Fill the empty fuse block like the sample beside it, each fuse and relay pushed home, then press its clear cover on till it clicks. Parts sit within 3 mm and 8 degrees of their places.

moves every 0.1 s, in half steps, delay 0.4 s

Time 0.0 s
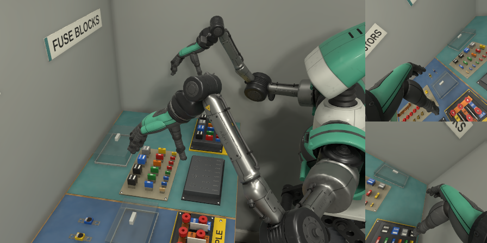C532 R506624539501600500408501538096t515488623i521606624m504606625r487607622l472604602e580640546 L487615405500600501593501462096t515512623i521394624m504394625r487393622l472396602e552622347

hold
Rm500498500
Ri498500500m500481499r500489501l500498501
Ri496500500m500456485r500458494l502476507
Ri495500500m502444462r502436467l506446496
Rm502458456r503448447l507438468
Ri498500500m502481468r502475456l504461454
Rl502488462
Rm500499494l500500484
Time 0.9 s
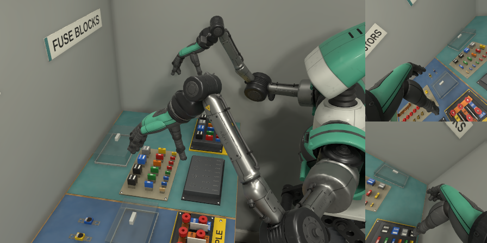C532 R506624539501600500408501538086t515488623i518605624m504573618r487578620l473590608e580640546 L487615405500600501593501462096t515512623i521394624m504394625r487393622l472396602e552622347

Rm500500495r500501495l501500495
B499502500
B497509500
Rl500501499 B494518500
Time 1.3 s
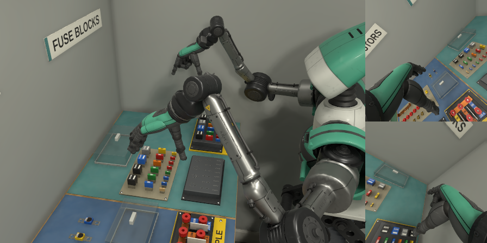C532 R506624539501600500408501538071t515488623i516605624m506543579r490539571l478539563e580640546 L487615405500600501593501462096t515512623i521394624m504394625r487393622l472396602e552622347

B491527500
R499496489 B488534500
B486541500
B484545499
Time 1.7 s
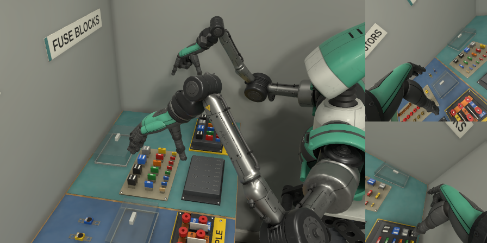C532 R506625537501600500408501538071t515488623i516605624m506543574r490540567l479538560e580640544 L487615404500600500593500462096t515512623i521394624m504394625r487393622l472396602e552622346

B484547499
B484548499
B484547500
B485543500
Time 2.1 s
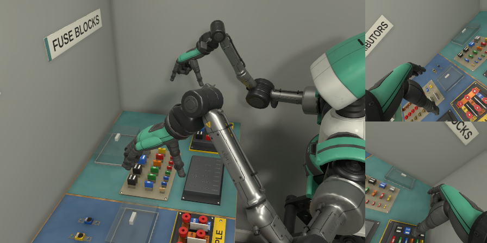C532 R505624521501600500408501538071t515488623i516605624m506543574r490540566l479539560e579640531 L486615387500600501593501463096t515512623i521394624m504394625r487393622l472396602e551622332

B487538500
B489532500
B492524500
B495515500
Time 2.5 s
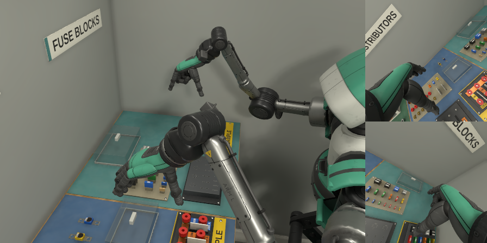C532 R504624500501600500408501539071t515488623i516605624m506543574r490540566l479539560e578640510 L485615367500600501593501462096t515512623i521394624m504394625r487393622l472396602e549622311

hold
hold
hold
hold
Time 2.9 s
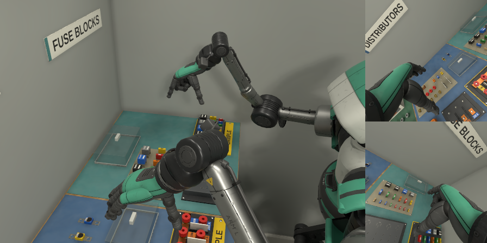C532 R503624487501600500408501539071t515488623i516605624m506543574r490540566l479539560e577640496 L484615354500600501593501462096t515512623i521394624m504394625r487393622l472396602e549622297

hold
hold
hold
L501498502
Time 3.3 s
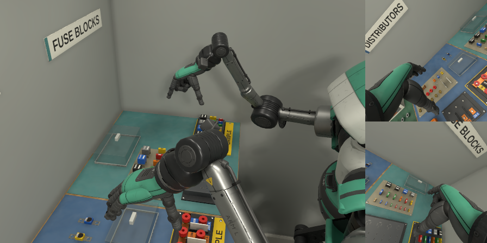C532 R503624488501600500408501539071t515488623i516605624m506543574r490540566l479539560e577640494 L484615354500600501593501462096t515512623i521394624m504394625r487393622l472396602e548622295

hold
hold
R499500498 L500500500
R497510493t500506501i499495501 L503508507502506504500
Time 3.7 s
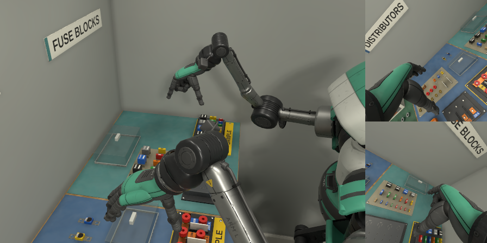C532 R503624487501600500408501539071t515488623i516605624m506543574r490540566l479539560e577640494 L484615353500600501593501462096t515512623i521394624m504394625r487393622l472396602e548622295

R493520486t500511501i500489501 L508516516502514508500
R488536475500498500500t500511501i500488501 L514526524502520514500
R484546466501494502500t500513500i500487500e505526497 L516532530504526518500
R481556460501492502500t500513500i500487500e511526504 L518536533507530519500
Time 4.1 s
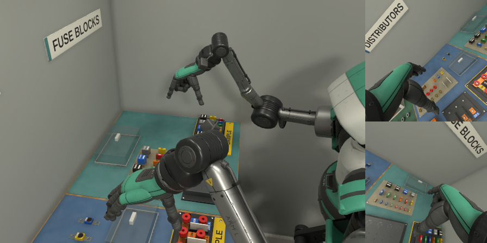C532 R503624487501600500408501539071t515488623i516605624m506543574r490540566l479539560e577640494 L484615354499600501593501462096t515512623i521394624m504394625r487393622l472396602e548622296

R478556459499492503500t500513500i500487500e510528502 L519538535507530519500
R478560459499490503500t500513500i500487500 L520538537507530519500
R477562458499490503500t500512500i500488500 L520538537508530521500
R478560459502490504500t500510500i500488500 L517538536508532521500
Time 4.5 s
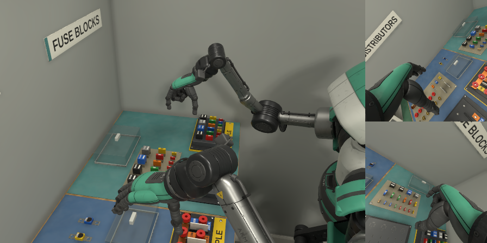C532 R500632482500600501407500536049t515503624i515590625m506543574r490540566l479539560e577644493 L486621359489599504585511448096t515512623i521394624m504394625r487393622l472396602e554623291

R480562459502492504500t500509500i500496500 L519538535506532522500
R481562460499492503500t500508500i500496500e511522499 L519540535505530520500
R479564461499492503500t500504499i500493499e511516504 L517538536505530520500
R480564467499492503500t502523492i504472491m500500498r500500498l500500498 L515540537507530519500
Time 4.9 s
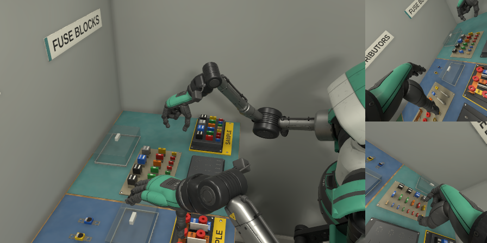C532 R495645473499600500405499530025t515518624i515574625m506543574r490540566l479539560e579650492 L489629367477597512570525433096t515512623i521394624m504394625r487393622l472396602e564623286

R482566467499490503500t500501500i500498500m500500501r500500499l501500500 L517540536507532519500
R484566468501490502500t502518495i502486495m500500499r500500498l500500499 L517540536505532520500
R485568469502492504500t499490503i497514504m500500501r500500501l500500501 L516538534505530520500
R486570476t499492502 L516538534507530519500
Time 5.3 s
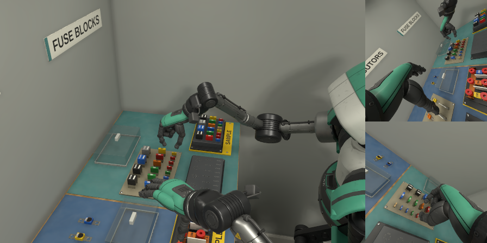C532 R491658465497600501403497524012t515527624i516566625m506543574r490540566l479539560e580655491 L492636375466592521549536420096t515512623i521394624m504394625r487393622l472396602e571622283

R489572481 L516538534507530519500
R495564489 L515534531505526520500
R498552496 L510528526504522518500
R500532500 L509520518503516512500
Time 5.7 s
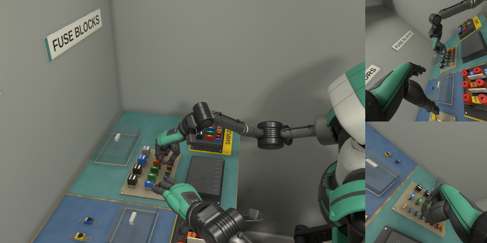C532 R488672459495600501402495518000t516536622i517558623m506543574r490540565l478539559e582662488 L496644383460586532525544414096t515512623i521394624m504394625r487393622l472396602e573622282

R501518502 L506514513501512506500
R500506500
hold
hold
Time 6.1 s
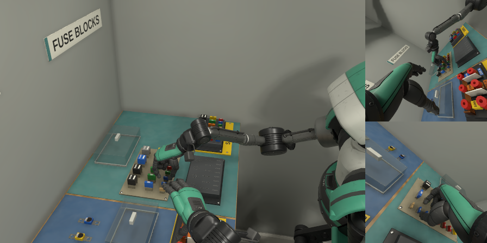C532 R487684457495600501402495518012t515527624i515566625m506543574r490540566l478539559e585667486 L498651389456579543504549413096t515512623i521394624m504394625r487393622l472396602e571623283

hold
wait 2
R501508502
R502516504
R502520504
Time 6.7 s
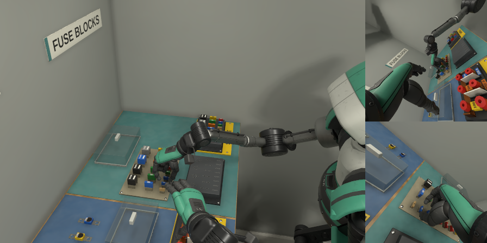C532 R487686457495600501402495518012t515527624i515566625m506543574r490540566l478539559e585668486 L498652390456578544500549413096t515512623i521394624m504394625r487393622l472396602e570624283

R501516502
R500510500
R500504500
hold
R500500500t500502500i500499500
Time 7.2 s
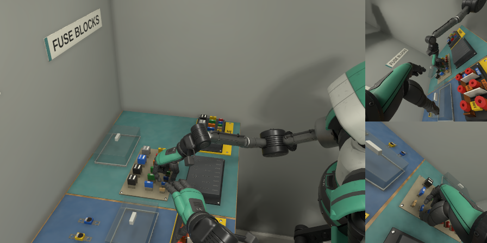C532 R487688457495600501402495518012t515527624i515566625m506543574r490540566l478539559e586669486 L498652390456578544500549413096t515512623i521394624m504394625r487393622l472396602e570624283

Rt500505500i500496500
hold
Rt500504500i500496500
Rt500499500i499500500
Rt500503499i500496499r500500499
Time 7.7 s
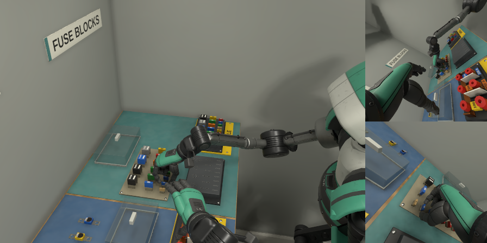C532 R487690457495600501402495518012t515527624i515566625m506543574r490540566l478539559e587670486 L498652390456578544500549413096t515512623i521394624m504394625r487393622l472396602e570624283

Rt501508498i501492498m500500497r500500497l501500498
Rt501510497i502490497
Rm500500497r500500497l501501497
Rt501510497i502491497m500500497r500500497
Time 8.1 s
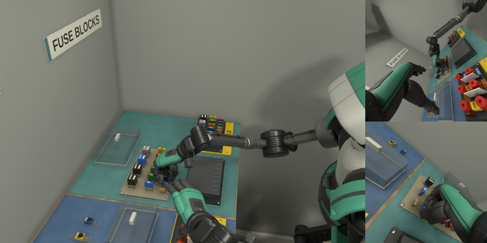C532 R487690457495600501402495518007t515531624i515563625m506543574r490540566l478539559e587670486 L498652390456578544500549413096t515512623i521394624m504394625r487393622l472396602e570624283

R502498499i501491497m500500497l501500498
R502488499m500500497r500500497l500500498
R503476501
R513458498m500500497r500501497l500500498
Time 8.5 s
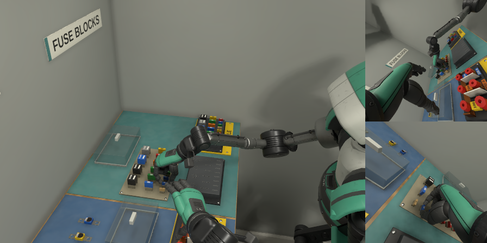C532 R487690457495600501402495518005t515532624i516561625m506543571r490540563l479540557e587670486 L498652390456578544500549413096t515512623i521394624m504394625r487393622l472396602e570624283

R530448492e501488515
R562456486m500500497r500501497l500501498
R591476481499498498500
R607492478501498497500m500501498r500501498l500501498
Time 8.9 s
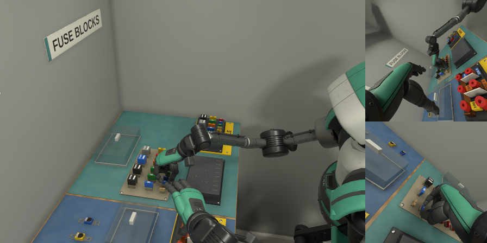C532 R487688457495600501402495518005t515532624i516561625m506544568r490540560l479540555e586669487 L498652390456578544500549413096t515512623i521394624m504394625r487393622l472396602e570624283

R610498476
R610502474
R606504476m500501499r499502499l500501499
R590508479500500496500
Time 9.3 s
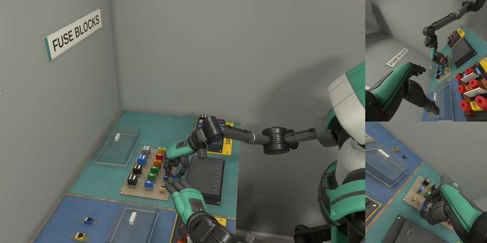C532 R498679455494600501402494518005t515532624i516561625m506544565r490541557l478541552e590670491 L498652390456578544500549413096t515512623i521394624m504394625r487393622l472396602e570624283

R570516484e533512513
R542520491
R518518496
R504512498
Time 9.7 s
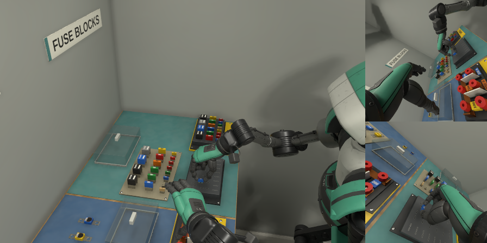C532 R520679450494600502402494518006t515532624i516561625m506545563r490542556l478541551e600676495 L498652390456578544500549413096t515512623i521394624m504394625r487393622l472396602e570624283

hold
hold
hold
hold
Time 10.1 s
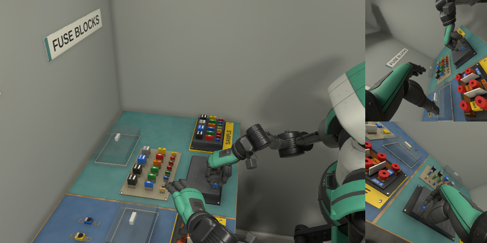C532 R530682447496600502402496518006t515532624i516561625m506545563r489543555l478542551e606678497 L498652390456578544500549413096t515512623i521394624m504394625r487393622l472396602e570624283

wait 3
R497500499
R497502499
R500504500
R502508499
R502508499
R501506502
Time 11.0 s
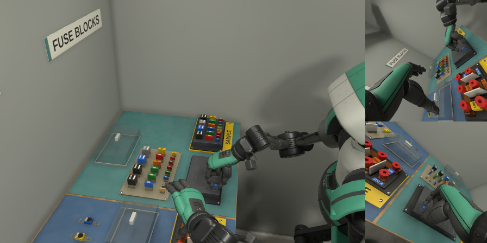C532 R530683447496600502402496518006t515532624i516561625m506545563r489543555l478542551e606678497 L498652390456578544500549413096t515512623i521394624m504394625r487393622l472396602e570624283

hold
hold
hold
hold
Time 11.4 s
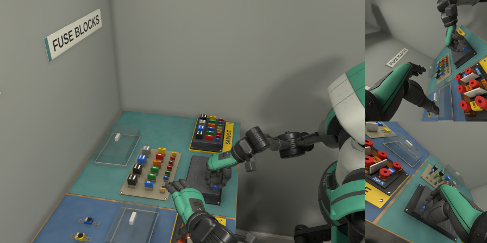C532 R530684447496600502402496517006t515532624i516561625m506545563r489543555l478542551e606678497 L498652390456578544500549413096t515512623i521394624m504394625r487393622l472396602e570624283

R500502500t502519493i503482493m500499501r500500501l501499501
R498504501t504532486i506470485r500499502
R498508501t505538481i507464480r500500501
R498514501
R501516502m500501499r500501499
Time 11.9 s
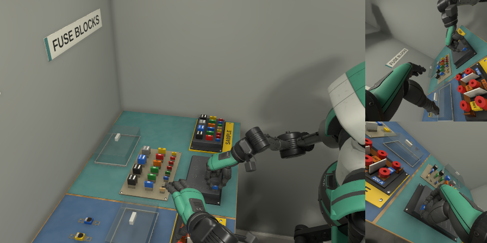C532 R530684447496600502402496518006t515532624i516561625m506545563r489543555l478542551e607679497 L498652390456578544500549413096t515512623i521394624m504394625r487393622l472396602e570624283

R501518502i507464480l500501499
R498518501
hold
hold
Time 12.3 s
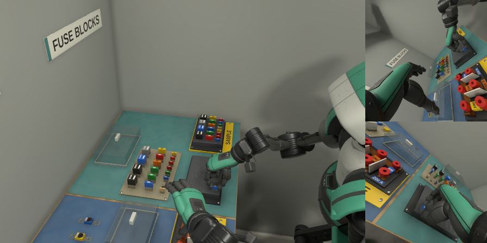C532 R529685447496600502402496518004t515534623i516561625m506544564r490543557l478541552e607679497 L499652390456578544500549413096t515512623i521394624m504394625r487393622l472396602e570624283

hold
R500506500
R499502498t504529488i506472487
Rt501510497i502490497
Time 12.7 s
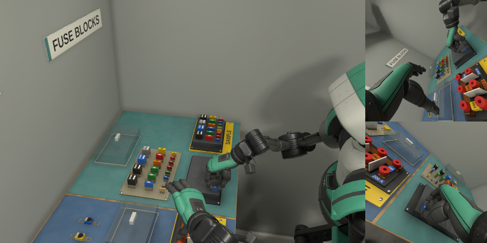C532 R530686447496600502402496518004t515534623i516561624m506545563r490543556l478542551e608679497 L499652390456578544500549413096t515512623i521394624m504394625r487393622l472396602e570624283

Rt500499500i500501500
R500502500t500499500
Rt500499500i500502500
Rt500498500i500502500
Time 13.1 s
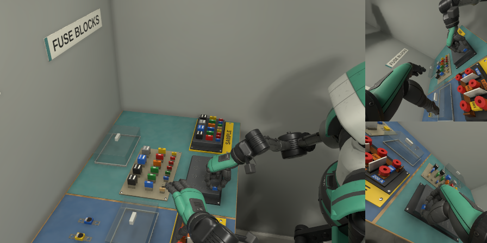C532 R530686447496600502402496518004t515534623i516561625m506545563r490543556l478542551e608679497 L499652390456578544500549413096t515512623i521394624m504394625r487393622l472396602e570624283

R500498500
R500488500
R500478500t500498500i500499500m500499502r500499501l500499501
R504472498501500502500t500498500i499500500m500499505r500500503l501497503
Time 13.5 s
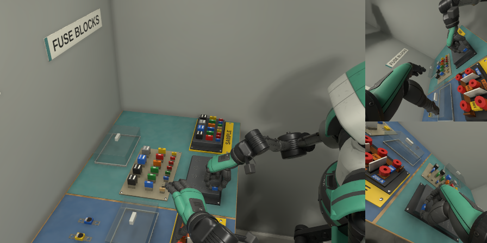C532 R529687447496600502402496518008t515531624i516563625m506545563r490543556l478542551e608679497 L498652390456578544500549413096t515512623i521394624m504394625r487393622l472396602e570624283

R508474498500500504500i499501500m500500505r500498506l501497504
R521484497501500506500m500498505r500499503l501499505
R529494495500500509500i500501500m500498505r500497504l500500504
R527502496499500507500r500498504l500500502
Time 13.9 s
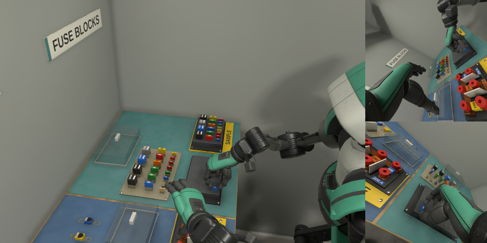C532 R529684447496600502402496518010t515529624i516564625m506545564r490543557l478542551e607679497 L498652390456578544500549413096t515512623i521394624m504394625r487393622l472396602e570624283

R516504497500500504500m500500503l500500502
R508508498501500502500m500500502
R502510499r500501502l501500502
R501512502m500501502
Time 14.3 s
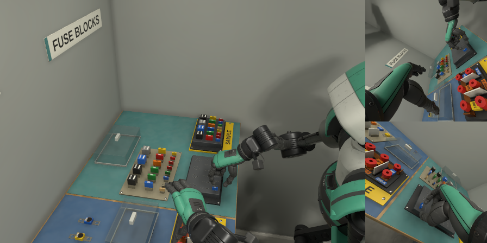C532 R533681446491600502402491517011t515528624i515566625m507542570r490540562l478539557e608679497 L498652390456578544500549413096t515512623i521394624m504394625r487393622l472396602e570624283

R501514502
R503516501
R504518503
R504522503i500500501
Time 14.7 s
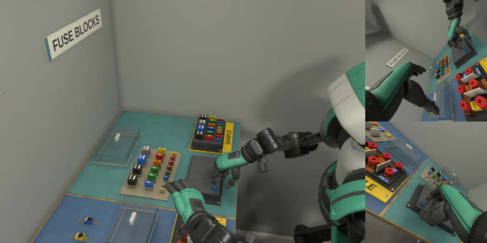C532 R535683446490599502402489517011t515528624i515566625m507542572r490540565l479539559e611680498 L498652390456578544500549413096t515512623i521394624m504394625r487393622l472396602e570624283

R503526505
R504528505i500500501
hold
R503530505
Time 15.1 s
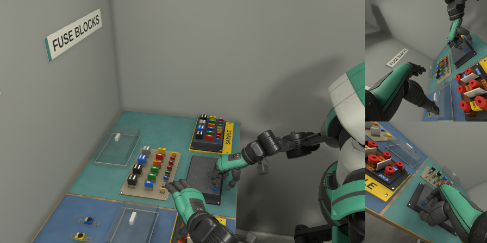C532 R535684446488599502402488517012t515528624i515566625m507543574r490540566l479539559e613680499 L499652390456578544500549413096t515512623i521394624m504394625r487393622l472396602e570624283

hold
Ri499500501
hold
R502526504
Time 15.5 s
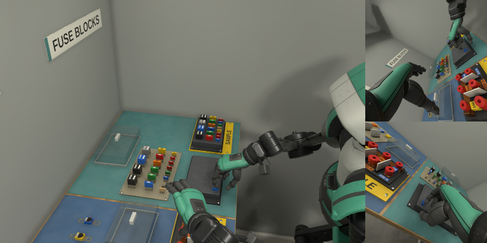C532 R535684446486599502403486517012t515528624i515567625m507543574r490540566l479539559e615680499 L499652390456578544500549413096t515512623i521394624m504394625r487393622l472396602e570624283

R498510501i499499501
R493494499
R479484508
R466478521
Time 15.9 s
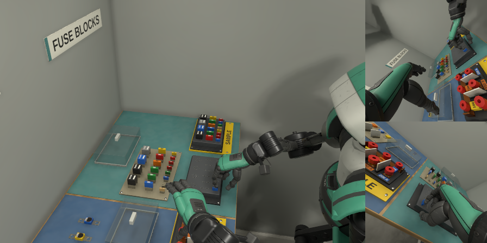C532 R535684446485599502403485517012t515528624i515567625m507543574r490540566l479539559e615680499 L499652390456578544500549413096t515512623i521394624m504394625r487393622l472396602e570624283

R447484538i500500499e477478509
R428490552499500498500e477476511
R415496563e473476508
R410500563498500496500e470478503
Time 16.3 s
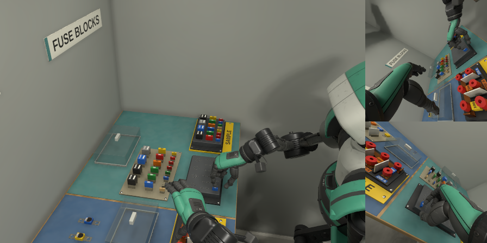C532 R533682448489599502402489518011t515528624i515566626m507543574r490540566l479539559e611680498 L498652390456578544500549413096t515512623i521394624m504394625r487393622l472396602e570624283

R410500563
R413498564499500498500
R413498564501500497500
R414500561501500497500
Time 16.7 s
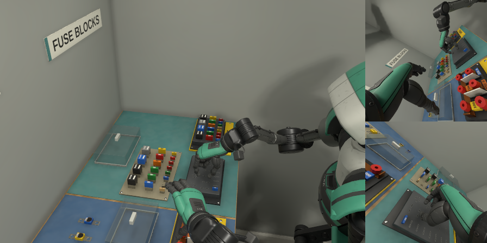C532 R518681458491600502402491518011t515528624i515566625m507543574r490540566l479539559e606676500 L498652390456578544500549413096t515512623i521394624m504394625r487393622l472396602e570624283

R424508554
R442518541
R467524523
R488522508
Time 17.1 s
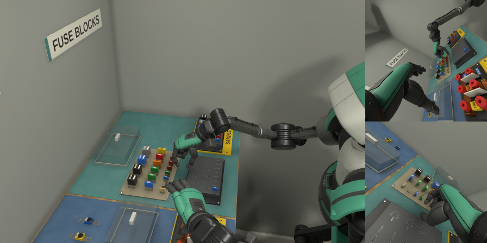C532 R500681471495600501402495517011t515528624i515566625m507543574r490540566l479539559e598670499 L499652390456578544500549413096t515512623i521394624m504394625r487393622l472396602e570624283

R500514500
hold
hold
hold
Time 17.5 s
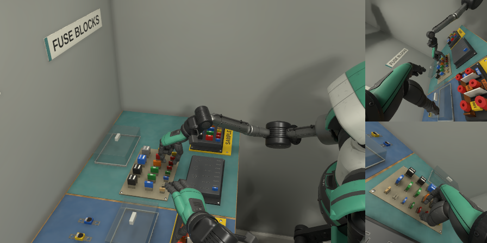C532 R490685479495600501402495517011t515528624i515566625m507543574r490540566l479539559e593667497 L498652390456578544500549413096t515512623i521394624m504394625r487393622l472396602e570624283

hold
R503508501
R503518501
R503522501
R501518502
R500510500
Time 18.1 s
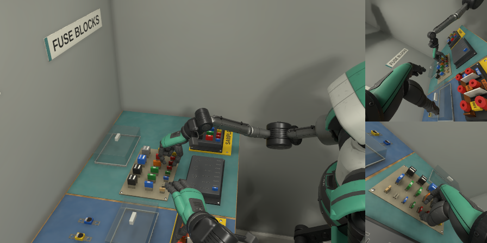C532 R490686478494600501402494518011t515528624i515566625m507543574r490540566l479539559e593668497 L498652390456578544500549413096t515512623i521394624m504394625r487393622l472396602e570624283

R500504500
hold
Rt500501501i500497500
Rt500506501i501495500
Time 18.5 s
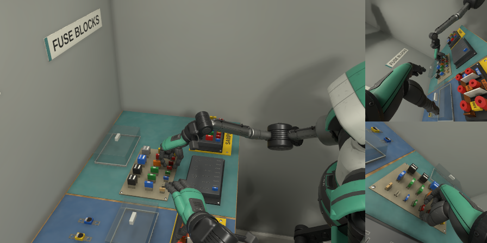C532 R491689479494600501402494518011t515528624i515566625m507543574r490540566l479539559e595669497 L498652390456578544500549413096t515512623i521394624m504394625r487393622l472396602e570624283

Rt500504500i501495500
Rt500505500i501494500
Rt500503499i500497499
Rt501507498i501493498m500500499r500500498l500500499
Rt501512496i501489496m500500497r500500497l500500497
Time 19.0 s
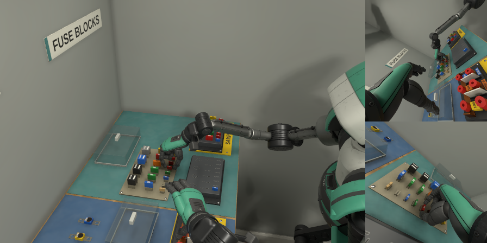C532 R491690479494600501402494518009t515529625i515563626m507543574r490540566l479539559e595669497 L498652390456578544500549413096t515512623i521394624m504394625r487393622l472396602e570624283

hold
Ri502489496m500500497r500500497
Rt501511497m500500497r500500497l501501498
Rm500500497l501501498
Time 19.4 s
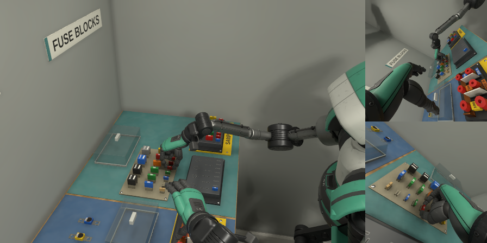C532 R491690479494600501402494518006t515531625i516561626m507543574r490540566l479539559e595669497 L498652390456578544500549413096t515512623i521394624m504394625r487393622l472396602e570624283

R500490500m500500497r500500497l501501498
R502478499m500500497l500500498
R508460494i501490497m500500497r500501497l500500498
R519450489
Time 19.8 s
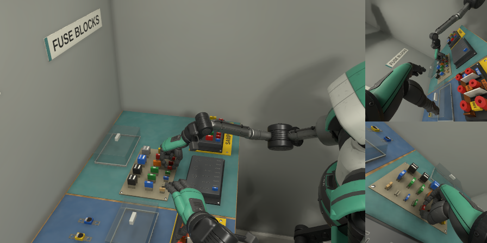C532 R491690479494600501402494518005t515532624i516561625m507544570r490540562l479540556e595669497 L498652390456578544500549413096t515512623i521394624m504394625r487393622l472396602e570624283

R542456473499500498500m500500497r500501498l500501498
R567474459e525508515
R580490449e534516515
R583496447499500498500i502489497m500501499r499501499l500501499
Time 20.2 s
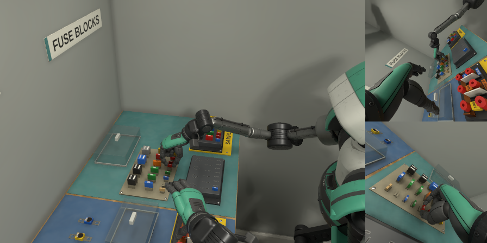C532 R491686478494600501402494518005t515532624i516561625m507544566r490540559l479540553e594668497 L498652390456578544500549413096t515512623i521394624m504394625r487393622l472396602e570624283

R583500447
R581502448
R582502445498500496500
R581502448
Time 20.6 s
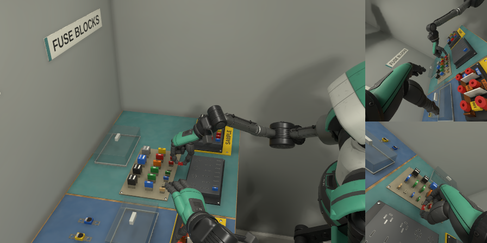C532 R503679471495600501402494518005t515532624i515561625m507544564r490541557l478541551e598669500 L498652390456578544500549413096t515512623i521394624m504394625r487393622l472396602e570624283

R570508456
R552518466
R529520482
R512516492
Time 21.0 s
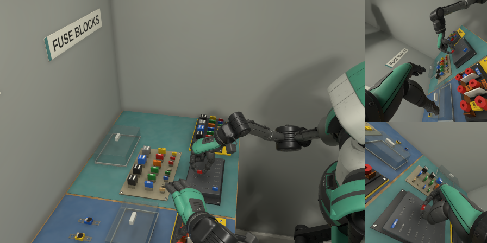C532 R519679460495600501402495518006t515532624i516561626m507545563r490542556l478542551e605674500 L498652390456578544500549413096t515512623i521394624m504394625r487393622l472396602e570624283

R501510497
hold
hold
hold
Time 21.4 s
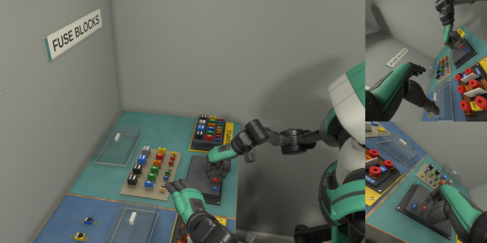C532 R530682453496600500402496518006t515532624i516561626m507545563r490542556l478542551e610677500 L498652390456578544500549413096t515512623i521394624m504394625r487393622l472396602e570624283

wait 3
R503500501500500504500
R504502503502500508500
hold
R500502500
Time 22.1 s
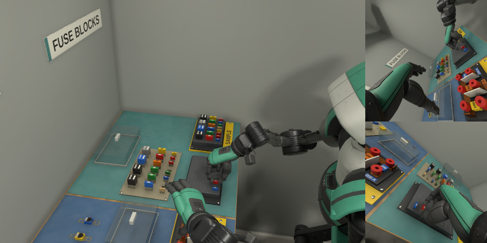C532 R530683453496600500402496518006t515532624i516561626m507545563r490542556l478542551e610678500 L498652390456578544500549413096t515512623i521394624m504394625r487393622l472396602e570624283

R500506500
R500510500
hold
hold
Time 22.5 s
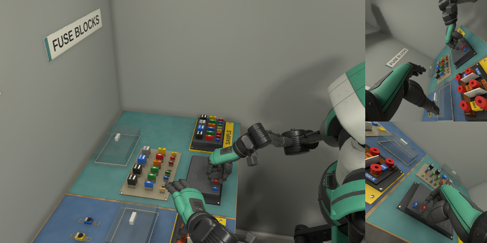C532 R531684453493600501402493518006t515532624i516561626m507545563r490542556l478542551e612678501 L499652390456578544500549413096t515512623i521394624m504394625r487393622l472396602e570624283

hold
hold
hold
R500502500t503521493i503480492m499500501r500501501l501499501
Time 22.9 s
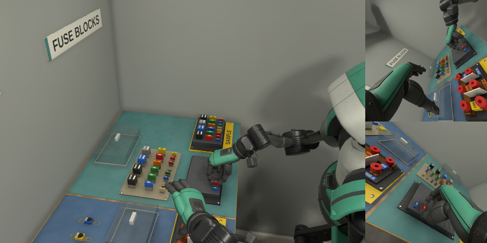C532 R531685453493600501402493518006t515532624i516561626m507545563r490542556l478542551e613678501 L498652390456578544500549413096t515512623i521394624m504394625r487393622l472396602e570624283

R500504500t505533485i506468483
R500508500t506539480i508462478r500501500
R500512500t506539480
R500514500m500500499l500501499
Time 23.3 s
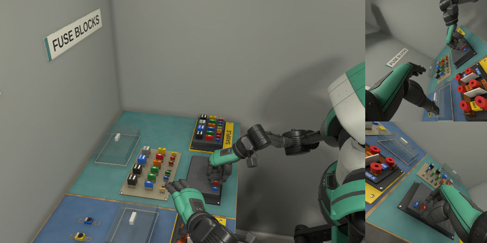C532 R531685453493600501402493518006t515532624i516561625m507545563r490542556l478542551e613678501 L498652390456578544500549413096t515512623i521394624m504394625r487393622l472396602e570624283

R501516502r500500499
Rt505538480
hold
hold
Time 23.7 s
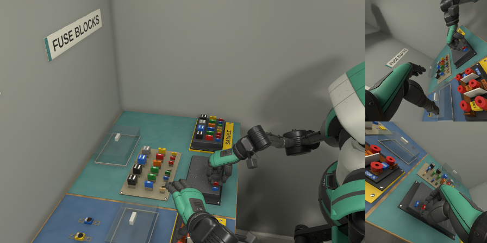C532 R531686453492600501402492518004t516533624i516560625m506545564r490543557l479541552e613679501 L499652390456578544500549413096t515512623i521394624m504394625r487393622l472396602e570624283

R498506501
R499502498t503529487i506469485
Rt501510497i502489497
R500502500t500499500i500501500
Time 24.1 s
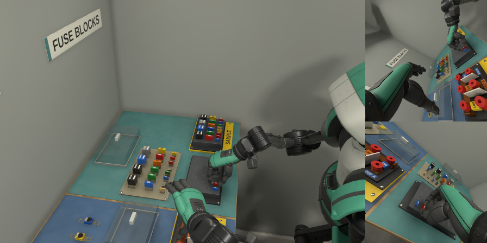C532 R531686453493600501402493518003t516534624i515561625m506545563r490543556l478542551e614679501 L499652390456578544500549413096t515512623i521394624m504394625r487393622l472396602e570624283

Ri500501500
Rt500499500i499501500
Rt500498500i499501500
Rt501496500i500504500
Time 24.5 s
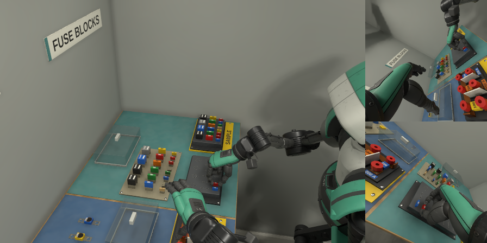C532 R531686453493600501402493518005t516533624i516562626m506545563r490543556l478542551e614679500 L498652390456578544500549413096t515512623i521394624m504394625r487393622l472396602e570624283

Ri500504499
Rt500496499i500502499
hold
R500498500t500499500i500499500
R500488500t499500501m500499505r500499504l500499501
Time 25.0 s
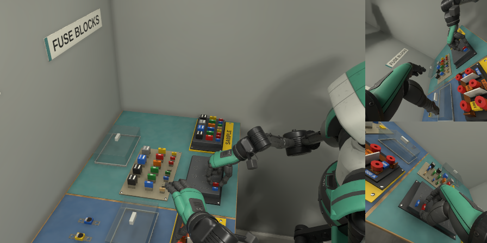C532 R531687453493600501402493518010t516530624i515566626m506544563r490543556l478542551e614679501 L498652390456578544500549413096t515512623i521394624m504394625r487393622l472396602e570624283

R500476500m500499506l501498505
R504472498r500497504l500498504
R508474498501500502500r500499505l501498506
R518482496502500504500m500500502r500499505e503494510
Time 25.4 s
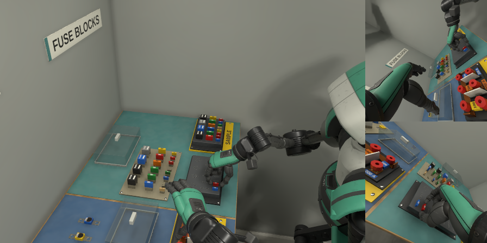C532 R531687453493600501402493518013t516527623i515566625m506544563r490543556l478542551e614679501 L498652390456578544500549413096t515512623i521394624m504394625r487393622l472396602e570624283

R526492494500500504500m500500502l501499504
R524502495m500500502r500500502
R516506497501500502500m500500502r500500501l500500501
R508508498m500500502r500500501
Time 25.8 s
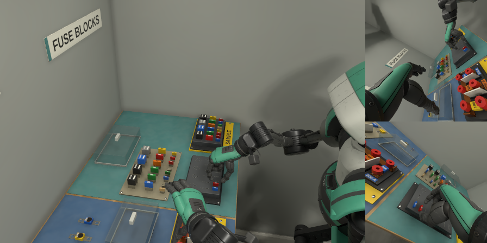C532 R532681453492600501402492518012t516527624i515566625m506543568r490540562l478539557e612678500 L498652390456578544500549413096t515512623i521394624m504394625r487393622l472396602e570624283

R503510501m500500502
R501512502m500500502
R501514502m500500502
R503514501
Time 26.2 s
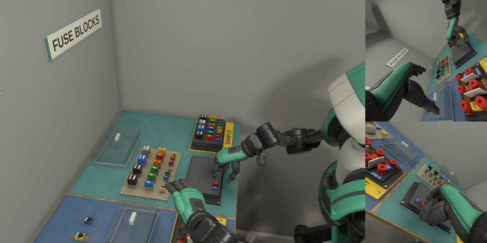C532 R536682452490599502402489518012t516527624i515566625m506543571r490540565l479539559e615678502 L499652390456578544500549413096t515512623i521394624m504394625r487393622l472396602e570624283

R503514501m500501502
R504520503
R504524503
R504526503
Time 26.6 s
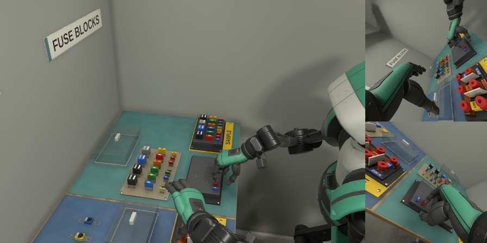C532 R536684452489599502402489518012t516527624i515566625m506543573r490540566l479539559e616678502 L498652390456578544500549413096t515512623i521394624m504394625r487393622l472396602e570624283

R504528503
Ri500498501
R502528504
hold
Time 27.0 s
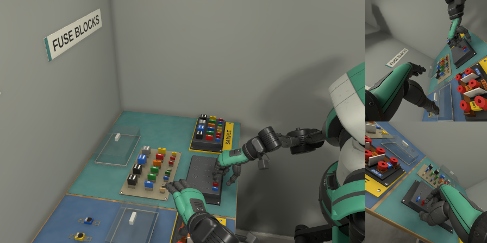C532 R536684452487599502402487518013t516527624i515567625m506544574r490540566l479539559e618678503 L499652390456578544500549413096t515512623i521394624m504394625r487393622l472396602e570624283

Ri500497501
R502526504
R498510501
R494494501
R480484510
R467478523i500498499
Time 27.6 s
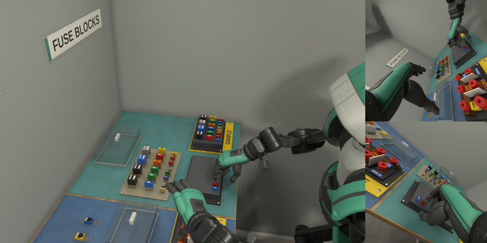C532 R536684452486599502403485518013t516527624i515567625m506544574r490540566l479539559e619679503 L499652390456578544500549413096t515512623i521394624m504394625r487393622l472396602e570624283

R448482540i500501499
R429490556499500498500
R414496566498500496500
R410500567
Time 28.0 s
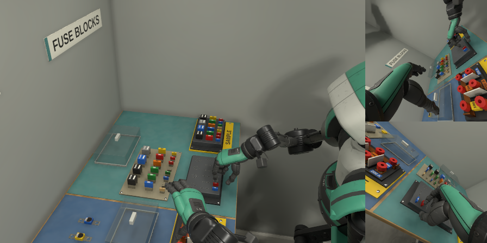C532 R535683453489599502402489518012t516527624i515565626m506544574r490540566l479539559e616678502 L498652390456578544500549413096t515512623i521394624m504394625r487393622l472396602e570624283

R410498567499500498500
R412498567501500497500
R412498567501500497500e454468497
R414502566499502498500
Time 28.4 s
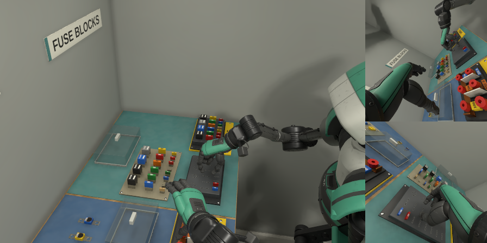C532 R522681463491600501402491518012t516527624i515565625m506544575r490540566l479539559e610675503 L499652390456578544500549413096t515512623i521394624m504394625r487393622l472396602e570624283

R426512558
R443520543
R469524524
R488522508
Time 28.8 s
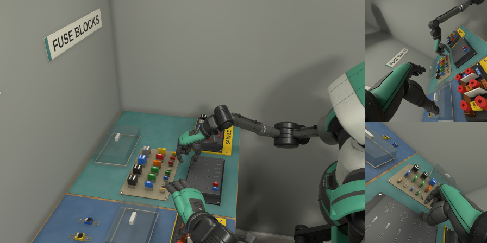C532 R504681477495600501402494517012t516527624i515566625m506544575r490540566l479539559e601670502 L498652390456578544500549413096t515512623i521394624m504394625r487393622l472396602e570624283

R500514500
R502506499
hold
hold
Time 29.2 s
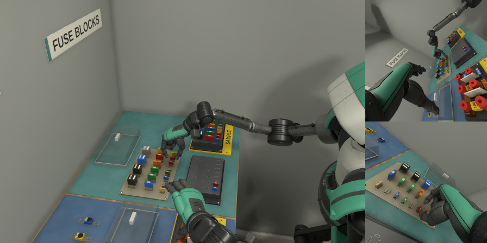C532 R492684486495600500402495518012t516527624i515566625m506544575r490540566l479539559e596666500 L498652390456578544500549413096t515512623i521394624m504394625r487393622l472396602e570624283

hold
R502508499
R504516498
R504518498
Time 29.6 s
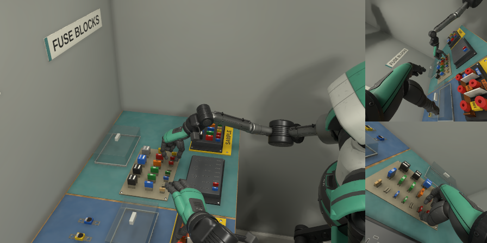C532 R492686486495600501402494518012t516527624i515566625m506544575r490540566l479539559e596667500 L498652390456578544500549413096t515512623i521394624m504394625r487393622l472396602e570624283

R502514499
R500510500
hold
hold
Rt500502500i500498500
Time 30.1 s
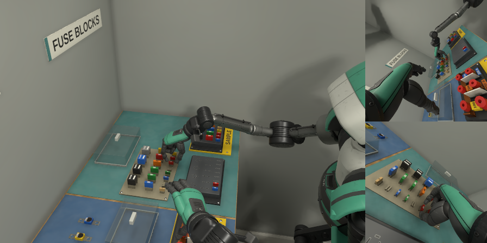C532 R492689486495600501402495518012t516527624i515566625m506544575r490540566l479539559e597668500 L498652390456578544500549413096t515512623i521394624m504394625r487393622l472396602e570624283

Rt499504500i500496500
Ri500496500
Rt499504500i500496500
Rt500501500
Rt501503499i501496499m500500499
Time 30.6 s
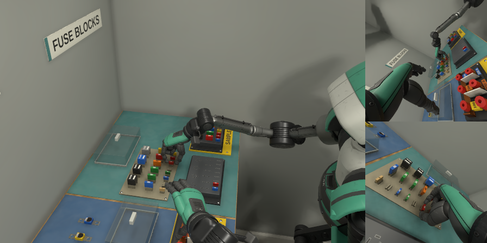C532 R492690486494600501402494518012t516528624i515565625m506544575r490540566l479539559e598669500 L498652390456578544500549413096t515512623i521394624m504394625r487393622l472396602e570624283

Rt501507498i501492498m500500497r500500497l500501498
Rt501510497i501490497l501500497
Ri501491497m500500497r500500497l501501497
Rt501511497i502490497m500500497r500500497l501501497
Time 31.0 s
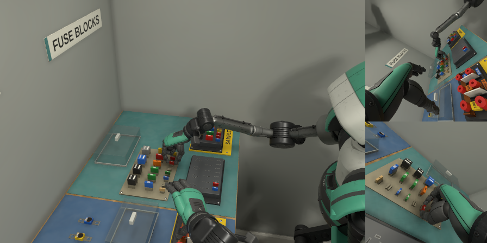C532 R492690486494600501402494518007t515530624i515562626m506544574r490540566l479539559e598669500 L498652390456578544500549413096t515512623i521394624m504394625r487393622l472396602e570624283

R500498500m500500497r500500497
R500490500m500500497l500500498
R502478499m500500497r500501497l500500498
R508460494
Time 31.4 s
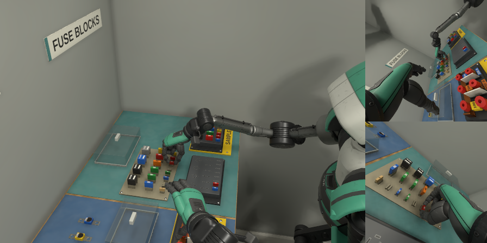C532 R492690486495600501402494518006t515531624i516561625m507544571r490540563l479539556e598669500 L498652390456578544500549413096t515512623i521394624m504394625r487393622l472396602e570624283

R518448487m500500497r500501497l500501498
R542454471
R563472456m500500497r500501498l500501498
R579488447
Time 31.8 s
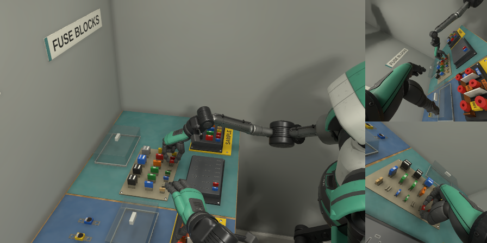C532 R492687485495600501402495518006t515531624i516561625m507544567r490541559l479540554e597668500 L498652390456578544500549413096t515512623i521394624m504394625r487393622l472396602e570624283

R582496445
R582502445m500501499r499501499e536516511
R582502445498500496500e533512509
R581502443
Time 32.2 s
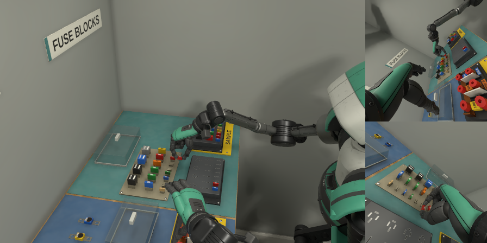C532 R502679479494600501402494518006t515531624i516561625m507544564r490542557l478541552e599668502 L498652390456578544500549413096t515512623i521394624m504394625r487393622l472396602e570624283

R578502445
R568510452
R552516464
R531520481
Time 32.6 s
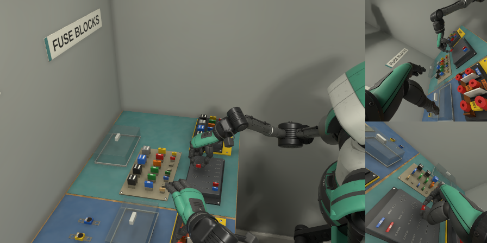C532 R518679468494600500402494519006t515531624i516561625m507545563r490542556l478541551e607672504 L498652390456578544500549413096t515512623i521394624m504394625r487393622l472396602e570624283

R512518492
hold
hold
hold
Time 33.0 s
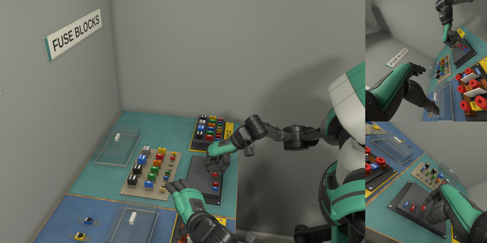C532 R531681459495600500402495519006t515531624i516561625m507545563r490542556l478541551e613675504 L498652390456578544500549413096t515512623i521394624m504394625r487393622l472396602e570624283

hold
hold
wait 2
R501502502500506500500
R501502502500510500500
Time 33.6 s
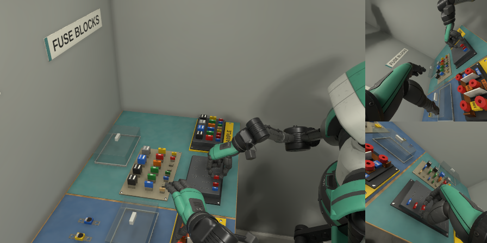C532 R531683458495600500402495519006t515531624i516561625m507545563r490542556l478541551e614676504 L498652390456578544500549413096t515512623i521394624m504394625r487393622l472396602e570624283

R500504500500508500500t502511497
R502504499
R503508501
R501508502
R500506500
hold
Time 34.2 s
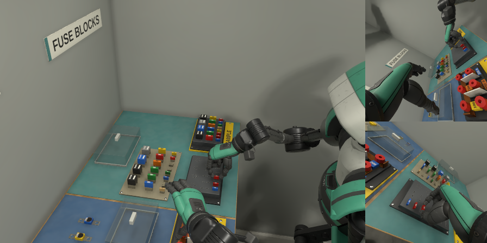C532 R531683458495600500403495523006t515531624i516561625m507545563r489542556l478541551e614677503 L498652390456578544500549413096t515512623i521394624m504394625r487393622l472396602e570624283

hold
hold
hold
R500504500t503520493i503481492m500500501r500500501l500500501
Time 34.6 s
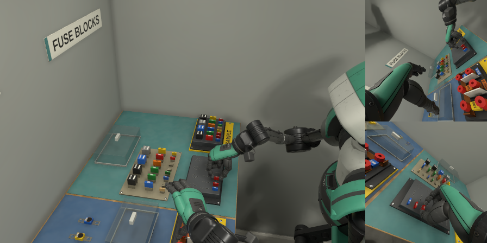C532 R532684458495600500403495523006t516532624i516561625m507545563r489542556l478541551e615677503 L499652390456578544500549413096t515512623i521394624m504394625r487393622l472396602e570624283

R498506501t505533486i506469484
R498510501t505539481i507463479
R500514500t505539480r500501500l501500500
R501518502t506539480m500500499r500501499
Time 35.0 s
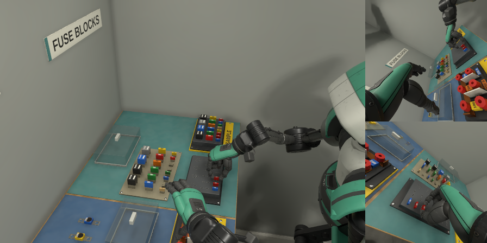C532 R532684458495600500403495523006t516532624i516561625m507545563r490542556l478541551e615677503 L498652390456578544500549413096t515512623i521394624m504394625r487393622l472396602e570624283

R501520502l500500499
hold
hold
hold
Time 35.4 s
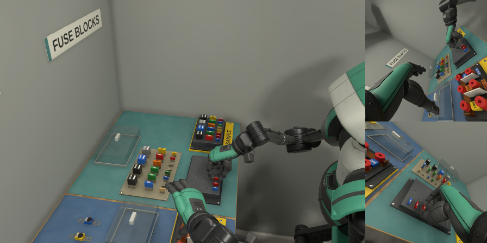C532 R531685458494600500403495523004t515533624i516560625m507545564r490543557l478541552e615677503 L499652390456578544500549413096t515512623i521394624m504394625r487393622l472396602e570624283

R499516503
R499520503
hold
Rt505538481i508463479
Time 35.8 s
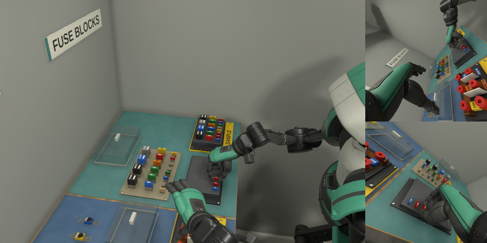C532 R532686458494600500403494523004t515533624i516560625m507545563r490543556l478541551e616677503 L499652390456578544500549413096t515512623i521394624m504394625r487393622l472396602e570624283

hold
hold
R498510501
R498504501t503529487i506471486
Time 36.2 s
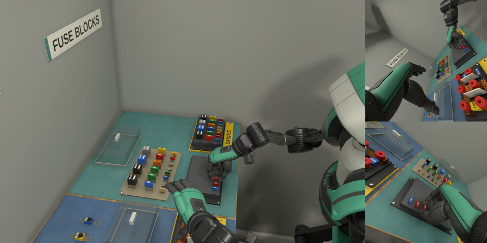C532 R532687458495600500403495523004t516533624i516560625m507545563r490543556l478541551e616678503 L499652390456578544500549413096t515512623i521394624m504394625r487393622l472396602e570624283

Rt501510497i502489497
R500502500t500499500i500501500
Ri500502500
Rt500499500i499502500
Rt501498500i500502500
Rt501497500i500503500
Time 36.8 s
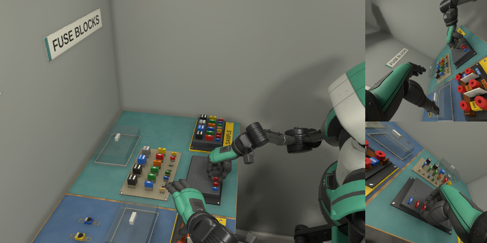C532 R531686458495600500403495523005t515532624i516560625m507545563r490543556l478541551e615678503 L498652390456578544500549413096t515512623i521394624m504394625r487393622l472396602e570624283

Ri500503500
Ri500503500
R500490500t500499500
R500478500
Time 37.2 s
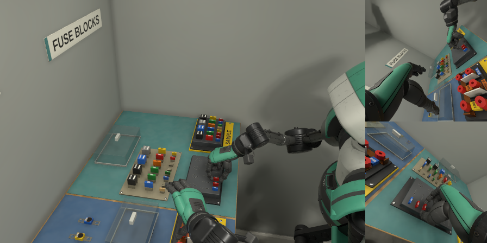C532 R532687458495600500403495523009t515530624i515563625m507545563r490543556l478541551e616678503 L498652390456578544500549413096t515512623i521394624m504394625r487393622l472396602e570624283

R504470498i500499500m500499503r500498502l501499502
R510474497501498502500i500499500m500499506r500498504l500499503
R521484497503494505500t499499500r500498507l501497504
R530494497503492507500l501499505
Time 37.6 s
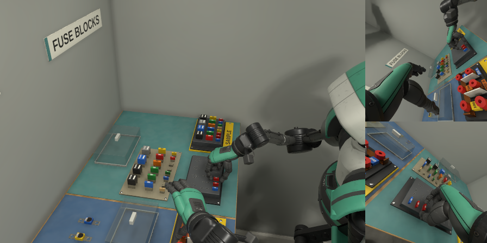C532 R532686458495600500403495523012t516528624i515566625m507545563r490543556l478541551e615677503 L498652390456578544500549413096t515512623i521394624m504394625r487393622l472396602e570624283

R527500496503494507500m500498504
R516504497503496505500m500499504r500500502l501500503
R506508499r500500502
R503512501m499500502r500500502l500500502
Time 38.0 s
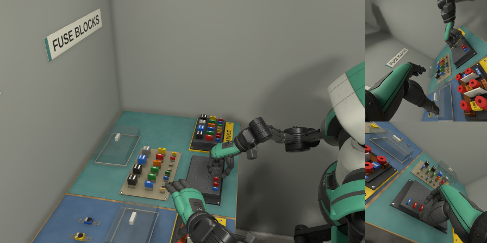C532 R533681458493600501403493522012t516528624i515566625m507544568r490541560l478540554e615677503 L498652390456578544500549413096t515512623i521394624m504394625r487393622l472396602e570624283

R501512502m499501502
R503514501
R503516501i499501500
R503522501
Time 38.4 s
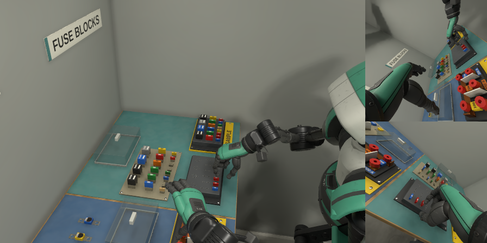C532 R537682457489599503402489518012t515527624i515566625m507543572r490541564l479539558e620677505 L498652390456578544500549413096t515512623i521394624m504394625r487393622l472396602e570624283

R504528503
R503532505
R503530505
R503532505i499503502
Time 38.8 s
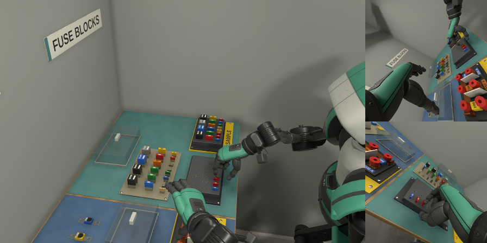C532 R537683458488599502402488518012t515527624i515566625m506543574r490541566l478539559e621677505 L499652390456578544500549413096t515512623i521394624m504394625r487393622l472396602e570624283

L497500504500500500500
Ri499503502
hold
hold
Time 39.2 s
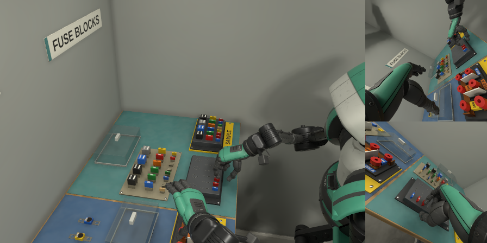C532 R537684457486599502403486518012t515527624i516565624m506543574r490541566l478539559e623677506 L499652390456578544500549413096t515512623i521394624m504394625r487393622l472396602e570624283

R497510504e490496503
R493494503
R484484512i499502501
R474478524 L498500501
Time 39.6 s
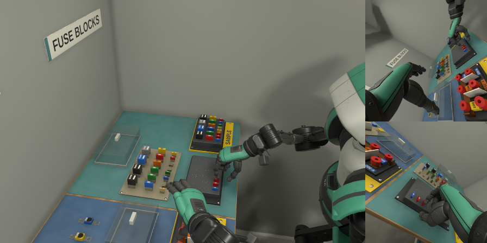C532 R538684457486599502403485518012t515527624i515566625m506543574r490541566l478539559e624677506 L499652390456578544500549413096t515512623i521394624m504394625r487393622l472396602e570624283

R458482542499500498500i500499500
R441490557499500498500i500498499
R431496569
R427498570499500498500i500499499
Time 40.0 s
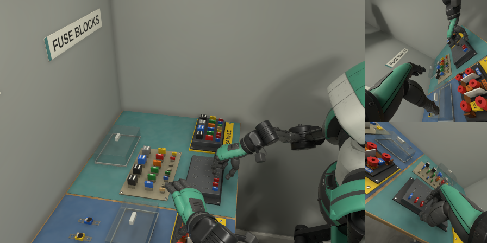C532 R536683459489599502402489518014t515527624i515568626m506543574r490541566l478539559e620676506 L498652390456578544500549413096t515512623i521394624m504394625r487393622l472396602e570624283

R430498571499500498500
R429498569499500498500
R430498571501500497500
R428500572501500497500
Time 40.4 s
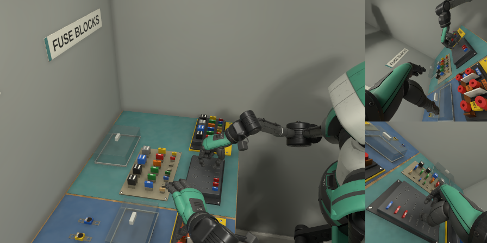C532 R524681471491600502402491518013t515527624i515566626m506543574r490541566l478539559e617673507 L498652390456578544500549413096t515512623i521394624m504394625r487393622l472396602e570624283

R429502569
R430504567499502498500
R443512556
R458522542
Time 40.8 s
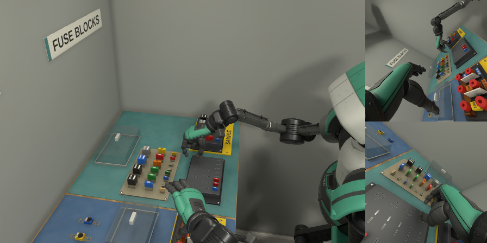C532 R509681485494600501402494518013t515527624i515566625m506543574r490541566l478539559e610670507 L498652390456578544500549413096t515512623i521394624m504394625r487393622l472396602e570624283

R477528522
R493524508
hold
hold
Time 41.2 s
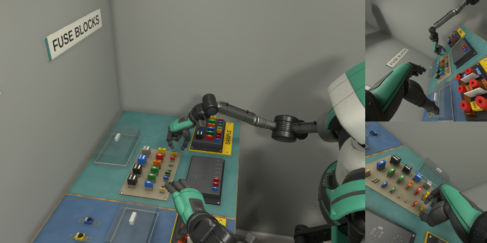C532 R497682498496600501402496518013t515527624i515566625m506544574r490541566l478539559e601665505 L498652390456578544500549413096t515512623i521394624m504394625r487393622l472396602e570624283

hold
R500500500
hold
hold
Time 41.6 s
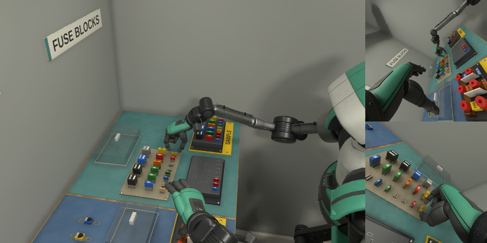C532 R495686500495600501402495518013t515527624i515566625m506544574r490541566l478539559e601666505 L498652390456578544500549413096t515512623i521394624m504394625r487393622l472396602e570624283

R502508499
R502516499
R502518499
R500514500
R500510500
hold
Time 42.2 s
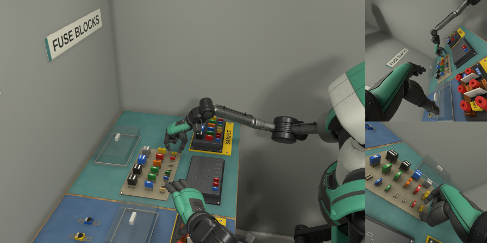C532 R495687500495600501402495518013t515527624i515566625m506544574r490541566l478539559e601666505 L498652390456578544500549413096t515512623i521394624m504394625r487393622l472396602e570624283

hold
Rt500501500i500498500
Rt500507500i500496500
Rt500509500i500496500
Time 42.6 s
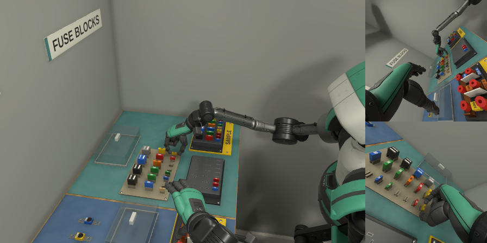C532 R495690500495600501402495519013t515527624i515566625m506544574r490541566l478539559e602667504 L498652390456578544500549413096t515512623i521394624m504394625r487393622l472396602e570624283

Rt500503500i500495500
Rt500498500i500499500
Rt500502499i501494498
Rt501508498i501492497m500500497r500500497l501500497
Rt501511497i501491497
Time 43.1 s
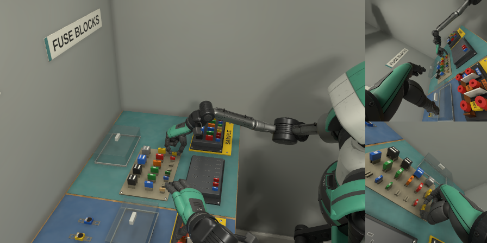C532 R495690500495600501402495518006t515532624i515564626m506543574r490541566l478539559e602667504 L498652390456578544500549413096t515512623i521394624m504394625r487393622l472396602e570624283

Rm500500497r500500497
Rm500500497r500500497l501501498
R500498500m500500497l501501498
R500490500m500500497r500500497l500500498
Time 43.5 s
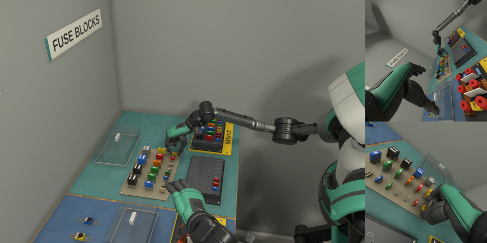C532 R495690500495600501402495518006t515531624i516561625m506544572r490541564l479539558e602667504 L498652390456578544500549413096t515512623i521394624m504394625r487393622l472396602e570624283

R502476499m500500497r500501497l500500498
R509458491
R520448482m500500497r500501497l500501498e502486514
R543456460
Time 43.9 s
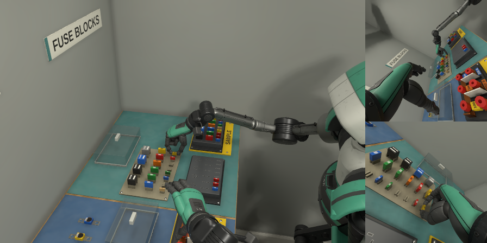C532 R495690500495600501402495519005t515532624i515561625m506544569r490541561l479540555e602667504 L498652390456578544500549413096t515512623i521394624m504394625r487393622l472396602e570624283

R563474441500500500500m500500497r500501498l500501498
R575490431
R579496429
R578500427m500501499r500501499l500501499
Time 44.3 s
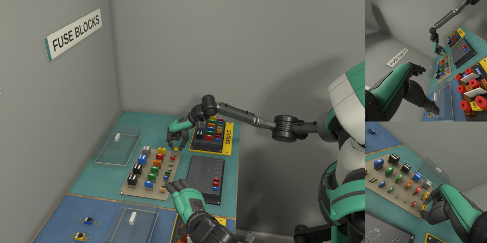C532 R497681497495600501402495519005t515532624i515561625m506544566r490542558l479540553e601665506 L498652390456578544500549413096t515512623i521394624m504394625r487393622l472396602e570624283

R578502427
R576502428500502500500
R575504429
R564510438
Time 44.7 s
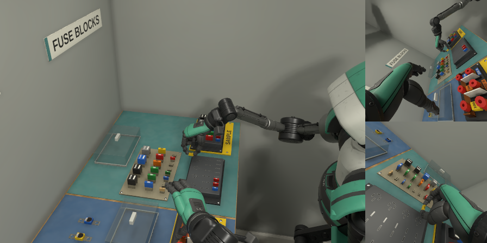C532 R512679483494600502402494519005t515532624i515561625m506544563r490542556l478541551e609669508 L498652390456578544500549413096t515512623i521394624m504394625r487393622l472396602e570624283

R550516452
R529518473
R513516489
R504512498
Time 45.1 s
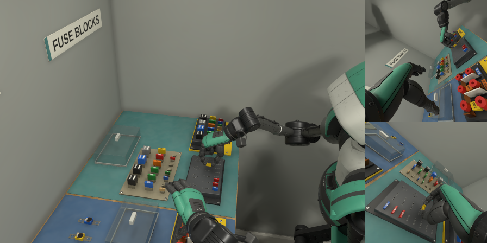C532 R527679469493600502402493520006t515532624i515561625m506545563r490543556l478542550e615672508 L498652390456578544500549413096t515512623i521394624m504394625r487393622l472396602e570624283

hold
hold
hold
hold
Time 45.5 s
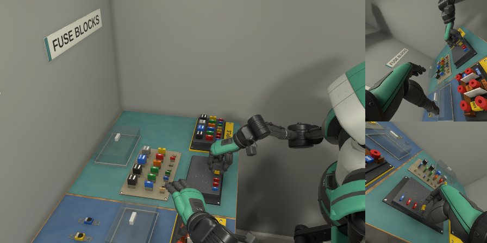C532 R533683464494600502402494520006t515532624i515561625m506545563r490543556l478542550e618675507 L498652390456578544500549413096t515512623i521394624m504394625r487393622l472396602e570624283

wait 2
R498500501498500496500
R497502499498500492500
R498502501
R500504500
R501506502
R502510499
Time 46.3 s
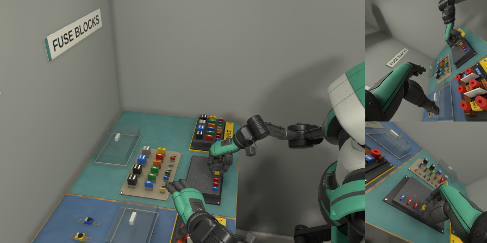C532 R533683464495600501402495520006t515532624i515561625m506545563r490543556l478542550e618675507 L498652390456578544500549413096t515512623i521394624m504394625r487393622l472396602e570624283

hold
hold
hold
hold
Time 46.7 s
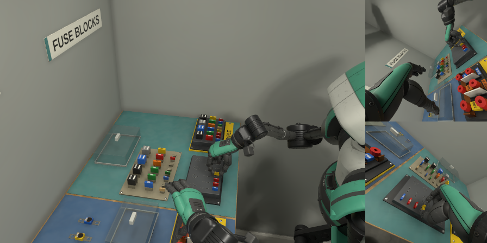C532 R532684464497600501402497520006t515532624i515561625m506545563r490543556l478542550e617675506 L498652390456578544500549413096t515512623i521394624m504394625r487393622l472396602e570624283

hold
R501498502
R503496501
hold
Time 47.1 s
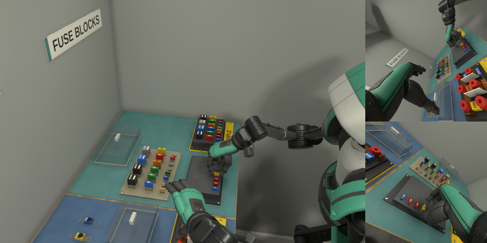C532 R533685464497600501402497520006t515532624i515562625m506545563r490543556l478542550e618675506 L498652390456578544500549413096t515512623i521394624m504394625r487393622l472396602e570624283

hold
R500502500
R500504500
R500504500
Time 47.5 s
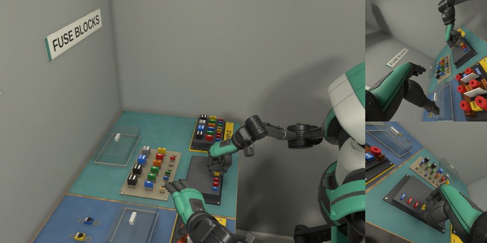C532 R533684464497600501402497520006t515532624i515562625m506545563r490543556l478542550e618675506 L498652390456578544500549413096t515512623i521394624m504394625r487393622l472396602e570624283

hold
hold
hold
hold
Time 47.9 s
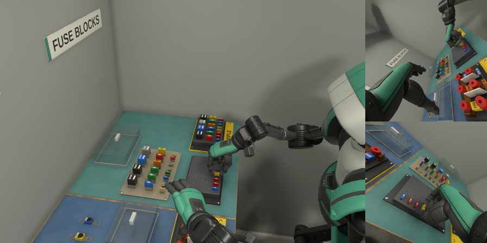C532 R533685464497600501402497520006t515532624i515562625m506545563r490543556l478542550e618675506 L498652390456578544500549413096t515512623i521394624m504394625r487393622l472396602e570624283

R500504500t503519494i503482494m500500501r500500501l501499501
Rt505532486i506470486m500500502l501499502
R498510501t505538481i507465481m500500501l500500501
R498514501t505538480i507464480
R500516500499500498500i508464480m500500499r499500499
R501518502l500500499
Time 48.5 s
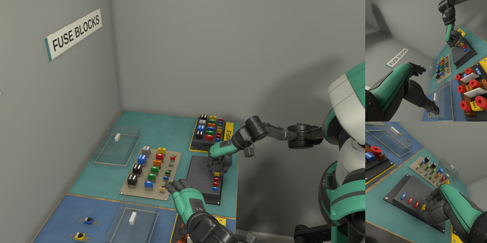C532 R533685464497600501402497520005t515533624i515561625m506545563r490543556l478542551e618675506 L498652390456578544500549413096t515512623i521394624m504394625r487393622l472396602e570624283

R499518503t505536481i507463480
hold
hold
R500506500t505534483i507466482
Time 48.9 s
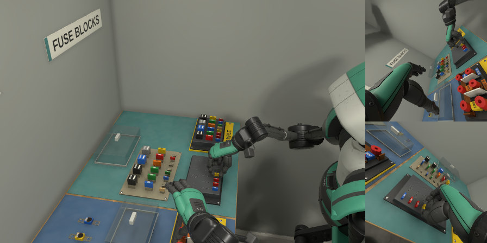C532 R533686464497600501402497520003t516535623i516561625m506545563r490543556l478542552e619675506 L499652390456578544500549413096t515512623i521394624m504394625r487393622l472396602e570624283

R500502500t503526489i505472488
R500500500t503521492i504477491
R500496500t502518493i503481493
R500494500t502515495i503483494e500492504
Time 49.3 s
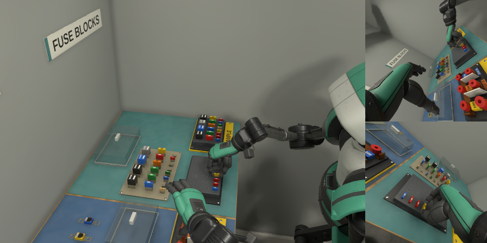C532 R533686464497600500402497520003t516535623i516561625m506545563r490543556l478542551e619676506 L499652390456578544500549413096t515512623i521394624m504394625r487393622l472396602e570624283

R499494498t501513496i501485495e499492507
R500494500t501512496i502486496e500496504
Rt501512496i501488496
R500498500t501511497
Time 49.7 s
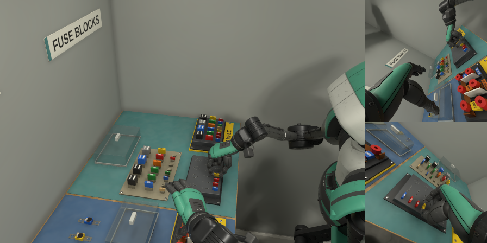C532 R533686464498600500402498520004t516534623i516562625m506545563r490543556l478542551e618676506 L498652390456578544500549413096t515512623i521394624m504394625r487393622l472396602e570624283

Rt501510497i502489496
Ri502489497
Ri501490497
Rt501510497
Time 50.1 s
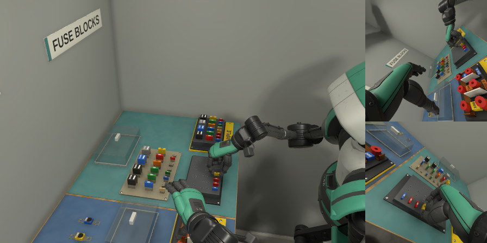C532 R533685464498600500402498520005t516533624i515562625m506545563r490543556l478542551e618675507 L498652390456578544500549413096t515512623i521394624m504394625r487393622l472396602e570624283

hold
hold
R500488500
R498474501
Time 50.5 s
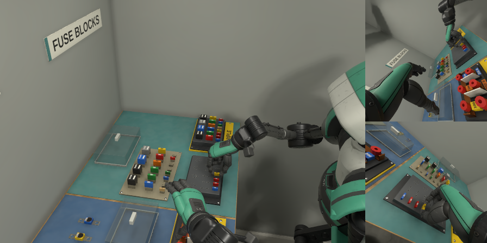C532 R533685464498600500402498520005t516533624i515562625m506545563r490543556l478542551e618675507 L498652390456578544500549413096t515512623i521394624m504394625r487393622l472396602e570624283

R484458508
R467450518
R440462533498500501500
R419480543497498504500
R409492550495498504500
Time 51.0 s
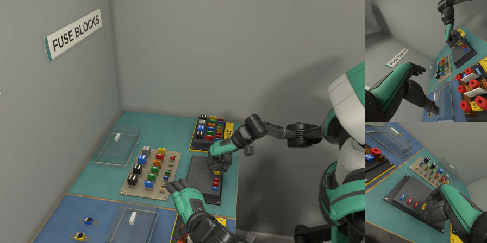C532 R533683464498600500402498520005t516533624i515562625m506545563r490543556l478542551e617674507 L498652390456578544500549413096t515512623i521394624m504394625r487393622l472396602e570624283

R407496551495500504500
R408500553495500504500
R408502553496500506500
R412516549496500506500
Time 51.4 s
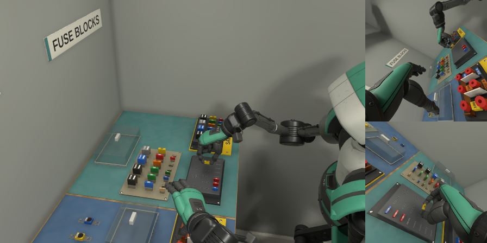C532 R522675470498600499402498519005t516533624i515562625m506545563r490543556l478542551e608670506 L498652390456578544500549413096t515512623i521394624m504394625r487393622l472396602e570624283

R422532542496500506500
R451550528497500504500
R481558511
R498548501
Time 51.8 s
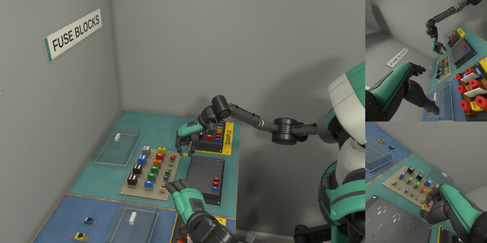C532 R503675480496600496402496519005t516533624i515562625m506545563r490543556l478542551e600667503 L498652390456578544500549413096t515512623i521394624m504394625r487393622l472396602e570624283

R502530499
R501512502
hold
R500500500
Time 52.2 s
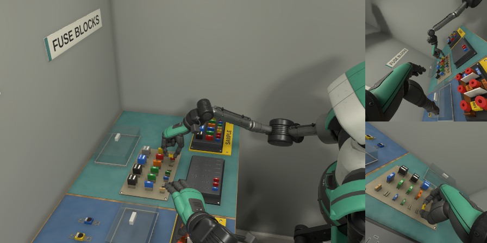C532 R492684486494600494402495519005t516533624i515562625m506545563r490543556l478542551e597667500 L498652390456578544500549413096t515512623i521394624m504394625r487393622l472396602e570624283

hold
hold
hold
R500502500499500498500
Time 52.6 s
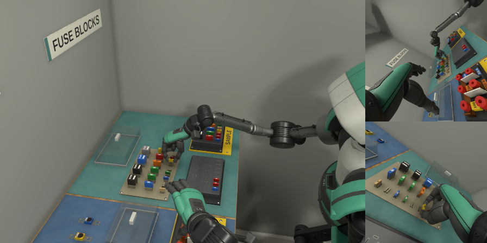C532 R492688486493600494402495519005t516533624i515562625m506545563r490543556l478542551e598669500 L498652390456578544500549413096t515512623i521394624m504394625r487393622l472396602e570624283

R500504500500500496500
R500504500
R499504498499500498500
R500506500t500509497
R500506500
R500504500
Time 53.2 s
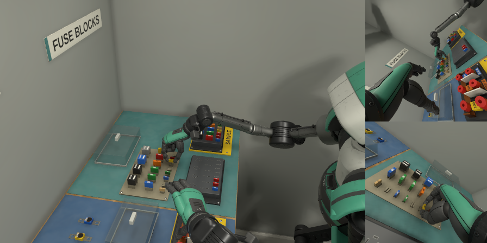C532 R492688486495600494402496519005t516533624i515562625m506545563r490543556l478542551e597669500 L498652390456578544500549413096t515512623i521394624m504394625r487393622l472396602e570624283

R502504499
R502506499
R500508500
hold
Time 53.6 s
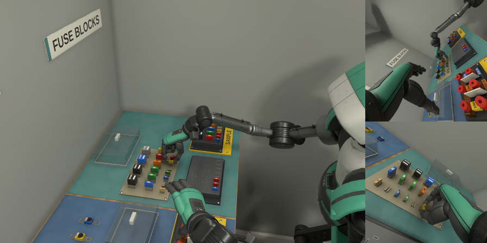C532 R492690486495600493402497519005t515533624i515562625m506545563r490543556l478542551e597669500 L498652390456578544500549413096t515512623i521394624m504394625r487393622l472396602e570624283

hold
hold
hold
hold
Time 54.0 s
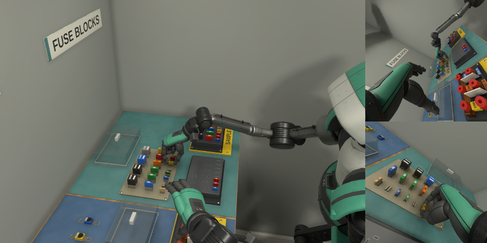C532 R492691486495600493402497519005t515533624i515562625m506545563r490543556l478542551e598669499 L498652390456578544500549413096t515512623i521394624m504394625r487393622l472396602e570624283

hold
Rt500507498i501493498
Rt500502499i500498499
Rt500499500i500501500
Rt500499500i500501500
Rt500498500i500502500
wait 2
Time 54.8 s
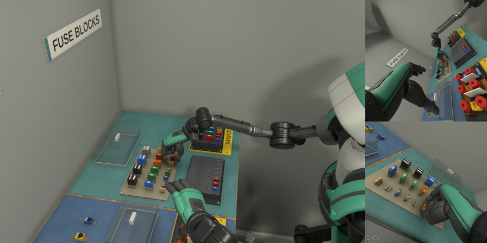C532 R492691486495600493402497519006t515532624i515562625m506545563r490543556l478542551e598669499 L498652390456578544500549413096t515512623i521394624m504394625r487393622l472396602e570624283

Ri500501500m500499503r500499502l501499502
R500498500t501498500i500501500m500500504r500499504l500499503
R500494500i500501500m500497506r501497505l501498506
R500488500t500498501m500500507r500499506
R502482499m500500504r500500504l500500503
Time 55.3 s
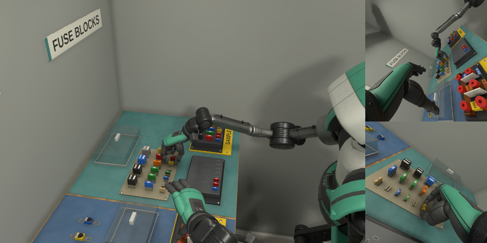C532 R492691486495600493402497519010t515530624i515564625m506545563r490543556l478542551e598669499 L498652390456578544500549413096t515512623i521394624m504394625r487393622l472396602e570624283

R502480499m500501504r500500504l500500502
R502482499506500499500r500500502
R499484498512500501500r500500502
R500490496512498501500m500500502r500500501l501500501
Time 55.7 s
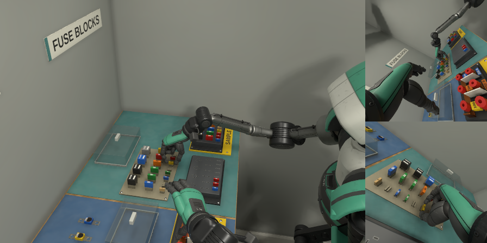C532 R492690486495600493402497519011t515528624i515566625m506542569r490540561l478540556e597669499 L498652390456578544500549413096t515512623i521394624m504394625r487393622l472396602e570624283

R500496496509498500500l501500501
R502500499504500500500
R500500500
Rl500500501
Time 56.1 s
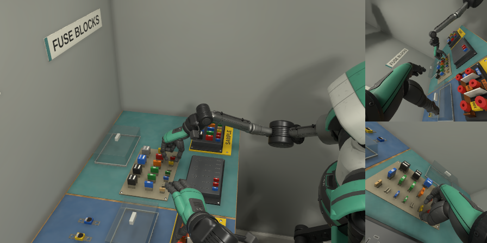C532 R492686486495600497402496519012t515527625i515566625m506543573r490541565l478540558e596668500 L498652390456578544500549413096t515512623i521394624m504394625r487393622l472396602e570624283

hold
hold
R502508499
R503516501
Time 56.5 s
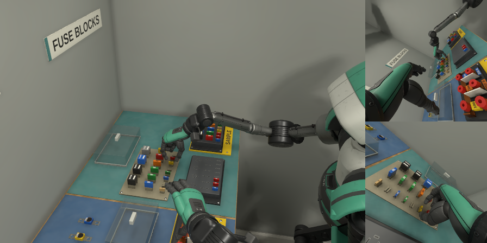C532 R492686486495600501402495518012t515527625i515566625m507543574r490540566l479539559e596667500 L498652390456578544500549413096t515512623i521394624m504394625r487393622l472396602e570624283

R503518501
R501514502e504500505
R500508500
R500504500
hold
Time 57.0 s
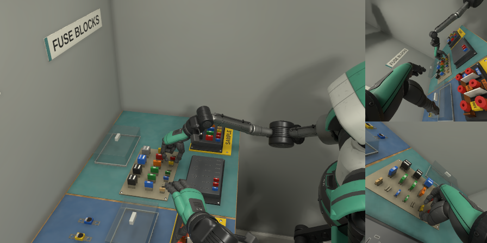C532 R492688486495600501402495518012t515527625i515566625m507543574r490540566l478539560e597668500 L498652390456578544500549413096t515512623i521394624m504394625r487393622l472396602e570624283

Rt500506500i500496500
hold
Rt500506500i500496500
hold
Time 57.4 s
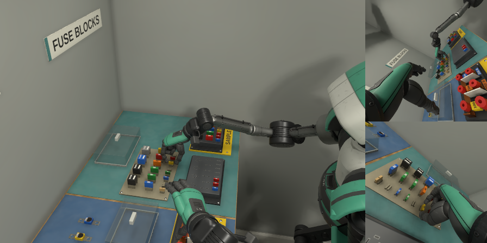C532 R492690486495600501402495518012t515527625i515566625m507543574r490540566l478539560e597668500 L498652390456578544500549413096t515512623i521394624m504394625r487393622l472396602e570624283

Rt500504499i500496499
Rt501508497i501492497m500500497r500500498l500500498
Rt501511496i502489496r500500497l501500497
Ri502490497m500500497
Rt501511497m500500497r500500497l501501497
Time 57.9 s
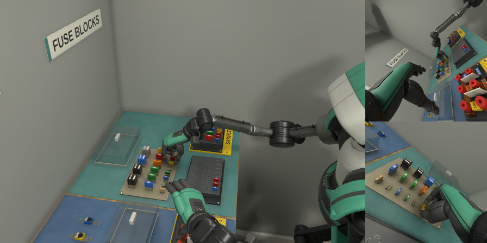C532 R492690486495600501402495518006t515532625i515563626m507543574r490540566l478539560e597668500 L498652390456578544500549413096t515512623i521394624m504394625r487393622l472396602e570624283

Rm500500497r500500497
R500492500i501490497m500500497l500500498
R500482500m500500497r500500497l500500498
R507466497
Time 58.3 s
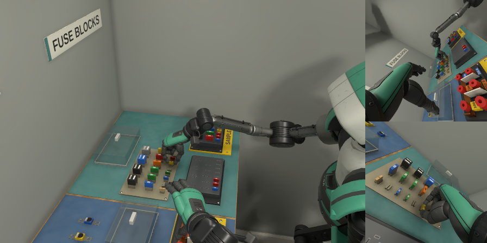C532 R492690486495600501402495518004t515533624i516562625m507543571r490540563l479540557e597668500 L498652390456578544500549413096t515512623i521394624m504394625r487393622l472396602e570624283

R522450490m500500497r500501497l500501498
R544450477
R572466461500502500500m500500497l500501498
R594486451500504500500m500501498r500501499
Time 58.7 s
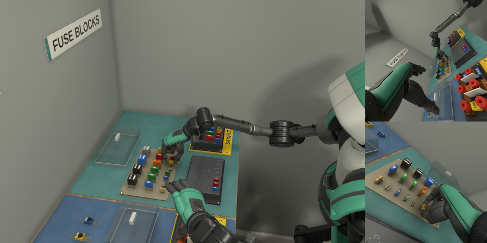C532 R492688486495600501402495518004t515533624i516562625m507543568r490540560l479540554e597668500 L498652390456578544500549413096t515512623i521394624m504394625r487393622l472396602e570624283

R603496446500504500500
R605500445499504498500
R603502446m500501499r499501499
R594506451499502498500e543512511
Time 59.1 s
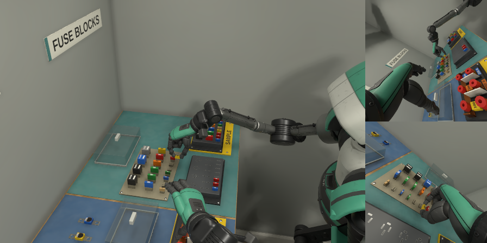C532 R500680481494600501402494519004t515533624i515562625m507543565r490541557l478541552e600668503 L498652390456578544500549413096t515512623i521394624m504394625r487393622l472396602e570624283

R578512458499502498500e537510509
R553518472
R526520485
R509516496
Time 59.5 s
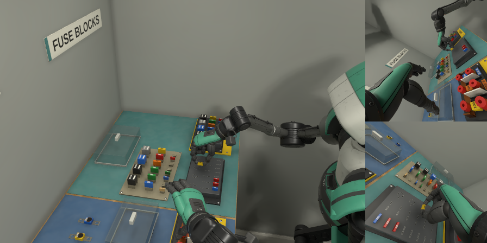C532 R521679470494600501403494521005t515533624i515562625m507545563r490542557l478541551e611673505 L498652390456578544500549413096t515512623i521394624m504394625r487393622l472396602e570624283

hold
hold
hold
hold
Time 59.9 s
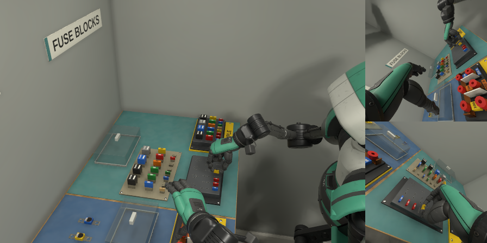C532 R533682464494600501403494522005t515533624i515562625m507545562r490542556l478542551e618675506 L498652390456578544500549413096t515512623i521394624m504394625r487393622l472396602e570624283

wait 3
R500502500
R500506500
R503510501
R503510501
hold
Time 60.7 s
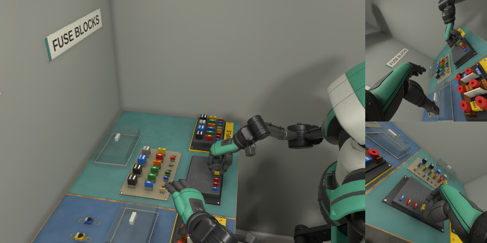C532 R533683464494600501403494522005t515533624i515562625m507545562r490542556l478542551e618675506 L498652390456578544500549413096t515512623i521394624m504394625r487393622l472396602e570624283

hold
hold
hold
hold
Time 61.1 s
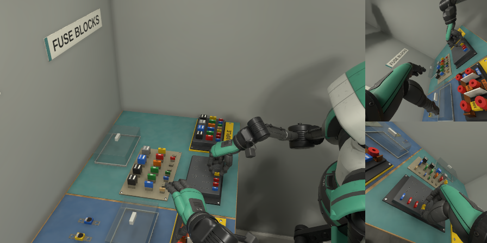C532 R533685464494600501403494522005t515533624i515562625m507545562r490542556l478542551e619675506 L498652390456578544500549413096t515512623i521394624m504394625r487393622l472396602e570624283

R500504500t502520493i504480493m500500502r500500501
Rt504532485i506468485l501500501
R500510500t505538480i507463479m500500501
R500514500t505538480i506463479r500501499l500500499
R501518502m500500499l500500499
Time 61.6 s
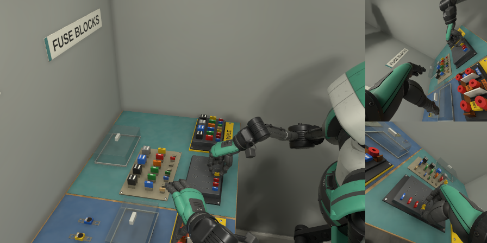C532 R533685464494600501403494522005t515533624i515562625m507545562r490542556l478542551e619675507 L498652390456578544500549413096t515512623i521394624m504394625r487393622l472396602e570624283

R501520502
hold
hold
hold
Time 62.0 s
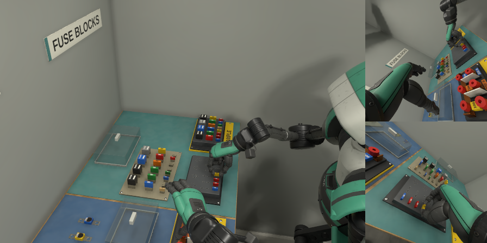C532 R533685464494600501403494522003t515535624i516562625m507545564r490542557l478542552e620676506 L499652390456578544500549413096t515512623i521394624m504394625r487393622l472396602e570624283

R499518503
R499520503
R499520503
hold
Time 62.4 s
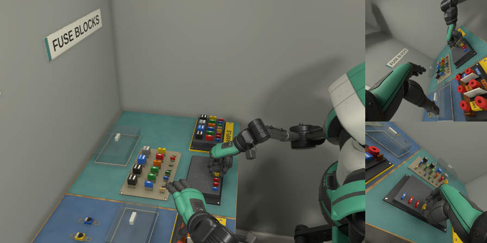C532 R533686464493600501403493522003t514535624i516562625m507545563r490543556l478542551e620676506 L499652390456578544500549413096t515512623i521394624m504394625r487393622l472396602e570624283

hold
R501510502t505530486i506469485m500500499
R500502500t504524490i504475489
R500500500500500500500t504519493i504479492
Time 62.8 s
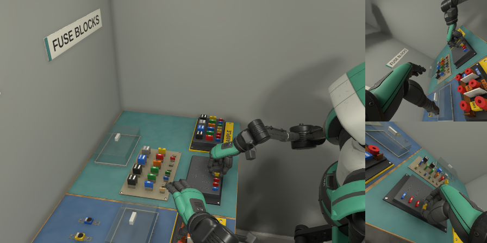C532 R533686464493600501403493522003t514535624i516562625m507545563r490543556l478542551e621676506 L499652390456578544500549413096t515512623i521394624m504394625r487393622l472396602e570624283

R500498500t503517494i502482493
R500496500t502515495i500484494
R499494498t501513496i500486495
Rt502513496i502487496
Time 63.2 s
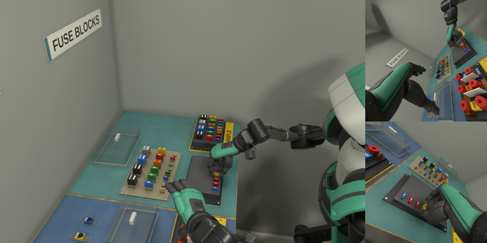C532 R533686464494600501403494522004t515534624i517562625m507545562r490543556l478542551e620676506 L498652390456578544500549413096t515512623i521394624m504394625r487393622l472396602e570624283

Rt502513496i502488496
Rt503512497i502489497
Rt502512497
Rt502511497
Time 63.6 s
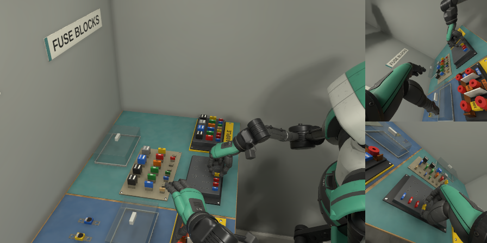C532 R533686464494600501403494522005t515533624i516562625m507545562r490543556l478542551e620676506 L498652390456578544500549413096t515512623i521394624m504394625r487393622l472396602e570624283

Ri501489497
Ri501490497
hold
hold
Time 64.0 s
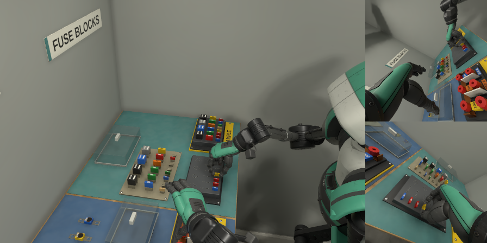C532 R533685464494600501403494522005t515533625i516562625m507545562r490543556l478542551e620676506 L498652390456578544500549413096t515512623i521394624m504394625r487393622l472396602e570624283

Rt503523491i504478491m500500502r500500501l500500501
R501500502t506539479i508463479r500499501
R501506502t508549469i510454468r500500501
R501512502t508548469l501500500
R501516502i511454468m500500499r500501499
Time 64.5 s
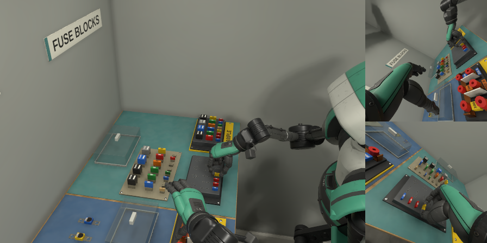C532 R533685464494600501403494522005t515533625i516562625m507545562r490543556l478542551e620676506 L498652390456578544500549413096t515512623i521394624m504394625r487393622l472396602e570624283

R499518503t508546470i511453467l500500499
Rt508544472i511451467l500500499
hold
hold
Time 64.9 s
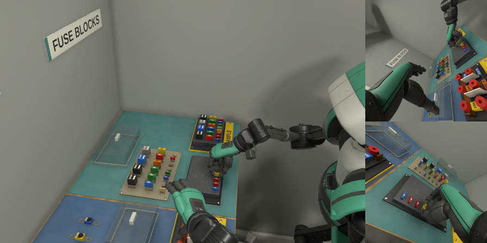C532 R533686464493600501403493522003t515536623i516562625m507545564r490543557l478542552e621676506 L499652390456578544500549413096t515512623i521394624m504394625r487393622l472396602e570624283

R496508502t507538478i509456475r500500499
R496502500t506532484i508462481m500500499l500501499
R496498500t505524490i506468487r500501498
R496496500t504518494i504476492
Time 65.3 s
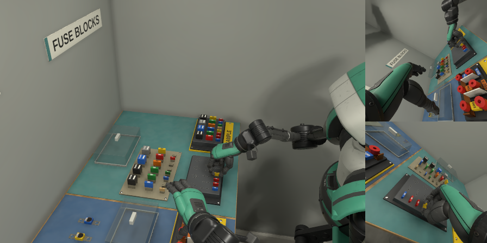C532 R534686464493600501403493522002t515537623i515564624m507545563r490543556l478542551e622676507 L499652390456578544500549413096t515512623i521394624m504394625r487393622l472396602e570624283

R497494499t503513496i503483495
Rt502511497i502488497r499500500
R500496500t502509497i501492498
R500496500t501507498i500493498m499500501r500499501l501499501
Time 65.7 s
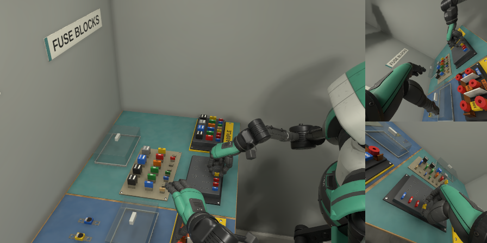C532 R533686464493600501403493522003t515535624i515562625m507545562r490544555l478542550e621676506 L498652390456578544500549413096t515512623i521394624m504394625r487393622l472396602e570624283

Rt501505499i500495499m499500502r500499502l501499502
Rt501504499i500496499m500499503r500499503l501499503
Rm500499504r500499503l501499503
Rt500503499i501497499m500499504r500499503l501499503
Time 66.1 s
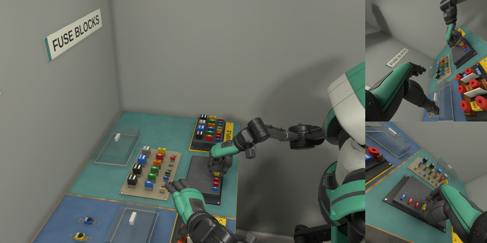C532 R533685464494600501403494522005t516533624i516562625m507545562r489544555l478543550e620676506 L498652390456578544500549413096t515512623i521394624m504394625r487393622l472396602e570624283

Ri500497499m500500504r500499503l501499503
Rm500500504r500499503
Ri500497499r500499503l500499502
Rt499503500m500500502
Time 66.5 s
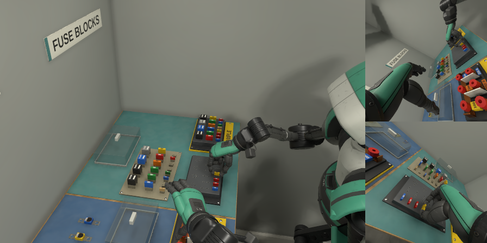C532 R533685464494600501403494522006t516532625i515563626m507544566r490542558l478541553e619676506 L498652390456578544500549413096t515512623i521394624m504394625r487393622l472396602e570624283

R500498500t499502500i500498500m500500502l500500501
R500488500r500500501l501500501
R497474499
R483458497
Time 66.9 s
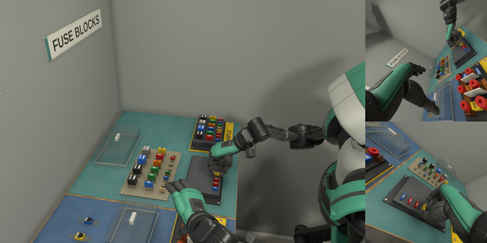C532 R533685464494600501403494522006t516532624i515563625m507543570r490541562l479540556e619676506 L498652390456578544500549413096t515512623i521394624m504394625r487393622l472396602e570624283

R462452494r500500501l500500501
R431464491502498499500
R408482484504498498500
R397494483505496497500m500500501
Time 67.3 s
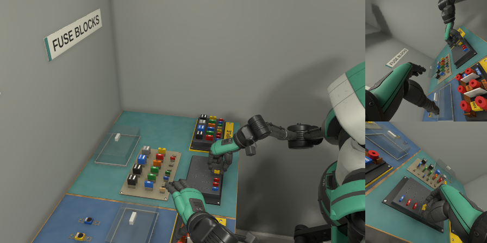C532 R532681464494600501403493522006t515532625i515563626m507543571r490541563l479539557e618675506 L498652390456578544500549413096t515512623i521394624m504394625r487393622l472396602e570624283

R394498482506496499500
R395498484506494499500
R397502483506494499500
R400514486506496499500
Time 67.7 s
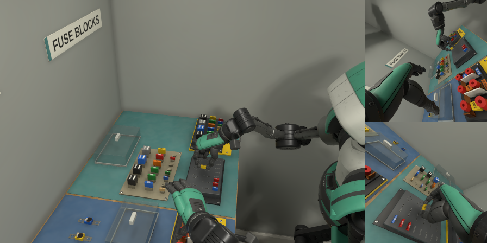C532 R518675462495600502402495521006t515532625i515563626m507543571r490541564l479539558e604672502 L498652390456578544500549413096t515512623i521394624m504394625r487393622l472396602e570624283

R412532487504498500500e455474462
R445548491
R477558498
R498550501
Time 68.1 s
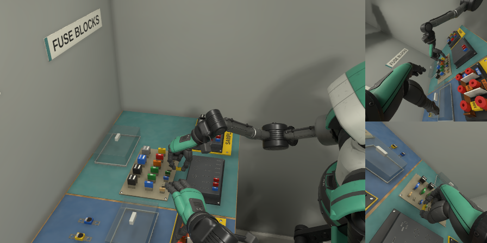C532 R496675458497600507402496517006t515532625i515563626m507543572r490541564l479539558e588666493 L498652390456578544500549413096t515512623i521394624m504394625r487393622l472396602e570624283

R501528502
R500512500501500502500
R500504500
hold
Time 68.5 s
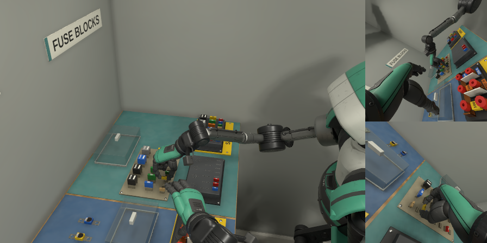C532 R486685457498600508401496516006t515532625i515563626m507543572r490541564l479539558e583664487 L498652390456578544500549413096t515512623i521394624m504394625r487393622l472396602e570624283

hold
hold
R500502500497502499500
R499504498496506500500
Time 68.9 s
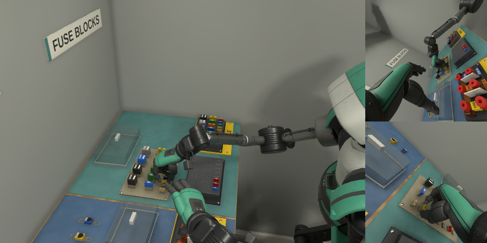C532 R487688457497600508401495516006t515532625i515563626m507543572r490541564l479539558e584666487 L498652390456578544500549413096t515512623i521394624m504394625r487393622l472396602e570624283

R499504498496506500500
R500504500
R502504499
R502506499
R500506500
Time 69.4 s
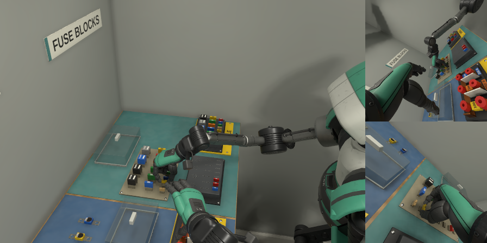C532 R486688457497600506402496519006t515532625i515563626m507543572r490541564l479539558e584666487 L498652390456578544500549413096t515512623i521394624m504394625r487393622l472396602e570624283

R500506500
R500506500
R500506500
hold
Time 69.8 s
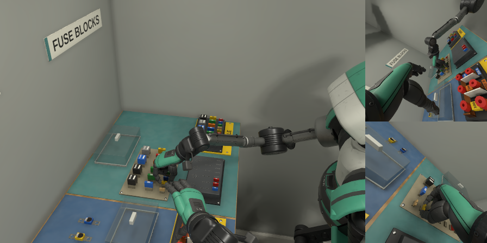C532 R487689457497600506402496519006t515532625i515563626m507543572r490541564l479539558e585667486 L498652390456578544500549413096t515512623i521394624m504394625r487393622l472396602e570624283

hold
hold
hold
hold
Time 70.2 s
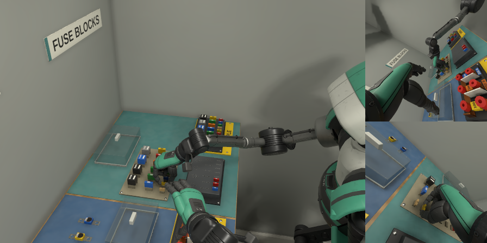C532 R486691457497600506402496520006t515532625i515563626m507543572r490541564l479539558e585667486 L498652390456578544500549413096t515512623i521394624m504394625r487393622l472396602e570624283

hold
R501500502i500498499
Rt500501500i500499500
Rt500499500i500501500
Rt500498500i500502500
R500498500t500498500i500502500
R501494502496498502500t500497500i500503500
R503490501493498503500t500496500m500500501r500500501l500500501
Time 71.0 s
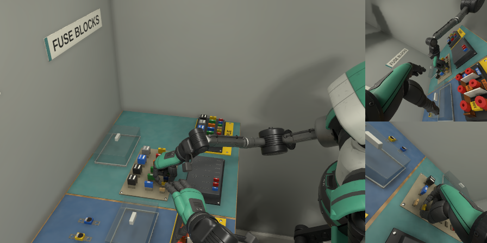C532 R486691457497600506402496520007t515532625i515564626m507543572r490541564l479539558e585667486 L498652390456578544500549413096t515512623i521394624m504394625r487393622l472396602e570624283

R503490501493498503500
R501492502495498503500t501499500m500500501
Rr500499501
Ri500499499m499500501
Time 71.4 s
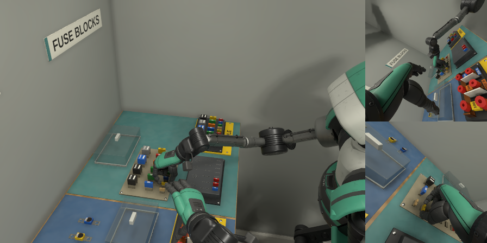C532 R486690457496600504402496519010t514529625i515566626m507543572r490541564l479539558e585667487 L498652390456578544500549413096t515512623i521394624m504394625r487393622l472396602e570624283

Rt500500499
Rt500507499i500494500l501500501
hold
Rt500505500i500496500
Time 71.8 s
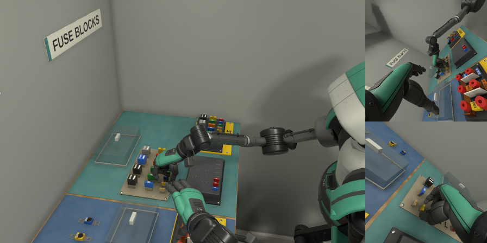C532 R487689457495600501402495518012t515527625i515566625m506543574r490540566l478539559e586668488 L498652390456578544500549413096t515512623i521394624m504394625r487393622l472396602e570624283

Rt500499500
Rt500503499i501494498m500500499l500500499
Rt500508497i501491497m500500497r500500497l500500497
Rt501511497i501490497
Rt501509497i501493498m500500497r500500497
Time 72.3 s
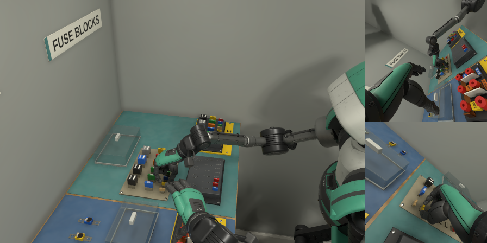C532 R487689457495600501402495518006t515532625i515563626m506543574r490540566l479539560e586668488 L498652390456578544500549413096t515512623i521394624m504394625r487393622l472396602e570624283

Rt501506499i501496499m500500497r500500497l501500498
Ri500496499m500500497l500500498
Rt500504499i501494498m500500497r500500497l500500498
Rt500506498i501492498m500500497l500500498
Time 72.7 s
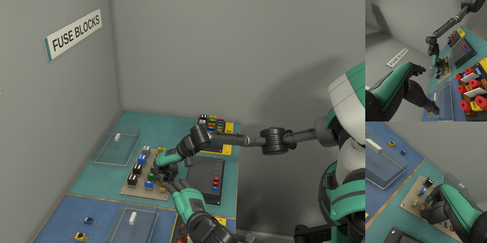C532 R487689457495600501402495518002t515533624i516558624m506544572r490540563l479539557e586668488 L498652390456578544500549413096t515512623i521394624m504394625r487393622l472396602e570624283

R500502500t500508498i501491498m500500497r500501498l501501498
R502500499i501492498m500500497r500501498l501501498
Ri502491497m500500497r500501498l500501498
Rt500508498i502490497r500501498
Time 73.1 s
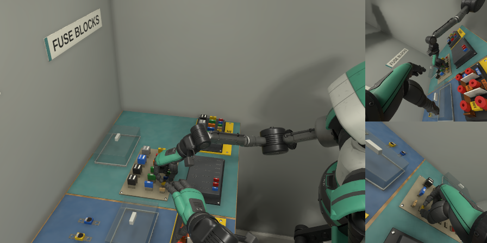C532 R486688457495600501402494518001t516535624i516558624m506544568r490540560l479539555e586668488 L498652390456578544500549413096t515512623i521394624m504394625r487393622l472396602e570624283

Rm500501498
Rr500501499l500501499
R500502500
Rt499509497i501489496r499501499
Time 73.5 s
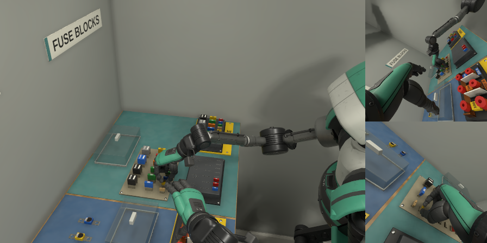C532 R487688457495600501402495518000t516535624i516558625m506544564r490541558l479541552e586668488 L498652390456578544500549413096t515512623i521394624m504394625r487393622l472396602e570624283

hold
hold
Rt500504499i501495498
Rt501500500i501500500r501500500
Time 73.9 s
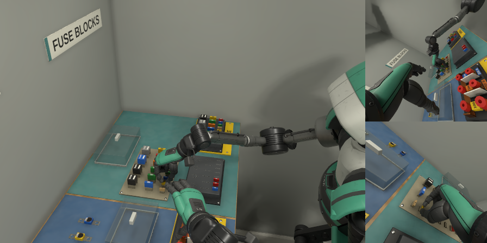C532 R487688457495600501402495518001t516536624i516558625m506545563r490542557l478542551e586668488 L498652390456578544500549413096t515512623i521394624m504394625r487393622l472396602e570624283

R500500500t500499500i500501500
Rt500498500i500502500
Rt500498500i500503500
Rt500497500i500504500
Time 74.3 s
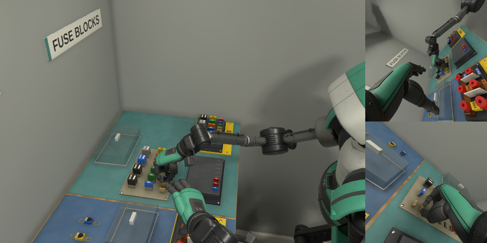C532 R487688457495600501402495518001t516535624i516558625m506545563r490542556l478542551e586668488 L498652390456578544500549413096t515512623i521394624m504394625r487393622l472396602e570624283

Rt500494500i499509500m500498503r499500503l500498502
Rt499494500i498509500m500497505r499499504l501497503
Ri498508500m500499507r500497505l500498505
Ri499502500r500499506l500500504
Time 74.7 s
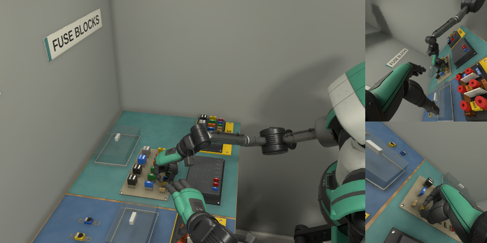C532 R487688457495600501402495518004t516533624i516560625m506545563r491542556l478542551e586668488 L498652390456578544500549413096t515512623i521394624m504394625r487393622l472396602e570624283

Ri500499500m500500503l500500503
R500498500m500500502r500501503l501499502
Rm500500502r500500502l501499502
R500496500i500498500m500500502
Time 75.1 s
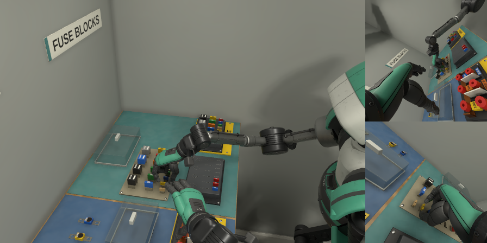C532 R487688457495600501402495518014t515527624i515570625m506543569r490540561l478539555e586668488 L498652390456578544500549413096t515512623i521394624m504394625r487393622l472396602e570624283

Rm500500502l500500501
Rl500501501
Rm500501502
hold
hold
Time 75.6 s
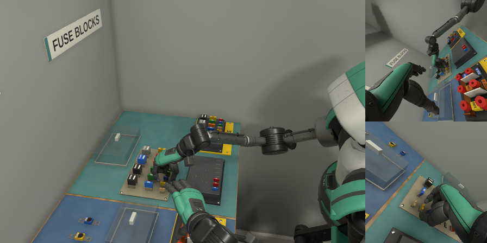C532 R487688457495600501402495518013t515527624i515568625m506542572r490540565l479538558e586668488 L498652390456578544500549413096t515512623i521394624m504394625r487393622l472396602e570624283

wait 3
R498502501500504500500t500501500i500498500
R495506503500508500500t500505499i501494499m500500499r500500499l500500499
R495508503500508500500t500501500i500499500m500501500r500500501l501500500
R496508502500506500500t500504499i500495499m500500499r500500499l500500499
R498506501t500498501i500502501m500500501r500500501l500500501
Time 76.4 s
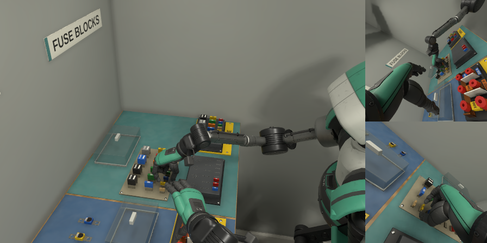C532 R487688457495600501402495518013t515527624i515567625m506543574r490540566l479539559e586668488 L498652390456578544500549413096t515512623i521394624m504394625r487393622l472396602e570624283

hold
hold
Rt500502500i500497500
Rt500506500i500494500
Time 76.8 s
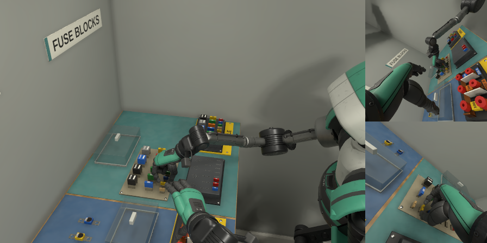C532 R486689458495600501403495523009t515529624i515564625m506543573r490540566l479539559e585668487 L498652390456578544500549413096t515512623i521394624m504394625r487393622l472396602e570624283

Ri500494500
Rt500505500i500494500
Rt500503499i500495498r500500499l500500499
Rt501507497i502491496m500500498r500500497l501500498
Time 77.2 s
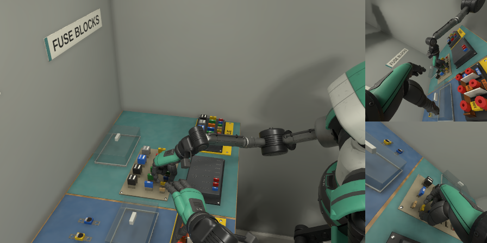C532 R485690458495600501403495523011t515528624i516565626m506543574r490540566l478539560e585668486 L498652390456578544500549413096t515512623i521394624m504394625r487393622l472396602e570624283

Rt501511496i502489495m500500497l501500497
Ri502490497r500500497
Rm500500497r500500497l501500497
R500498500m500500497r500500497
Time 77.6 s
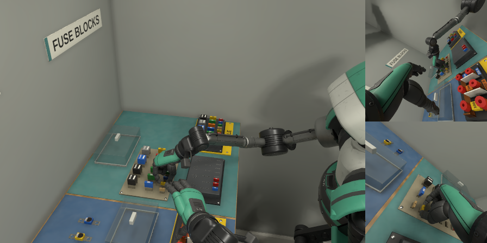C532 R485690458495600501403495523006t515531625i515561626m506543574r490540566l478539560e585668486 L498652390456578544500549413096t515512623i521394624m504394625r487393622l472396602e570624283

R500496500m500500497r500500497l500500498
Rm500500497r500500497l500500498
hold
Rm500500497r500501497l500501498
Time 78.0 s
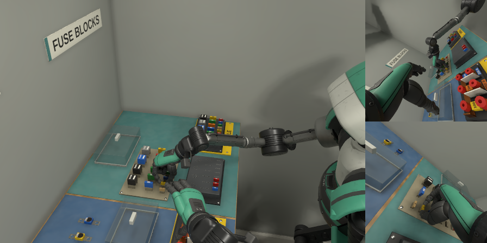C532 R485690458495600501403495523005t515531624i516560625m507543571r490540562l479539557e585668486 L498652390456578544500549413096t515512623i521394624m504394625r487393622l472396602e570624283

hold
Rm500500497l500501498
hold
Rm500501498r499501499l500501499
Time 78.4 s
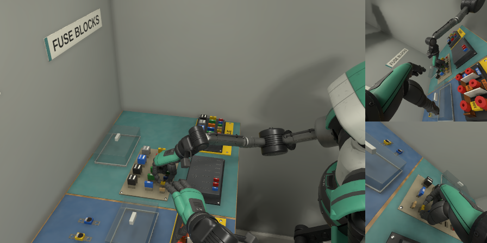C532 R485689458495600501403495523005t515531624i516561625m507544567r491540559l479539554e585668486 L498652390456578544500549413096t515512623i521394624m504394625r487393622l472396602e570624283

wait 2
Rt502509498i501491497m500501499r500502499
R500502500t501506499i500493498r500501500
Rt500502499i500498499
R502502499t499500500i500501500m500499501r500499500
Rt500499500i501502500r500499500
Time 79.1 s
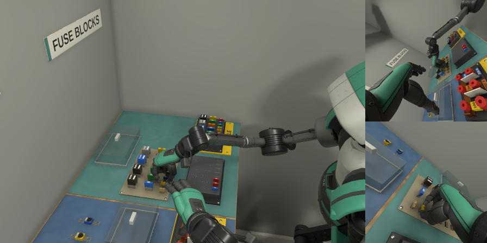C532 R485689458495600501403495523006t515531624i516561625m507545563r490541556l478541551e585668486 L498652390456578544500549413096t515512623i521394624m504394625r487393622l472396602e570624283

Rt500498500i500502500
Rt500498500i500502500
hold
Ri499502500m500499503r500499504l500498502
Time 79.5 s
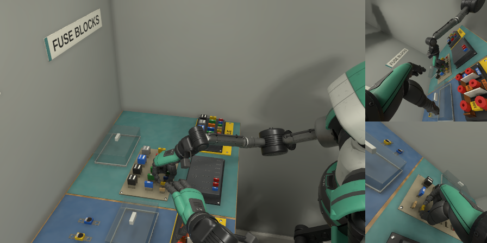C532 R485690458495600501403495523008t515530624i516561625m507545563r490542556l478541551e585668486 L498652390456578544500549413096t515512623i521394624m504394625r487393622l472396602e570624283

Rm500500506l501497503
Rm500500508r500501505l500498505
Ri500501500r500500505
R500498500500498500500m499500505l501500503
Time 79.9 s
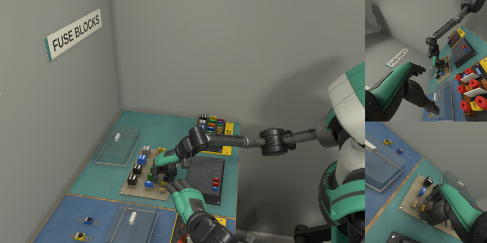C532 R486690458495600501403495523011t515528624i516564625m507544564r490541556l478541551e585668486 L498652390456578544500549413096t515512623i521394624m504394625r487393622l472396602e570624283

R500496500500496500500m499500502r500499503l501500502
R500496500m500500502r500500502
Rm500500501r500500502l500500502
hold
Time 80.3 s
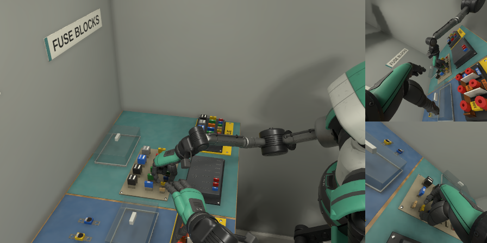C532 R486690458495600501403495523011t515528624i515566625m507544571r490541562l478539556e585668486 L498652390456578544500549413096t515512623i521394624m504394625r487393622l472396602e570624283

Rt500505500i500495500
hold
Ri500494500
Rt500499500i500498500
Rt501504499i501495498m500500499r500500499
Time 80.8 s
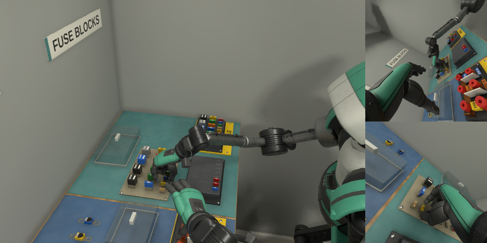C532 R485689458495600501402495521012t515528624i515566626m506543574r490540566l479539559e585668487 L498652390456578544500549413096t515512623i521394624m504394625r487393622l472396602e570624283

Rt501507498i501492497m500500497r500500497l501501498
Rt501508498i501494498
Rt501508498i501494499m500500497r500500497l501500497
R500498500m500500497r500500497l500500498
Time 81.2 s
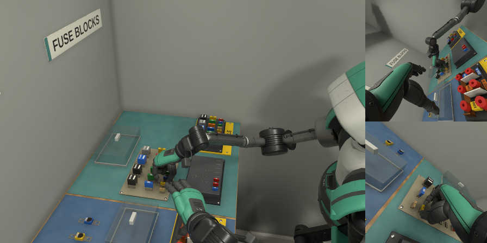C532 R485689458495600501402495521007t515531625i515562626m506543574r490540566l479539559e585668487 L498652390456578544500549413096t515512623i521394624m504394625r487393622l472396602e570624283

R500496500m500500497l500500498
R500496500i501493498m500500497r500500497l500500498
hold
Ri500495498m500500497r500501497l500501498
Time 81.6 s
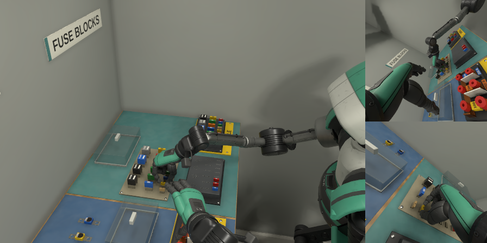C532 R485689458495600501402495521006t515531624i516561625m506544571r490540563l479539557e585668487 L498652390456578544500549413096t515512623i521394624m504394625r487393622l472396602e570624283

Rm500500497
Rt500504499
Rm500501499r499501499l500501499
hold
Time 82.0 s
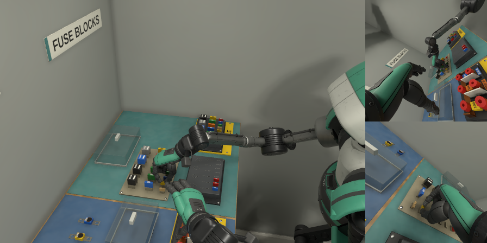C532 R485689457495600501402495521001t516535623i516558625m506544568r490540560l479539554e585667487 L498652390456578544500549413096t515512623i521394624m504394625r487393622l472396602e570624283

hold
R503498501t500502499i500497499
R504498500t500499500i500499500m500499500r501500500
R506496499i500501500
R506496499t500498500i500502500
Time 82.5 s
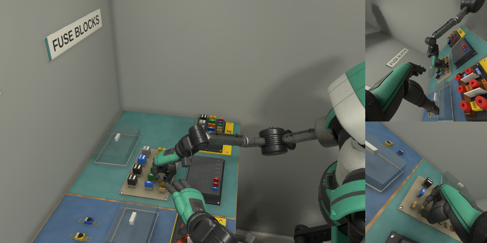C532 R485689457495600501402495521001t516535623i516558625m507545565r490542558l478541552e585667487 L498652390456578544500549413096t515512623i521394624m504394625r487393622l472396602e570624283

R504496498t500498500i500503500
R500496500t500497500i499504500
Rt500496500i499504500r500499501l500499501
Rt500496500i500504500m500499503r499499502l501498503
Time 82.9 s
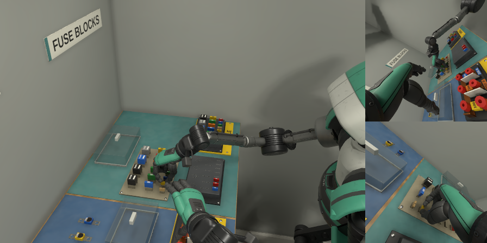C532 R486688457495600501402495522002t515534623i516559625m507544565r490542558l478541552e585668487 L498652390456578544500549413096t515512623i521394624m504394625r487393622l472396602e570624283

Rt500496501m500498504l500499503
Ri500502501m500500507r500499506
Rl500500502
Rt500499500i499501500r500500504
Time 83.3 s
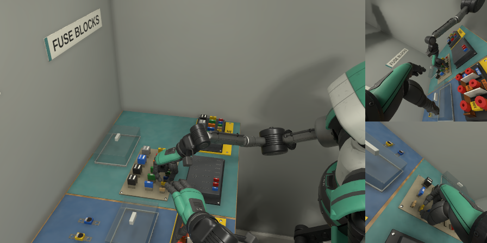C532 R486688457495600501402495522007t515531623i515563625m507544565r491542558l478541552e585668487 L498652390456578544500549413096t515512623i521394624m504394625r487393622l472396602e570624283

Rm500500502r500500502l500500502
Rm500500502r500500502
Rl500500502
R500502500500506500500l501499502
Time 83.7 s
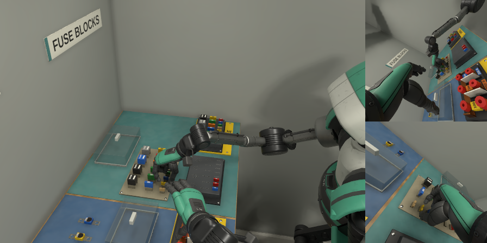C532 R486688457495600501402495521012t515527624i515566626m507543571r490540563l478540556e585668487 L498652390456578544500549413096t515512623i521394624m504394625r487393622l472396602e570624283

R497506499500512500500
R497508499500512500500
R499508498500508500500
R500506500
hold
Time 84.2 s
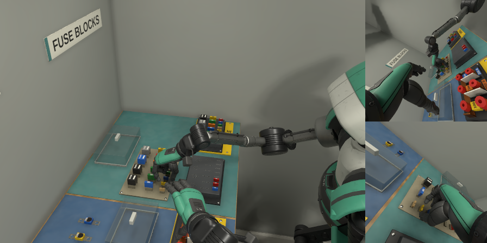C532 R486688457495600501403495523013t515527624i515567625m507543574r490540566l478539559e585668487 L498652390456578544500549413096t515512623i521394624m504394625r487393622l472396602e570624283

hold
Rt500502500i500498500
Rt500507500i501493500
Rt500501500i500499500
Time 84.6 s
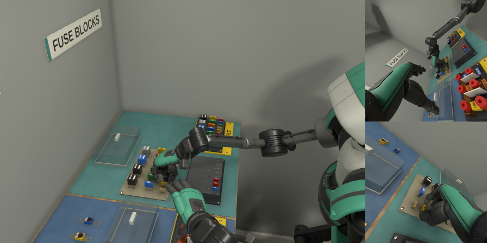C532 R486689457495600501404495529013t515527624i515567625m507543574r491540566l479539559e585668485 L498652390456578544500549413096t515512623i521394624m504394625r487393622l472396602e570624283

Rt500506499i501494499m500500499r500500498l500500499
Rt500501500i500498500m499500501r499500500l500500501
Rt501505499i501494499m500500499r500500499l500500499
Rt501509498i501491498m500500497r500500497l500500498
Rt501510497i502490497l501500497
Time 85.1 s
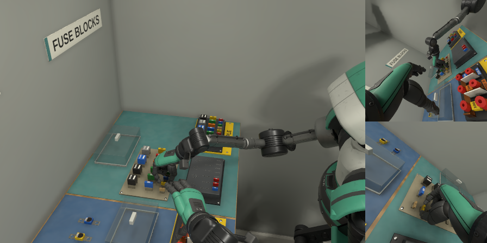C532 R486690457495600502404495529007t515531624i515563625m507543574r491540566l479539559e585668485 L498652390456578544500549413096t515512623i521394624m504394625r487393622l472396602e570624283

Rt500510497i501490497m500500497r500500497
Rm500500497r500500497l501501497
R500498500m500500497
R500488500t501510498m500500497r500500497l500500498
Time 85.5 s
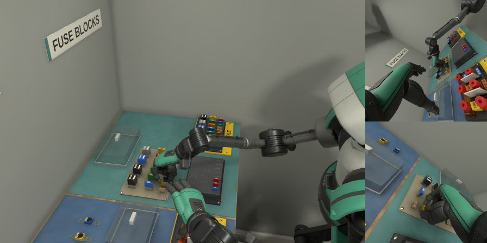C532 R486690457495600502404495529006t515531624i516562625m507543573r490540565l479539558e585668485 L498652390456578544500549413096t515512623i521394624m504394625r487393622l472396602e570624283

R504474500m500500497r500500497l500500498
R519456502
R538448506500498500500m500500497r500501498l500501498
R570460511501496502500e533506542
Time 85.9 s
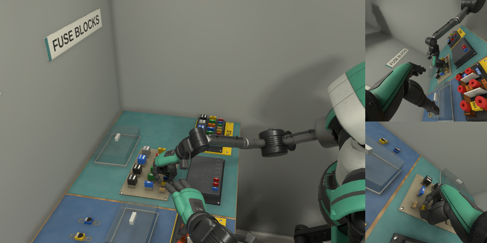C532 R486689457495600502404495529005t515532624i515561625m507544569r490540561l479540555e585668485 L498652390456578544500549413096t515512623i521394624m504394625r487393622l472396602e570624283

R598480515500494500500
R614494516500492500500m500501498r499501499l500501499
R617498517500492500500
R617500517499492498500
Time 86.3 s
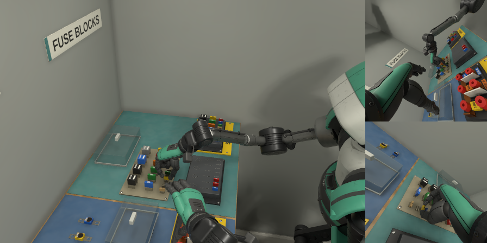C532 R489682458495600502404495528005t515532624i515561625m507544566r491540558l479540553e585667487 L498652390456578544500549413096t515512623i521394624m504394625r487393622l472396602e570624283

R614502516501492497500t502510497r500501499
R599508512
R576516510
R545520505
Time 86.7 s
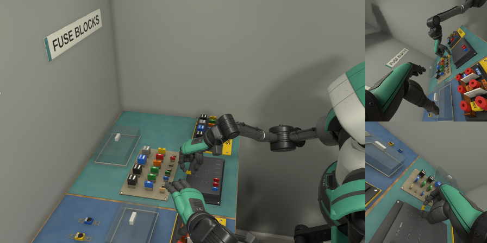C532 R510679461493600502403493524005t515532624i515561625m507544563r490541557l478541551e599672498 L498652390456578544500549413096t515512623i521394624m504394625r487393622l472396602e570624283

R519518502
R503512501
hold
R500500500
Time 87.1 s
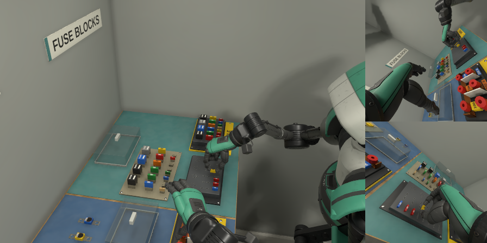C532 R530680463493600502402493520005t516532624i515561625m507545563r490542556l478541551e615675506 L498652390456578544500549413096t515512623i521394624m504394625r487393622l472396602e570624283

hold
hold
hold
hold
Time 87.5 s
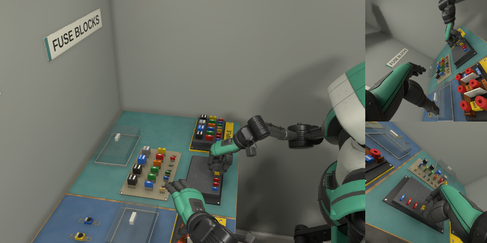C532 R533683464494600502402494520005t516532624i515561625m507545563r490542556l478541551e618675506 L498652390456578544500549413096t515512623i521394624m504394625r487393622l472396602e570624283

R500502500
hold
R501506502
R501508502
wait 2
R500502500
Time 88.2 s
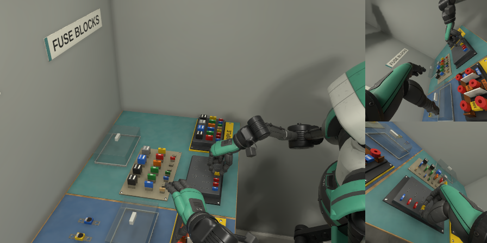C532 R533683464494600502402494520005t516532624i515561625m507545563r490542556l478541551e618675506 L498652390456578544500549413096t515512623i521394624m504394625r487393622l472396602e570624283

Rt500510497r500501499l500501500
hold
hold
R500502500t502521492i504479492m500500502r500500501l501499501
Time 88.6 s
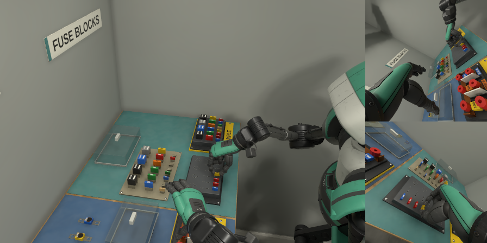C532 R533684464494600502402494520005t516532624i515561625m507545563r490542556l478541551e619675506 L498652390456578544500549413096t515512623i521394624m504394625r487393622l472396602e570624283

Rt504535483i507466482r500500502
R500504500t506542476i509459474m500500501r500500501
R500504500
R500504500i509458474m500500499r499501499l500501499
R500506500t506540477
R501510502i509457473
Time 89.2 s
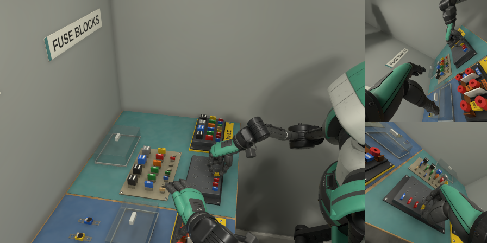C532 R533684464494600502402494520004t515533624i516561625m507545564r490542557l479541552e619675506 L498652390456578544500549413096t515512623i521394624m504394625r487393622l472396602e570624283

R501516502
R499518503
R499520503e510498506
hold
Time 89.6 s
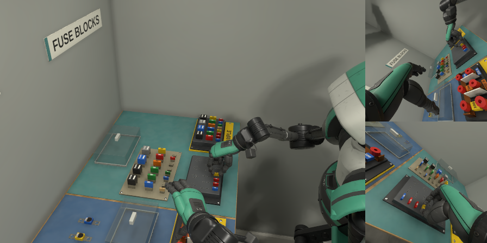C532 R533685464494600502402494520003t515535623i515562625m507545563r490543556l478542551e619676506 L498652390456578544500549413096t515512623i521394624m504394625r487393622l472396602e570624283

hold
hold
hold
R498506501500500500500t503521492i504475490
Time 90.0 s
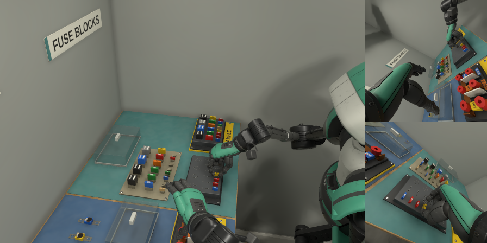C532 R533686464493600502402493520002t515536623i516563625m507545563r490543556l478542551e621676507 L499652390456578544500549413096t515512623i521394624m504394625r487393622l472396602e570624283

R498500501t501500500i500499500
R498494501500498500500t500499500i500501500
R498490501
R498480501t500502499
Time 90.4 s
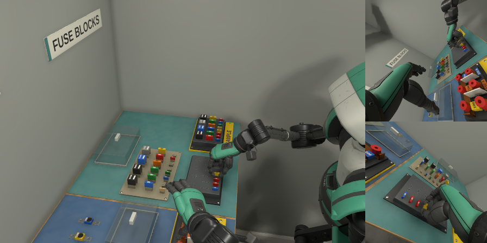C532 R533687464493600502402493520002t515536623i516563625m507545563r490543556l478542551e621675507 L499652390456578544500549413096t515512623i521394624m504394625r487393622l472396602e570624283

R495474503t500500501i499498500m499499511r501497510l501497509
R477466511t501506499i500491498m499499509r501497508l501497507
R456466523t502512497i502485496m500500504r500499504l500499503
R434476534t502516495i503484495m500500497r500500497l500500498
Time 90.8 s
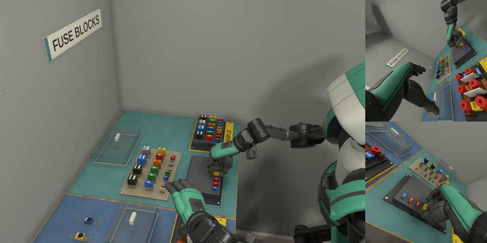C532 R533686464493600502402493519006t515533623i516565625m507545563r490543556l478542551e620675507 L498652390456578544500549413096t515512623i521394624m504394625r487393622l472396602e570624283

R421488543t501514496i502487496r500500497
R413496546t501511497i501490497m500500497r500500497l501501498
R413498546t501508498i500493498m500500497r500500497l501501498
R413500546t501506498i500495498m500500497l501501498
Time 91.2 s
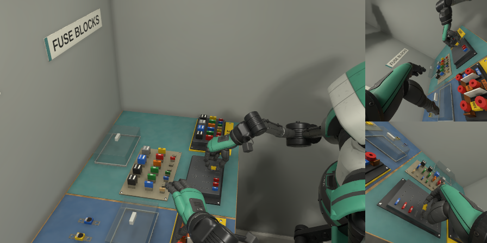C532 R528679466493600502402493519005t515533624i515563625m506543571r490541564l479539557e615673507 L498652390456578544500549413096t515512623i521394624m504394625r487393622l472396602e570624283

R413500546498500501500t500505499i500496499m500501498r500501498l500501498
R415508545t500503499i500497499m500501500r499501500l500501500
R422520540t501505499i501495499m500500502l500500501
R449538527t501505499
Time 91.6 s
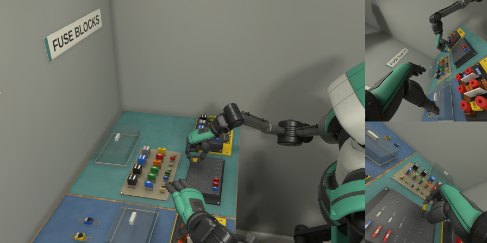C532 R512678475494600501402494519004t515533624i516562625m506544567r490541560l479540554e606670505 L498652390456578544500549413096t515512623i521394624m504394625r487393622l472396602e570624283

R476548514m500500501
R494542505
R500526500t500504499i500496499r500500501
R502512499t500503499i500497499m500500501l500499501
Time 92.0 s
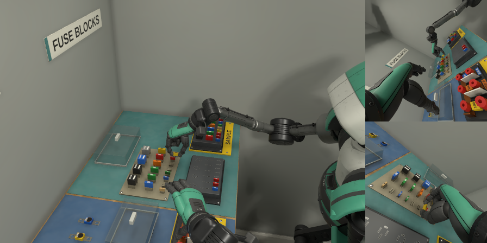C532 R495680484495600500402495519005t515533624i515564625m506544566r490541559l479541553e596666501 L498652390456578544500549413096t515512623i521394624m504394625r487393622l472396602e570624283

R500504500t500502499m500500502r500500502
Rm500500503r500500502l501499502
Rt500505499i501495499
Rt500510498i501491498m499500500r501500500l501500500
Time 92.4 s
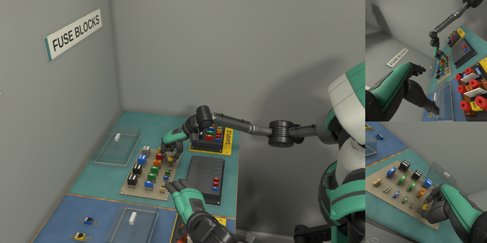C532 R491688486494600500402494519005t515533624i515564625m507544567r490541559l479541554e596668500 L498652390456578544500549413096t515512623i521394624m504394625r487393622l472396602e570624283

Rt501515496i502486496m500500498r500501498l500501498
Rt501515495i502485495m500500497
Rt501511497i502489497m500500497r500500497l500501498
R500500500502500499500t501506498i501493498m500500497r500501497l500501498
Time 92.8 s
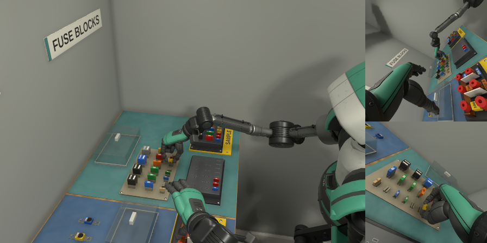C532 R491688486494600501402494519006t515533624i515564625m507544569r490541561l479540556e597668500 L498652390456578544500549413096t515512623i521394624m504394625r487393622l472396602e570624283

R501500497510502497500t501505499i501495499m500501498
R501500493517502494500t501504499i501496499m500501500r499500500
R502500490521502492500t500503499i500497499m500500502r500499502l501499501
R503502492521502492500i500497499m500499503r500499503l501499502
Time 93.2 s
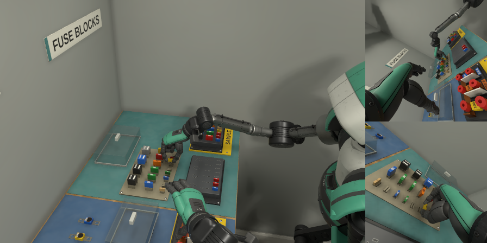C532 R491688486494600501402494519004t514534624i515563625m506544566r490542559l478541554e597668500 L498652390456578544500549413096t515512623i521394624m504394625r487393622l472396602e570624283

Rt501502499i500498499m500499503r500499503l501499503
Rm500500503
Rt501505499i501494499
Rt501510497i501490497m500501500r500500499
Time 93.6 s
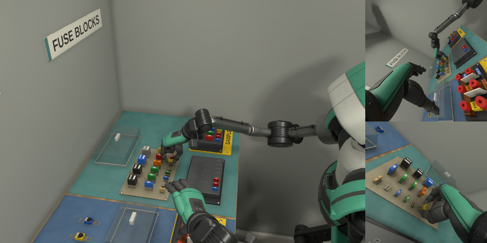C532 R492688485497599510402495520006t514533624i516564625m506544565r490542558l478541552e595667499 L498652390456578544500549413096t515512623i521394624m504394625r487393622l472396602e570624283

Rt501516495i502484495m500500497r500501498l500501498
Rr500501497
Ri502486496m500500497
Rt501514495i502487496m500500497r500501497l500501498
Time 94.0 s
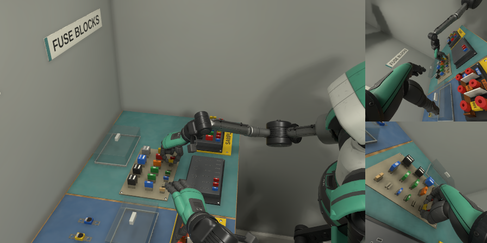C532 R492689485499599516402496520005t515533624i516564625m507544569r490541561l479540555e593666498 L498652390456578544500549413096t515512623i521394624m504394625r487393622l472396602e570624283

R500500500502500499500t502512496i502488497
R500502500t502510497i502490497m500501498l500501498
R502506499t501508498i501491498l500500499
R502508499t501506498i501493498
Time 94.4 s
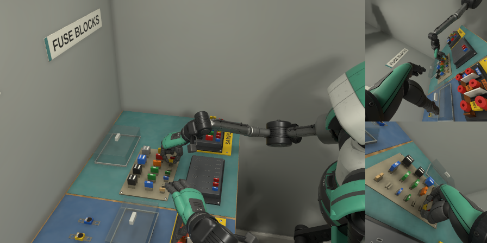C532 R492689485499599516402496520004t514534624i515563625m507544566r490542559l478541553e593666498 L498652390456578544500549413096t515512623i521394624m504394625r487393622l472396602e570624283

R501506502t501505499i501494499
R500506500t501504499i501495499m500500502r500500501l501499501
R500506500t500504499i500497499m500499503r500499502l501499502
R500506500t500503499m500499504r500499503l501499503
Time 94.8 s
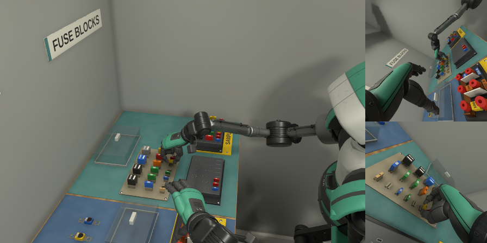C532 R492689485500599517402496520005t515534624i516563625m507545563r490543556l478542551e593667498 L498652390456578544500549413096t515512623i521394624m504394625r487393622l472396602e570624283

R500504500t500502499i500497499m500499504r500499503
Rt500503499r500499503l500499502
Rt501507498i501493498
Rt501512497i502488497m500501499r500500499l500500499
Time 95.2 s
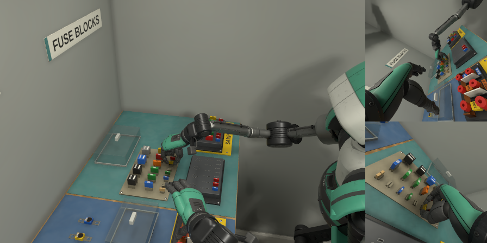C532 R492691485500599517402496520006t515533624i516564626m507545565r490542557l478541552e594667498 L498652390456578544500549413096t515512623i521394624m504394625r487393622l472396602e570624283

Rt502516495i503484495m500500497r500501498
R500500500t502516495i503484495r500500497l501501498
Rt501514495i502486495m500500497r500501497l501501498
Rt501511497i501489497
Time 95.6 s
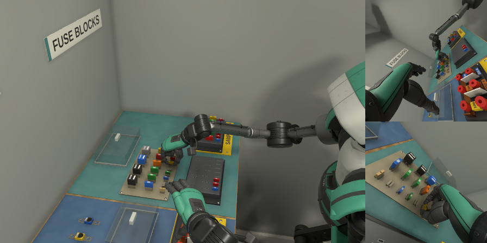C532 R492691485500599517402496520005t515533624i515564625m507543568r490541561l478540555e594667498 L498652390456578544500549413096t515512623i521394624m504394625r487393622l472396602e570624283

Rt501509497i501491497m500501498l500501498
Rt501507498i501494498l500501499
Rt500502499i500498499m500500501l500500501
Rt500499500i500501500r500500501
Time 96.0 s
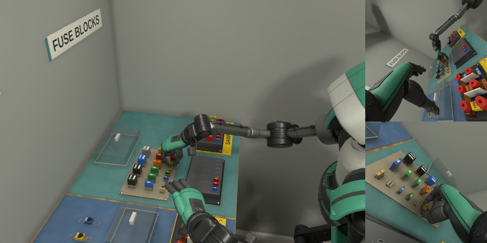C532 R492691485500599517402496520004t514534624i516563625m507544565r490542558l479541552e594667498 L498652390456578544500549413096t515512623i521394624m504394625r487393622l472396602e570624283

hold
Rt500498500i500501500
Rt500498500i500502500
Rt500498500
Rt500497500m500499501r500499501l500499501
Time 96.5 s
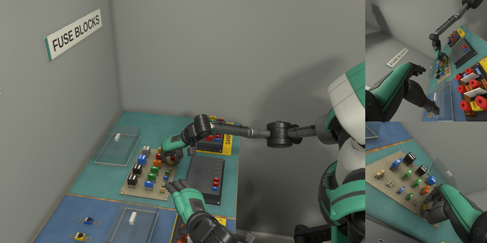C532 R492691485500599517402496520006t514533624i516565625m507544565r490542557l479541552e594667498 L498652390456578544500549413096t515512623i521394624m504394625r487393622l472396602e570624283

Rt501497500m500499505r500500503l501498503
Rt501497500m500500506r499500504l500499503
Ri499500500m499500506r500500504e503494505
R501494502492498502500m499500502r500500503l500500502
R501488506483498506500m500500502r500500502
R502488508478496506500m500500502r500500502l500500502
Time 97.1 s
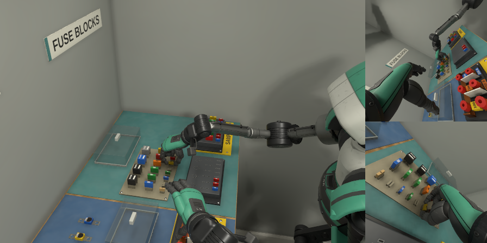C532 R492692485500599517402496520011t514529624i516567625m507543566r490541559l479540554e594667498 L498652390456578544500549413096t515512623i521394624m504394625r487393622l472396602e570624283

R502488508480496505500l500500502
R500492504487498504500m500500502
Rr500499501
Rl501500501
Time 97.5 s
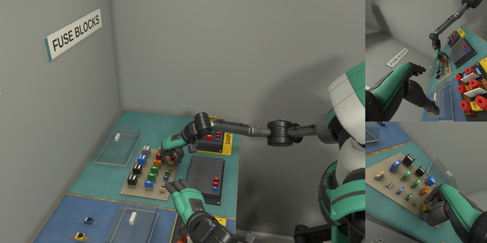C532 R492691485498599511402496519012t515527624i515567625m506543571r490542563l478540557e595667499 L498652390456578544500549413096t515512623i521394624m504394625r487393622l472396602e570624283

Rr500499501
hold
hold
R500504500l500499500
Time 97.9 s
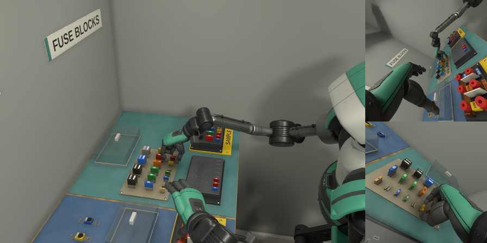C532 R492689486495600501402495518012t515527624i515567625m506543574r490541565l478540559e597668500 L498652390456578544500549413096t515512623i521394624m504394625r487393622l472396602e570624283

R500506500500498500500t500501500i500498500
R502506499t500507500i501492500
Rt500501500i500498500
Rt501505499i501494498m500501499r500500499l500501499
Rt501500500i500498499m500501500r499500500l500501500
Rt501505499i501494499m500500499r500500499l500500499
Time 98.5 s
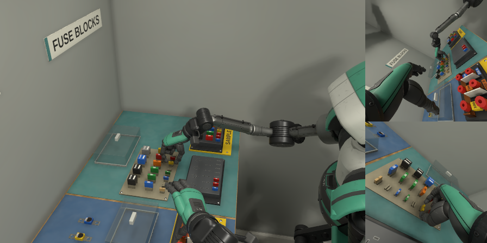C532 R492690486495600501402495518012t515527624i515567625m507543574r490540566l479539559e597668500 L498652390456578544500549413096t515512623i521394624m504394625r487393622l472396602e570624283

Rt500509498i501491498m500500497r500500497l500500497
Rt500510497i501490497l501500497
Rm500500497r500500497
Rm500500497r500500497l501501498
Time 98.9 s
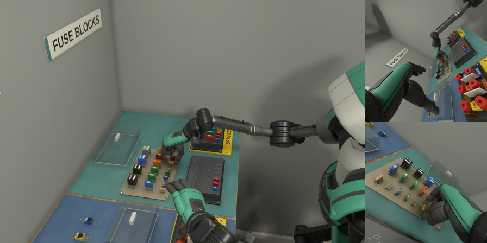C532 R492690486495600501402494517007t515530624i516562625m507544573r490540565l479539559e597668500 L498652390456578544500549413096t515512623i521394624m504394625r487393622l472396602e570624283

R500498500m500500497l500501498
R500488500m500500497r500500497l500500498
R502474499m500500497r500501497l500500498
R513456494
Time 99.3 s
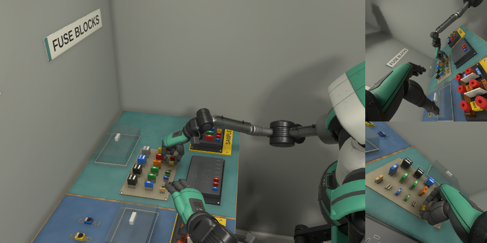C532 R492690486495600501402495517006t515531624i516561625m507544571r490540562l479539556e597668500 L498652390456578544500549413096t515512623i521394624m504394625r487393622l472396602e570624283

R530446484m500500497r500501498l500501498
R560456469
R588476456m500501497r499501498
R602492449499502498500
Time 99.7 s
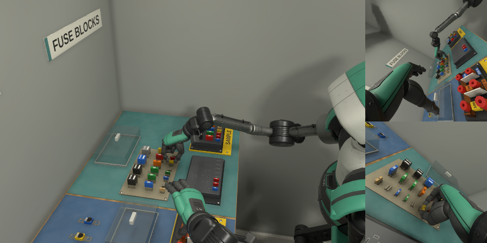C532 R492688486495600501402495517006t515531624i516560625m507544567r490540559l479540554e597667500 L498652390456578544500549413096t515512623i521394624m504394625r487393622l472396602e570624283

R605498445
R604502444e550516516
R600504445499502498500
R587510454
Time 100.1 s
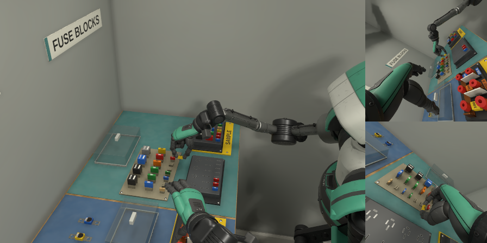C532 R503679480494600501402494518006t515531624i516560625m507544564r490541557l478541552e602668503 L498652390456578544500549413096t515512623i521394624m504394625r487393622l472396602e570624283

R569514464
R541518478
R515518490
R504512498
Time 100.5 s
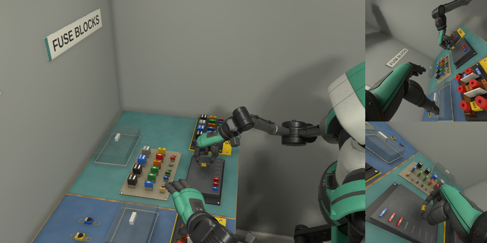C532 R524679469494600501402494519006t515531624i516560625m507545563r490542556l478541552e613672507 L498652390456578544500549413096t515512623i521394624m504394625r487393622l472396602e570624283

hold
R500500500
hold
hold
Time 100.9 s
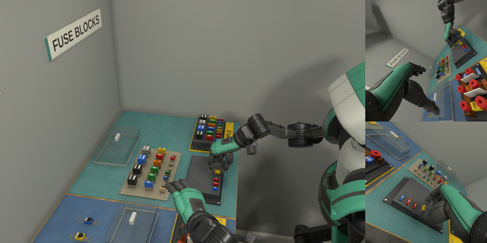C532 R533682464494600501402494520006t515531624i516560625m507545563r490542556l478541552e618674507 L498652390456578544500549413096t515512623i521394624m504394625r487393622l472396602e570624283

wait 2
R498500501
R496502502
R498504501
R500506500
R502508499
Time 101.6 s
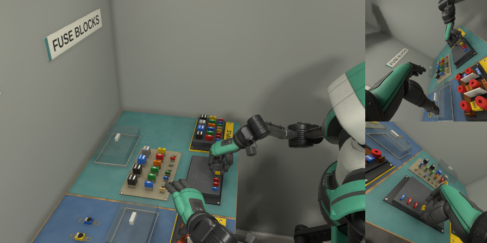C532 R533683464495600501402495520006t515531624i516560625m507545563r490542556l478541552e619674507 L498652390456578544500549413096t515512623i521394624m504394625r487393622l472396602e570624283

R500508500
R500506500
hold
hold
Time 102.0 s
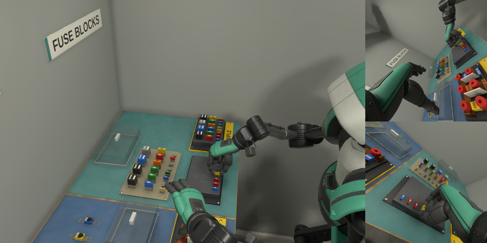C532 R533684464495600501402495519006t515531624i516560625m507545563r490542556l478541552e619675507 L498652390456578544500549413096t515512623i521394624m504394625r487393622l472396602e570624283

hold
hold
Rt502518494i503483494m500500501r500501501
R501506502t504530487i506471486m500500502
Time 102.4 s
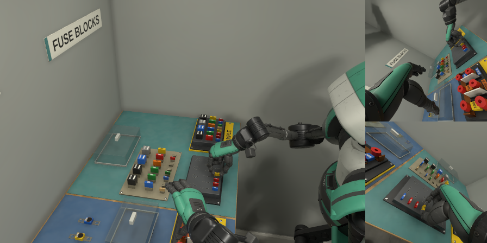C532 R533685464495600501402495519006t515531623i516561625m507545563r490542556l478541552e619675507 L498652390456578544500549413096t515512623i521394624m504394625r487393622l472396602e570624283

R502522504t505535483i507466482m500500501r500501500
R502536504l500501500
R502534504m500500499
Rt504533484
Rt504532485i507465481l500500499
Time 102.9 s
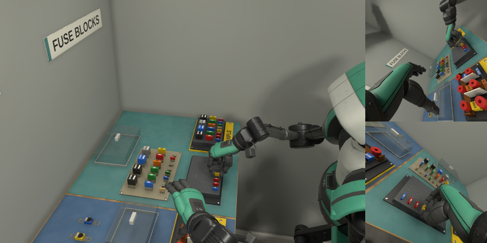C532 R533685464495600501402494520005t515533623i516560625m507545564r490542557l478541552e619675507 L498652390456578544500549413096t515512623i521394624m504394625r487393622l472396602e570624283

hold
hold
hold
R498514501t503526489i505470486r500501499
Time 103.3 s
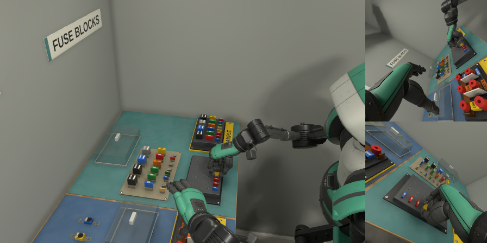C532 R533687464494600501402493519003t515535622i516561625m507545563r490543557l478542551e621675507 L499652390456578544500549413096t515512623i521394624m504394625r487393622l472396602e570624283

R498502501t502520493i504476490
R497498499t502516495i503479492
R499498498t501514496i501483494
R500498496t500505499i499496499
R500496496t501505499
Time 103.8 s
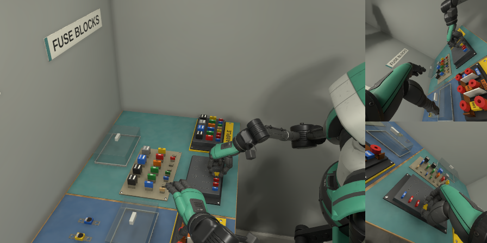C532 R533687464494600501402494520004t515534623i516561625m507545563r490543556l478542551e621675507 L499652390456578544500549413096t515512623i521394624m504394625r487393622l472396602e570624283

Rt500494503i499508503m499499511r500497510l501497509
Rt500495502i499506502
Rt501501500i500500501m499499508r500498507l501498506
Rt500499501i499502501m500500503r500500503l501500503
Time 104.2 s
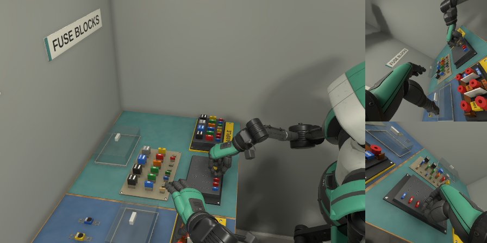C532 R533686464495600501402495520000t515540622i517551622m507545563r490544556l478542550e620675507 L498652390456578544500549413096t515512623i521394624m504394625r487393622l472396602e570624283

Rt500504499i500498499m501500500r500500501l500501500
Rt500498501i500502501m500500501l500500501
R500496500t500498501i500502501
R500488500
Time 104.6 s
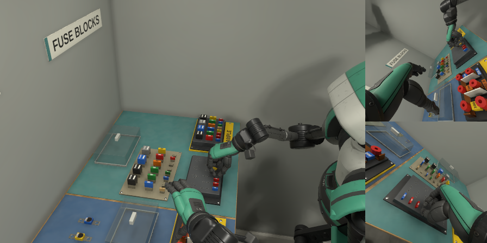C532 R532686464495600501402495520000t515538623i516555625m506543573r490541565l479539559e620675507 L498652390456578544500549413096t515512623i521394624m504394625r487393622l472396602e570624283

R500474500
R500454500t500499500
R500436500
R502434499
R502442499
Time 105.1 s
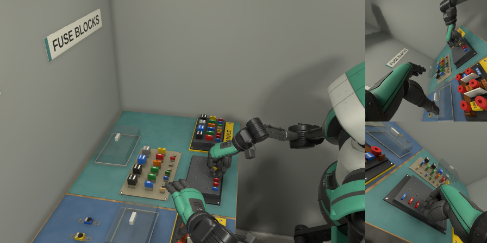C532 R532685464495600501402495519000t515536624i516557626m506543574r490541566l478539560e619675507 L498652390456578544500549413096t515512623i521394624m504394625r487393622l472396602e570624283

R500458500
R500476500
R500490500
hold
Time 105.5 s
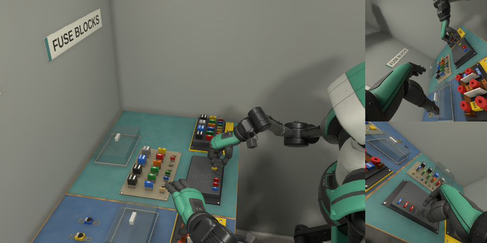C532 R533674464495600501402495520000t515535624i516558626m506543574r490541566l478539560e613673507 L498652390456578544500549413096t515512623i521394624m504394625r487393622l472396602e570624283

hold
hold
Rt500498501i499504501
Rt500488502i498516502
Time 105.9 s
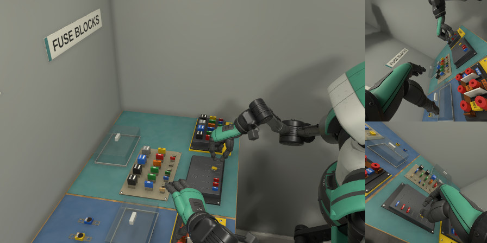C532 R533668464495600501402495520000t515535624i516558626m506543574r490541566l478539560e609671506 L498652390456578544500549413096t515512623i521394624m504394625r487393622l472396602e570624283

Rt500471502i498533501
Rt500460499i499540498
Rt501464497i501533496
Rt500478496
Ri501506498
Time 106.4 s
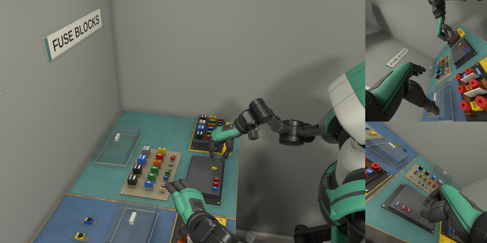C532 R532668464495600501402495520011t515529626i515567627m506543574r490541566l478539560e609671506 L498652390456578544500549413096t515512623i521394624m504394625r487393622l472396602e570624283

Rt500497499
Rt500501500i500499500
R499500503t500507501i500495501
R501500506500502500500t500512501i500491500
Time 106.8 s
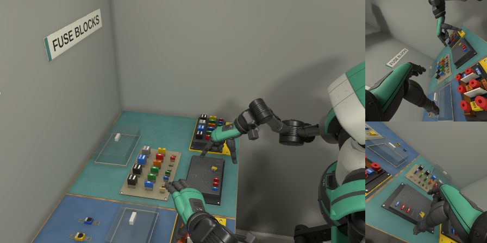C532 R532668464495600501402495520069t515489624i515605624m506543574r490541566l478539560e609671506 L498652390456578544500549413096t515512623i521394624m504394625r487393622l472396602e570624283

R501500511500504500500t500513500i500491500
R499500516499508498500t500512495
R499500521499510498500t500512488i500492491
R499502525499512498500t501512484i500490485
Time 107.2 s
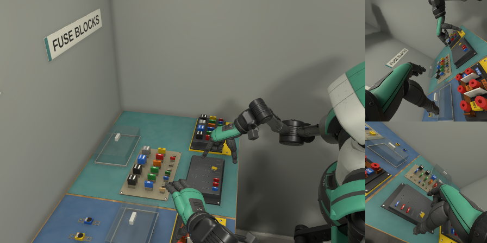C532 R532668464495600501402495520063t515492624i515597626m506543574r490541566l478539560e609671506 L498652390456578544500549413096t515512623i521394624m504394625r487393622l472396602e570624283

R500504527499512498500t501510487i501489483
R500508527501512497500t501512492i501491489
R499510525501512497500t500510497i501490496
R498514523499512498500t500502499i500497498
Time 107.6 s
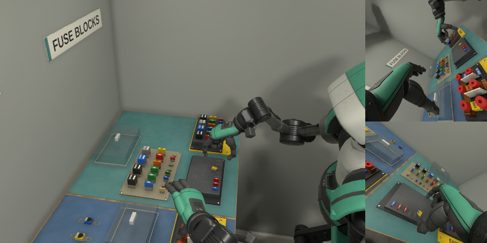C532 R532668467496600501403496525039t515510617i515585622m506543574r490541566l478539560e610670507 L498652390456578544500549413096t515512623i521394624m504394625r487393622l472396602e570624283

R498518519499512498500t500508497i501490496m500500497r500500498l501501498
R500522513499512498500t501500500i500497500m501500500r500500501l501500500
R499526507498512496500m500500501r500500501
R500526504498512496500t500498501i500501502l500500501
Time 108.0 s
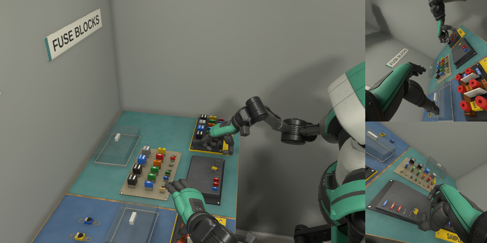C532 R532670473498600501406497533020t517523606i517572608m506543574r490541566l478539560e612670508 L498652390456578544500549413096t515512623i521394624m504394625r487393622l472396602e570624283

R500526500501510497500t500508498i501491497m500500499r500500498l500500499
R500526500t500501500i500501500m500501500r500499500l500501500
R500528500500504500500i500502501m500501500l500500501
R500528500i499505502m500500501r500500501l500500501
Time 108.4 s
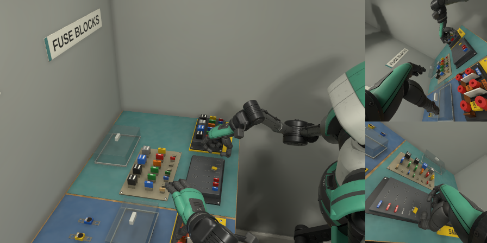C532 R532675475500600500409500541017t517524606i517569607m506543574r490540566l479539559e613672508 L498652390456578544500549413096t515512623i521394624m504394625r487393622l472396602e570624283

R500528500
R500526500
R500524500
R502520499
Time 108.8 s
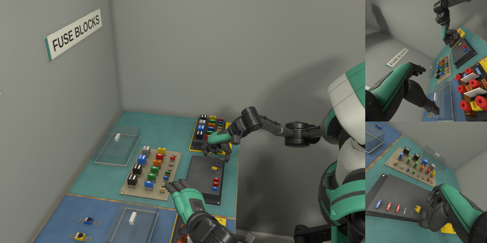C532 R532681475500600500411500546015t517526606i517568607m506544574r490540566l479539560e615673507 L498652390456578544500549413096t515512623i521394624m504394625r487393622l472396602e570624283

R500514500
R500508500
hold
hold
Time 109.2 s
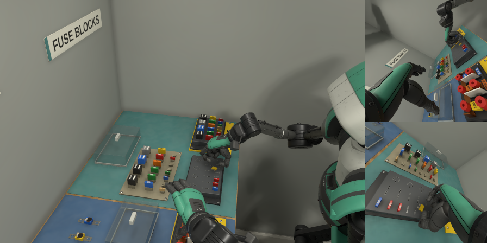C532 R532686475500600500411500546016t517525606i517569608m506544574r490540566l479539560e618675506 L498652390456578544500549413096t515512623i521394624m504394625r487393622l472396602e570624283

hold
hold
hold
R500506500
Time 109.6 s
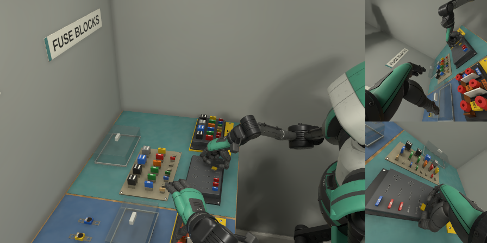C532 R532688475500600500411500546016t517525606i517569608m506544574r490540566l479539560e619675506 L498652390456578544500549413096t515512623i521394624m504394625r487393622l472396602e570624283

R501512497
R501516497
R502514499
R501512502
R500510500
R500506500
hold
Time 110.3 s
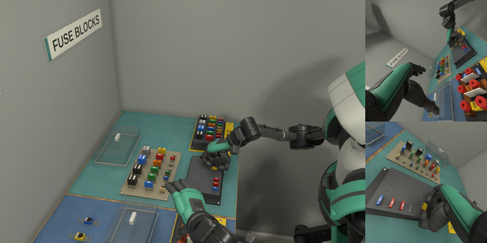C532 R532690475500600500411500545016t517525606i517569608m506544574r490540566l479539560e620676506 L498652390456578544500549413096t515512623i521394624m504394625r487393622l472396602e570624283

hold
Rt500502500i500498500
Rt500505500i500496500
hold
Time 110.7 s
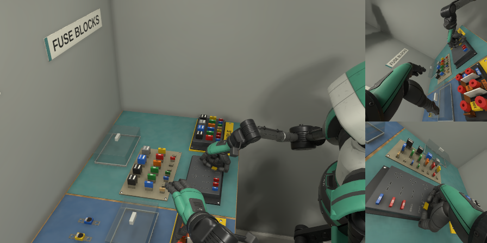C532 R532691475500600500411500546016t517525606i517568607m506544574r490540566l479539560e621676506 L498652390456578544500549413096t515512623i521394624m504394625r487393622l472396602e570624283

Ri500496501
Ri500496501
Rt500502501i500496501
Rt500502500i500495500
Rt500503500
Rt500503500i500495500
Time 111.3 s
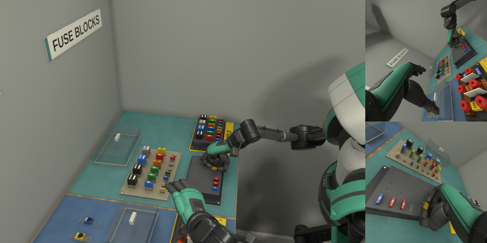C532 R532691475500600500411500546010t517529606i517566607m506543574r490540566l479539560e621676506 L498652390456578544500549413096t515512623i521394624m504394625r487393622l472396602e570624283

Rt500499500i500499500
Rt501501499i501497499m500500498r500500498l500500498
Rt501502498i501496498m500500497r500500497
Ri501495498m500500497l501500497
Rt500503499m500500497r500500497
Rm500500497r500500497l501501497
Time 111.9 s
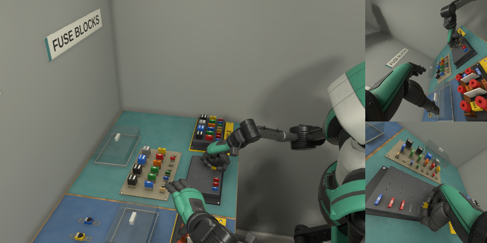C532 R532691475499600500411499546006t517532607i518563608m506543574r490540566l479539560e621676506 L498652390456578544500549413096t515512623i521394624m504394625r487393622l472396602e570624283

Rm500500497
Rm500500497r500500497l500500498
Rm500500497l500500498
R500502500
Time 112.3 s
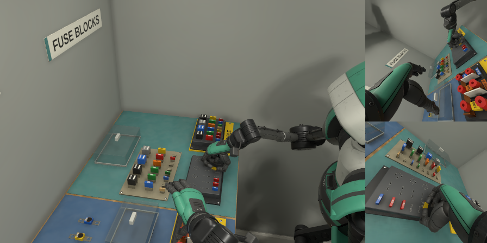C532 R532691475500600500411500546006t518531606i518562607m506544571r490540563l479539557e621676506 L498652390456578544500549413096t515512623i521394624m504394625r487393622l472396602e570624283

R500496500m500501498r500501498l500501498
R500488500
R500480500i500497499l500501499e492490506
R500480500t500502499i500498500r500501500
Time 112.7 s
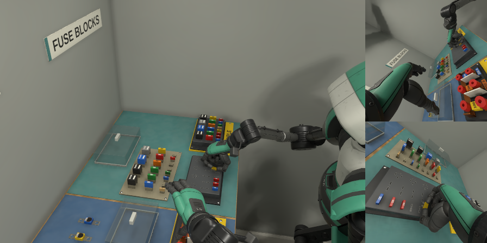C532 R532691475500600500411500546006t518532606i518562607m506544567r490540560l479540554e621676506 L498652390456578544500549413096t515512623i521394624m504394625r487393622l472396602e570624283

R502482499m500500502r500501501l500500501
R502484499m500499502r500501502l500499502
R500480500
R500474500500498500500
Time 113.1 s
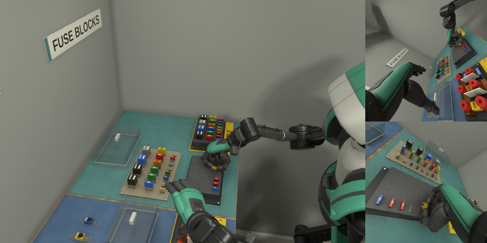C532 R532689475500600500411500546006t518532606i518562607m506545565r490541558l479541552e620676506 L498652390456578544500549413096t515512623i521394624m504394625r487393622l472396602e570624283

R500466500500496500500
R500460500500492500500
R495458504500482500500
R490462511500470500500
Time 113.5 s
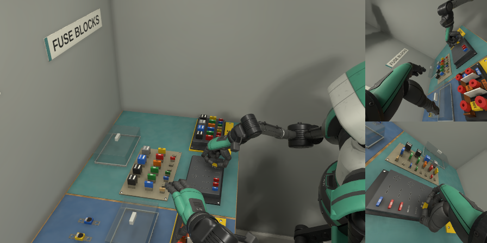C532 R532686475500600500411500546006t518532606i518562608m506544567r490542559l478540554e618674507 L498652390456578544500549413096t515512623i521394624m504394625r487393622l472396602e570624283

R481472520500464500500
R475482527500462500500
R471490532500462500500
R471494532498462501500
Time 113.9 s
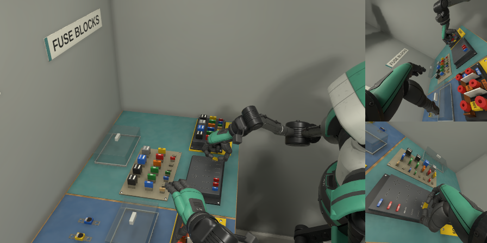C532 R532678475500600500408500540006t518532606i518562608m506544567r490542560l478540554e615672508 L498652390456578544500549413096t515512623i521394624m504394625r487393622l472396602e570624283

R471498532498464501500t500503499i501496499m500500501
R471498532501464502500i501496498
R469498533501462502500t500504498m500500499r499500499
R468500531501462502500i501495498m500501498l501501499
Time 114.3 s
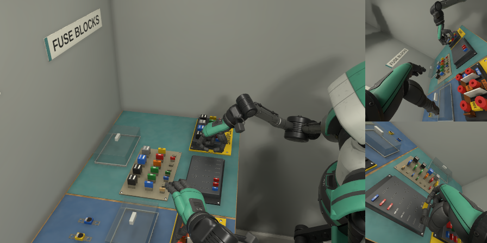C532 R527674480501600500401500514006t518532606i518562608m506544567r490542560l478540554e616669511 L498652390456578544500549413096t515512623i521394624m504394625r487393622l472396602e570624283

R470502530500462500500r500500498
R472506529500462500500m500501498l500501498
R474514528501462502500
R477524522501464502500
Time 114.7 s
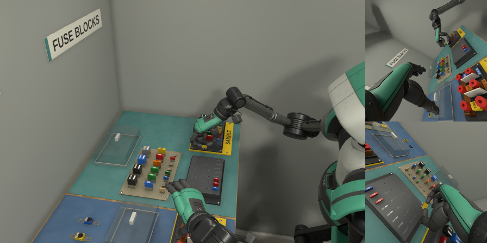C532 R521674487500600500401500488006t518531607i518561608m506544568r490542560l478540554e615666512 L498652390456578544500549413096t515512623i521394624m504394625r487393622l472396602e570624283

R485534516500466500500
R493540508500470500500
R499540503501480502500
R500536500
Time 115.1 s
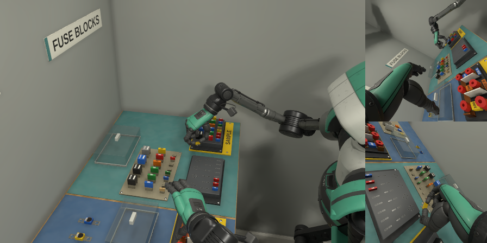C532 R515675493500600500408500461006t518532607i519561608m506545565r490542558l478541552e610664512 L498652390456578544500549413096t515512623i521394624m504394625r487393622l472396602e570624283

R500530500t500503499i500497498
R500524500m500499501r500500501l501500501
R500516500m500499502r500500502l501499502
R502510499m500499503
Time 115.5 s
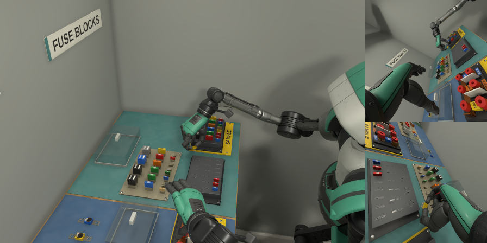C532 R513683495500600500418500443006t518532607i519561608m506545565r490542558l478541552e608664510 L498652390456578544500549413096t515512623i521394624m504394625r487393622l472396602e570624283

R502506499
hold
hold
R500498500
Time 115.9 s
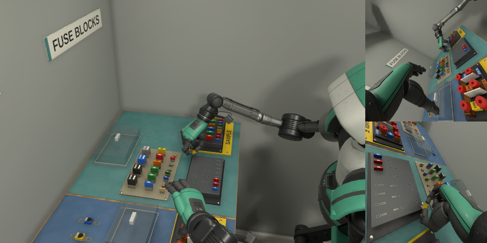C532 R513688495500600500418500443006t518531607i518561608m506544566r490542559l479541553e610666510 L498652390456578544500549413096t515512623i521394624m504394625r487393622l472396602e570624283

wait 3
R498502501
R499506503
R499508503500502500500
R500508500
R500506500
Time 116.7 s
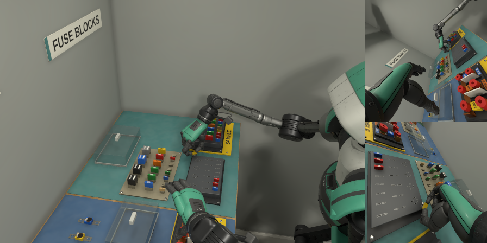C532 R513689495500600500418500443006t518531607i518561608m506544568r490542560l479540554e610667510 L498652390456578544500549413096t515512623i521394624m504394625r487393622l472396602e570624283

R500504500
hold
Rt500502499i500498500
Rt500501500i500499500
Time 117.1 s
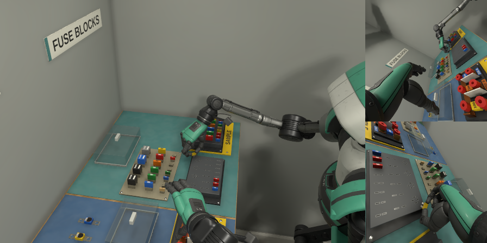C532 R513690495500600500417500444006t518531607i518561608m506544568r490542560l479540554e610667509 L498652390456578544500549413096t515512623i521394624m504394625r487393622l472396602e570624283

Rt500499500i500501500
Rt500498500
Rt500497500i500503500
Rt500497500i500503500
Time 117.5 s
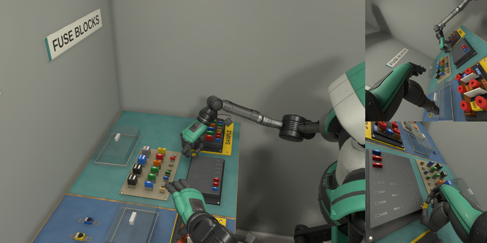C532 R513691495500600500417500444006t518531607i518561608m506544568r490542560l479540554e610667509 L498652390456578544500549413096t515512623i521394624m504394625r487393622l472396602e570624283

Rt499495500i499506500m500500502r500500502l500500502
Rm500500504l500500503
Rt500498500m500500505
R500500500m500500504r500500502
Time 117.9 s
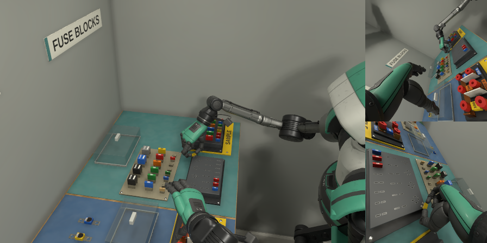C532 R513691495500600500417500444008t518530607i518562608m506544568r490542560l479540554e610667509 L498652390456578544500549413096t515512623i521394624m504394625r487393622l472396602e570624283

R500498500l500500502
R500492500r500500502
R500482500m500500501r499500502
R500468500
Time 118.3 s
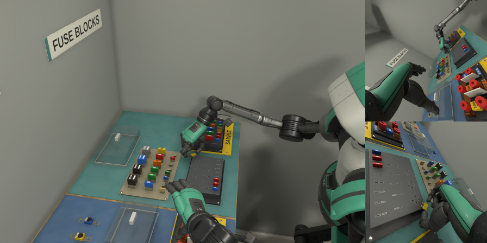C532 R513691495500600500417500444016t517525607i517568608m506544571r490542562l478540557e610667509 L498652390456578544500549413096t515512623i521394624m504394625r487393622l472396602e570624283

R500456500r500499501l500499501
R502450499r500499501
R502450499l501499501
R502466499r500499501
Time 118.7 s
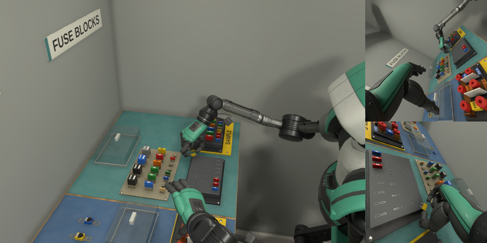C532 R513689495500600500417500444015t517525607i517568608m506544574r490542564l478540558e610667510 L498652390456578544500549413096t515512623i521394624m504394625r487393622l472396602e570624283

hold
hold
hold
Rt500499501i500501502
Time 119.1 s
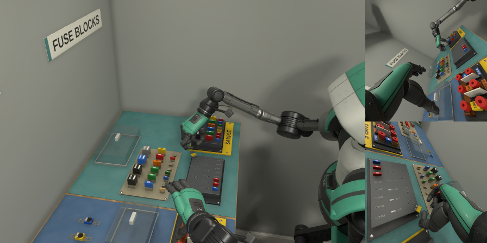C532 R513680495500600500417500444015t517525607i517568608m506543574r490541565l478539559e608664511 L498652390456578544500549413096t515512623i521394624m504394625r487393622l472396602e570624283

Rt500494508i498508510
Rt501481516i497522516
Rt501470515i498530513
Rt499471509i500524506
Rt498480501i501515499
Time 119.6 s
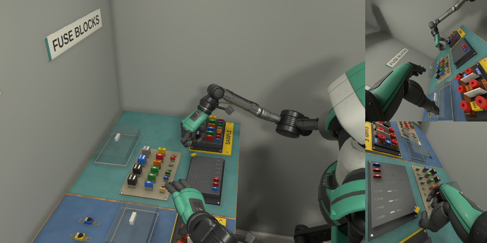C532 R513678495500600500417500444016t517525607i517569609m506544574r490540566l479539560e607663511 L498652390456578544500549413096t515512623i521394624m504394625r487393622l472396602e570624283

Rt497491499i501506499
hold
hold
R500498500496500497500t500507501i500497501
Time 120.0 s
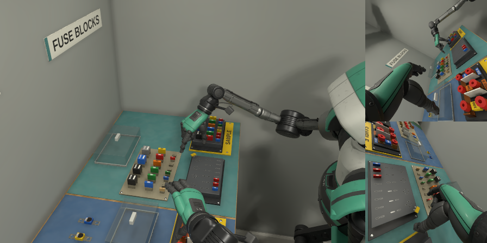C532 R513678495500600500417500444064t517494624i514602625m506544574r490540566l479539560e607663511 L498652390456578544500549413096t515512623i521394624m504394625r487393622l472396602e570624283

R499496503494500496500t500511501i500490501
R499494503490500494500t500512501i500488501
R499492503487500491500t500513500i500488500
R499490503482500491500t500512500i500488500
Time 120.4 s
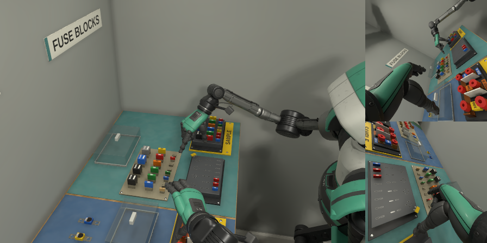C532 R513679495500600500417500444071t515488623i515605624m506544574r490540566l479539560e607663511 L498652390456578544500549413096t515512623i521394624m504394625r487393622l472396602e570624283

R498490505480500490500t500513500i500487500
R498498505479500488500t500514500i500488500
R498504505479500488500t500512500i500488500
R497510504479500488500t500510500i500488500
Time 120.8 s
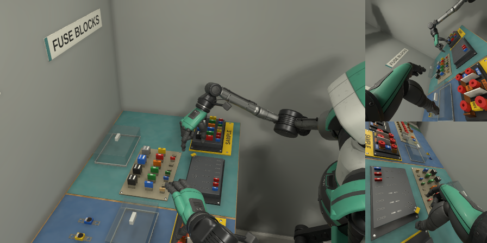C532 R513677495505600492417500444048t515504624i515591625m506544574r490540566l479539560e605662510 L498652390456578544500549413096t515512623i521394624m504394625r487393622l472396602e570624283

R498510505479500488500t500508500i500493500
R499512503479500488500t500502500i500495500
R499512503479500488500t500503500i500497500
R499512503479500488500t500503499i500495499
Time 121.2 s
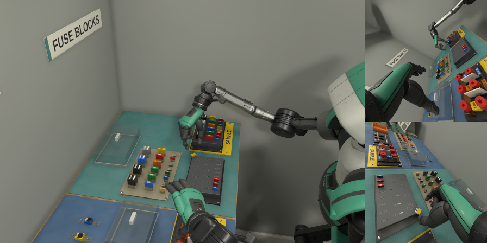C532 R513677496513596477417498444025t515519624i515575625m506544574r490540566l479539560e601661509 L498652390456578544500549413096t515512623i521394624m504394625r487393622l472396602e570624283

R497512504481500487500t501517496i502483495m500500498r500500498l500501498
R499512503484500490500t500502500i500498500m499500500r500501500l500501500
R498510501490500494500t501512497i501489497m500500498r500500499l500500499
R501510502t500493502i499509503m500500501r500500501l500500501
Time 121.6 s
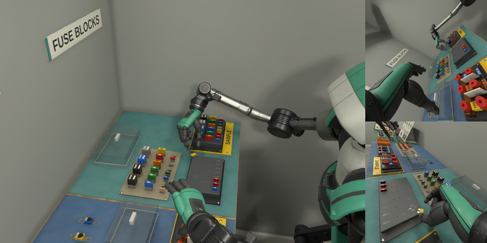C532 R512679496521590462417496444017t515524624i515568625m506544574r490540566l479539560e598660507 L498652390456578544500549413096t515512623i521394624m504394625r487393622l472396602e570624283

R500510500t500494501
R500510500r500500501
R500510500
R500508500
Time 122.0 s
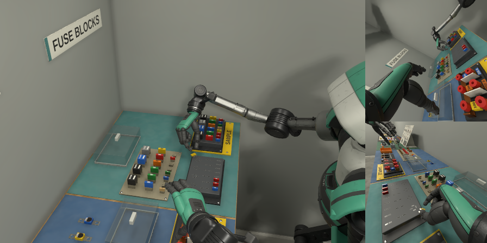C532 R512682496526585454417496445001t516534622i516558623m506543573r490540565l479539559e594658505 L498652390456578544500549413096t515512623i521394624m504394625r487393622l472396602e570624283

R500506500
R500504500
hold
hold
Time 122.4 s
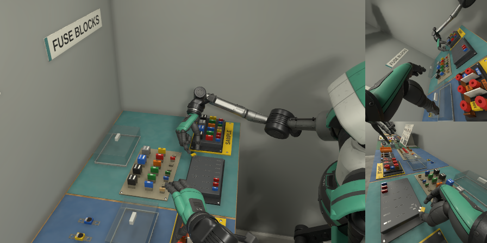C532 R512684496527585454417496445013t515527624i516567626m506544574r490540566l478539560e594659505 L498652390456578544500549413096t515512623i521394624m504394625r487393622l472396602e570624283

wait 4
R502504499t500501500
R504508498
R502512499
R500514500
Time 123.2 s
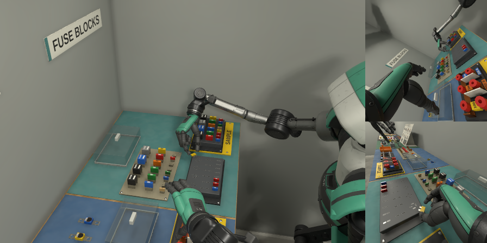C532 R512685496526585454417496445014t515526624i516567626m506544574r490540566l478539560e594659504 L498652390456578544500549413096t515512623i521394624m504394625r487393622l472396602e570624283

R500514500
R500510500
R500506500
hold
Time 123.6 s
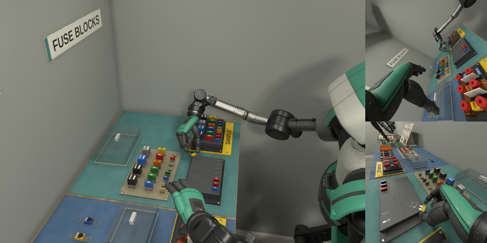C532 R513686496526585454417496445013t515527624i516567626m506544574r490540566l478539560e595660504 L498652390456578544500549413096t515512623i521394624m504394625r487393622l472396602e570624283

hold
Rt500502500i500496499
Rt500507500i500494499
Rt500509501i500494500
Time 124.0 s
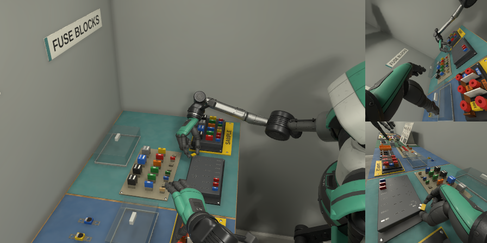C532 R513689496526585454417496445013t515527624i516567626m506544574r490540566l478539560e595661504 L498652390456578544500549413096t515512623i521394624m504394625r487393622l472396602e570624283

Rt500503500
Rt500500499i500498499
Rt500504497i501493497m500500498r500500498l501500499
Rt501509497i502490496m500500497r500500497l501500497
Ri501492497
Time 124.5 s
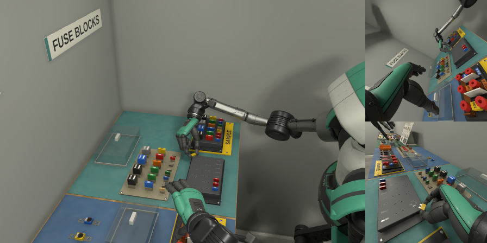C532 R513689496526585454417496445006t515532625i515563626m506544574r490540566l478539560e595661504 L498652390456578544500549413096t515512623i521394624m504394625r487393622l472396602e570624283

Rt501510498m500500497r500500497
Ri501493498m500500497r500500497l500500498
Rm500500497l500500498
Ri501492498m500500497r500500497l500500498
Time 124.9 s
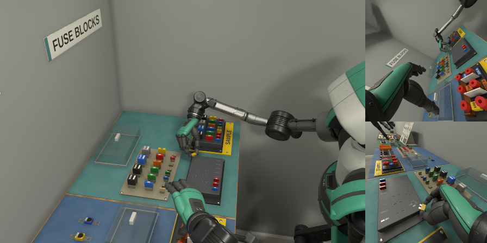C532 R513689496526585454417496445006t515531624i516561625m506544572r490540564l479540558e595661504 L498652390456578544500549413096t515512623i521394624m504394625r487393622l472396602e570624283

Rm500500497l501501498
R502498499m500500497r500501497l501501498
R502496499
R500492500m500500497r500501498l500500498
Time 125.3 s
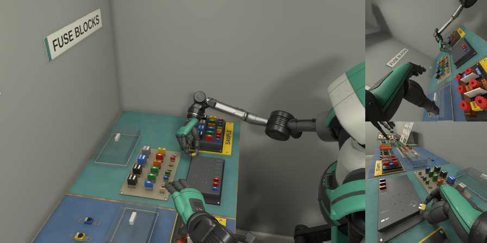C532 R513689496526585454417496445005t516532624i516562625m507544569r490540561l479540555e595661504 L498652390456578544500549413096t515512623i521394624m504394625r487393622l472396602e570624283

R500490500
R500486500
R500484500m500501499r499501499l500501499
R500482500
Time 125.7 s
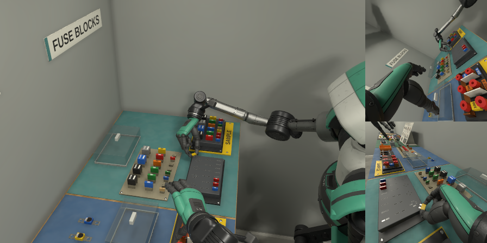C532 R513688496527585454417496445005t516532624i515562625m507544565r490541558l479541553e595661504 L498652390456578544500549413096t515512623i521394624m504394625r487393622l472396602e570624283

R502484499503502501500
R502482499512508503500t500508497r500502499
R503482496522516505500
R505482496528522507500
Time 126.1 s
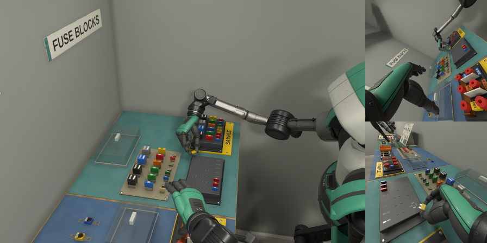C532 R513685496526585454417496445006t516532624i515562625m507544563r490542557l479541551e595660504 L498652390456578544500549413096t515512623i521394624m504394625r487393622l472396602e570624283

R506482495530524508500
R507482497530524508500e541504525
R509482496530522508500
R512486497531522505500
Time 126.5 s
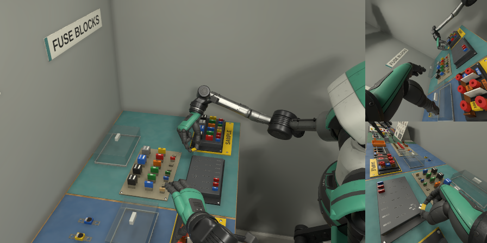C532 R513682496521590462413500451006t515532624i515562625m507545563r490543556l478542551e598661506 L498652390456578544500549413096t515512623i521394624m504394625r487393622l472396602e570624283

R513486496531524505500
R515490495530524508500
R515494495530522508500
R518496496531522505500
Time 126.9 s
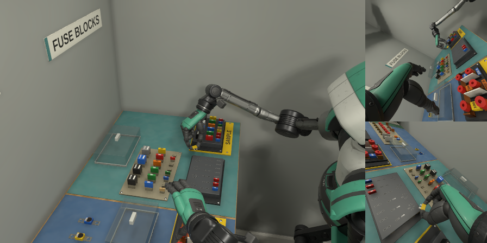C532 R514679496511597480406504466006t515532623i515562625m507545563r490543556l478542551e607663511 L498652390456578544500549413096t515512623i521394624m504394625r487393622l472396602e570624283

R518498496531522505500
R518500496532524507500
R516502497532524507500
R516504497532522507500
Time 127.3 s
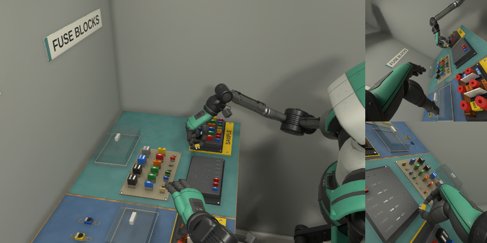C532 R517677496505600500401505484006t515532623i515562625m507545563r490543556l478542551e612662514 L498652390456578544500549413096t515512623i521394624m504394625r487393622l472396602e570624283

R514508498531522505500
R512510497529522506500
R510512497527520505500
R508514498517512503500
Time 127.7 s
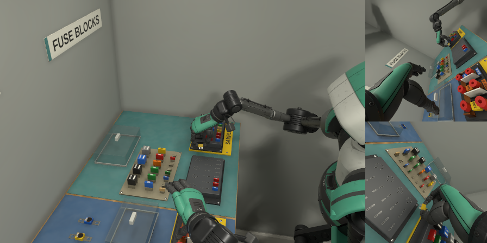C532 R520677496502597522400502501006t515532623i515562625m507545563r490543556l478542551e615662515 L498652390456578544500549413096t515512623i521394624m504394625r487393622l472396602e570624283

R506514499
R504514500
R503514501
R502514499
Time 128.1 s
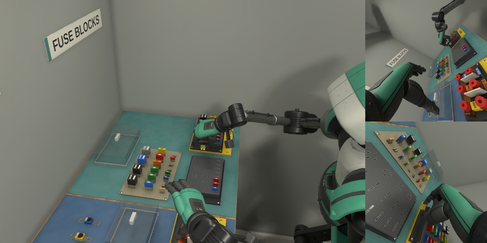C532 R522679496503591541401496516006t515532623i515562625m507545563r490543556l478542551e614663514 L498652390456578544500549413096t515512623i521394624m504394625r487393622l472396602e570624283

R500512500
R500508500
hold
hold
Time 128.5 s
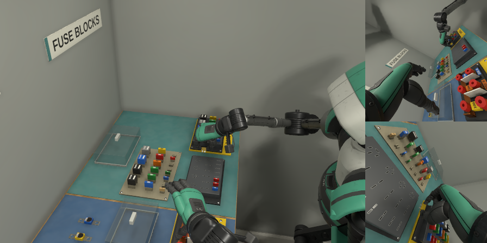C532 R523682496503591542401496516006t515532623i515562625m507545563r490543556l478542551e615664514 L498652390456578544500549413096t515512623i521394624m504394625r487393622l472396602e570624283

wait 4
R500506500502500504500
R500514500502498508500
R500516500
R502512499502500504500t502508498
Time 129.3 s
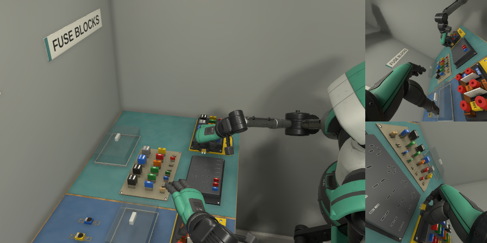C532 R523684496503591542401496516006t515532623i515562625m507545563r490543556l478542551e616665513 L498652390456578544500549413096t515512623i521394624m504394625r487393622l472396602e570624283

R500506496
R498502492
R497498490
R498498492
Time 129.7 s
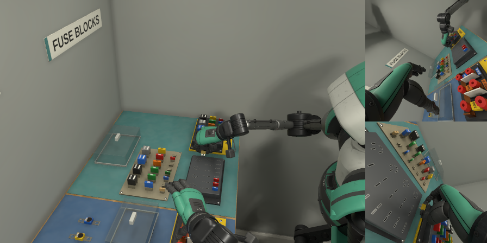C532 R523686496500591542401493515006t515532623i515562625m507545563r490543556l478542551e618666514 L498652390456578544500549413096t515512623i521394624m504394625r487393622l472396602e570624283

R499496494
R499496494
R498498492
R499498494497498499500
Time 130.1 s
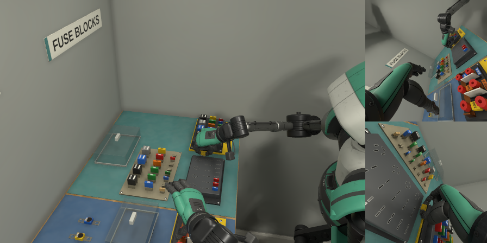C532 R523687495500590543402492516006t516532624i515561625m507545563r490543556l478542551e617666513 L498652390456578544500549413096t515512623i521394624m504394625r487393622l472396602e570624283

R501498497484500503500
R501496502469500506500
R502498504468500507500
R502498504473500504500
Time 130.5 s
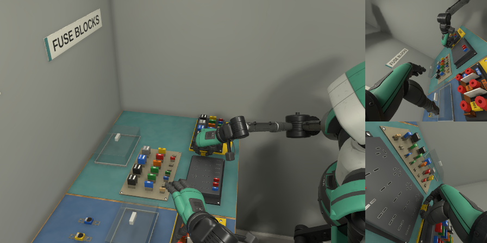C532 R522686493500590543402492516006t516532624i515561625m507545563r490543556l478542551e616667512 L498652390456578544500549413096t515512623i521394624m504394625r487393622l472396602e570624283

R501500502479500503500
R501500502479500503500
R501500502471500505500
R502498504468500507500t500508498i501490497
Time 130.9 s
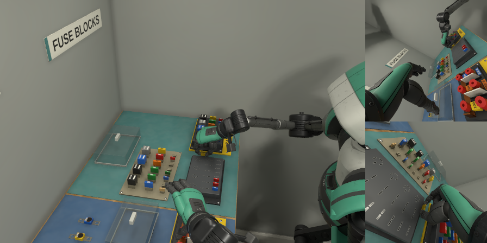C532 R522686493496596526402492517006t516532624i515561625m507545563r490543556l478542551e620667513 L498652390456578544500549413096t515512623i521394624m504394625r487393622l472396602e570624283

R502498504476500505500
hold
R500500504
R502500508
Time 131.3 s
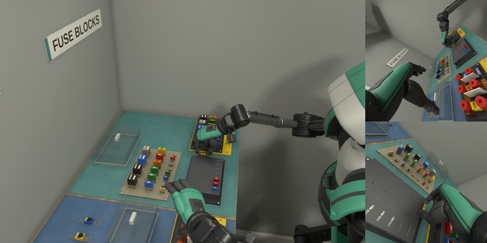C532 R522686493494599508402492518006t516532624i515561625m507545563r490543556l478542551e624667514 L498652390456578544500549413096t515512623i521394624m504394625r487393622l472396602e570624283

R502492508
R503482501
R507470481
R514468460
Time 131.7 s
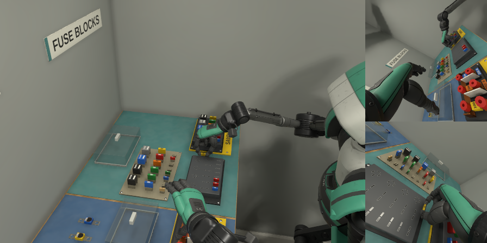C532 R522686493492600501402492519006t515531624i516561625m507545563r490543556l478542551e626667515 L498652390456578544500549413096t515512623i521394624m504394625r487393622l472396602e570624283

R523478436e488500497
R531490416
R535498406
R533502407
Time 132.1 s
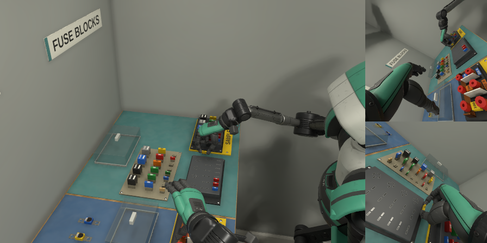C532 R523682492492600501402492519006t515531624i516561625m507545563r490543556l478542551e626667515 L498652390456578544500549413096t515512623i521394624m504394625r487393622l472396602e570624283

R528508420
R522514439
R512518465
R505516487
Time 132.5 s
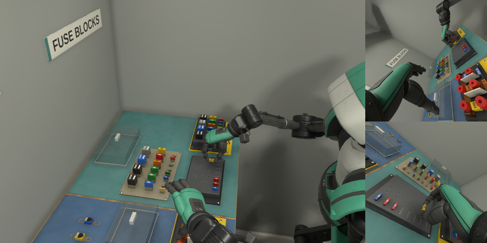C532 R530680475491600501402491519006t515531624i516561625m507545563r490543556l478542551e623668513 L498652390456578544500549413096t515512623i521394624m504394625r487393622l472396602e570624283

R502510499
Rt502509498
hold
R500500500
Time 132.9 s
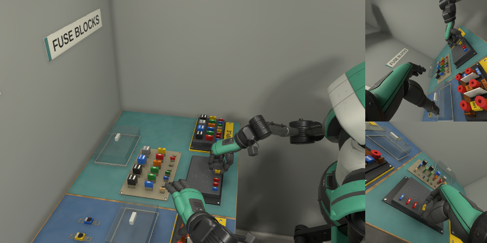C532 R533683464492600501402491519006t515531624i516561625m507545563r490543556l478542551e620672510 L498652390456578544500549413096t515512623i521394624m504394625r487393622l472396602e570624283

hold
hold
R500492500
R499484498
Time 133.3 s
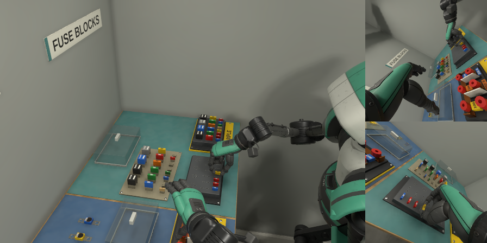C532 R533684464492600501402492519006t516531624i516561625m507545563r490543556l478542551e621673509 L498652390456578544500549413096t515512623i521394624m504394625r487393622l472396602e570624283

R495472494
R487466486
R474468477492500502500
R464476466481500502500
R459486462471500505500
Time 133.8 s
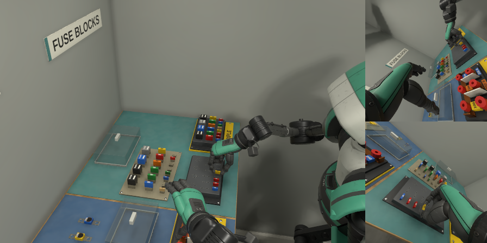C532 R533683464492600501402492519006t516531624i516561625m507545563r490543556l478542551e620672509 L498652390456578544500549413096t515512623i521394624m504394625r487393622l472396602e570624283

R457494461466500507500
R458500463461500507500
R458502463463500507500
R459510464468500507500
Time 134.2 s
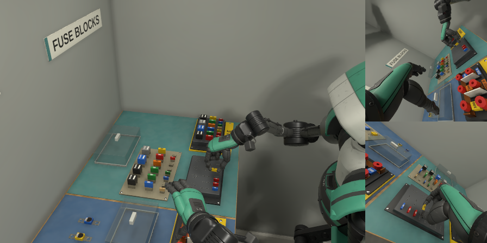C532 R528677459491599495402492520006t516531624i516561625m507545563r490543556l478542551e613673506 L498652390456578544500549413096t515512623i521394624m504394625r487393622l472396602e570624283

R461520465474500506500
R475530476484500503500
R488532488
R496526497t500509497
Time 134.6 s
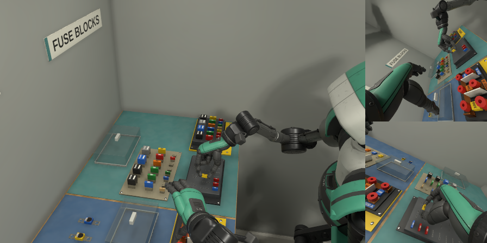C532 R519676451487595471403493521006t516531624i516561625m507545563r490543556l478542551e610677500 L498652390456578544500549413096t515512623i521394624m504394625r487393622l472396602e570624283

R499516498
hold
hold
hold
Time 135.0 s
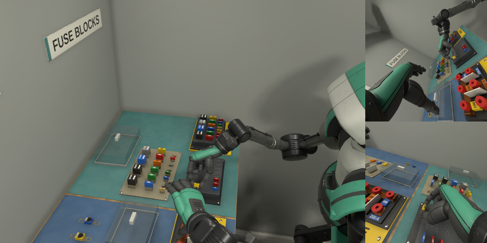C532 R513681445485590459403494522006t516532624i516561625m507545563r490543556l478542551e610681496 L498652390456578544500549413096t515512623i521394624m504394625r487393622l472396602e570624283

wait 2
R498506501501496502500
R496514502
R498516501501496502500
R499512503
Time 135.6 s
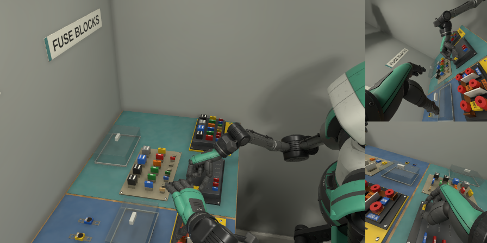C532 R513683445485590459403493522006t515532624i516561625m507545563r490543556l478542551e611682496 L498652390456578544500549413096t515512623i521394624m504394625r487393622l472396602e570624283

R501506506
R502502508
R501500506
hold
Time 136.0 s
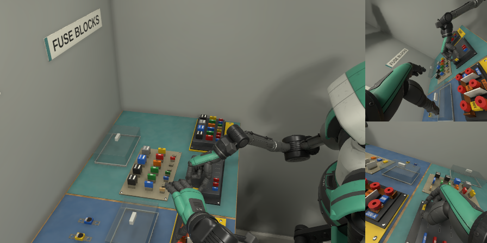C532 R513686445485590460402492519006t515532624i516561625m507545563r490543556l478542551e612682496 L498652390456578544500549413096t515512623i521394624m504394625r487393622l472396602e570624283

R502500504
hold
Rt498507499i501493498
R500500500502500499500
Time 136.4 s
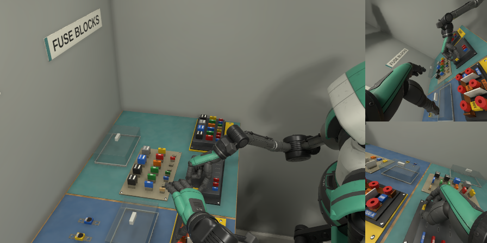C532 R513687446485590459402492519006t516532624i516561625m507545563r490543556l478542551e613682496 L498652390456578544500549413096t515512623i521394624m504394625r487393622l472396602e570624283

R499498498516500497500
R498500496529500495500t499508497i501491497
R500500496531500494500t499509497
R500500496526500494500t500510497i502490497
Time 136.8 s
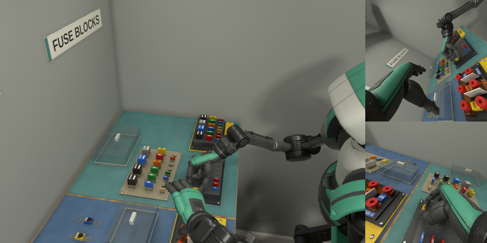C532 R513686447484590460402492520006t516532624i515561625m507545563r490543556l478542551e613682497 L498652390456578544500549413096t515512623i521394624m504394625r487393622l472396602e570624283

R498500496522500496500
R498500496522500496500
R500500496529500495500e468480498
R500500496533500495500
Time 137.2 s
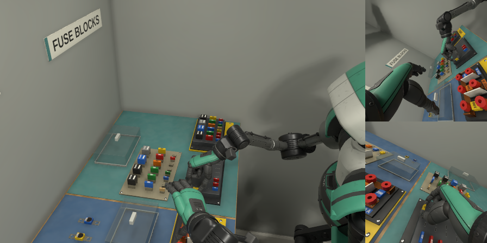C532 R513686447488596476402492518006t515532624i515561625m507545563r490543556l478542551e608680496 L498652390456578544500549413096t515512623i521394624m504394625r487393622l472396602e570624283

R499500498525500497500
hold
R499500498
R499500494
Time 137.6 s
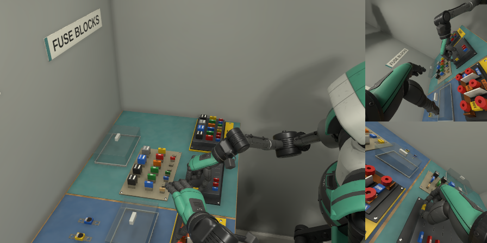C532 R513686446491599494402492517006t516532624i516561625m507545563r490543556l478542551e602677495 L498652390456578544500549413096t515512623i521394624m504394625r487393622l472396602e570624283

R499494494
R501486497
R511472508
R523466520
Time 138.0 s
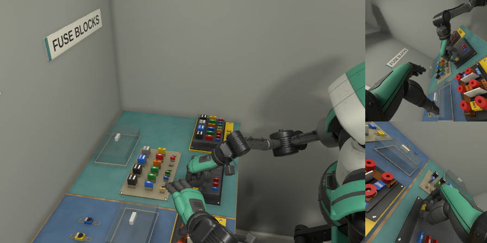C532 R513686446492600502402492516006t516532624i516561625m507545563r490543556l478542551e599675494 L498652390456578544500549413096t515512623i521394624m504394625r487393622l472396602e570624283

R541476540
R555490554
R563498563
R564500560
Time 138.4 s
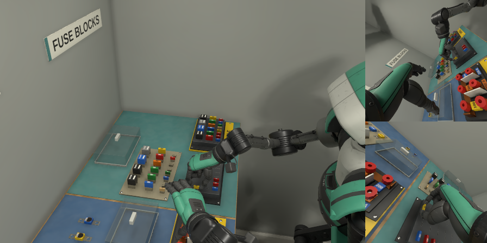C532 R514683447492600501402492516006t515532624i516561625m507545563r490543556l478542551e598674494 L498652390456578544500549413096t515512623i521394624m504394625r487393622l472396602e570624283

R553508550
R540516536
R521520521
R508516507
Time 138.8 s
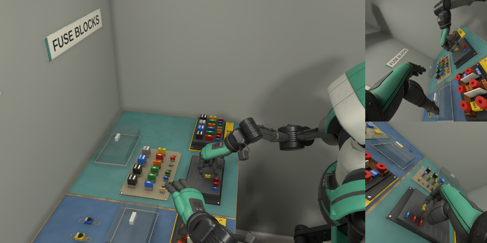C532 R525681457492600501402492516006t515532624i516561625m507545563r490543556l478542551e608674502 L498652390456578544500549413096t515512623i521394624m504394625r487393622l472396602e570624283

R500508500
Rt502509498
R500500500
hold
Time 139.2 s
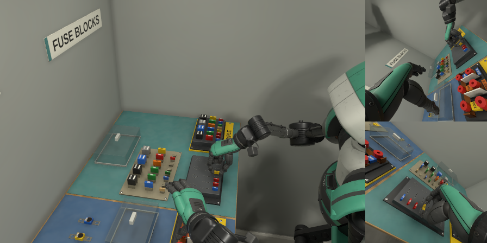C532 R532684464492600501402492516006t515532624i516561625m507545563r490543556l478542551e620674508 L498652390456578544500549413096t515512623i521394624m504394625r487393622l472396602e570624283

hold
R500488500
R496474502e485488505
R482458509
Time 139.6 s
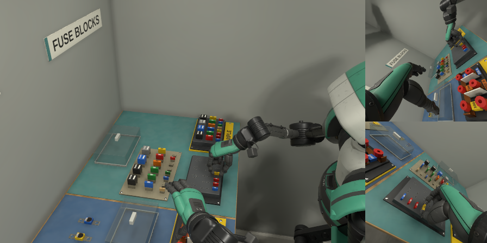C532 R532684464492600501402492516006t515532624i516561625m507545563r490543556l478542551e621674508 L498652390456578544500549413096t515512623i521394624m504394625r487393622l472396602e570624283

R463456520
R439466534497502499500
R419482543495504498500
R409494550492506497500
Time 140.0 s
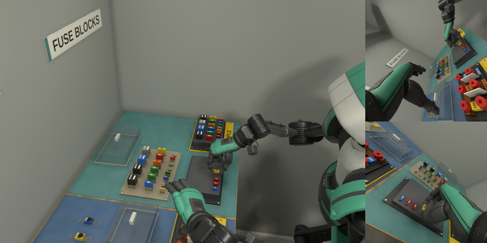C532 R532681464492600501402492516006t516532624i516561625m507545563r490543556l478542551e619673509 L498652390456578544500549413096t515512623i521394624m504394625r487393622l472396602e570624283

R407498551489508496500
R408498553489508496500
R409502550490508498500
R412516549493506499500
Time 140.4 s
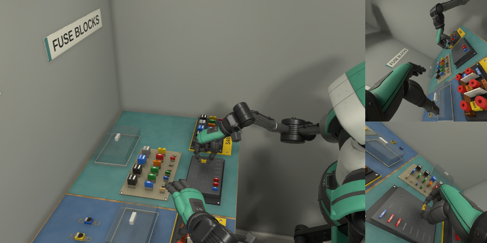C532 R519675471494600499402494518006t516532624i516561625m507545563r490543556l478542551e610670508 L498652390456578544500549413096t515512623i521394624m504394625r487393622l472396602e570624283

R422532542494506501500
R453548527
R483558510
R498548501
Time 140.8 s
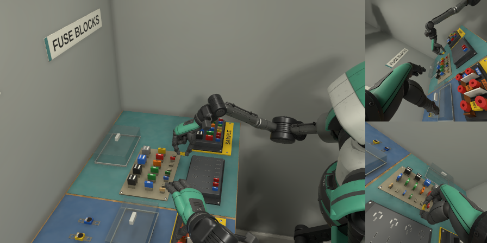C532 R500676482497600492403499524006t516532624i516561625m507545563r490543556l478542551e599666504 L498652390456578544500549413096t515512623i521394624m504394625r487393622l472396602e570624283

R501528502
R500510500500500500500
hold
hold
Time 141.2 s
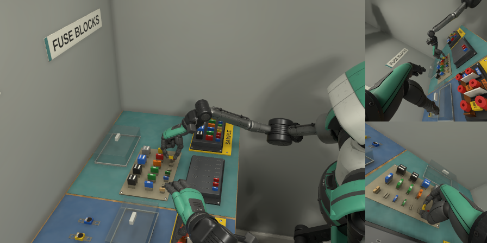C532 R492685486497599490403499525006t516532624i516561625m507545563r490543556l478542551e595666500 L498652390456578544500549413096t515512623i521394624m504394625r487393622l472396602e570624283

hold
hold
R500504500499496498500
R500506500498494496500
R500506500
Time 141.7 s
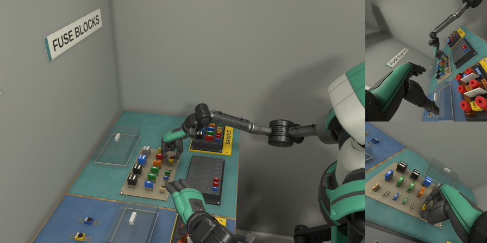C532 R492688486497599490403499525006t516532624i516561625m507545563r490543556l478542551e596667500 L498652390456578544500549413096t515512623i521394624m504394625r487393622l472396602e570624283

R500506500499498498500
R500506500t502510497
R500506500
R502504499
R502506499
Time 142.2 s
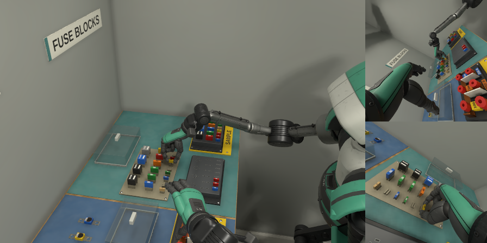C532 R492689486498599489403501523006t516532624i516561625m507545563r490543556l478542551e596667500 L498652390456578544500549413096t515512623i521394624m504394625r487393622l472396602e570624283

R500506500
R500506500
hold
hold
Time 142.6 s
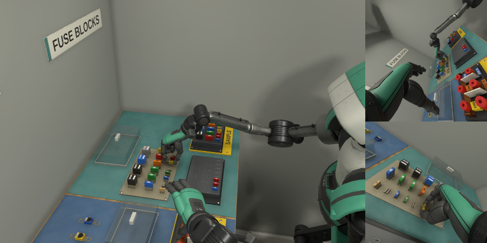C532 R492690486499599489403502522006t516532624i516561625m507545563r490543556l478542551e596667500 L498652390456578544500549413096t515512623i521394624m504394625r487393622l472396602e570624283

R500502500
hold
hold
hold
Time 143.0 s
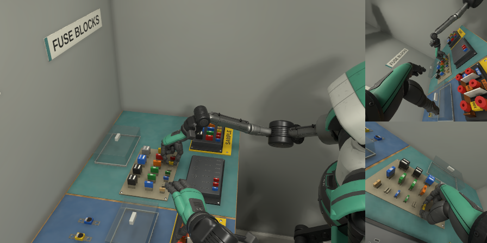C532 R492691486499599489403501522006t516532624i516561625m507545563r490543556l478542551e596668500 L498652390456578544500549413096t515512623i521394624m504394625r487393622l472396602e570624283

R500500500
Rt500508498i500493498
Rt500503499i500497499
Rt500499500i500501500
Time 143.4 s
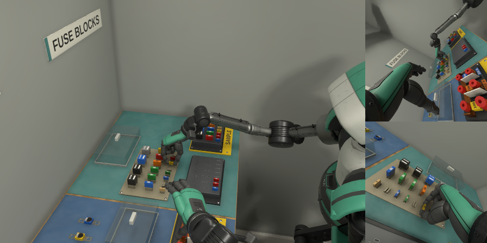C532 R492691486499599489403501522006t516532624i516561625m507545563r490543556l478542551e596668500 L498652390456578544500549413096t515512623i521394624m504394625r487393622l472396602e570624283

hold
Rt500498500i500502500
Ri500502500
Rt500498500
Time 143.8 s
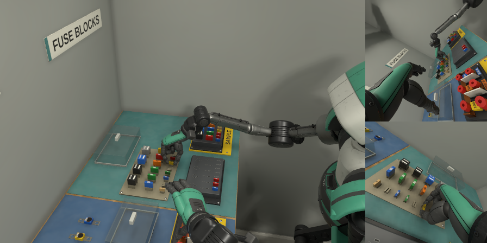C532 R492691486499599489403501522007t516531624i515562625m507545563r490543556l478542551e596668500 L498652390456578544500549413096t515512623i521394624m504394625r487393622l472396602e570624283

Rm500499502r500499502l500499501
R502498499i500501500m500499506r500498504l500499503
R502494499r500496505l500499503
R501488502t499499500i499501500m500500504r500498506l501499505
R501482502i499501500m500500502r500500504l500499503
R500480500m500500502r500501503l500500503
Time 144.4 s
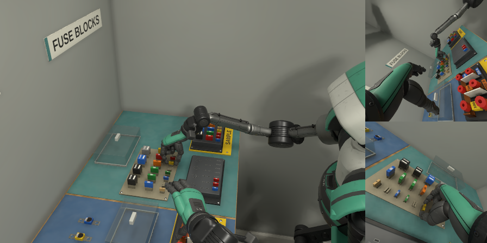C532 R492691486499599489403502522011t516528624i516564625m507544564r490543557l478541552e596668500 L498652390456578544500549413096t515512623i521394624m504394625r487393622l472396602e570624283

R501482497508498503500r500500502l500500502
R500484496516494506500m499500502r500500502
R503492496519494507500m499500502r500500502l501500501
R501496497514496506500m500500502l501500501
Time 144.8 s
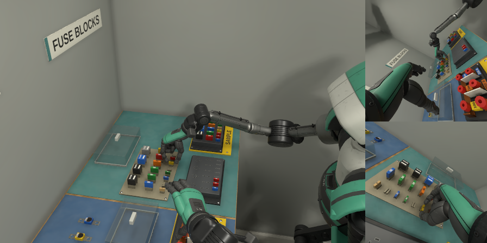C532 R492689486499599489403501522012t515528624i515566625m507544569r490540563l478540556e596667500 L498652390456578544500549413096t515512623i521394624m504394625r487393622l472396602e570624283

R502500499508498503500m500500502
Rm500500502
Rm500500502l500499501
hold
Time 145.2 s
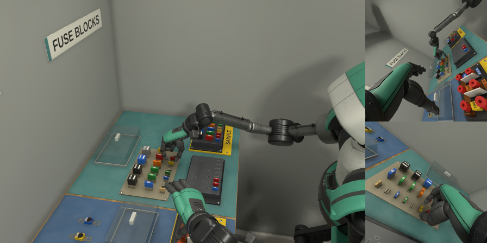C532 R492686486495600498402496519012t515528624i515566625m506543571r490541565l479540558e596666501 L498652390456578544500549413096t515512623i521394624m504394625r487393622l472396602e570624283

hold
R502506499e504498505
R504514498
R504516498
R502514499
R500508500
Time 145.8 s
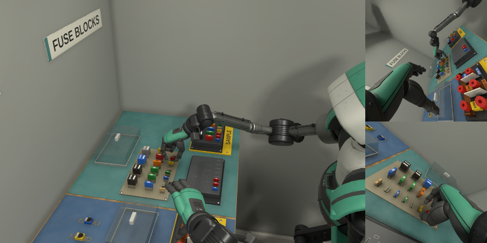C532 R492686486495600501402495518012t515527624i515566625m507543574r490541566l479539560e596667501 L498652390456578544500549413096t515512623i521394624m504394625r487393622l472396602e570624283

R500504500
hold
Rt500502500i500498500
R500500500t500504500i501493500
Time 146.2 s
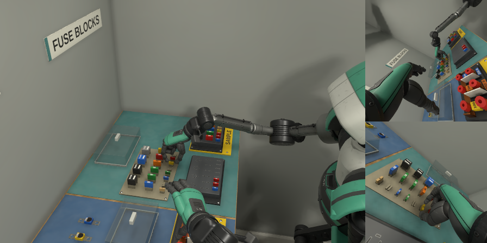C532 R493689486495600501402495518012t515527624i515566625m507543574r490541566l479539560e598667501 L498652390456578544500549413096t515512623i521394624m504394625r487393622l472396602e570624283

Rt500504500i500496500
Rt500504500i500496500
Rt500501500i500499500
Rt500504499i501494499m500500499r500500499l500501499
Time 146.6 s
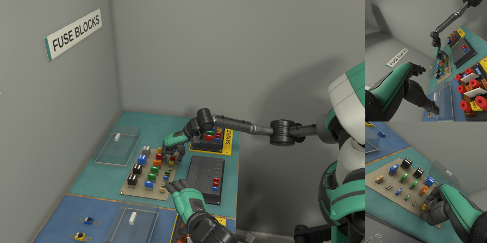C532 R493690486495600501402495518011t515528624i515566625m507543574r490541566l479539560e598667501 L498652390456578544500549413096t515512623i521394624m504394625r487393622l472396602e570624283

Rt501508498i502490497m500500497r500500497l501500497
Rt501509497i502489496
Rt501511497i502489497m500500497r500500497l501500497
Ri501490497m500500497r500500497l501500497
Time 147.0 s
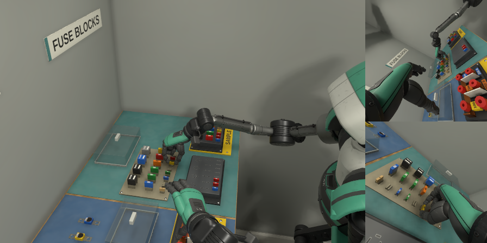C532 R492690486495600501402495518007t515531624i515563626m507543574r490541566l479539560e598667501 L498652390456578544500549413096t515512623i521394624m504394625r487393622l472396602e570624283

R500498500m500500497
R500488500m500500497r500500497l500500498
R504474498m500500497r500500497l500500498
R514456493
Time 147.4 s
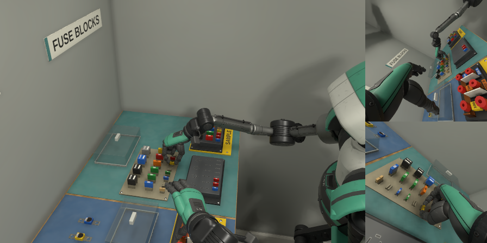C532 R492690486495600501402495518006t515531624i516560625m507543570r490540563l479539556e598667501 L498652390456578544500549413096t515512623i521394624m504394625r487393622l472396602e570624283

R531448485m500500497r500501497l500501498
R559458470
R585478455500498500500
R599492448m500501498r499501499l500501499
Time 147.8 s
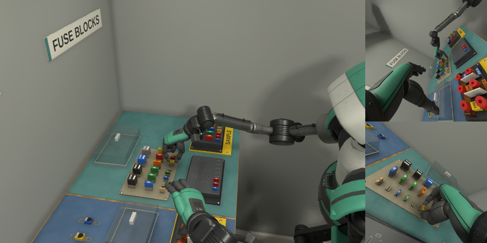C532 R493687485495600501402495518006t515531624i516560625m507544567r490540559l479539553e597667501 L498652390456578544500549413096t515512623i521394624m504394625r487393622l472396602e570624283

R601498447499498498500
R601500447e552514520
R599504448499498498500r500502499l500501500
R585510455
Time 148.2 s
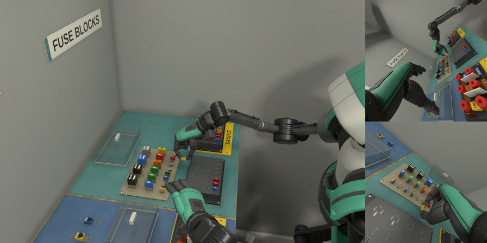C532 R506679478494600501402494518006t515531624i516560625m507544564r490541557l479540552e602668504 L498652390456578544500549413096t515512623i521394624m504394625r487393622l472396602e570624283

R565514464
R539518479
R516518492
R504512498
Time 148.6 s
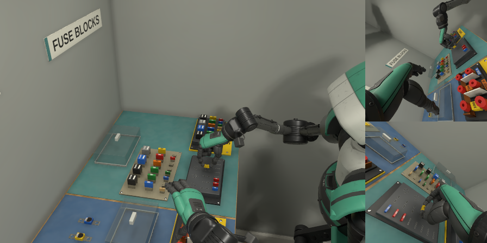C532 R526679468494600500402494517006t515531624i516560625m507545563r490543556l478541551e613671508 L498652390456578544500549413096t515512623i521394624m504394625r487393622l472396602e570624283

R500504500499500498500
hold
hold
hold
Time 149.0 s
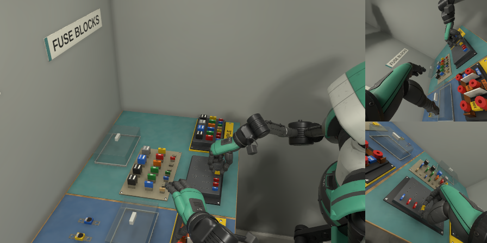C532 R533683464494600500402494517006t515531624i516560625m507545563r490543556l478542551e619673509 L498652390456578544500549413096t515512623i521394624m504394625r487393622l472396602e570624283

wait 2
R500502500
R498506501
R498508501
R500508500
R502506499
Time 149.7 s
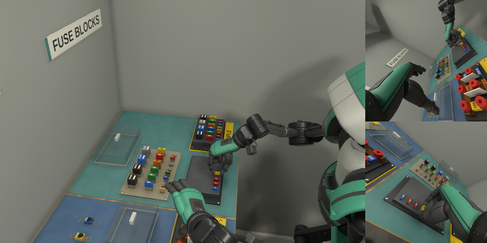C532 R533683464495600500402495517006t515531624i516560625m507545563r490543556l478542551e619673509 L498652390456578544500549413096t515512623i521394624m504394625r487393622l472396602e570624283

hold
hold
hold
hold
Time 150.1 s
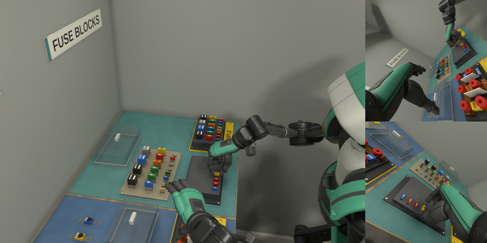C532 R532684464495600500402495517006t515531624i516560625m507545563r490543556l478542551e620673508 L498652390456578544500549413096t515512623i521394624m504394625r487393622l472396602e570624283

R501500502
R503496501
hold
hold
R500504500
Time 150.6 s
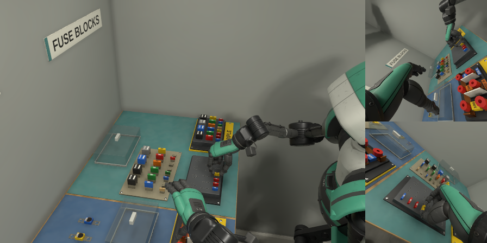C532 R532684464495600500402495517006t515531624i516560625m507545563r490543556l478542551e620674508 L498652390456578544500549413096t515512623i521394624m504394625r487393622l472396602e570624283

R500506500
hold
hold
hold
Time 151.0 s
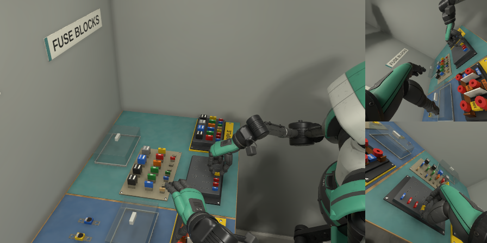C532 R533684464495600500402495517006t515531624i516560625m507545563r490543556l478542551e620673509 L498652390456578544500549413096t515512623i521394624m504394625r487393622l472396602e570624283

hold
hold
R500504500t502521493i503481493m500500501r500499501
R498506501t504534485i506469485l501500501
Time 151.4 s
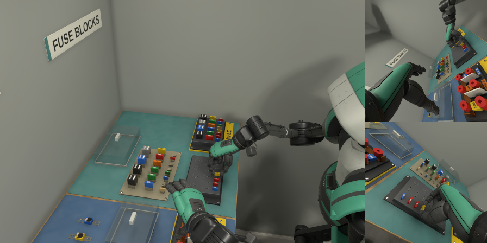C532 R533684464495600500402495517006t515531624i516560625m507545563r490543556l478542551e620673508 L498652390456578544500549413096t515512623i521394624m504394625r487393622l472396602e570624283

R498510501t506539480i508463479
R500514500t505539480
R501518502m500500499r500501499l500500499
R499518503i508462478
R499518503
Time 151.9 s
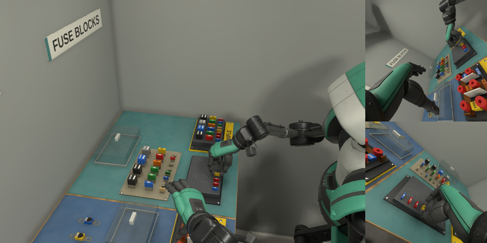C532 R533685464495600500402495517005t515532624i516560625m507545564r490543557l478542551e620674508 L498652390456578544500549413096t515512623i521394624m504394625r487393622l472396602e570624283

hold
hold
hold
hold
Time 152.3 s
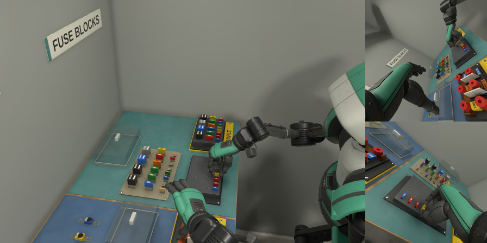C532 R533686464494600500402494517004t515533624i516560625m507545563r490543556l478542551e621674508 L499652390456578544500549413096t515512623i521394624m504394625r487393622l472396602e570624283

R500508500
R499504498t504530487i506470486
R497504499t501510497i502489497
Rt500499500i500501500
Rt500499500i500501500
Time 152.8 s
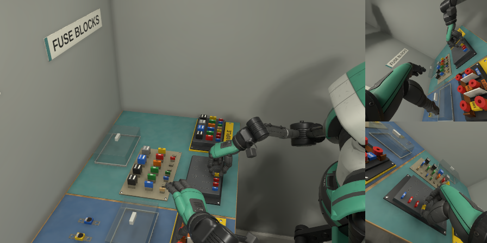C532 R533686464494600500402494517004t515533624i516560625m507545563r490543556l478542551e621674508 L499652390456578544500549413096t515512623i521394624m504394625r487393622l472396602e570624283

R500504500t500499500i500502500
Rt500499500i500502500
Rt500497499i500504499
hold
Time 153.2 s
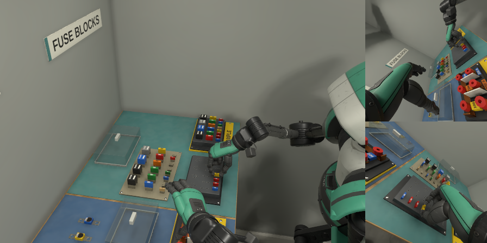C532 R533686464495600500402495517006t515532624i516561626m507545563r490543556l478542551e620674508 L499652390456578544500549413096t515512623i521394624m504394625r487393622l472396602e570624283

Rt500497500i499501500m500500501
Rt500499501i500500501m500499505r500500503l500499501
Rm500499506r500498506l501498505
Rr500496505l500498504
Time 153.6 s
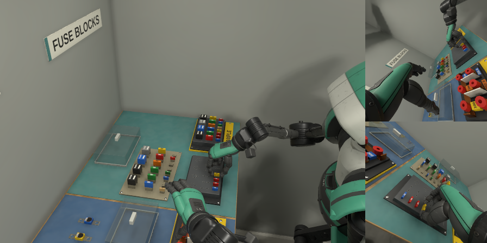C532 R533686464495600500402495517009t515529624i516564625m507545563r490543556l478542551e621674508 L498652390456578544500549413096t515512623i521394624m504394625r487393622l472396602e570624283

R500498500i499500500r500498505
R500490500m499500502r500501503l501498503
R500480500m499500502r500501503l501499503
R504476498r500500502
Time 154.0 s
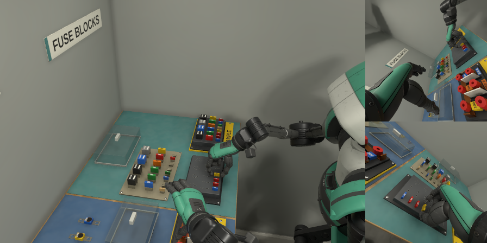C532 R533686464495600500402495517012t515527624i515566626m507543567r490543559l478540552e621674508 L498652390456578544500549413096t515512623i521394624m504394625r487393622l472396602e570624283

R510478497501500502500m500500502
R521484497503500505500m500500502r500499501l500500501
R529492495502502508500m500500502l500500501
R527502496501502506500m500500502
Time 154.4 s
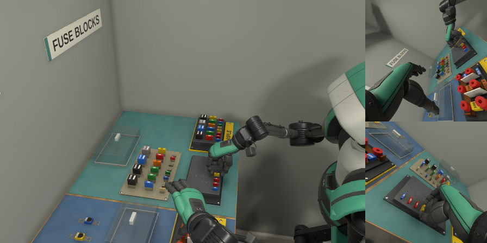C532 R532684464495600500402495517012t515527624i515566626m506543570r490541564l479538557e620674508 L498652390456578544500549413096t515512623i521394624m504394625r487393622l472396602e570624283

R516506497502502504500m500500502l500501501
R508510498
R502510499m500501502
R500512500m500501501
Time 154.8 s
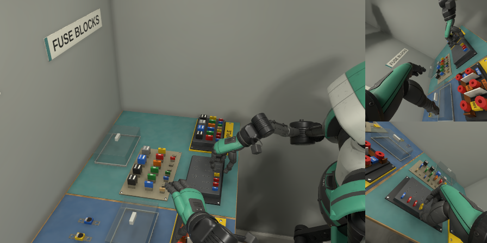C532 R536681463491600501402491517012t515527624i515566626m506543572r490540565l479538558e622673509 L498652390456578544500549413096t515512623i521394624m504394625r487393622l472396602e570624283

R503514501
R504518500
R504524503
R503528505
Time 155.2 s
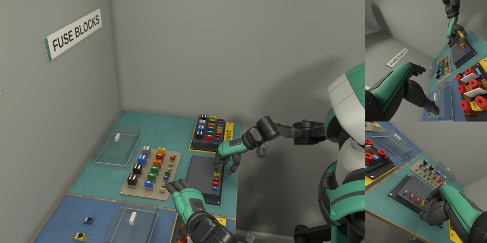C532 R538683463490599502402490518012t515527624i515566626m506543574r490540566l479539559e624673510 L498652390456578544500549413096t515512623i521394624m504394625r487393622l472396602e570624283

R503532507500500496500i500501500
R503532505
R503534505
hold
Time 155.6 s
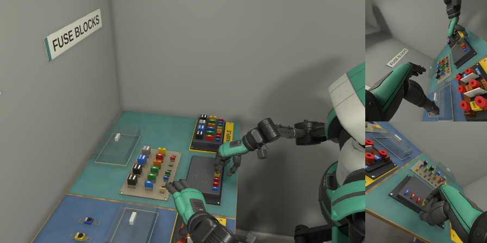C532 R538683463488599502402488518012t515527624i515566625m506544574r490540566l479539559e626674510 L499652390456578544500549413096t515512623i521394624m504394625r487393622l472396602e570624283

Ri500501501
hold
hold
R499510503
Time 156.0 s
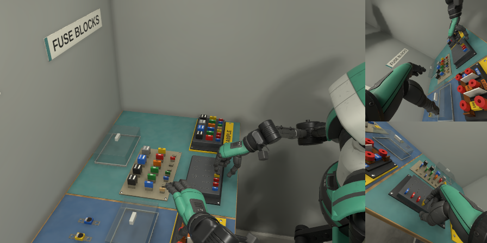C532 R538684463486599502403486517012t515527624i515566625m506544574r490540566l479539559e628674510 L499652390456578544500549413096t515512623i521394624m504394625r487393622l472396602e570624283

R494494501
R478484495
R460478490
R436480482i500499500e427496477
R414490477499500498500
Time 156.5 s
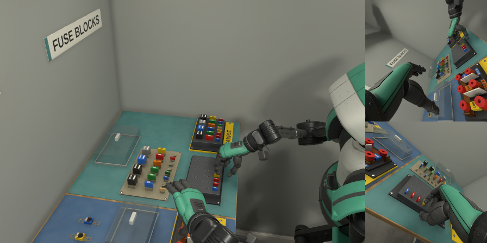C532 R539684463487599502402487517013t515527624i515567625m506544574r490540566l479539559e628674510 L499652390456578544500549413096t515512623i521394624m504394625r487393622l472396602e570624283

R399496475498500496500
R394500473
R392498474501500497500
R394498473501500497500
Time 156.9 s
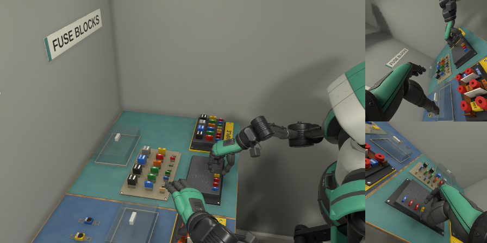C532 R531681461490599502402490518013t515527624i515567626m506544574r490540566l479539559e617674507 L498652390456578544500549413096t515512623i521394624m504394625r487393622l472396602e570624283

R394498473499500498500
R398502473499500498500
R413512480
R435524485
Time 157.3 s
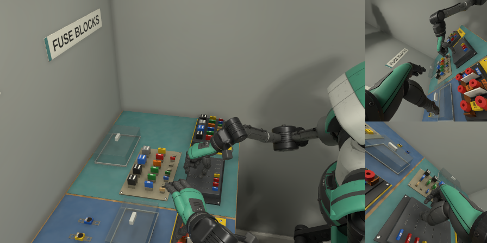C532 R510681456493600501402493518013t515527624i515567626m506544574r490540566l479539559e598672498 L498652390456578544500549413096t515512623i521394624m504394625r487393622l472396602e570624283

R465528492
R488522497
R499514503
R501506502
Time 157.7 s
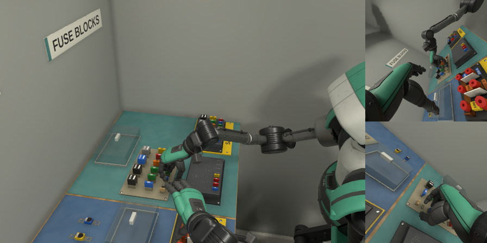C532 R490682451496600501402496517012t515527624i515567626m506544574r490540566l479539559e584666487 L498652390456578544500549413096t515512623i521394624m504394625r487393622l472396602e570624283

hold
hold
hold
hold
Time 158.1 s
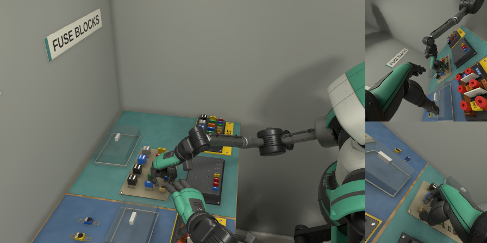C532 R485686450495600501402495518012t515527624i515567626m506544574r490540566l479539559e583666484 L498652390456578544500549413096t515512623i521394624m504394625r487393622l472396602e570624283

R501506502
R502512499
R502514499
R500512500
R500508500
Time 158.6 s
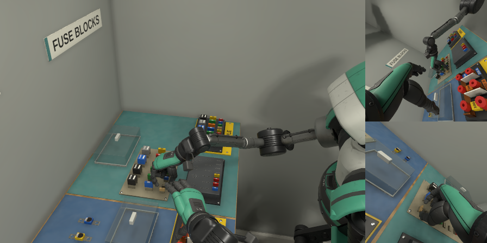C532 R485686450495600501402495518012t515527624i515567626m506544574r490540566l479539559e583667484 L498652390456578544500549413096t515512623i521394624m504394625r487393622l472396602e570624283

R500506500
hold
Rt500505500i500494500
hold
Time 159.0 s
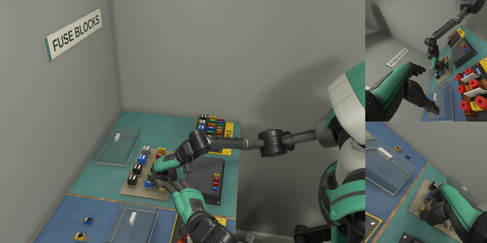C532 R485689450495600501402494518012t515527624i515567626m506544574r490540566l479539559e584668484 L498652390456578544500549413096t515512623i521394624m504394625r487393622l472396602e570624283

Rt500505500i500494500
Rt500500499i500498500
Rt500504498i501494498m500500499
Rt501509498i502490497m500500497r500500498l500500498
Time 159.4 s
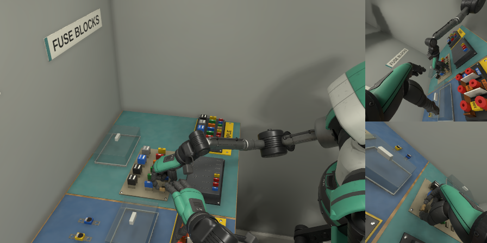C532 R485690450495600501402495518009t515529624i515564626m506544574r490540566l479539559e584668484 L498652390456578544500549413096t515512623i521394624m504394625r487393622l472396602e570624283

Rt501512497i502489496r500500497l501500497
Rm500500497
Rm500500497r500500497l501501497
Rm500500497r500500497
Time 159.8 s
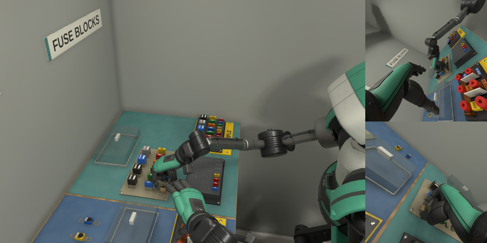C532 R485690450495600501402495518007t515530624i515561626m506544574r490540566l479539559e584668484 L498652390456578544500549413096t515512623i521394624m504394625r487393622l472396602e570624283

R500494500m500500497l500500498
R502484499m500500497r500500497l500500498
R508468503
R519452507m500500497r500501497l500501498e500484518
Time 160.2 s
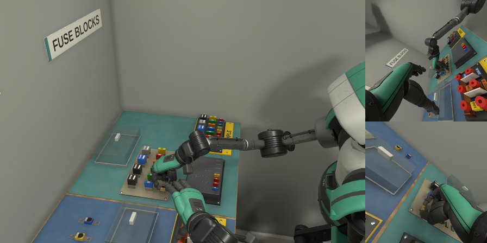C532 R485690450495600501402495518006t515531624i516560625m506544570r490540562l479540556e584668484 L498652390456578544500549413096t515512623i521394624m504394625r487393622l472396602e570624283

R540450519
R567466530m500500497l500501498
R590486539499502498500m500501498r499501499
R597496540
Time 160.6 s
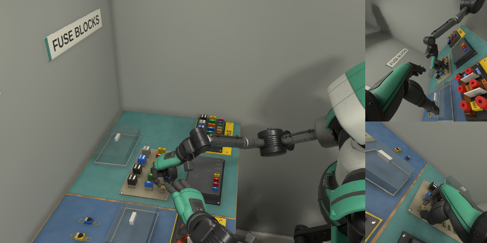C532 R486685450495600501402495518006t515531624i516561625m507544567r491540559l479540553e583667484 L498652390456578544500549413096t515512623i521394624m504394625r487393622l472396602e570624283

R597498540
R597502540498500496500m500500499r500501499l500501500
R600502541
R598502542498502496500
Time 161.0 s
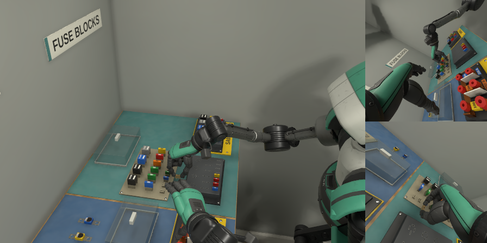C532 R500679456494600501402494518006t515531624i516561625m507545563r490541557l479541551e590668493 L498652390456578544500549413096t515512623i521394624m504394625r487393622l472396602e570624283

R589506537
R572512530
R550518521
R525518510
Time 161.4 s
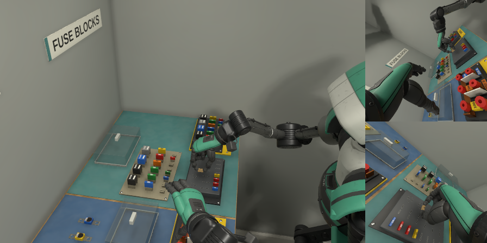C532 R520679464495600500402495519006t515531624i516561625m507545563r490542556l478542551e605672503 L498652390456578544500549413096t515512623i521394624m504394625r487393622l472396602e570624283

R508514503
hold
hold
hold
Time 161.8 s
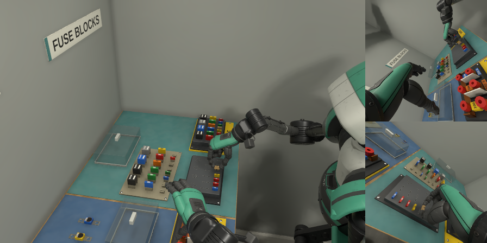C532 R534682470496600500402496519006t515531624i516561625m507545562r490542556l478542551e621672509 L498652390456578544500549413096t515512623i521394624m504394625r487393622l472396602e570624283

R500500500
hold
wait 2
R500502500
R500506500
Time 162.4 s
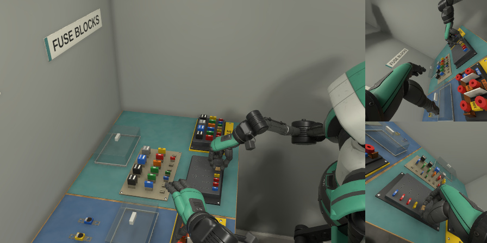C532 R534683470496600500402496519006t515531624i516561625m507545562r490542556l478542551e622673510 L498652390456578544500549413096t515512623i521394624m504394625r487393622l472396602e570624283

R500510500
R500510500
hold
hold
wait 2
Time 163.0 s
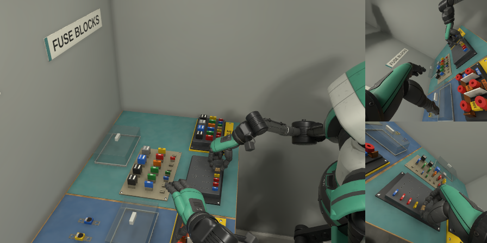C532 R534684470496600500402496519006t515532624i516561625m507545562r490542556l478542551e623673510 L498652390456578544500549413096t515512623i521394624m504394625r487393622l472396602e570624283

hold
Rt503520493i503481493m500500502r500501501l501499501
R498504501t505533485i506468484r500500501
R499510503t506539480i508463479m500500501
R501514502i508463479r500500499l500500499
R501518502m500500499
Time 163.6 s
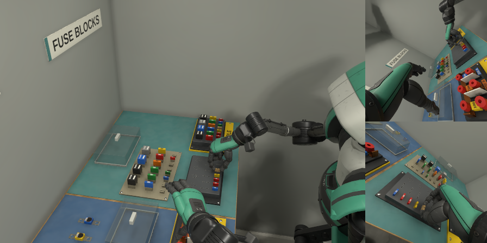C532 R534684470496600500402496519006t515532624i516561625m507545562r490542556l478542551e623673509 L498652390456578544500549413096t515512623i521394624m504394625r487393622l472396602e570624283

R501520502
Rr499501499e506498504
hold
hold
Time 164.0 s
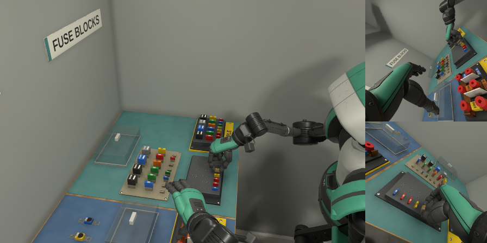C532 R534685470496600500402496519004t516533624i516560625m507545564r490542557l479541552e624673510 L499652390456578544500549413096t515512623i521394624m504394625r487393622l472396602e570624283

hold
hold
R498506501
R498504501t503529487i506470486
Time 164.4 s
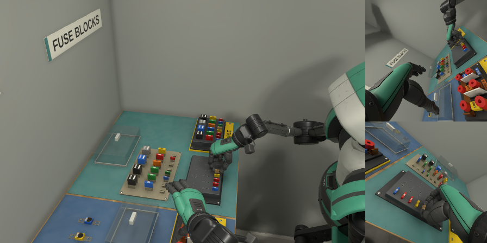C532 R534687470496600500402496519004t516533624i516560625m507545563r490543556l478541551e624673510 L499652390456578544500549413096t515512623i521394624m504394625r487393622l472396602e570624283

R498502501t501511497i502489497
Rt500499500i500501500
Rt500499500i500501500
R500504500t500499500i499502500
Rt500499500i500502500
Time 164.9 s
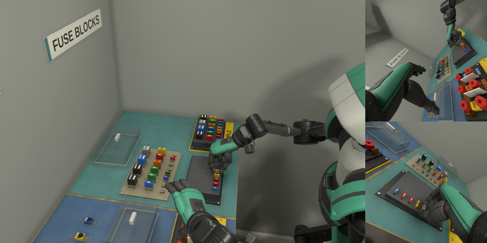C532 R534686470496600500402496519004t516533624i516560625m507545563r489543556l478541551e624673510 L499652390456578544500549413096t515512623i521394624m504394625r487393622l472396602e570624283

Rt500498500i500504500
Rt500498499
Ri499504500
hold
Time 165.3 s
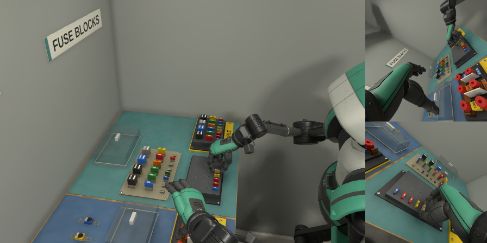C532 R534687470496600500402496519008t516530624i515562625m507545563r489543556l478541551e624673510 L498652390456578544500549413096t515512623i521394624m504394625r487393622l472396602e570624283

R500498500
R500490500i500502500
R500478500
R504472498501500502500t500499501i500499500m500499505r500498504l500500503
R508474498m500498507r500499504l500499503
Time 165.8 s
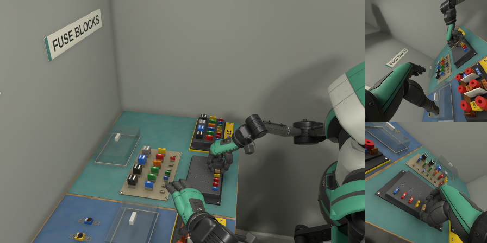C532 R534687470496600500402496519012t516528623i515566625m507545563r489543556l478541551e624673510 L498652390456578544500549413096t515512623i521394624m504394625r487393622l472396602e570624283

R521484497503498505500t499499501m500498508r500498507l501498506
R529492495504498509500m499500506l500499504
R527502496503498510500r500500504l500500503
R517506498r500500502l500500502
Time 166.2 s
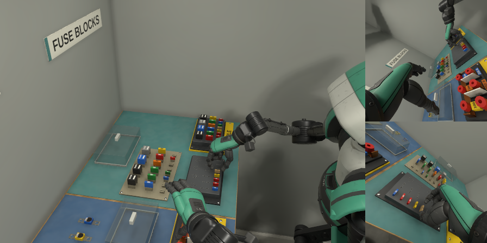C532 R534683470496600500402496519013t516528623i515567625m507544564r490542556l478541551e623672510 L498652390456578544500549413096t515512623i521394624m504394625r487393622l472396602e570624283

R508508498501500502500m500501502r500500502
R502510499
R500512500r500500502l501500501
R501512502
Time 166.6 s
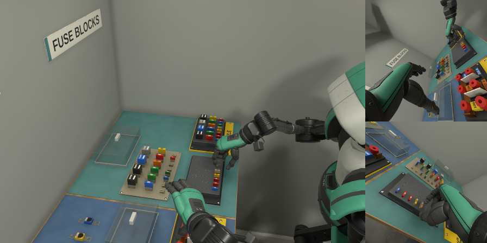C532 R538681469490600502402490518013t515527624i515567625m506543572r490541563l478540557e628672512 L498652390456578544500549413096t515512623i521394624m504394625r487393622l472396602e570624283

R503514501
R503516501l500499501
R504522503
R504526503
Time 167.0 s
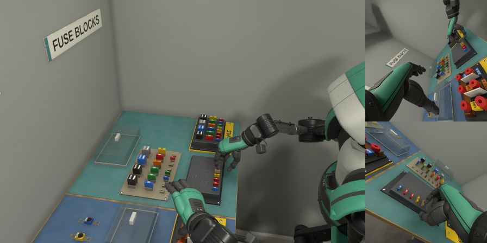C532 R539683469490599502402489518013t515527624i515566625m506544574r490541565l478540559e630672512 L498652390456578544500549413096t515512623i521394624m504394625r487393622l472396602e570624283

R504528505i500500501
R504530505
Ri500499501
hold
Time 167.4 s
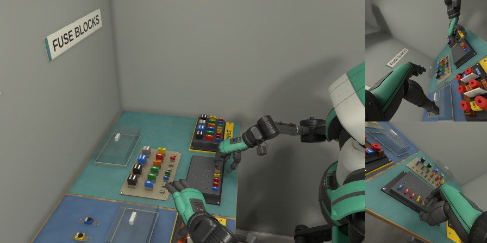C532 R539684469488599502402487518013t515527624i515567625m506544574r490541566l478539560e632672512 L499652390456578544500549413096t515512623i521394624m504394625r487393622l472396602e570624283

hold
R499512503i500498501
R494496501
R479486501i500497500
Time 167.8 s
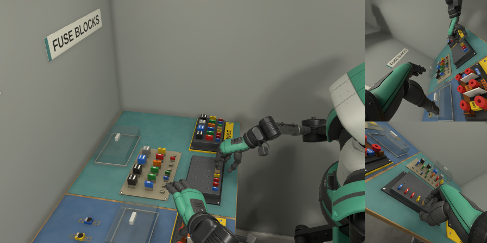C532 R540684469486599503403485518014t515527624i515568625m506544574r490541566l478539560e633672512 L499652390456578544500549413096t515512623i521394624m504394625r487393622l472396602e570624283

R463480502
R440482500i500500499
R419488501499500498500
R404494504498500496500i500501500
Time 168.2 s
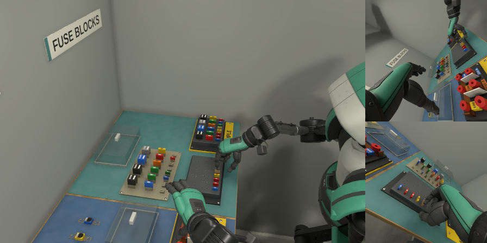C532 R539684469489599502402488518013t515527624i515566626m506544574r490541566l478539560e631672512 L498652390456578544500549413096t515512623i521394624m504394625r487393622l472396602e570624283

R399498506
R398500505501500497500
R398500505501500497500
R398498505499500498500
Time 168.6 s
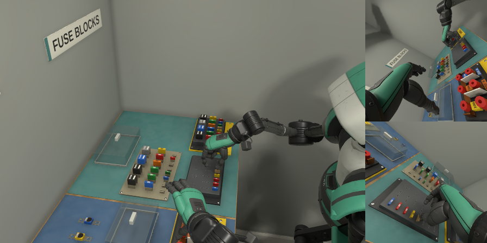C532 R526681469491600502402490518012t515527624i515565625m506544574r490541566l478539560e619673509 L499652390456578544500549413096t515512623i521394624m504394625r487393622l472396602e570624283

R402500505499500498500
R418510504
R437520503e465484479
R464524504
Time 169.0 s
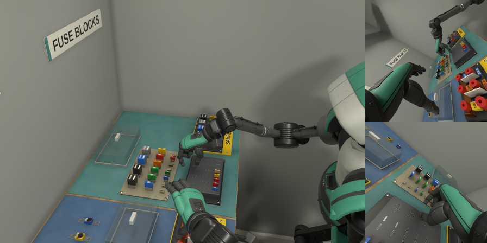C532 R505681470494600502402494518013t515527624i515566626m506544574r490541566l478539560e602671502 L498652390456578544500549413096t515512623i521394624m504394625r487393622l472396602e570624283

R487520502
R500512500
hold
hold
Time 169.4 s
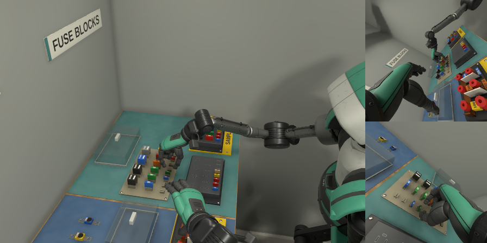C532 R490684471496600501402496518013t515527624i515566626m506544574r490541566l478539560e591666495 L498652390456578544500549413096t515512623i521394624m504394625r487393622l472396602e570624283

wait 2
R501510502
R502518504
R504520503
R503516501
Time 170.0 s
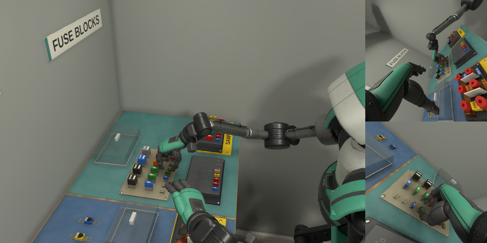C532 R489686471495600501402495518013t515527624i515566626m506544574r490541566l478539560e591667495 L498652390456578544500549413096t515512623i521394624m504394625r487393622l472396602e570624283

R500510500
hold
hold
R500500500t500503500i500497500
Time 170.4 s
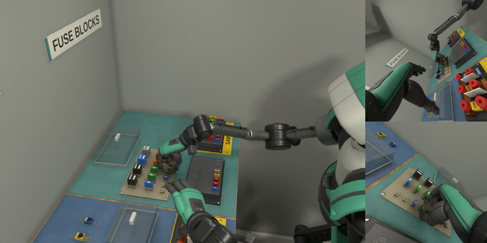C532 R489689472495600501402495518013t515527624i515566626m506544574r490541566l478539560e592668495 L498652390456578544500549413096t515512623i521394624m504394625r487393622l472396602e570624283

Rt500505500i500494500
hold
Rt500504500i501494500
Rt500502500i500496499
Rt500506498i501493497m500499498r500500498l501501498
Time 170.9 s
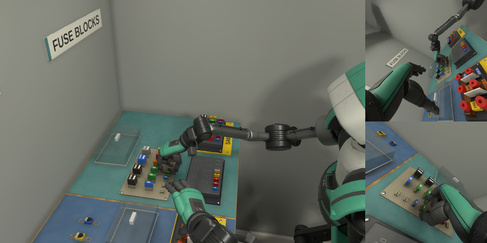C532 R489690472495600501402494518012t515527624i515565626m506544574r490541566l478539560e592668495 L498652390456578544500549413096t515512623i521394624m504394625r487393622l472396602e570624283

Rt501511497i502489496m500500497r500500497
Rl501501497
Rt501512497m500500497r500500497l501500497
Rm500500497r500500497
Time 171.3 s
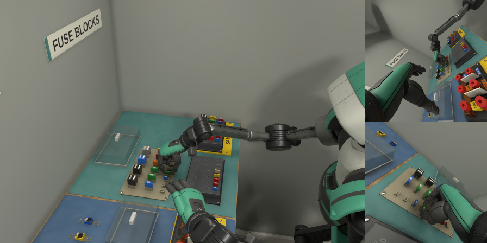C532 R489690472495600501402494518007t515530625i516561626m506544574r490541566l478539560e592668495 L498652390456578544500549413096t515512623i521394624m504394625r487393622l472396602e570624283

R503498501m500500497l500500498
R503488501m500500497r500500497l500500498
R503476501
R513456500t502511497m500500497r500501497l500501498
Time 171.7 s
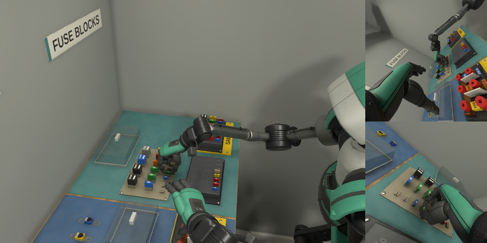C532 R489690472495600501402494518006t515531624i516560625m506544571r490541563l479540557e592668495 L498652390456578544500549413096t515512623i521394624m504394625r487393622l472396602e570624283

R532446502
R567458506
R596478510499502498500m500500497r500501498l500501498
R612494511
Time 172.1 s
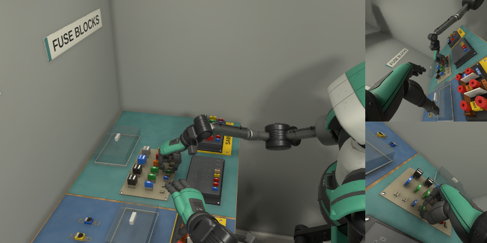C532 R489688472495600501402494518006t515531624i516560625m506544568r490540560l479540554e592668495 L498652390456578544500549413096t515512623i521394624m504394625r487393622l472396602e570624283

R613498510e582512547
R615502509i501490497m500501499r500501499
R611502509
R595510508498500496500
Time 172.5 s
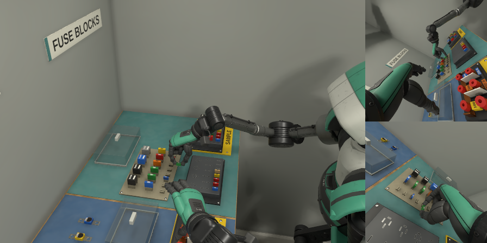C532 R501680473494600501402494518006t515531624i516560625m506544565r490542558l478541552e598669501 L498652390456578544500549413096t515512623i521394624m504394625r487393622l472396602e570624283

R574516507
R544518503
R518518500
R503512501
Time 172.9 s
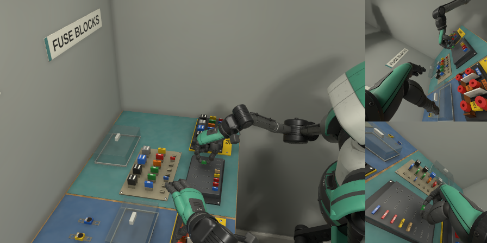C532 R524679475494600501402494519006t515531624i516560625m506545563r490543556l478541551e616671509 L498652390456578544500549413096t515512623i521394624m504394625r487393622l472396602e570624283

hold
hold
hold
hold
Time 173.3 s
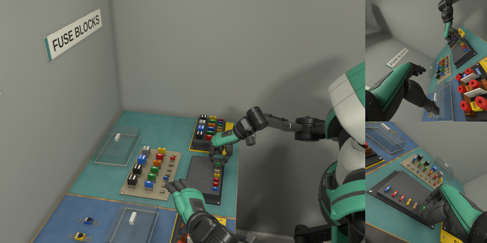C532 R535682475495600501402495519006t515531624i516560625m507545563r490543556l478541551e626671512 L498652390456578544500549413096t515512623i521394624m504394625r487393622l472396602e570624283

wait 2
R502502499
R502504499
R503508501
R501508502
hold
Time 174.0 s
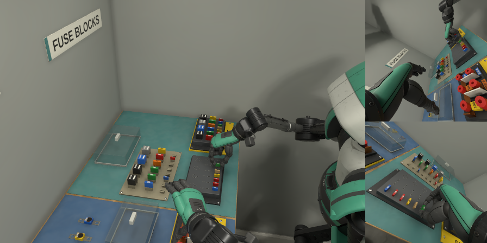C532 R535683475496600501402496519006t515531624i516560625m507545563r490543556l478541551e627671512 L498652390456578544500549413096t515512623i521394624m504394625r487393622l472396602e570624283

hold
hold
hold
hold
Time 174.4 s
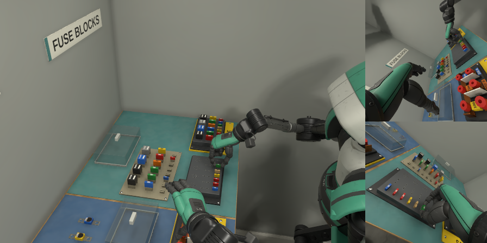C532 R535685476495600501402495519006t515531624i516560625m507545563r490543556l478541551e628671512 L498652390456578544500549413096t515512623i521394624m504394625r487393622l472396602e570624283

R500504500t502520493i503480493m500500501r500500501l501500501
Rt504533485i506468484m500499502
R500510500t505539480i508463479m500500501
R500514500t505539480i508462478r500500499
R500516500i508461477m500501499l500500499
R500518500m500500499
R501518502
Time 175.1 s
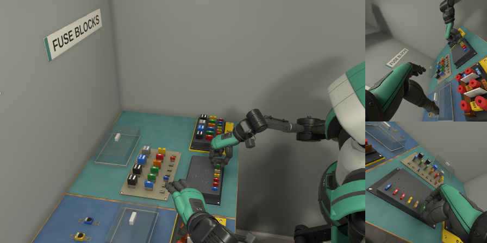C532 R535685476495600501402495519005t516532624i516560626m507545563r490543557l478541552e628671512 L498652390456578544500549413096t515512623i521394624m504394625r487393622l472396602e570624283

hold
hold
hold
hold
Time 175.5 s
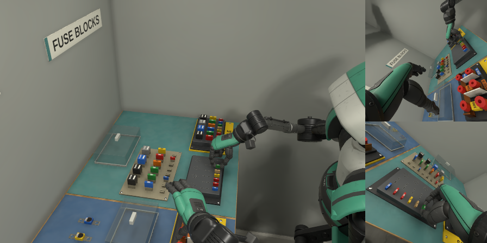C532 R535686475495600501402495519004t516533624i516560626m507545563r490543556l478541551e628671512 L499652390456578544500549413096t515512623i521394624m504394625r487393622l472396602e570624283

R499508498
R499504498t504529487i506469485
R499504498t501510497i502489497
Rt500499500i500501500
R500504500i500502500
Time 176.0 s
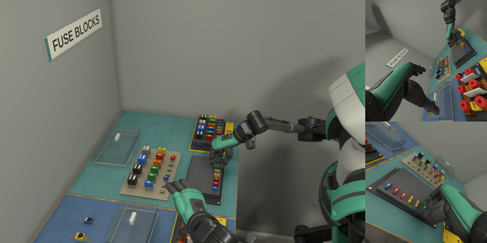C532 R535686476495600501402494519004t516534624i516560626m507545563r490543556l478541551e629671512 L499652390456578544500549413096t515512623i521394624m504394625r487393622l472396602e570624283

Rt500499500
Rt500499500i500502500
Rt500496500i500504500m500500502r500499501l500499501
Rt500496500r500497503l501498503
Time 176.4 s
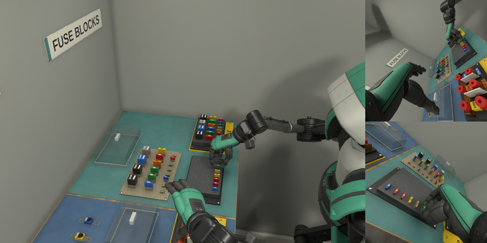C532 R535686475495600501402495519006t515532624i516561626m507545563r490543556l478541551e628671512 L498652390456578544500549413096t515512623i521394624m504394625r487393622l472396602e570624283

Rm500499507r500498506l500498505
Rt500499500m500499504
R500498500m500499507r500500503l500500502
R500490500m500500505r500500502l501500502
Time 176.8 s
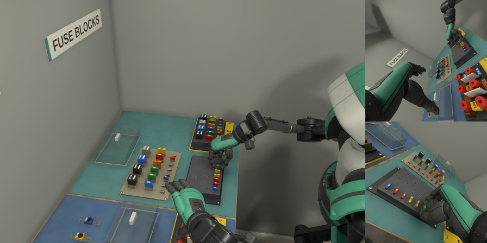C532 R535686476496600501402496519010t515530624i516564626m507545563r490542556l478541551e628671512 L498652390456578544500549413096t515512623i521394624m504394625r487393622l472396602e570624283

R502480499m500500505r500500502
R504474498501500502500r500500502
R508476498r500500502l500500502
R521484497501500506500r500500502
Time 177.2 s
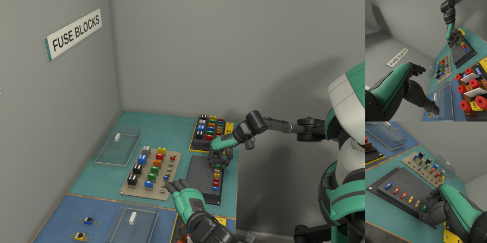C532 R535686476496600501402496519013t515527624i516567626m507544569r490540562l478539556e628671512 L498652390456578544500549413096t515512623i521394624m504394625r487393622l472396602e570624283

R531494494502500508500l500500502
R528502493502500508500
R516504497
R506508499
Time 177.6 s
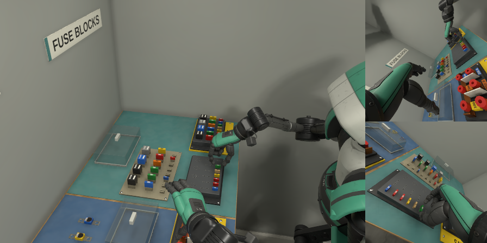C532 R535682475495600501402495519013t515527624i516567626m507544574r490540564l479539558e627670513 L498652390456578544500549413096t515512623i521394624m504394625r487393622l472396602e570624283

R503510501
R503512501
R503514501
R503516501i499499499
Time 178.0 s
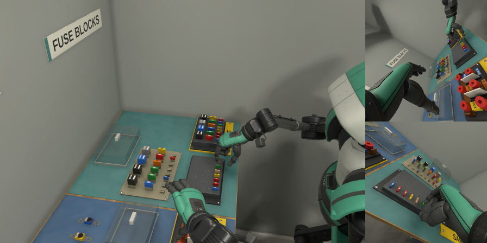C532 R540681474490599502402490519013t515527624i516567626m507544574r490540566l479539559e633670514 L499652390456578544500549413096t515512623i521394624m504394625r487393622l472396602e570624283

R503522501
R502526504
R503528505
R503530507500500496500i499501501
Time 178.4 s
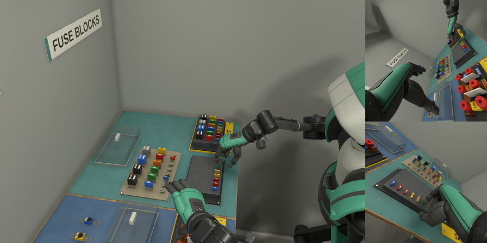C532 R540683474489599502402489519013t515527624i516567626m507544574r490540566l479539559e635670514 L498652390456578544500549413096t515512623i521394624m504394625r487393622l472396602e570624283

hold
R503528505i499502502
hold
hold
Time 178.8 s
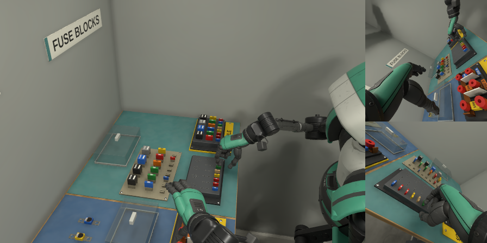C532 R541684474487599502403487518012t515527624i515565624m507544574r490540566l479539559e637670514 L499652390456578544500549413096t515512623i521394624m504394625r487393622l472396602e570624283

hold
R500510504i499503501
R494492501
R477482498
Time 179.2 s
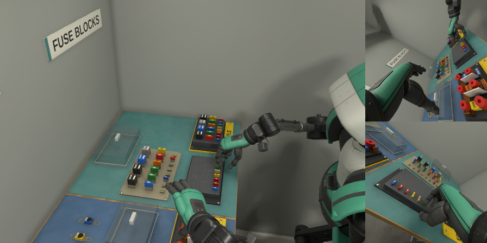C532 R541684474486599502403486518012t515527624i515565625m507544574r490540566l479539559e638669514 L499652390456578545500549413096t515512623i521394624m504394625r487393622l472396602e570624283

R461476492
R438482486i500499500
R414490482501500497500
R397496480500500496500
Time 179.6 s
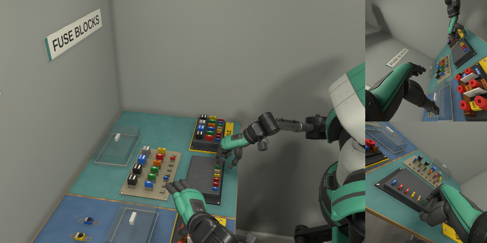C532 R541684474488599502402488518013t515527624i515567626m507544574r490540566l479539559e636670514 L499652390456578544500549413096t515512623i521394624m504394625r487393622l472396602e570624283

R393498480
R395500479499500498500
R397500480499500498500
R395500479499500498500
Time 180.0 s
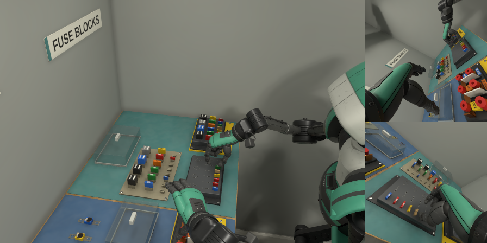C532 R529681472490600502402490518013t515527624i515567626m507544574r490540566l479539559e621672510 L499652390456578544500549413096t515512623i521394624m504394625r487393622l472396602e570624283

R397502480499500498500
R413512484
R435522489
R464526495
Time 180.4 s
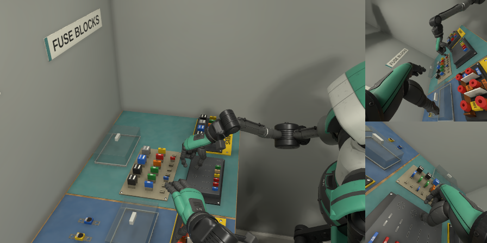C532 R507681468494600501402494518013t515527624i515567626m507544574r490540566l479539559e601671501 L498652390456578544500549413096t515512623i521394624m504394625r487393622l472396602e570624283

R488522499
hold
hold
R500500500
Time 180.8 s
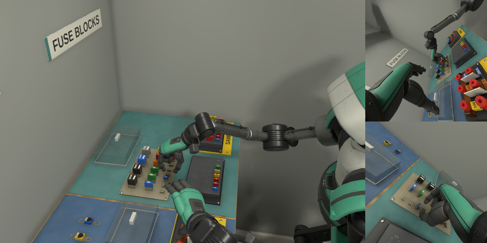C532 R489683464496600501402496518013t515527624i515567626m507544574r490540566l479539559e588667492 L498652390456578544500549413096t515512623i521394624m504394625r487393622l472396602e570624283

hold
hold
hold
R501508502e503498505
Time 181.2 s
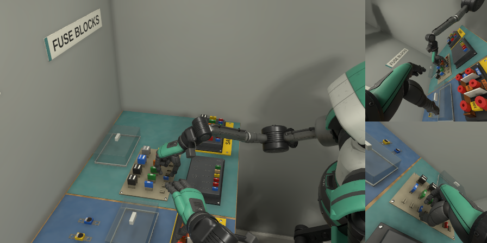C532 R488686464495600501402495518013t515527624i515567626m507544574r490540566l479539559e588668491 L498652390456578544500549413096t515512623i521394624m504394625r487393622l472396602e570624283

R503516501
R503520501
R501516502
R501510502
R500504500
hold
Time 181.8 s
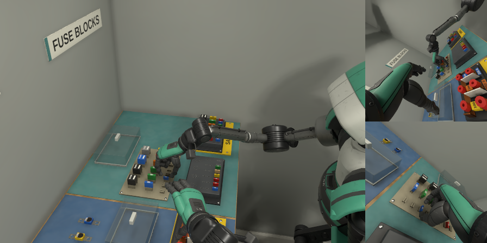C532 R488688464495600501402495518013t515527624i515567626m507544574r490540566l479539559e589668492 L498652390456578544500549413096t515512623i521394624m504394625r487393622l472396602e570624283

Rt500501500i501494499
Rt500507500i501492499
Rt500509501
Rt500503500i501495500
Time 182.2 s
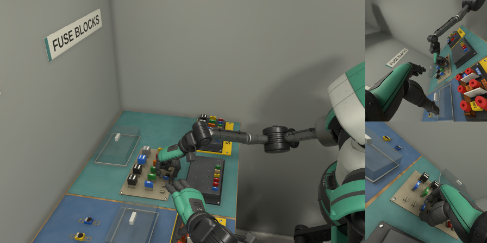C532 R488690464495600501402495518013t515527624i515567626m507544574r490540566l479539559e589669491 L498652390456578544500549413096t515512623i521394624m504394625r487393622l472396602e570624283

Rt500500499i500497499
Rt500504498i501492498m500500498r500500498l500500498
Rt501510497i501490496m500500497r500500497l501500497
hold
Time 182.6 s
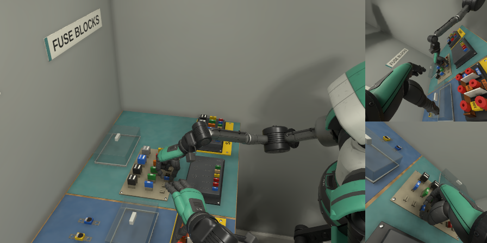C532 R488690464495600501402495518007t515530625i515562626m507544574r490540566l479539559e589669491 L498652390456578544500549413096t515512623i521394624m504394625r487393622l472396602e570624283

Rt501512497i501490497m500500497r500500497l501501497
Rm500500497r500500497
R501498502m500500497l500500498
R501490502m500500497r500500497l500500498
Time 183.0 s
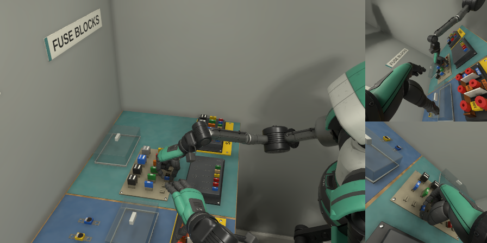C532 R488690464495600501402495518007t515530624i516559625m507544572r490540564l479539558e589669491 L498652390456578544500549413096t515512623i521394624m504394625r487393622l472396602e570624283

R503478501
R510458502i502490497m500500497r500501497l500501498
R523448507
R552456520m500500497l500501498
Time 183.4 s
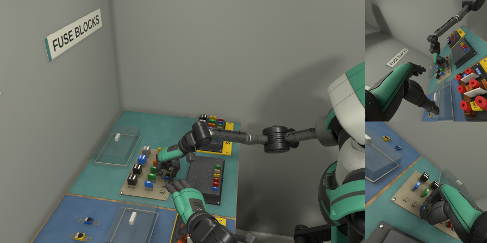C532 R488690464495600501402495518006t515530624i516560625m507544569r491540561l479540555e589669491 L498652390456578544500549413096t515512623i521394624m504394625r487393622l472396602e570624283

R580474528m500500497r499501499
R594490535499502498500
R599496535
R599500535t502511497m500501499r500501499l500501499
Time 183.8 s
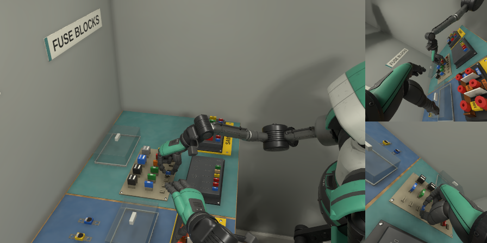C532 R490683465494600501402494518006t515531624i516560625m507544566r491541558l479541553e589667493 L498652390456578544500549413096t515512623i521394624m504394625r487393622l472396602e570624283

R599502535e585502548
R597502536
R596502534500502496500
R583508529
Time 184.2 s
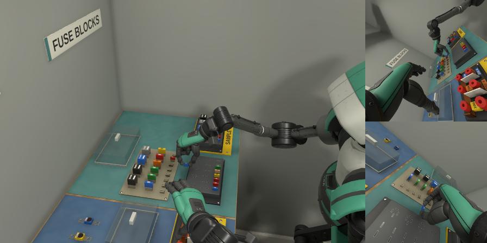C532 R508679471494600501402494519006t515531624i516560625m507544563r490541557l478541551e602670502 L498652390456578544500549413096t515512623i521394624m504394625r487393622l472396602e570624283

R563516521499500498500
R535520512
R513518505
R503510501
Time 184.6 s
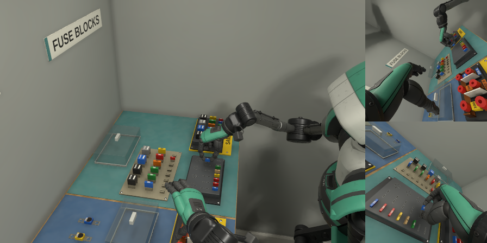C532 R527679478495600501402495520006t516531624i516560625m507545562r490542556l478542551e620670511 L498652390456578544500549413096t515512623i521394624m504394625r487393622l472396602e570624283

hold
hold
hold
hold
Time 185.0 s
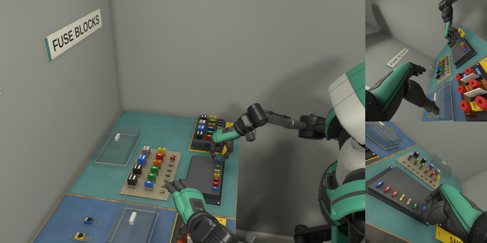C532 R536682481495600501402495520006t516531624i516560625m507545562r490542556l478542551e631669514 L498652390456578544500549413096t515512623i521394624m504394625r487393622l472396602e570624283

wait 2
R498500501
R496502502
R498504501
R500504500
R502506499
R501508502
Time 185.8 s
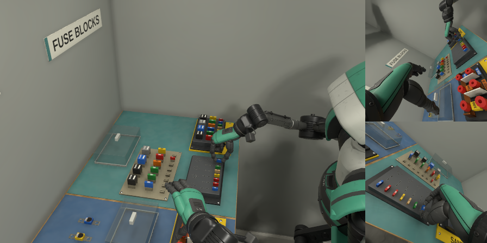C532 R536683481495600501402495520006t516531624i516560625m507545562r490542556l478542551e631669514 L498652390456578544500549413096t515512623i521394624m504394625r487393622l472396602e570624283

R501506502
R500504500
hold
hold
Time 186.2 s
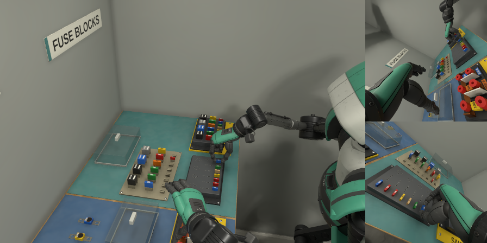C532 R536684481495600501402495520006t516531624i516560625m507545562r490542556l478542551e631670514 L498652390456578544500549413096t515512623i521394624m504394625r487393622l472396602e570624283

hold
Rt503520493i503480492m499500502r500500501l500499501
R500506500t504533486i506468484
R500510500t505539480i507463478
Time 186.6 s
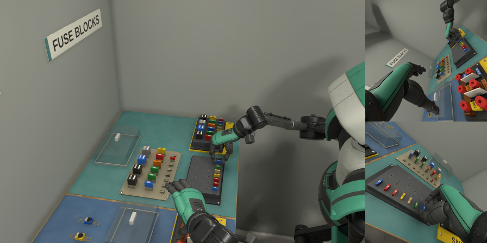C532 R536685481495600501402495520006t516531624i516560625m507545562r490542556l478542551e632670514 L498652390456578544500549413096t515512623i521394624m504394625r487393622l472396602e570624283

R502514499t505539480i508462478m500500499r500501500
R503518501l501501500
R501520502r500501499
hold
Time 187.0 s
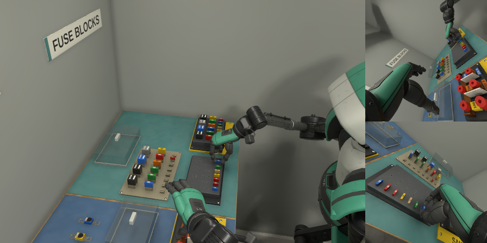C532 R536685481495600501402495520005t516532624i516559625m506545564r490542557l478541551e632670514 L498652390456578544500549413096t515512623i521394624m504394625r487393622l472396602e570624283

hold
hold
hold
hold
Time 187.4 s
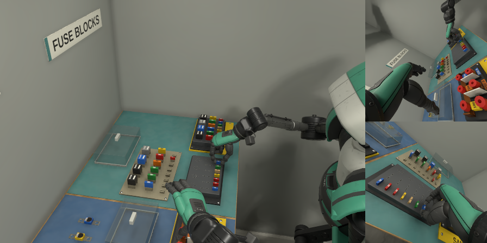C532 R536686481494600501402494520004t516533624i516560625m506545563r490543557l478542551e633670514 L499652390456578544500549413096t515512623i521394624m504394625r487393622l472396602e570624283

R501510502
R500504500t504529487i506470485
R498504501t501510497i502489496
R500504500t500499500i500501500
Rt500499500
Rt500499500i499502500
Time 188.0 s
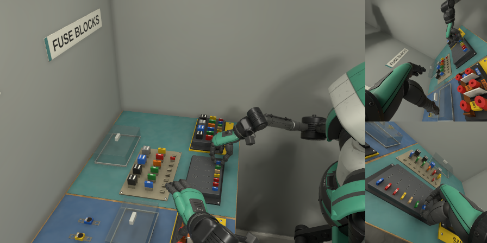C532 R536686481495600501402495520004t516533623i516560625m506545563r490543556l479542551e632670514 L499652390456578544500549413096t515512623i521394624m504394625r487393622l472396602e570624283

Rt500498500i499501500
Rt500496500i500504500m500500502r500499501l500499501
Rr500500503l500500503
Rm500499507r500498505l500498505
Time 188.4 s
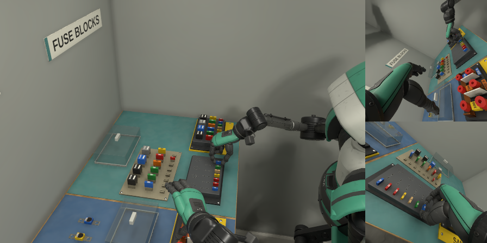C532 R536686481495600501402495520008t516530624i516562626m506545563r490543556l479542551e632670513 L498652390456578544500549413096t515512623i521394624m504394625r487393622l472396602e570624283

Rt500500501m500499504r500499503l500499503
R500498500m500499507r500497504l501497504
R500490500m500500505r500498504
R500480500m500500505l501499503
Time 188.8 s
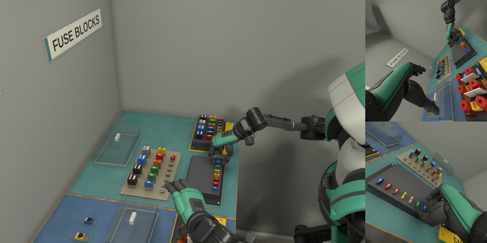C532 R536686481495600501402495520013t516527624i515566626m506545564r490543558l478542553e632670513 L498652390456578544500549413096t515512623i521394624m504394625r487393622l472396602e570624283

R504474498t499500500
R508476498501500502500r500501502
R521486497503498505500m500500501l500500501
R529494495502498508500
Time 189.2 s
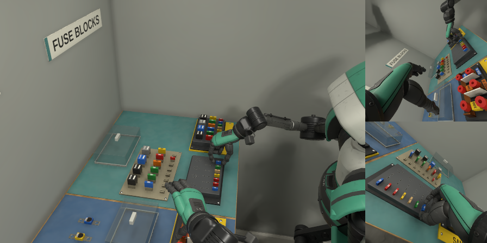C532 R536685481495600501402495520013t516527625i516567626m506543572r490540564l479538558e632670514 L498652390456578544500549413096t515512623i521394624m504394625r487393622l472396602e570624283

R527502496501498506500
R518506496500498504500
R508508498
R503510501
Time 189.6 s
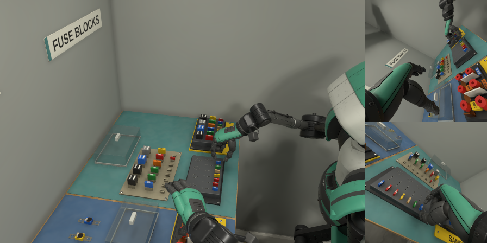C532 R538681481493600502402493519012t515527625i516567626m506543574r491540566l479539559e632669514 L498652390456578544500549413096t515512623i521394624m504394625r487393622l472396602e570624283

R501512502
R501514502
R503516501
R504522503i499500500
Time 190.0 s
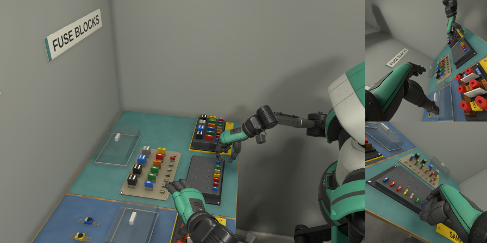C532 R541682480490599502402490518012t515527625i516567626m506543574r491540566l479539559e639667515 L498652390456578544500549413096t515512623i521394624m504394625r487393622l472396602e570624283

R504528503
R503532505
R503532507i499502501
Ri499502501
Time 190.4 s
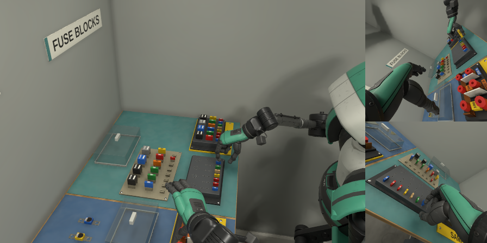C532 R541683480488599502402488518012t515527625i516566625m506543574r491540566l479539559e640667515 L499652390456578544500549413096t515512623i521394624m504394625r487393622l472396602e570624283

hold
R503528505i499503501
hold
hold
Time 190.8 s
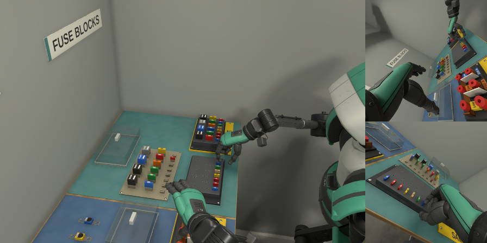C532 R542684480487599502402487517012t515527625i515565625m506543574r491540566l479539559e642667515 L499652390456578545500549413096t515512623i521394624m504394625r487393622l472396602e570624283

R499510503
R495494503
R480482505i499502501
R464476508
R440482513i500499500
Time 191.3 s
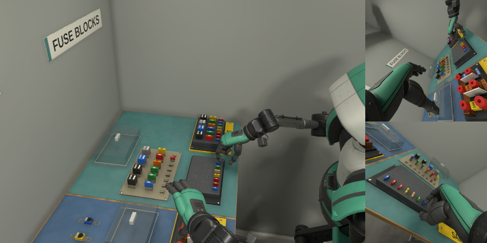C532 R542684480487599502402486517012t515527625i515566625m506543574r491540566l479539559e642667515 L499652390456578545500549413096t515512623i521394624m504394625r487393622l472396602e570624283

R418490519501500497500
R405496523
R401500525500500496500
R402500527
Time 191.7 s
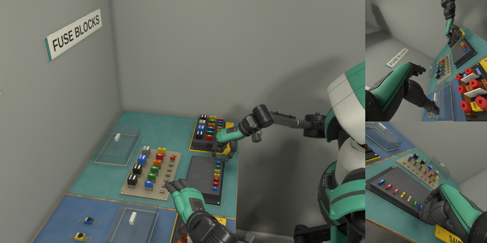C532 R537681482490599502402490518013t515527625i514568626m506543574r491540566l479539559e636668515 L498652390456578544500549413096t515512623i521394624m504394625r487393622l472396602e570624283

R402498527499502498500
R401498525499502498500
R405502523
R421514520500500500500
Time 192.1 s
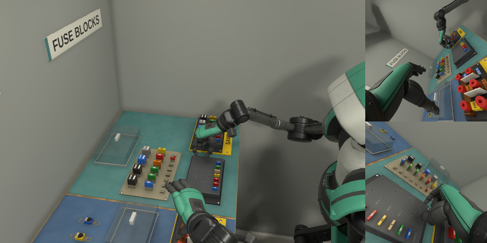C532 R518681486493600501402493518013t515527625i515567626m506543574r491540566l479539559e619670511 L498652390456578544500549413096t515512623i521394624m504394625r487393622l472396602e570624283

R442524517
R469526510
R489522505
R498514501
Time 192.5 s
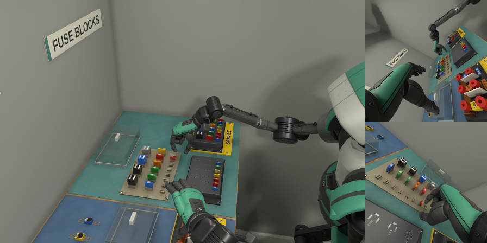C532 R499681491496600501402495518013t515527625i515567626m506543574r491540566l479539559e602667505 L498652390456578544500549413096t515512623i521394624m504394625r487393622l472396602e570624283

R500506500
hold
hold
hold
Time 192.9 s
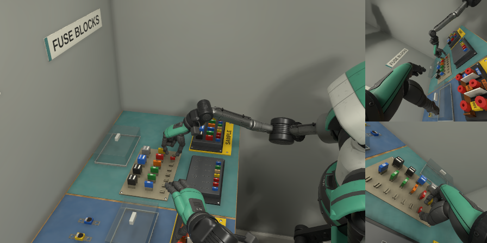C532 R493686493495600501402495518013t515527625i515567626m506543574r491540566l479539559e598666502 L498652390456578544500549413096t515512623i521394624m504394625r487393622l472396602e570624283

R506502499
R508506498
R508508498
R503510501
R500512500
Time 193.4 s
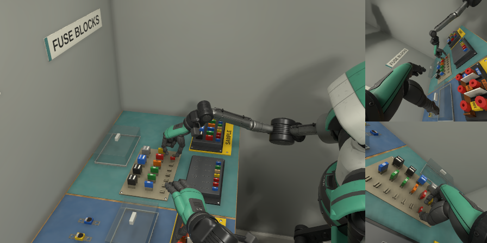C532 R493686493495600501402495518013t515527625i515567626m506543574r491540566l479539559e598666502 L498652390456578544500549413096t515512623i521394624m504394625r487393622l472396602e570624283

R500514500
R502510499
hold
R500500500
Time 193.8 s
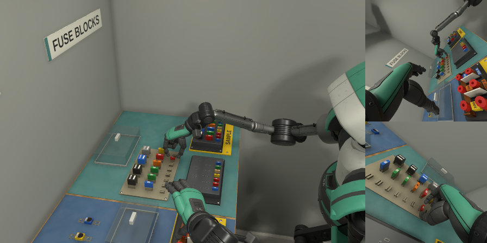C532 R494688493495600501402495518013t515527625i515567626m506543574r491540566l479539559e599667502 L498652390456578544500549413096t515512623i521394624m504394625r487393622l472396602e570624283

Rt500504500i500495500
Rt500506500i501493500
Rt500506500i501493500
Rt500506500i501494500
Rt501504498i501494498
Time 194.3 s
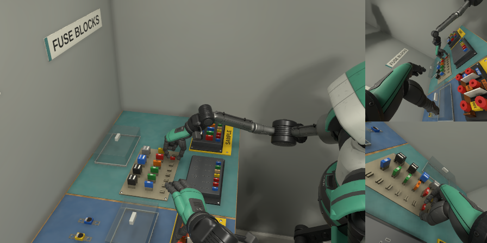C532 R494690493495600501402495518013t515527625i515567626m506543574r491540566l479539559e600668502 L498652390456578544500549413096t515512623i521394624m504394625r487393622l472396602e570624283

Rt501508497i501490497m500500498r500500498l500501498
Rt501512496i502487495m500500497r500500497l501500497
Ri502489496l501500497
R500498500m500500497r499500497l501500497
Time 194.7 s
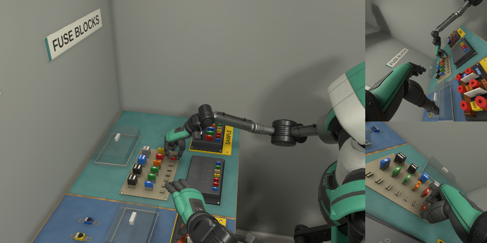C532 R494690493495600501402495518006t515531625i515562627m506543574r491540566l479539559e600668502 L498652390456578544500549413096t515512623i521394624m504394625r487393622l472396602e570624283

R500488500m500500497r499500497
R502476499m500500497l500500498
R514458498m500500497r500500497l500500498
R531448496e510484522
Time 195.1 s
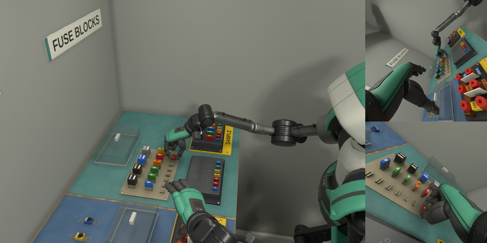C532 R494690493495600501402495518005t515531625i516560625m507544572r491540563l479539557e600668502 L498652390456578544500549413096t515512623i521394624m504394625r487393622l472396602e570624283

R563456492t502512497m500500497r500501497l500501498
R590476488
R607492487m500500497r500501498l500501498
R611496487499502498500
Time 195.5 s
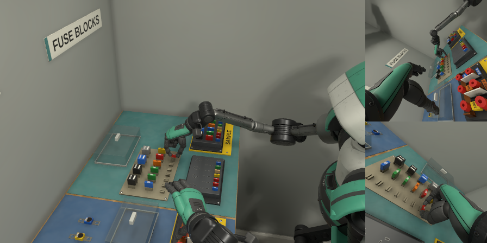C532 R495686492495600501402495518005t515531625i516560625m507544568r490540560l479539554e599667503 L498652390456578544500549413096t515512623i521394624m504394625r487393622l472396602e570624283

R610500485
R607504487m500501498r500501499l500501499
R591510487
R573516490
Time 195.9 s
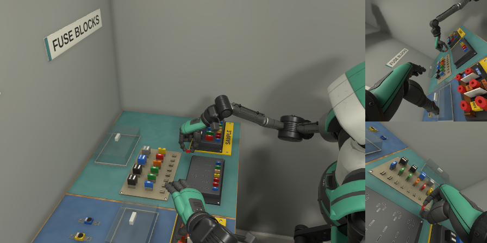C532 R511679490494600501402494519005t515531625i516560625m507544565r490541558l478540552e611668509 L498652390456578544500549413096t515512623i521394624m504394625r487393622l472396602e570624283

R541518494r499502499
R517518498
hold
R500504500
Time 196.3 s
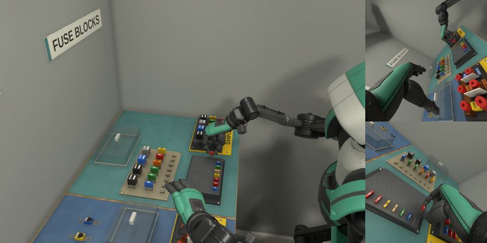C532 R532680488494600501402494520006t515532625i516560625m507545563r490542556l478541551e629668515 L498652390456578544500549413096t515512623i521394624m504394625r487393622l472396602e570624283

hold
hold
hold
hold
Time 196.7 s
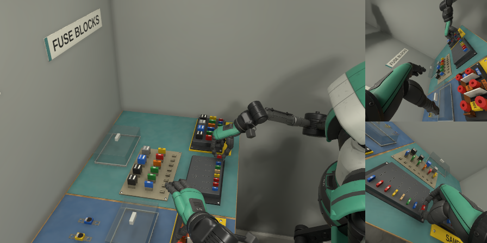C532 R537683487495600501402495519006t515532625i516560625m507545563r489543556l478541551e635667516 L498652390456578544500549413096t515512623i521394624m504394625r487393622l472396602e570624283

hold
R500504500
R500508500
R502512499
R502510499
R500506500
hold
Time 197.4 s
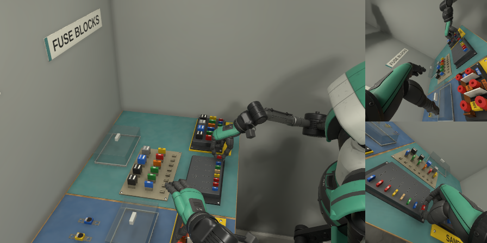C532 R537683487495600501402495519006t515532625i516561625m507545563r489543556l478541551e635667516 L498652390456578544500549413096t515512623i521394624m504394625r487393622l472396602e570624283

hold
hold
hold
Rt503522492i503480493m500500501r500499501l501500501
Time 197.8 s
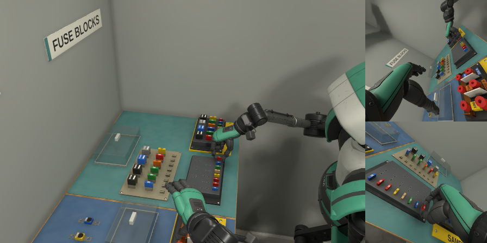C532 R537685487495600501402495519006t516532625i516561625m507545563r489543556l478541551e636668515 L498652390456578544500549413096t515512623i521394624m504394625r487393622l472396602e570624283

R501506502t505535484i506468484m500500502
R501510502t506541478i508462478m500500501
R501514502
R501518502t505539479i508461478m500500499r500501499
R501520502
Rt505538480
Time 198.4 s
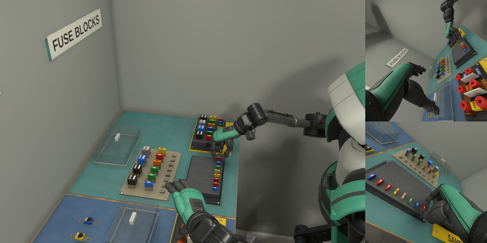C532 R537685487495600501402495519004t516533624i516560625m507545563r490542556l478541551e636668515 L498652390456578544500549413096t515512623i521394624m504394625r487393622l472396602e570624283

R499516503
R499516503
hold
hold
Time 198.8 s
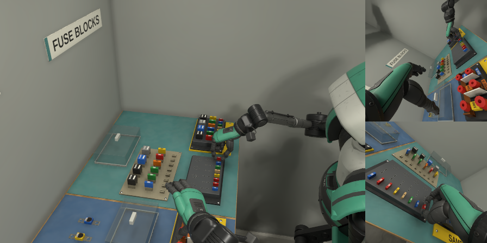C532 R537686487494600501402494519003t516535624i516561626m507545563r490543556l478541551e637668515 L499652390456578544500549413096t515512623i521394624m504394625r487393622l472396602e570624283

R498510501
R498504501t504529487i506468485
R498504501t501510497i502488497
Rt500499500i500501500
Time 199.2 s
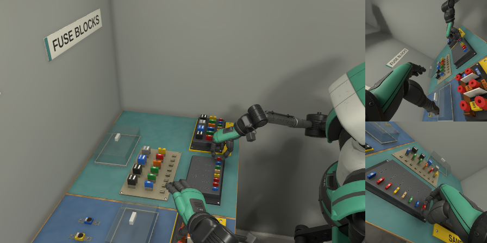C532 R537686487494600501402494519003t516535624i516561626m507545563r490543556l478541551e637668515 L499652390456578544500549413096t515512623i521394624m504394625r487393622l472396602e570624283

Ri500502500
Rt500499500
Rt500499500i499502500
Rt500496500i499504500m500500502r500499501l500499501
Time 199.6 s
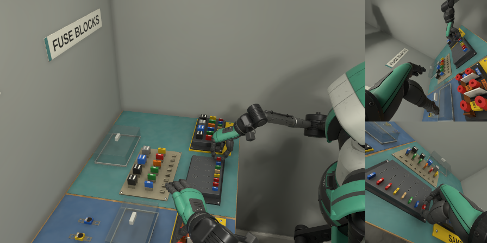C532 R537686487495600501402495519005t516533624i516562626m507545563r490543556l478541551e636668515 L498652390456578544500549413096t515512623i521394624m504394625r487393622l472396602e570624283

Rt500495500r500500503l500499504
Ri500501499m500499507r500498506l500499503
Rt499499500m500499504r500499503l501498504
R500498500m500497505r500497504l501499504
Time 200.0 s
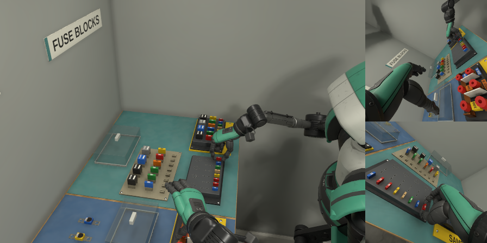C532 R537686487495600501402495519008t516531624i515564626m507545563r490543556l478541551e636668515 L498652390456578544500549413096t515512623i521394624m504394625r487393622l472396602e570624283

R500490500t500501500m499499504r500498504l501499504
R502480499r500499504
R504474498l500500502
R508476498501500502500m500501502
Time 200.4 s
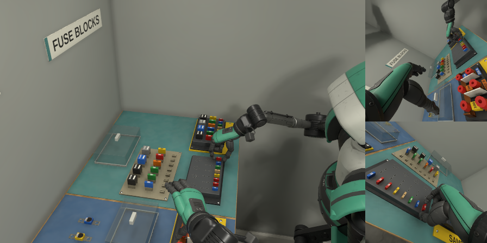C532 R537686487495600501402495519013t515527624i515566625m507544569r490541561l478539556e636668515 L498652390456578544500549413096t515512623i521394624m504394625r487393622l472396602e570624283

R520484495502498504500
R529494495502498508500r500500501
R527502496m500501501
R518506496502498504500
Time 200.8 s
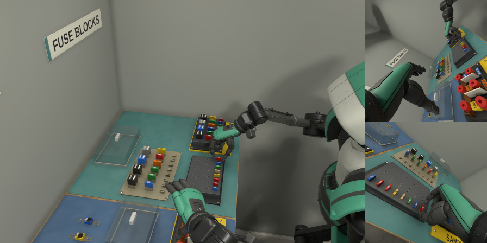C532 R537682487495600501402495519012t515527624i515567625m506542572r490540565l479539559e635667515 L498652390456578544500549413096t515512623i521394624m504394625r487393622l472396602e570624283

R508508498
R502510499
R501512502
R501512502
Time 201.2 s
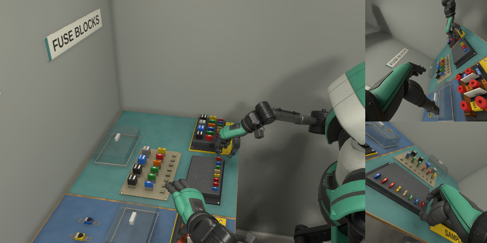C532 R542682486491600502402491518012t515527624i515567625m506543574r490540566l478539560e641665517 L499652390456578544500549413096t515512623i521394624m504394625r487393622l472396602e570624283

R504516503
R504522503
R504528503i500500501
R503530505
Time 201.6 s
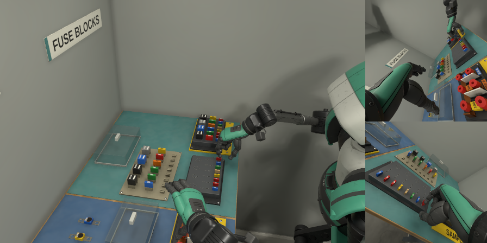C532 R543683486490599502402490517012t515527624i515566625m506544574r490540566l478539560e644665517 L498652390456578544500549413096t515512623i521394624m504394625r487393622l472396602e570624283

R503532505i499503502
R503532507499502494500
Ri498504502
Ri498505502
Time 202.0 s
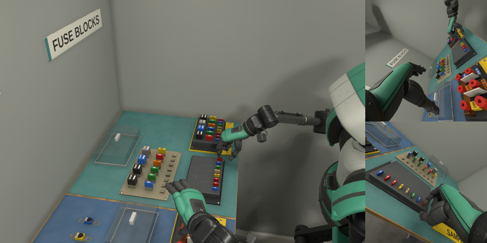C532 R543684485488599503402488517011t515527624i516564624m506544574r490540566l478539560e645665517 L499652390456578544500549413096t515512623i521394624m504394625r487393622l472396602e570624283

hold
Ri498506502
R503534510
R503536510i498507502
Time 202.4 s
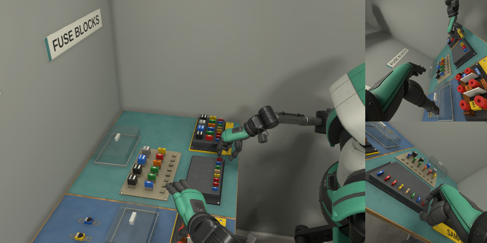C532 R543684485486599503402486517011t515527624i516564625m506544574r490540566l478539560e646665517 L499652389456578545500549413096t515512623i521394624m504394625r487393622l472396602e570624283

R503536510
R503538510
R503540510
Ri499505501
hold
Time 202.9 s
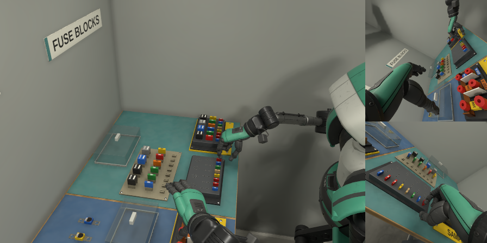C532 R543684485486599503402486517012t515527624i515566626m506544574r490540566l478539560e647664517 L499652390456578545500549413096t515512623i521394624m504394625r487393622l472396602e570624283

hold
R499516507
R493494503t500497500i498507500
R479482503t500494500i499510500
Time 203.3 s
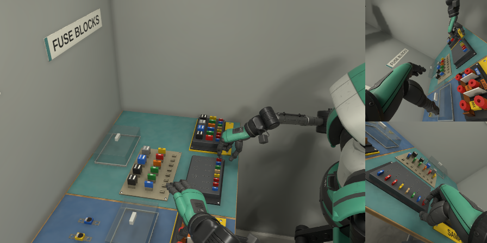C532 R543684485485599503403485517012t515527624i515566626m506544574r490540566l478539560e647664517 L499652389456578545500550413096t515512623i521394624m504394625r487393622l472396602e570624283

R466474503
R444478503i501501499
R420488505499500498500i501497499
R404496508498500496500i501496499
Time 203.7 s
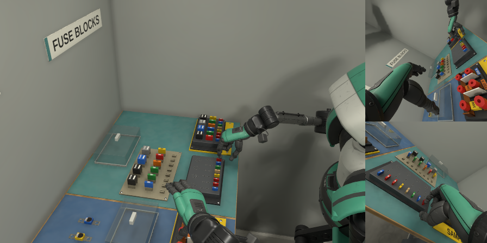C532 R543684485488599502402488518014t515527624i515569626m506544574r490540566l478539560e645665517 L499652390456578544500549413096t515512623i521394624m504394625r487393622l472396602e570624283

R401500510500500496500i500498500
R398500509500500496500
R400498508
R400498508499500498500
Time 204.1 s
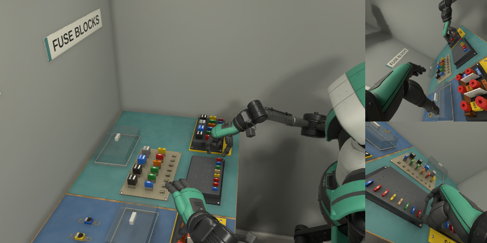C532 R532680486491600502402490518022t515522624i515574625m506544574r490540566l478539560e631668515 L499652390456578544500549413096t515512623i521394624m504394625r487393622l472396602e570624283

R401500510499500498500
R399500511499502498500
R401500512499502498500
R413504508
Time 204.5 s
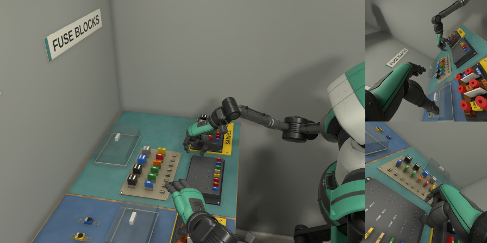C532 R512680488495600501402494518021t515522624i515573625m506544574r490540566l478539560e611669509 L498652390456578544500549413096t515512623i521394624m504394625r487393622l472396602e570624283

R430508507
R456512506
R478514504
R491510504
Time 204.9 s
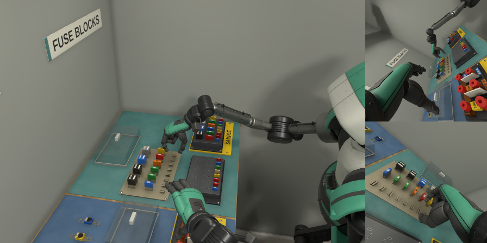C532 R491680490498600500402498518021t515522624i515573625m506544574r490540566l478539560e594663501 L498652390456578544500549413096t515512623i521394624m504394625r487393622l472396602e570624283

R498504501501500502500
R501500502
hold
hold
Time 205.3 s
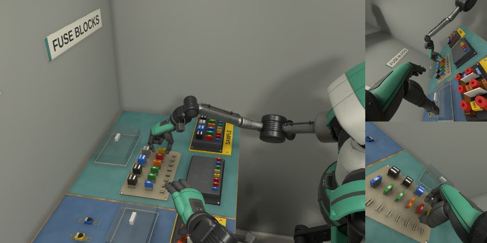C532 R481682491498600500402498518021t515522624i515573625m506544574r490540566l478539560e586660496 L498652390456578544500549413096t515512623i521394624m504394625r487393622l472396602e570624283

hold
R501510502
R501518502
R501520502
R500514500
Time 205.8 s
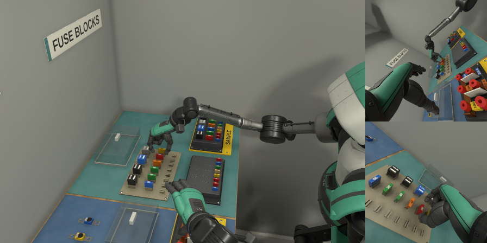C532 R481682491497600501402497518021t515522624i515573625m506544574r490540566l478539560e587660496 L498652390456578544500549413096t515512623i521394624m504394625r487393622l472396602e570624283

R500510500
R500506500
hold
hold
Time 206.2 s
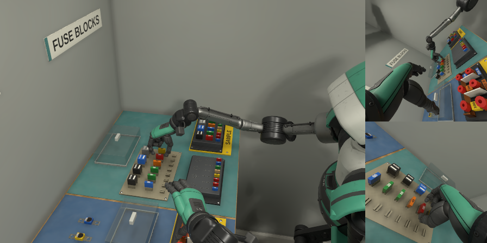C532 R481686492497600501402497518021t515522624i515573625m506544574r490540566l478539560e587661496 L498652390456578544500549413096t515512623i521394624m504394625r487393622l472396602e570624283

Rt500505500i500495500
Rt500510500i500489500
Rt500505499i500495499r500500499
Rt500499500i500499500r500501500
Rt500507498i501492498m500500499r500500499l500500499
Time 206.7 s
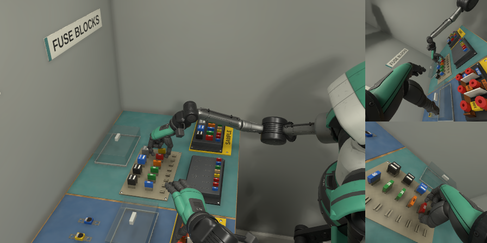C532 R481687492497600501402497518021t515522624i515573625m506544574r490540566l478539560e587662496 L498652390456578544500549413096t515512623i521394624m504394625r487393622l472396602e570624283

Rt501516496i502484496m500500497r500500497l501500497
Rt502523493i503478493
Rm500500497r500500497
Rm500500497r500500497l501501497
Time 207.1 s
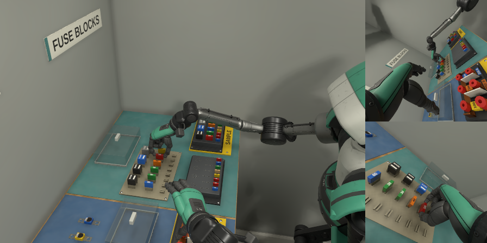C532 R481687492497600501402497518015t515526624i515568625m506544574r490540566l478539560e587662496 L498652390456578544500549413096t515512623i521394624m504394625r487393622l472396602e570624283

Rm500500497
Rm500500497r500500497
Rm500500497r500501497l500500498
R502494499
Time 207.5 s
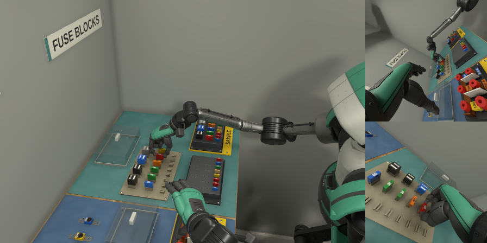C532 R481687492497600501402497518012t515527624i515566625m506544571r490540563l479539557e587662496 L498652390456578544500549413096t515512623i521394624m504394625r487393622l472396602e570624283

R502484499m500500497r500501497l500500498
R502466499
R505446497
R519440480m500501498r499501499l500501499e499482512
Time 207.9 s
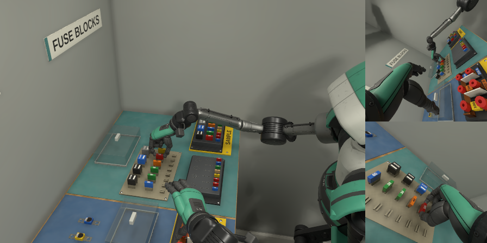C532 R481687492497600501402497518012t515528624i515566625m507544567r490540559l479540554e587662496 L498652390456578544500549413096t515512623i521394624m504394625r487393622l472396602e570624283

R543450455
R562472435
R572488428r500502499l500501499
R574498423
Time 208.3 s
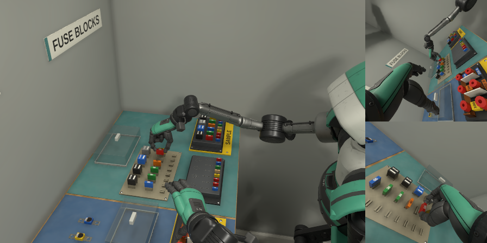C532 R482679491497600501402497518012t515528624i515566625m507544564r490541557l479540552e587660496 L498652390456578544500549413096t515512623i521394624m504394625r487393622l472396602e570624283

R574502423
R574502423
R574500423
R575502424
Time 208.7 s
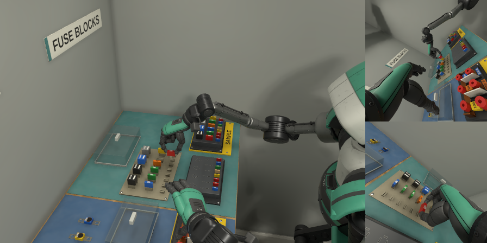C532 R494673478496600501402496518012t515528624i515566625m507545563r490543556l478541551e591662499 L498652390456578544500549413096t515512623i521394624m504394625r487393622l472396602e570624283

R574504423e509518491
R565512431e507516492
R548526448
R530532470
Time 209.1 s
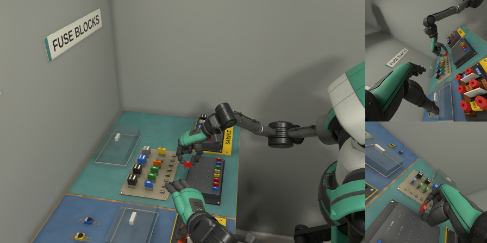C532 R508673462496600501402496518012t515528624i515566625m507545563r490543556l478542551e596668499 L498652390456578544500549413096t515512623i521394624m504394625r487393622l472396602e570624283

R514528487
R503516496499500498500
R500508500
hold
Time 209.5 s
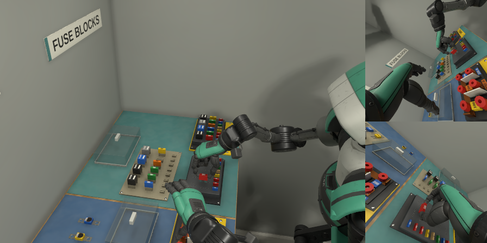C532 R520677450496600501402496518012t515528624i515566625m507545563r490543556l478542551e598672497 L498652390456578544500549413096t515512623i521394624m504394625r487393622l472396602e570624283

hold
hold
hold
R498500501
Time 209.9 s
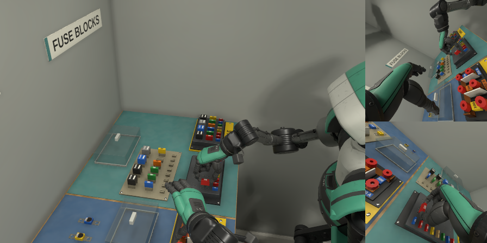C532 R521680449497600501402497518012t515528624i515566625m507545563r490543556l478542551e600674497 L498652390456578544500549413096t515512623i521394624m504394625r487393622l472396602e570624283

R498502501
R498502501
R500504500
R500506500
R500510500
R500510500
R500512500
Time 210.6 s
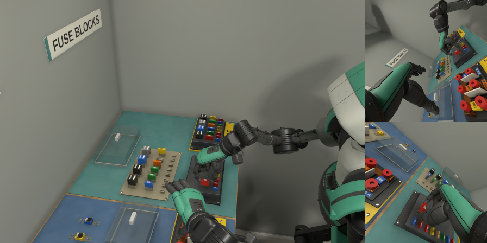C532 R521680449497600501402497518012t515528624i515566625m507545563r490543556l478542551e600674497 L498652390456578544500549413096t515512623i521394624m504394625r487393622l472396602e570624283

R500512500
R501512502
hold
hold
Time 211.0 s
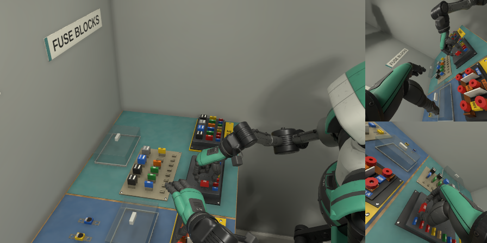C532 R521682449497600501402497518012t515528624i515566625m507545563r490543556l478542551e601674497 L498652390456578544500549413096t515512623i521394624m504394625r487393622l472396602e570624283

hold
hold
R500502500t502516495i503484495
Rt501506499i501494499
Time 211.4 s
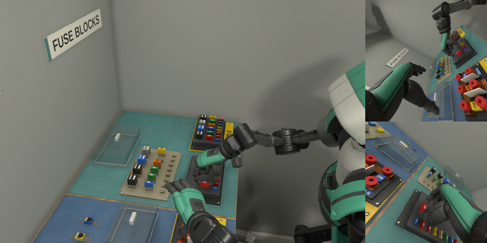C532 R521683450497600501402497518012t515528624i515566625m507545563r490543556l478542551e601675497 L499652390456578544500549413096t515512623i521394624m504394625r487393622l472396602e570624283

Rt500499500i500501500
Rt500499500
Rt500498500i500502500
Rt500498500i500502500
Rt500497500i500503500
hold
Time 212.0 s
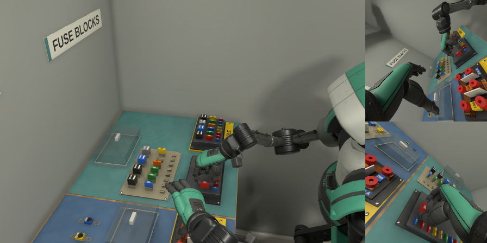C532 R521683450497600501402497518014t515527624i515567625m507545563r490543556l478542551e601675497 L498652390456578544500549413096t515512623i521394624m504394625r487393622l472396602e570624283

Rt500498500i500502500m500499505r500499502l500499501
Rt500498500
R502498499t500498500
R502490499t500497500m500500501r500500502l501500501
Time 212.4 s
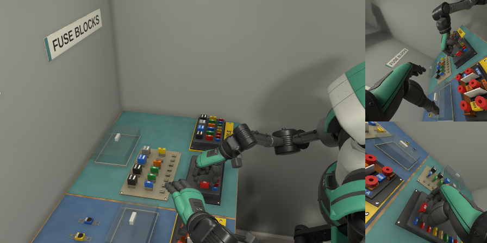C532 R521684450497600501402497518018t515524624i515570625m507545563r490543556l478542551e601675497 L498652390456578544500549413096t515512623i521394624m504394625r487393622l472396602e570624283

R502480499l501500501
R504474498t500499501m500500502r500498503l501498503
R510474497m500500504r500498504l501499505
R521482497m500500505r500499503l500499505
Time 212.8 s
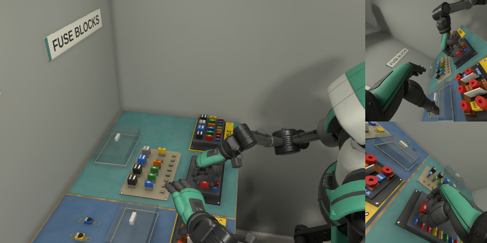C532 R521683450497600501402497518019t515523624i515572625m507544567r490542557l478541552e601675497 L498652390456578544500549413096t515512623i521394624m504394625r487393622l472396602e570624283

R531492496m500499503r500500502
R530502497m500500502r500500502
R521506497m500500502r500500502l500500502
R510510497r500500502
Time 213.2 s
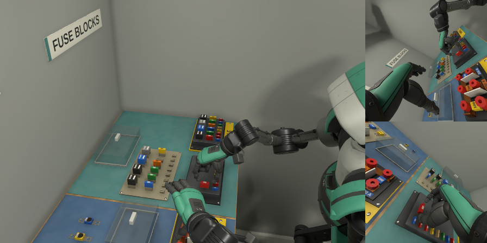C532 R522679449497600501402497518021t515521624i515572625m507544569r490541561l479539555e600674497 L498652390456578544500549413096t515512623i521394624m504394625r487393622l472396602e570624283

R503510501r500500502l501500501
R501512502
R501514502
R503518501i500501500r500500501
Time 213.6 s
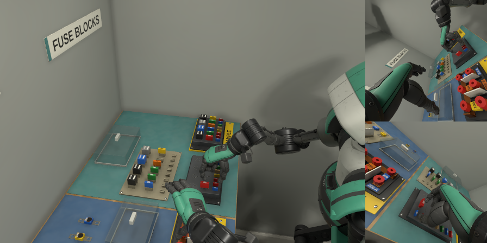C532 R527679448497600501402497518021t515521625i515572625m507543573r490540564l478539558e602675498 L498652390456578544500549413096t515512623i521394624m504394625r487393622l472396602e570624283

R504522503
R504526503
R502526504i500501501
R504526503
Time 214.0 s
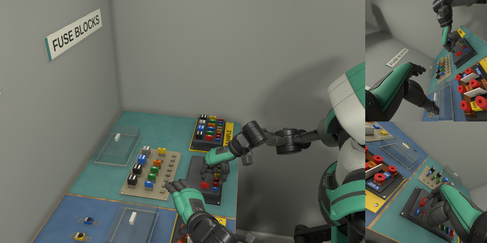C532 R527680448496600501402496518021t515521625i515571625m507543574r490540565l479539559e603675498 L498652390456578544500549413096t515512623i521394624m504394625r487393622l472396602e570624283

R504528503
hold
Ri500500501
L496500502
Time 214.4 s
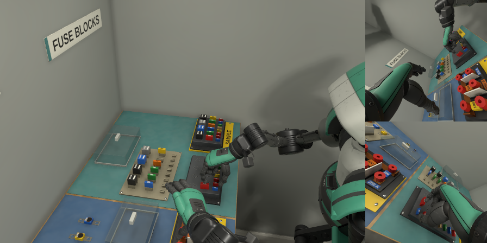C532 R527682449494600501402494518021t515521625i515572625m507543574r490540566l479539559e605676499 L499652390456578544500549413096t515512623i521394624m504394625r487393622l472396602e570624283

hold
R502524504
R498510501
R493494499i500499501
R478486504499500494500
R462480509
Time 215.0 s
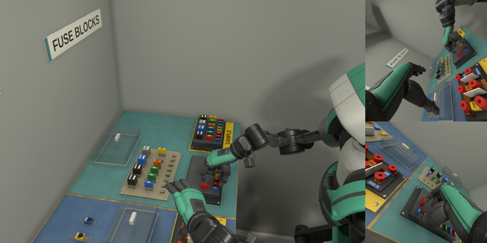C532 R528682449493600501402493518021t515521625i515573625m507543574r490540566l479539559e606676499 L499652390456578544500549413096t515512623i521394624m504394625r487393622l472396602e570624283

R439484516
R417490522
R404496526i500500499e456470488
R400498528
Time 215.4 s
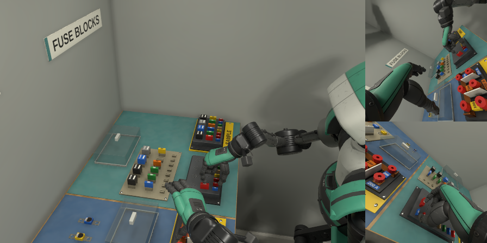C532 R526681449496600500402496518021t515521625i515572626m507543574r490540566l479539559e603676498 L498652390456578544500549413096t515512623i521394624m504394625r487393622l472396602e570624283

R398498529
R400500528
R400498528
R402500527
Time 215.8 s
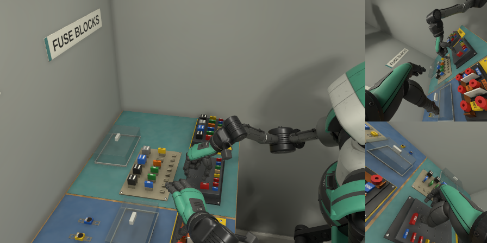C532 R511679453497600500402497518021t515521625i515572626m507543574r490540566l479539559e595671495 L498652390456578544500549413096t515512623i521394624m504394625r487393622l472396602e570624283

R412504524
R430512520
R457516512
R481518507
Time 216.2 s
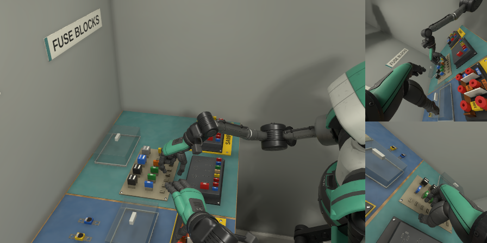C532 R491679459498600500402498518021t515521625i515572625m507543574r490540566l479539559e585664490 L498652390456578544500549413096t515512623i521394624m504394625r487393622l472396602e570624283

hold
hold
R500500500
hold
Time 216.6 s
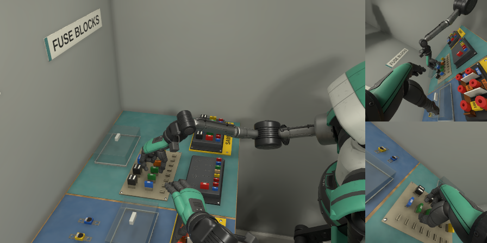C532 R476681463498600500402498518021t515521625i515572625m507543574r490540566l479539559e578659484 L498652390456578544500549413096t515512623i521394624m504394625r487393622l472396602e570624283

hold
hold
R499508498
R497518499
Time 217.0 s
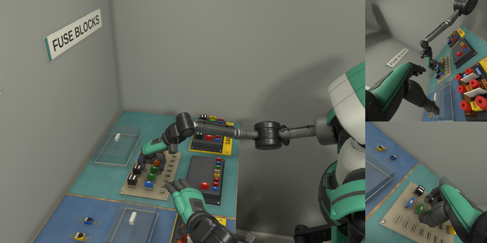C532 R475682463497600500402497518021t515521625i515572625m507543574r490540566l479539559e578659484 L498652390456578544500549413096t515512623i521394624m504394625r487393622l472396602e570624283

R497522499
R498516501
R500510500
hold
hold
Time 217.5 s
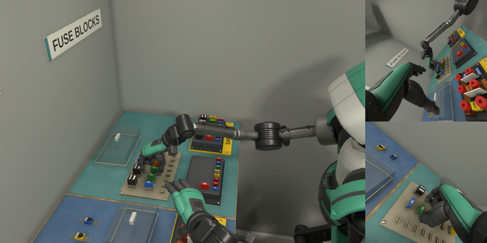C532 R475684463497600500402497518021t515521625i515572625m507543574r490540566l479539559e579660484 L498652390456578544500549413096t515512623i521394624m504394625r487393622l472396602e570624283

R501500502t500504500i500498500
Rt500506500i500492500
Ri500490500
Rt500505500i500496500
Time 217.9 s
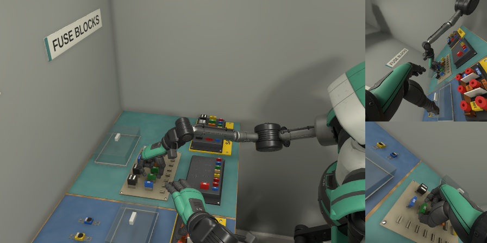C532 R475687463497600500402497518021t515521625i515572625m507543574r490540566l479539559e579661484 L498652390456578544500549413096t515512623i521394624m504394625r487393622l472396602e570624283

Rt500505499i500497499
Rt501514496i501490497m500500498r500500498l500500498
Rt502521493i503481493m500500497r500500497
Rt502522492i504478492m500500497l501500497
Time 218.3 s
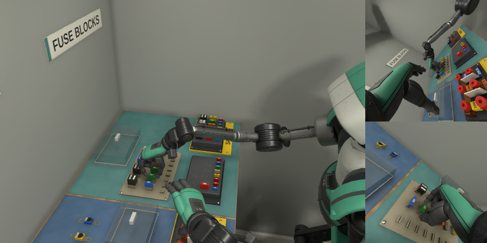C532 R475687463497600500402497518015t515525625i515567626m507543574r490540566l479539559e579661484 L498652390456578544500549413096t515512623i521394624m504394625r487393622l472396602e570624283

Rt502522493i504477492m500500497r500500497
Rm500500497r500500497l501501498
Rm500500497l500500498
Rm500500497r500500497l500500498
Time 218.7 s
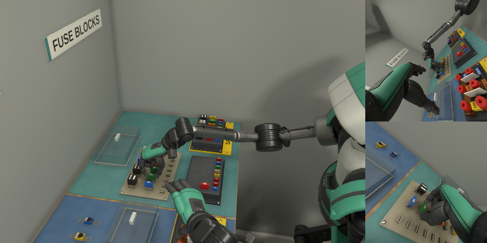C532 R475687463497600500402497518012t515528624i515566625m507544572r490540564l479539558e579661484 L498652390456578544500549413096t515512623i521394624m504394625r487393622l472396602e570624283

R500498500
R500490500m500500497r500501497l500501498
R502476499
R504454498m500500497r500501498l500501498
R513438498
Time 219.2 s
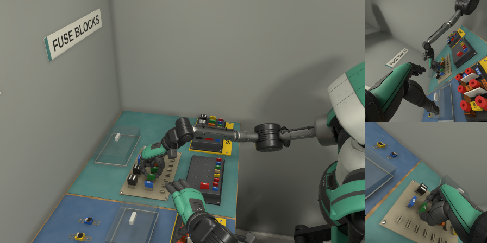C532 R475687463497600500402497518012t515528624i515566625m507544568r490540561l479540555e579661484 L498652390456578544500549413096t515512623i521394624m504394625r487393622l472396602e570624283

R544444494m500501498r499501498e511496528
R578462491e533516542
R599482488r499501499l500501499
R605492487
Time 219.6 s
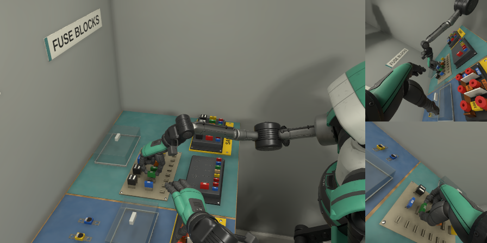C532 R475682463497600500402497518012t515528624i515566625m507544565r490541558l479541552e578659484 L498652390456578544500549413096t515512623i521394624m504394625r487393622l472396602e570624283

R607502487
R605502487
R605502487
R600506487
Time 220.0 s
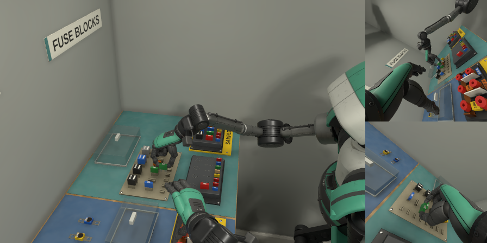C532 R488673461496600501402496518012t515528624i515566625m507545563r490542556l478541551e584661491 L498652390456578544500549413096t515512623i521394624m504394625r487393622l472396602e570624283

R582520490
R556532493
R530532497
R511522499
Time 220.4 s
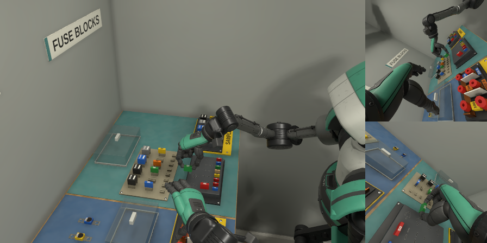C532 R509673459496600500402496518012t515528624i515566625m507545563r490542556l478542551e595669497 L498652390456578544500549413096t515512623i521394624m504394625r487393622l472396602e570624283

R502512499
hold
R500500500
hold
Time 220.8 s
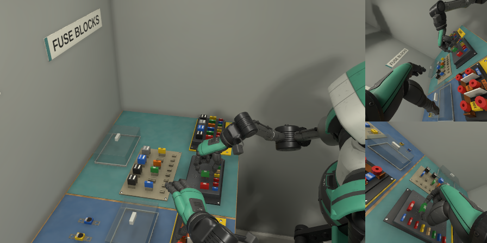C532 R522678457496600500402496518012t515528624i515566625m507545563r490542556l478542551e604673500 L498652390456578544500549413096t515512623i521394624m504394625r487393622l472396602e570624283

hold
R500504500
R502508499
R502510499
R502510499
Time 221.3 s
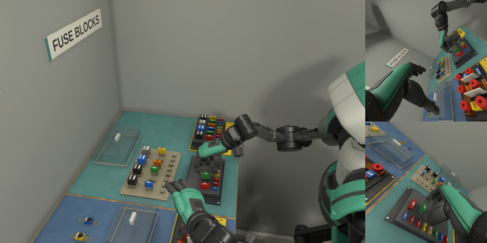C532 R522680457497600500402497518012t515528624i515566625m507545563r490542556l478542551e605674500 L498652390456578544500549413096t515512623i521394624m504394625r487393622l472396602e570624283

R500510500
R500512500e503498505
R500512500
R501512502
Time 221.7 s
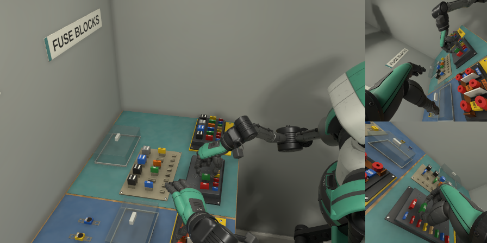C532 R522681457497600500402497518012t515528624i515566625m507545563r490542556l478542551e606674500 L498652390456578544500549413096t515512623i521394624m504394625r487393622l472396602e570624283

R501510502
hold
hold
R500504500
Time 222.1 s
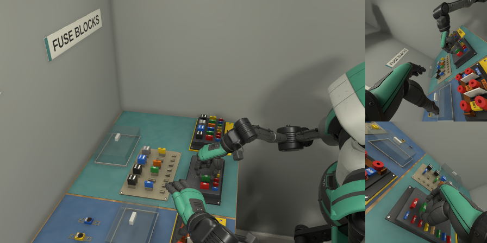C532 R522683457496600500402496518012t515528624i515566625m507545563r490542556l478542551e606674501 L499652390456578544500549413096t515512623i521394624m504394625r487393622l472396602e570624283

Rt502517495i503483495r500501500
R500502500t501506499i501494499
Rt500499500i500501500r500499500
Rt500499500r500499500
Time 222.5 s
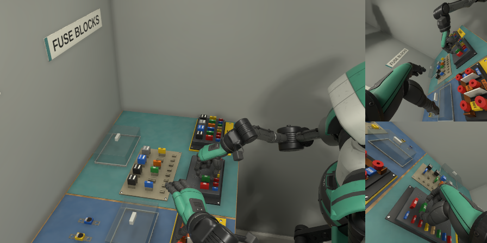C532 R522683457496600500402496518012t515528624i515566625m507545563r490542556l478542551e607674501 L498652390456578544500549413096t515512623i521394624m504394625r487393622l472396602e570624283

Rt500498500i500502500
Rt500498500i500502500
Rt500497500i500503500
hold
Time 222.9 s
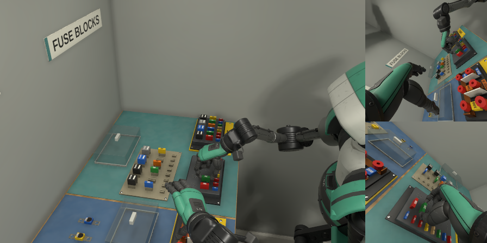C532 R522683457496600500402496518015t515526624i515567625m507545563r490542556l478542551e606674501 L498652390456578544500549413096t515512623i521394624m504394625r487393622l472396602e570624283

Rt500497500m500499505r500500503l500498504
Ri500501500m500498507r500499503l500499503
R500498500m499499509r500499507l501498506
R500490500l501499504
R502480499i500501500m500501504l500500503
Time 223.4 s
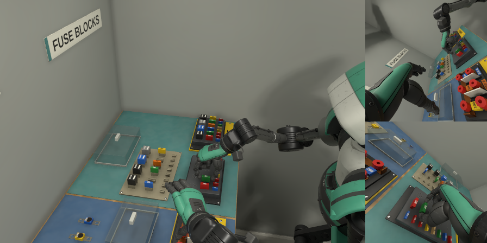C532 R522683457497600500402497518019t515523624i515571625m507545563r490542556l478542551e606674501 L498652390456578544500549413096t515512623i521394624m504394625r487393622l472396602e570624283

R504474500r500500502l500500502
R510476497r500500502l500500502
R521484497m500500501r500500502
R531492494
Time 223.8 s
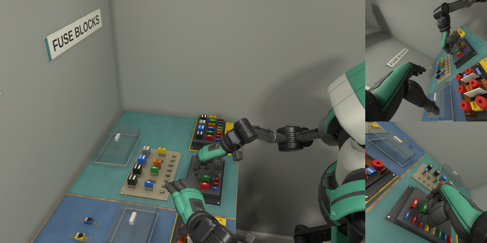C532 R522683457497600500402497518021t515522624i515572625m506543572r490540563l479539557e606674501 L498652390456578544500549413096t515512623i521394624m504394625r487393622l472396602e570624283

R530502497
R521506497
R510508497
R502510499
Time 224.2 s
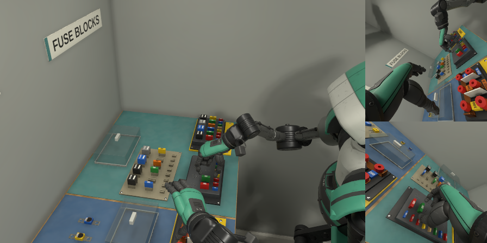C532 R524678456496600500402496518021t515521624i515573625m507544574r490540565l478539559e605673501 L498652390456578544500549413096t515512623i521394624m504394625r487393622l472396602e570624283

R501512502
R501514502
R504518503
R504524503501500497500
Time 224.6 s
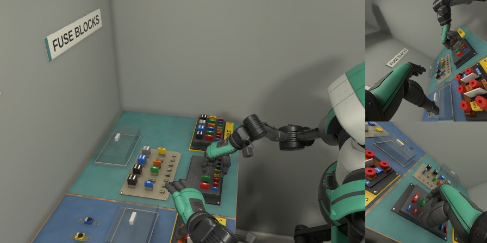C532 R529679456496600500402497518021t515521624i515573625m506544574r490541566l478539559e608674502 L498652390456578544500549413096t515512623i521394624m504394625r487393622l472396602e570624283

R504528505i499500501
R504532505
R502526504i499499501
R503528505
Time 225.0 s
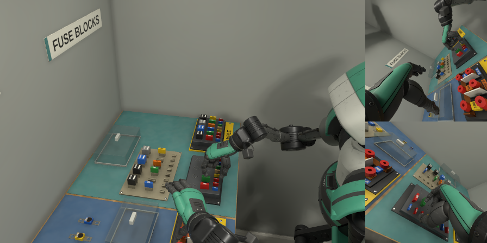C532 R529680456495600500402495518021t515521624i515572625m506544574r490541566l478539559e609675503 L499652390456578544500549413096t515512623i521394624m504394625r487393622l472396602e570624283

R503528505
hold
hold
R499510503i500498500
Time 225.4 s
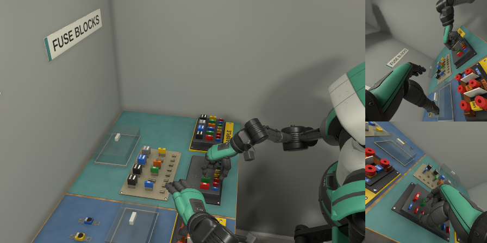C532 R529682456493600501402493518022t515521624i515573625m506544574r490541566l478539559e611675503 L499652390456578544500549413096t515512623i521394624m504394625r487393622l472396602e570624283

R494494501
R478486500
R461480497
R435484494i500501500
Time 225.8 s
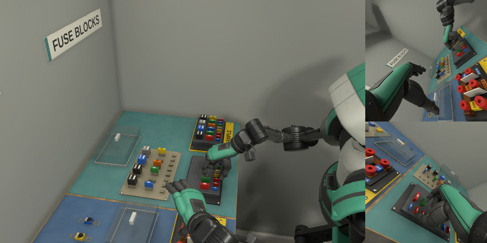C532 R529682456493600501402493517022t515521624i515573625m506544574r490541566l478539559e612676503 L499652390456578544500549413096t515512623i521394624m504394625r487393622l472396602e570624283

R412490493
R397496494
R392498496
R392500496
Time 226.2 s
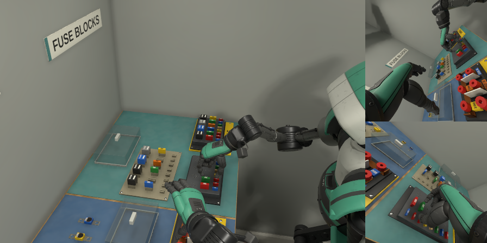C532 R524679456497600501402497518021t515521624i515572625m506544574r490541566l478539559e606674501 L498652390456578544500549413096t515512623i521394624m504394625r487393622l472396602e570624283

R393498494
R393498494e440458458
R394500496e443454456
R407506496
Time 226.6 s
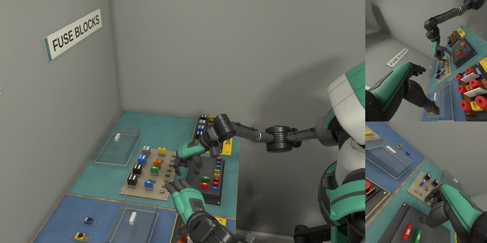C532 R503679455498600501402498518021t515521624i515573625m506544574r490541566l478539559e593670494 L498652390456578544500549413096t515512623i521394624m504394625r487393622l472396602e570624283

R425512496
R455516499
R480516501
R496512502
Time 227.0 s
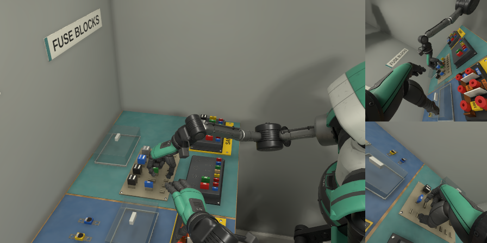C532 R481679454498600501402498518021t515521624i515573625m506544574r490541566l478539559e580661485 L498652390456578544500549413096t515512623i521394624m504394625r487393622l472396602e570624283

R500506500
hold
hold
hold
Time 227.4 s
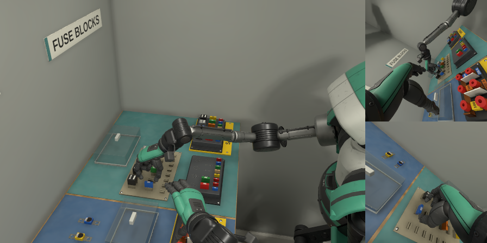C532 R473682453498600501402497518021t515521624i515573625m506544574r490541566l478539559e575657479 L498652390456578544500549413096t515512623i521394624m504394625r487393622l472396602e570624283

hold
R498508501
R498518501
R500522500
R500516500
R500510500
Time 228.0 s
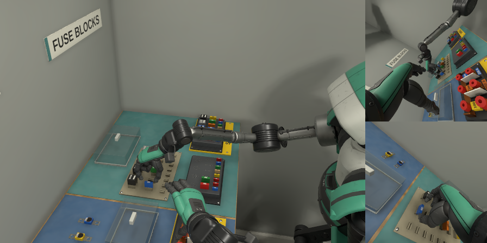C532 R473682453497600501402497518021t515521624i515573625m506544574r490541566l478539559e575658479 L498652390456578544500549413096t515512623i521394624m504394625r487393622l472396602e570624283

hold
hold
Rt500503500i500497500
Rt500508500i500491500
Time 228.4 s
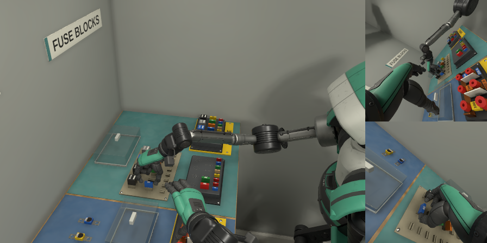C532 R473686454497600501402497518021t515521624i515573625m506544574r490541566l478539559e576659479 L498652390456578544500549413096t515512623i521394624m504394625r487393622l472396602e570624283

Rt500503500i500497500
Rt501510498i501490498m500500498r500500499l501500499
Rt500504499i500494499m499500500r500499500l501500500
Rt501513497i502486496m500500498r500500498l501500498
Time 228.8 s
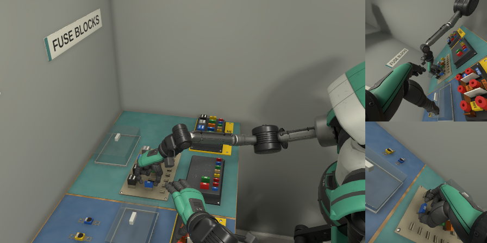C532 R473687453497600501402497518019t515523624i515571626m506544574r490541566l478539559e576660479 L498652390456578544500549413096t515512623i521394624m504394625r487393622l472396602e570624283

Rt501520494i503478493m500500497r500500497l500500497
Rt502522493i504478492
Rt502523493m500500497r500500497l501500498
Rm500500497r500500497l501501498
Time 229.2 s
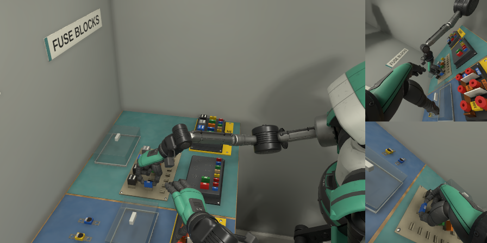C532 R473687453497600501402497518013t515526624i515567625m506544573r490540565l479539559e576660479 L498652390456578544500549413096t515512623i521394624m504394625r487393622l472396602e570624283

Rm500500497l501501498
Rm500500497r500500497l500500498
Rm500500497l500500498
R500490500t504522493m500500497r500501497l500500498
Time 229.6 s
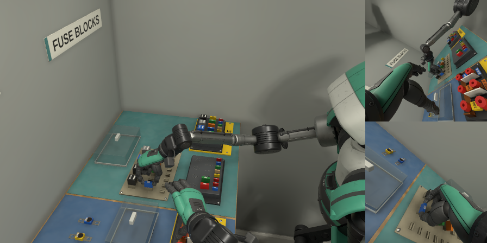C532 R473687453497600501402497518012t515527624i517565625m506544570r490540562l479539556e576660479 L498652390456578544500549413096t515512623i521394624m504394625r487393622l472396602e570624283

R503474501
R507452501m500501498l500501499
R517438503
R548444512r500501499l500501499
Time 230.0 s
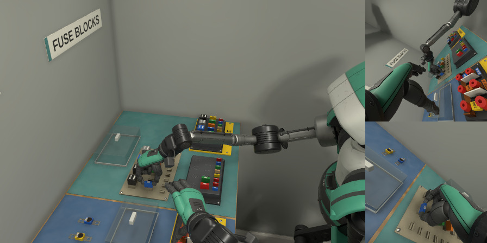C532 R473687453497600501402497518012t514527624i517565625m506544566r490540559l479540553e576660479 L498652390456578544500549413096t515512623i521394624m504394625r487393622l472396602e570624283

R583462520
R605484525e558538565
R610494527m500500499r499502499e564536565
R612502526
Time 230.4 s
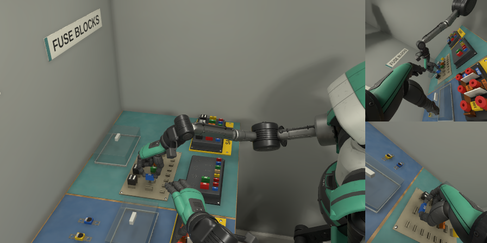C532 R475677454497600501402496518013t516527624i517565625m506545563r490541557l478541552e575657480 L498652390456578544500549413096t515512623i521394624m504394625r487393622l472396602e570624283

R611502524
R611502522501500497500
R607506524
R587520520
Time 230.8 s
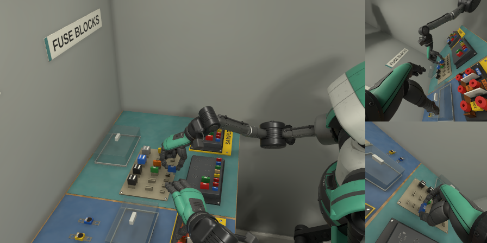C532 R496673459496600501402496518013t516527624i517565625m506545563r490543556l478541551e585664492 L498652390456578544500549413096t515512623i521394624m504394625r487393622l472396602e570624283

R562532514
R532532507
R510524502
R500512500t504523493
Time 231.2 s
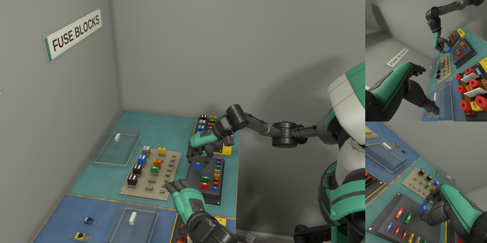C532 R518674463496600501402495518013t516527624i517565625m506545562r490543556l478541551e600670501 L498652390456578544500549413096t515512623i521394624m504394625r487393622l472396602e570624283

hold
hold
hold
hold
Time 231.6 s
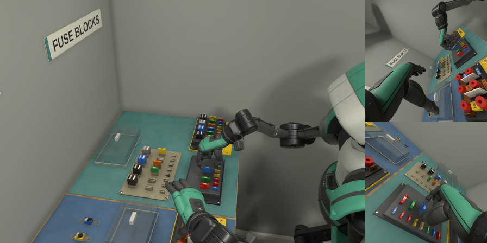C532 R524680465496600501402496518013t516527624i517565625m506545562r490543556l478541551e609673504 L498652390456578544500549413096t515512623i521394624m504394625r487393622l472396602e570624283

R500502500500506500500
R503502501500508500500
R503504501500506500500
R503504501
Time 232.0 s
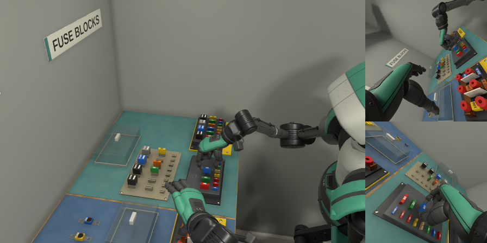C532 R524680465497600501402497518012t517527624i517565625m506545562r490543556l478541551e609673504 L498652390456578544500549413096t515512623i521394624m504394625r487393622l472396602e570624283

R500508500
R500508500
R500510500
R500512500
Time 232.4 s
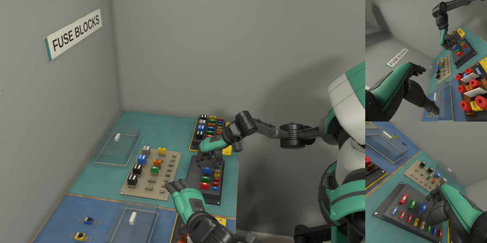C532 R524680465497600501402497522012t517527624i517565625m506545562r490543556l478541551e609673504 L498652390456578544500549413096t515512623i521394624m504394625r487393622l472396602e570624283

R502514499
R501514502
R501510502
hold
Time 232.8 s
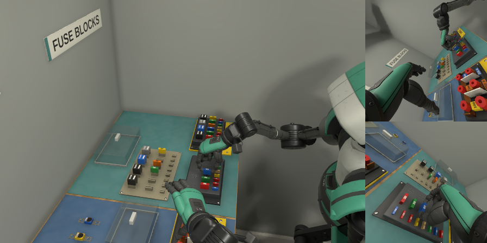C532 R524682465497600501402496522012t516527624i517565625m506545562r490543556l478541551e610674504 L498652390456578544500549413096t515512623i521394624m504394625r487393622l472396602e570624283

hold
hold
R501504502t503517495i501484495
Rt501506499i500494499
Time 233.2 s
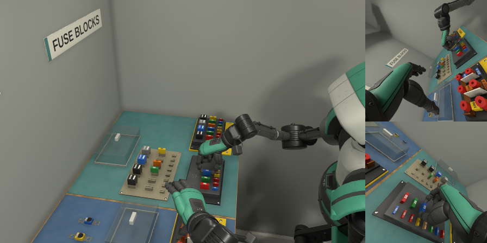C532 R524683465496600501402496522012t516527624i517566625m506545562r490543556l478541551e611674504 L498652390456578544500549413096t515512623i521394624m504394625r487393622l472396602e570624283

Rt500499500i500501500
Rt500499500
R500504500t500498500i500501500
Rt500498500i500501500
Rt500496500i500503500
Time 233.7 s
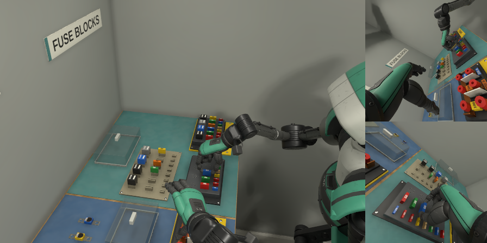C532 R524683465497600501402496522013t516527624i516566625m506545562r490543556l478541551e611674504 L498652390456578544500549413096t515512623i521394624m504394625r487393622l472396602e570624283

Ri501503500
Rt501496500i501501500
Rt500496500
R500498500t501495500i500499500
R502488499
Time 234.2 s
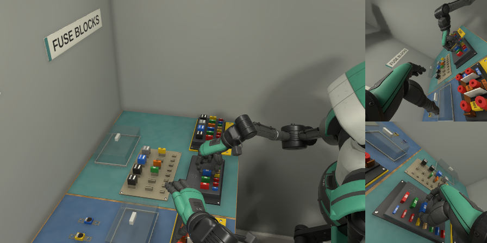C532 R524684465497600501402497522017t516525624i517569625m506545562r490543556l478541551e611674504 L498652390456578544500549413096t515512623i521394624m504394625r487393622l472396602e570624283

R503480501
R504474500t499498500i499501500m500499502r500499502l500499502
R510476497t499501500m500499506r500498504l500499503
R522482494500496500500t498502500i498502500m500500507r501496505
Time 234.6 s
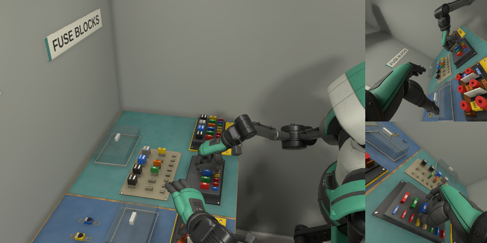C532 R524683465497600501402497522019t517523624i517570625m506545562r490543556l478541551e611674504 L498652390456578544500549413096t515512623i521394624m504394625r487393622l472396602e570624283

R531492494500494500500m500500506r500498506l501499505
R529502495498494501500m500500506r500500504
R521506497r500501503l500500503
R508508498r500500502l500500502
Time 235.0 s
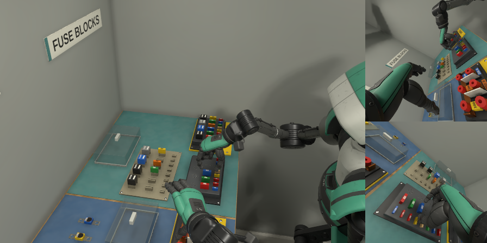C532 R525679465497600501402497522022t516520624i516571625m506544566r490542558l478541553e609673504 L498652390456578544500549413096t515512623i521394624m504394625r487393622l472396602e570624283

R502510499m500500502r500500502
R500512500r500500502e507496505
R503514501l501500501
R504518503i500501500
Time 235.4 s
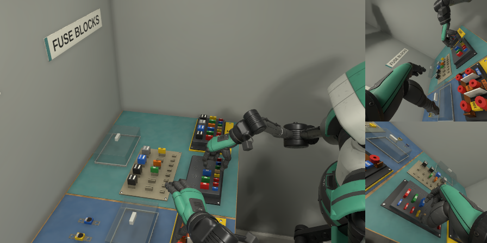C532 R530679464496600500402496518021t515521624i515572625m506544573r490541564l478540557e613674506 L498652390456578544500549413096t515512623i521394624m504394625r487393622l472396602e570624283

R504524505l500499501
R503528505
R503532505
R502526504
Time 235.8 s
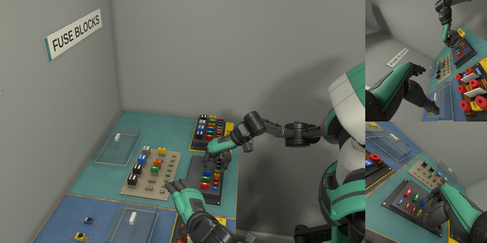C532 R530680463495600500402495518021t515521624i515572625m507543574r490541566l479540559e615673506 L499652390456578544500549413096t515512623i521394624m504394625r487393622l472396602e570624283

R504528503i499499501
hold
hold
R499510503
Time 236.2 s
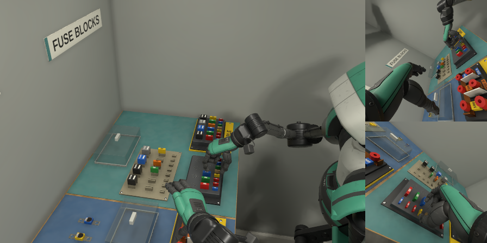C532 R530682464493600500402493518022t515521624i516573625m506544575r490541566l478539560e617674507 L499652390456578544500549413096t515512623i521394624m504394625r487393622l472396602e570624283

R494494501i500498501
R480484505
R463480511
R439484520
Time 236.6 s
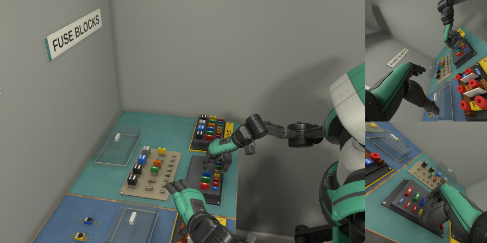C532 R531682464492600501402492518022t515521624i515573625m507544574r490541566l478539560e618674507 L499652390456578544500549413096t515512623i521394624m504394625r487393622l472396602e570624283

R416490529i500500499
R403496533
R399498535
R399500535i500501500
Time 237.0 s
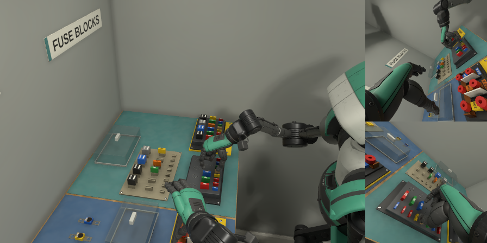C532 R526679465496600500402496519021t515521624i515572626m507544574r490541566l478539560e612673506 L498652390456578544500549413096t515512623i521394624m504394625r487393622l472396602e570624283

R401498534
R401498534
R403500533
R412506529
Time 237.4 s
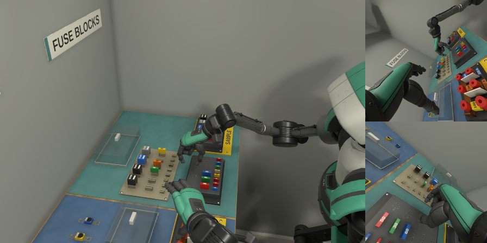C532 R506679472497600500402497519021t515521624i515572625m507544575r490541566l478539560e601669502 L498652390456578544500549413096t515512623i521394624m504394625r487393622l472396602e570624283

R429512523
R459516515
R482516509
R495512503
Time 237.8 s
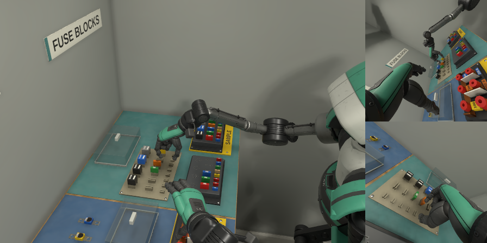C532 R486679479498600500402498518021t515521624i515572625m507544575r490541566l478539560e589663496 L498652390456578544500549413096t515512623i521394624m504394625r487393622l472396602e570624283

hold
hold
hold
hold
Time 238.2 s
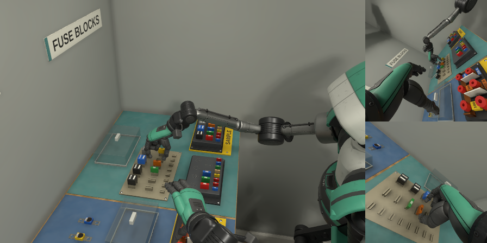C532 R479682482497600500402497518021t515521624i515572625m507544575r490541566l478539560e584660492 L498652390456578544500549413096t515512623i521394624m504394625r487393622l472396602e570624283

R501508502
R502518504
R504522503
R501518502
R500510500
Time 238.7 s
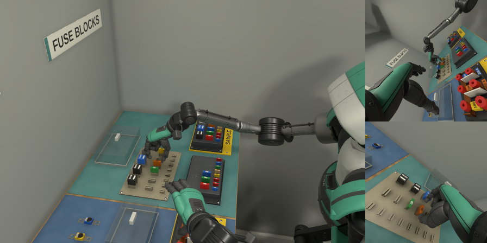C532 R478682482496600500402496518021t515521624i515572625m507544575r490541566l478539560e584660492 L498652390456578544500549413096t515512623i521394624m504394625r487393622l472396602e570624283

R499506498
hold
hold
Rt500502500i500498500
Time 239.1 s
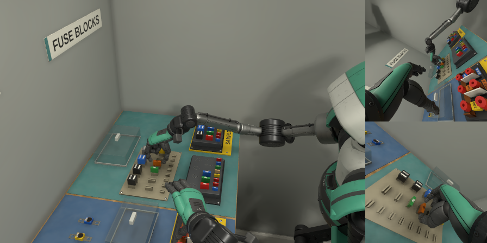C532 R479686482496600500402496519021t515521624i515572625m507544575r490541566l478539560e585662492 L498652390456578544500549413096t515512623i521394624m504394625r487393622l472396602e570624283

Rt500507500i500492500
Rt500501500i500498500
Rt501508499i501492498m500500498r500500499l501501499
Rt500502500i500496499m500500499r500499500l501500500
Rt501511498i501488498m500500498r500500498l501500498
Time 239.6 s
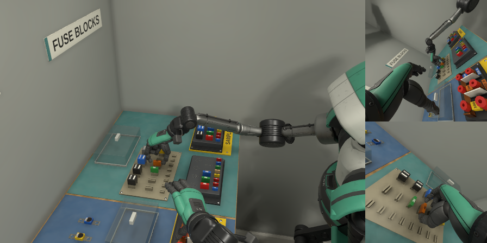C532 R479687482496600500402496518020t515522624i515571625m507544575r490541566l478539560e585662492 L498652390456578544500549413096t515512623i521394624m504394625r487393622l472396602e570624283

Rt501518495i502481495m500500497r500500497l500500497
Rt502522493i503479493l501500497
Rt502523493i504478492m500500497r500500497l501500497
Rm500500497r500500497l501501498
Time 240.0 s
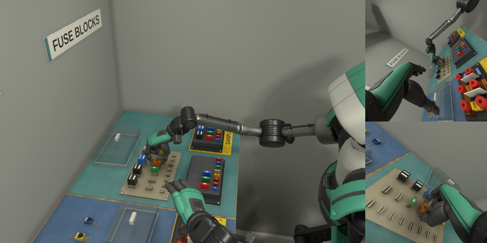C532 R479687482496600500402496518014t515525624i515567625m507544573r490540566l479539559e585662492 L498652390456578544500549413096t515512623i521394624m504394625r487393622l472396602e570624283

Rm500500497l500500498
Rm500500497r500500497l500500498
R502498499
R502490499m500500497r500501497l500501498
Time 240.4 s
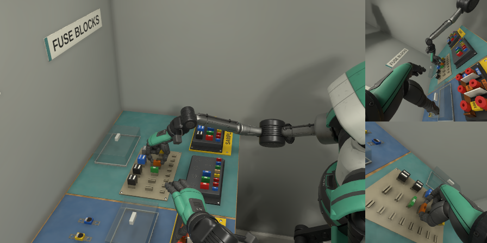C532 R479687482496600500402496518012t515527624i515565625m507544570r490540562l479539556e585662492 L498652390456578544500549413096t515512623i521394624m504394625r487393622l472396602e570624283

R503476501
R503454501
R513438498m500501498r499501499l500501499e495476513
R542442491e515492526
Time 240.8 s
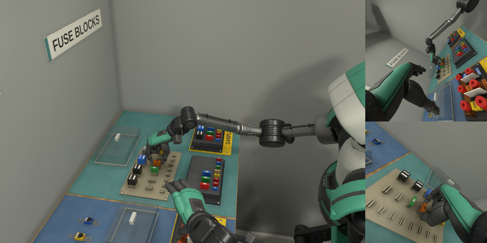C532 R479687482496600500402496518012t515527624i516565625m507544566r490540559l479539553e585662492 L498652390456578544500549413096t515512623i521394624m504394625r487393622l472396602e570624283

R575460484
R596482483499500498500r500501499l500501499
R602494482
R605500478
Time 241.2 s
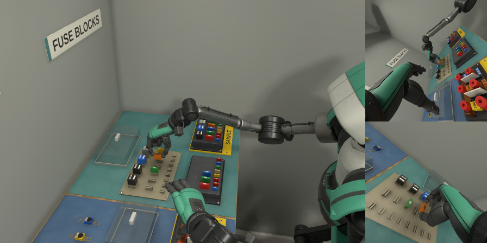C532 R480677482496600501402496519013t515527624i516565625m507544564r490541557l479541552e584659493 L498652390456578544500549413096t515512623i521394624m504394625r487393622l472396602e570624283

R605502478500502496500
R605502478
R599506479
R581518483
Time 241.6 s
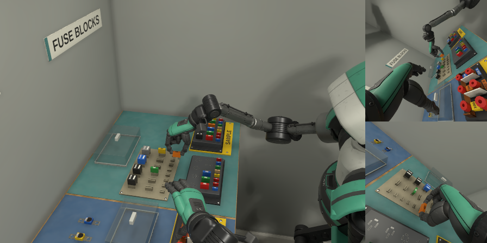C532 R499673478496600500402496519013t515527624i516565625m507545563r490542556l478542551e594664501 L498652390456578544500549413096t515512623i521394624m504394625r487393622l472396602e570624283

R557532488
R529532495e534508510
R510524497
hold
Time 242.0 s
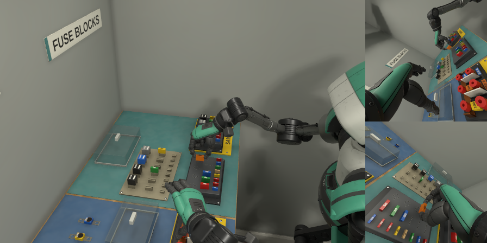C532 R520674473497600501402497520013t515527624i516565625m507545563r490542556l478542551e606669506 L498652390456578544500549413096t515512623i521394624m504394625r487393622l472396602e570624283

R500504500
hold
hold
hold
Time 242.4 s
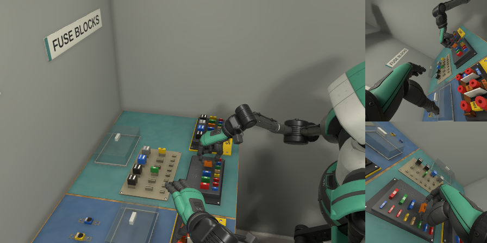C532 R525680472498600501402498520013t515527624i516565625m507545563r490542556l478542551e614671508 L498652390456578544500549413096t515512623i521394624m504394625r487393622l472396602e570624283

R499502498
R499506498
R499510498
R500510500
R500510500
R500512500
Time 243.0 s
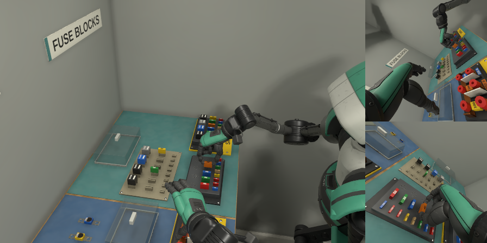C532 R525680472498600500402498520013t515527624i516565625m507545563r490542556l478542551e614671508 L498652390456578544500549413096t515512623i521394624m504394625r487393622l472396602e570624283

R500512500
R501512502t504522493r500501500
R501512502
hold
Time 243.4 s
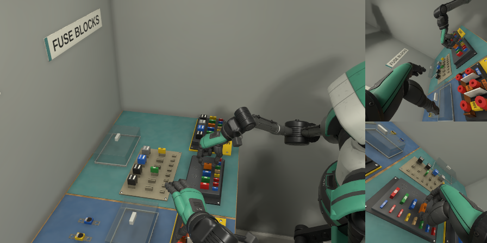C532 R525682472498600500402498520013t515527624i516565625m507545563r490542556l478542551e615672508 L498652390456578544500549413096t515512623i521394624m504394625r487393622l472396602e570624283

hold
R500504500
Rt502517495i502484495
Rt500506499i500494499
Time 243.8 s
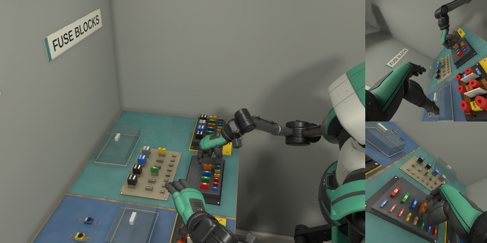C532 R525683472497600500402497520013t516527624i516565625m507545563r490543556l478542551e616672508 L499652390456578544500549413096t515512623i521394624m504394625r487393622l472396602e570624283

Rt500499500i500501500
Rt500499500i500501500
Rt501498500i501502500
Rt500498500i500502500
Rt500497500i500503500
Rt500496500
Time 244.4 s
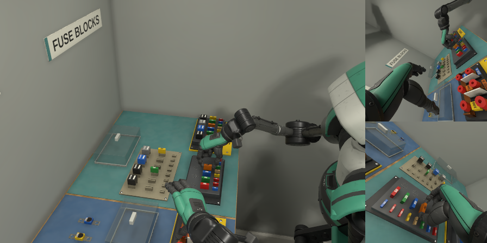C532 R525683472498600500402498519015t516525624i515567625m507545563r490543556l478542551e616672508 L498652390456578544500549413096t515512623i521394624m504394625r487393622l472396602e570624283

hold
Rt500496500
R502498499t500496500
R502488499t500496500
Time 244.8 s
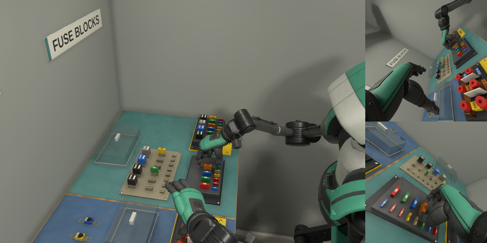C532 R525684472498600500402498520018t516524624i516569625m507545563r490543556l478542551e616673508 L498652390456578544500549413096t515512623i521394624m504394625r487393622l472396602e570624283

R502478499t500496500
R504472500t500499501i500501500m500499503r500499502l500499501
R511476499t500501501m500499506r500500504l501497503
R522484496500498500500r500499504l500499504
R533492495499498503500t499501500i499501500m500500506r500497504l500499503
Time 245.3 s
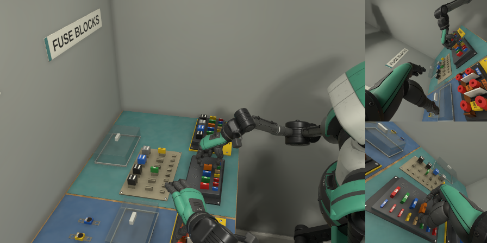C532 R525682472498600500402498520022t516520624i516570625m507545563r490543556l478542551e615672508 L498652390456578544500549413096t515512623i521394624m504394625r487393622l472396602e570624283

R531500494499498503500t499501500m499500505r500498504l500499506
R521506497m499500505r500498504
R508508498m500500502r500500502
R503510501m500500502r500500502
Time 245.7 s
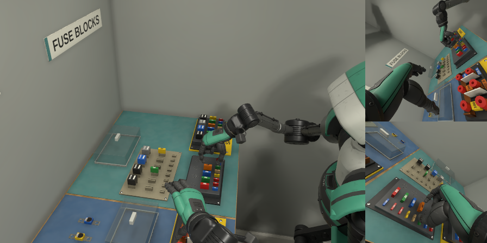C532 R528678472498600500402498519021t516521625i516571625m507544569r490542560l478540554e615671508 L498652390456578544500549413096t515512623i521394624m504394625r487393622l472396602e570624283

R501512502m500500501r500500502
R502514504r500500502
R504518503l501500500
R504524503
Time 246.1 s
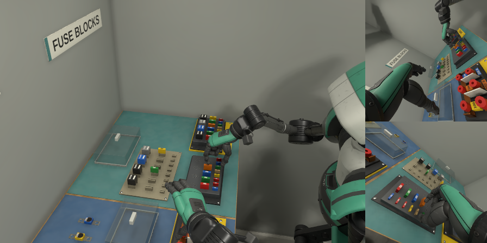C532 R532679471496600500402496518021t515521625i515572625m506543573r490540564l478539559e619672509 L498652390456578544500549413096t515512623i521394624m504394625r487393622l472396602e570624283

R504528503
R502530504
R502526504
R504528503
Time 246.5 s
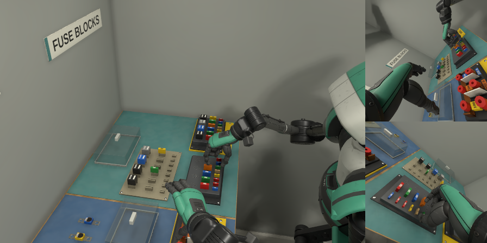C532 R532680471495600500402495518021t515521625i515572625m506543574r490540566l479539559e621672510 L499652390456578544500549413096t515512623i521394624m504394625r487393622l472396602e570624283

Ri500500501
Ri500500501
R502526504500500491500
hold
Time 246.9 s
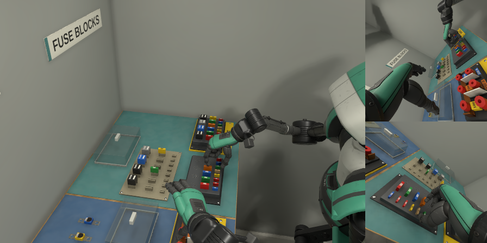C532 R532682471493600500402493518021t515521625i515572625m506543574r490540566l479539559e623673510 L499652390456578544500549413096t515512623i521394624m504394625r487393622l472396602e570624283

R502524504
R500510500
R495494498
R478484500
R460478499
R436484500
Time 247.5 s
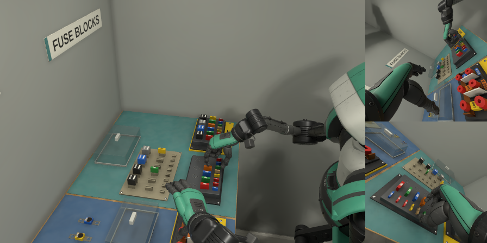C532 R532682471493600501402493518021t515521625i515573625m506543574r490540566l479539559e623673510 L499652390456578544500549413096t515512623i521394624m504394625r487393622l472396602e570624283

R413492499
R397496503
R392498501
R392500501
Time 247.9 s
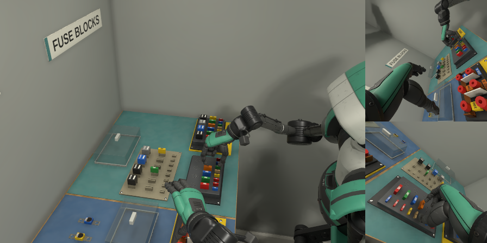C532 R528679472496600500402496518021t515521625i515573626m506543574r490540566l479539559e617672508 L498652390456578544500549413096t515512623i521394624m504394625r487393622l472396602e570624283

R394500502
R394498502
R397500503
R408506502
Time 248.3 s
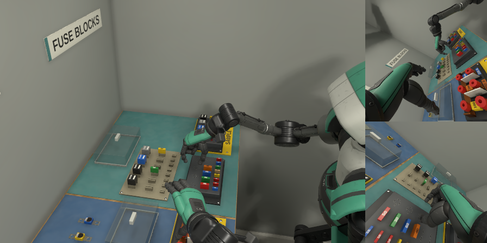C532 R509678472498600500402498518021t515521625i515573626m506543574r490540566l479539559e601669502 L498652390456578544500549413096t515512623i521394624m504394625r487393622l472396602e570624283

R428514501
R456518501
R483520502
R496514502
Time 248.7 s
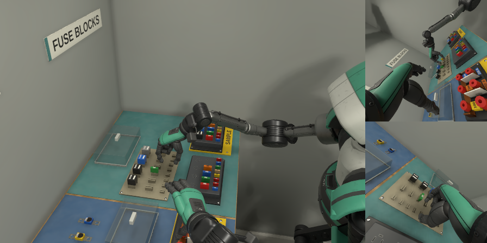C532 R487678472498600500402498518021t515521625i515573626m506543574r490540566l479539559e587663494 L498652390456578544500549413096t515512623i521394624m504394625r487393622l472396602e570624283

R501506502
hold
hold
hold
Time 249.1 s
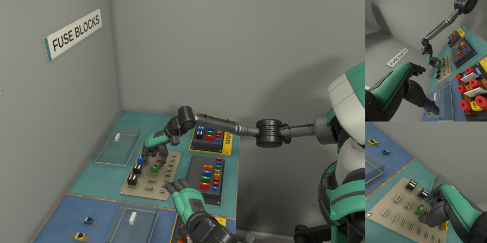C532 R477682472497600500402497518021t515521625i515573626m506543574r490540566l479539559e581660488 L498652390456578544500549413096t515512623i521394624m504394625r487393622l472396602e570624283

R501508502
R499516503
R499520503
R500516500
R502510499
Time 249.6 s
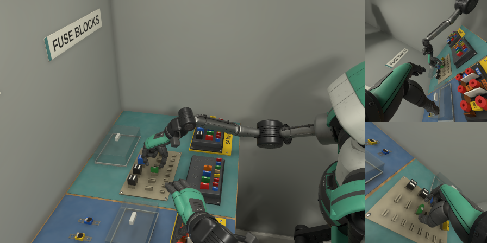C532 R477683472497600500402497518021t515521625i515573626m506543574r490540566l479539559e581660488 L498652390456578544500549413096t515512623i521394624m504394625r487393622l472396602e570624283

R500504500
R500502500
hold
Rt500503500i500495500
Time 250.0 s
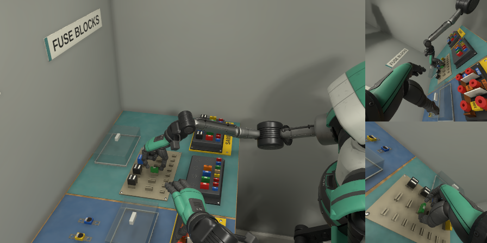C532 R477686473497600500402497518021t515521625i515573626m506543574r490540566l479539559e582661488 L498652390456578544500549413096t515512623i521394624m504394625r487393622l472396602e570624283

R500498500t500506500i500493500
Ri500493500
Rt500505500i500493500
Rt500503499i500494498
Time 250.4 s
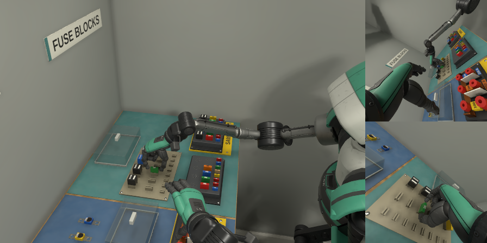C532 R477687473497600500402497518021t515521625i515573626m506543574r490540566l479539559e582662488 L498652390456578544500549413096t515512623i521394624m504394625r487393622l472396602e570624283

Rt501512497i502486496m500500498r500501498l500501498
Rt502521493i504479492m500500497r500500497l500500497
Rt502525492i504478492m500500497l501500497
Ri503478492m500500497r500500497l501500497
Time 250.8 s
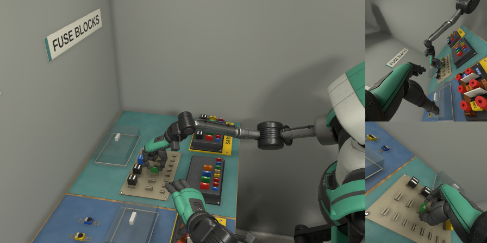C532 R477687473497600500402497518014t515526625i515567626m506543574r490540566l479539559e582662488 L498652390456578544500549413096t515512623i521394624m504394625r487393622l472396602e570624283

Rm500500497r500500497
Rm500500497r500500497l500500498
Rm500500497r500500497l500500498
R500498500
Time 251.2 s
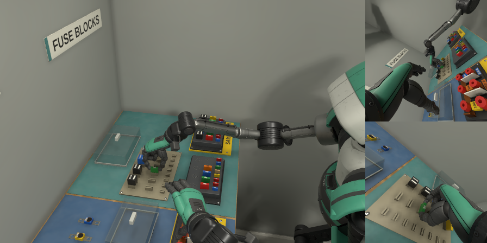C532 R477687473497600500402497518012t515527624i516565625m506543571r490540563l479539557e582662488 L498652390456578544500549413096t515512623i521394624m504394625r487393622l472396602e570624283

R500488500m500500497r500501497l500501498
R502476499e497486508
R506454499m500500497
R517440503r499501499l500501499
R548442508
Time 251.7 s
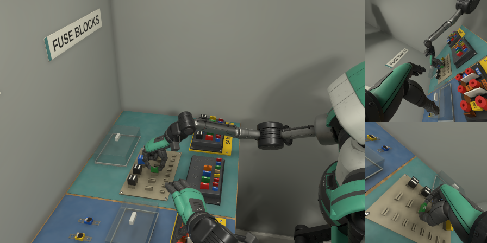C532 R477687473497600500402497518012t515527624i515565625m506544567r491540559l479539554e582662488 L498652390456578544500549413096t515512623i521394624m504394625r487393622l472396602e570624283

R580462515m500501499l500501499
R602484518m500501499r500501499l500501499
R608494517499502498500
R610500516
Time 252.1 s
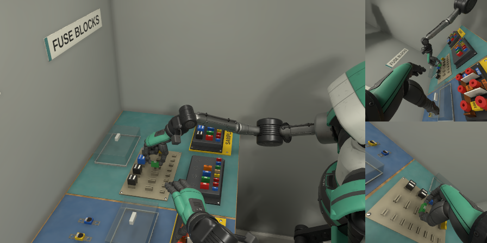C532 R478679473497600501402497518012t515527624i515565625m506544564r490541557l479540552e581659490 L498652390456578544500549413096t515512623i521394624m504394625r487393622l472396602e570624283

R610502516498500496500
R610504516
R605506516498500496500
R585518515
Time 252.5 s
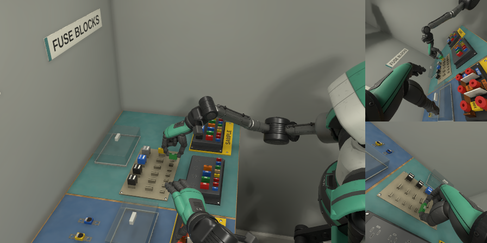C532 R496673476496600500402496519013t515527624i515565625m506545563r490542556l478542551e593664499 L498652390456578544500549413096t515512623i521394624m504394625r487393622l472396602e570624283

R560530509e562506523
R530532503
R512524501
R501512502
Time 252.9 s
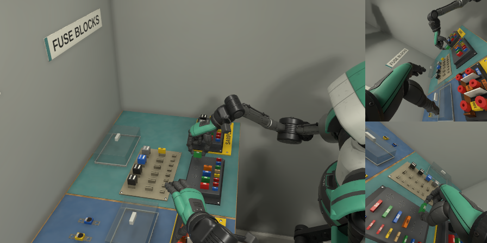C532 R518674479497600500402497519013t515527624i515565625m506545563r490542556l478542551e609669508 L498652390456578544500549413096t515512623i521394624m504394625r487393622l472396602e570624283

R500504500
hold
hold
R500500500
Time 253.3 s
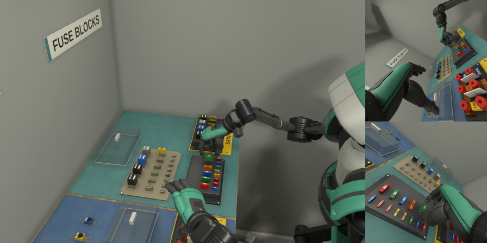C532 R526679480497600500402498519013t515527624i515565625m506545563r490542556l478542551e619670511 L498652390456578544500549413096t515512623i521394624m504394625r487393622l472396602e570624283

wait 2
R500504500
R500508500
R500510500
R503510501
R503510501
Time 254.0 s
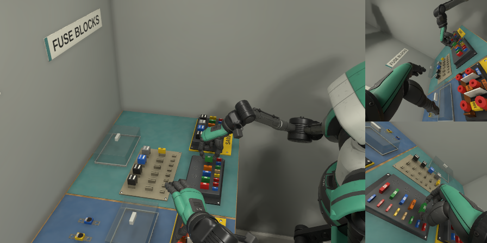C532 R526680480498600499402498519013t515527624i515565625m506545563r490542556l478542551e619670511 L498652390456578544500549413096t515512623i521394624m504394625r487393622l472396602e570624283

R500510500
R500512500
R500514500
hold
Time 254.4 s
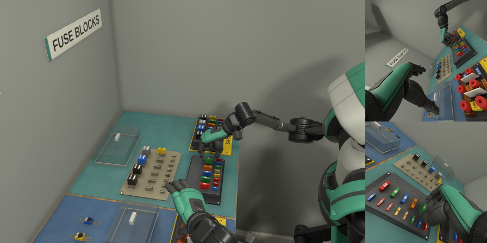C532 R527682480498600499402498519013t515527624i515565625m506545563r490542556l478542551e620671511 L498652390456578544500549413096t515512623i521394624m504394625r487393622l472396602e570624283

hold
hold
hold
R500504500t502518495i503483495r500501500
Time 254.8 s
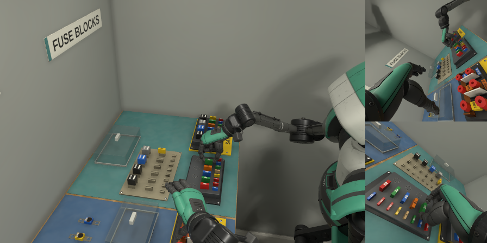C532 R526683480497600499402497519013t515527624i515565625m506545563r490542556l478542551e621671510 L498652390456578544500549413096t515512623i521394624m504394625r487393622l472396602e570624283

Rt501506499i501494499
Rt500499500i500501500r500499500
Rt500499500i500501500r500499500
Rt500498500i500502500
Rt500498500i500502500
Rt500495500i500505500m500500502r500500501l500499501
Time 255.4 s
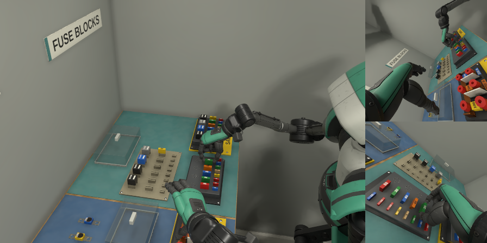C532 R526683480497600499402498519014t515526624i515566626m506545563r490543556l478542551e621671510 L498652390456578544500549413096t515512623i521394624m504394625r487393622l472396602e570624283

Rt500496500m500499506r500498503
Rt500498500m500498507r500499506l501498505
Rm500499507r500499504l501499504
R500498500m500500505r500500503l501499506
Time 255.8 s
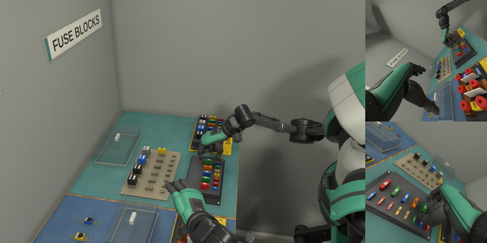C532 R526684480498600499402498519017t515524624i515568626m506545563r490542556l478542551e621672510 L498652390456578544500549413096t515512623i521394624m504394625r487393622l472396602e570624283

R500488500m500500502r500500502
R502478499m500500502r500500502l500499504
R504472500r500500502l500500502
R510474497m500501502r500500502l500500501
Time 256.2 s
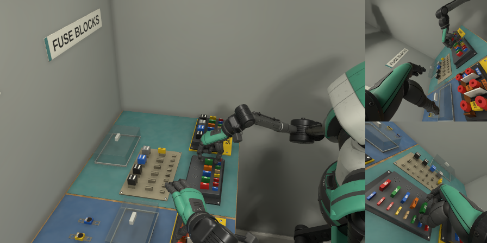C532 R526684480498600499402498519021t515521624i515572626m506543571r490540561l479540555e621671510 L498652390456578544500549413096t515512623i521394624m504394625r487393622l472396602e570624283

R522482496503500501500r500500502
R532492493r500500502
R531502496503498501500
R521506497
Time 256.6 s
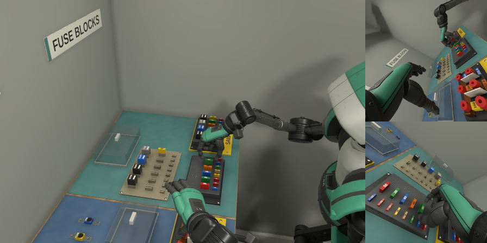C532 R527680480498600499402498519021t515521624i515573626m506543573r490540564l479539559e620671511 L498652390456578544500549413096t515512623i521394624m504394625r487393622l472396602e570624283

R508510498
R502510499
R500512500
R503512501
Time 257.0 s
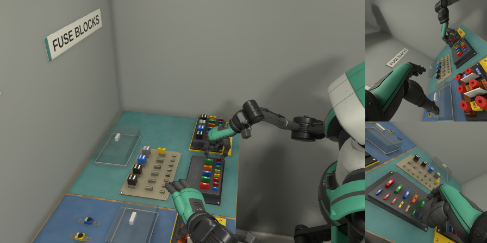C532 R533678479497600501402497518022t515521624i515573626m507544574r490540566l479539559e623670512 L498652390456578544500549413096t515512623i521394624m504394625r487393622l472396602e570624283

R504518503
R504524503
R504528503
R504532503
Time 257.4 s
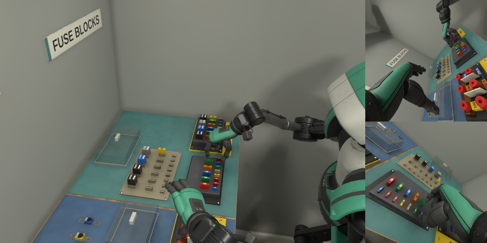C532 R533680479496600501402496518022t515521624i515572625m507544574r490540566l479539559e625670512 L498652390456578544500549413096t515512623i521394624m504394625r487393622l472396602e570624283

R504526505
R504528505i500498500
hold
hold
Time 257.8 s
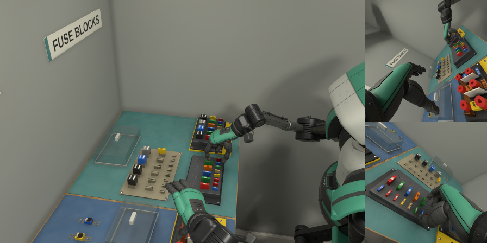C532 R533682479494600501402494518022t515521624i515573625m506544574r490540566l479539559e627671512 L499652390456578544500549413096t515512623i521394624m504394625r487393622l472396602e570624283

R501510502
R496494500
R480484505i500496500
R463478515
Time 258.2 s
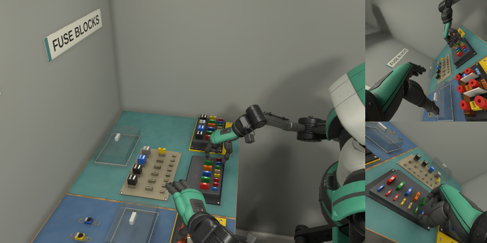C532 R533682479493600501402493518022t515521624i515574625m506544574r490540566l479539559e628671512 L499652390456578544500549413096t515512623i521394624m504394625r487393622l472396602e570624283

R439482525i499500500
R417490535i500501500
R404496541
R402500545
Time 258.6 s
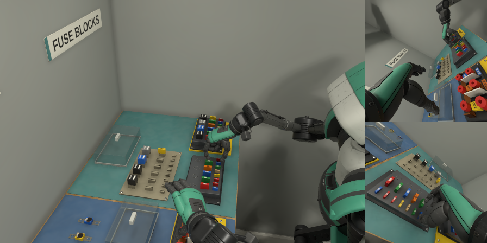C532 R531680480496600501402496518021t515521624i515571625m506544574r490540566l479539559e625671512 L498652390456578544500549413096t515512623i521394624m504394625r487393622l472396602e570624283

R402500545
R401498543
R401498543
R403500542
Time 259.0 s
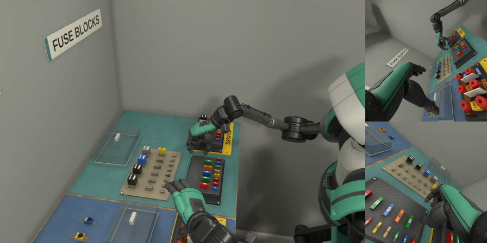C532 R514678487498600501402498518022t515521624i515572625m507544574r490540566l479539559e613669509 L498652390456578544500549413096t515512623i521394624m504394625r487393622l472396602e570624283

R414506539
R432512530
R460518519
R482518509
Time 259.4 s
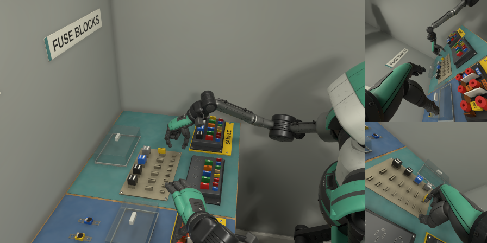C532 R494678496498600501402498518022t515521624i515572625m507544574r490540566l479539559e598664504 L498652390456578544500549413096t515512623i521394624m504394625r487393622l472396602e570624283

R497514504
R500506500
hold
hold
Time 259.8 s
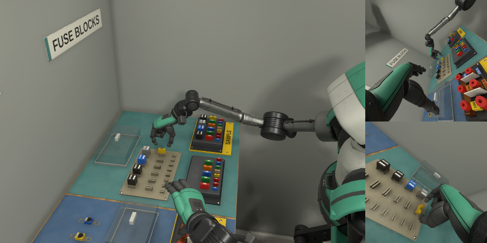C532 R483681501498600501402498518022t515521624i515572625m507544574r490540566l479539559e588658499 L498652390456578544500549413096t515512623i521394624m504394625r487393622l472396602e570624283

hold
R500510500
R500518500
R500522500
R500516500
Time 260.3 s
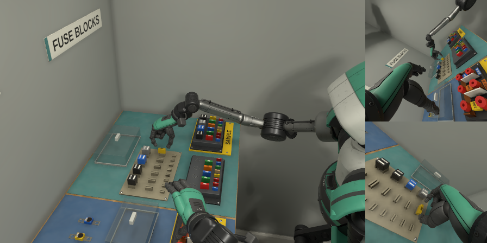C532 R482682501497600501402497518022t515521624i515572625m507544574r490540566l479539559e588659499 L498652390456578544500549413096t515512623i521394624m504394625r487393622l472396602e570624283

R500512500
hold
hold
Rt501503500i500498500
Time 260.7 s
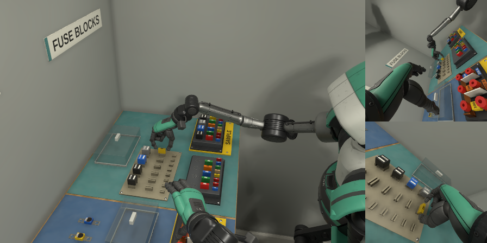C532 R482686502497600501402497518022t515521624i515572625m507544574r490540566l479539559e589660499 L498652390456578544500549413096t515512623i521394624m504394625r487393622l472396602e570624283

Rt501509500i500492500
Rt500503500i500498500
Rt501510498i501490498m500500498r500500498l500500499
Rt500505499i500495499m500500499r500500499
Rt501513497i502487497m500500497r500501498l500500498
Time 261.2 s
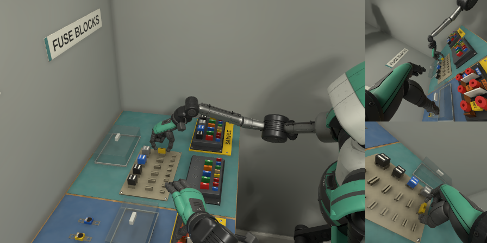C532 R482687502497600501402497518021t515521624i515572625m507544574r490540566l479539559e589661499 L498652390456578544500549413096t515512623i521394624m504394625r487393622l472396602e570624283

Rt502520494i503479494m500500497r500500497l501500497
Rt502522493i503478493m500500497
Rt502523493m500500497r500500497l501501498
Rm500500497r500500497l500501498
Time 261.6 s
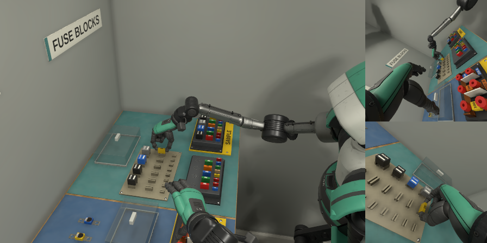C532 R482687502497600501402497518013t515527624i515567625m507544573r490540565l479539559e589661499 L498652390456578544500549413096t515512623i521394624m504394625r487393622l472396602e570624283

Rm500500497l500500498
Rm500500497r500500497l500500498
R502498499
R502490499m500500497r500501497l500501498
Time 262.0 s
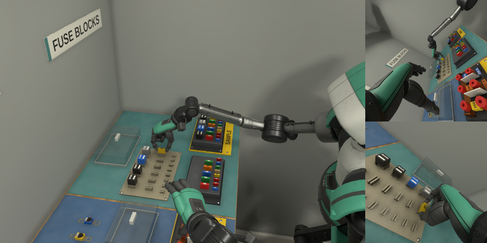C532 R482687502497600501402497518012t515527624i515566625m507544570r490540562l479540556e589661499 L498652390456578544500549413096t515512623i521394624m504394625r487393622l472396602e570624283

R502476499
R502454499
R512438497m500501498r499501499l500501499
R541442489500502500500e521494525
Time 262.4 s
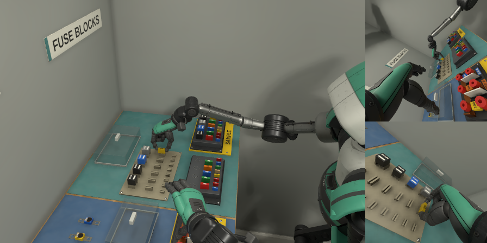C532 R482687501497600501402497518012t515527624i515566625m507544566r491540559l479540553e589661499 L498652390456578544500549413096t515512623i521394624m504394625r487393622l472396602e570624283

R574460478e547512537
R595482472r500502499
R602492471
R603500470498502496500
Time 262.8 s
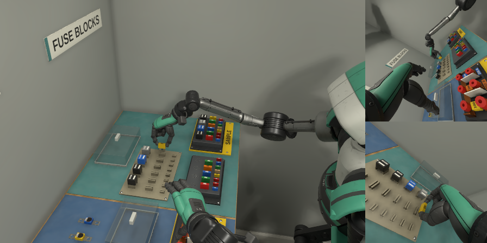C532 R483679501497600501402497518012t515527624i515566625m507544564r490541557l478541552e588658500 L498652390456578544500549413096t515512623i521394624m504394625r487393622l472396602e570624283

R603502469
R603504469
R599506470
R580518477
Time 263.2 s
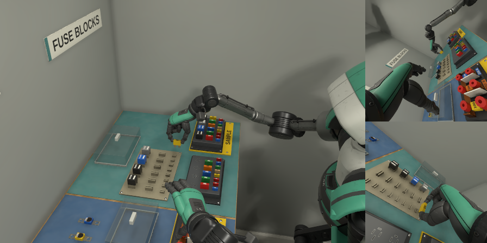C532 R500673496496600501402496519013t515528624i515566625m507545563r490543556l478542551e600663507 L498652390456578544500549413096t515512623i521394624m504394625r487393622l472396602e570624283

R555530485
R527532492
R510524497
R502512499499500498500
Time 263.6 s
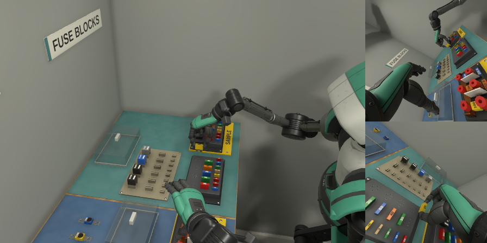C532 R520674490497600501402497520013t515528624i515566625m507545563r490543556l478542551e615667512 L498652390456578544500549413096t515512623i521394624m504394625r487393622l472396602e570624283

R500504500
hold
hold
hold
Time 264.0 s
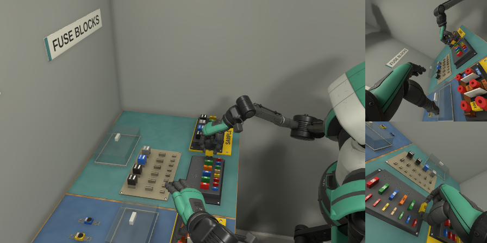C532 R528679488497600501402497520013t515528624i515566625m507545563r490543556l478542551e623669513 L498652390456578544500549413096t515512623i521394624m504394625r487393622l472396602e570624283

R502504499
R502508499
R502512499
R502510499
R500510500
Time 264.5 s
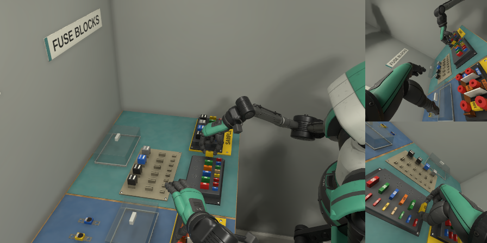C532 R528680488498600501402498520013t515528624i515566625m507545563r490543556l478542551e623669513 L498652390456578544500549413096t515512623i521394624m504394625r487393622l472396602e570624283

R500512500
R500514500
R503512501
R501510502
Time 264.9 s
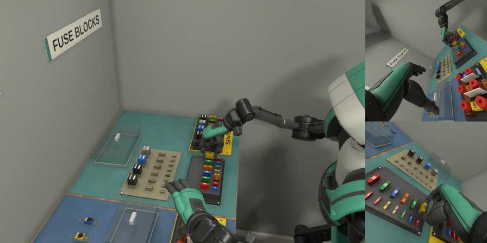C532 R528682487498600501402498520013t515528624i515566625m507545563r490543556l478542551e624670513 L498652390456578544500549413096t515512623i521394624m504394625r487393622l472396602e570624283

hold
hold
hold
R502506499
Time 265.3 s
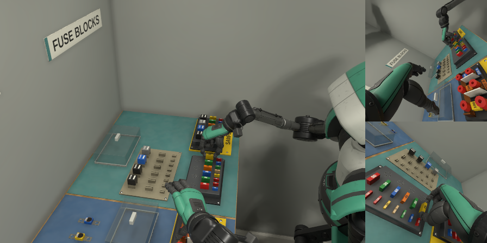C532 R528683488498600501402497520012t515528624i515566625m507545563r490543556l478542551e625670512 L498652390456578544500549413096t515512623i521394624m504394625r487393622l472396602e570624283

R502504499t501517495i503483495
R500504500t500506499i501494499
Rt500499500i500501500
Rt500499500i500501500
Rt500498500i500502500
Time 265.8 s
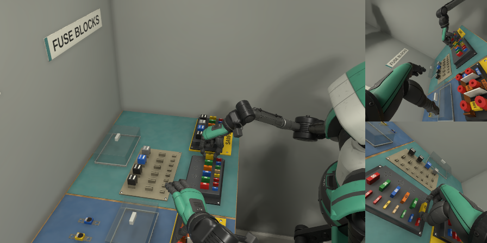C532 R528683488498600501402497520012t515528624i515566625m507545563r490543556l478542551e625670512 L498652390456578544500549413096t515512623i521394624m504394625r487393622l472396602e570624283

Rt500498500i500502500
Rt500495500i500504500m500499502r500499501l500499501
Rt501495500m500499505r500499502l500500503
Rm500498507r500498506l500499504
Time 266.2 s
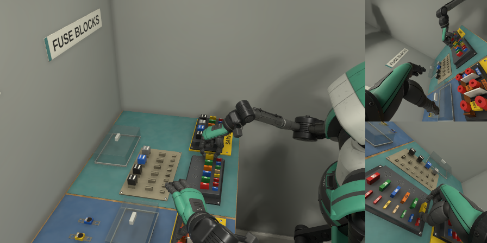C532 R528684488498600501402498520015t514526624i515568625m507545563r490543556l478542551e625670512 L498652390456578544500549413096t515512623i521394624m504394625r487393622l472396602e570624283

Rt501495500m500499507r500499504
R502498499m499500506r500499507l501498504
R502488499t500495501r500499505
R502478499t500495501l501499503
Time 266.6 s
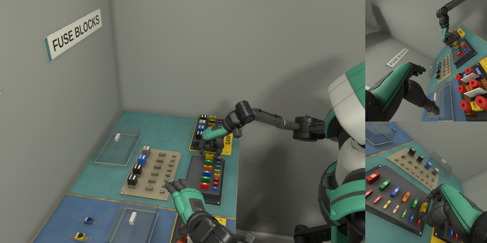C532 R528684488498600501402498520019t515524624i515571625m507544565r490542557l478541552e625670512 L498652390456578544500549413096t515512623i521394624m504394625r487393622l472396602e570624283

R504472500t500498501m500500502
R510474497t500502500r500500501l500500502
R522484496501498502500
R532494493
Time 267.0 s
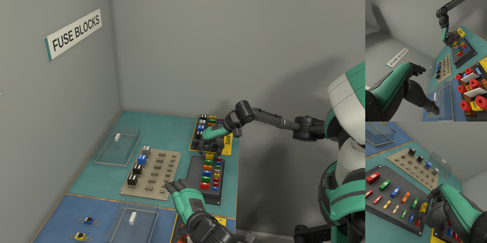C532 R528683488498600501402498520021t515521624i515572626m506543573r490541564l479539557e625670512 L498652390456578544500549413096t515512623i521394624m504394625r487393622l472396602e570624283

R531500494499498503500
R521504497
R509508500
R503510501
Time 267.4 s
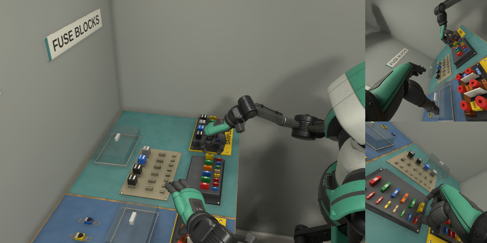C532 R530678487498600501402497520022t515520625i515573626m506543574r490540566l479539559e625669513 L498652390456578544500549413096t515512623i521394624m504394625r487393622l472396602e570624283

R500512500
R501514502
R504518503
R504524503
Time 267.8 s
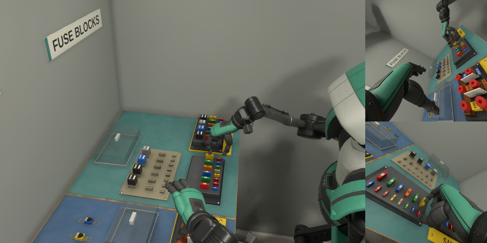C532 R535679486496600500402496519022t515521625i515573626m506543574r490540566l479539560e630668514 L498652390456578544500549413096t515512623i521394624m504394625r487393622l472396602e570624283

R504528503
R502530504
R504526505
R504528505
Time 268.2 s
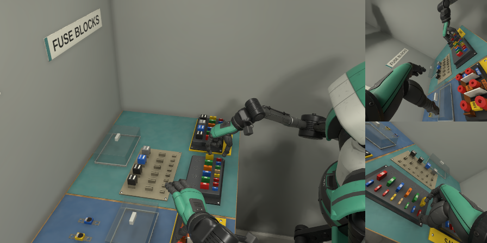C532 R535680486495600501402495519022t515521625i515572625m506543574r490540566l479539560e631669514 L499652390456578544500549413096t515512623i521394624m504394625r487393622l472396602e570624283

hold
hold
R501510502500500491500
R495494498t500501500
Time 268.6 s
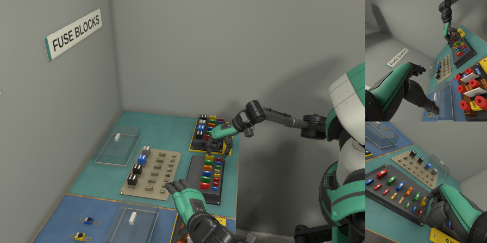C532 R535682486493600501402493518022t515521625i515573625m506543574r490540566l479539560e633669514 L499652390456578544500549413096t515512623i521394624m504394625r487393622l472396602e570624283

R479484492t500506499i500495500m500500499
R462478485t500501500i500499500m500501500
R437482475
R413492466m500500501
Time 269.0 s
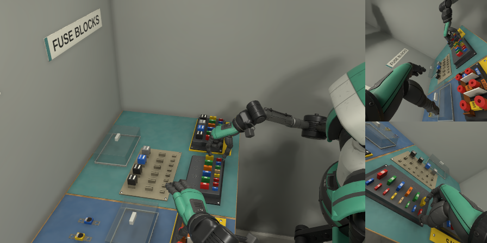C532 R535682486493600501402493518022t515521625i515573625m506543574r490540566l479539560e633669514 L499652390456578544500549413096t515512623i521394624m504394625r487393622l472396602e570624283

R400498462
R395498462499500498500
R395498462
R395498462500500500500
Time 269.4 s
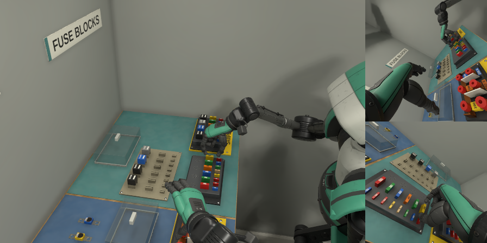C532 R528679484496600501402496518019t515523624i515571625m506544574r490540566l479539560e622670512 L498652390456578544500549413096t515512623i521394624m504394625r487393622l472396602e570624283

R397500461
R395498462500500500500
R395500462
R394500460
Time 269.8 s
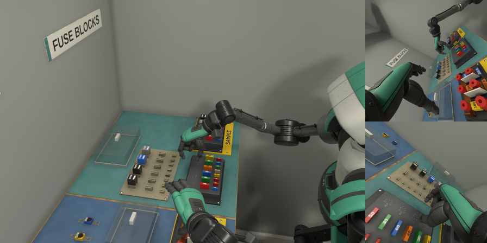C532 R507678476498600500402498518020t515522625i515572625m506543575r490540566l479539560e601669503 L498652390456578544500549413096t515512623i521394624m504394625r487393622l472396602e570624283

R395500462
R398500463500500500500
R410504465e444424425
R426510471e459424433
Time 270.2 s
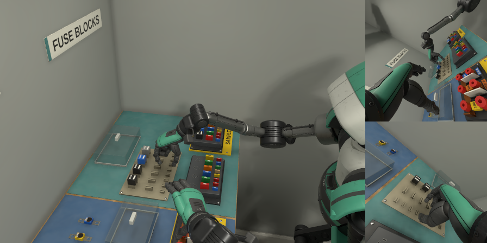C532 R486678468500600500402500518020t515522625i515572625m506543575r490540566l479539560e584662491 L498652390456578544500549413096t515512623i521394624m504394625r487393622l472396602e570624283

R455516484e477452458
R478516495e492478479
R494512501
hold
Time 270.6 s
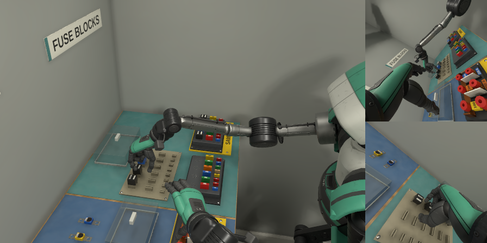C532 R465679461502600500402501518020t515522625i515572625m506543575r490540566l479539560e570648475 L498652390456578544500549413096t515512623i521394624m504394625r487393622l472396602e570624283

hold
hold
hold
R497504504
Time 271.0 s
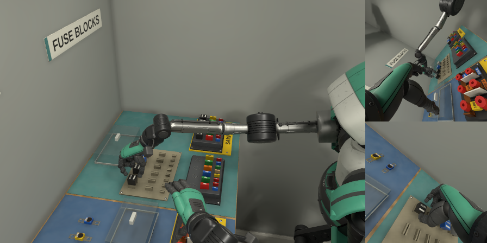C532 R459682458501600500402501518020t515522625i515572625m506543575r490540566l479539560e566641468 L498652390456578544500549413096t515512623i521394624m504394625r487393622l472396602e570624283

R495508504
R497510504
R500514500e500498504
R500516500e501498506
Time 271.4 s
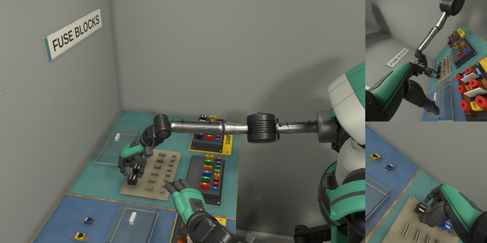C532 R459682459500600500402500518020t515522625i515572625m506543575r490540566l479539560e566641469 L498652390456578544500549413096t515512623i521394624m504394625r487393622l472396602e570624283

R501516502e500500504
R500512500e504498503
hold
R500500500
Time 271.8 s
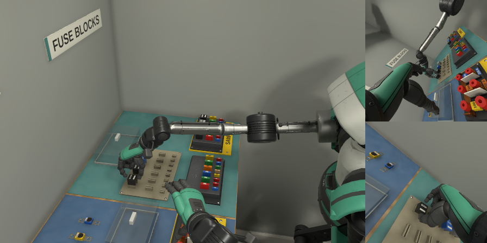C532 R458685459500600500402500518020t515522625i515572625m506543575r490540566l479539560e566641468 L498652390456578544500549413096t515512623i521394624m504394625r487393622l472396602e570624283

hold
Rt500506500i500494500
Ri500490500
Rt500506500i500495500
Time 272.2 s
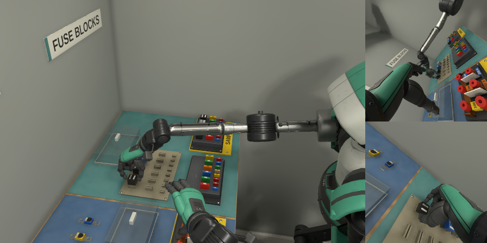C532 R458686459500600500402500518020t515522625i515572625m506543575r490540566l479539560e566640469 L498652390456578544500549413096t515512623i521394624m504394625r487393622l472396602e570624283

Ri500497500
Rt500510497i501491497m500500499r500500499l500500499
Rt502519494i503481494m500500497r500500497l501500497
Rt502526491i504474490
Ri504476491m500500497r500500497
Ri504475490m500500497r500500497l501500498
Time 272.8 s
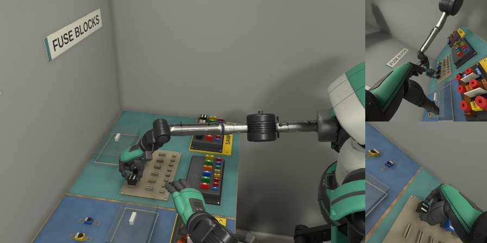C532 R458686459500600500402500518014t515526625i515567626m506543575r490540566l479539560e566640469 L498652390456578544500549413096t515512623i521394624m504394625r487393622l472396602e570624283

Rt503526491m500500497l500500498
Rm500500497r500500497l500500498
Rm500500497r500500497l500500498
R500492500
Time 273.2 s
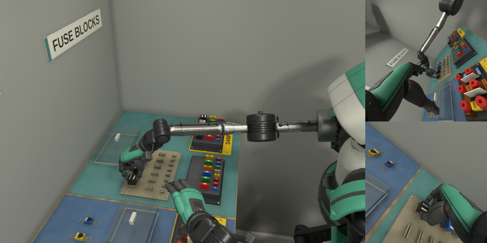C532 R458687459500600500402500518011t515528624i515565625m506543572r490540563l479539557e566640469 L498652390456578544500549413096t515512623i521394624m504394625r487393622l472396602e570624283

R502482499m500500497r500501497l500501498
R504462500e502482517
R509440500m500500497l500501498e503470530
R526436499e512478552
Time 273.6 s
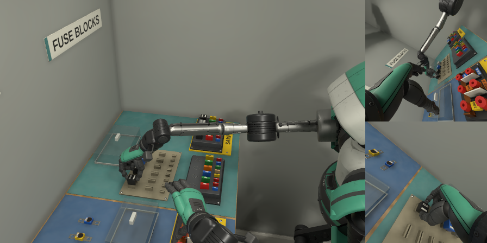C532 R458687459500600500402500518011t515528624i515565625m506544567r490540559l479539554e566640469 L498652390456578544500549413096t515512623i521394624m504394625r487393622l472396602e570624283

R556456493m500501498r499501499l500501499e530506581
R581476492500500500500e541524596
R599490493e550538591
R608496490500500500500r500502499e557542581
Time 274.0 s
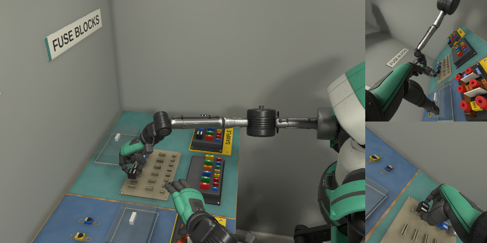C532 R459678459500600500402500518011t515528624i515565625m507544564r491541557l479540552e566637472 L498652390456578544500549413096t515512623i521394624m504394625r487393622l472396602e570624283

R616498489498500501500e560538573
R618500488500500500500e561528566
R616502489500500500500e557522559
R612504488500500500500
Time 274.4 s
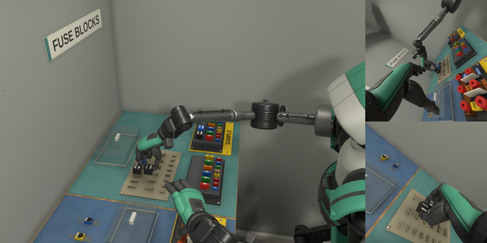C532 R476673457499600501402499518011t515528624i515565625m507545563r490542556l478541551e574640489 L498652390456578544500549413096t515512623i521394624m504394625r487393622l472396602e570624283

R591518492
R564532494
R531536496
R511526499
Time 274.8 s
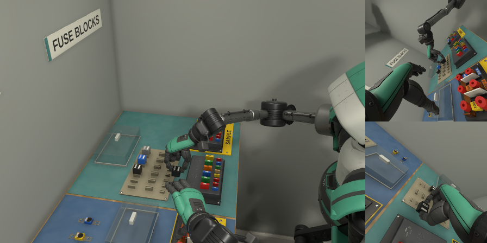C532 R499673455497600501402496518011t515528624i515565625m507545563r490543556l478541551e586647503 L498652390456578544500549413096t515512623i521394624m504394625r487393622l472396602e570624283

R501512502
hold
R500500500
hold
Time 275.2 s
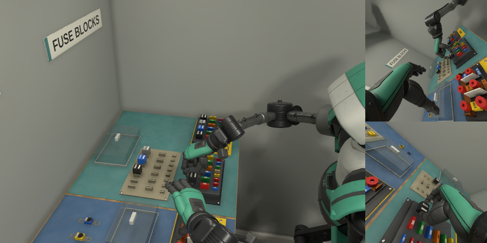C532 R511679453497600501402497518011t515528624i515565625m507545563r490543556l478541551e594651509 L498652390456578544500549413096t515512623i521394624m504394625r487393622l472396602e570624283

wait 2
R500500500500500496500
R498500501499500494500
R498500501
R500502500499500498500
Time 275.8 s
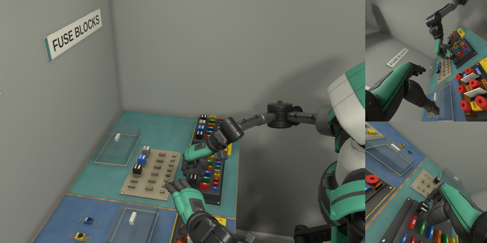C532 R511680453497600501402497518011t515528624i515565625m507545563r490543556l478541551e595652509 L498652390456578544500549413096t515512623i521394624m504394625r487393622l472396602e570624283

R502504499
R500506500
R500506500
R500506500
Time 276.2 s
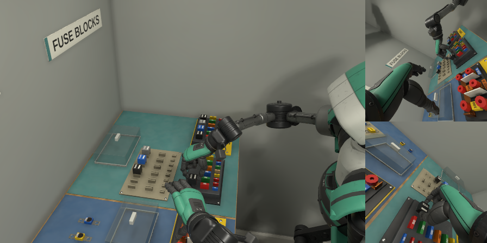C532 R511680454500600500402500518011t515528624i515565625m507545563r490543556l478541551e594652508 L498652390456578544500549413096t515512623i521394624m504394625r487393622l472396602e570624283

R503506501
R503508501
hold
hold
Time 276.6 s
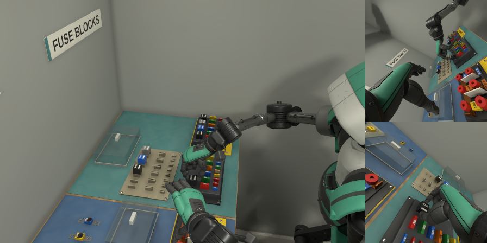C532 R511681454500600500402500518011t515528624i515565625m507545563r490543556l478541551e594652508 L498652390456578544500549413096t515512623i521394624m504394625r487393622l472396602e570624283

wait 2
Rt501519494i503481494
R500504500t500507499i501493499
Rt500499500i500501500
Rt500499500i500501500
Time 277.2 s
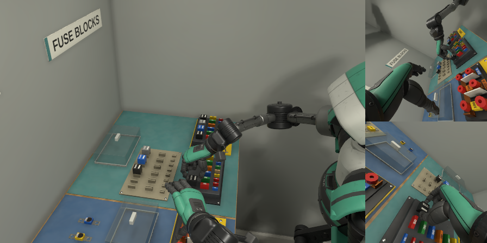C532 R511682454500600500402500518011t515528624i515565625m507545563r490543556l478541551e594652508 L498652390456578544500549413096t515512623i521394624m504394625r487393622l472396602e570624283

Rt500498500i500502500
Rt500498500i500502500
Rt500495500i500504500m500500502r500499501l500499501
Ri500504500m500499506r500499502l501498503
Rr500498506l501498505
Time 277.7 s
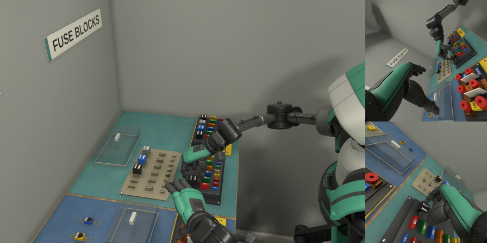C532 R511682454500600500402500518014t515526624i515567625m507545563r490543556l478541551e594653508 L498652390456578544500549413096t515512623i521394624m504394625r487393622l472396602e570624283

Rm500500506r500499504l500499503
R502496499t501497500m500500506r500499507l500500502
R502486499r500499505l500500502
R502472499m500500502
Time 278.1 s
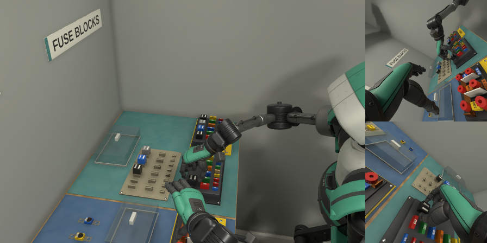C532 R511683454500600500402500518018t514524624i515571625m507544565r490542557l478540552e594653508 L498652390456578544500549413096t515512623i521394624m504394625r487393622l472396602e570624283

R504466498m500500501
R508468498t500501500r500500501l500500502
R520480495500500496500
R531492494e506492508
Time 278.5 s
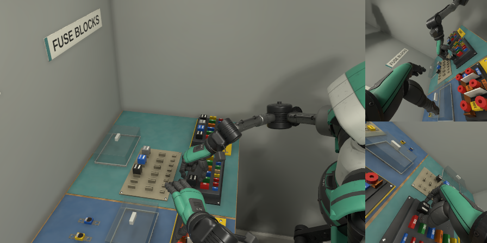C532 R511682454500600500402500518021t515521624i515572626m507543573r490541564l478539556e594652508 L498652390456578544500549413096t515512623i521394624m504394625r487393622l472396602e570624283

R529500495498500496500l501500501
R519506498
R509510500
R502512499
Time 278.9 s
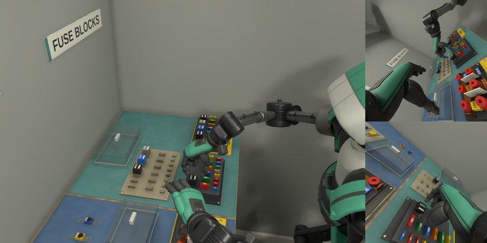C532 R513676453501600500402501518021t515521624i515572626m507543574r490540566l478539558e593650509 L498652390456578544500549413096t515512623i521394624m504394625r487393622l472396602e570624283

R503514501
R503518501
R504524505501500497500
R504532505
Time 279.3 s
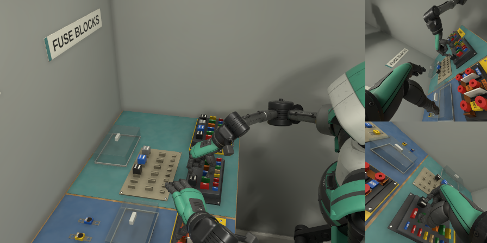C532 R517677452503600499402503518021t515522624i515572626m507543574r490540566l479539559e595650510 L498652390456578544500549413096t515512623i521394624m504394625r487393622l472396602e570624283

R505536506
R505542506
R505544506
R504538505i500501501
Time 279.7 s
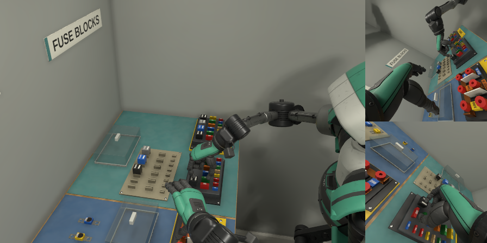C532 R517679452502600499402502518020t515522624i515571625m507543574r490540566l479539559e596651510 L499652390456578544500549413096t515512623i521394624m504394625r487393622l472396602e570624283

R507538505
hold
hold
R504538505i499502502
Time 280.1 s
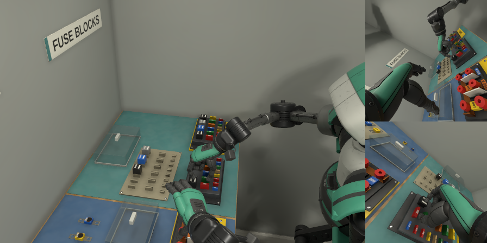C532 R517680453500600500402500518020t515522624i515571624m507543574r490540566l479539559e597652511 L499652390456578544500549413096t515512623i521394624m504394625r487393622l472396602e570624283

R504534505
R501514502
R496494500
R479486508
R465482519
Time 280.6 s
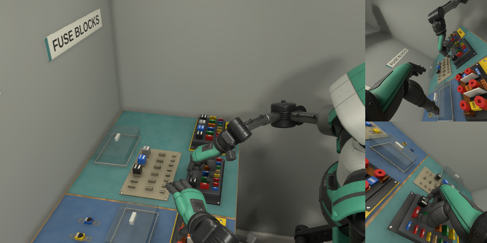C532 R517681453499600500402499518020t515522624i515571625m507543574r490540566l479539559e598653511 L499652390456578544500549413096t515512623i521394624m504394625r487393622l472396602e570624283

R446484535i500499499e484480494
R429492547500500500500e483482493
R418496555501500502500e479484488
R413500555500500504500e476490483
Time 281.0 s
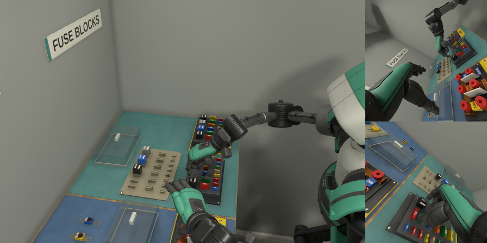C532 R515679454503600500402503518021t515522624i515573626m507543574r490540566l479539559e596652510 L498652390456578544500549413096t515512623i521394624m504394625r487393622l472396602e570624283

R412500558e473488480
R414500557
R414498557502500504500
R411498556
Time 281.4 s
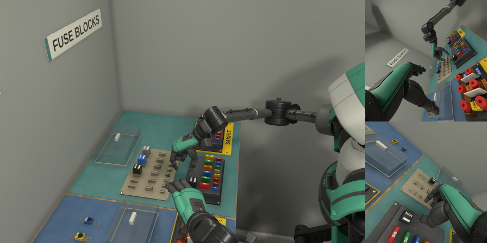C532 R501677463504600500402504518021t515522624i515572625m507543574r490540566l479539559e591648508 L498652390456578544500549413096t515512623i521394624m504394625r487393622l472396602e570624283

R411498556501500506500
R415502554
R426508549
R441514539
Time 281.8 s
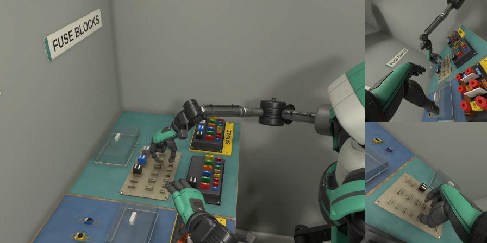C532 R483677475503600500402503518021t515522624i515572625m507543574r490540566l479539559e585645502 L498652390456578544500549413096t515512623i521394624m504394625r487393622l472396602e570624283

R465518524
R485518510
R496512502
R500506500
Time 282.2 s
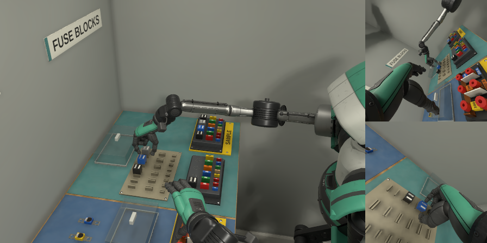C532 R467679485501600499402501518021t515522624i515572625m507543574r490540566l479539559e575640491 L498652390456578544500549413096t515512623i521394624m504394625r487393622l472396602e570624283

hold
hold
hold
R502510499
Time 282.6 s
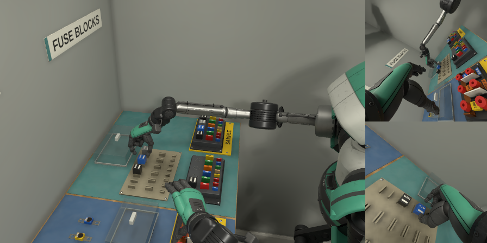C532 R464681487500600500402500518021t515522624i515572625m507543574r490540566l479539559e572639486 L498652390456578544500549413096t515512623i521394624m504394625r487393622l472396602e570624283

R504520500
R504524500
R503520501
R500512500
R500506500
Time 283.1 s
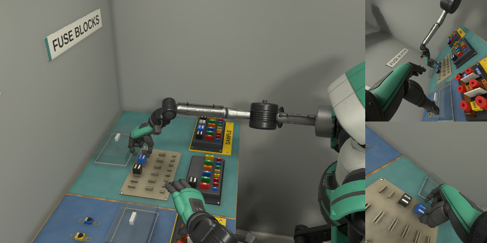C532 R464683487500600500402500518021t515522624i515572625m507543574r490540566l479539559e572639486 L498652390456578544500549413096t515512623i521394624m504394625r487393622l472396602e570624283

hold
Rt500502500i500497500
Rt500508500i500495500
Rt500510500i500495500
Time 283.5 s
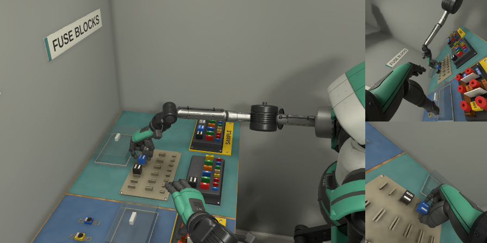C532 R464687488500600500402500518021t515522624i515572625m507543574r490540566l479539559e573642486 L498652390456578544500549413096t515512623i521394624m504394625r487393622l472396602e570624283

Rt500504500i500494500
Rt500499500i500498500
Rt501507498i502489497m500500499r500500499l500500499
Rt502519494i503481494m500500497r500500497l500500498
Rt503526491i504476491l500500497
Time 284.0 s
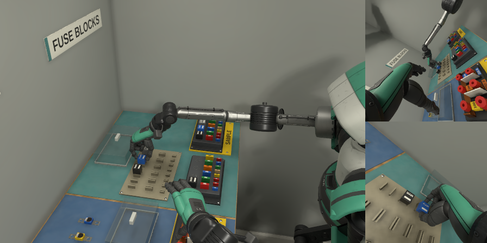C532 R464687487500600500402500518013t515527624i515569626m507543574r490540566l479539559e573642486 L498652390456578544500549413096t515512623i521394624m504394625r487393622l472396602e570624283

Rm500500497r500500497
Ri503476491m500500497r500500497l501501498
Ri503476491m500500497r500500497l501501498
Rm500500497r500500497l501501498
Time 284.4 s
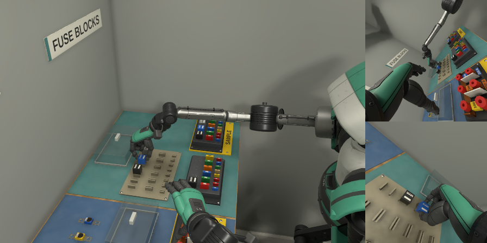C532 R464687487500600500402500518012t515528624i516566625m507543573r490540565l479539558e573642486 L498652390456578544500549413096t515512623i521394624m504394625r487393622l472396602e570624283

R500498500
R500490500m500500497r500500497l500500498
R500476500
R502454499m500500497r500501497l500500498
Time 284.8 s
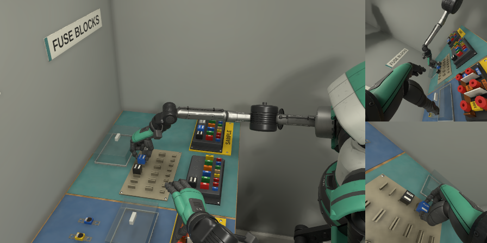C532 R464687487500600500402500518011t516529624i515565625m507544569r490540561l479540555e573642486 L498652390456578544500549413096t515512623i521394624m504394625r487393622l472396602e570624283

R507440497
R532438484e523488544
R562452472t502525491m500501499r499501499l500501499
R585474464500500500500
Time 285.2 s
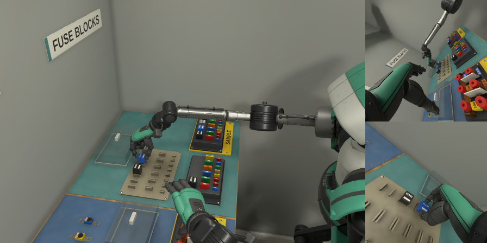C532 R464685487500600500402500518011t516529624i515566625m507544565r491540559l479540553e573641486 L498652390456578544500549413096t515512623i521394624m504394625r487393622l472396602e570624283

R592492460
R594500460r500502499l500501500
R593502458e554520547
R592500456500500500500e551514542
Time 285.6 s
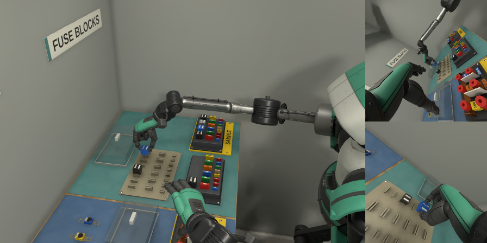C532 R470673484500600500402499518011t516529624i515566625m507544563r490541557l479540552e577639494 L498652390456578544500549413096t515512623i521394624m504394625r487393622l472396602e570624283

R594502455e547512537
R595504457e544512532
R589510459
R568522470
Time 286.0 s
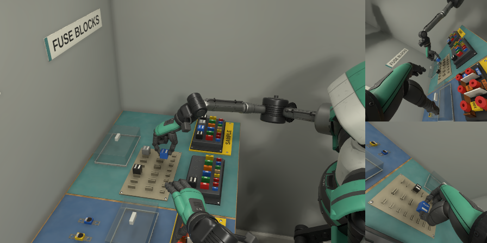C532 R488672476499600501402499518011t515529624i515566625m507545563r490543556l478542551e588645506 L498652390456578544500549413096t515512623i521394624m504394625r487393622l472396602e570624283

R545536478
R522534490
R507524497
hold
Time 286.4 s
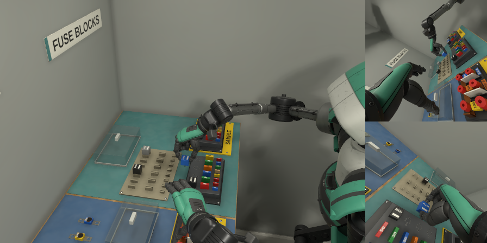C532 R507673468498600501402497518011t515529624i515566625m507545563r490543556l478542551e598647513 L498652390456578544500549413096t515512623i521394624m504394625r487393622l472396602e570624283

hold
hold
hold
hold
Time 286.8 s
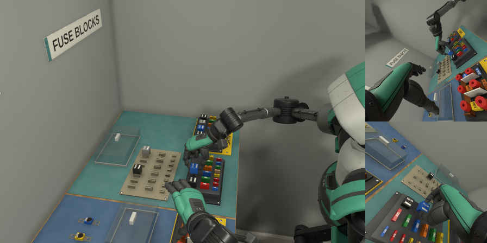C532 R513679465498600501402498518011t515529624i515566625m507545563r490543556l478542551e601650514 L498652390456578544500549413096t515512623i521394624m504394625r487393622l472396602e570624283

R502502499
R504502500
R504504500
R503506501
R502508499
R500508500
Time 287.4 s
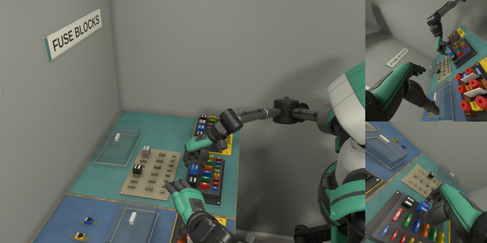C532 R513680465499600500402499518011t515529624i515566625m507545563r490543556l478542551e601650514 L498652390456578544500549413096t515512623i521394624m504394625r487393622l472396602e570624283

R500506500
R500506500
R502506499
R502508499
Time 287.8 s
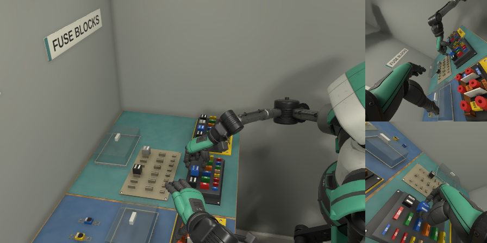C532 R513681465499600500402499518011t515529624i515566625m507545563r490543556l478542551e602651514 L498652390456578544500549413096t515512623i521394624m504394625r487393622l472396602e570624283

hold
hold
R501506502
hold
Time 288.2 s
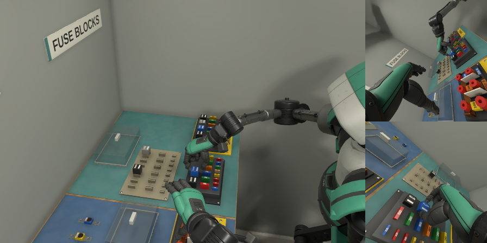C532 R513682465498600501402498518011t515529624i515566625m507545563r490543556l478542551e602651514 L498652390456578544500549413096t515512623i521394624m504394625r487393622l472396602e570624283

hold
hold
hold
R500504500t501518494i503482494
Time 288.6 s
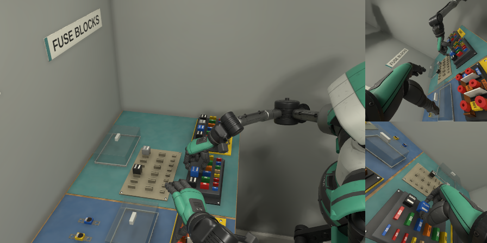C532 R513682465498600501402498518011t515529624i515566625m507545563r490543556l478542551e603652514 L498652390456578544500549413096t515512623i521394624m504394625r487393622l472396602e570624283

Rt500506499i501494499
Rt500499500i500501500
Rt500499500i500501500
Rt500498500i500502500
Rt500498500i500502500
Rt500494500i500504500m500500502r500499501l500499501
Rt500493500i500504500m500499506r500499502l500500503
Rt500492501i501502500m500498507r500498506l500499504
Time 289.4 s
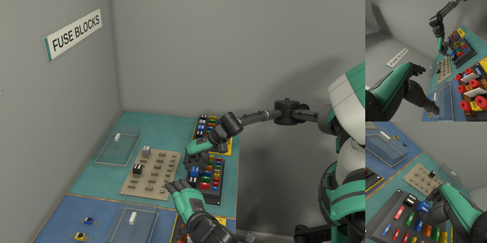C532 R513683465499600501402499518014t515527624i515568625m507545563r490543556l478542551e602652514 L498652390456578544500549413096t515512623i521394624m504394625r487393622l472396602e570624283

Rm499499507r500499504l501497504
R504496498t499492501i500499500m499500505r500499507l501498505
R504486500t499491501m500501504r500499505
R504474500t499491501r500499504
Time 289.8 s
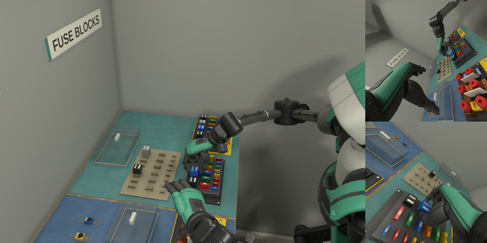C532 R513683465499600500402499518017t516526623i515572625m507544567r490542557l478542553e602652514 L498652390456578544500549413096t515512623i521394624m504394625r487393622l472396602e570624283

R504466500t499492501l500500502
R508466498499500498500t500500501
R518478496498500496500t500504500
R529492495499500494500
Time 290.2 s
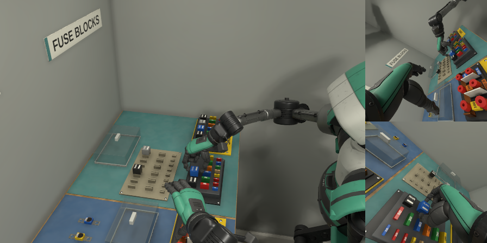C532 R513681465499600500402499518021t515521624i515572625m506543573r490540565l479539558e602651514 L498652390456578544500549413096t515512623i521394624m504394625r487393622l472396602e570624283

R527502496499500494500t500503499
R517506498
R506508499499500498500t500501500
R502510499499500498500
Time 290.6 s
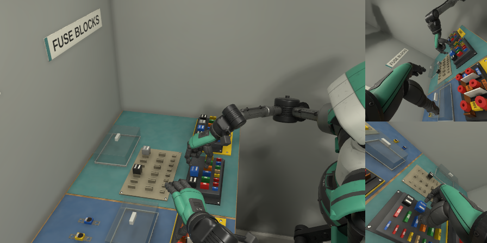C532 R516676464500600500402500518023t515519625i515572625m507544574r490540566l478539560e602649515 L498652390456578544500549413096t515512623i521394624m504394625r487393622l472396602e570624283

R503514501e506498504
R504518503
R504524505
R504532505
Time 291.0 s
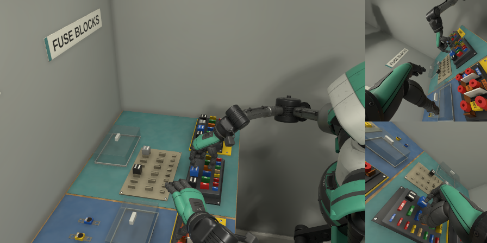C532 R519677464503600499402503518021t515521624i515572625m507544574r490540566l478539560e603650515 L498652390456578544500549413096t515512623i521394624m504394625r487393622l472396602e570624283

R504536505i499504501
R504542505
R505544506i499506502
R507546505i499507502
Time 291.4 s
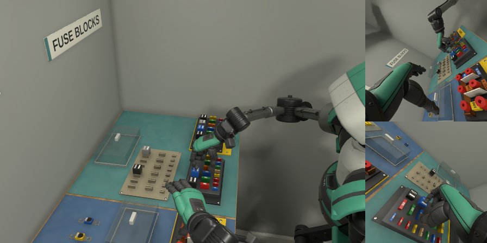C532 R519679464501600499402502518019t515522625i515569624m507544574r490540566l478539560e605650516 L499652390456578544500549413096t515512623i521394624m504394625r487393622l472396602e570624283

hold
Ri499507502
Ri499507502
hold
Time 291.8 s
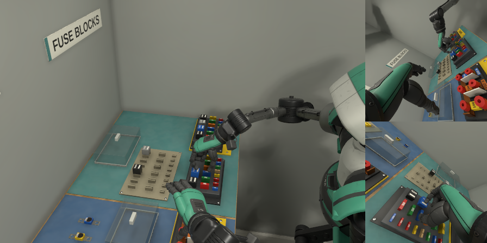C532 R519680464498600499402499518019t515522625i515568624m507544574r490540566l478539560e606651516 L499652389456578545500549413096t515512623i521394624m504394625r487393622l472396602e570624283

R504534505i499508503
R501514502
R494494501i499508502
R478486510i499508501
R464482522
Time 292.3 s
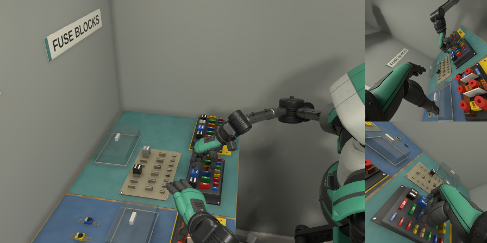C532 R520681464498600499402498518020t515522625i515570625m507544574r490540566l478539560e607651517 L499652390456578545500549413096t515512623i521394624m504394625r487393622l472396602e570624283

R447484537i500497499
R428490550i501494499
R418496559501500502500i501494499e472486487
R414500561e468486484
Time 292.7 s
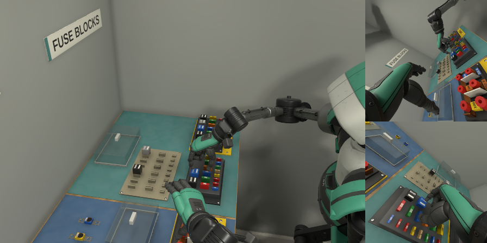C532 R517679465503600499402503518024t515522625i514578627m507544574r490540566l478539560e604650516 L498652390456578544500549413096t515512623i521394624m504394625r487393622l472396602e570624283

R414500561500500504500e466486481
R414500561500500504500
R414498561
R414498561502500504500
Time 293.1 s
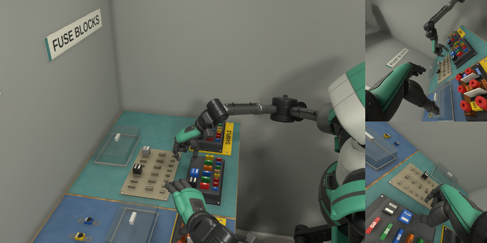C532 R503677476503600499402503518021t515522625i515573626m507544574r490540566l478539560e599648513 L498652390456578544500549413096t515512623i521394624m504394625r487393622l472396602e570624283

R414500561503500505500
R416502560
R428508552
R442516541
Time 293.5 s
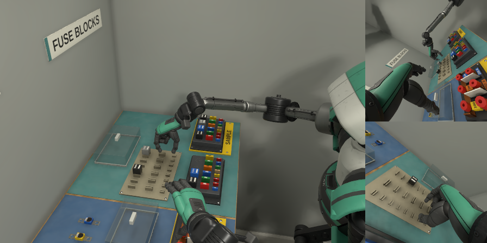C532 R485677488502600499402503518021t515522625i515572626m507544574r490540566l478539560e590645508 L498652390456578544500549413096t515512623i521394624m504394625r487393622l472396602e570624283

R467520525
R486520509
R497514504
hold
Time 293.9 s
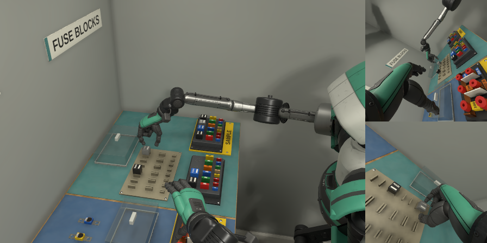C532 R470679500501600499402501518021t515522625i515572626m507544574r490540566l478539560e578640496 L498652390456578544500549413096t515512623i521394624m504394625r487393622l472396602e570624283

R500500500
hold
hold
hold
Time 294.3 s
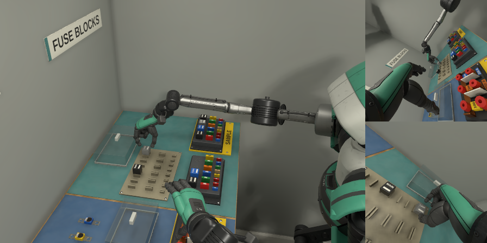C532 R467682502500600500402500518021t515522625i515572626m507544574r490540566l478539560e574638491 L498652390456578544500549413096t515512623i521394624m504394625r487393622l472396602e570624283

R500508500
R500518500
R500522500
R500518500
R502510499
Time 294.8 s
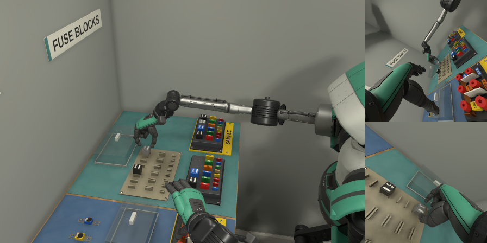C532 R467682502500600500402500518021t515522625i515572626m507544574r490540566l478539560e575639491 L498652390456578544500549413096t515512623i521394624m504394625r487393622l472396602e570624283

R502504499
hold
R500500500
Rt500505500i500493500
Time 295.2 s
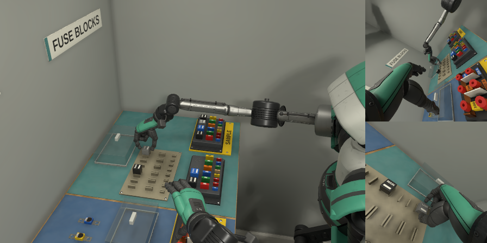C532 R467686502500600500402500518021t515522625i515572626m507544574r490540566l478539560e575640490 L498652390456578544500549413096t515512623i521394624m504394625r487393622l472396602e570624283

hold
Rt500505500i500493500
Rt500505500i500495500
Rt501506499i501492498
Rt501515496i502483495m500500498r500501498l500500498
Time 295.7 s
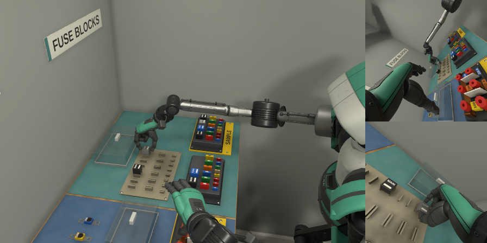C532 R467686502500600500402500518017t515524625i515569626m507544574r490540566l478539560e575640490 L498652390456578544500549413096t515512623i521394624m504394625r487393622l472396602e570624283

Rt502524492i504475490m500500497r500500497l501500497
Rt502527490i504474489
Rt503527490i505473489m500500497r500500497l501501497
Rm500500497r500500497
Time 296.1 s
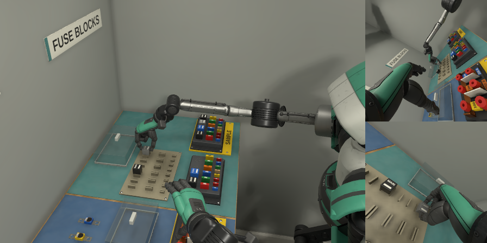C532 R467686502500600500402500518013t515526625i515565626m507544574r490540566l478539560e575640490 L498652390456578544500549413096t515512623i521394624m504394625r487393622l472396602e570624283

Rm500500497l500500498
Rm500500497r500500497l500500498
R500494500
R500484500m500500497r500501497l500501498
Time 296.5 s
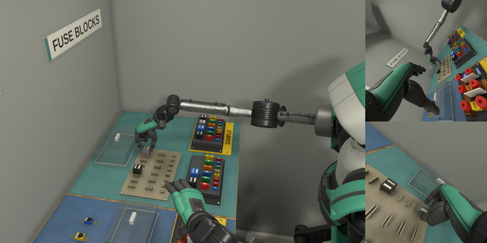C532 R467686502500600500402500518011t515527624i515564626m507544570r490540562l479540556e575640490 L498652390456578544500549413096t515512623i521394624m504394625r487393622l472396602e570624283

R502466499
R504446498t502527491m500500497l500501498
R520438490m500500497r499501499
R547448478e543504562
R572468465e563518576
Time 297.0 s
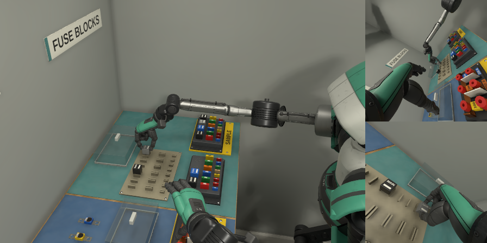C532 R467685502500600500402500518011t515527624i515564626m507544567r491540558l479540553e575640491 L498652390456578544500549413096t515512623i521394624m504394625r487393622l472396602e570624283

R586486457498500501500t503527491m499501500r500501499l500501499
R590496452
R592502451
R592502451
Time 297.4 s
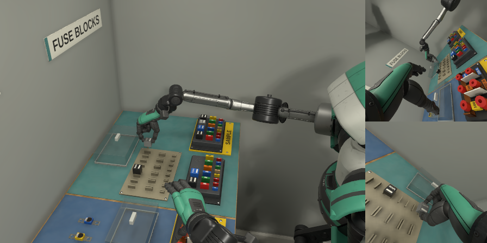C532 R471674499500600500402499518012t515527624i515564626m507544563r490542557l478541552e579638497 L498652390456578544500549413096t515512623i521394624m504394625r487393622l472396602e570624283

R592500451
R593502453e554506534
R591504454499500498500e552502530
R580514459
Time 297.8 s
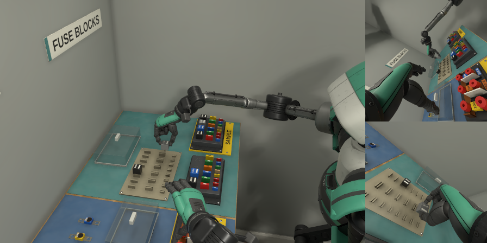C532 R488672490498600500402498518012t515527624i515564626m506545563r490542556l478542551e592644510 L498652390456578544500549413096t515512623i521394624m504394625r487393622l472396602e570624283

R558528468
R535538481
R516532492
R504518498
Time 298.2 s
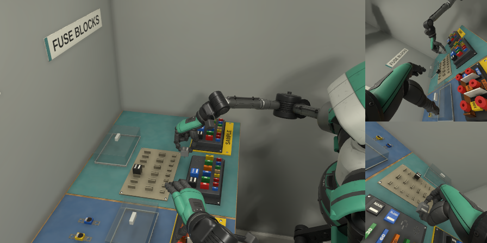C532 R506673481498600500402498518012t515527624i515564626m506545563r490542556l478542551e604646517 L498652390456578544500549413096t515512623i521394624m504394625r487393622l472396602e570624283

hold
hold
hold
hold
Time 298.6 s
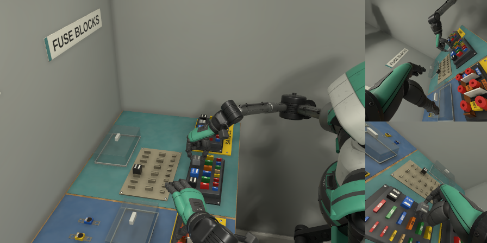C532 R515678476498600500402498518012t515527624i515564626m506545563r490542556l478542551e609648519 L498652390456578544500549413096t515512623i521394624m504394625r487393622l472396602e570624283

hold
R502502499
R502506499
R502508499
R500506500
R500506500
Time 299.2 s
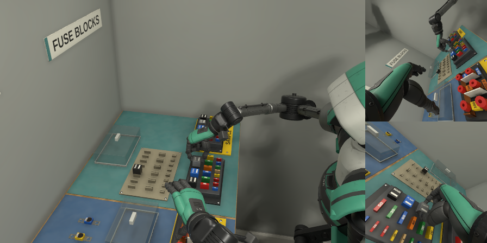C532 R515679476499600500402499518012t515527624i515564626m506545563r490542556l478542551e609649519 L498652390456578544500549413096t515512623i521394624m504394625r487393622l472396602e570624283

R500506500
R502508499
R502508499
R503508501
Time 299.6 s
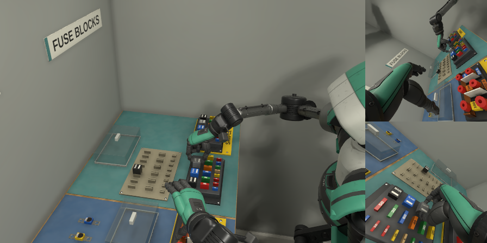C532 R515681476499600500402499518012t515527624i515564626m506545563r490542556l478542551e610649519 L498652390456578544500549413096t515512623i521394624m504394625r487393622l472396602e570624283

hold
hold
hold
R502506499
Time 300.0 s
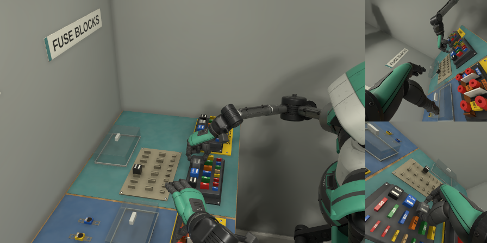C532 R515682476498600500402498518012t515527624i515564626m506545563r490542556l478542551e610650519 L498652390456578544500549413096t515512623i521394624m504394625r487393622l472396602e570624283

R502504499t503521494i503480493
Rt501507498i501493498
Rt500499500i500501500
Rt500499500i500501500
Rt500498500i500501500
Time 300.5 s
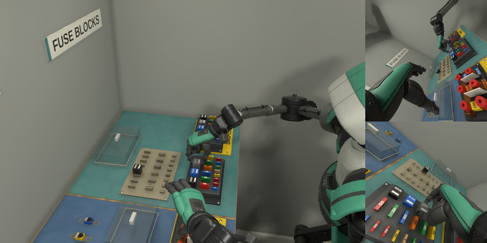C532 R515682476498600500402498518012t515527624i515564626m506545563r490542556l478542551e610650519 L498652390456578544500549413096t515512623i521394624m504394625r487393622l472396602e570624283

Rt500497500i500501500
Rt500494500i500505500m500499502r500499502l500499501
Rt500493500i500506499m500501504r500497503l501497503
Rt500492500m500500506r500498506l501497504
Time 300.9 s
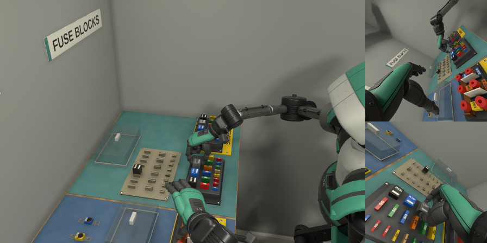C532 R515682476498600500402499518015t515526624i515566626m506545563r490542556l478542551e610650519 L498652390456578544500549413096t515512623i521394624m504394625r487393622l472396602e570624283

Ri500502500m500500506l501499505
R502498499t501492501m500499505l500500504
R502488499t501491501i500499500m500500502r500500502l500500502
R504476498m500500502r500500502l500500502
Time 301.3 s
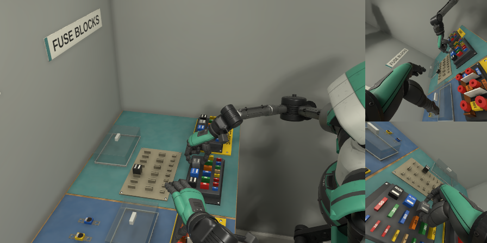C532 R515682476499600500402499518018t515525623i515571625m506545566r490540558l478540553e610650518 L498652390456578544500549413096t515512623i521394624m504394625r487393622l472396602e570624283

R506468499t500492502m500500502r500500502
R509468500500500500500t500502501r500500502l500500502
R521480497500500496500t500505500m500500502r500500502
R529492495499500494500l501500501
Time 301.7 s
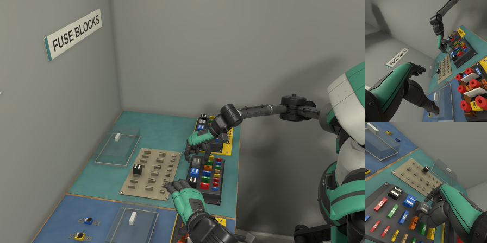C532 R515681476499600500402499518023t516520624i515572625m506544571r490540563l478539557e610650518 L498652390456578544500549413096t515512623i521394624m504394625r487393622l472396602e570624283

R527500496499500494500t499503499m500499501
R519506498500500496500t499502500
R510508497
R503512501
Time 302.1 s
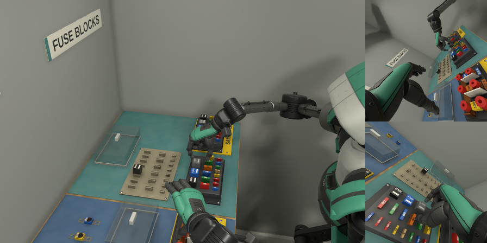C532 R518676475501600500402501518023t516519625i515572625m506544573r490540565l478539559e610648519 L498652390456578544500549413096t515512623i521394624m504394625r487393622l472396602e570624283

R501514502
R502518504
R504524503
R504532505
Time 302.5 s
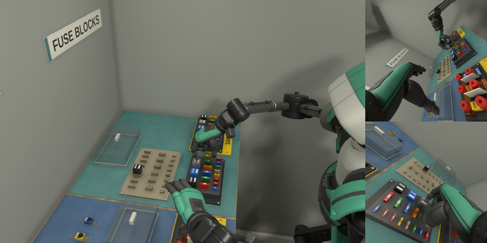C532 R522677475503600500402503518021t515522625i515572625m506543574r490540566l479539559e612648520 L498652390456578544500549413096t515512623i521394624m504394625r487393622l472396602e570624283

R504536505
R507542505i499504502e510504502
R507544505
R507546505i498505503
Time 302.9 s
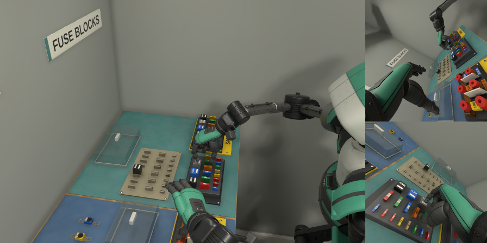C532 R522679475501600500402501518019t515522625i516569624m506543574r490540566l479539559e613649520 L499652390456578544500549413096t515512623i521394624m504394625r487393622l472396602e570624283

Ri499504502
Ri499505502
hold
Ri499506502
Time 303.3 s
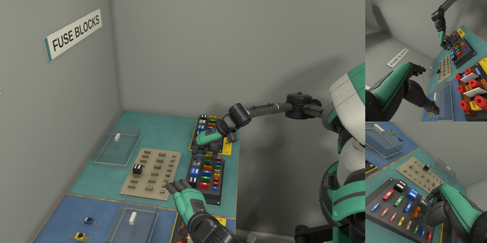C532 R522681475499600500402499518019t515522625i515570625m506543574r490540566l479539559e615648521 L499652390456578545500549413096t515512623i521394624m504394625r487393622l472396602e570624283

R504536505
R501516502
R493496499i499507501
R474486497
R452482497
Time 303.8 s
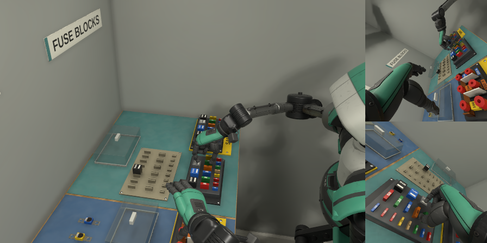C532 R522680475498600500402498518019t515522625i515570625m506543574r490540566l479539559e615649521 L499652390456578545500549413096t515512623i521394624m504394625r487393622l472396602e570624283

R427484495i500498499
R404492495500500500500i501495499
R391498495
R385500495500500504500e421488447
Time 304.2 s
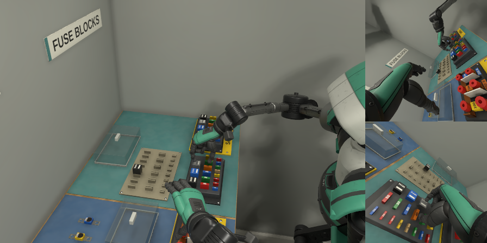C532 R519679475502600499402502518023t515522625i514577627m506543574r490540566l479539559e611648520 L498652390456578544500549413096t515512623i521394624m504394625r487393622l472396602e570624283

R383498496e423482441
R383498496e424478434
R385500495503500505500
R386500495
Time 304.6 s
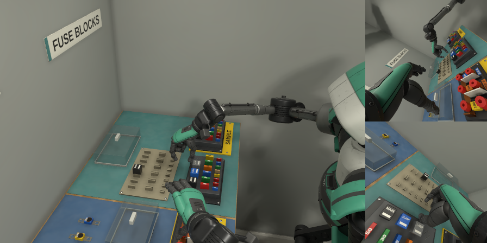C532 R499678474504600499402504518021t515522625i515573626m506543574r490540566l479539559e597648512 L498652390456578544500549413096t515512623i521394624m504394625r487393622l472396602e570624283

R401504497
R419512497500502504500
R451518499
R480520501
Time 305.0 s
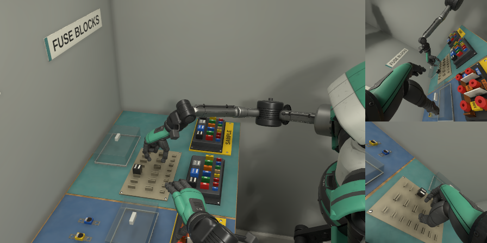C532 R476678474502600500402502518021t515522625i515572626m506543574r490540566l479539559e581644498 L498652390456578544500549413096t515512623i521394624m504394625r487393622l472396602e570624283

R495512503
R499506503
hold
hold
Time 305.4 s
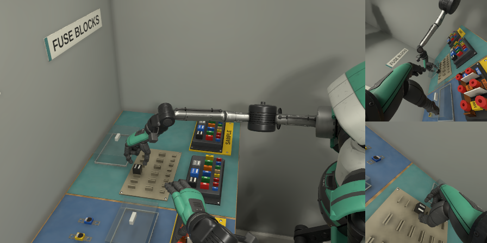C532 R462680473501600499402501518021t515522625i515572626m506543574r490540566l479539559e570638481 L498652390456578544500549413096t515512623i521394624m504394625r487393622l472396602e570624283

hold
R499502503
R497506504
R497512504
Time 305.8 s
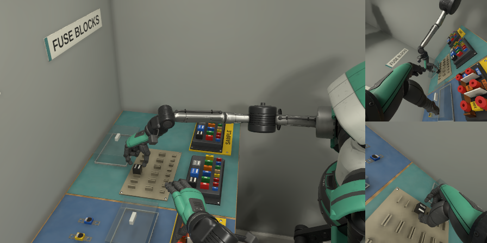C532 R462682473500600500402500519021t515522625i515572626m506543574r490540566l479539559e570639481 L498652390456578544500549413096t515512623i521394624m504394625r487393622l472396602e570624283

R498516501
R500518500
R501516497
R502512499
hold
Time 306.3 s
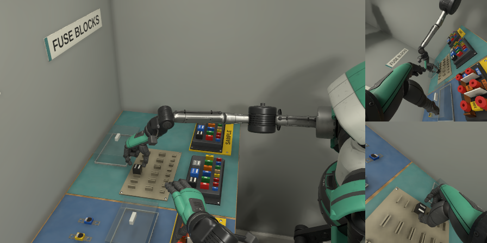C532 R461683474500600500402500519021t515522625i515572626m506543574r490540566l479539559e569639480 L498652390456578544500549413096t515512623i521394624m504394625r487393622l472396602e570624283

hold
Rt500503500i500496500
Rt500505500i500494500
Rt500505500i500494500
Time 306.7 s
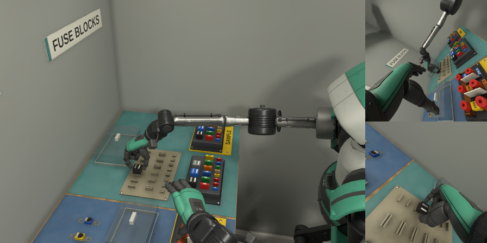C532 R461686473500600500402500519021t515522625i515572626m506543574r490540566l479539559e570641480 L498652390456578544500549413096t515512623i521394624m504394625r487393622l472396602e570624283

Rt500505500i500493500
R500500500t500505500i500494500
Rt501509497i501490497m500500499
Rt502519494i503482493m500500497r500500497l500500497
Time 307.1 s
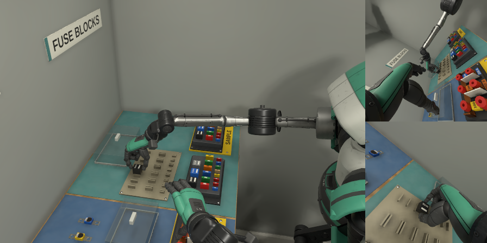C532 R461687473500600500402500519017t515524625i515569626m506543574r490540566l479539559e570641480 L498652390456578544500549413096t515512623i521394624m504394625r487393622l472396602e570624283

Rt503526490i504475489
Ri504476491m500500497r500500497
Rt502526491i504476491m500500497r500500497l501501498
Rm500500497l501501498
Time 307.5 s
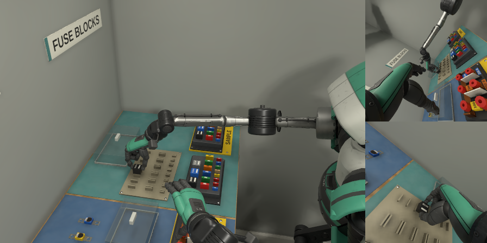C532 R461687474500600500402500519012t515527625i515565626m506543573r490540566l479539559e570641480 L498652390456578544500549413096t515512623i521394624m504394625r487393622l472396602e570624283

Rm500500497r500500497l501501498
R500496500i502475490m500500497r500500497l500500498
R500488500
R500476500t504525491m500500497r500501497l500500498
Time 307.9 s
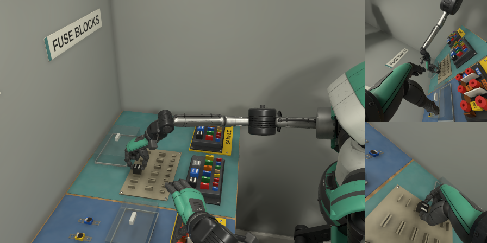C532 R461687474500600500402500519011t515528624i517565625m506543569r490540562l479540556e570641480 L498652390456578544500549413096t515512623i521394624m504394625r487393622l472396602e570624283

R503454501
R511438504
R540440510m500501498r499501499l500501499
R574456520e549510592
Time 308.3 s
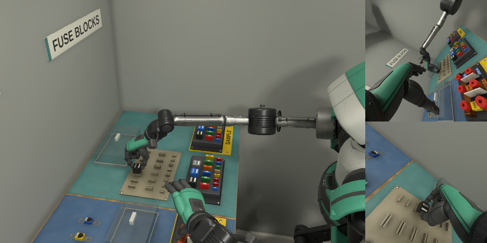C532 R461685473500600500402500519011t514528624i515565625m506543566r490540559l479540553e570641480 L498652390456578544500549413096t515512623i521394624m504394625r487393622l472396602e570624283

R597478527
R604492528m500501500r500502499l500501499
R606502527
R603502526
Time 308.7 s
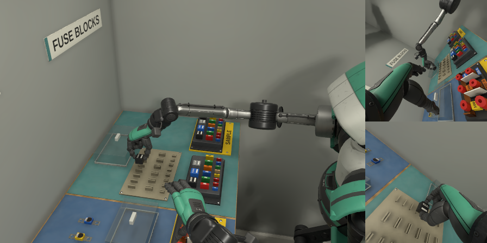C532 R466674474499600500402499519011t515528624i515565625m506544563r490541557l478541552e571638485 L498652390456578544500549413096t515512623i521394624m504394625r487393622l472396602e570624283

R603502526498500496500
R604502528
R604502528e587500556
R601506525e588494549
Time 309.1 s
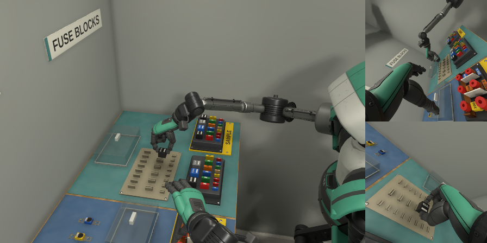C532 R487672480499600500402499519011t515528624i515565625m506545563r490543556l478542551e586643504 L498652390456578544500549413096t515512623i521394624m504394625r487393622l472396602e570624283

R578522520
R551536513
R525538506
R510524502
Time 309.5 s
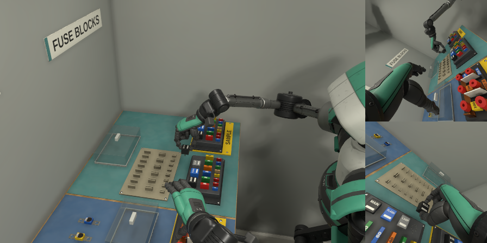C532 R507672485499600500402499519011t515528624i515565625m506545563r490543556l478542551e603646517 L498652390456578544500549413096t515512623i521394624m504394625r487393622l472396602e570624283

R502510499
R500504500
hold
hold
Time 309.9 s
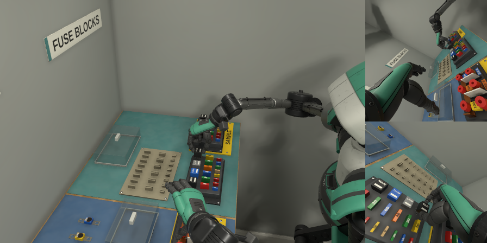C532 R517679487500600499402500519011t515528624i515565625m506545563r490543556l478542551e615647522 L498652390456578544500549413096t515512623i521394624m504394625r487393622l472396602e570624283

hold
R503504501
R503508501
R503510501
R500508500
R500506500
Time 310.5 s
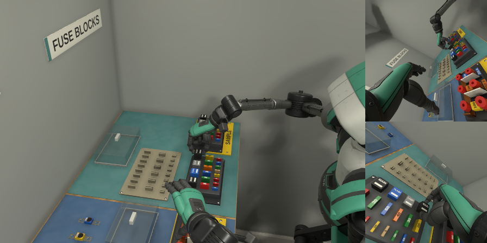C532 R517680487500600499402500519011t515528624i515565625m506545563r490543556l478542551e616647521 L498652390456578544500549413096t515512623i521394624m504394625r487393622l472396602e570624283

R500506500
R503506501
R503508501
R502508499
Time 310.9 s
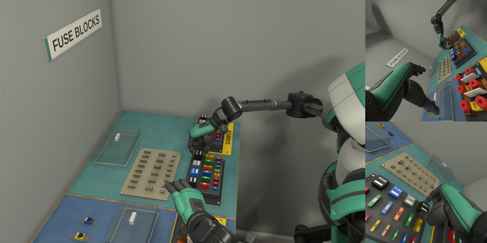C532 R517681488500600499402500519011t515528624i515565625m506545563r490543556l478542551e616648522 L498652390456578544500549413096t515512623i521394624m504394625r487393622l472396602e570624283

hold
hold
R501504502
Rt502519494i503481494
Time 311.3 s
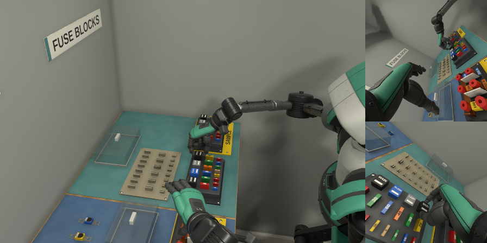C532 R517682488500600499402500519011t515528624i515565625m506545563r490543556l478542551e617648522 L498652390456578544500549413096t515512623i521394624m504394625r487393622l472396602e570624283

Rt501507499i501493499
Rt500499500i500501500
Rt500499500i500501500
Rt500498500i500502500
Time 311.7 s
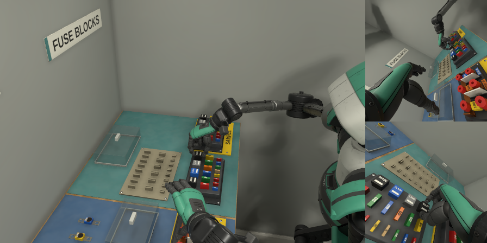C532 R517682487500600499402500519011t515528624i515565625m506545563r490543556l478542551e617648522 L498652390456578544500549413096t515512623i521394624m504394625r487393622l472396602e570624283

Rt500498500i500502500
Rt500495500i500504500m500499502r500499501l500499501
Rt500494500i500504500m500499505r500499502l501498504
Rt500493500m500498507r500498506l500499503
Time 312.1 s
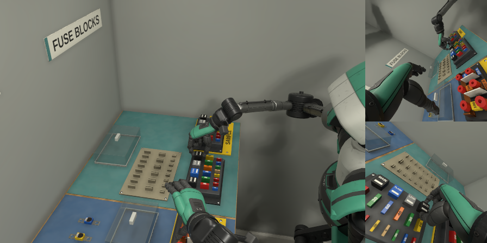C532 R517682488500600499402500519014t515526624i515567626m506545563r490543556l478542551e617648521 L498652390456578544500549413096t515512623i521394624m504394625r487393622l472396602e570624283

R502498499t500493501i500501500m500499507r500499504l501498506
R502496499t500493501m500500506r500497504l500499503
R502486499t499492501r500498503l500500503
R504476498r500499503l500500502
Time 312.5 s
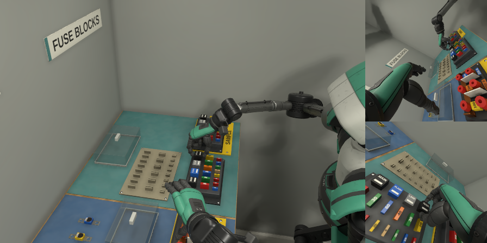C532 R517683488500600499402500519016t515526624i515571626m506544565r490542557l478541552e617648521 L498652390456578544500549413096t515512623i521394624m504394625r487393622l472396602e570624283

R505468497m500500501r500500502l501499502
R508468498501500497500t500501500r500500502l501499502
R519478498t500504500m500500501r500500502
R529492495500498496500r500501501
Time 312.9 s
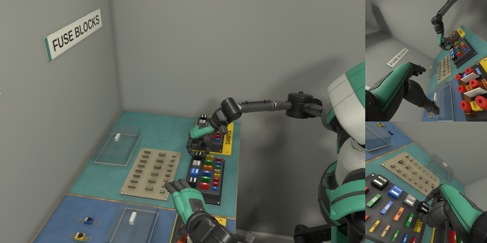C532 R517682488500600499402501519020t515523624i515572626m506543573r490539562l478540557e616648521 L498652390456578544500549413096t515512623i521394624m504394625r487393622l472396602e570624283

R530502497500498496500r500501501
R519504498t500501500
R508508498
R502512499
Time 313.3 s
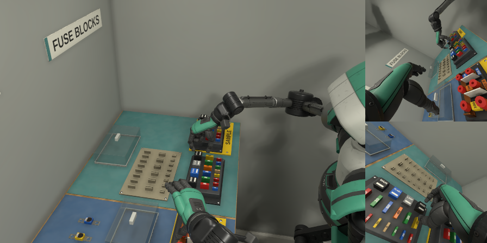C532 R519676487502600500402502519023t515519624i515572626m507543574r490539565l479539559e616646522 L498652390456578544500549413096t515512623i521394624m504394625r487393622l472396602e570624283

R500516500
R503518501
R506524504
R506532504
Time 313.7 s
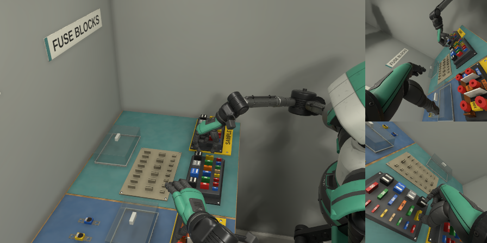C532 R524677487503600500402503518021t515521624i515572626m507543574r490540566l479539559e619646523 L498652390456578544500549413096t515512623i521394624m504394625r487393622l472396602e570624283

R504538505
R504544505499500494500i500502501
R505542506i500503501
R507542505
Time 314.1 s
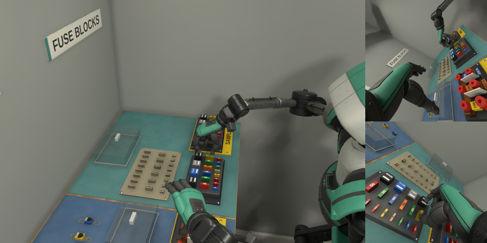C532 R524679487502600500402502518020t515521624i515570625m507543574r490540566l479539560e620646523 L499652390456578544500549413096t515512623i521394624m504394625r487393622l472396602e570624283

hold
hold
Ri499503502
Ri499504502
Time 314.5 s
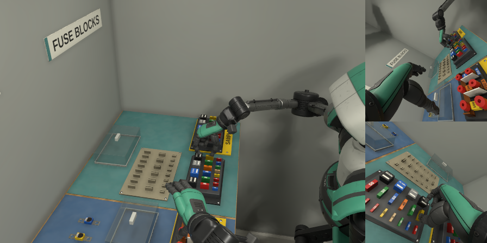C532 R524680487500600500402500518020t515521624i515570625m507543574r490540566l479539560e622647523 L499652390456578545500549413096t515512623i521394624m504394625r487393622l472396602e570624283

R506536504
R503518501
R497494499i499505502e479490499
R489472505
R481450511i500503500
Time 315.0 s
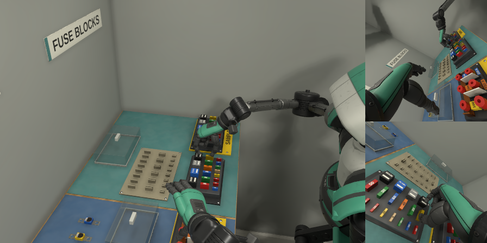C532 R524681487498600500402498518020t515521624i515570625m507543574r490540566l479539560e622647523 L499652389456578545500549413096t515512623i521394624m504394625r487393622l472396602e570624283

R475440517i500498499
R471446518i500497499
R478466515i500497499
hold
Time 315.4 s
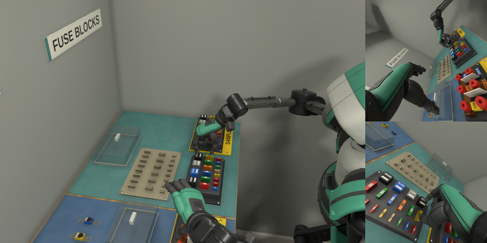C532 R523677488503600499402503518023t515521624i514575627m507543574r490540566l479539560e620646523 L498652390456578544500549413096t515512623i521394624m504394625r487393622l472396602e570624283

hold
hold
hold
Rt500497501i501505501m499500504
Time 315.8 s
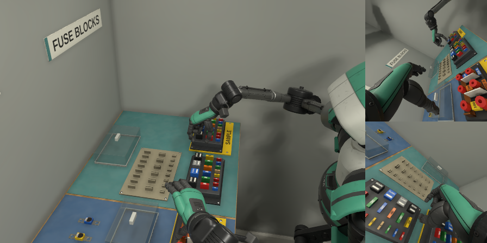C532 R518668491504600499402504518021t515521624i515572626m507543574r490540566l479539560e614643522 L498652390456578544500549413096t515512623i521394624m504394625r487393622l472396602e570624283

Rt500487502i502516502m499502521
Rt500475501i505525501m498523542
Rt500471498i504527498m498555545
Rt500479497i507519497m501555529
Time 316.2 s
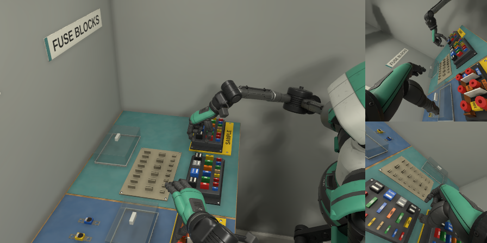C532 R518668491504600499402504518021t515521624i515572625m506543574r490540566l479539560e614643522 L498652390456578544500549413096t515512623i521394624m504394625r487393622l472396602e570624283

Rm502542509
Rm502518500
hold
hold
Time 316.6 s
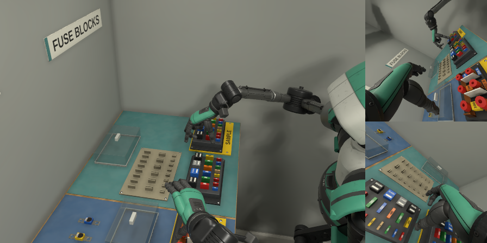C532 R518668491504600499402504518079t515495625i519600626m504577623r490540566l479539560e614643522 L498652390456578544500549413096t515512623i521394624m504394625r487393622l472396602e570624283

R486500509t500508502i500497501m500497500
R468502517t500514502i500491501m500491500
R447506528501500502500t500516501i500488501m500488500
R431508537t500512500i500488500m500489500
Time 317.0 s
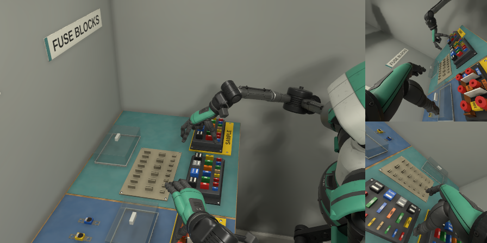C532 R518668491504600499402504518096t515488623i524606624m506606626r490540566l479539560e614643522 L498652390456578544500549413096t515512623i521394624m504394625r487393622l472396602e570624283

R422506542500498504500t500509500i500489500m500488500
R420506545t500511500i500489500m500488500
R418506546t500514500i500489500m500488500
R417506544502500504500i500489500m500488500e442486466
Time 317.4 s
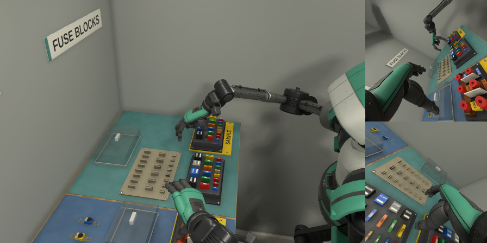C532 R510669495504600500402504518077t515503625i524595626m506596625r490540566l479539560e610643521 L498652390456578544500549413096t515512623i521394624m504394625r487393622l472396602e570624283

R424506541503500505500t500509500i500488500m500488500e446484466
R435504536t500504500i500492500e453484467
R452502525502500504500t501505499i500497499m500497499r500500499
R468502517t500500499i500497500m500498500r500501500
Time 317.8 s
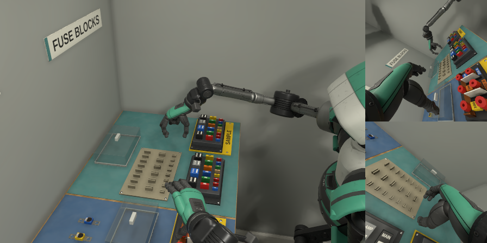C532 R494671504503600499401503517050t515516625i524581626m506582626r490540566l479539560e599643515 L498652390456578544500549413096t515512623i521394624m504394625r487393622l472396602e570624283

R485500510t500501500i500498500m500498500
R495500504501500502500t501510498i499493499m500494499r500500499l500500499
Rt500500501i500498500m500498500r500500501l500500501
Rt500503500i500498500m500498500r500499500l501500500
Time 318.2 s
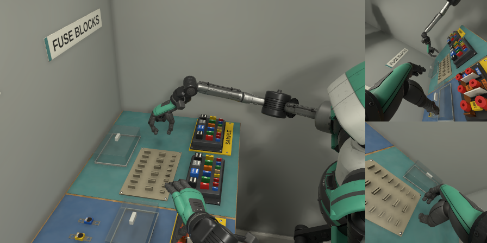C532 R482672510501600500401501516033t515524624i524572625m506572625r490540566l479539559e589640508 L498652390456578544500549413096t515512623i521394624m504394625r487393622l472396602e570624283

Rt499497501i501502501m500501501r500500501l500500501
B504501500
R500498500 B510502500
B517503500
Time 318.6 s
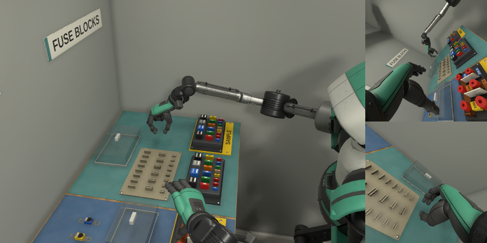C532 R481672511500600500401500516025t515527624i523567625m506568625r490540566l479539560e587639507 L498652390456578544500549413096t515512623i521394624m504394625r487393622l472396602e570624283

R494504501 B523505500
Ri500499500 B529506500
B534507500
B537508501
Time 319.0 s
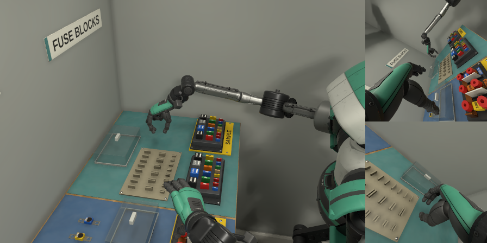C532 R479671511500600500401500516028t515526624i524569626m506569626r490540566l479539560e586639507 L497652390456578544500549413096t515512623i521394624m504394625r487393622l472396602e569624283

B539508501
B539508500
B539508500
B536508500
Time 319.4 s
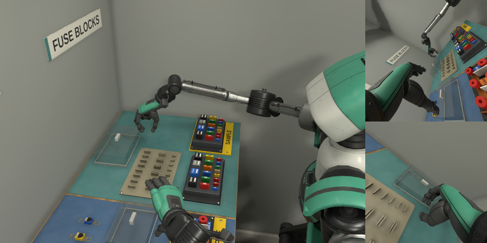C532 R466672514500600500401500516027t515526624i524568626m506569626r490540566l478539560e575639509 L484652393456578544500549413096t515512623i521394624m504394625r487393622l472396602e558624285

B533507501
B528506500
B523505500
B516503500
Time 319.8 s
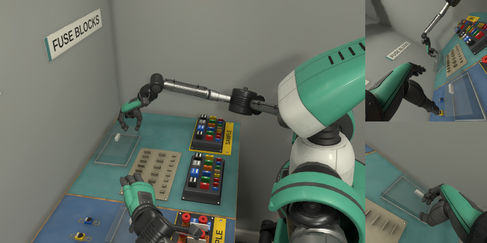C532 R449672517500600500401500516027t515526624i524568626m506569626r490540566l478539560e558639512 L467652396456578544500549413096t515512623i521394624m504394625r487393622l472396602e542624288

B509502500
hold
hold
hold
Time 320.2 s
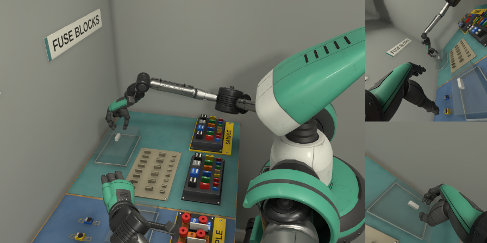C532 R438672518500600500401500516027t515526624i524568626m506569626r490540566l478539560e546639514 L456652398456578544500549413096t515512623i521394624m504394625r487393622l472396602e530624290

hold
hold
R505508491
R510514484
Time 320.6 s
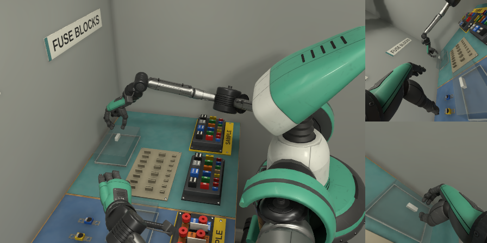C532 R437672519500600500401500516027t515526624i524568626m506569626r490540566l478539560e544639515 L455652398456578544500549413096t515512623i521394624m504394625r487393622l472396602e527624291

R509522487
R505526496
R502528499
R500522500
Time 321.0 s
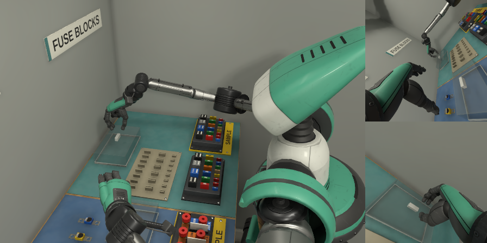C532 R438673517500600500401500516027t515526624i524568626m506569626r490540566l478539560e544640515 L455652398456578544500549413096t515512623i521394624m504394625r487393622l472396602e527624291

R500512500
R500506500
hold
hold
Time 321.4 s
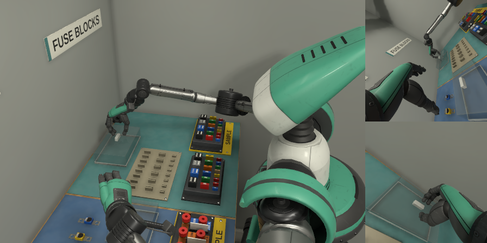C532 R439678516500600500401500516027t515526624i524568626m506569626r490540566l478539560e546643516 L455652398456578544500549413096t515512623i521394624m504394625r487393622l472396602e527624291

Rt500503500i500496500m500497500
Rt500505500i500494500m500494500
Rt500505500i500494500
Rt500505500i500493500m500494500
Rt500504500i500493500m500494500
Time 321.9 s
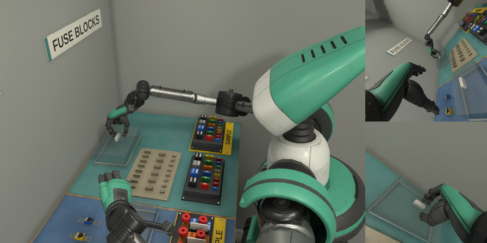C532 R439679516500600500401500516027t515526624i524568626m506569626r490540566l478539560e546644515 L455652398456578544500549413096t515512623i521394624m504394625r487393622l472396602e527624291

Rt500504500i500493500m500494500
Rt500504500i499499499m500494499
Rt500500499m500494500
Rm500495500
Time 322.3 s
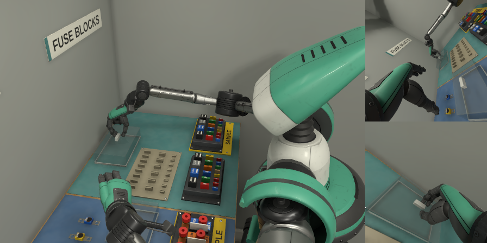C532 R438679516500600500401500516016t515531624i524561626m506563626r490540566l478539560e546644515 L455652398456578544500549413096t515512623i521394624m504394625r487393622l472396602e527624291

Rt500501500i500499500m500498500
Rt503525491i498487496m499491494r500500498l500500498
Rt507546474i496476488m498481486r500500497l501500497
Rt510555457i493468481m498475480
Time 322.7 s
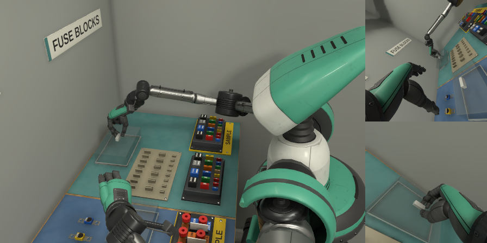C532 R438679516500600500401500516008t515533625i524559626m506555625r490540566l478539560e546643515 L455652398456578544500549413096t515512623i521394624m504394625r487393622l472396602e527624291

Rt510550460i493465479m499482486r500500497l501501497
Rt510548462i493463479m498483487r500500497
Ri491461477m499487490l501500498
Rt510544465i490458476m499493496r500500497l500500498
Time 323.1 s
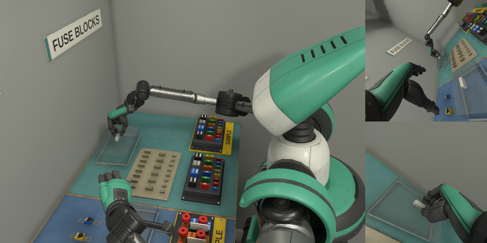C532 R438680516500600500401500516000t515539623i524559626m505546621r490540565l479539558e546644515 L455652398456578544500549413096t515512623i521394624m504394625r487393622l472396602e527624291

Rt510544465l500500498
R502500499
R502492499t510545465i489457475m499492494r499501497l500501498
R500478500
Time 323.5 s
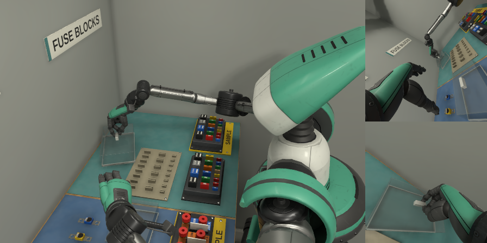C532 R438679516499600500401499516000t515545621i525562626m504534613r491540561l479540555e546644516 L455652398456578544500549413096t515512623i521394624m504394625r487393622l472396602e527624291

R500460500
R503444496t511542466i488456474r500501499l500501499
R515428486
R534424473t512539468i486456473r500501499l500501499
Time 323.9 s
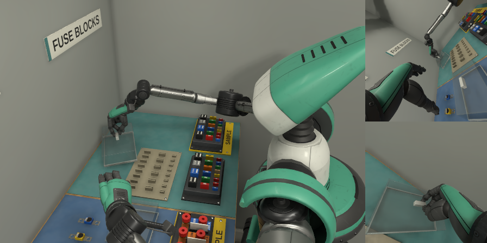C532 R439678516500600500401500517000t514547621i526563627m504534614r490541558l479540553e546643516 L455652398456578544500549413096t515512623i521394624m504394625r487393622l472396602e527624291

R557446457
R574474447e549502538
R582494439t512538469i486455473r500501499
R583496438497502499500
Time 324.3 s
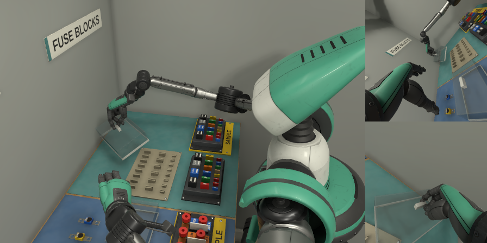C532 R440667515500600500401500516000t514550619i528562627m505535615r490542557l478542552e546640516 L455652398456578544500549413096t515512623i521394624m504394625r487393622l472396602e527624291

R584500435
R584500435i486454471
R584500435
R582500436499500498500t513538470m499491493
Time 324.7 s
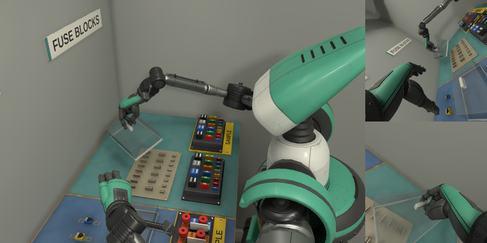C532 R455661504499600501401499516000t514550619i528562627m505535615r490542556l478542551e555640523 L455652398456578544500549413096t515512623i521394624m504394625r487393622l472396602e527624291

R581500437e530496512
R577500439
R570500447t514538470i486453470
R556502455499502498500
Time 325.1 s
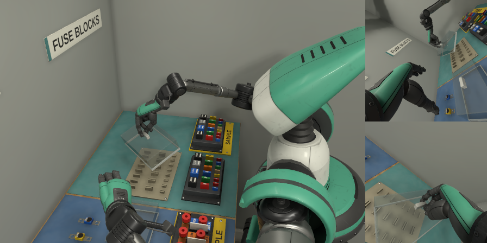C532 R471661491499600500402499517000t514550619i528562627m505535615r490543556l478542551e564642528 L455652398456578544500549413096t515512623i521394624m504394625r487393622l472396602e527624291

R541500469
R526500481i486452469
R513500489
hold
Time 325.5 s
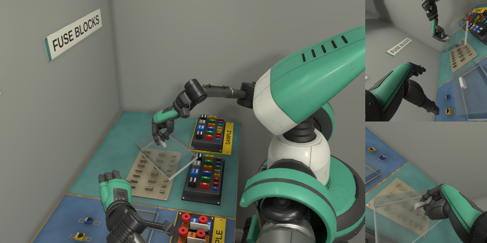C532 R486661479499600500402499517000t514550620i528562627m505535615r490543556l478542551e569642530 L455652398456578544500549413096t515512623i521394624m504394625r487393622l472396602e527624291

R502498499
hold
B499500500
B491498500
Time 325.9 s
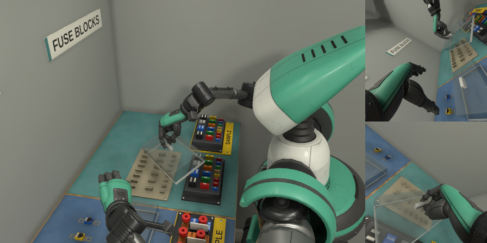C532 R491661475499600500402500518000t514550620i528562627m505535615r490543556l478542551e570642530 L455652398456578544500549413096t515512623i521394624m504394625r487393622l472396602e527624291

B477495500
B461492500
B449489500
B445488500
B448489500
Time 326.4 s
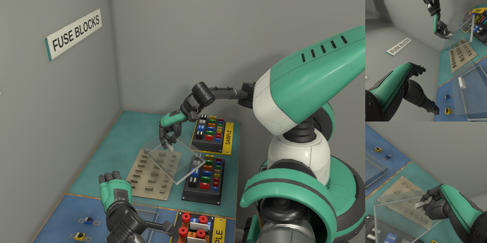C532 R492662475500600500402500518000t514550620i528562627m505535615r490543556l478542551e571642530 L456653398457578544500549413096t515512623i521394624m504394625r487393622l472396602e528624291

B459492500
B474494500
B490498500
hold
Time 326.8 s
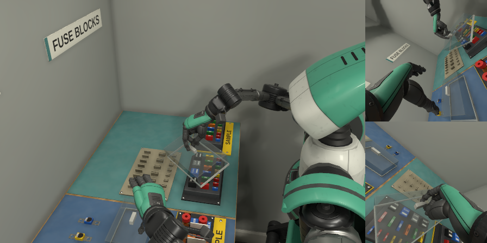C532 R514661471499600500402499518000t514550620i528562627m505535615r490543556l478542551e590642526 L479651394456578544500549413096t515512623i521394624m504394625r487393622l472396602e547624287

hold
hold
hold
hold
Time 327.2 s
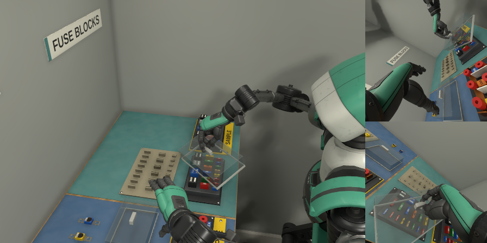C532 R524661469499600500402499518000t514550620i528562627m505535615r490543556l478542551e602642524 L488652392456578544500549413096t515512623i521394624m504394625r487393622l472396602e560624285

hold
hold
hold
hold
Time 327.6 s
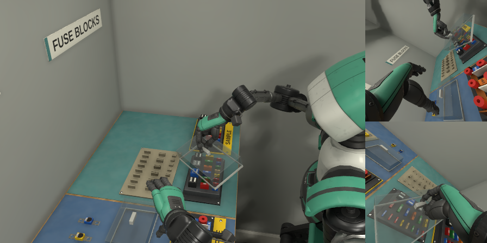C532 R523661469500600500402500518000t514550620i528562627m505535615r490543556l478542551e602642524 L487652392456578544500549413096t515512623i521394624m504394625r487393622l472396602e559624285

R502494499
R502490499
R500486500
R500486500
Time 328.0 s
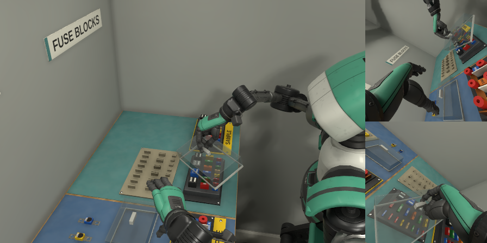C532 R523661469500600500402500518000t514550620i528562627m505535615r490543556l478542551e602642524 L487652392456578544500549413096t515512623i521394624m504394625r487393622l472396602e559624285

R500488500499504503500
R503492501500510504500
R504496500499516507500
R504500500500520509500
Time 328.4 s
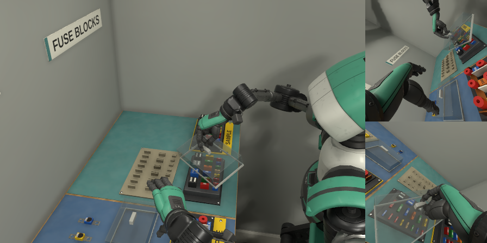C532 R523660469500600500402500518000t514550620i528562627m505535615r490543556l478542551e602642524 L487652392456578544500549413096t515512623i521394624m504394625r487393622l472396602e559624285

R505502502498524510500
R505500502499528512500
R507502501500530513500
R506504499500530513500
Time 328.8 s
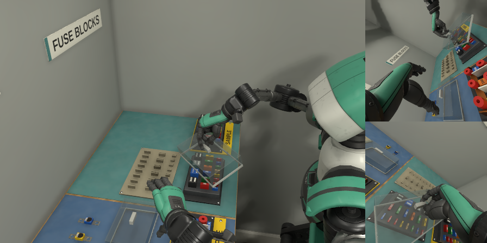C532 R523659469496600499404496526000t514550620i528562627m505535615r490543556l478542551e601641524 L487652392456578544500549413096t515512623i521394624m504394625r487393622l472396602e559624285

R506504499499530512500
R506504499499530512500
R507506501500530513500
R507506501500530513500
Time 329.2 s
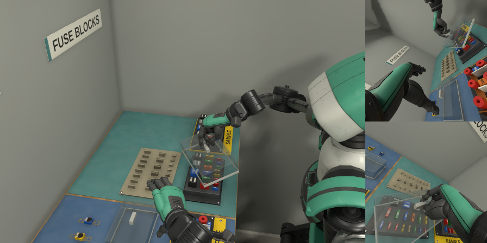C532 R524659470487599501411488545000t514550620i528562627m505535615r490543556l478542551e601643523 L487652392456578544500549413096t515512623i521394624m504394625r487393622l472396602e559624285

R506506499500530513500
R506508499499530512500e477502489
R505510497499528512500e479472499
R504508498499524512500e483440506
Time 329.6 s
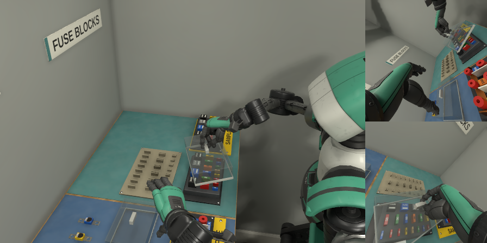C532 R525660470478598504424481562000t514550620i528562627m505535615r490543556l478542551e598645522 L487652392456578544500549413096t515512623i521394624m504394625r487393622l472396602e559624285

R504506500500520509500e485434505
R504506503498516505500e488446503
hold
hold
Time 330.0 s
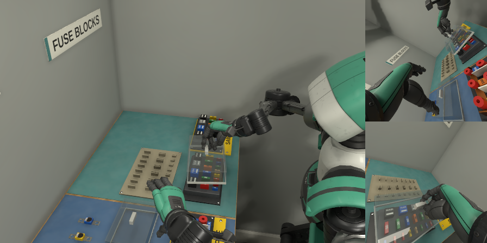C532 R525662470471595508440475576000t514550620i528562627m505535615r490543556l478542551e593644520 L487652392456578544500549413096t515512623i521394624m504394625r487393622l472396602e559624285

hold
R502498499500500500500
hold
hold
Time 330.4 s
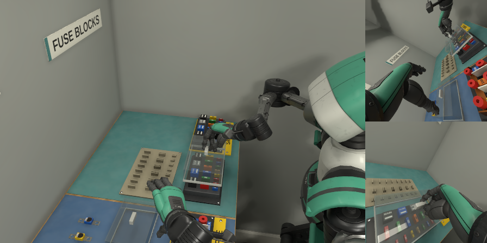C532 R526663470468594510449474582000t514551620i528562627m505535615r490543556l478542551e591634521 L487652392456578544500549413096t515512623i521394624m504394625r487393622l472396602e559624285

hold
R500506500e500492500
R502516499e499490498
R502530499503502501500e498492501
R502538499e500504500
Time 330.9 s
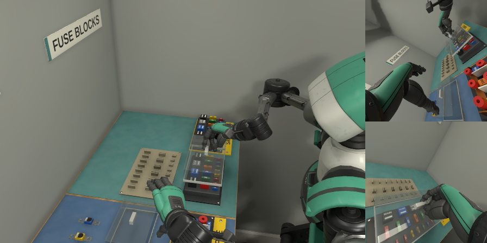C532 R526663470468594511449474582000t514551620i528562627m505535615r490543556l478542551e591634521 L487652392456578544500549413096t515512623i521394624m504394625r487393622l472396602e559624285

R502532499e500506500
R502520499
hold
hold
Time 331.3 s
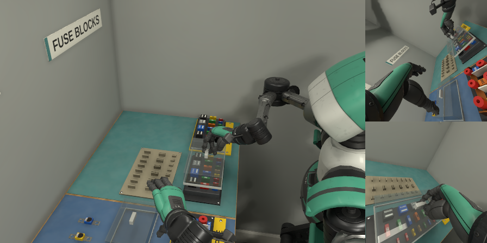C532 R526668470468594512449473582000t514551620i528562627m505535615r490543556l478542551e591633521 L487652392456578544500549413096t515512623i521394624m504394625r487393622l472396602e559624285

hold
hold
hold
R501502502
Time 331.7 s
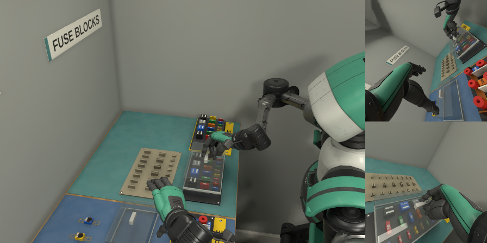C532 R526672470468594512449472582000t514551620i528562627m505535615r490543556l478542551e591634521 L487652392456578544500549413096t515512623i521394624m504394625r487393622l472396602e559624285

R501504502
R500506500501498502500
R500506500
R500508500500500500500
R500512500
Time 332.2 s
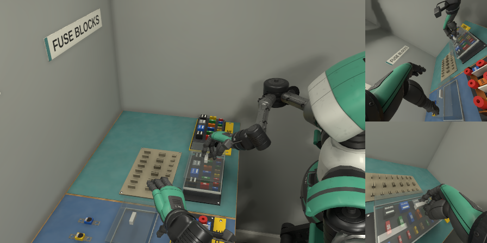C532 R526672470468594512449473582000t514551620i528562627m505535615r490543556l478542551e591634521 L487652392456578544500549413096t515512623i521394624m504394625r487393622l472396602e559624285

R502514499
R502516499
R500518500
R500518500
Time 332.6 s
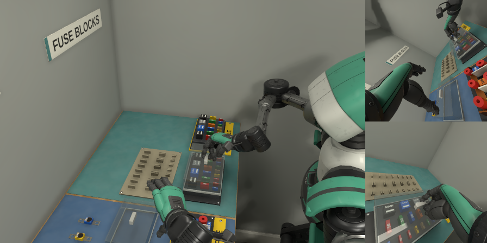C532 R526674470468594512449472581000t514551620i528562627m505535615r490543556l478542551e591635521 L487652392456578544500549413096t515512623i521394624m504394625r487393622l472396602e559624285

R500512500
R500506500
hold
hold
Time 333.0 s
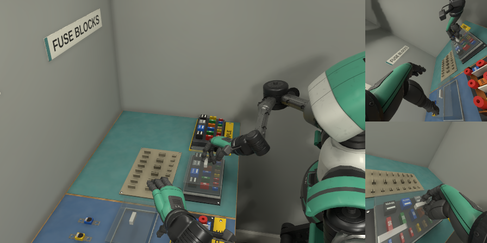C532 R526678470468594512449472581000t514551620i528562627m505535615r490543556l478542551e591636521 L487652392456578544500549413096t515512623i521394624m504394625r487393622l472396602e559624285

R502506499
R502510499
R502516499
R503520501
R503524501
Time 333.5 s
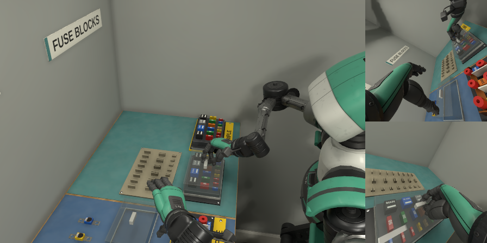C532 R526679470468594512449472581000t514551620i528563627m505535615r490543556l478542551e591637520 L487652392456578544500549413096t515512623i521394624m504394625r487393622l472396602e559624285

R503528501t511541463i487460479
R503532501
R503532501
R503532501
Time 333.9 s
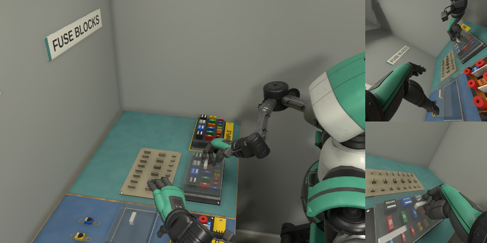C532 R526679470466593512450471581000t514551620i528563627m505535614r490543556l478542551e591638520 L487652392456578544500549413096t515512623i521394624m504394625r487393622l472396602e559624285

R503530501
R501520502
R501508502e500494500
R500500500
R498494501
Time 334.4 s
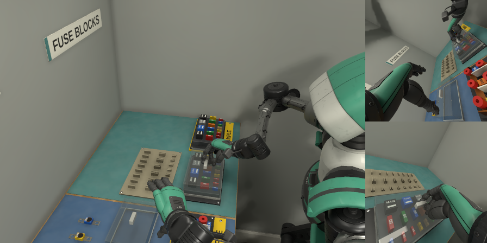C532 R526679470466593512450471582000t514553619i529563627m505536614r490543556l478542551e592638520 L487652392456578544500549413096t515512623i521394624m504394625r487393622l472396602e559624285

R500492500
R500490500
hold
hold
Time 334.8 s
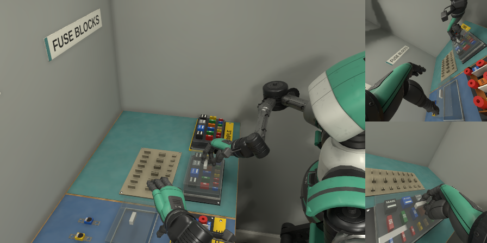C532 R526679470468594512449472582000t514552619i529563627m505535615r490543556l478542551e591637520 L487652392456578544500549413096t515512623i521394624m504394625r487393622l472396602e559624285

hold
R500494500t505524485i492478493m499495497
R500496500t500501500i500500501m500499500
R502498499t500499500i500501500m500501500
Rt500500499i500501499m500502500
R499498498t499500499i499501499m500503500
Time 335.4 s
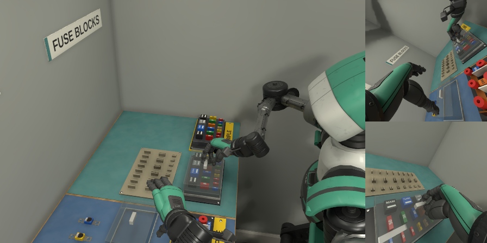C532 R526679470468594512449473582000t514551619i529563627m505535615r490543556l478542551e591637520 L487652392456578544500549413096t515512623i521394624m504394625r487393622l472396602e559624285

R499496498t499503499i499498499m500500501
R499490498t499496500i499502499m501506502r500500501
R500482500t500486502i498505498m501521507r500497503l500500503
R500468500t501477503i496509497m501527508r500498506l501498505
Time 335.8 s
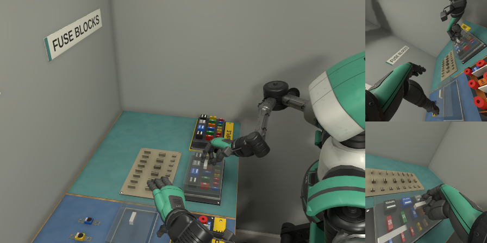C532 R526679470468594512449472581000t515549620i530566628m505535615r490543556l478542551e591637520 L487652392456578544500549413096t515512623i521394624m504394625r487393622l472396602e559624285

R500454500t500474504i496510498m501531510r500499504l501497505
R503438505i497505500m499523506r500500506l501498504e503468505
R505428511t500491501i498501501l500500503e509452509
R506430513t499496500m500507501r500500504l500500502e511444508
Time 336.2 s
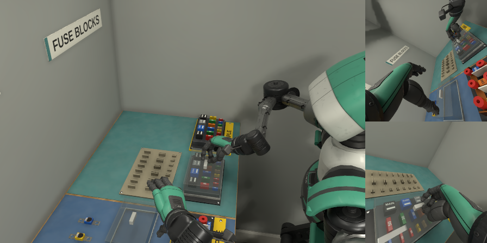C532 R526676470467594512449472581000t517544620i528569626m505543616r490541558l478542552e591636521 L487652392456578544500549413096t515512623i521394624m504394625r487393622l472396602e559624285

R504444509t499498500l500500502e508450503
R502468504i500499500m501501500e505468502
Rr500500501
hold
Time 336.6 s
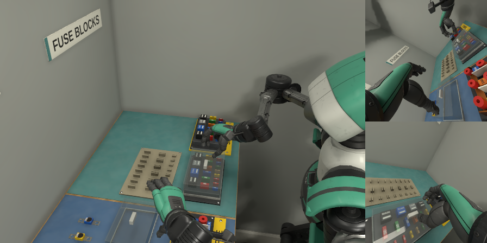C532 R526663472468594512449472581038t516521624i524576625m505572625r490540564l479540558e592630522 L487652392456578544500549413096t515512623i521394624m504394625r487393622l472396602e559624285

hold
hold
hold
hold
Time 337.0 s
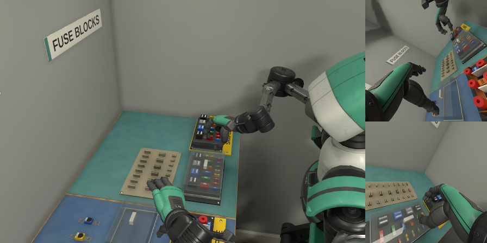C532 R527657472468594512449472581040t516519624i524575626m506574625r490540566l479539559e593623522 L487652392456578544500549413096t515512623i521394624m504394625r487393622l472396602e559624285

hold
hold
hold
hold
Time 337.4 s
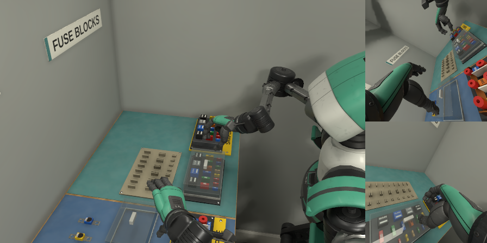C532 R527657472468594512449472581040t516519624i524575626m506574625r490540566l479539559e593623522 L487652392456578544500549413096t515512623i521394624m504394625r487393622l472396602e559624285

hold
hold
hold
hold
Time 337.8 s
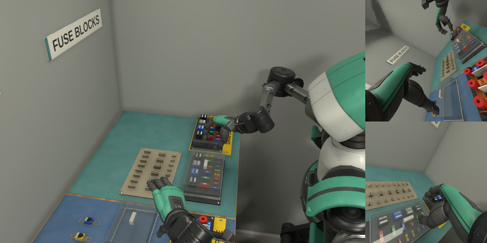C532 R527657472468594512449472581040t516519624i524575626m506574625r490540566l479539559e593623522 L487652392456578544500549413096t515512623i521394624m504394625r487393622l472396602e559624285

done
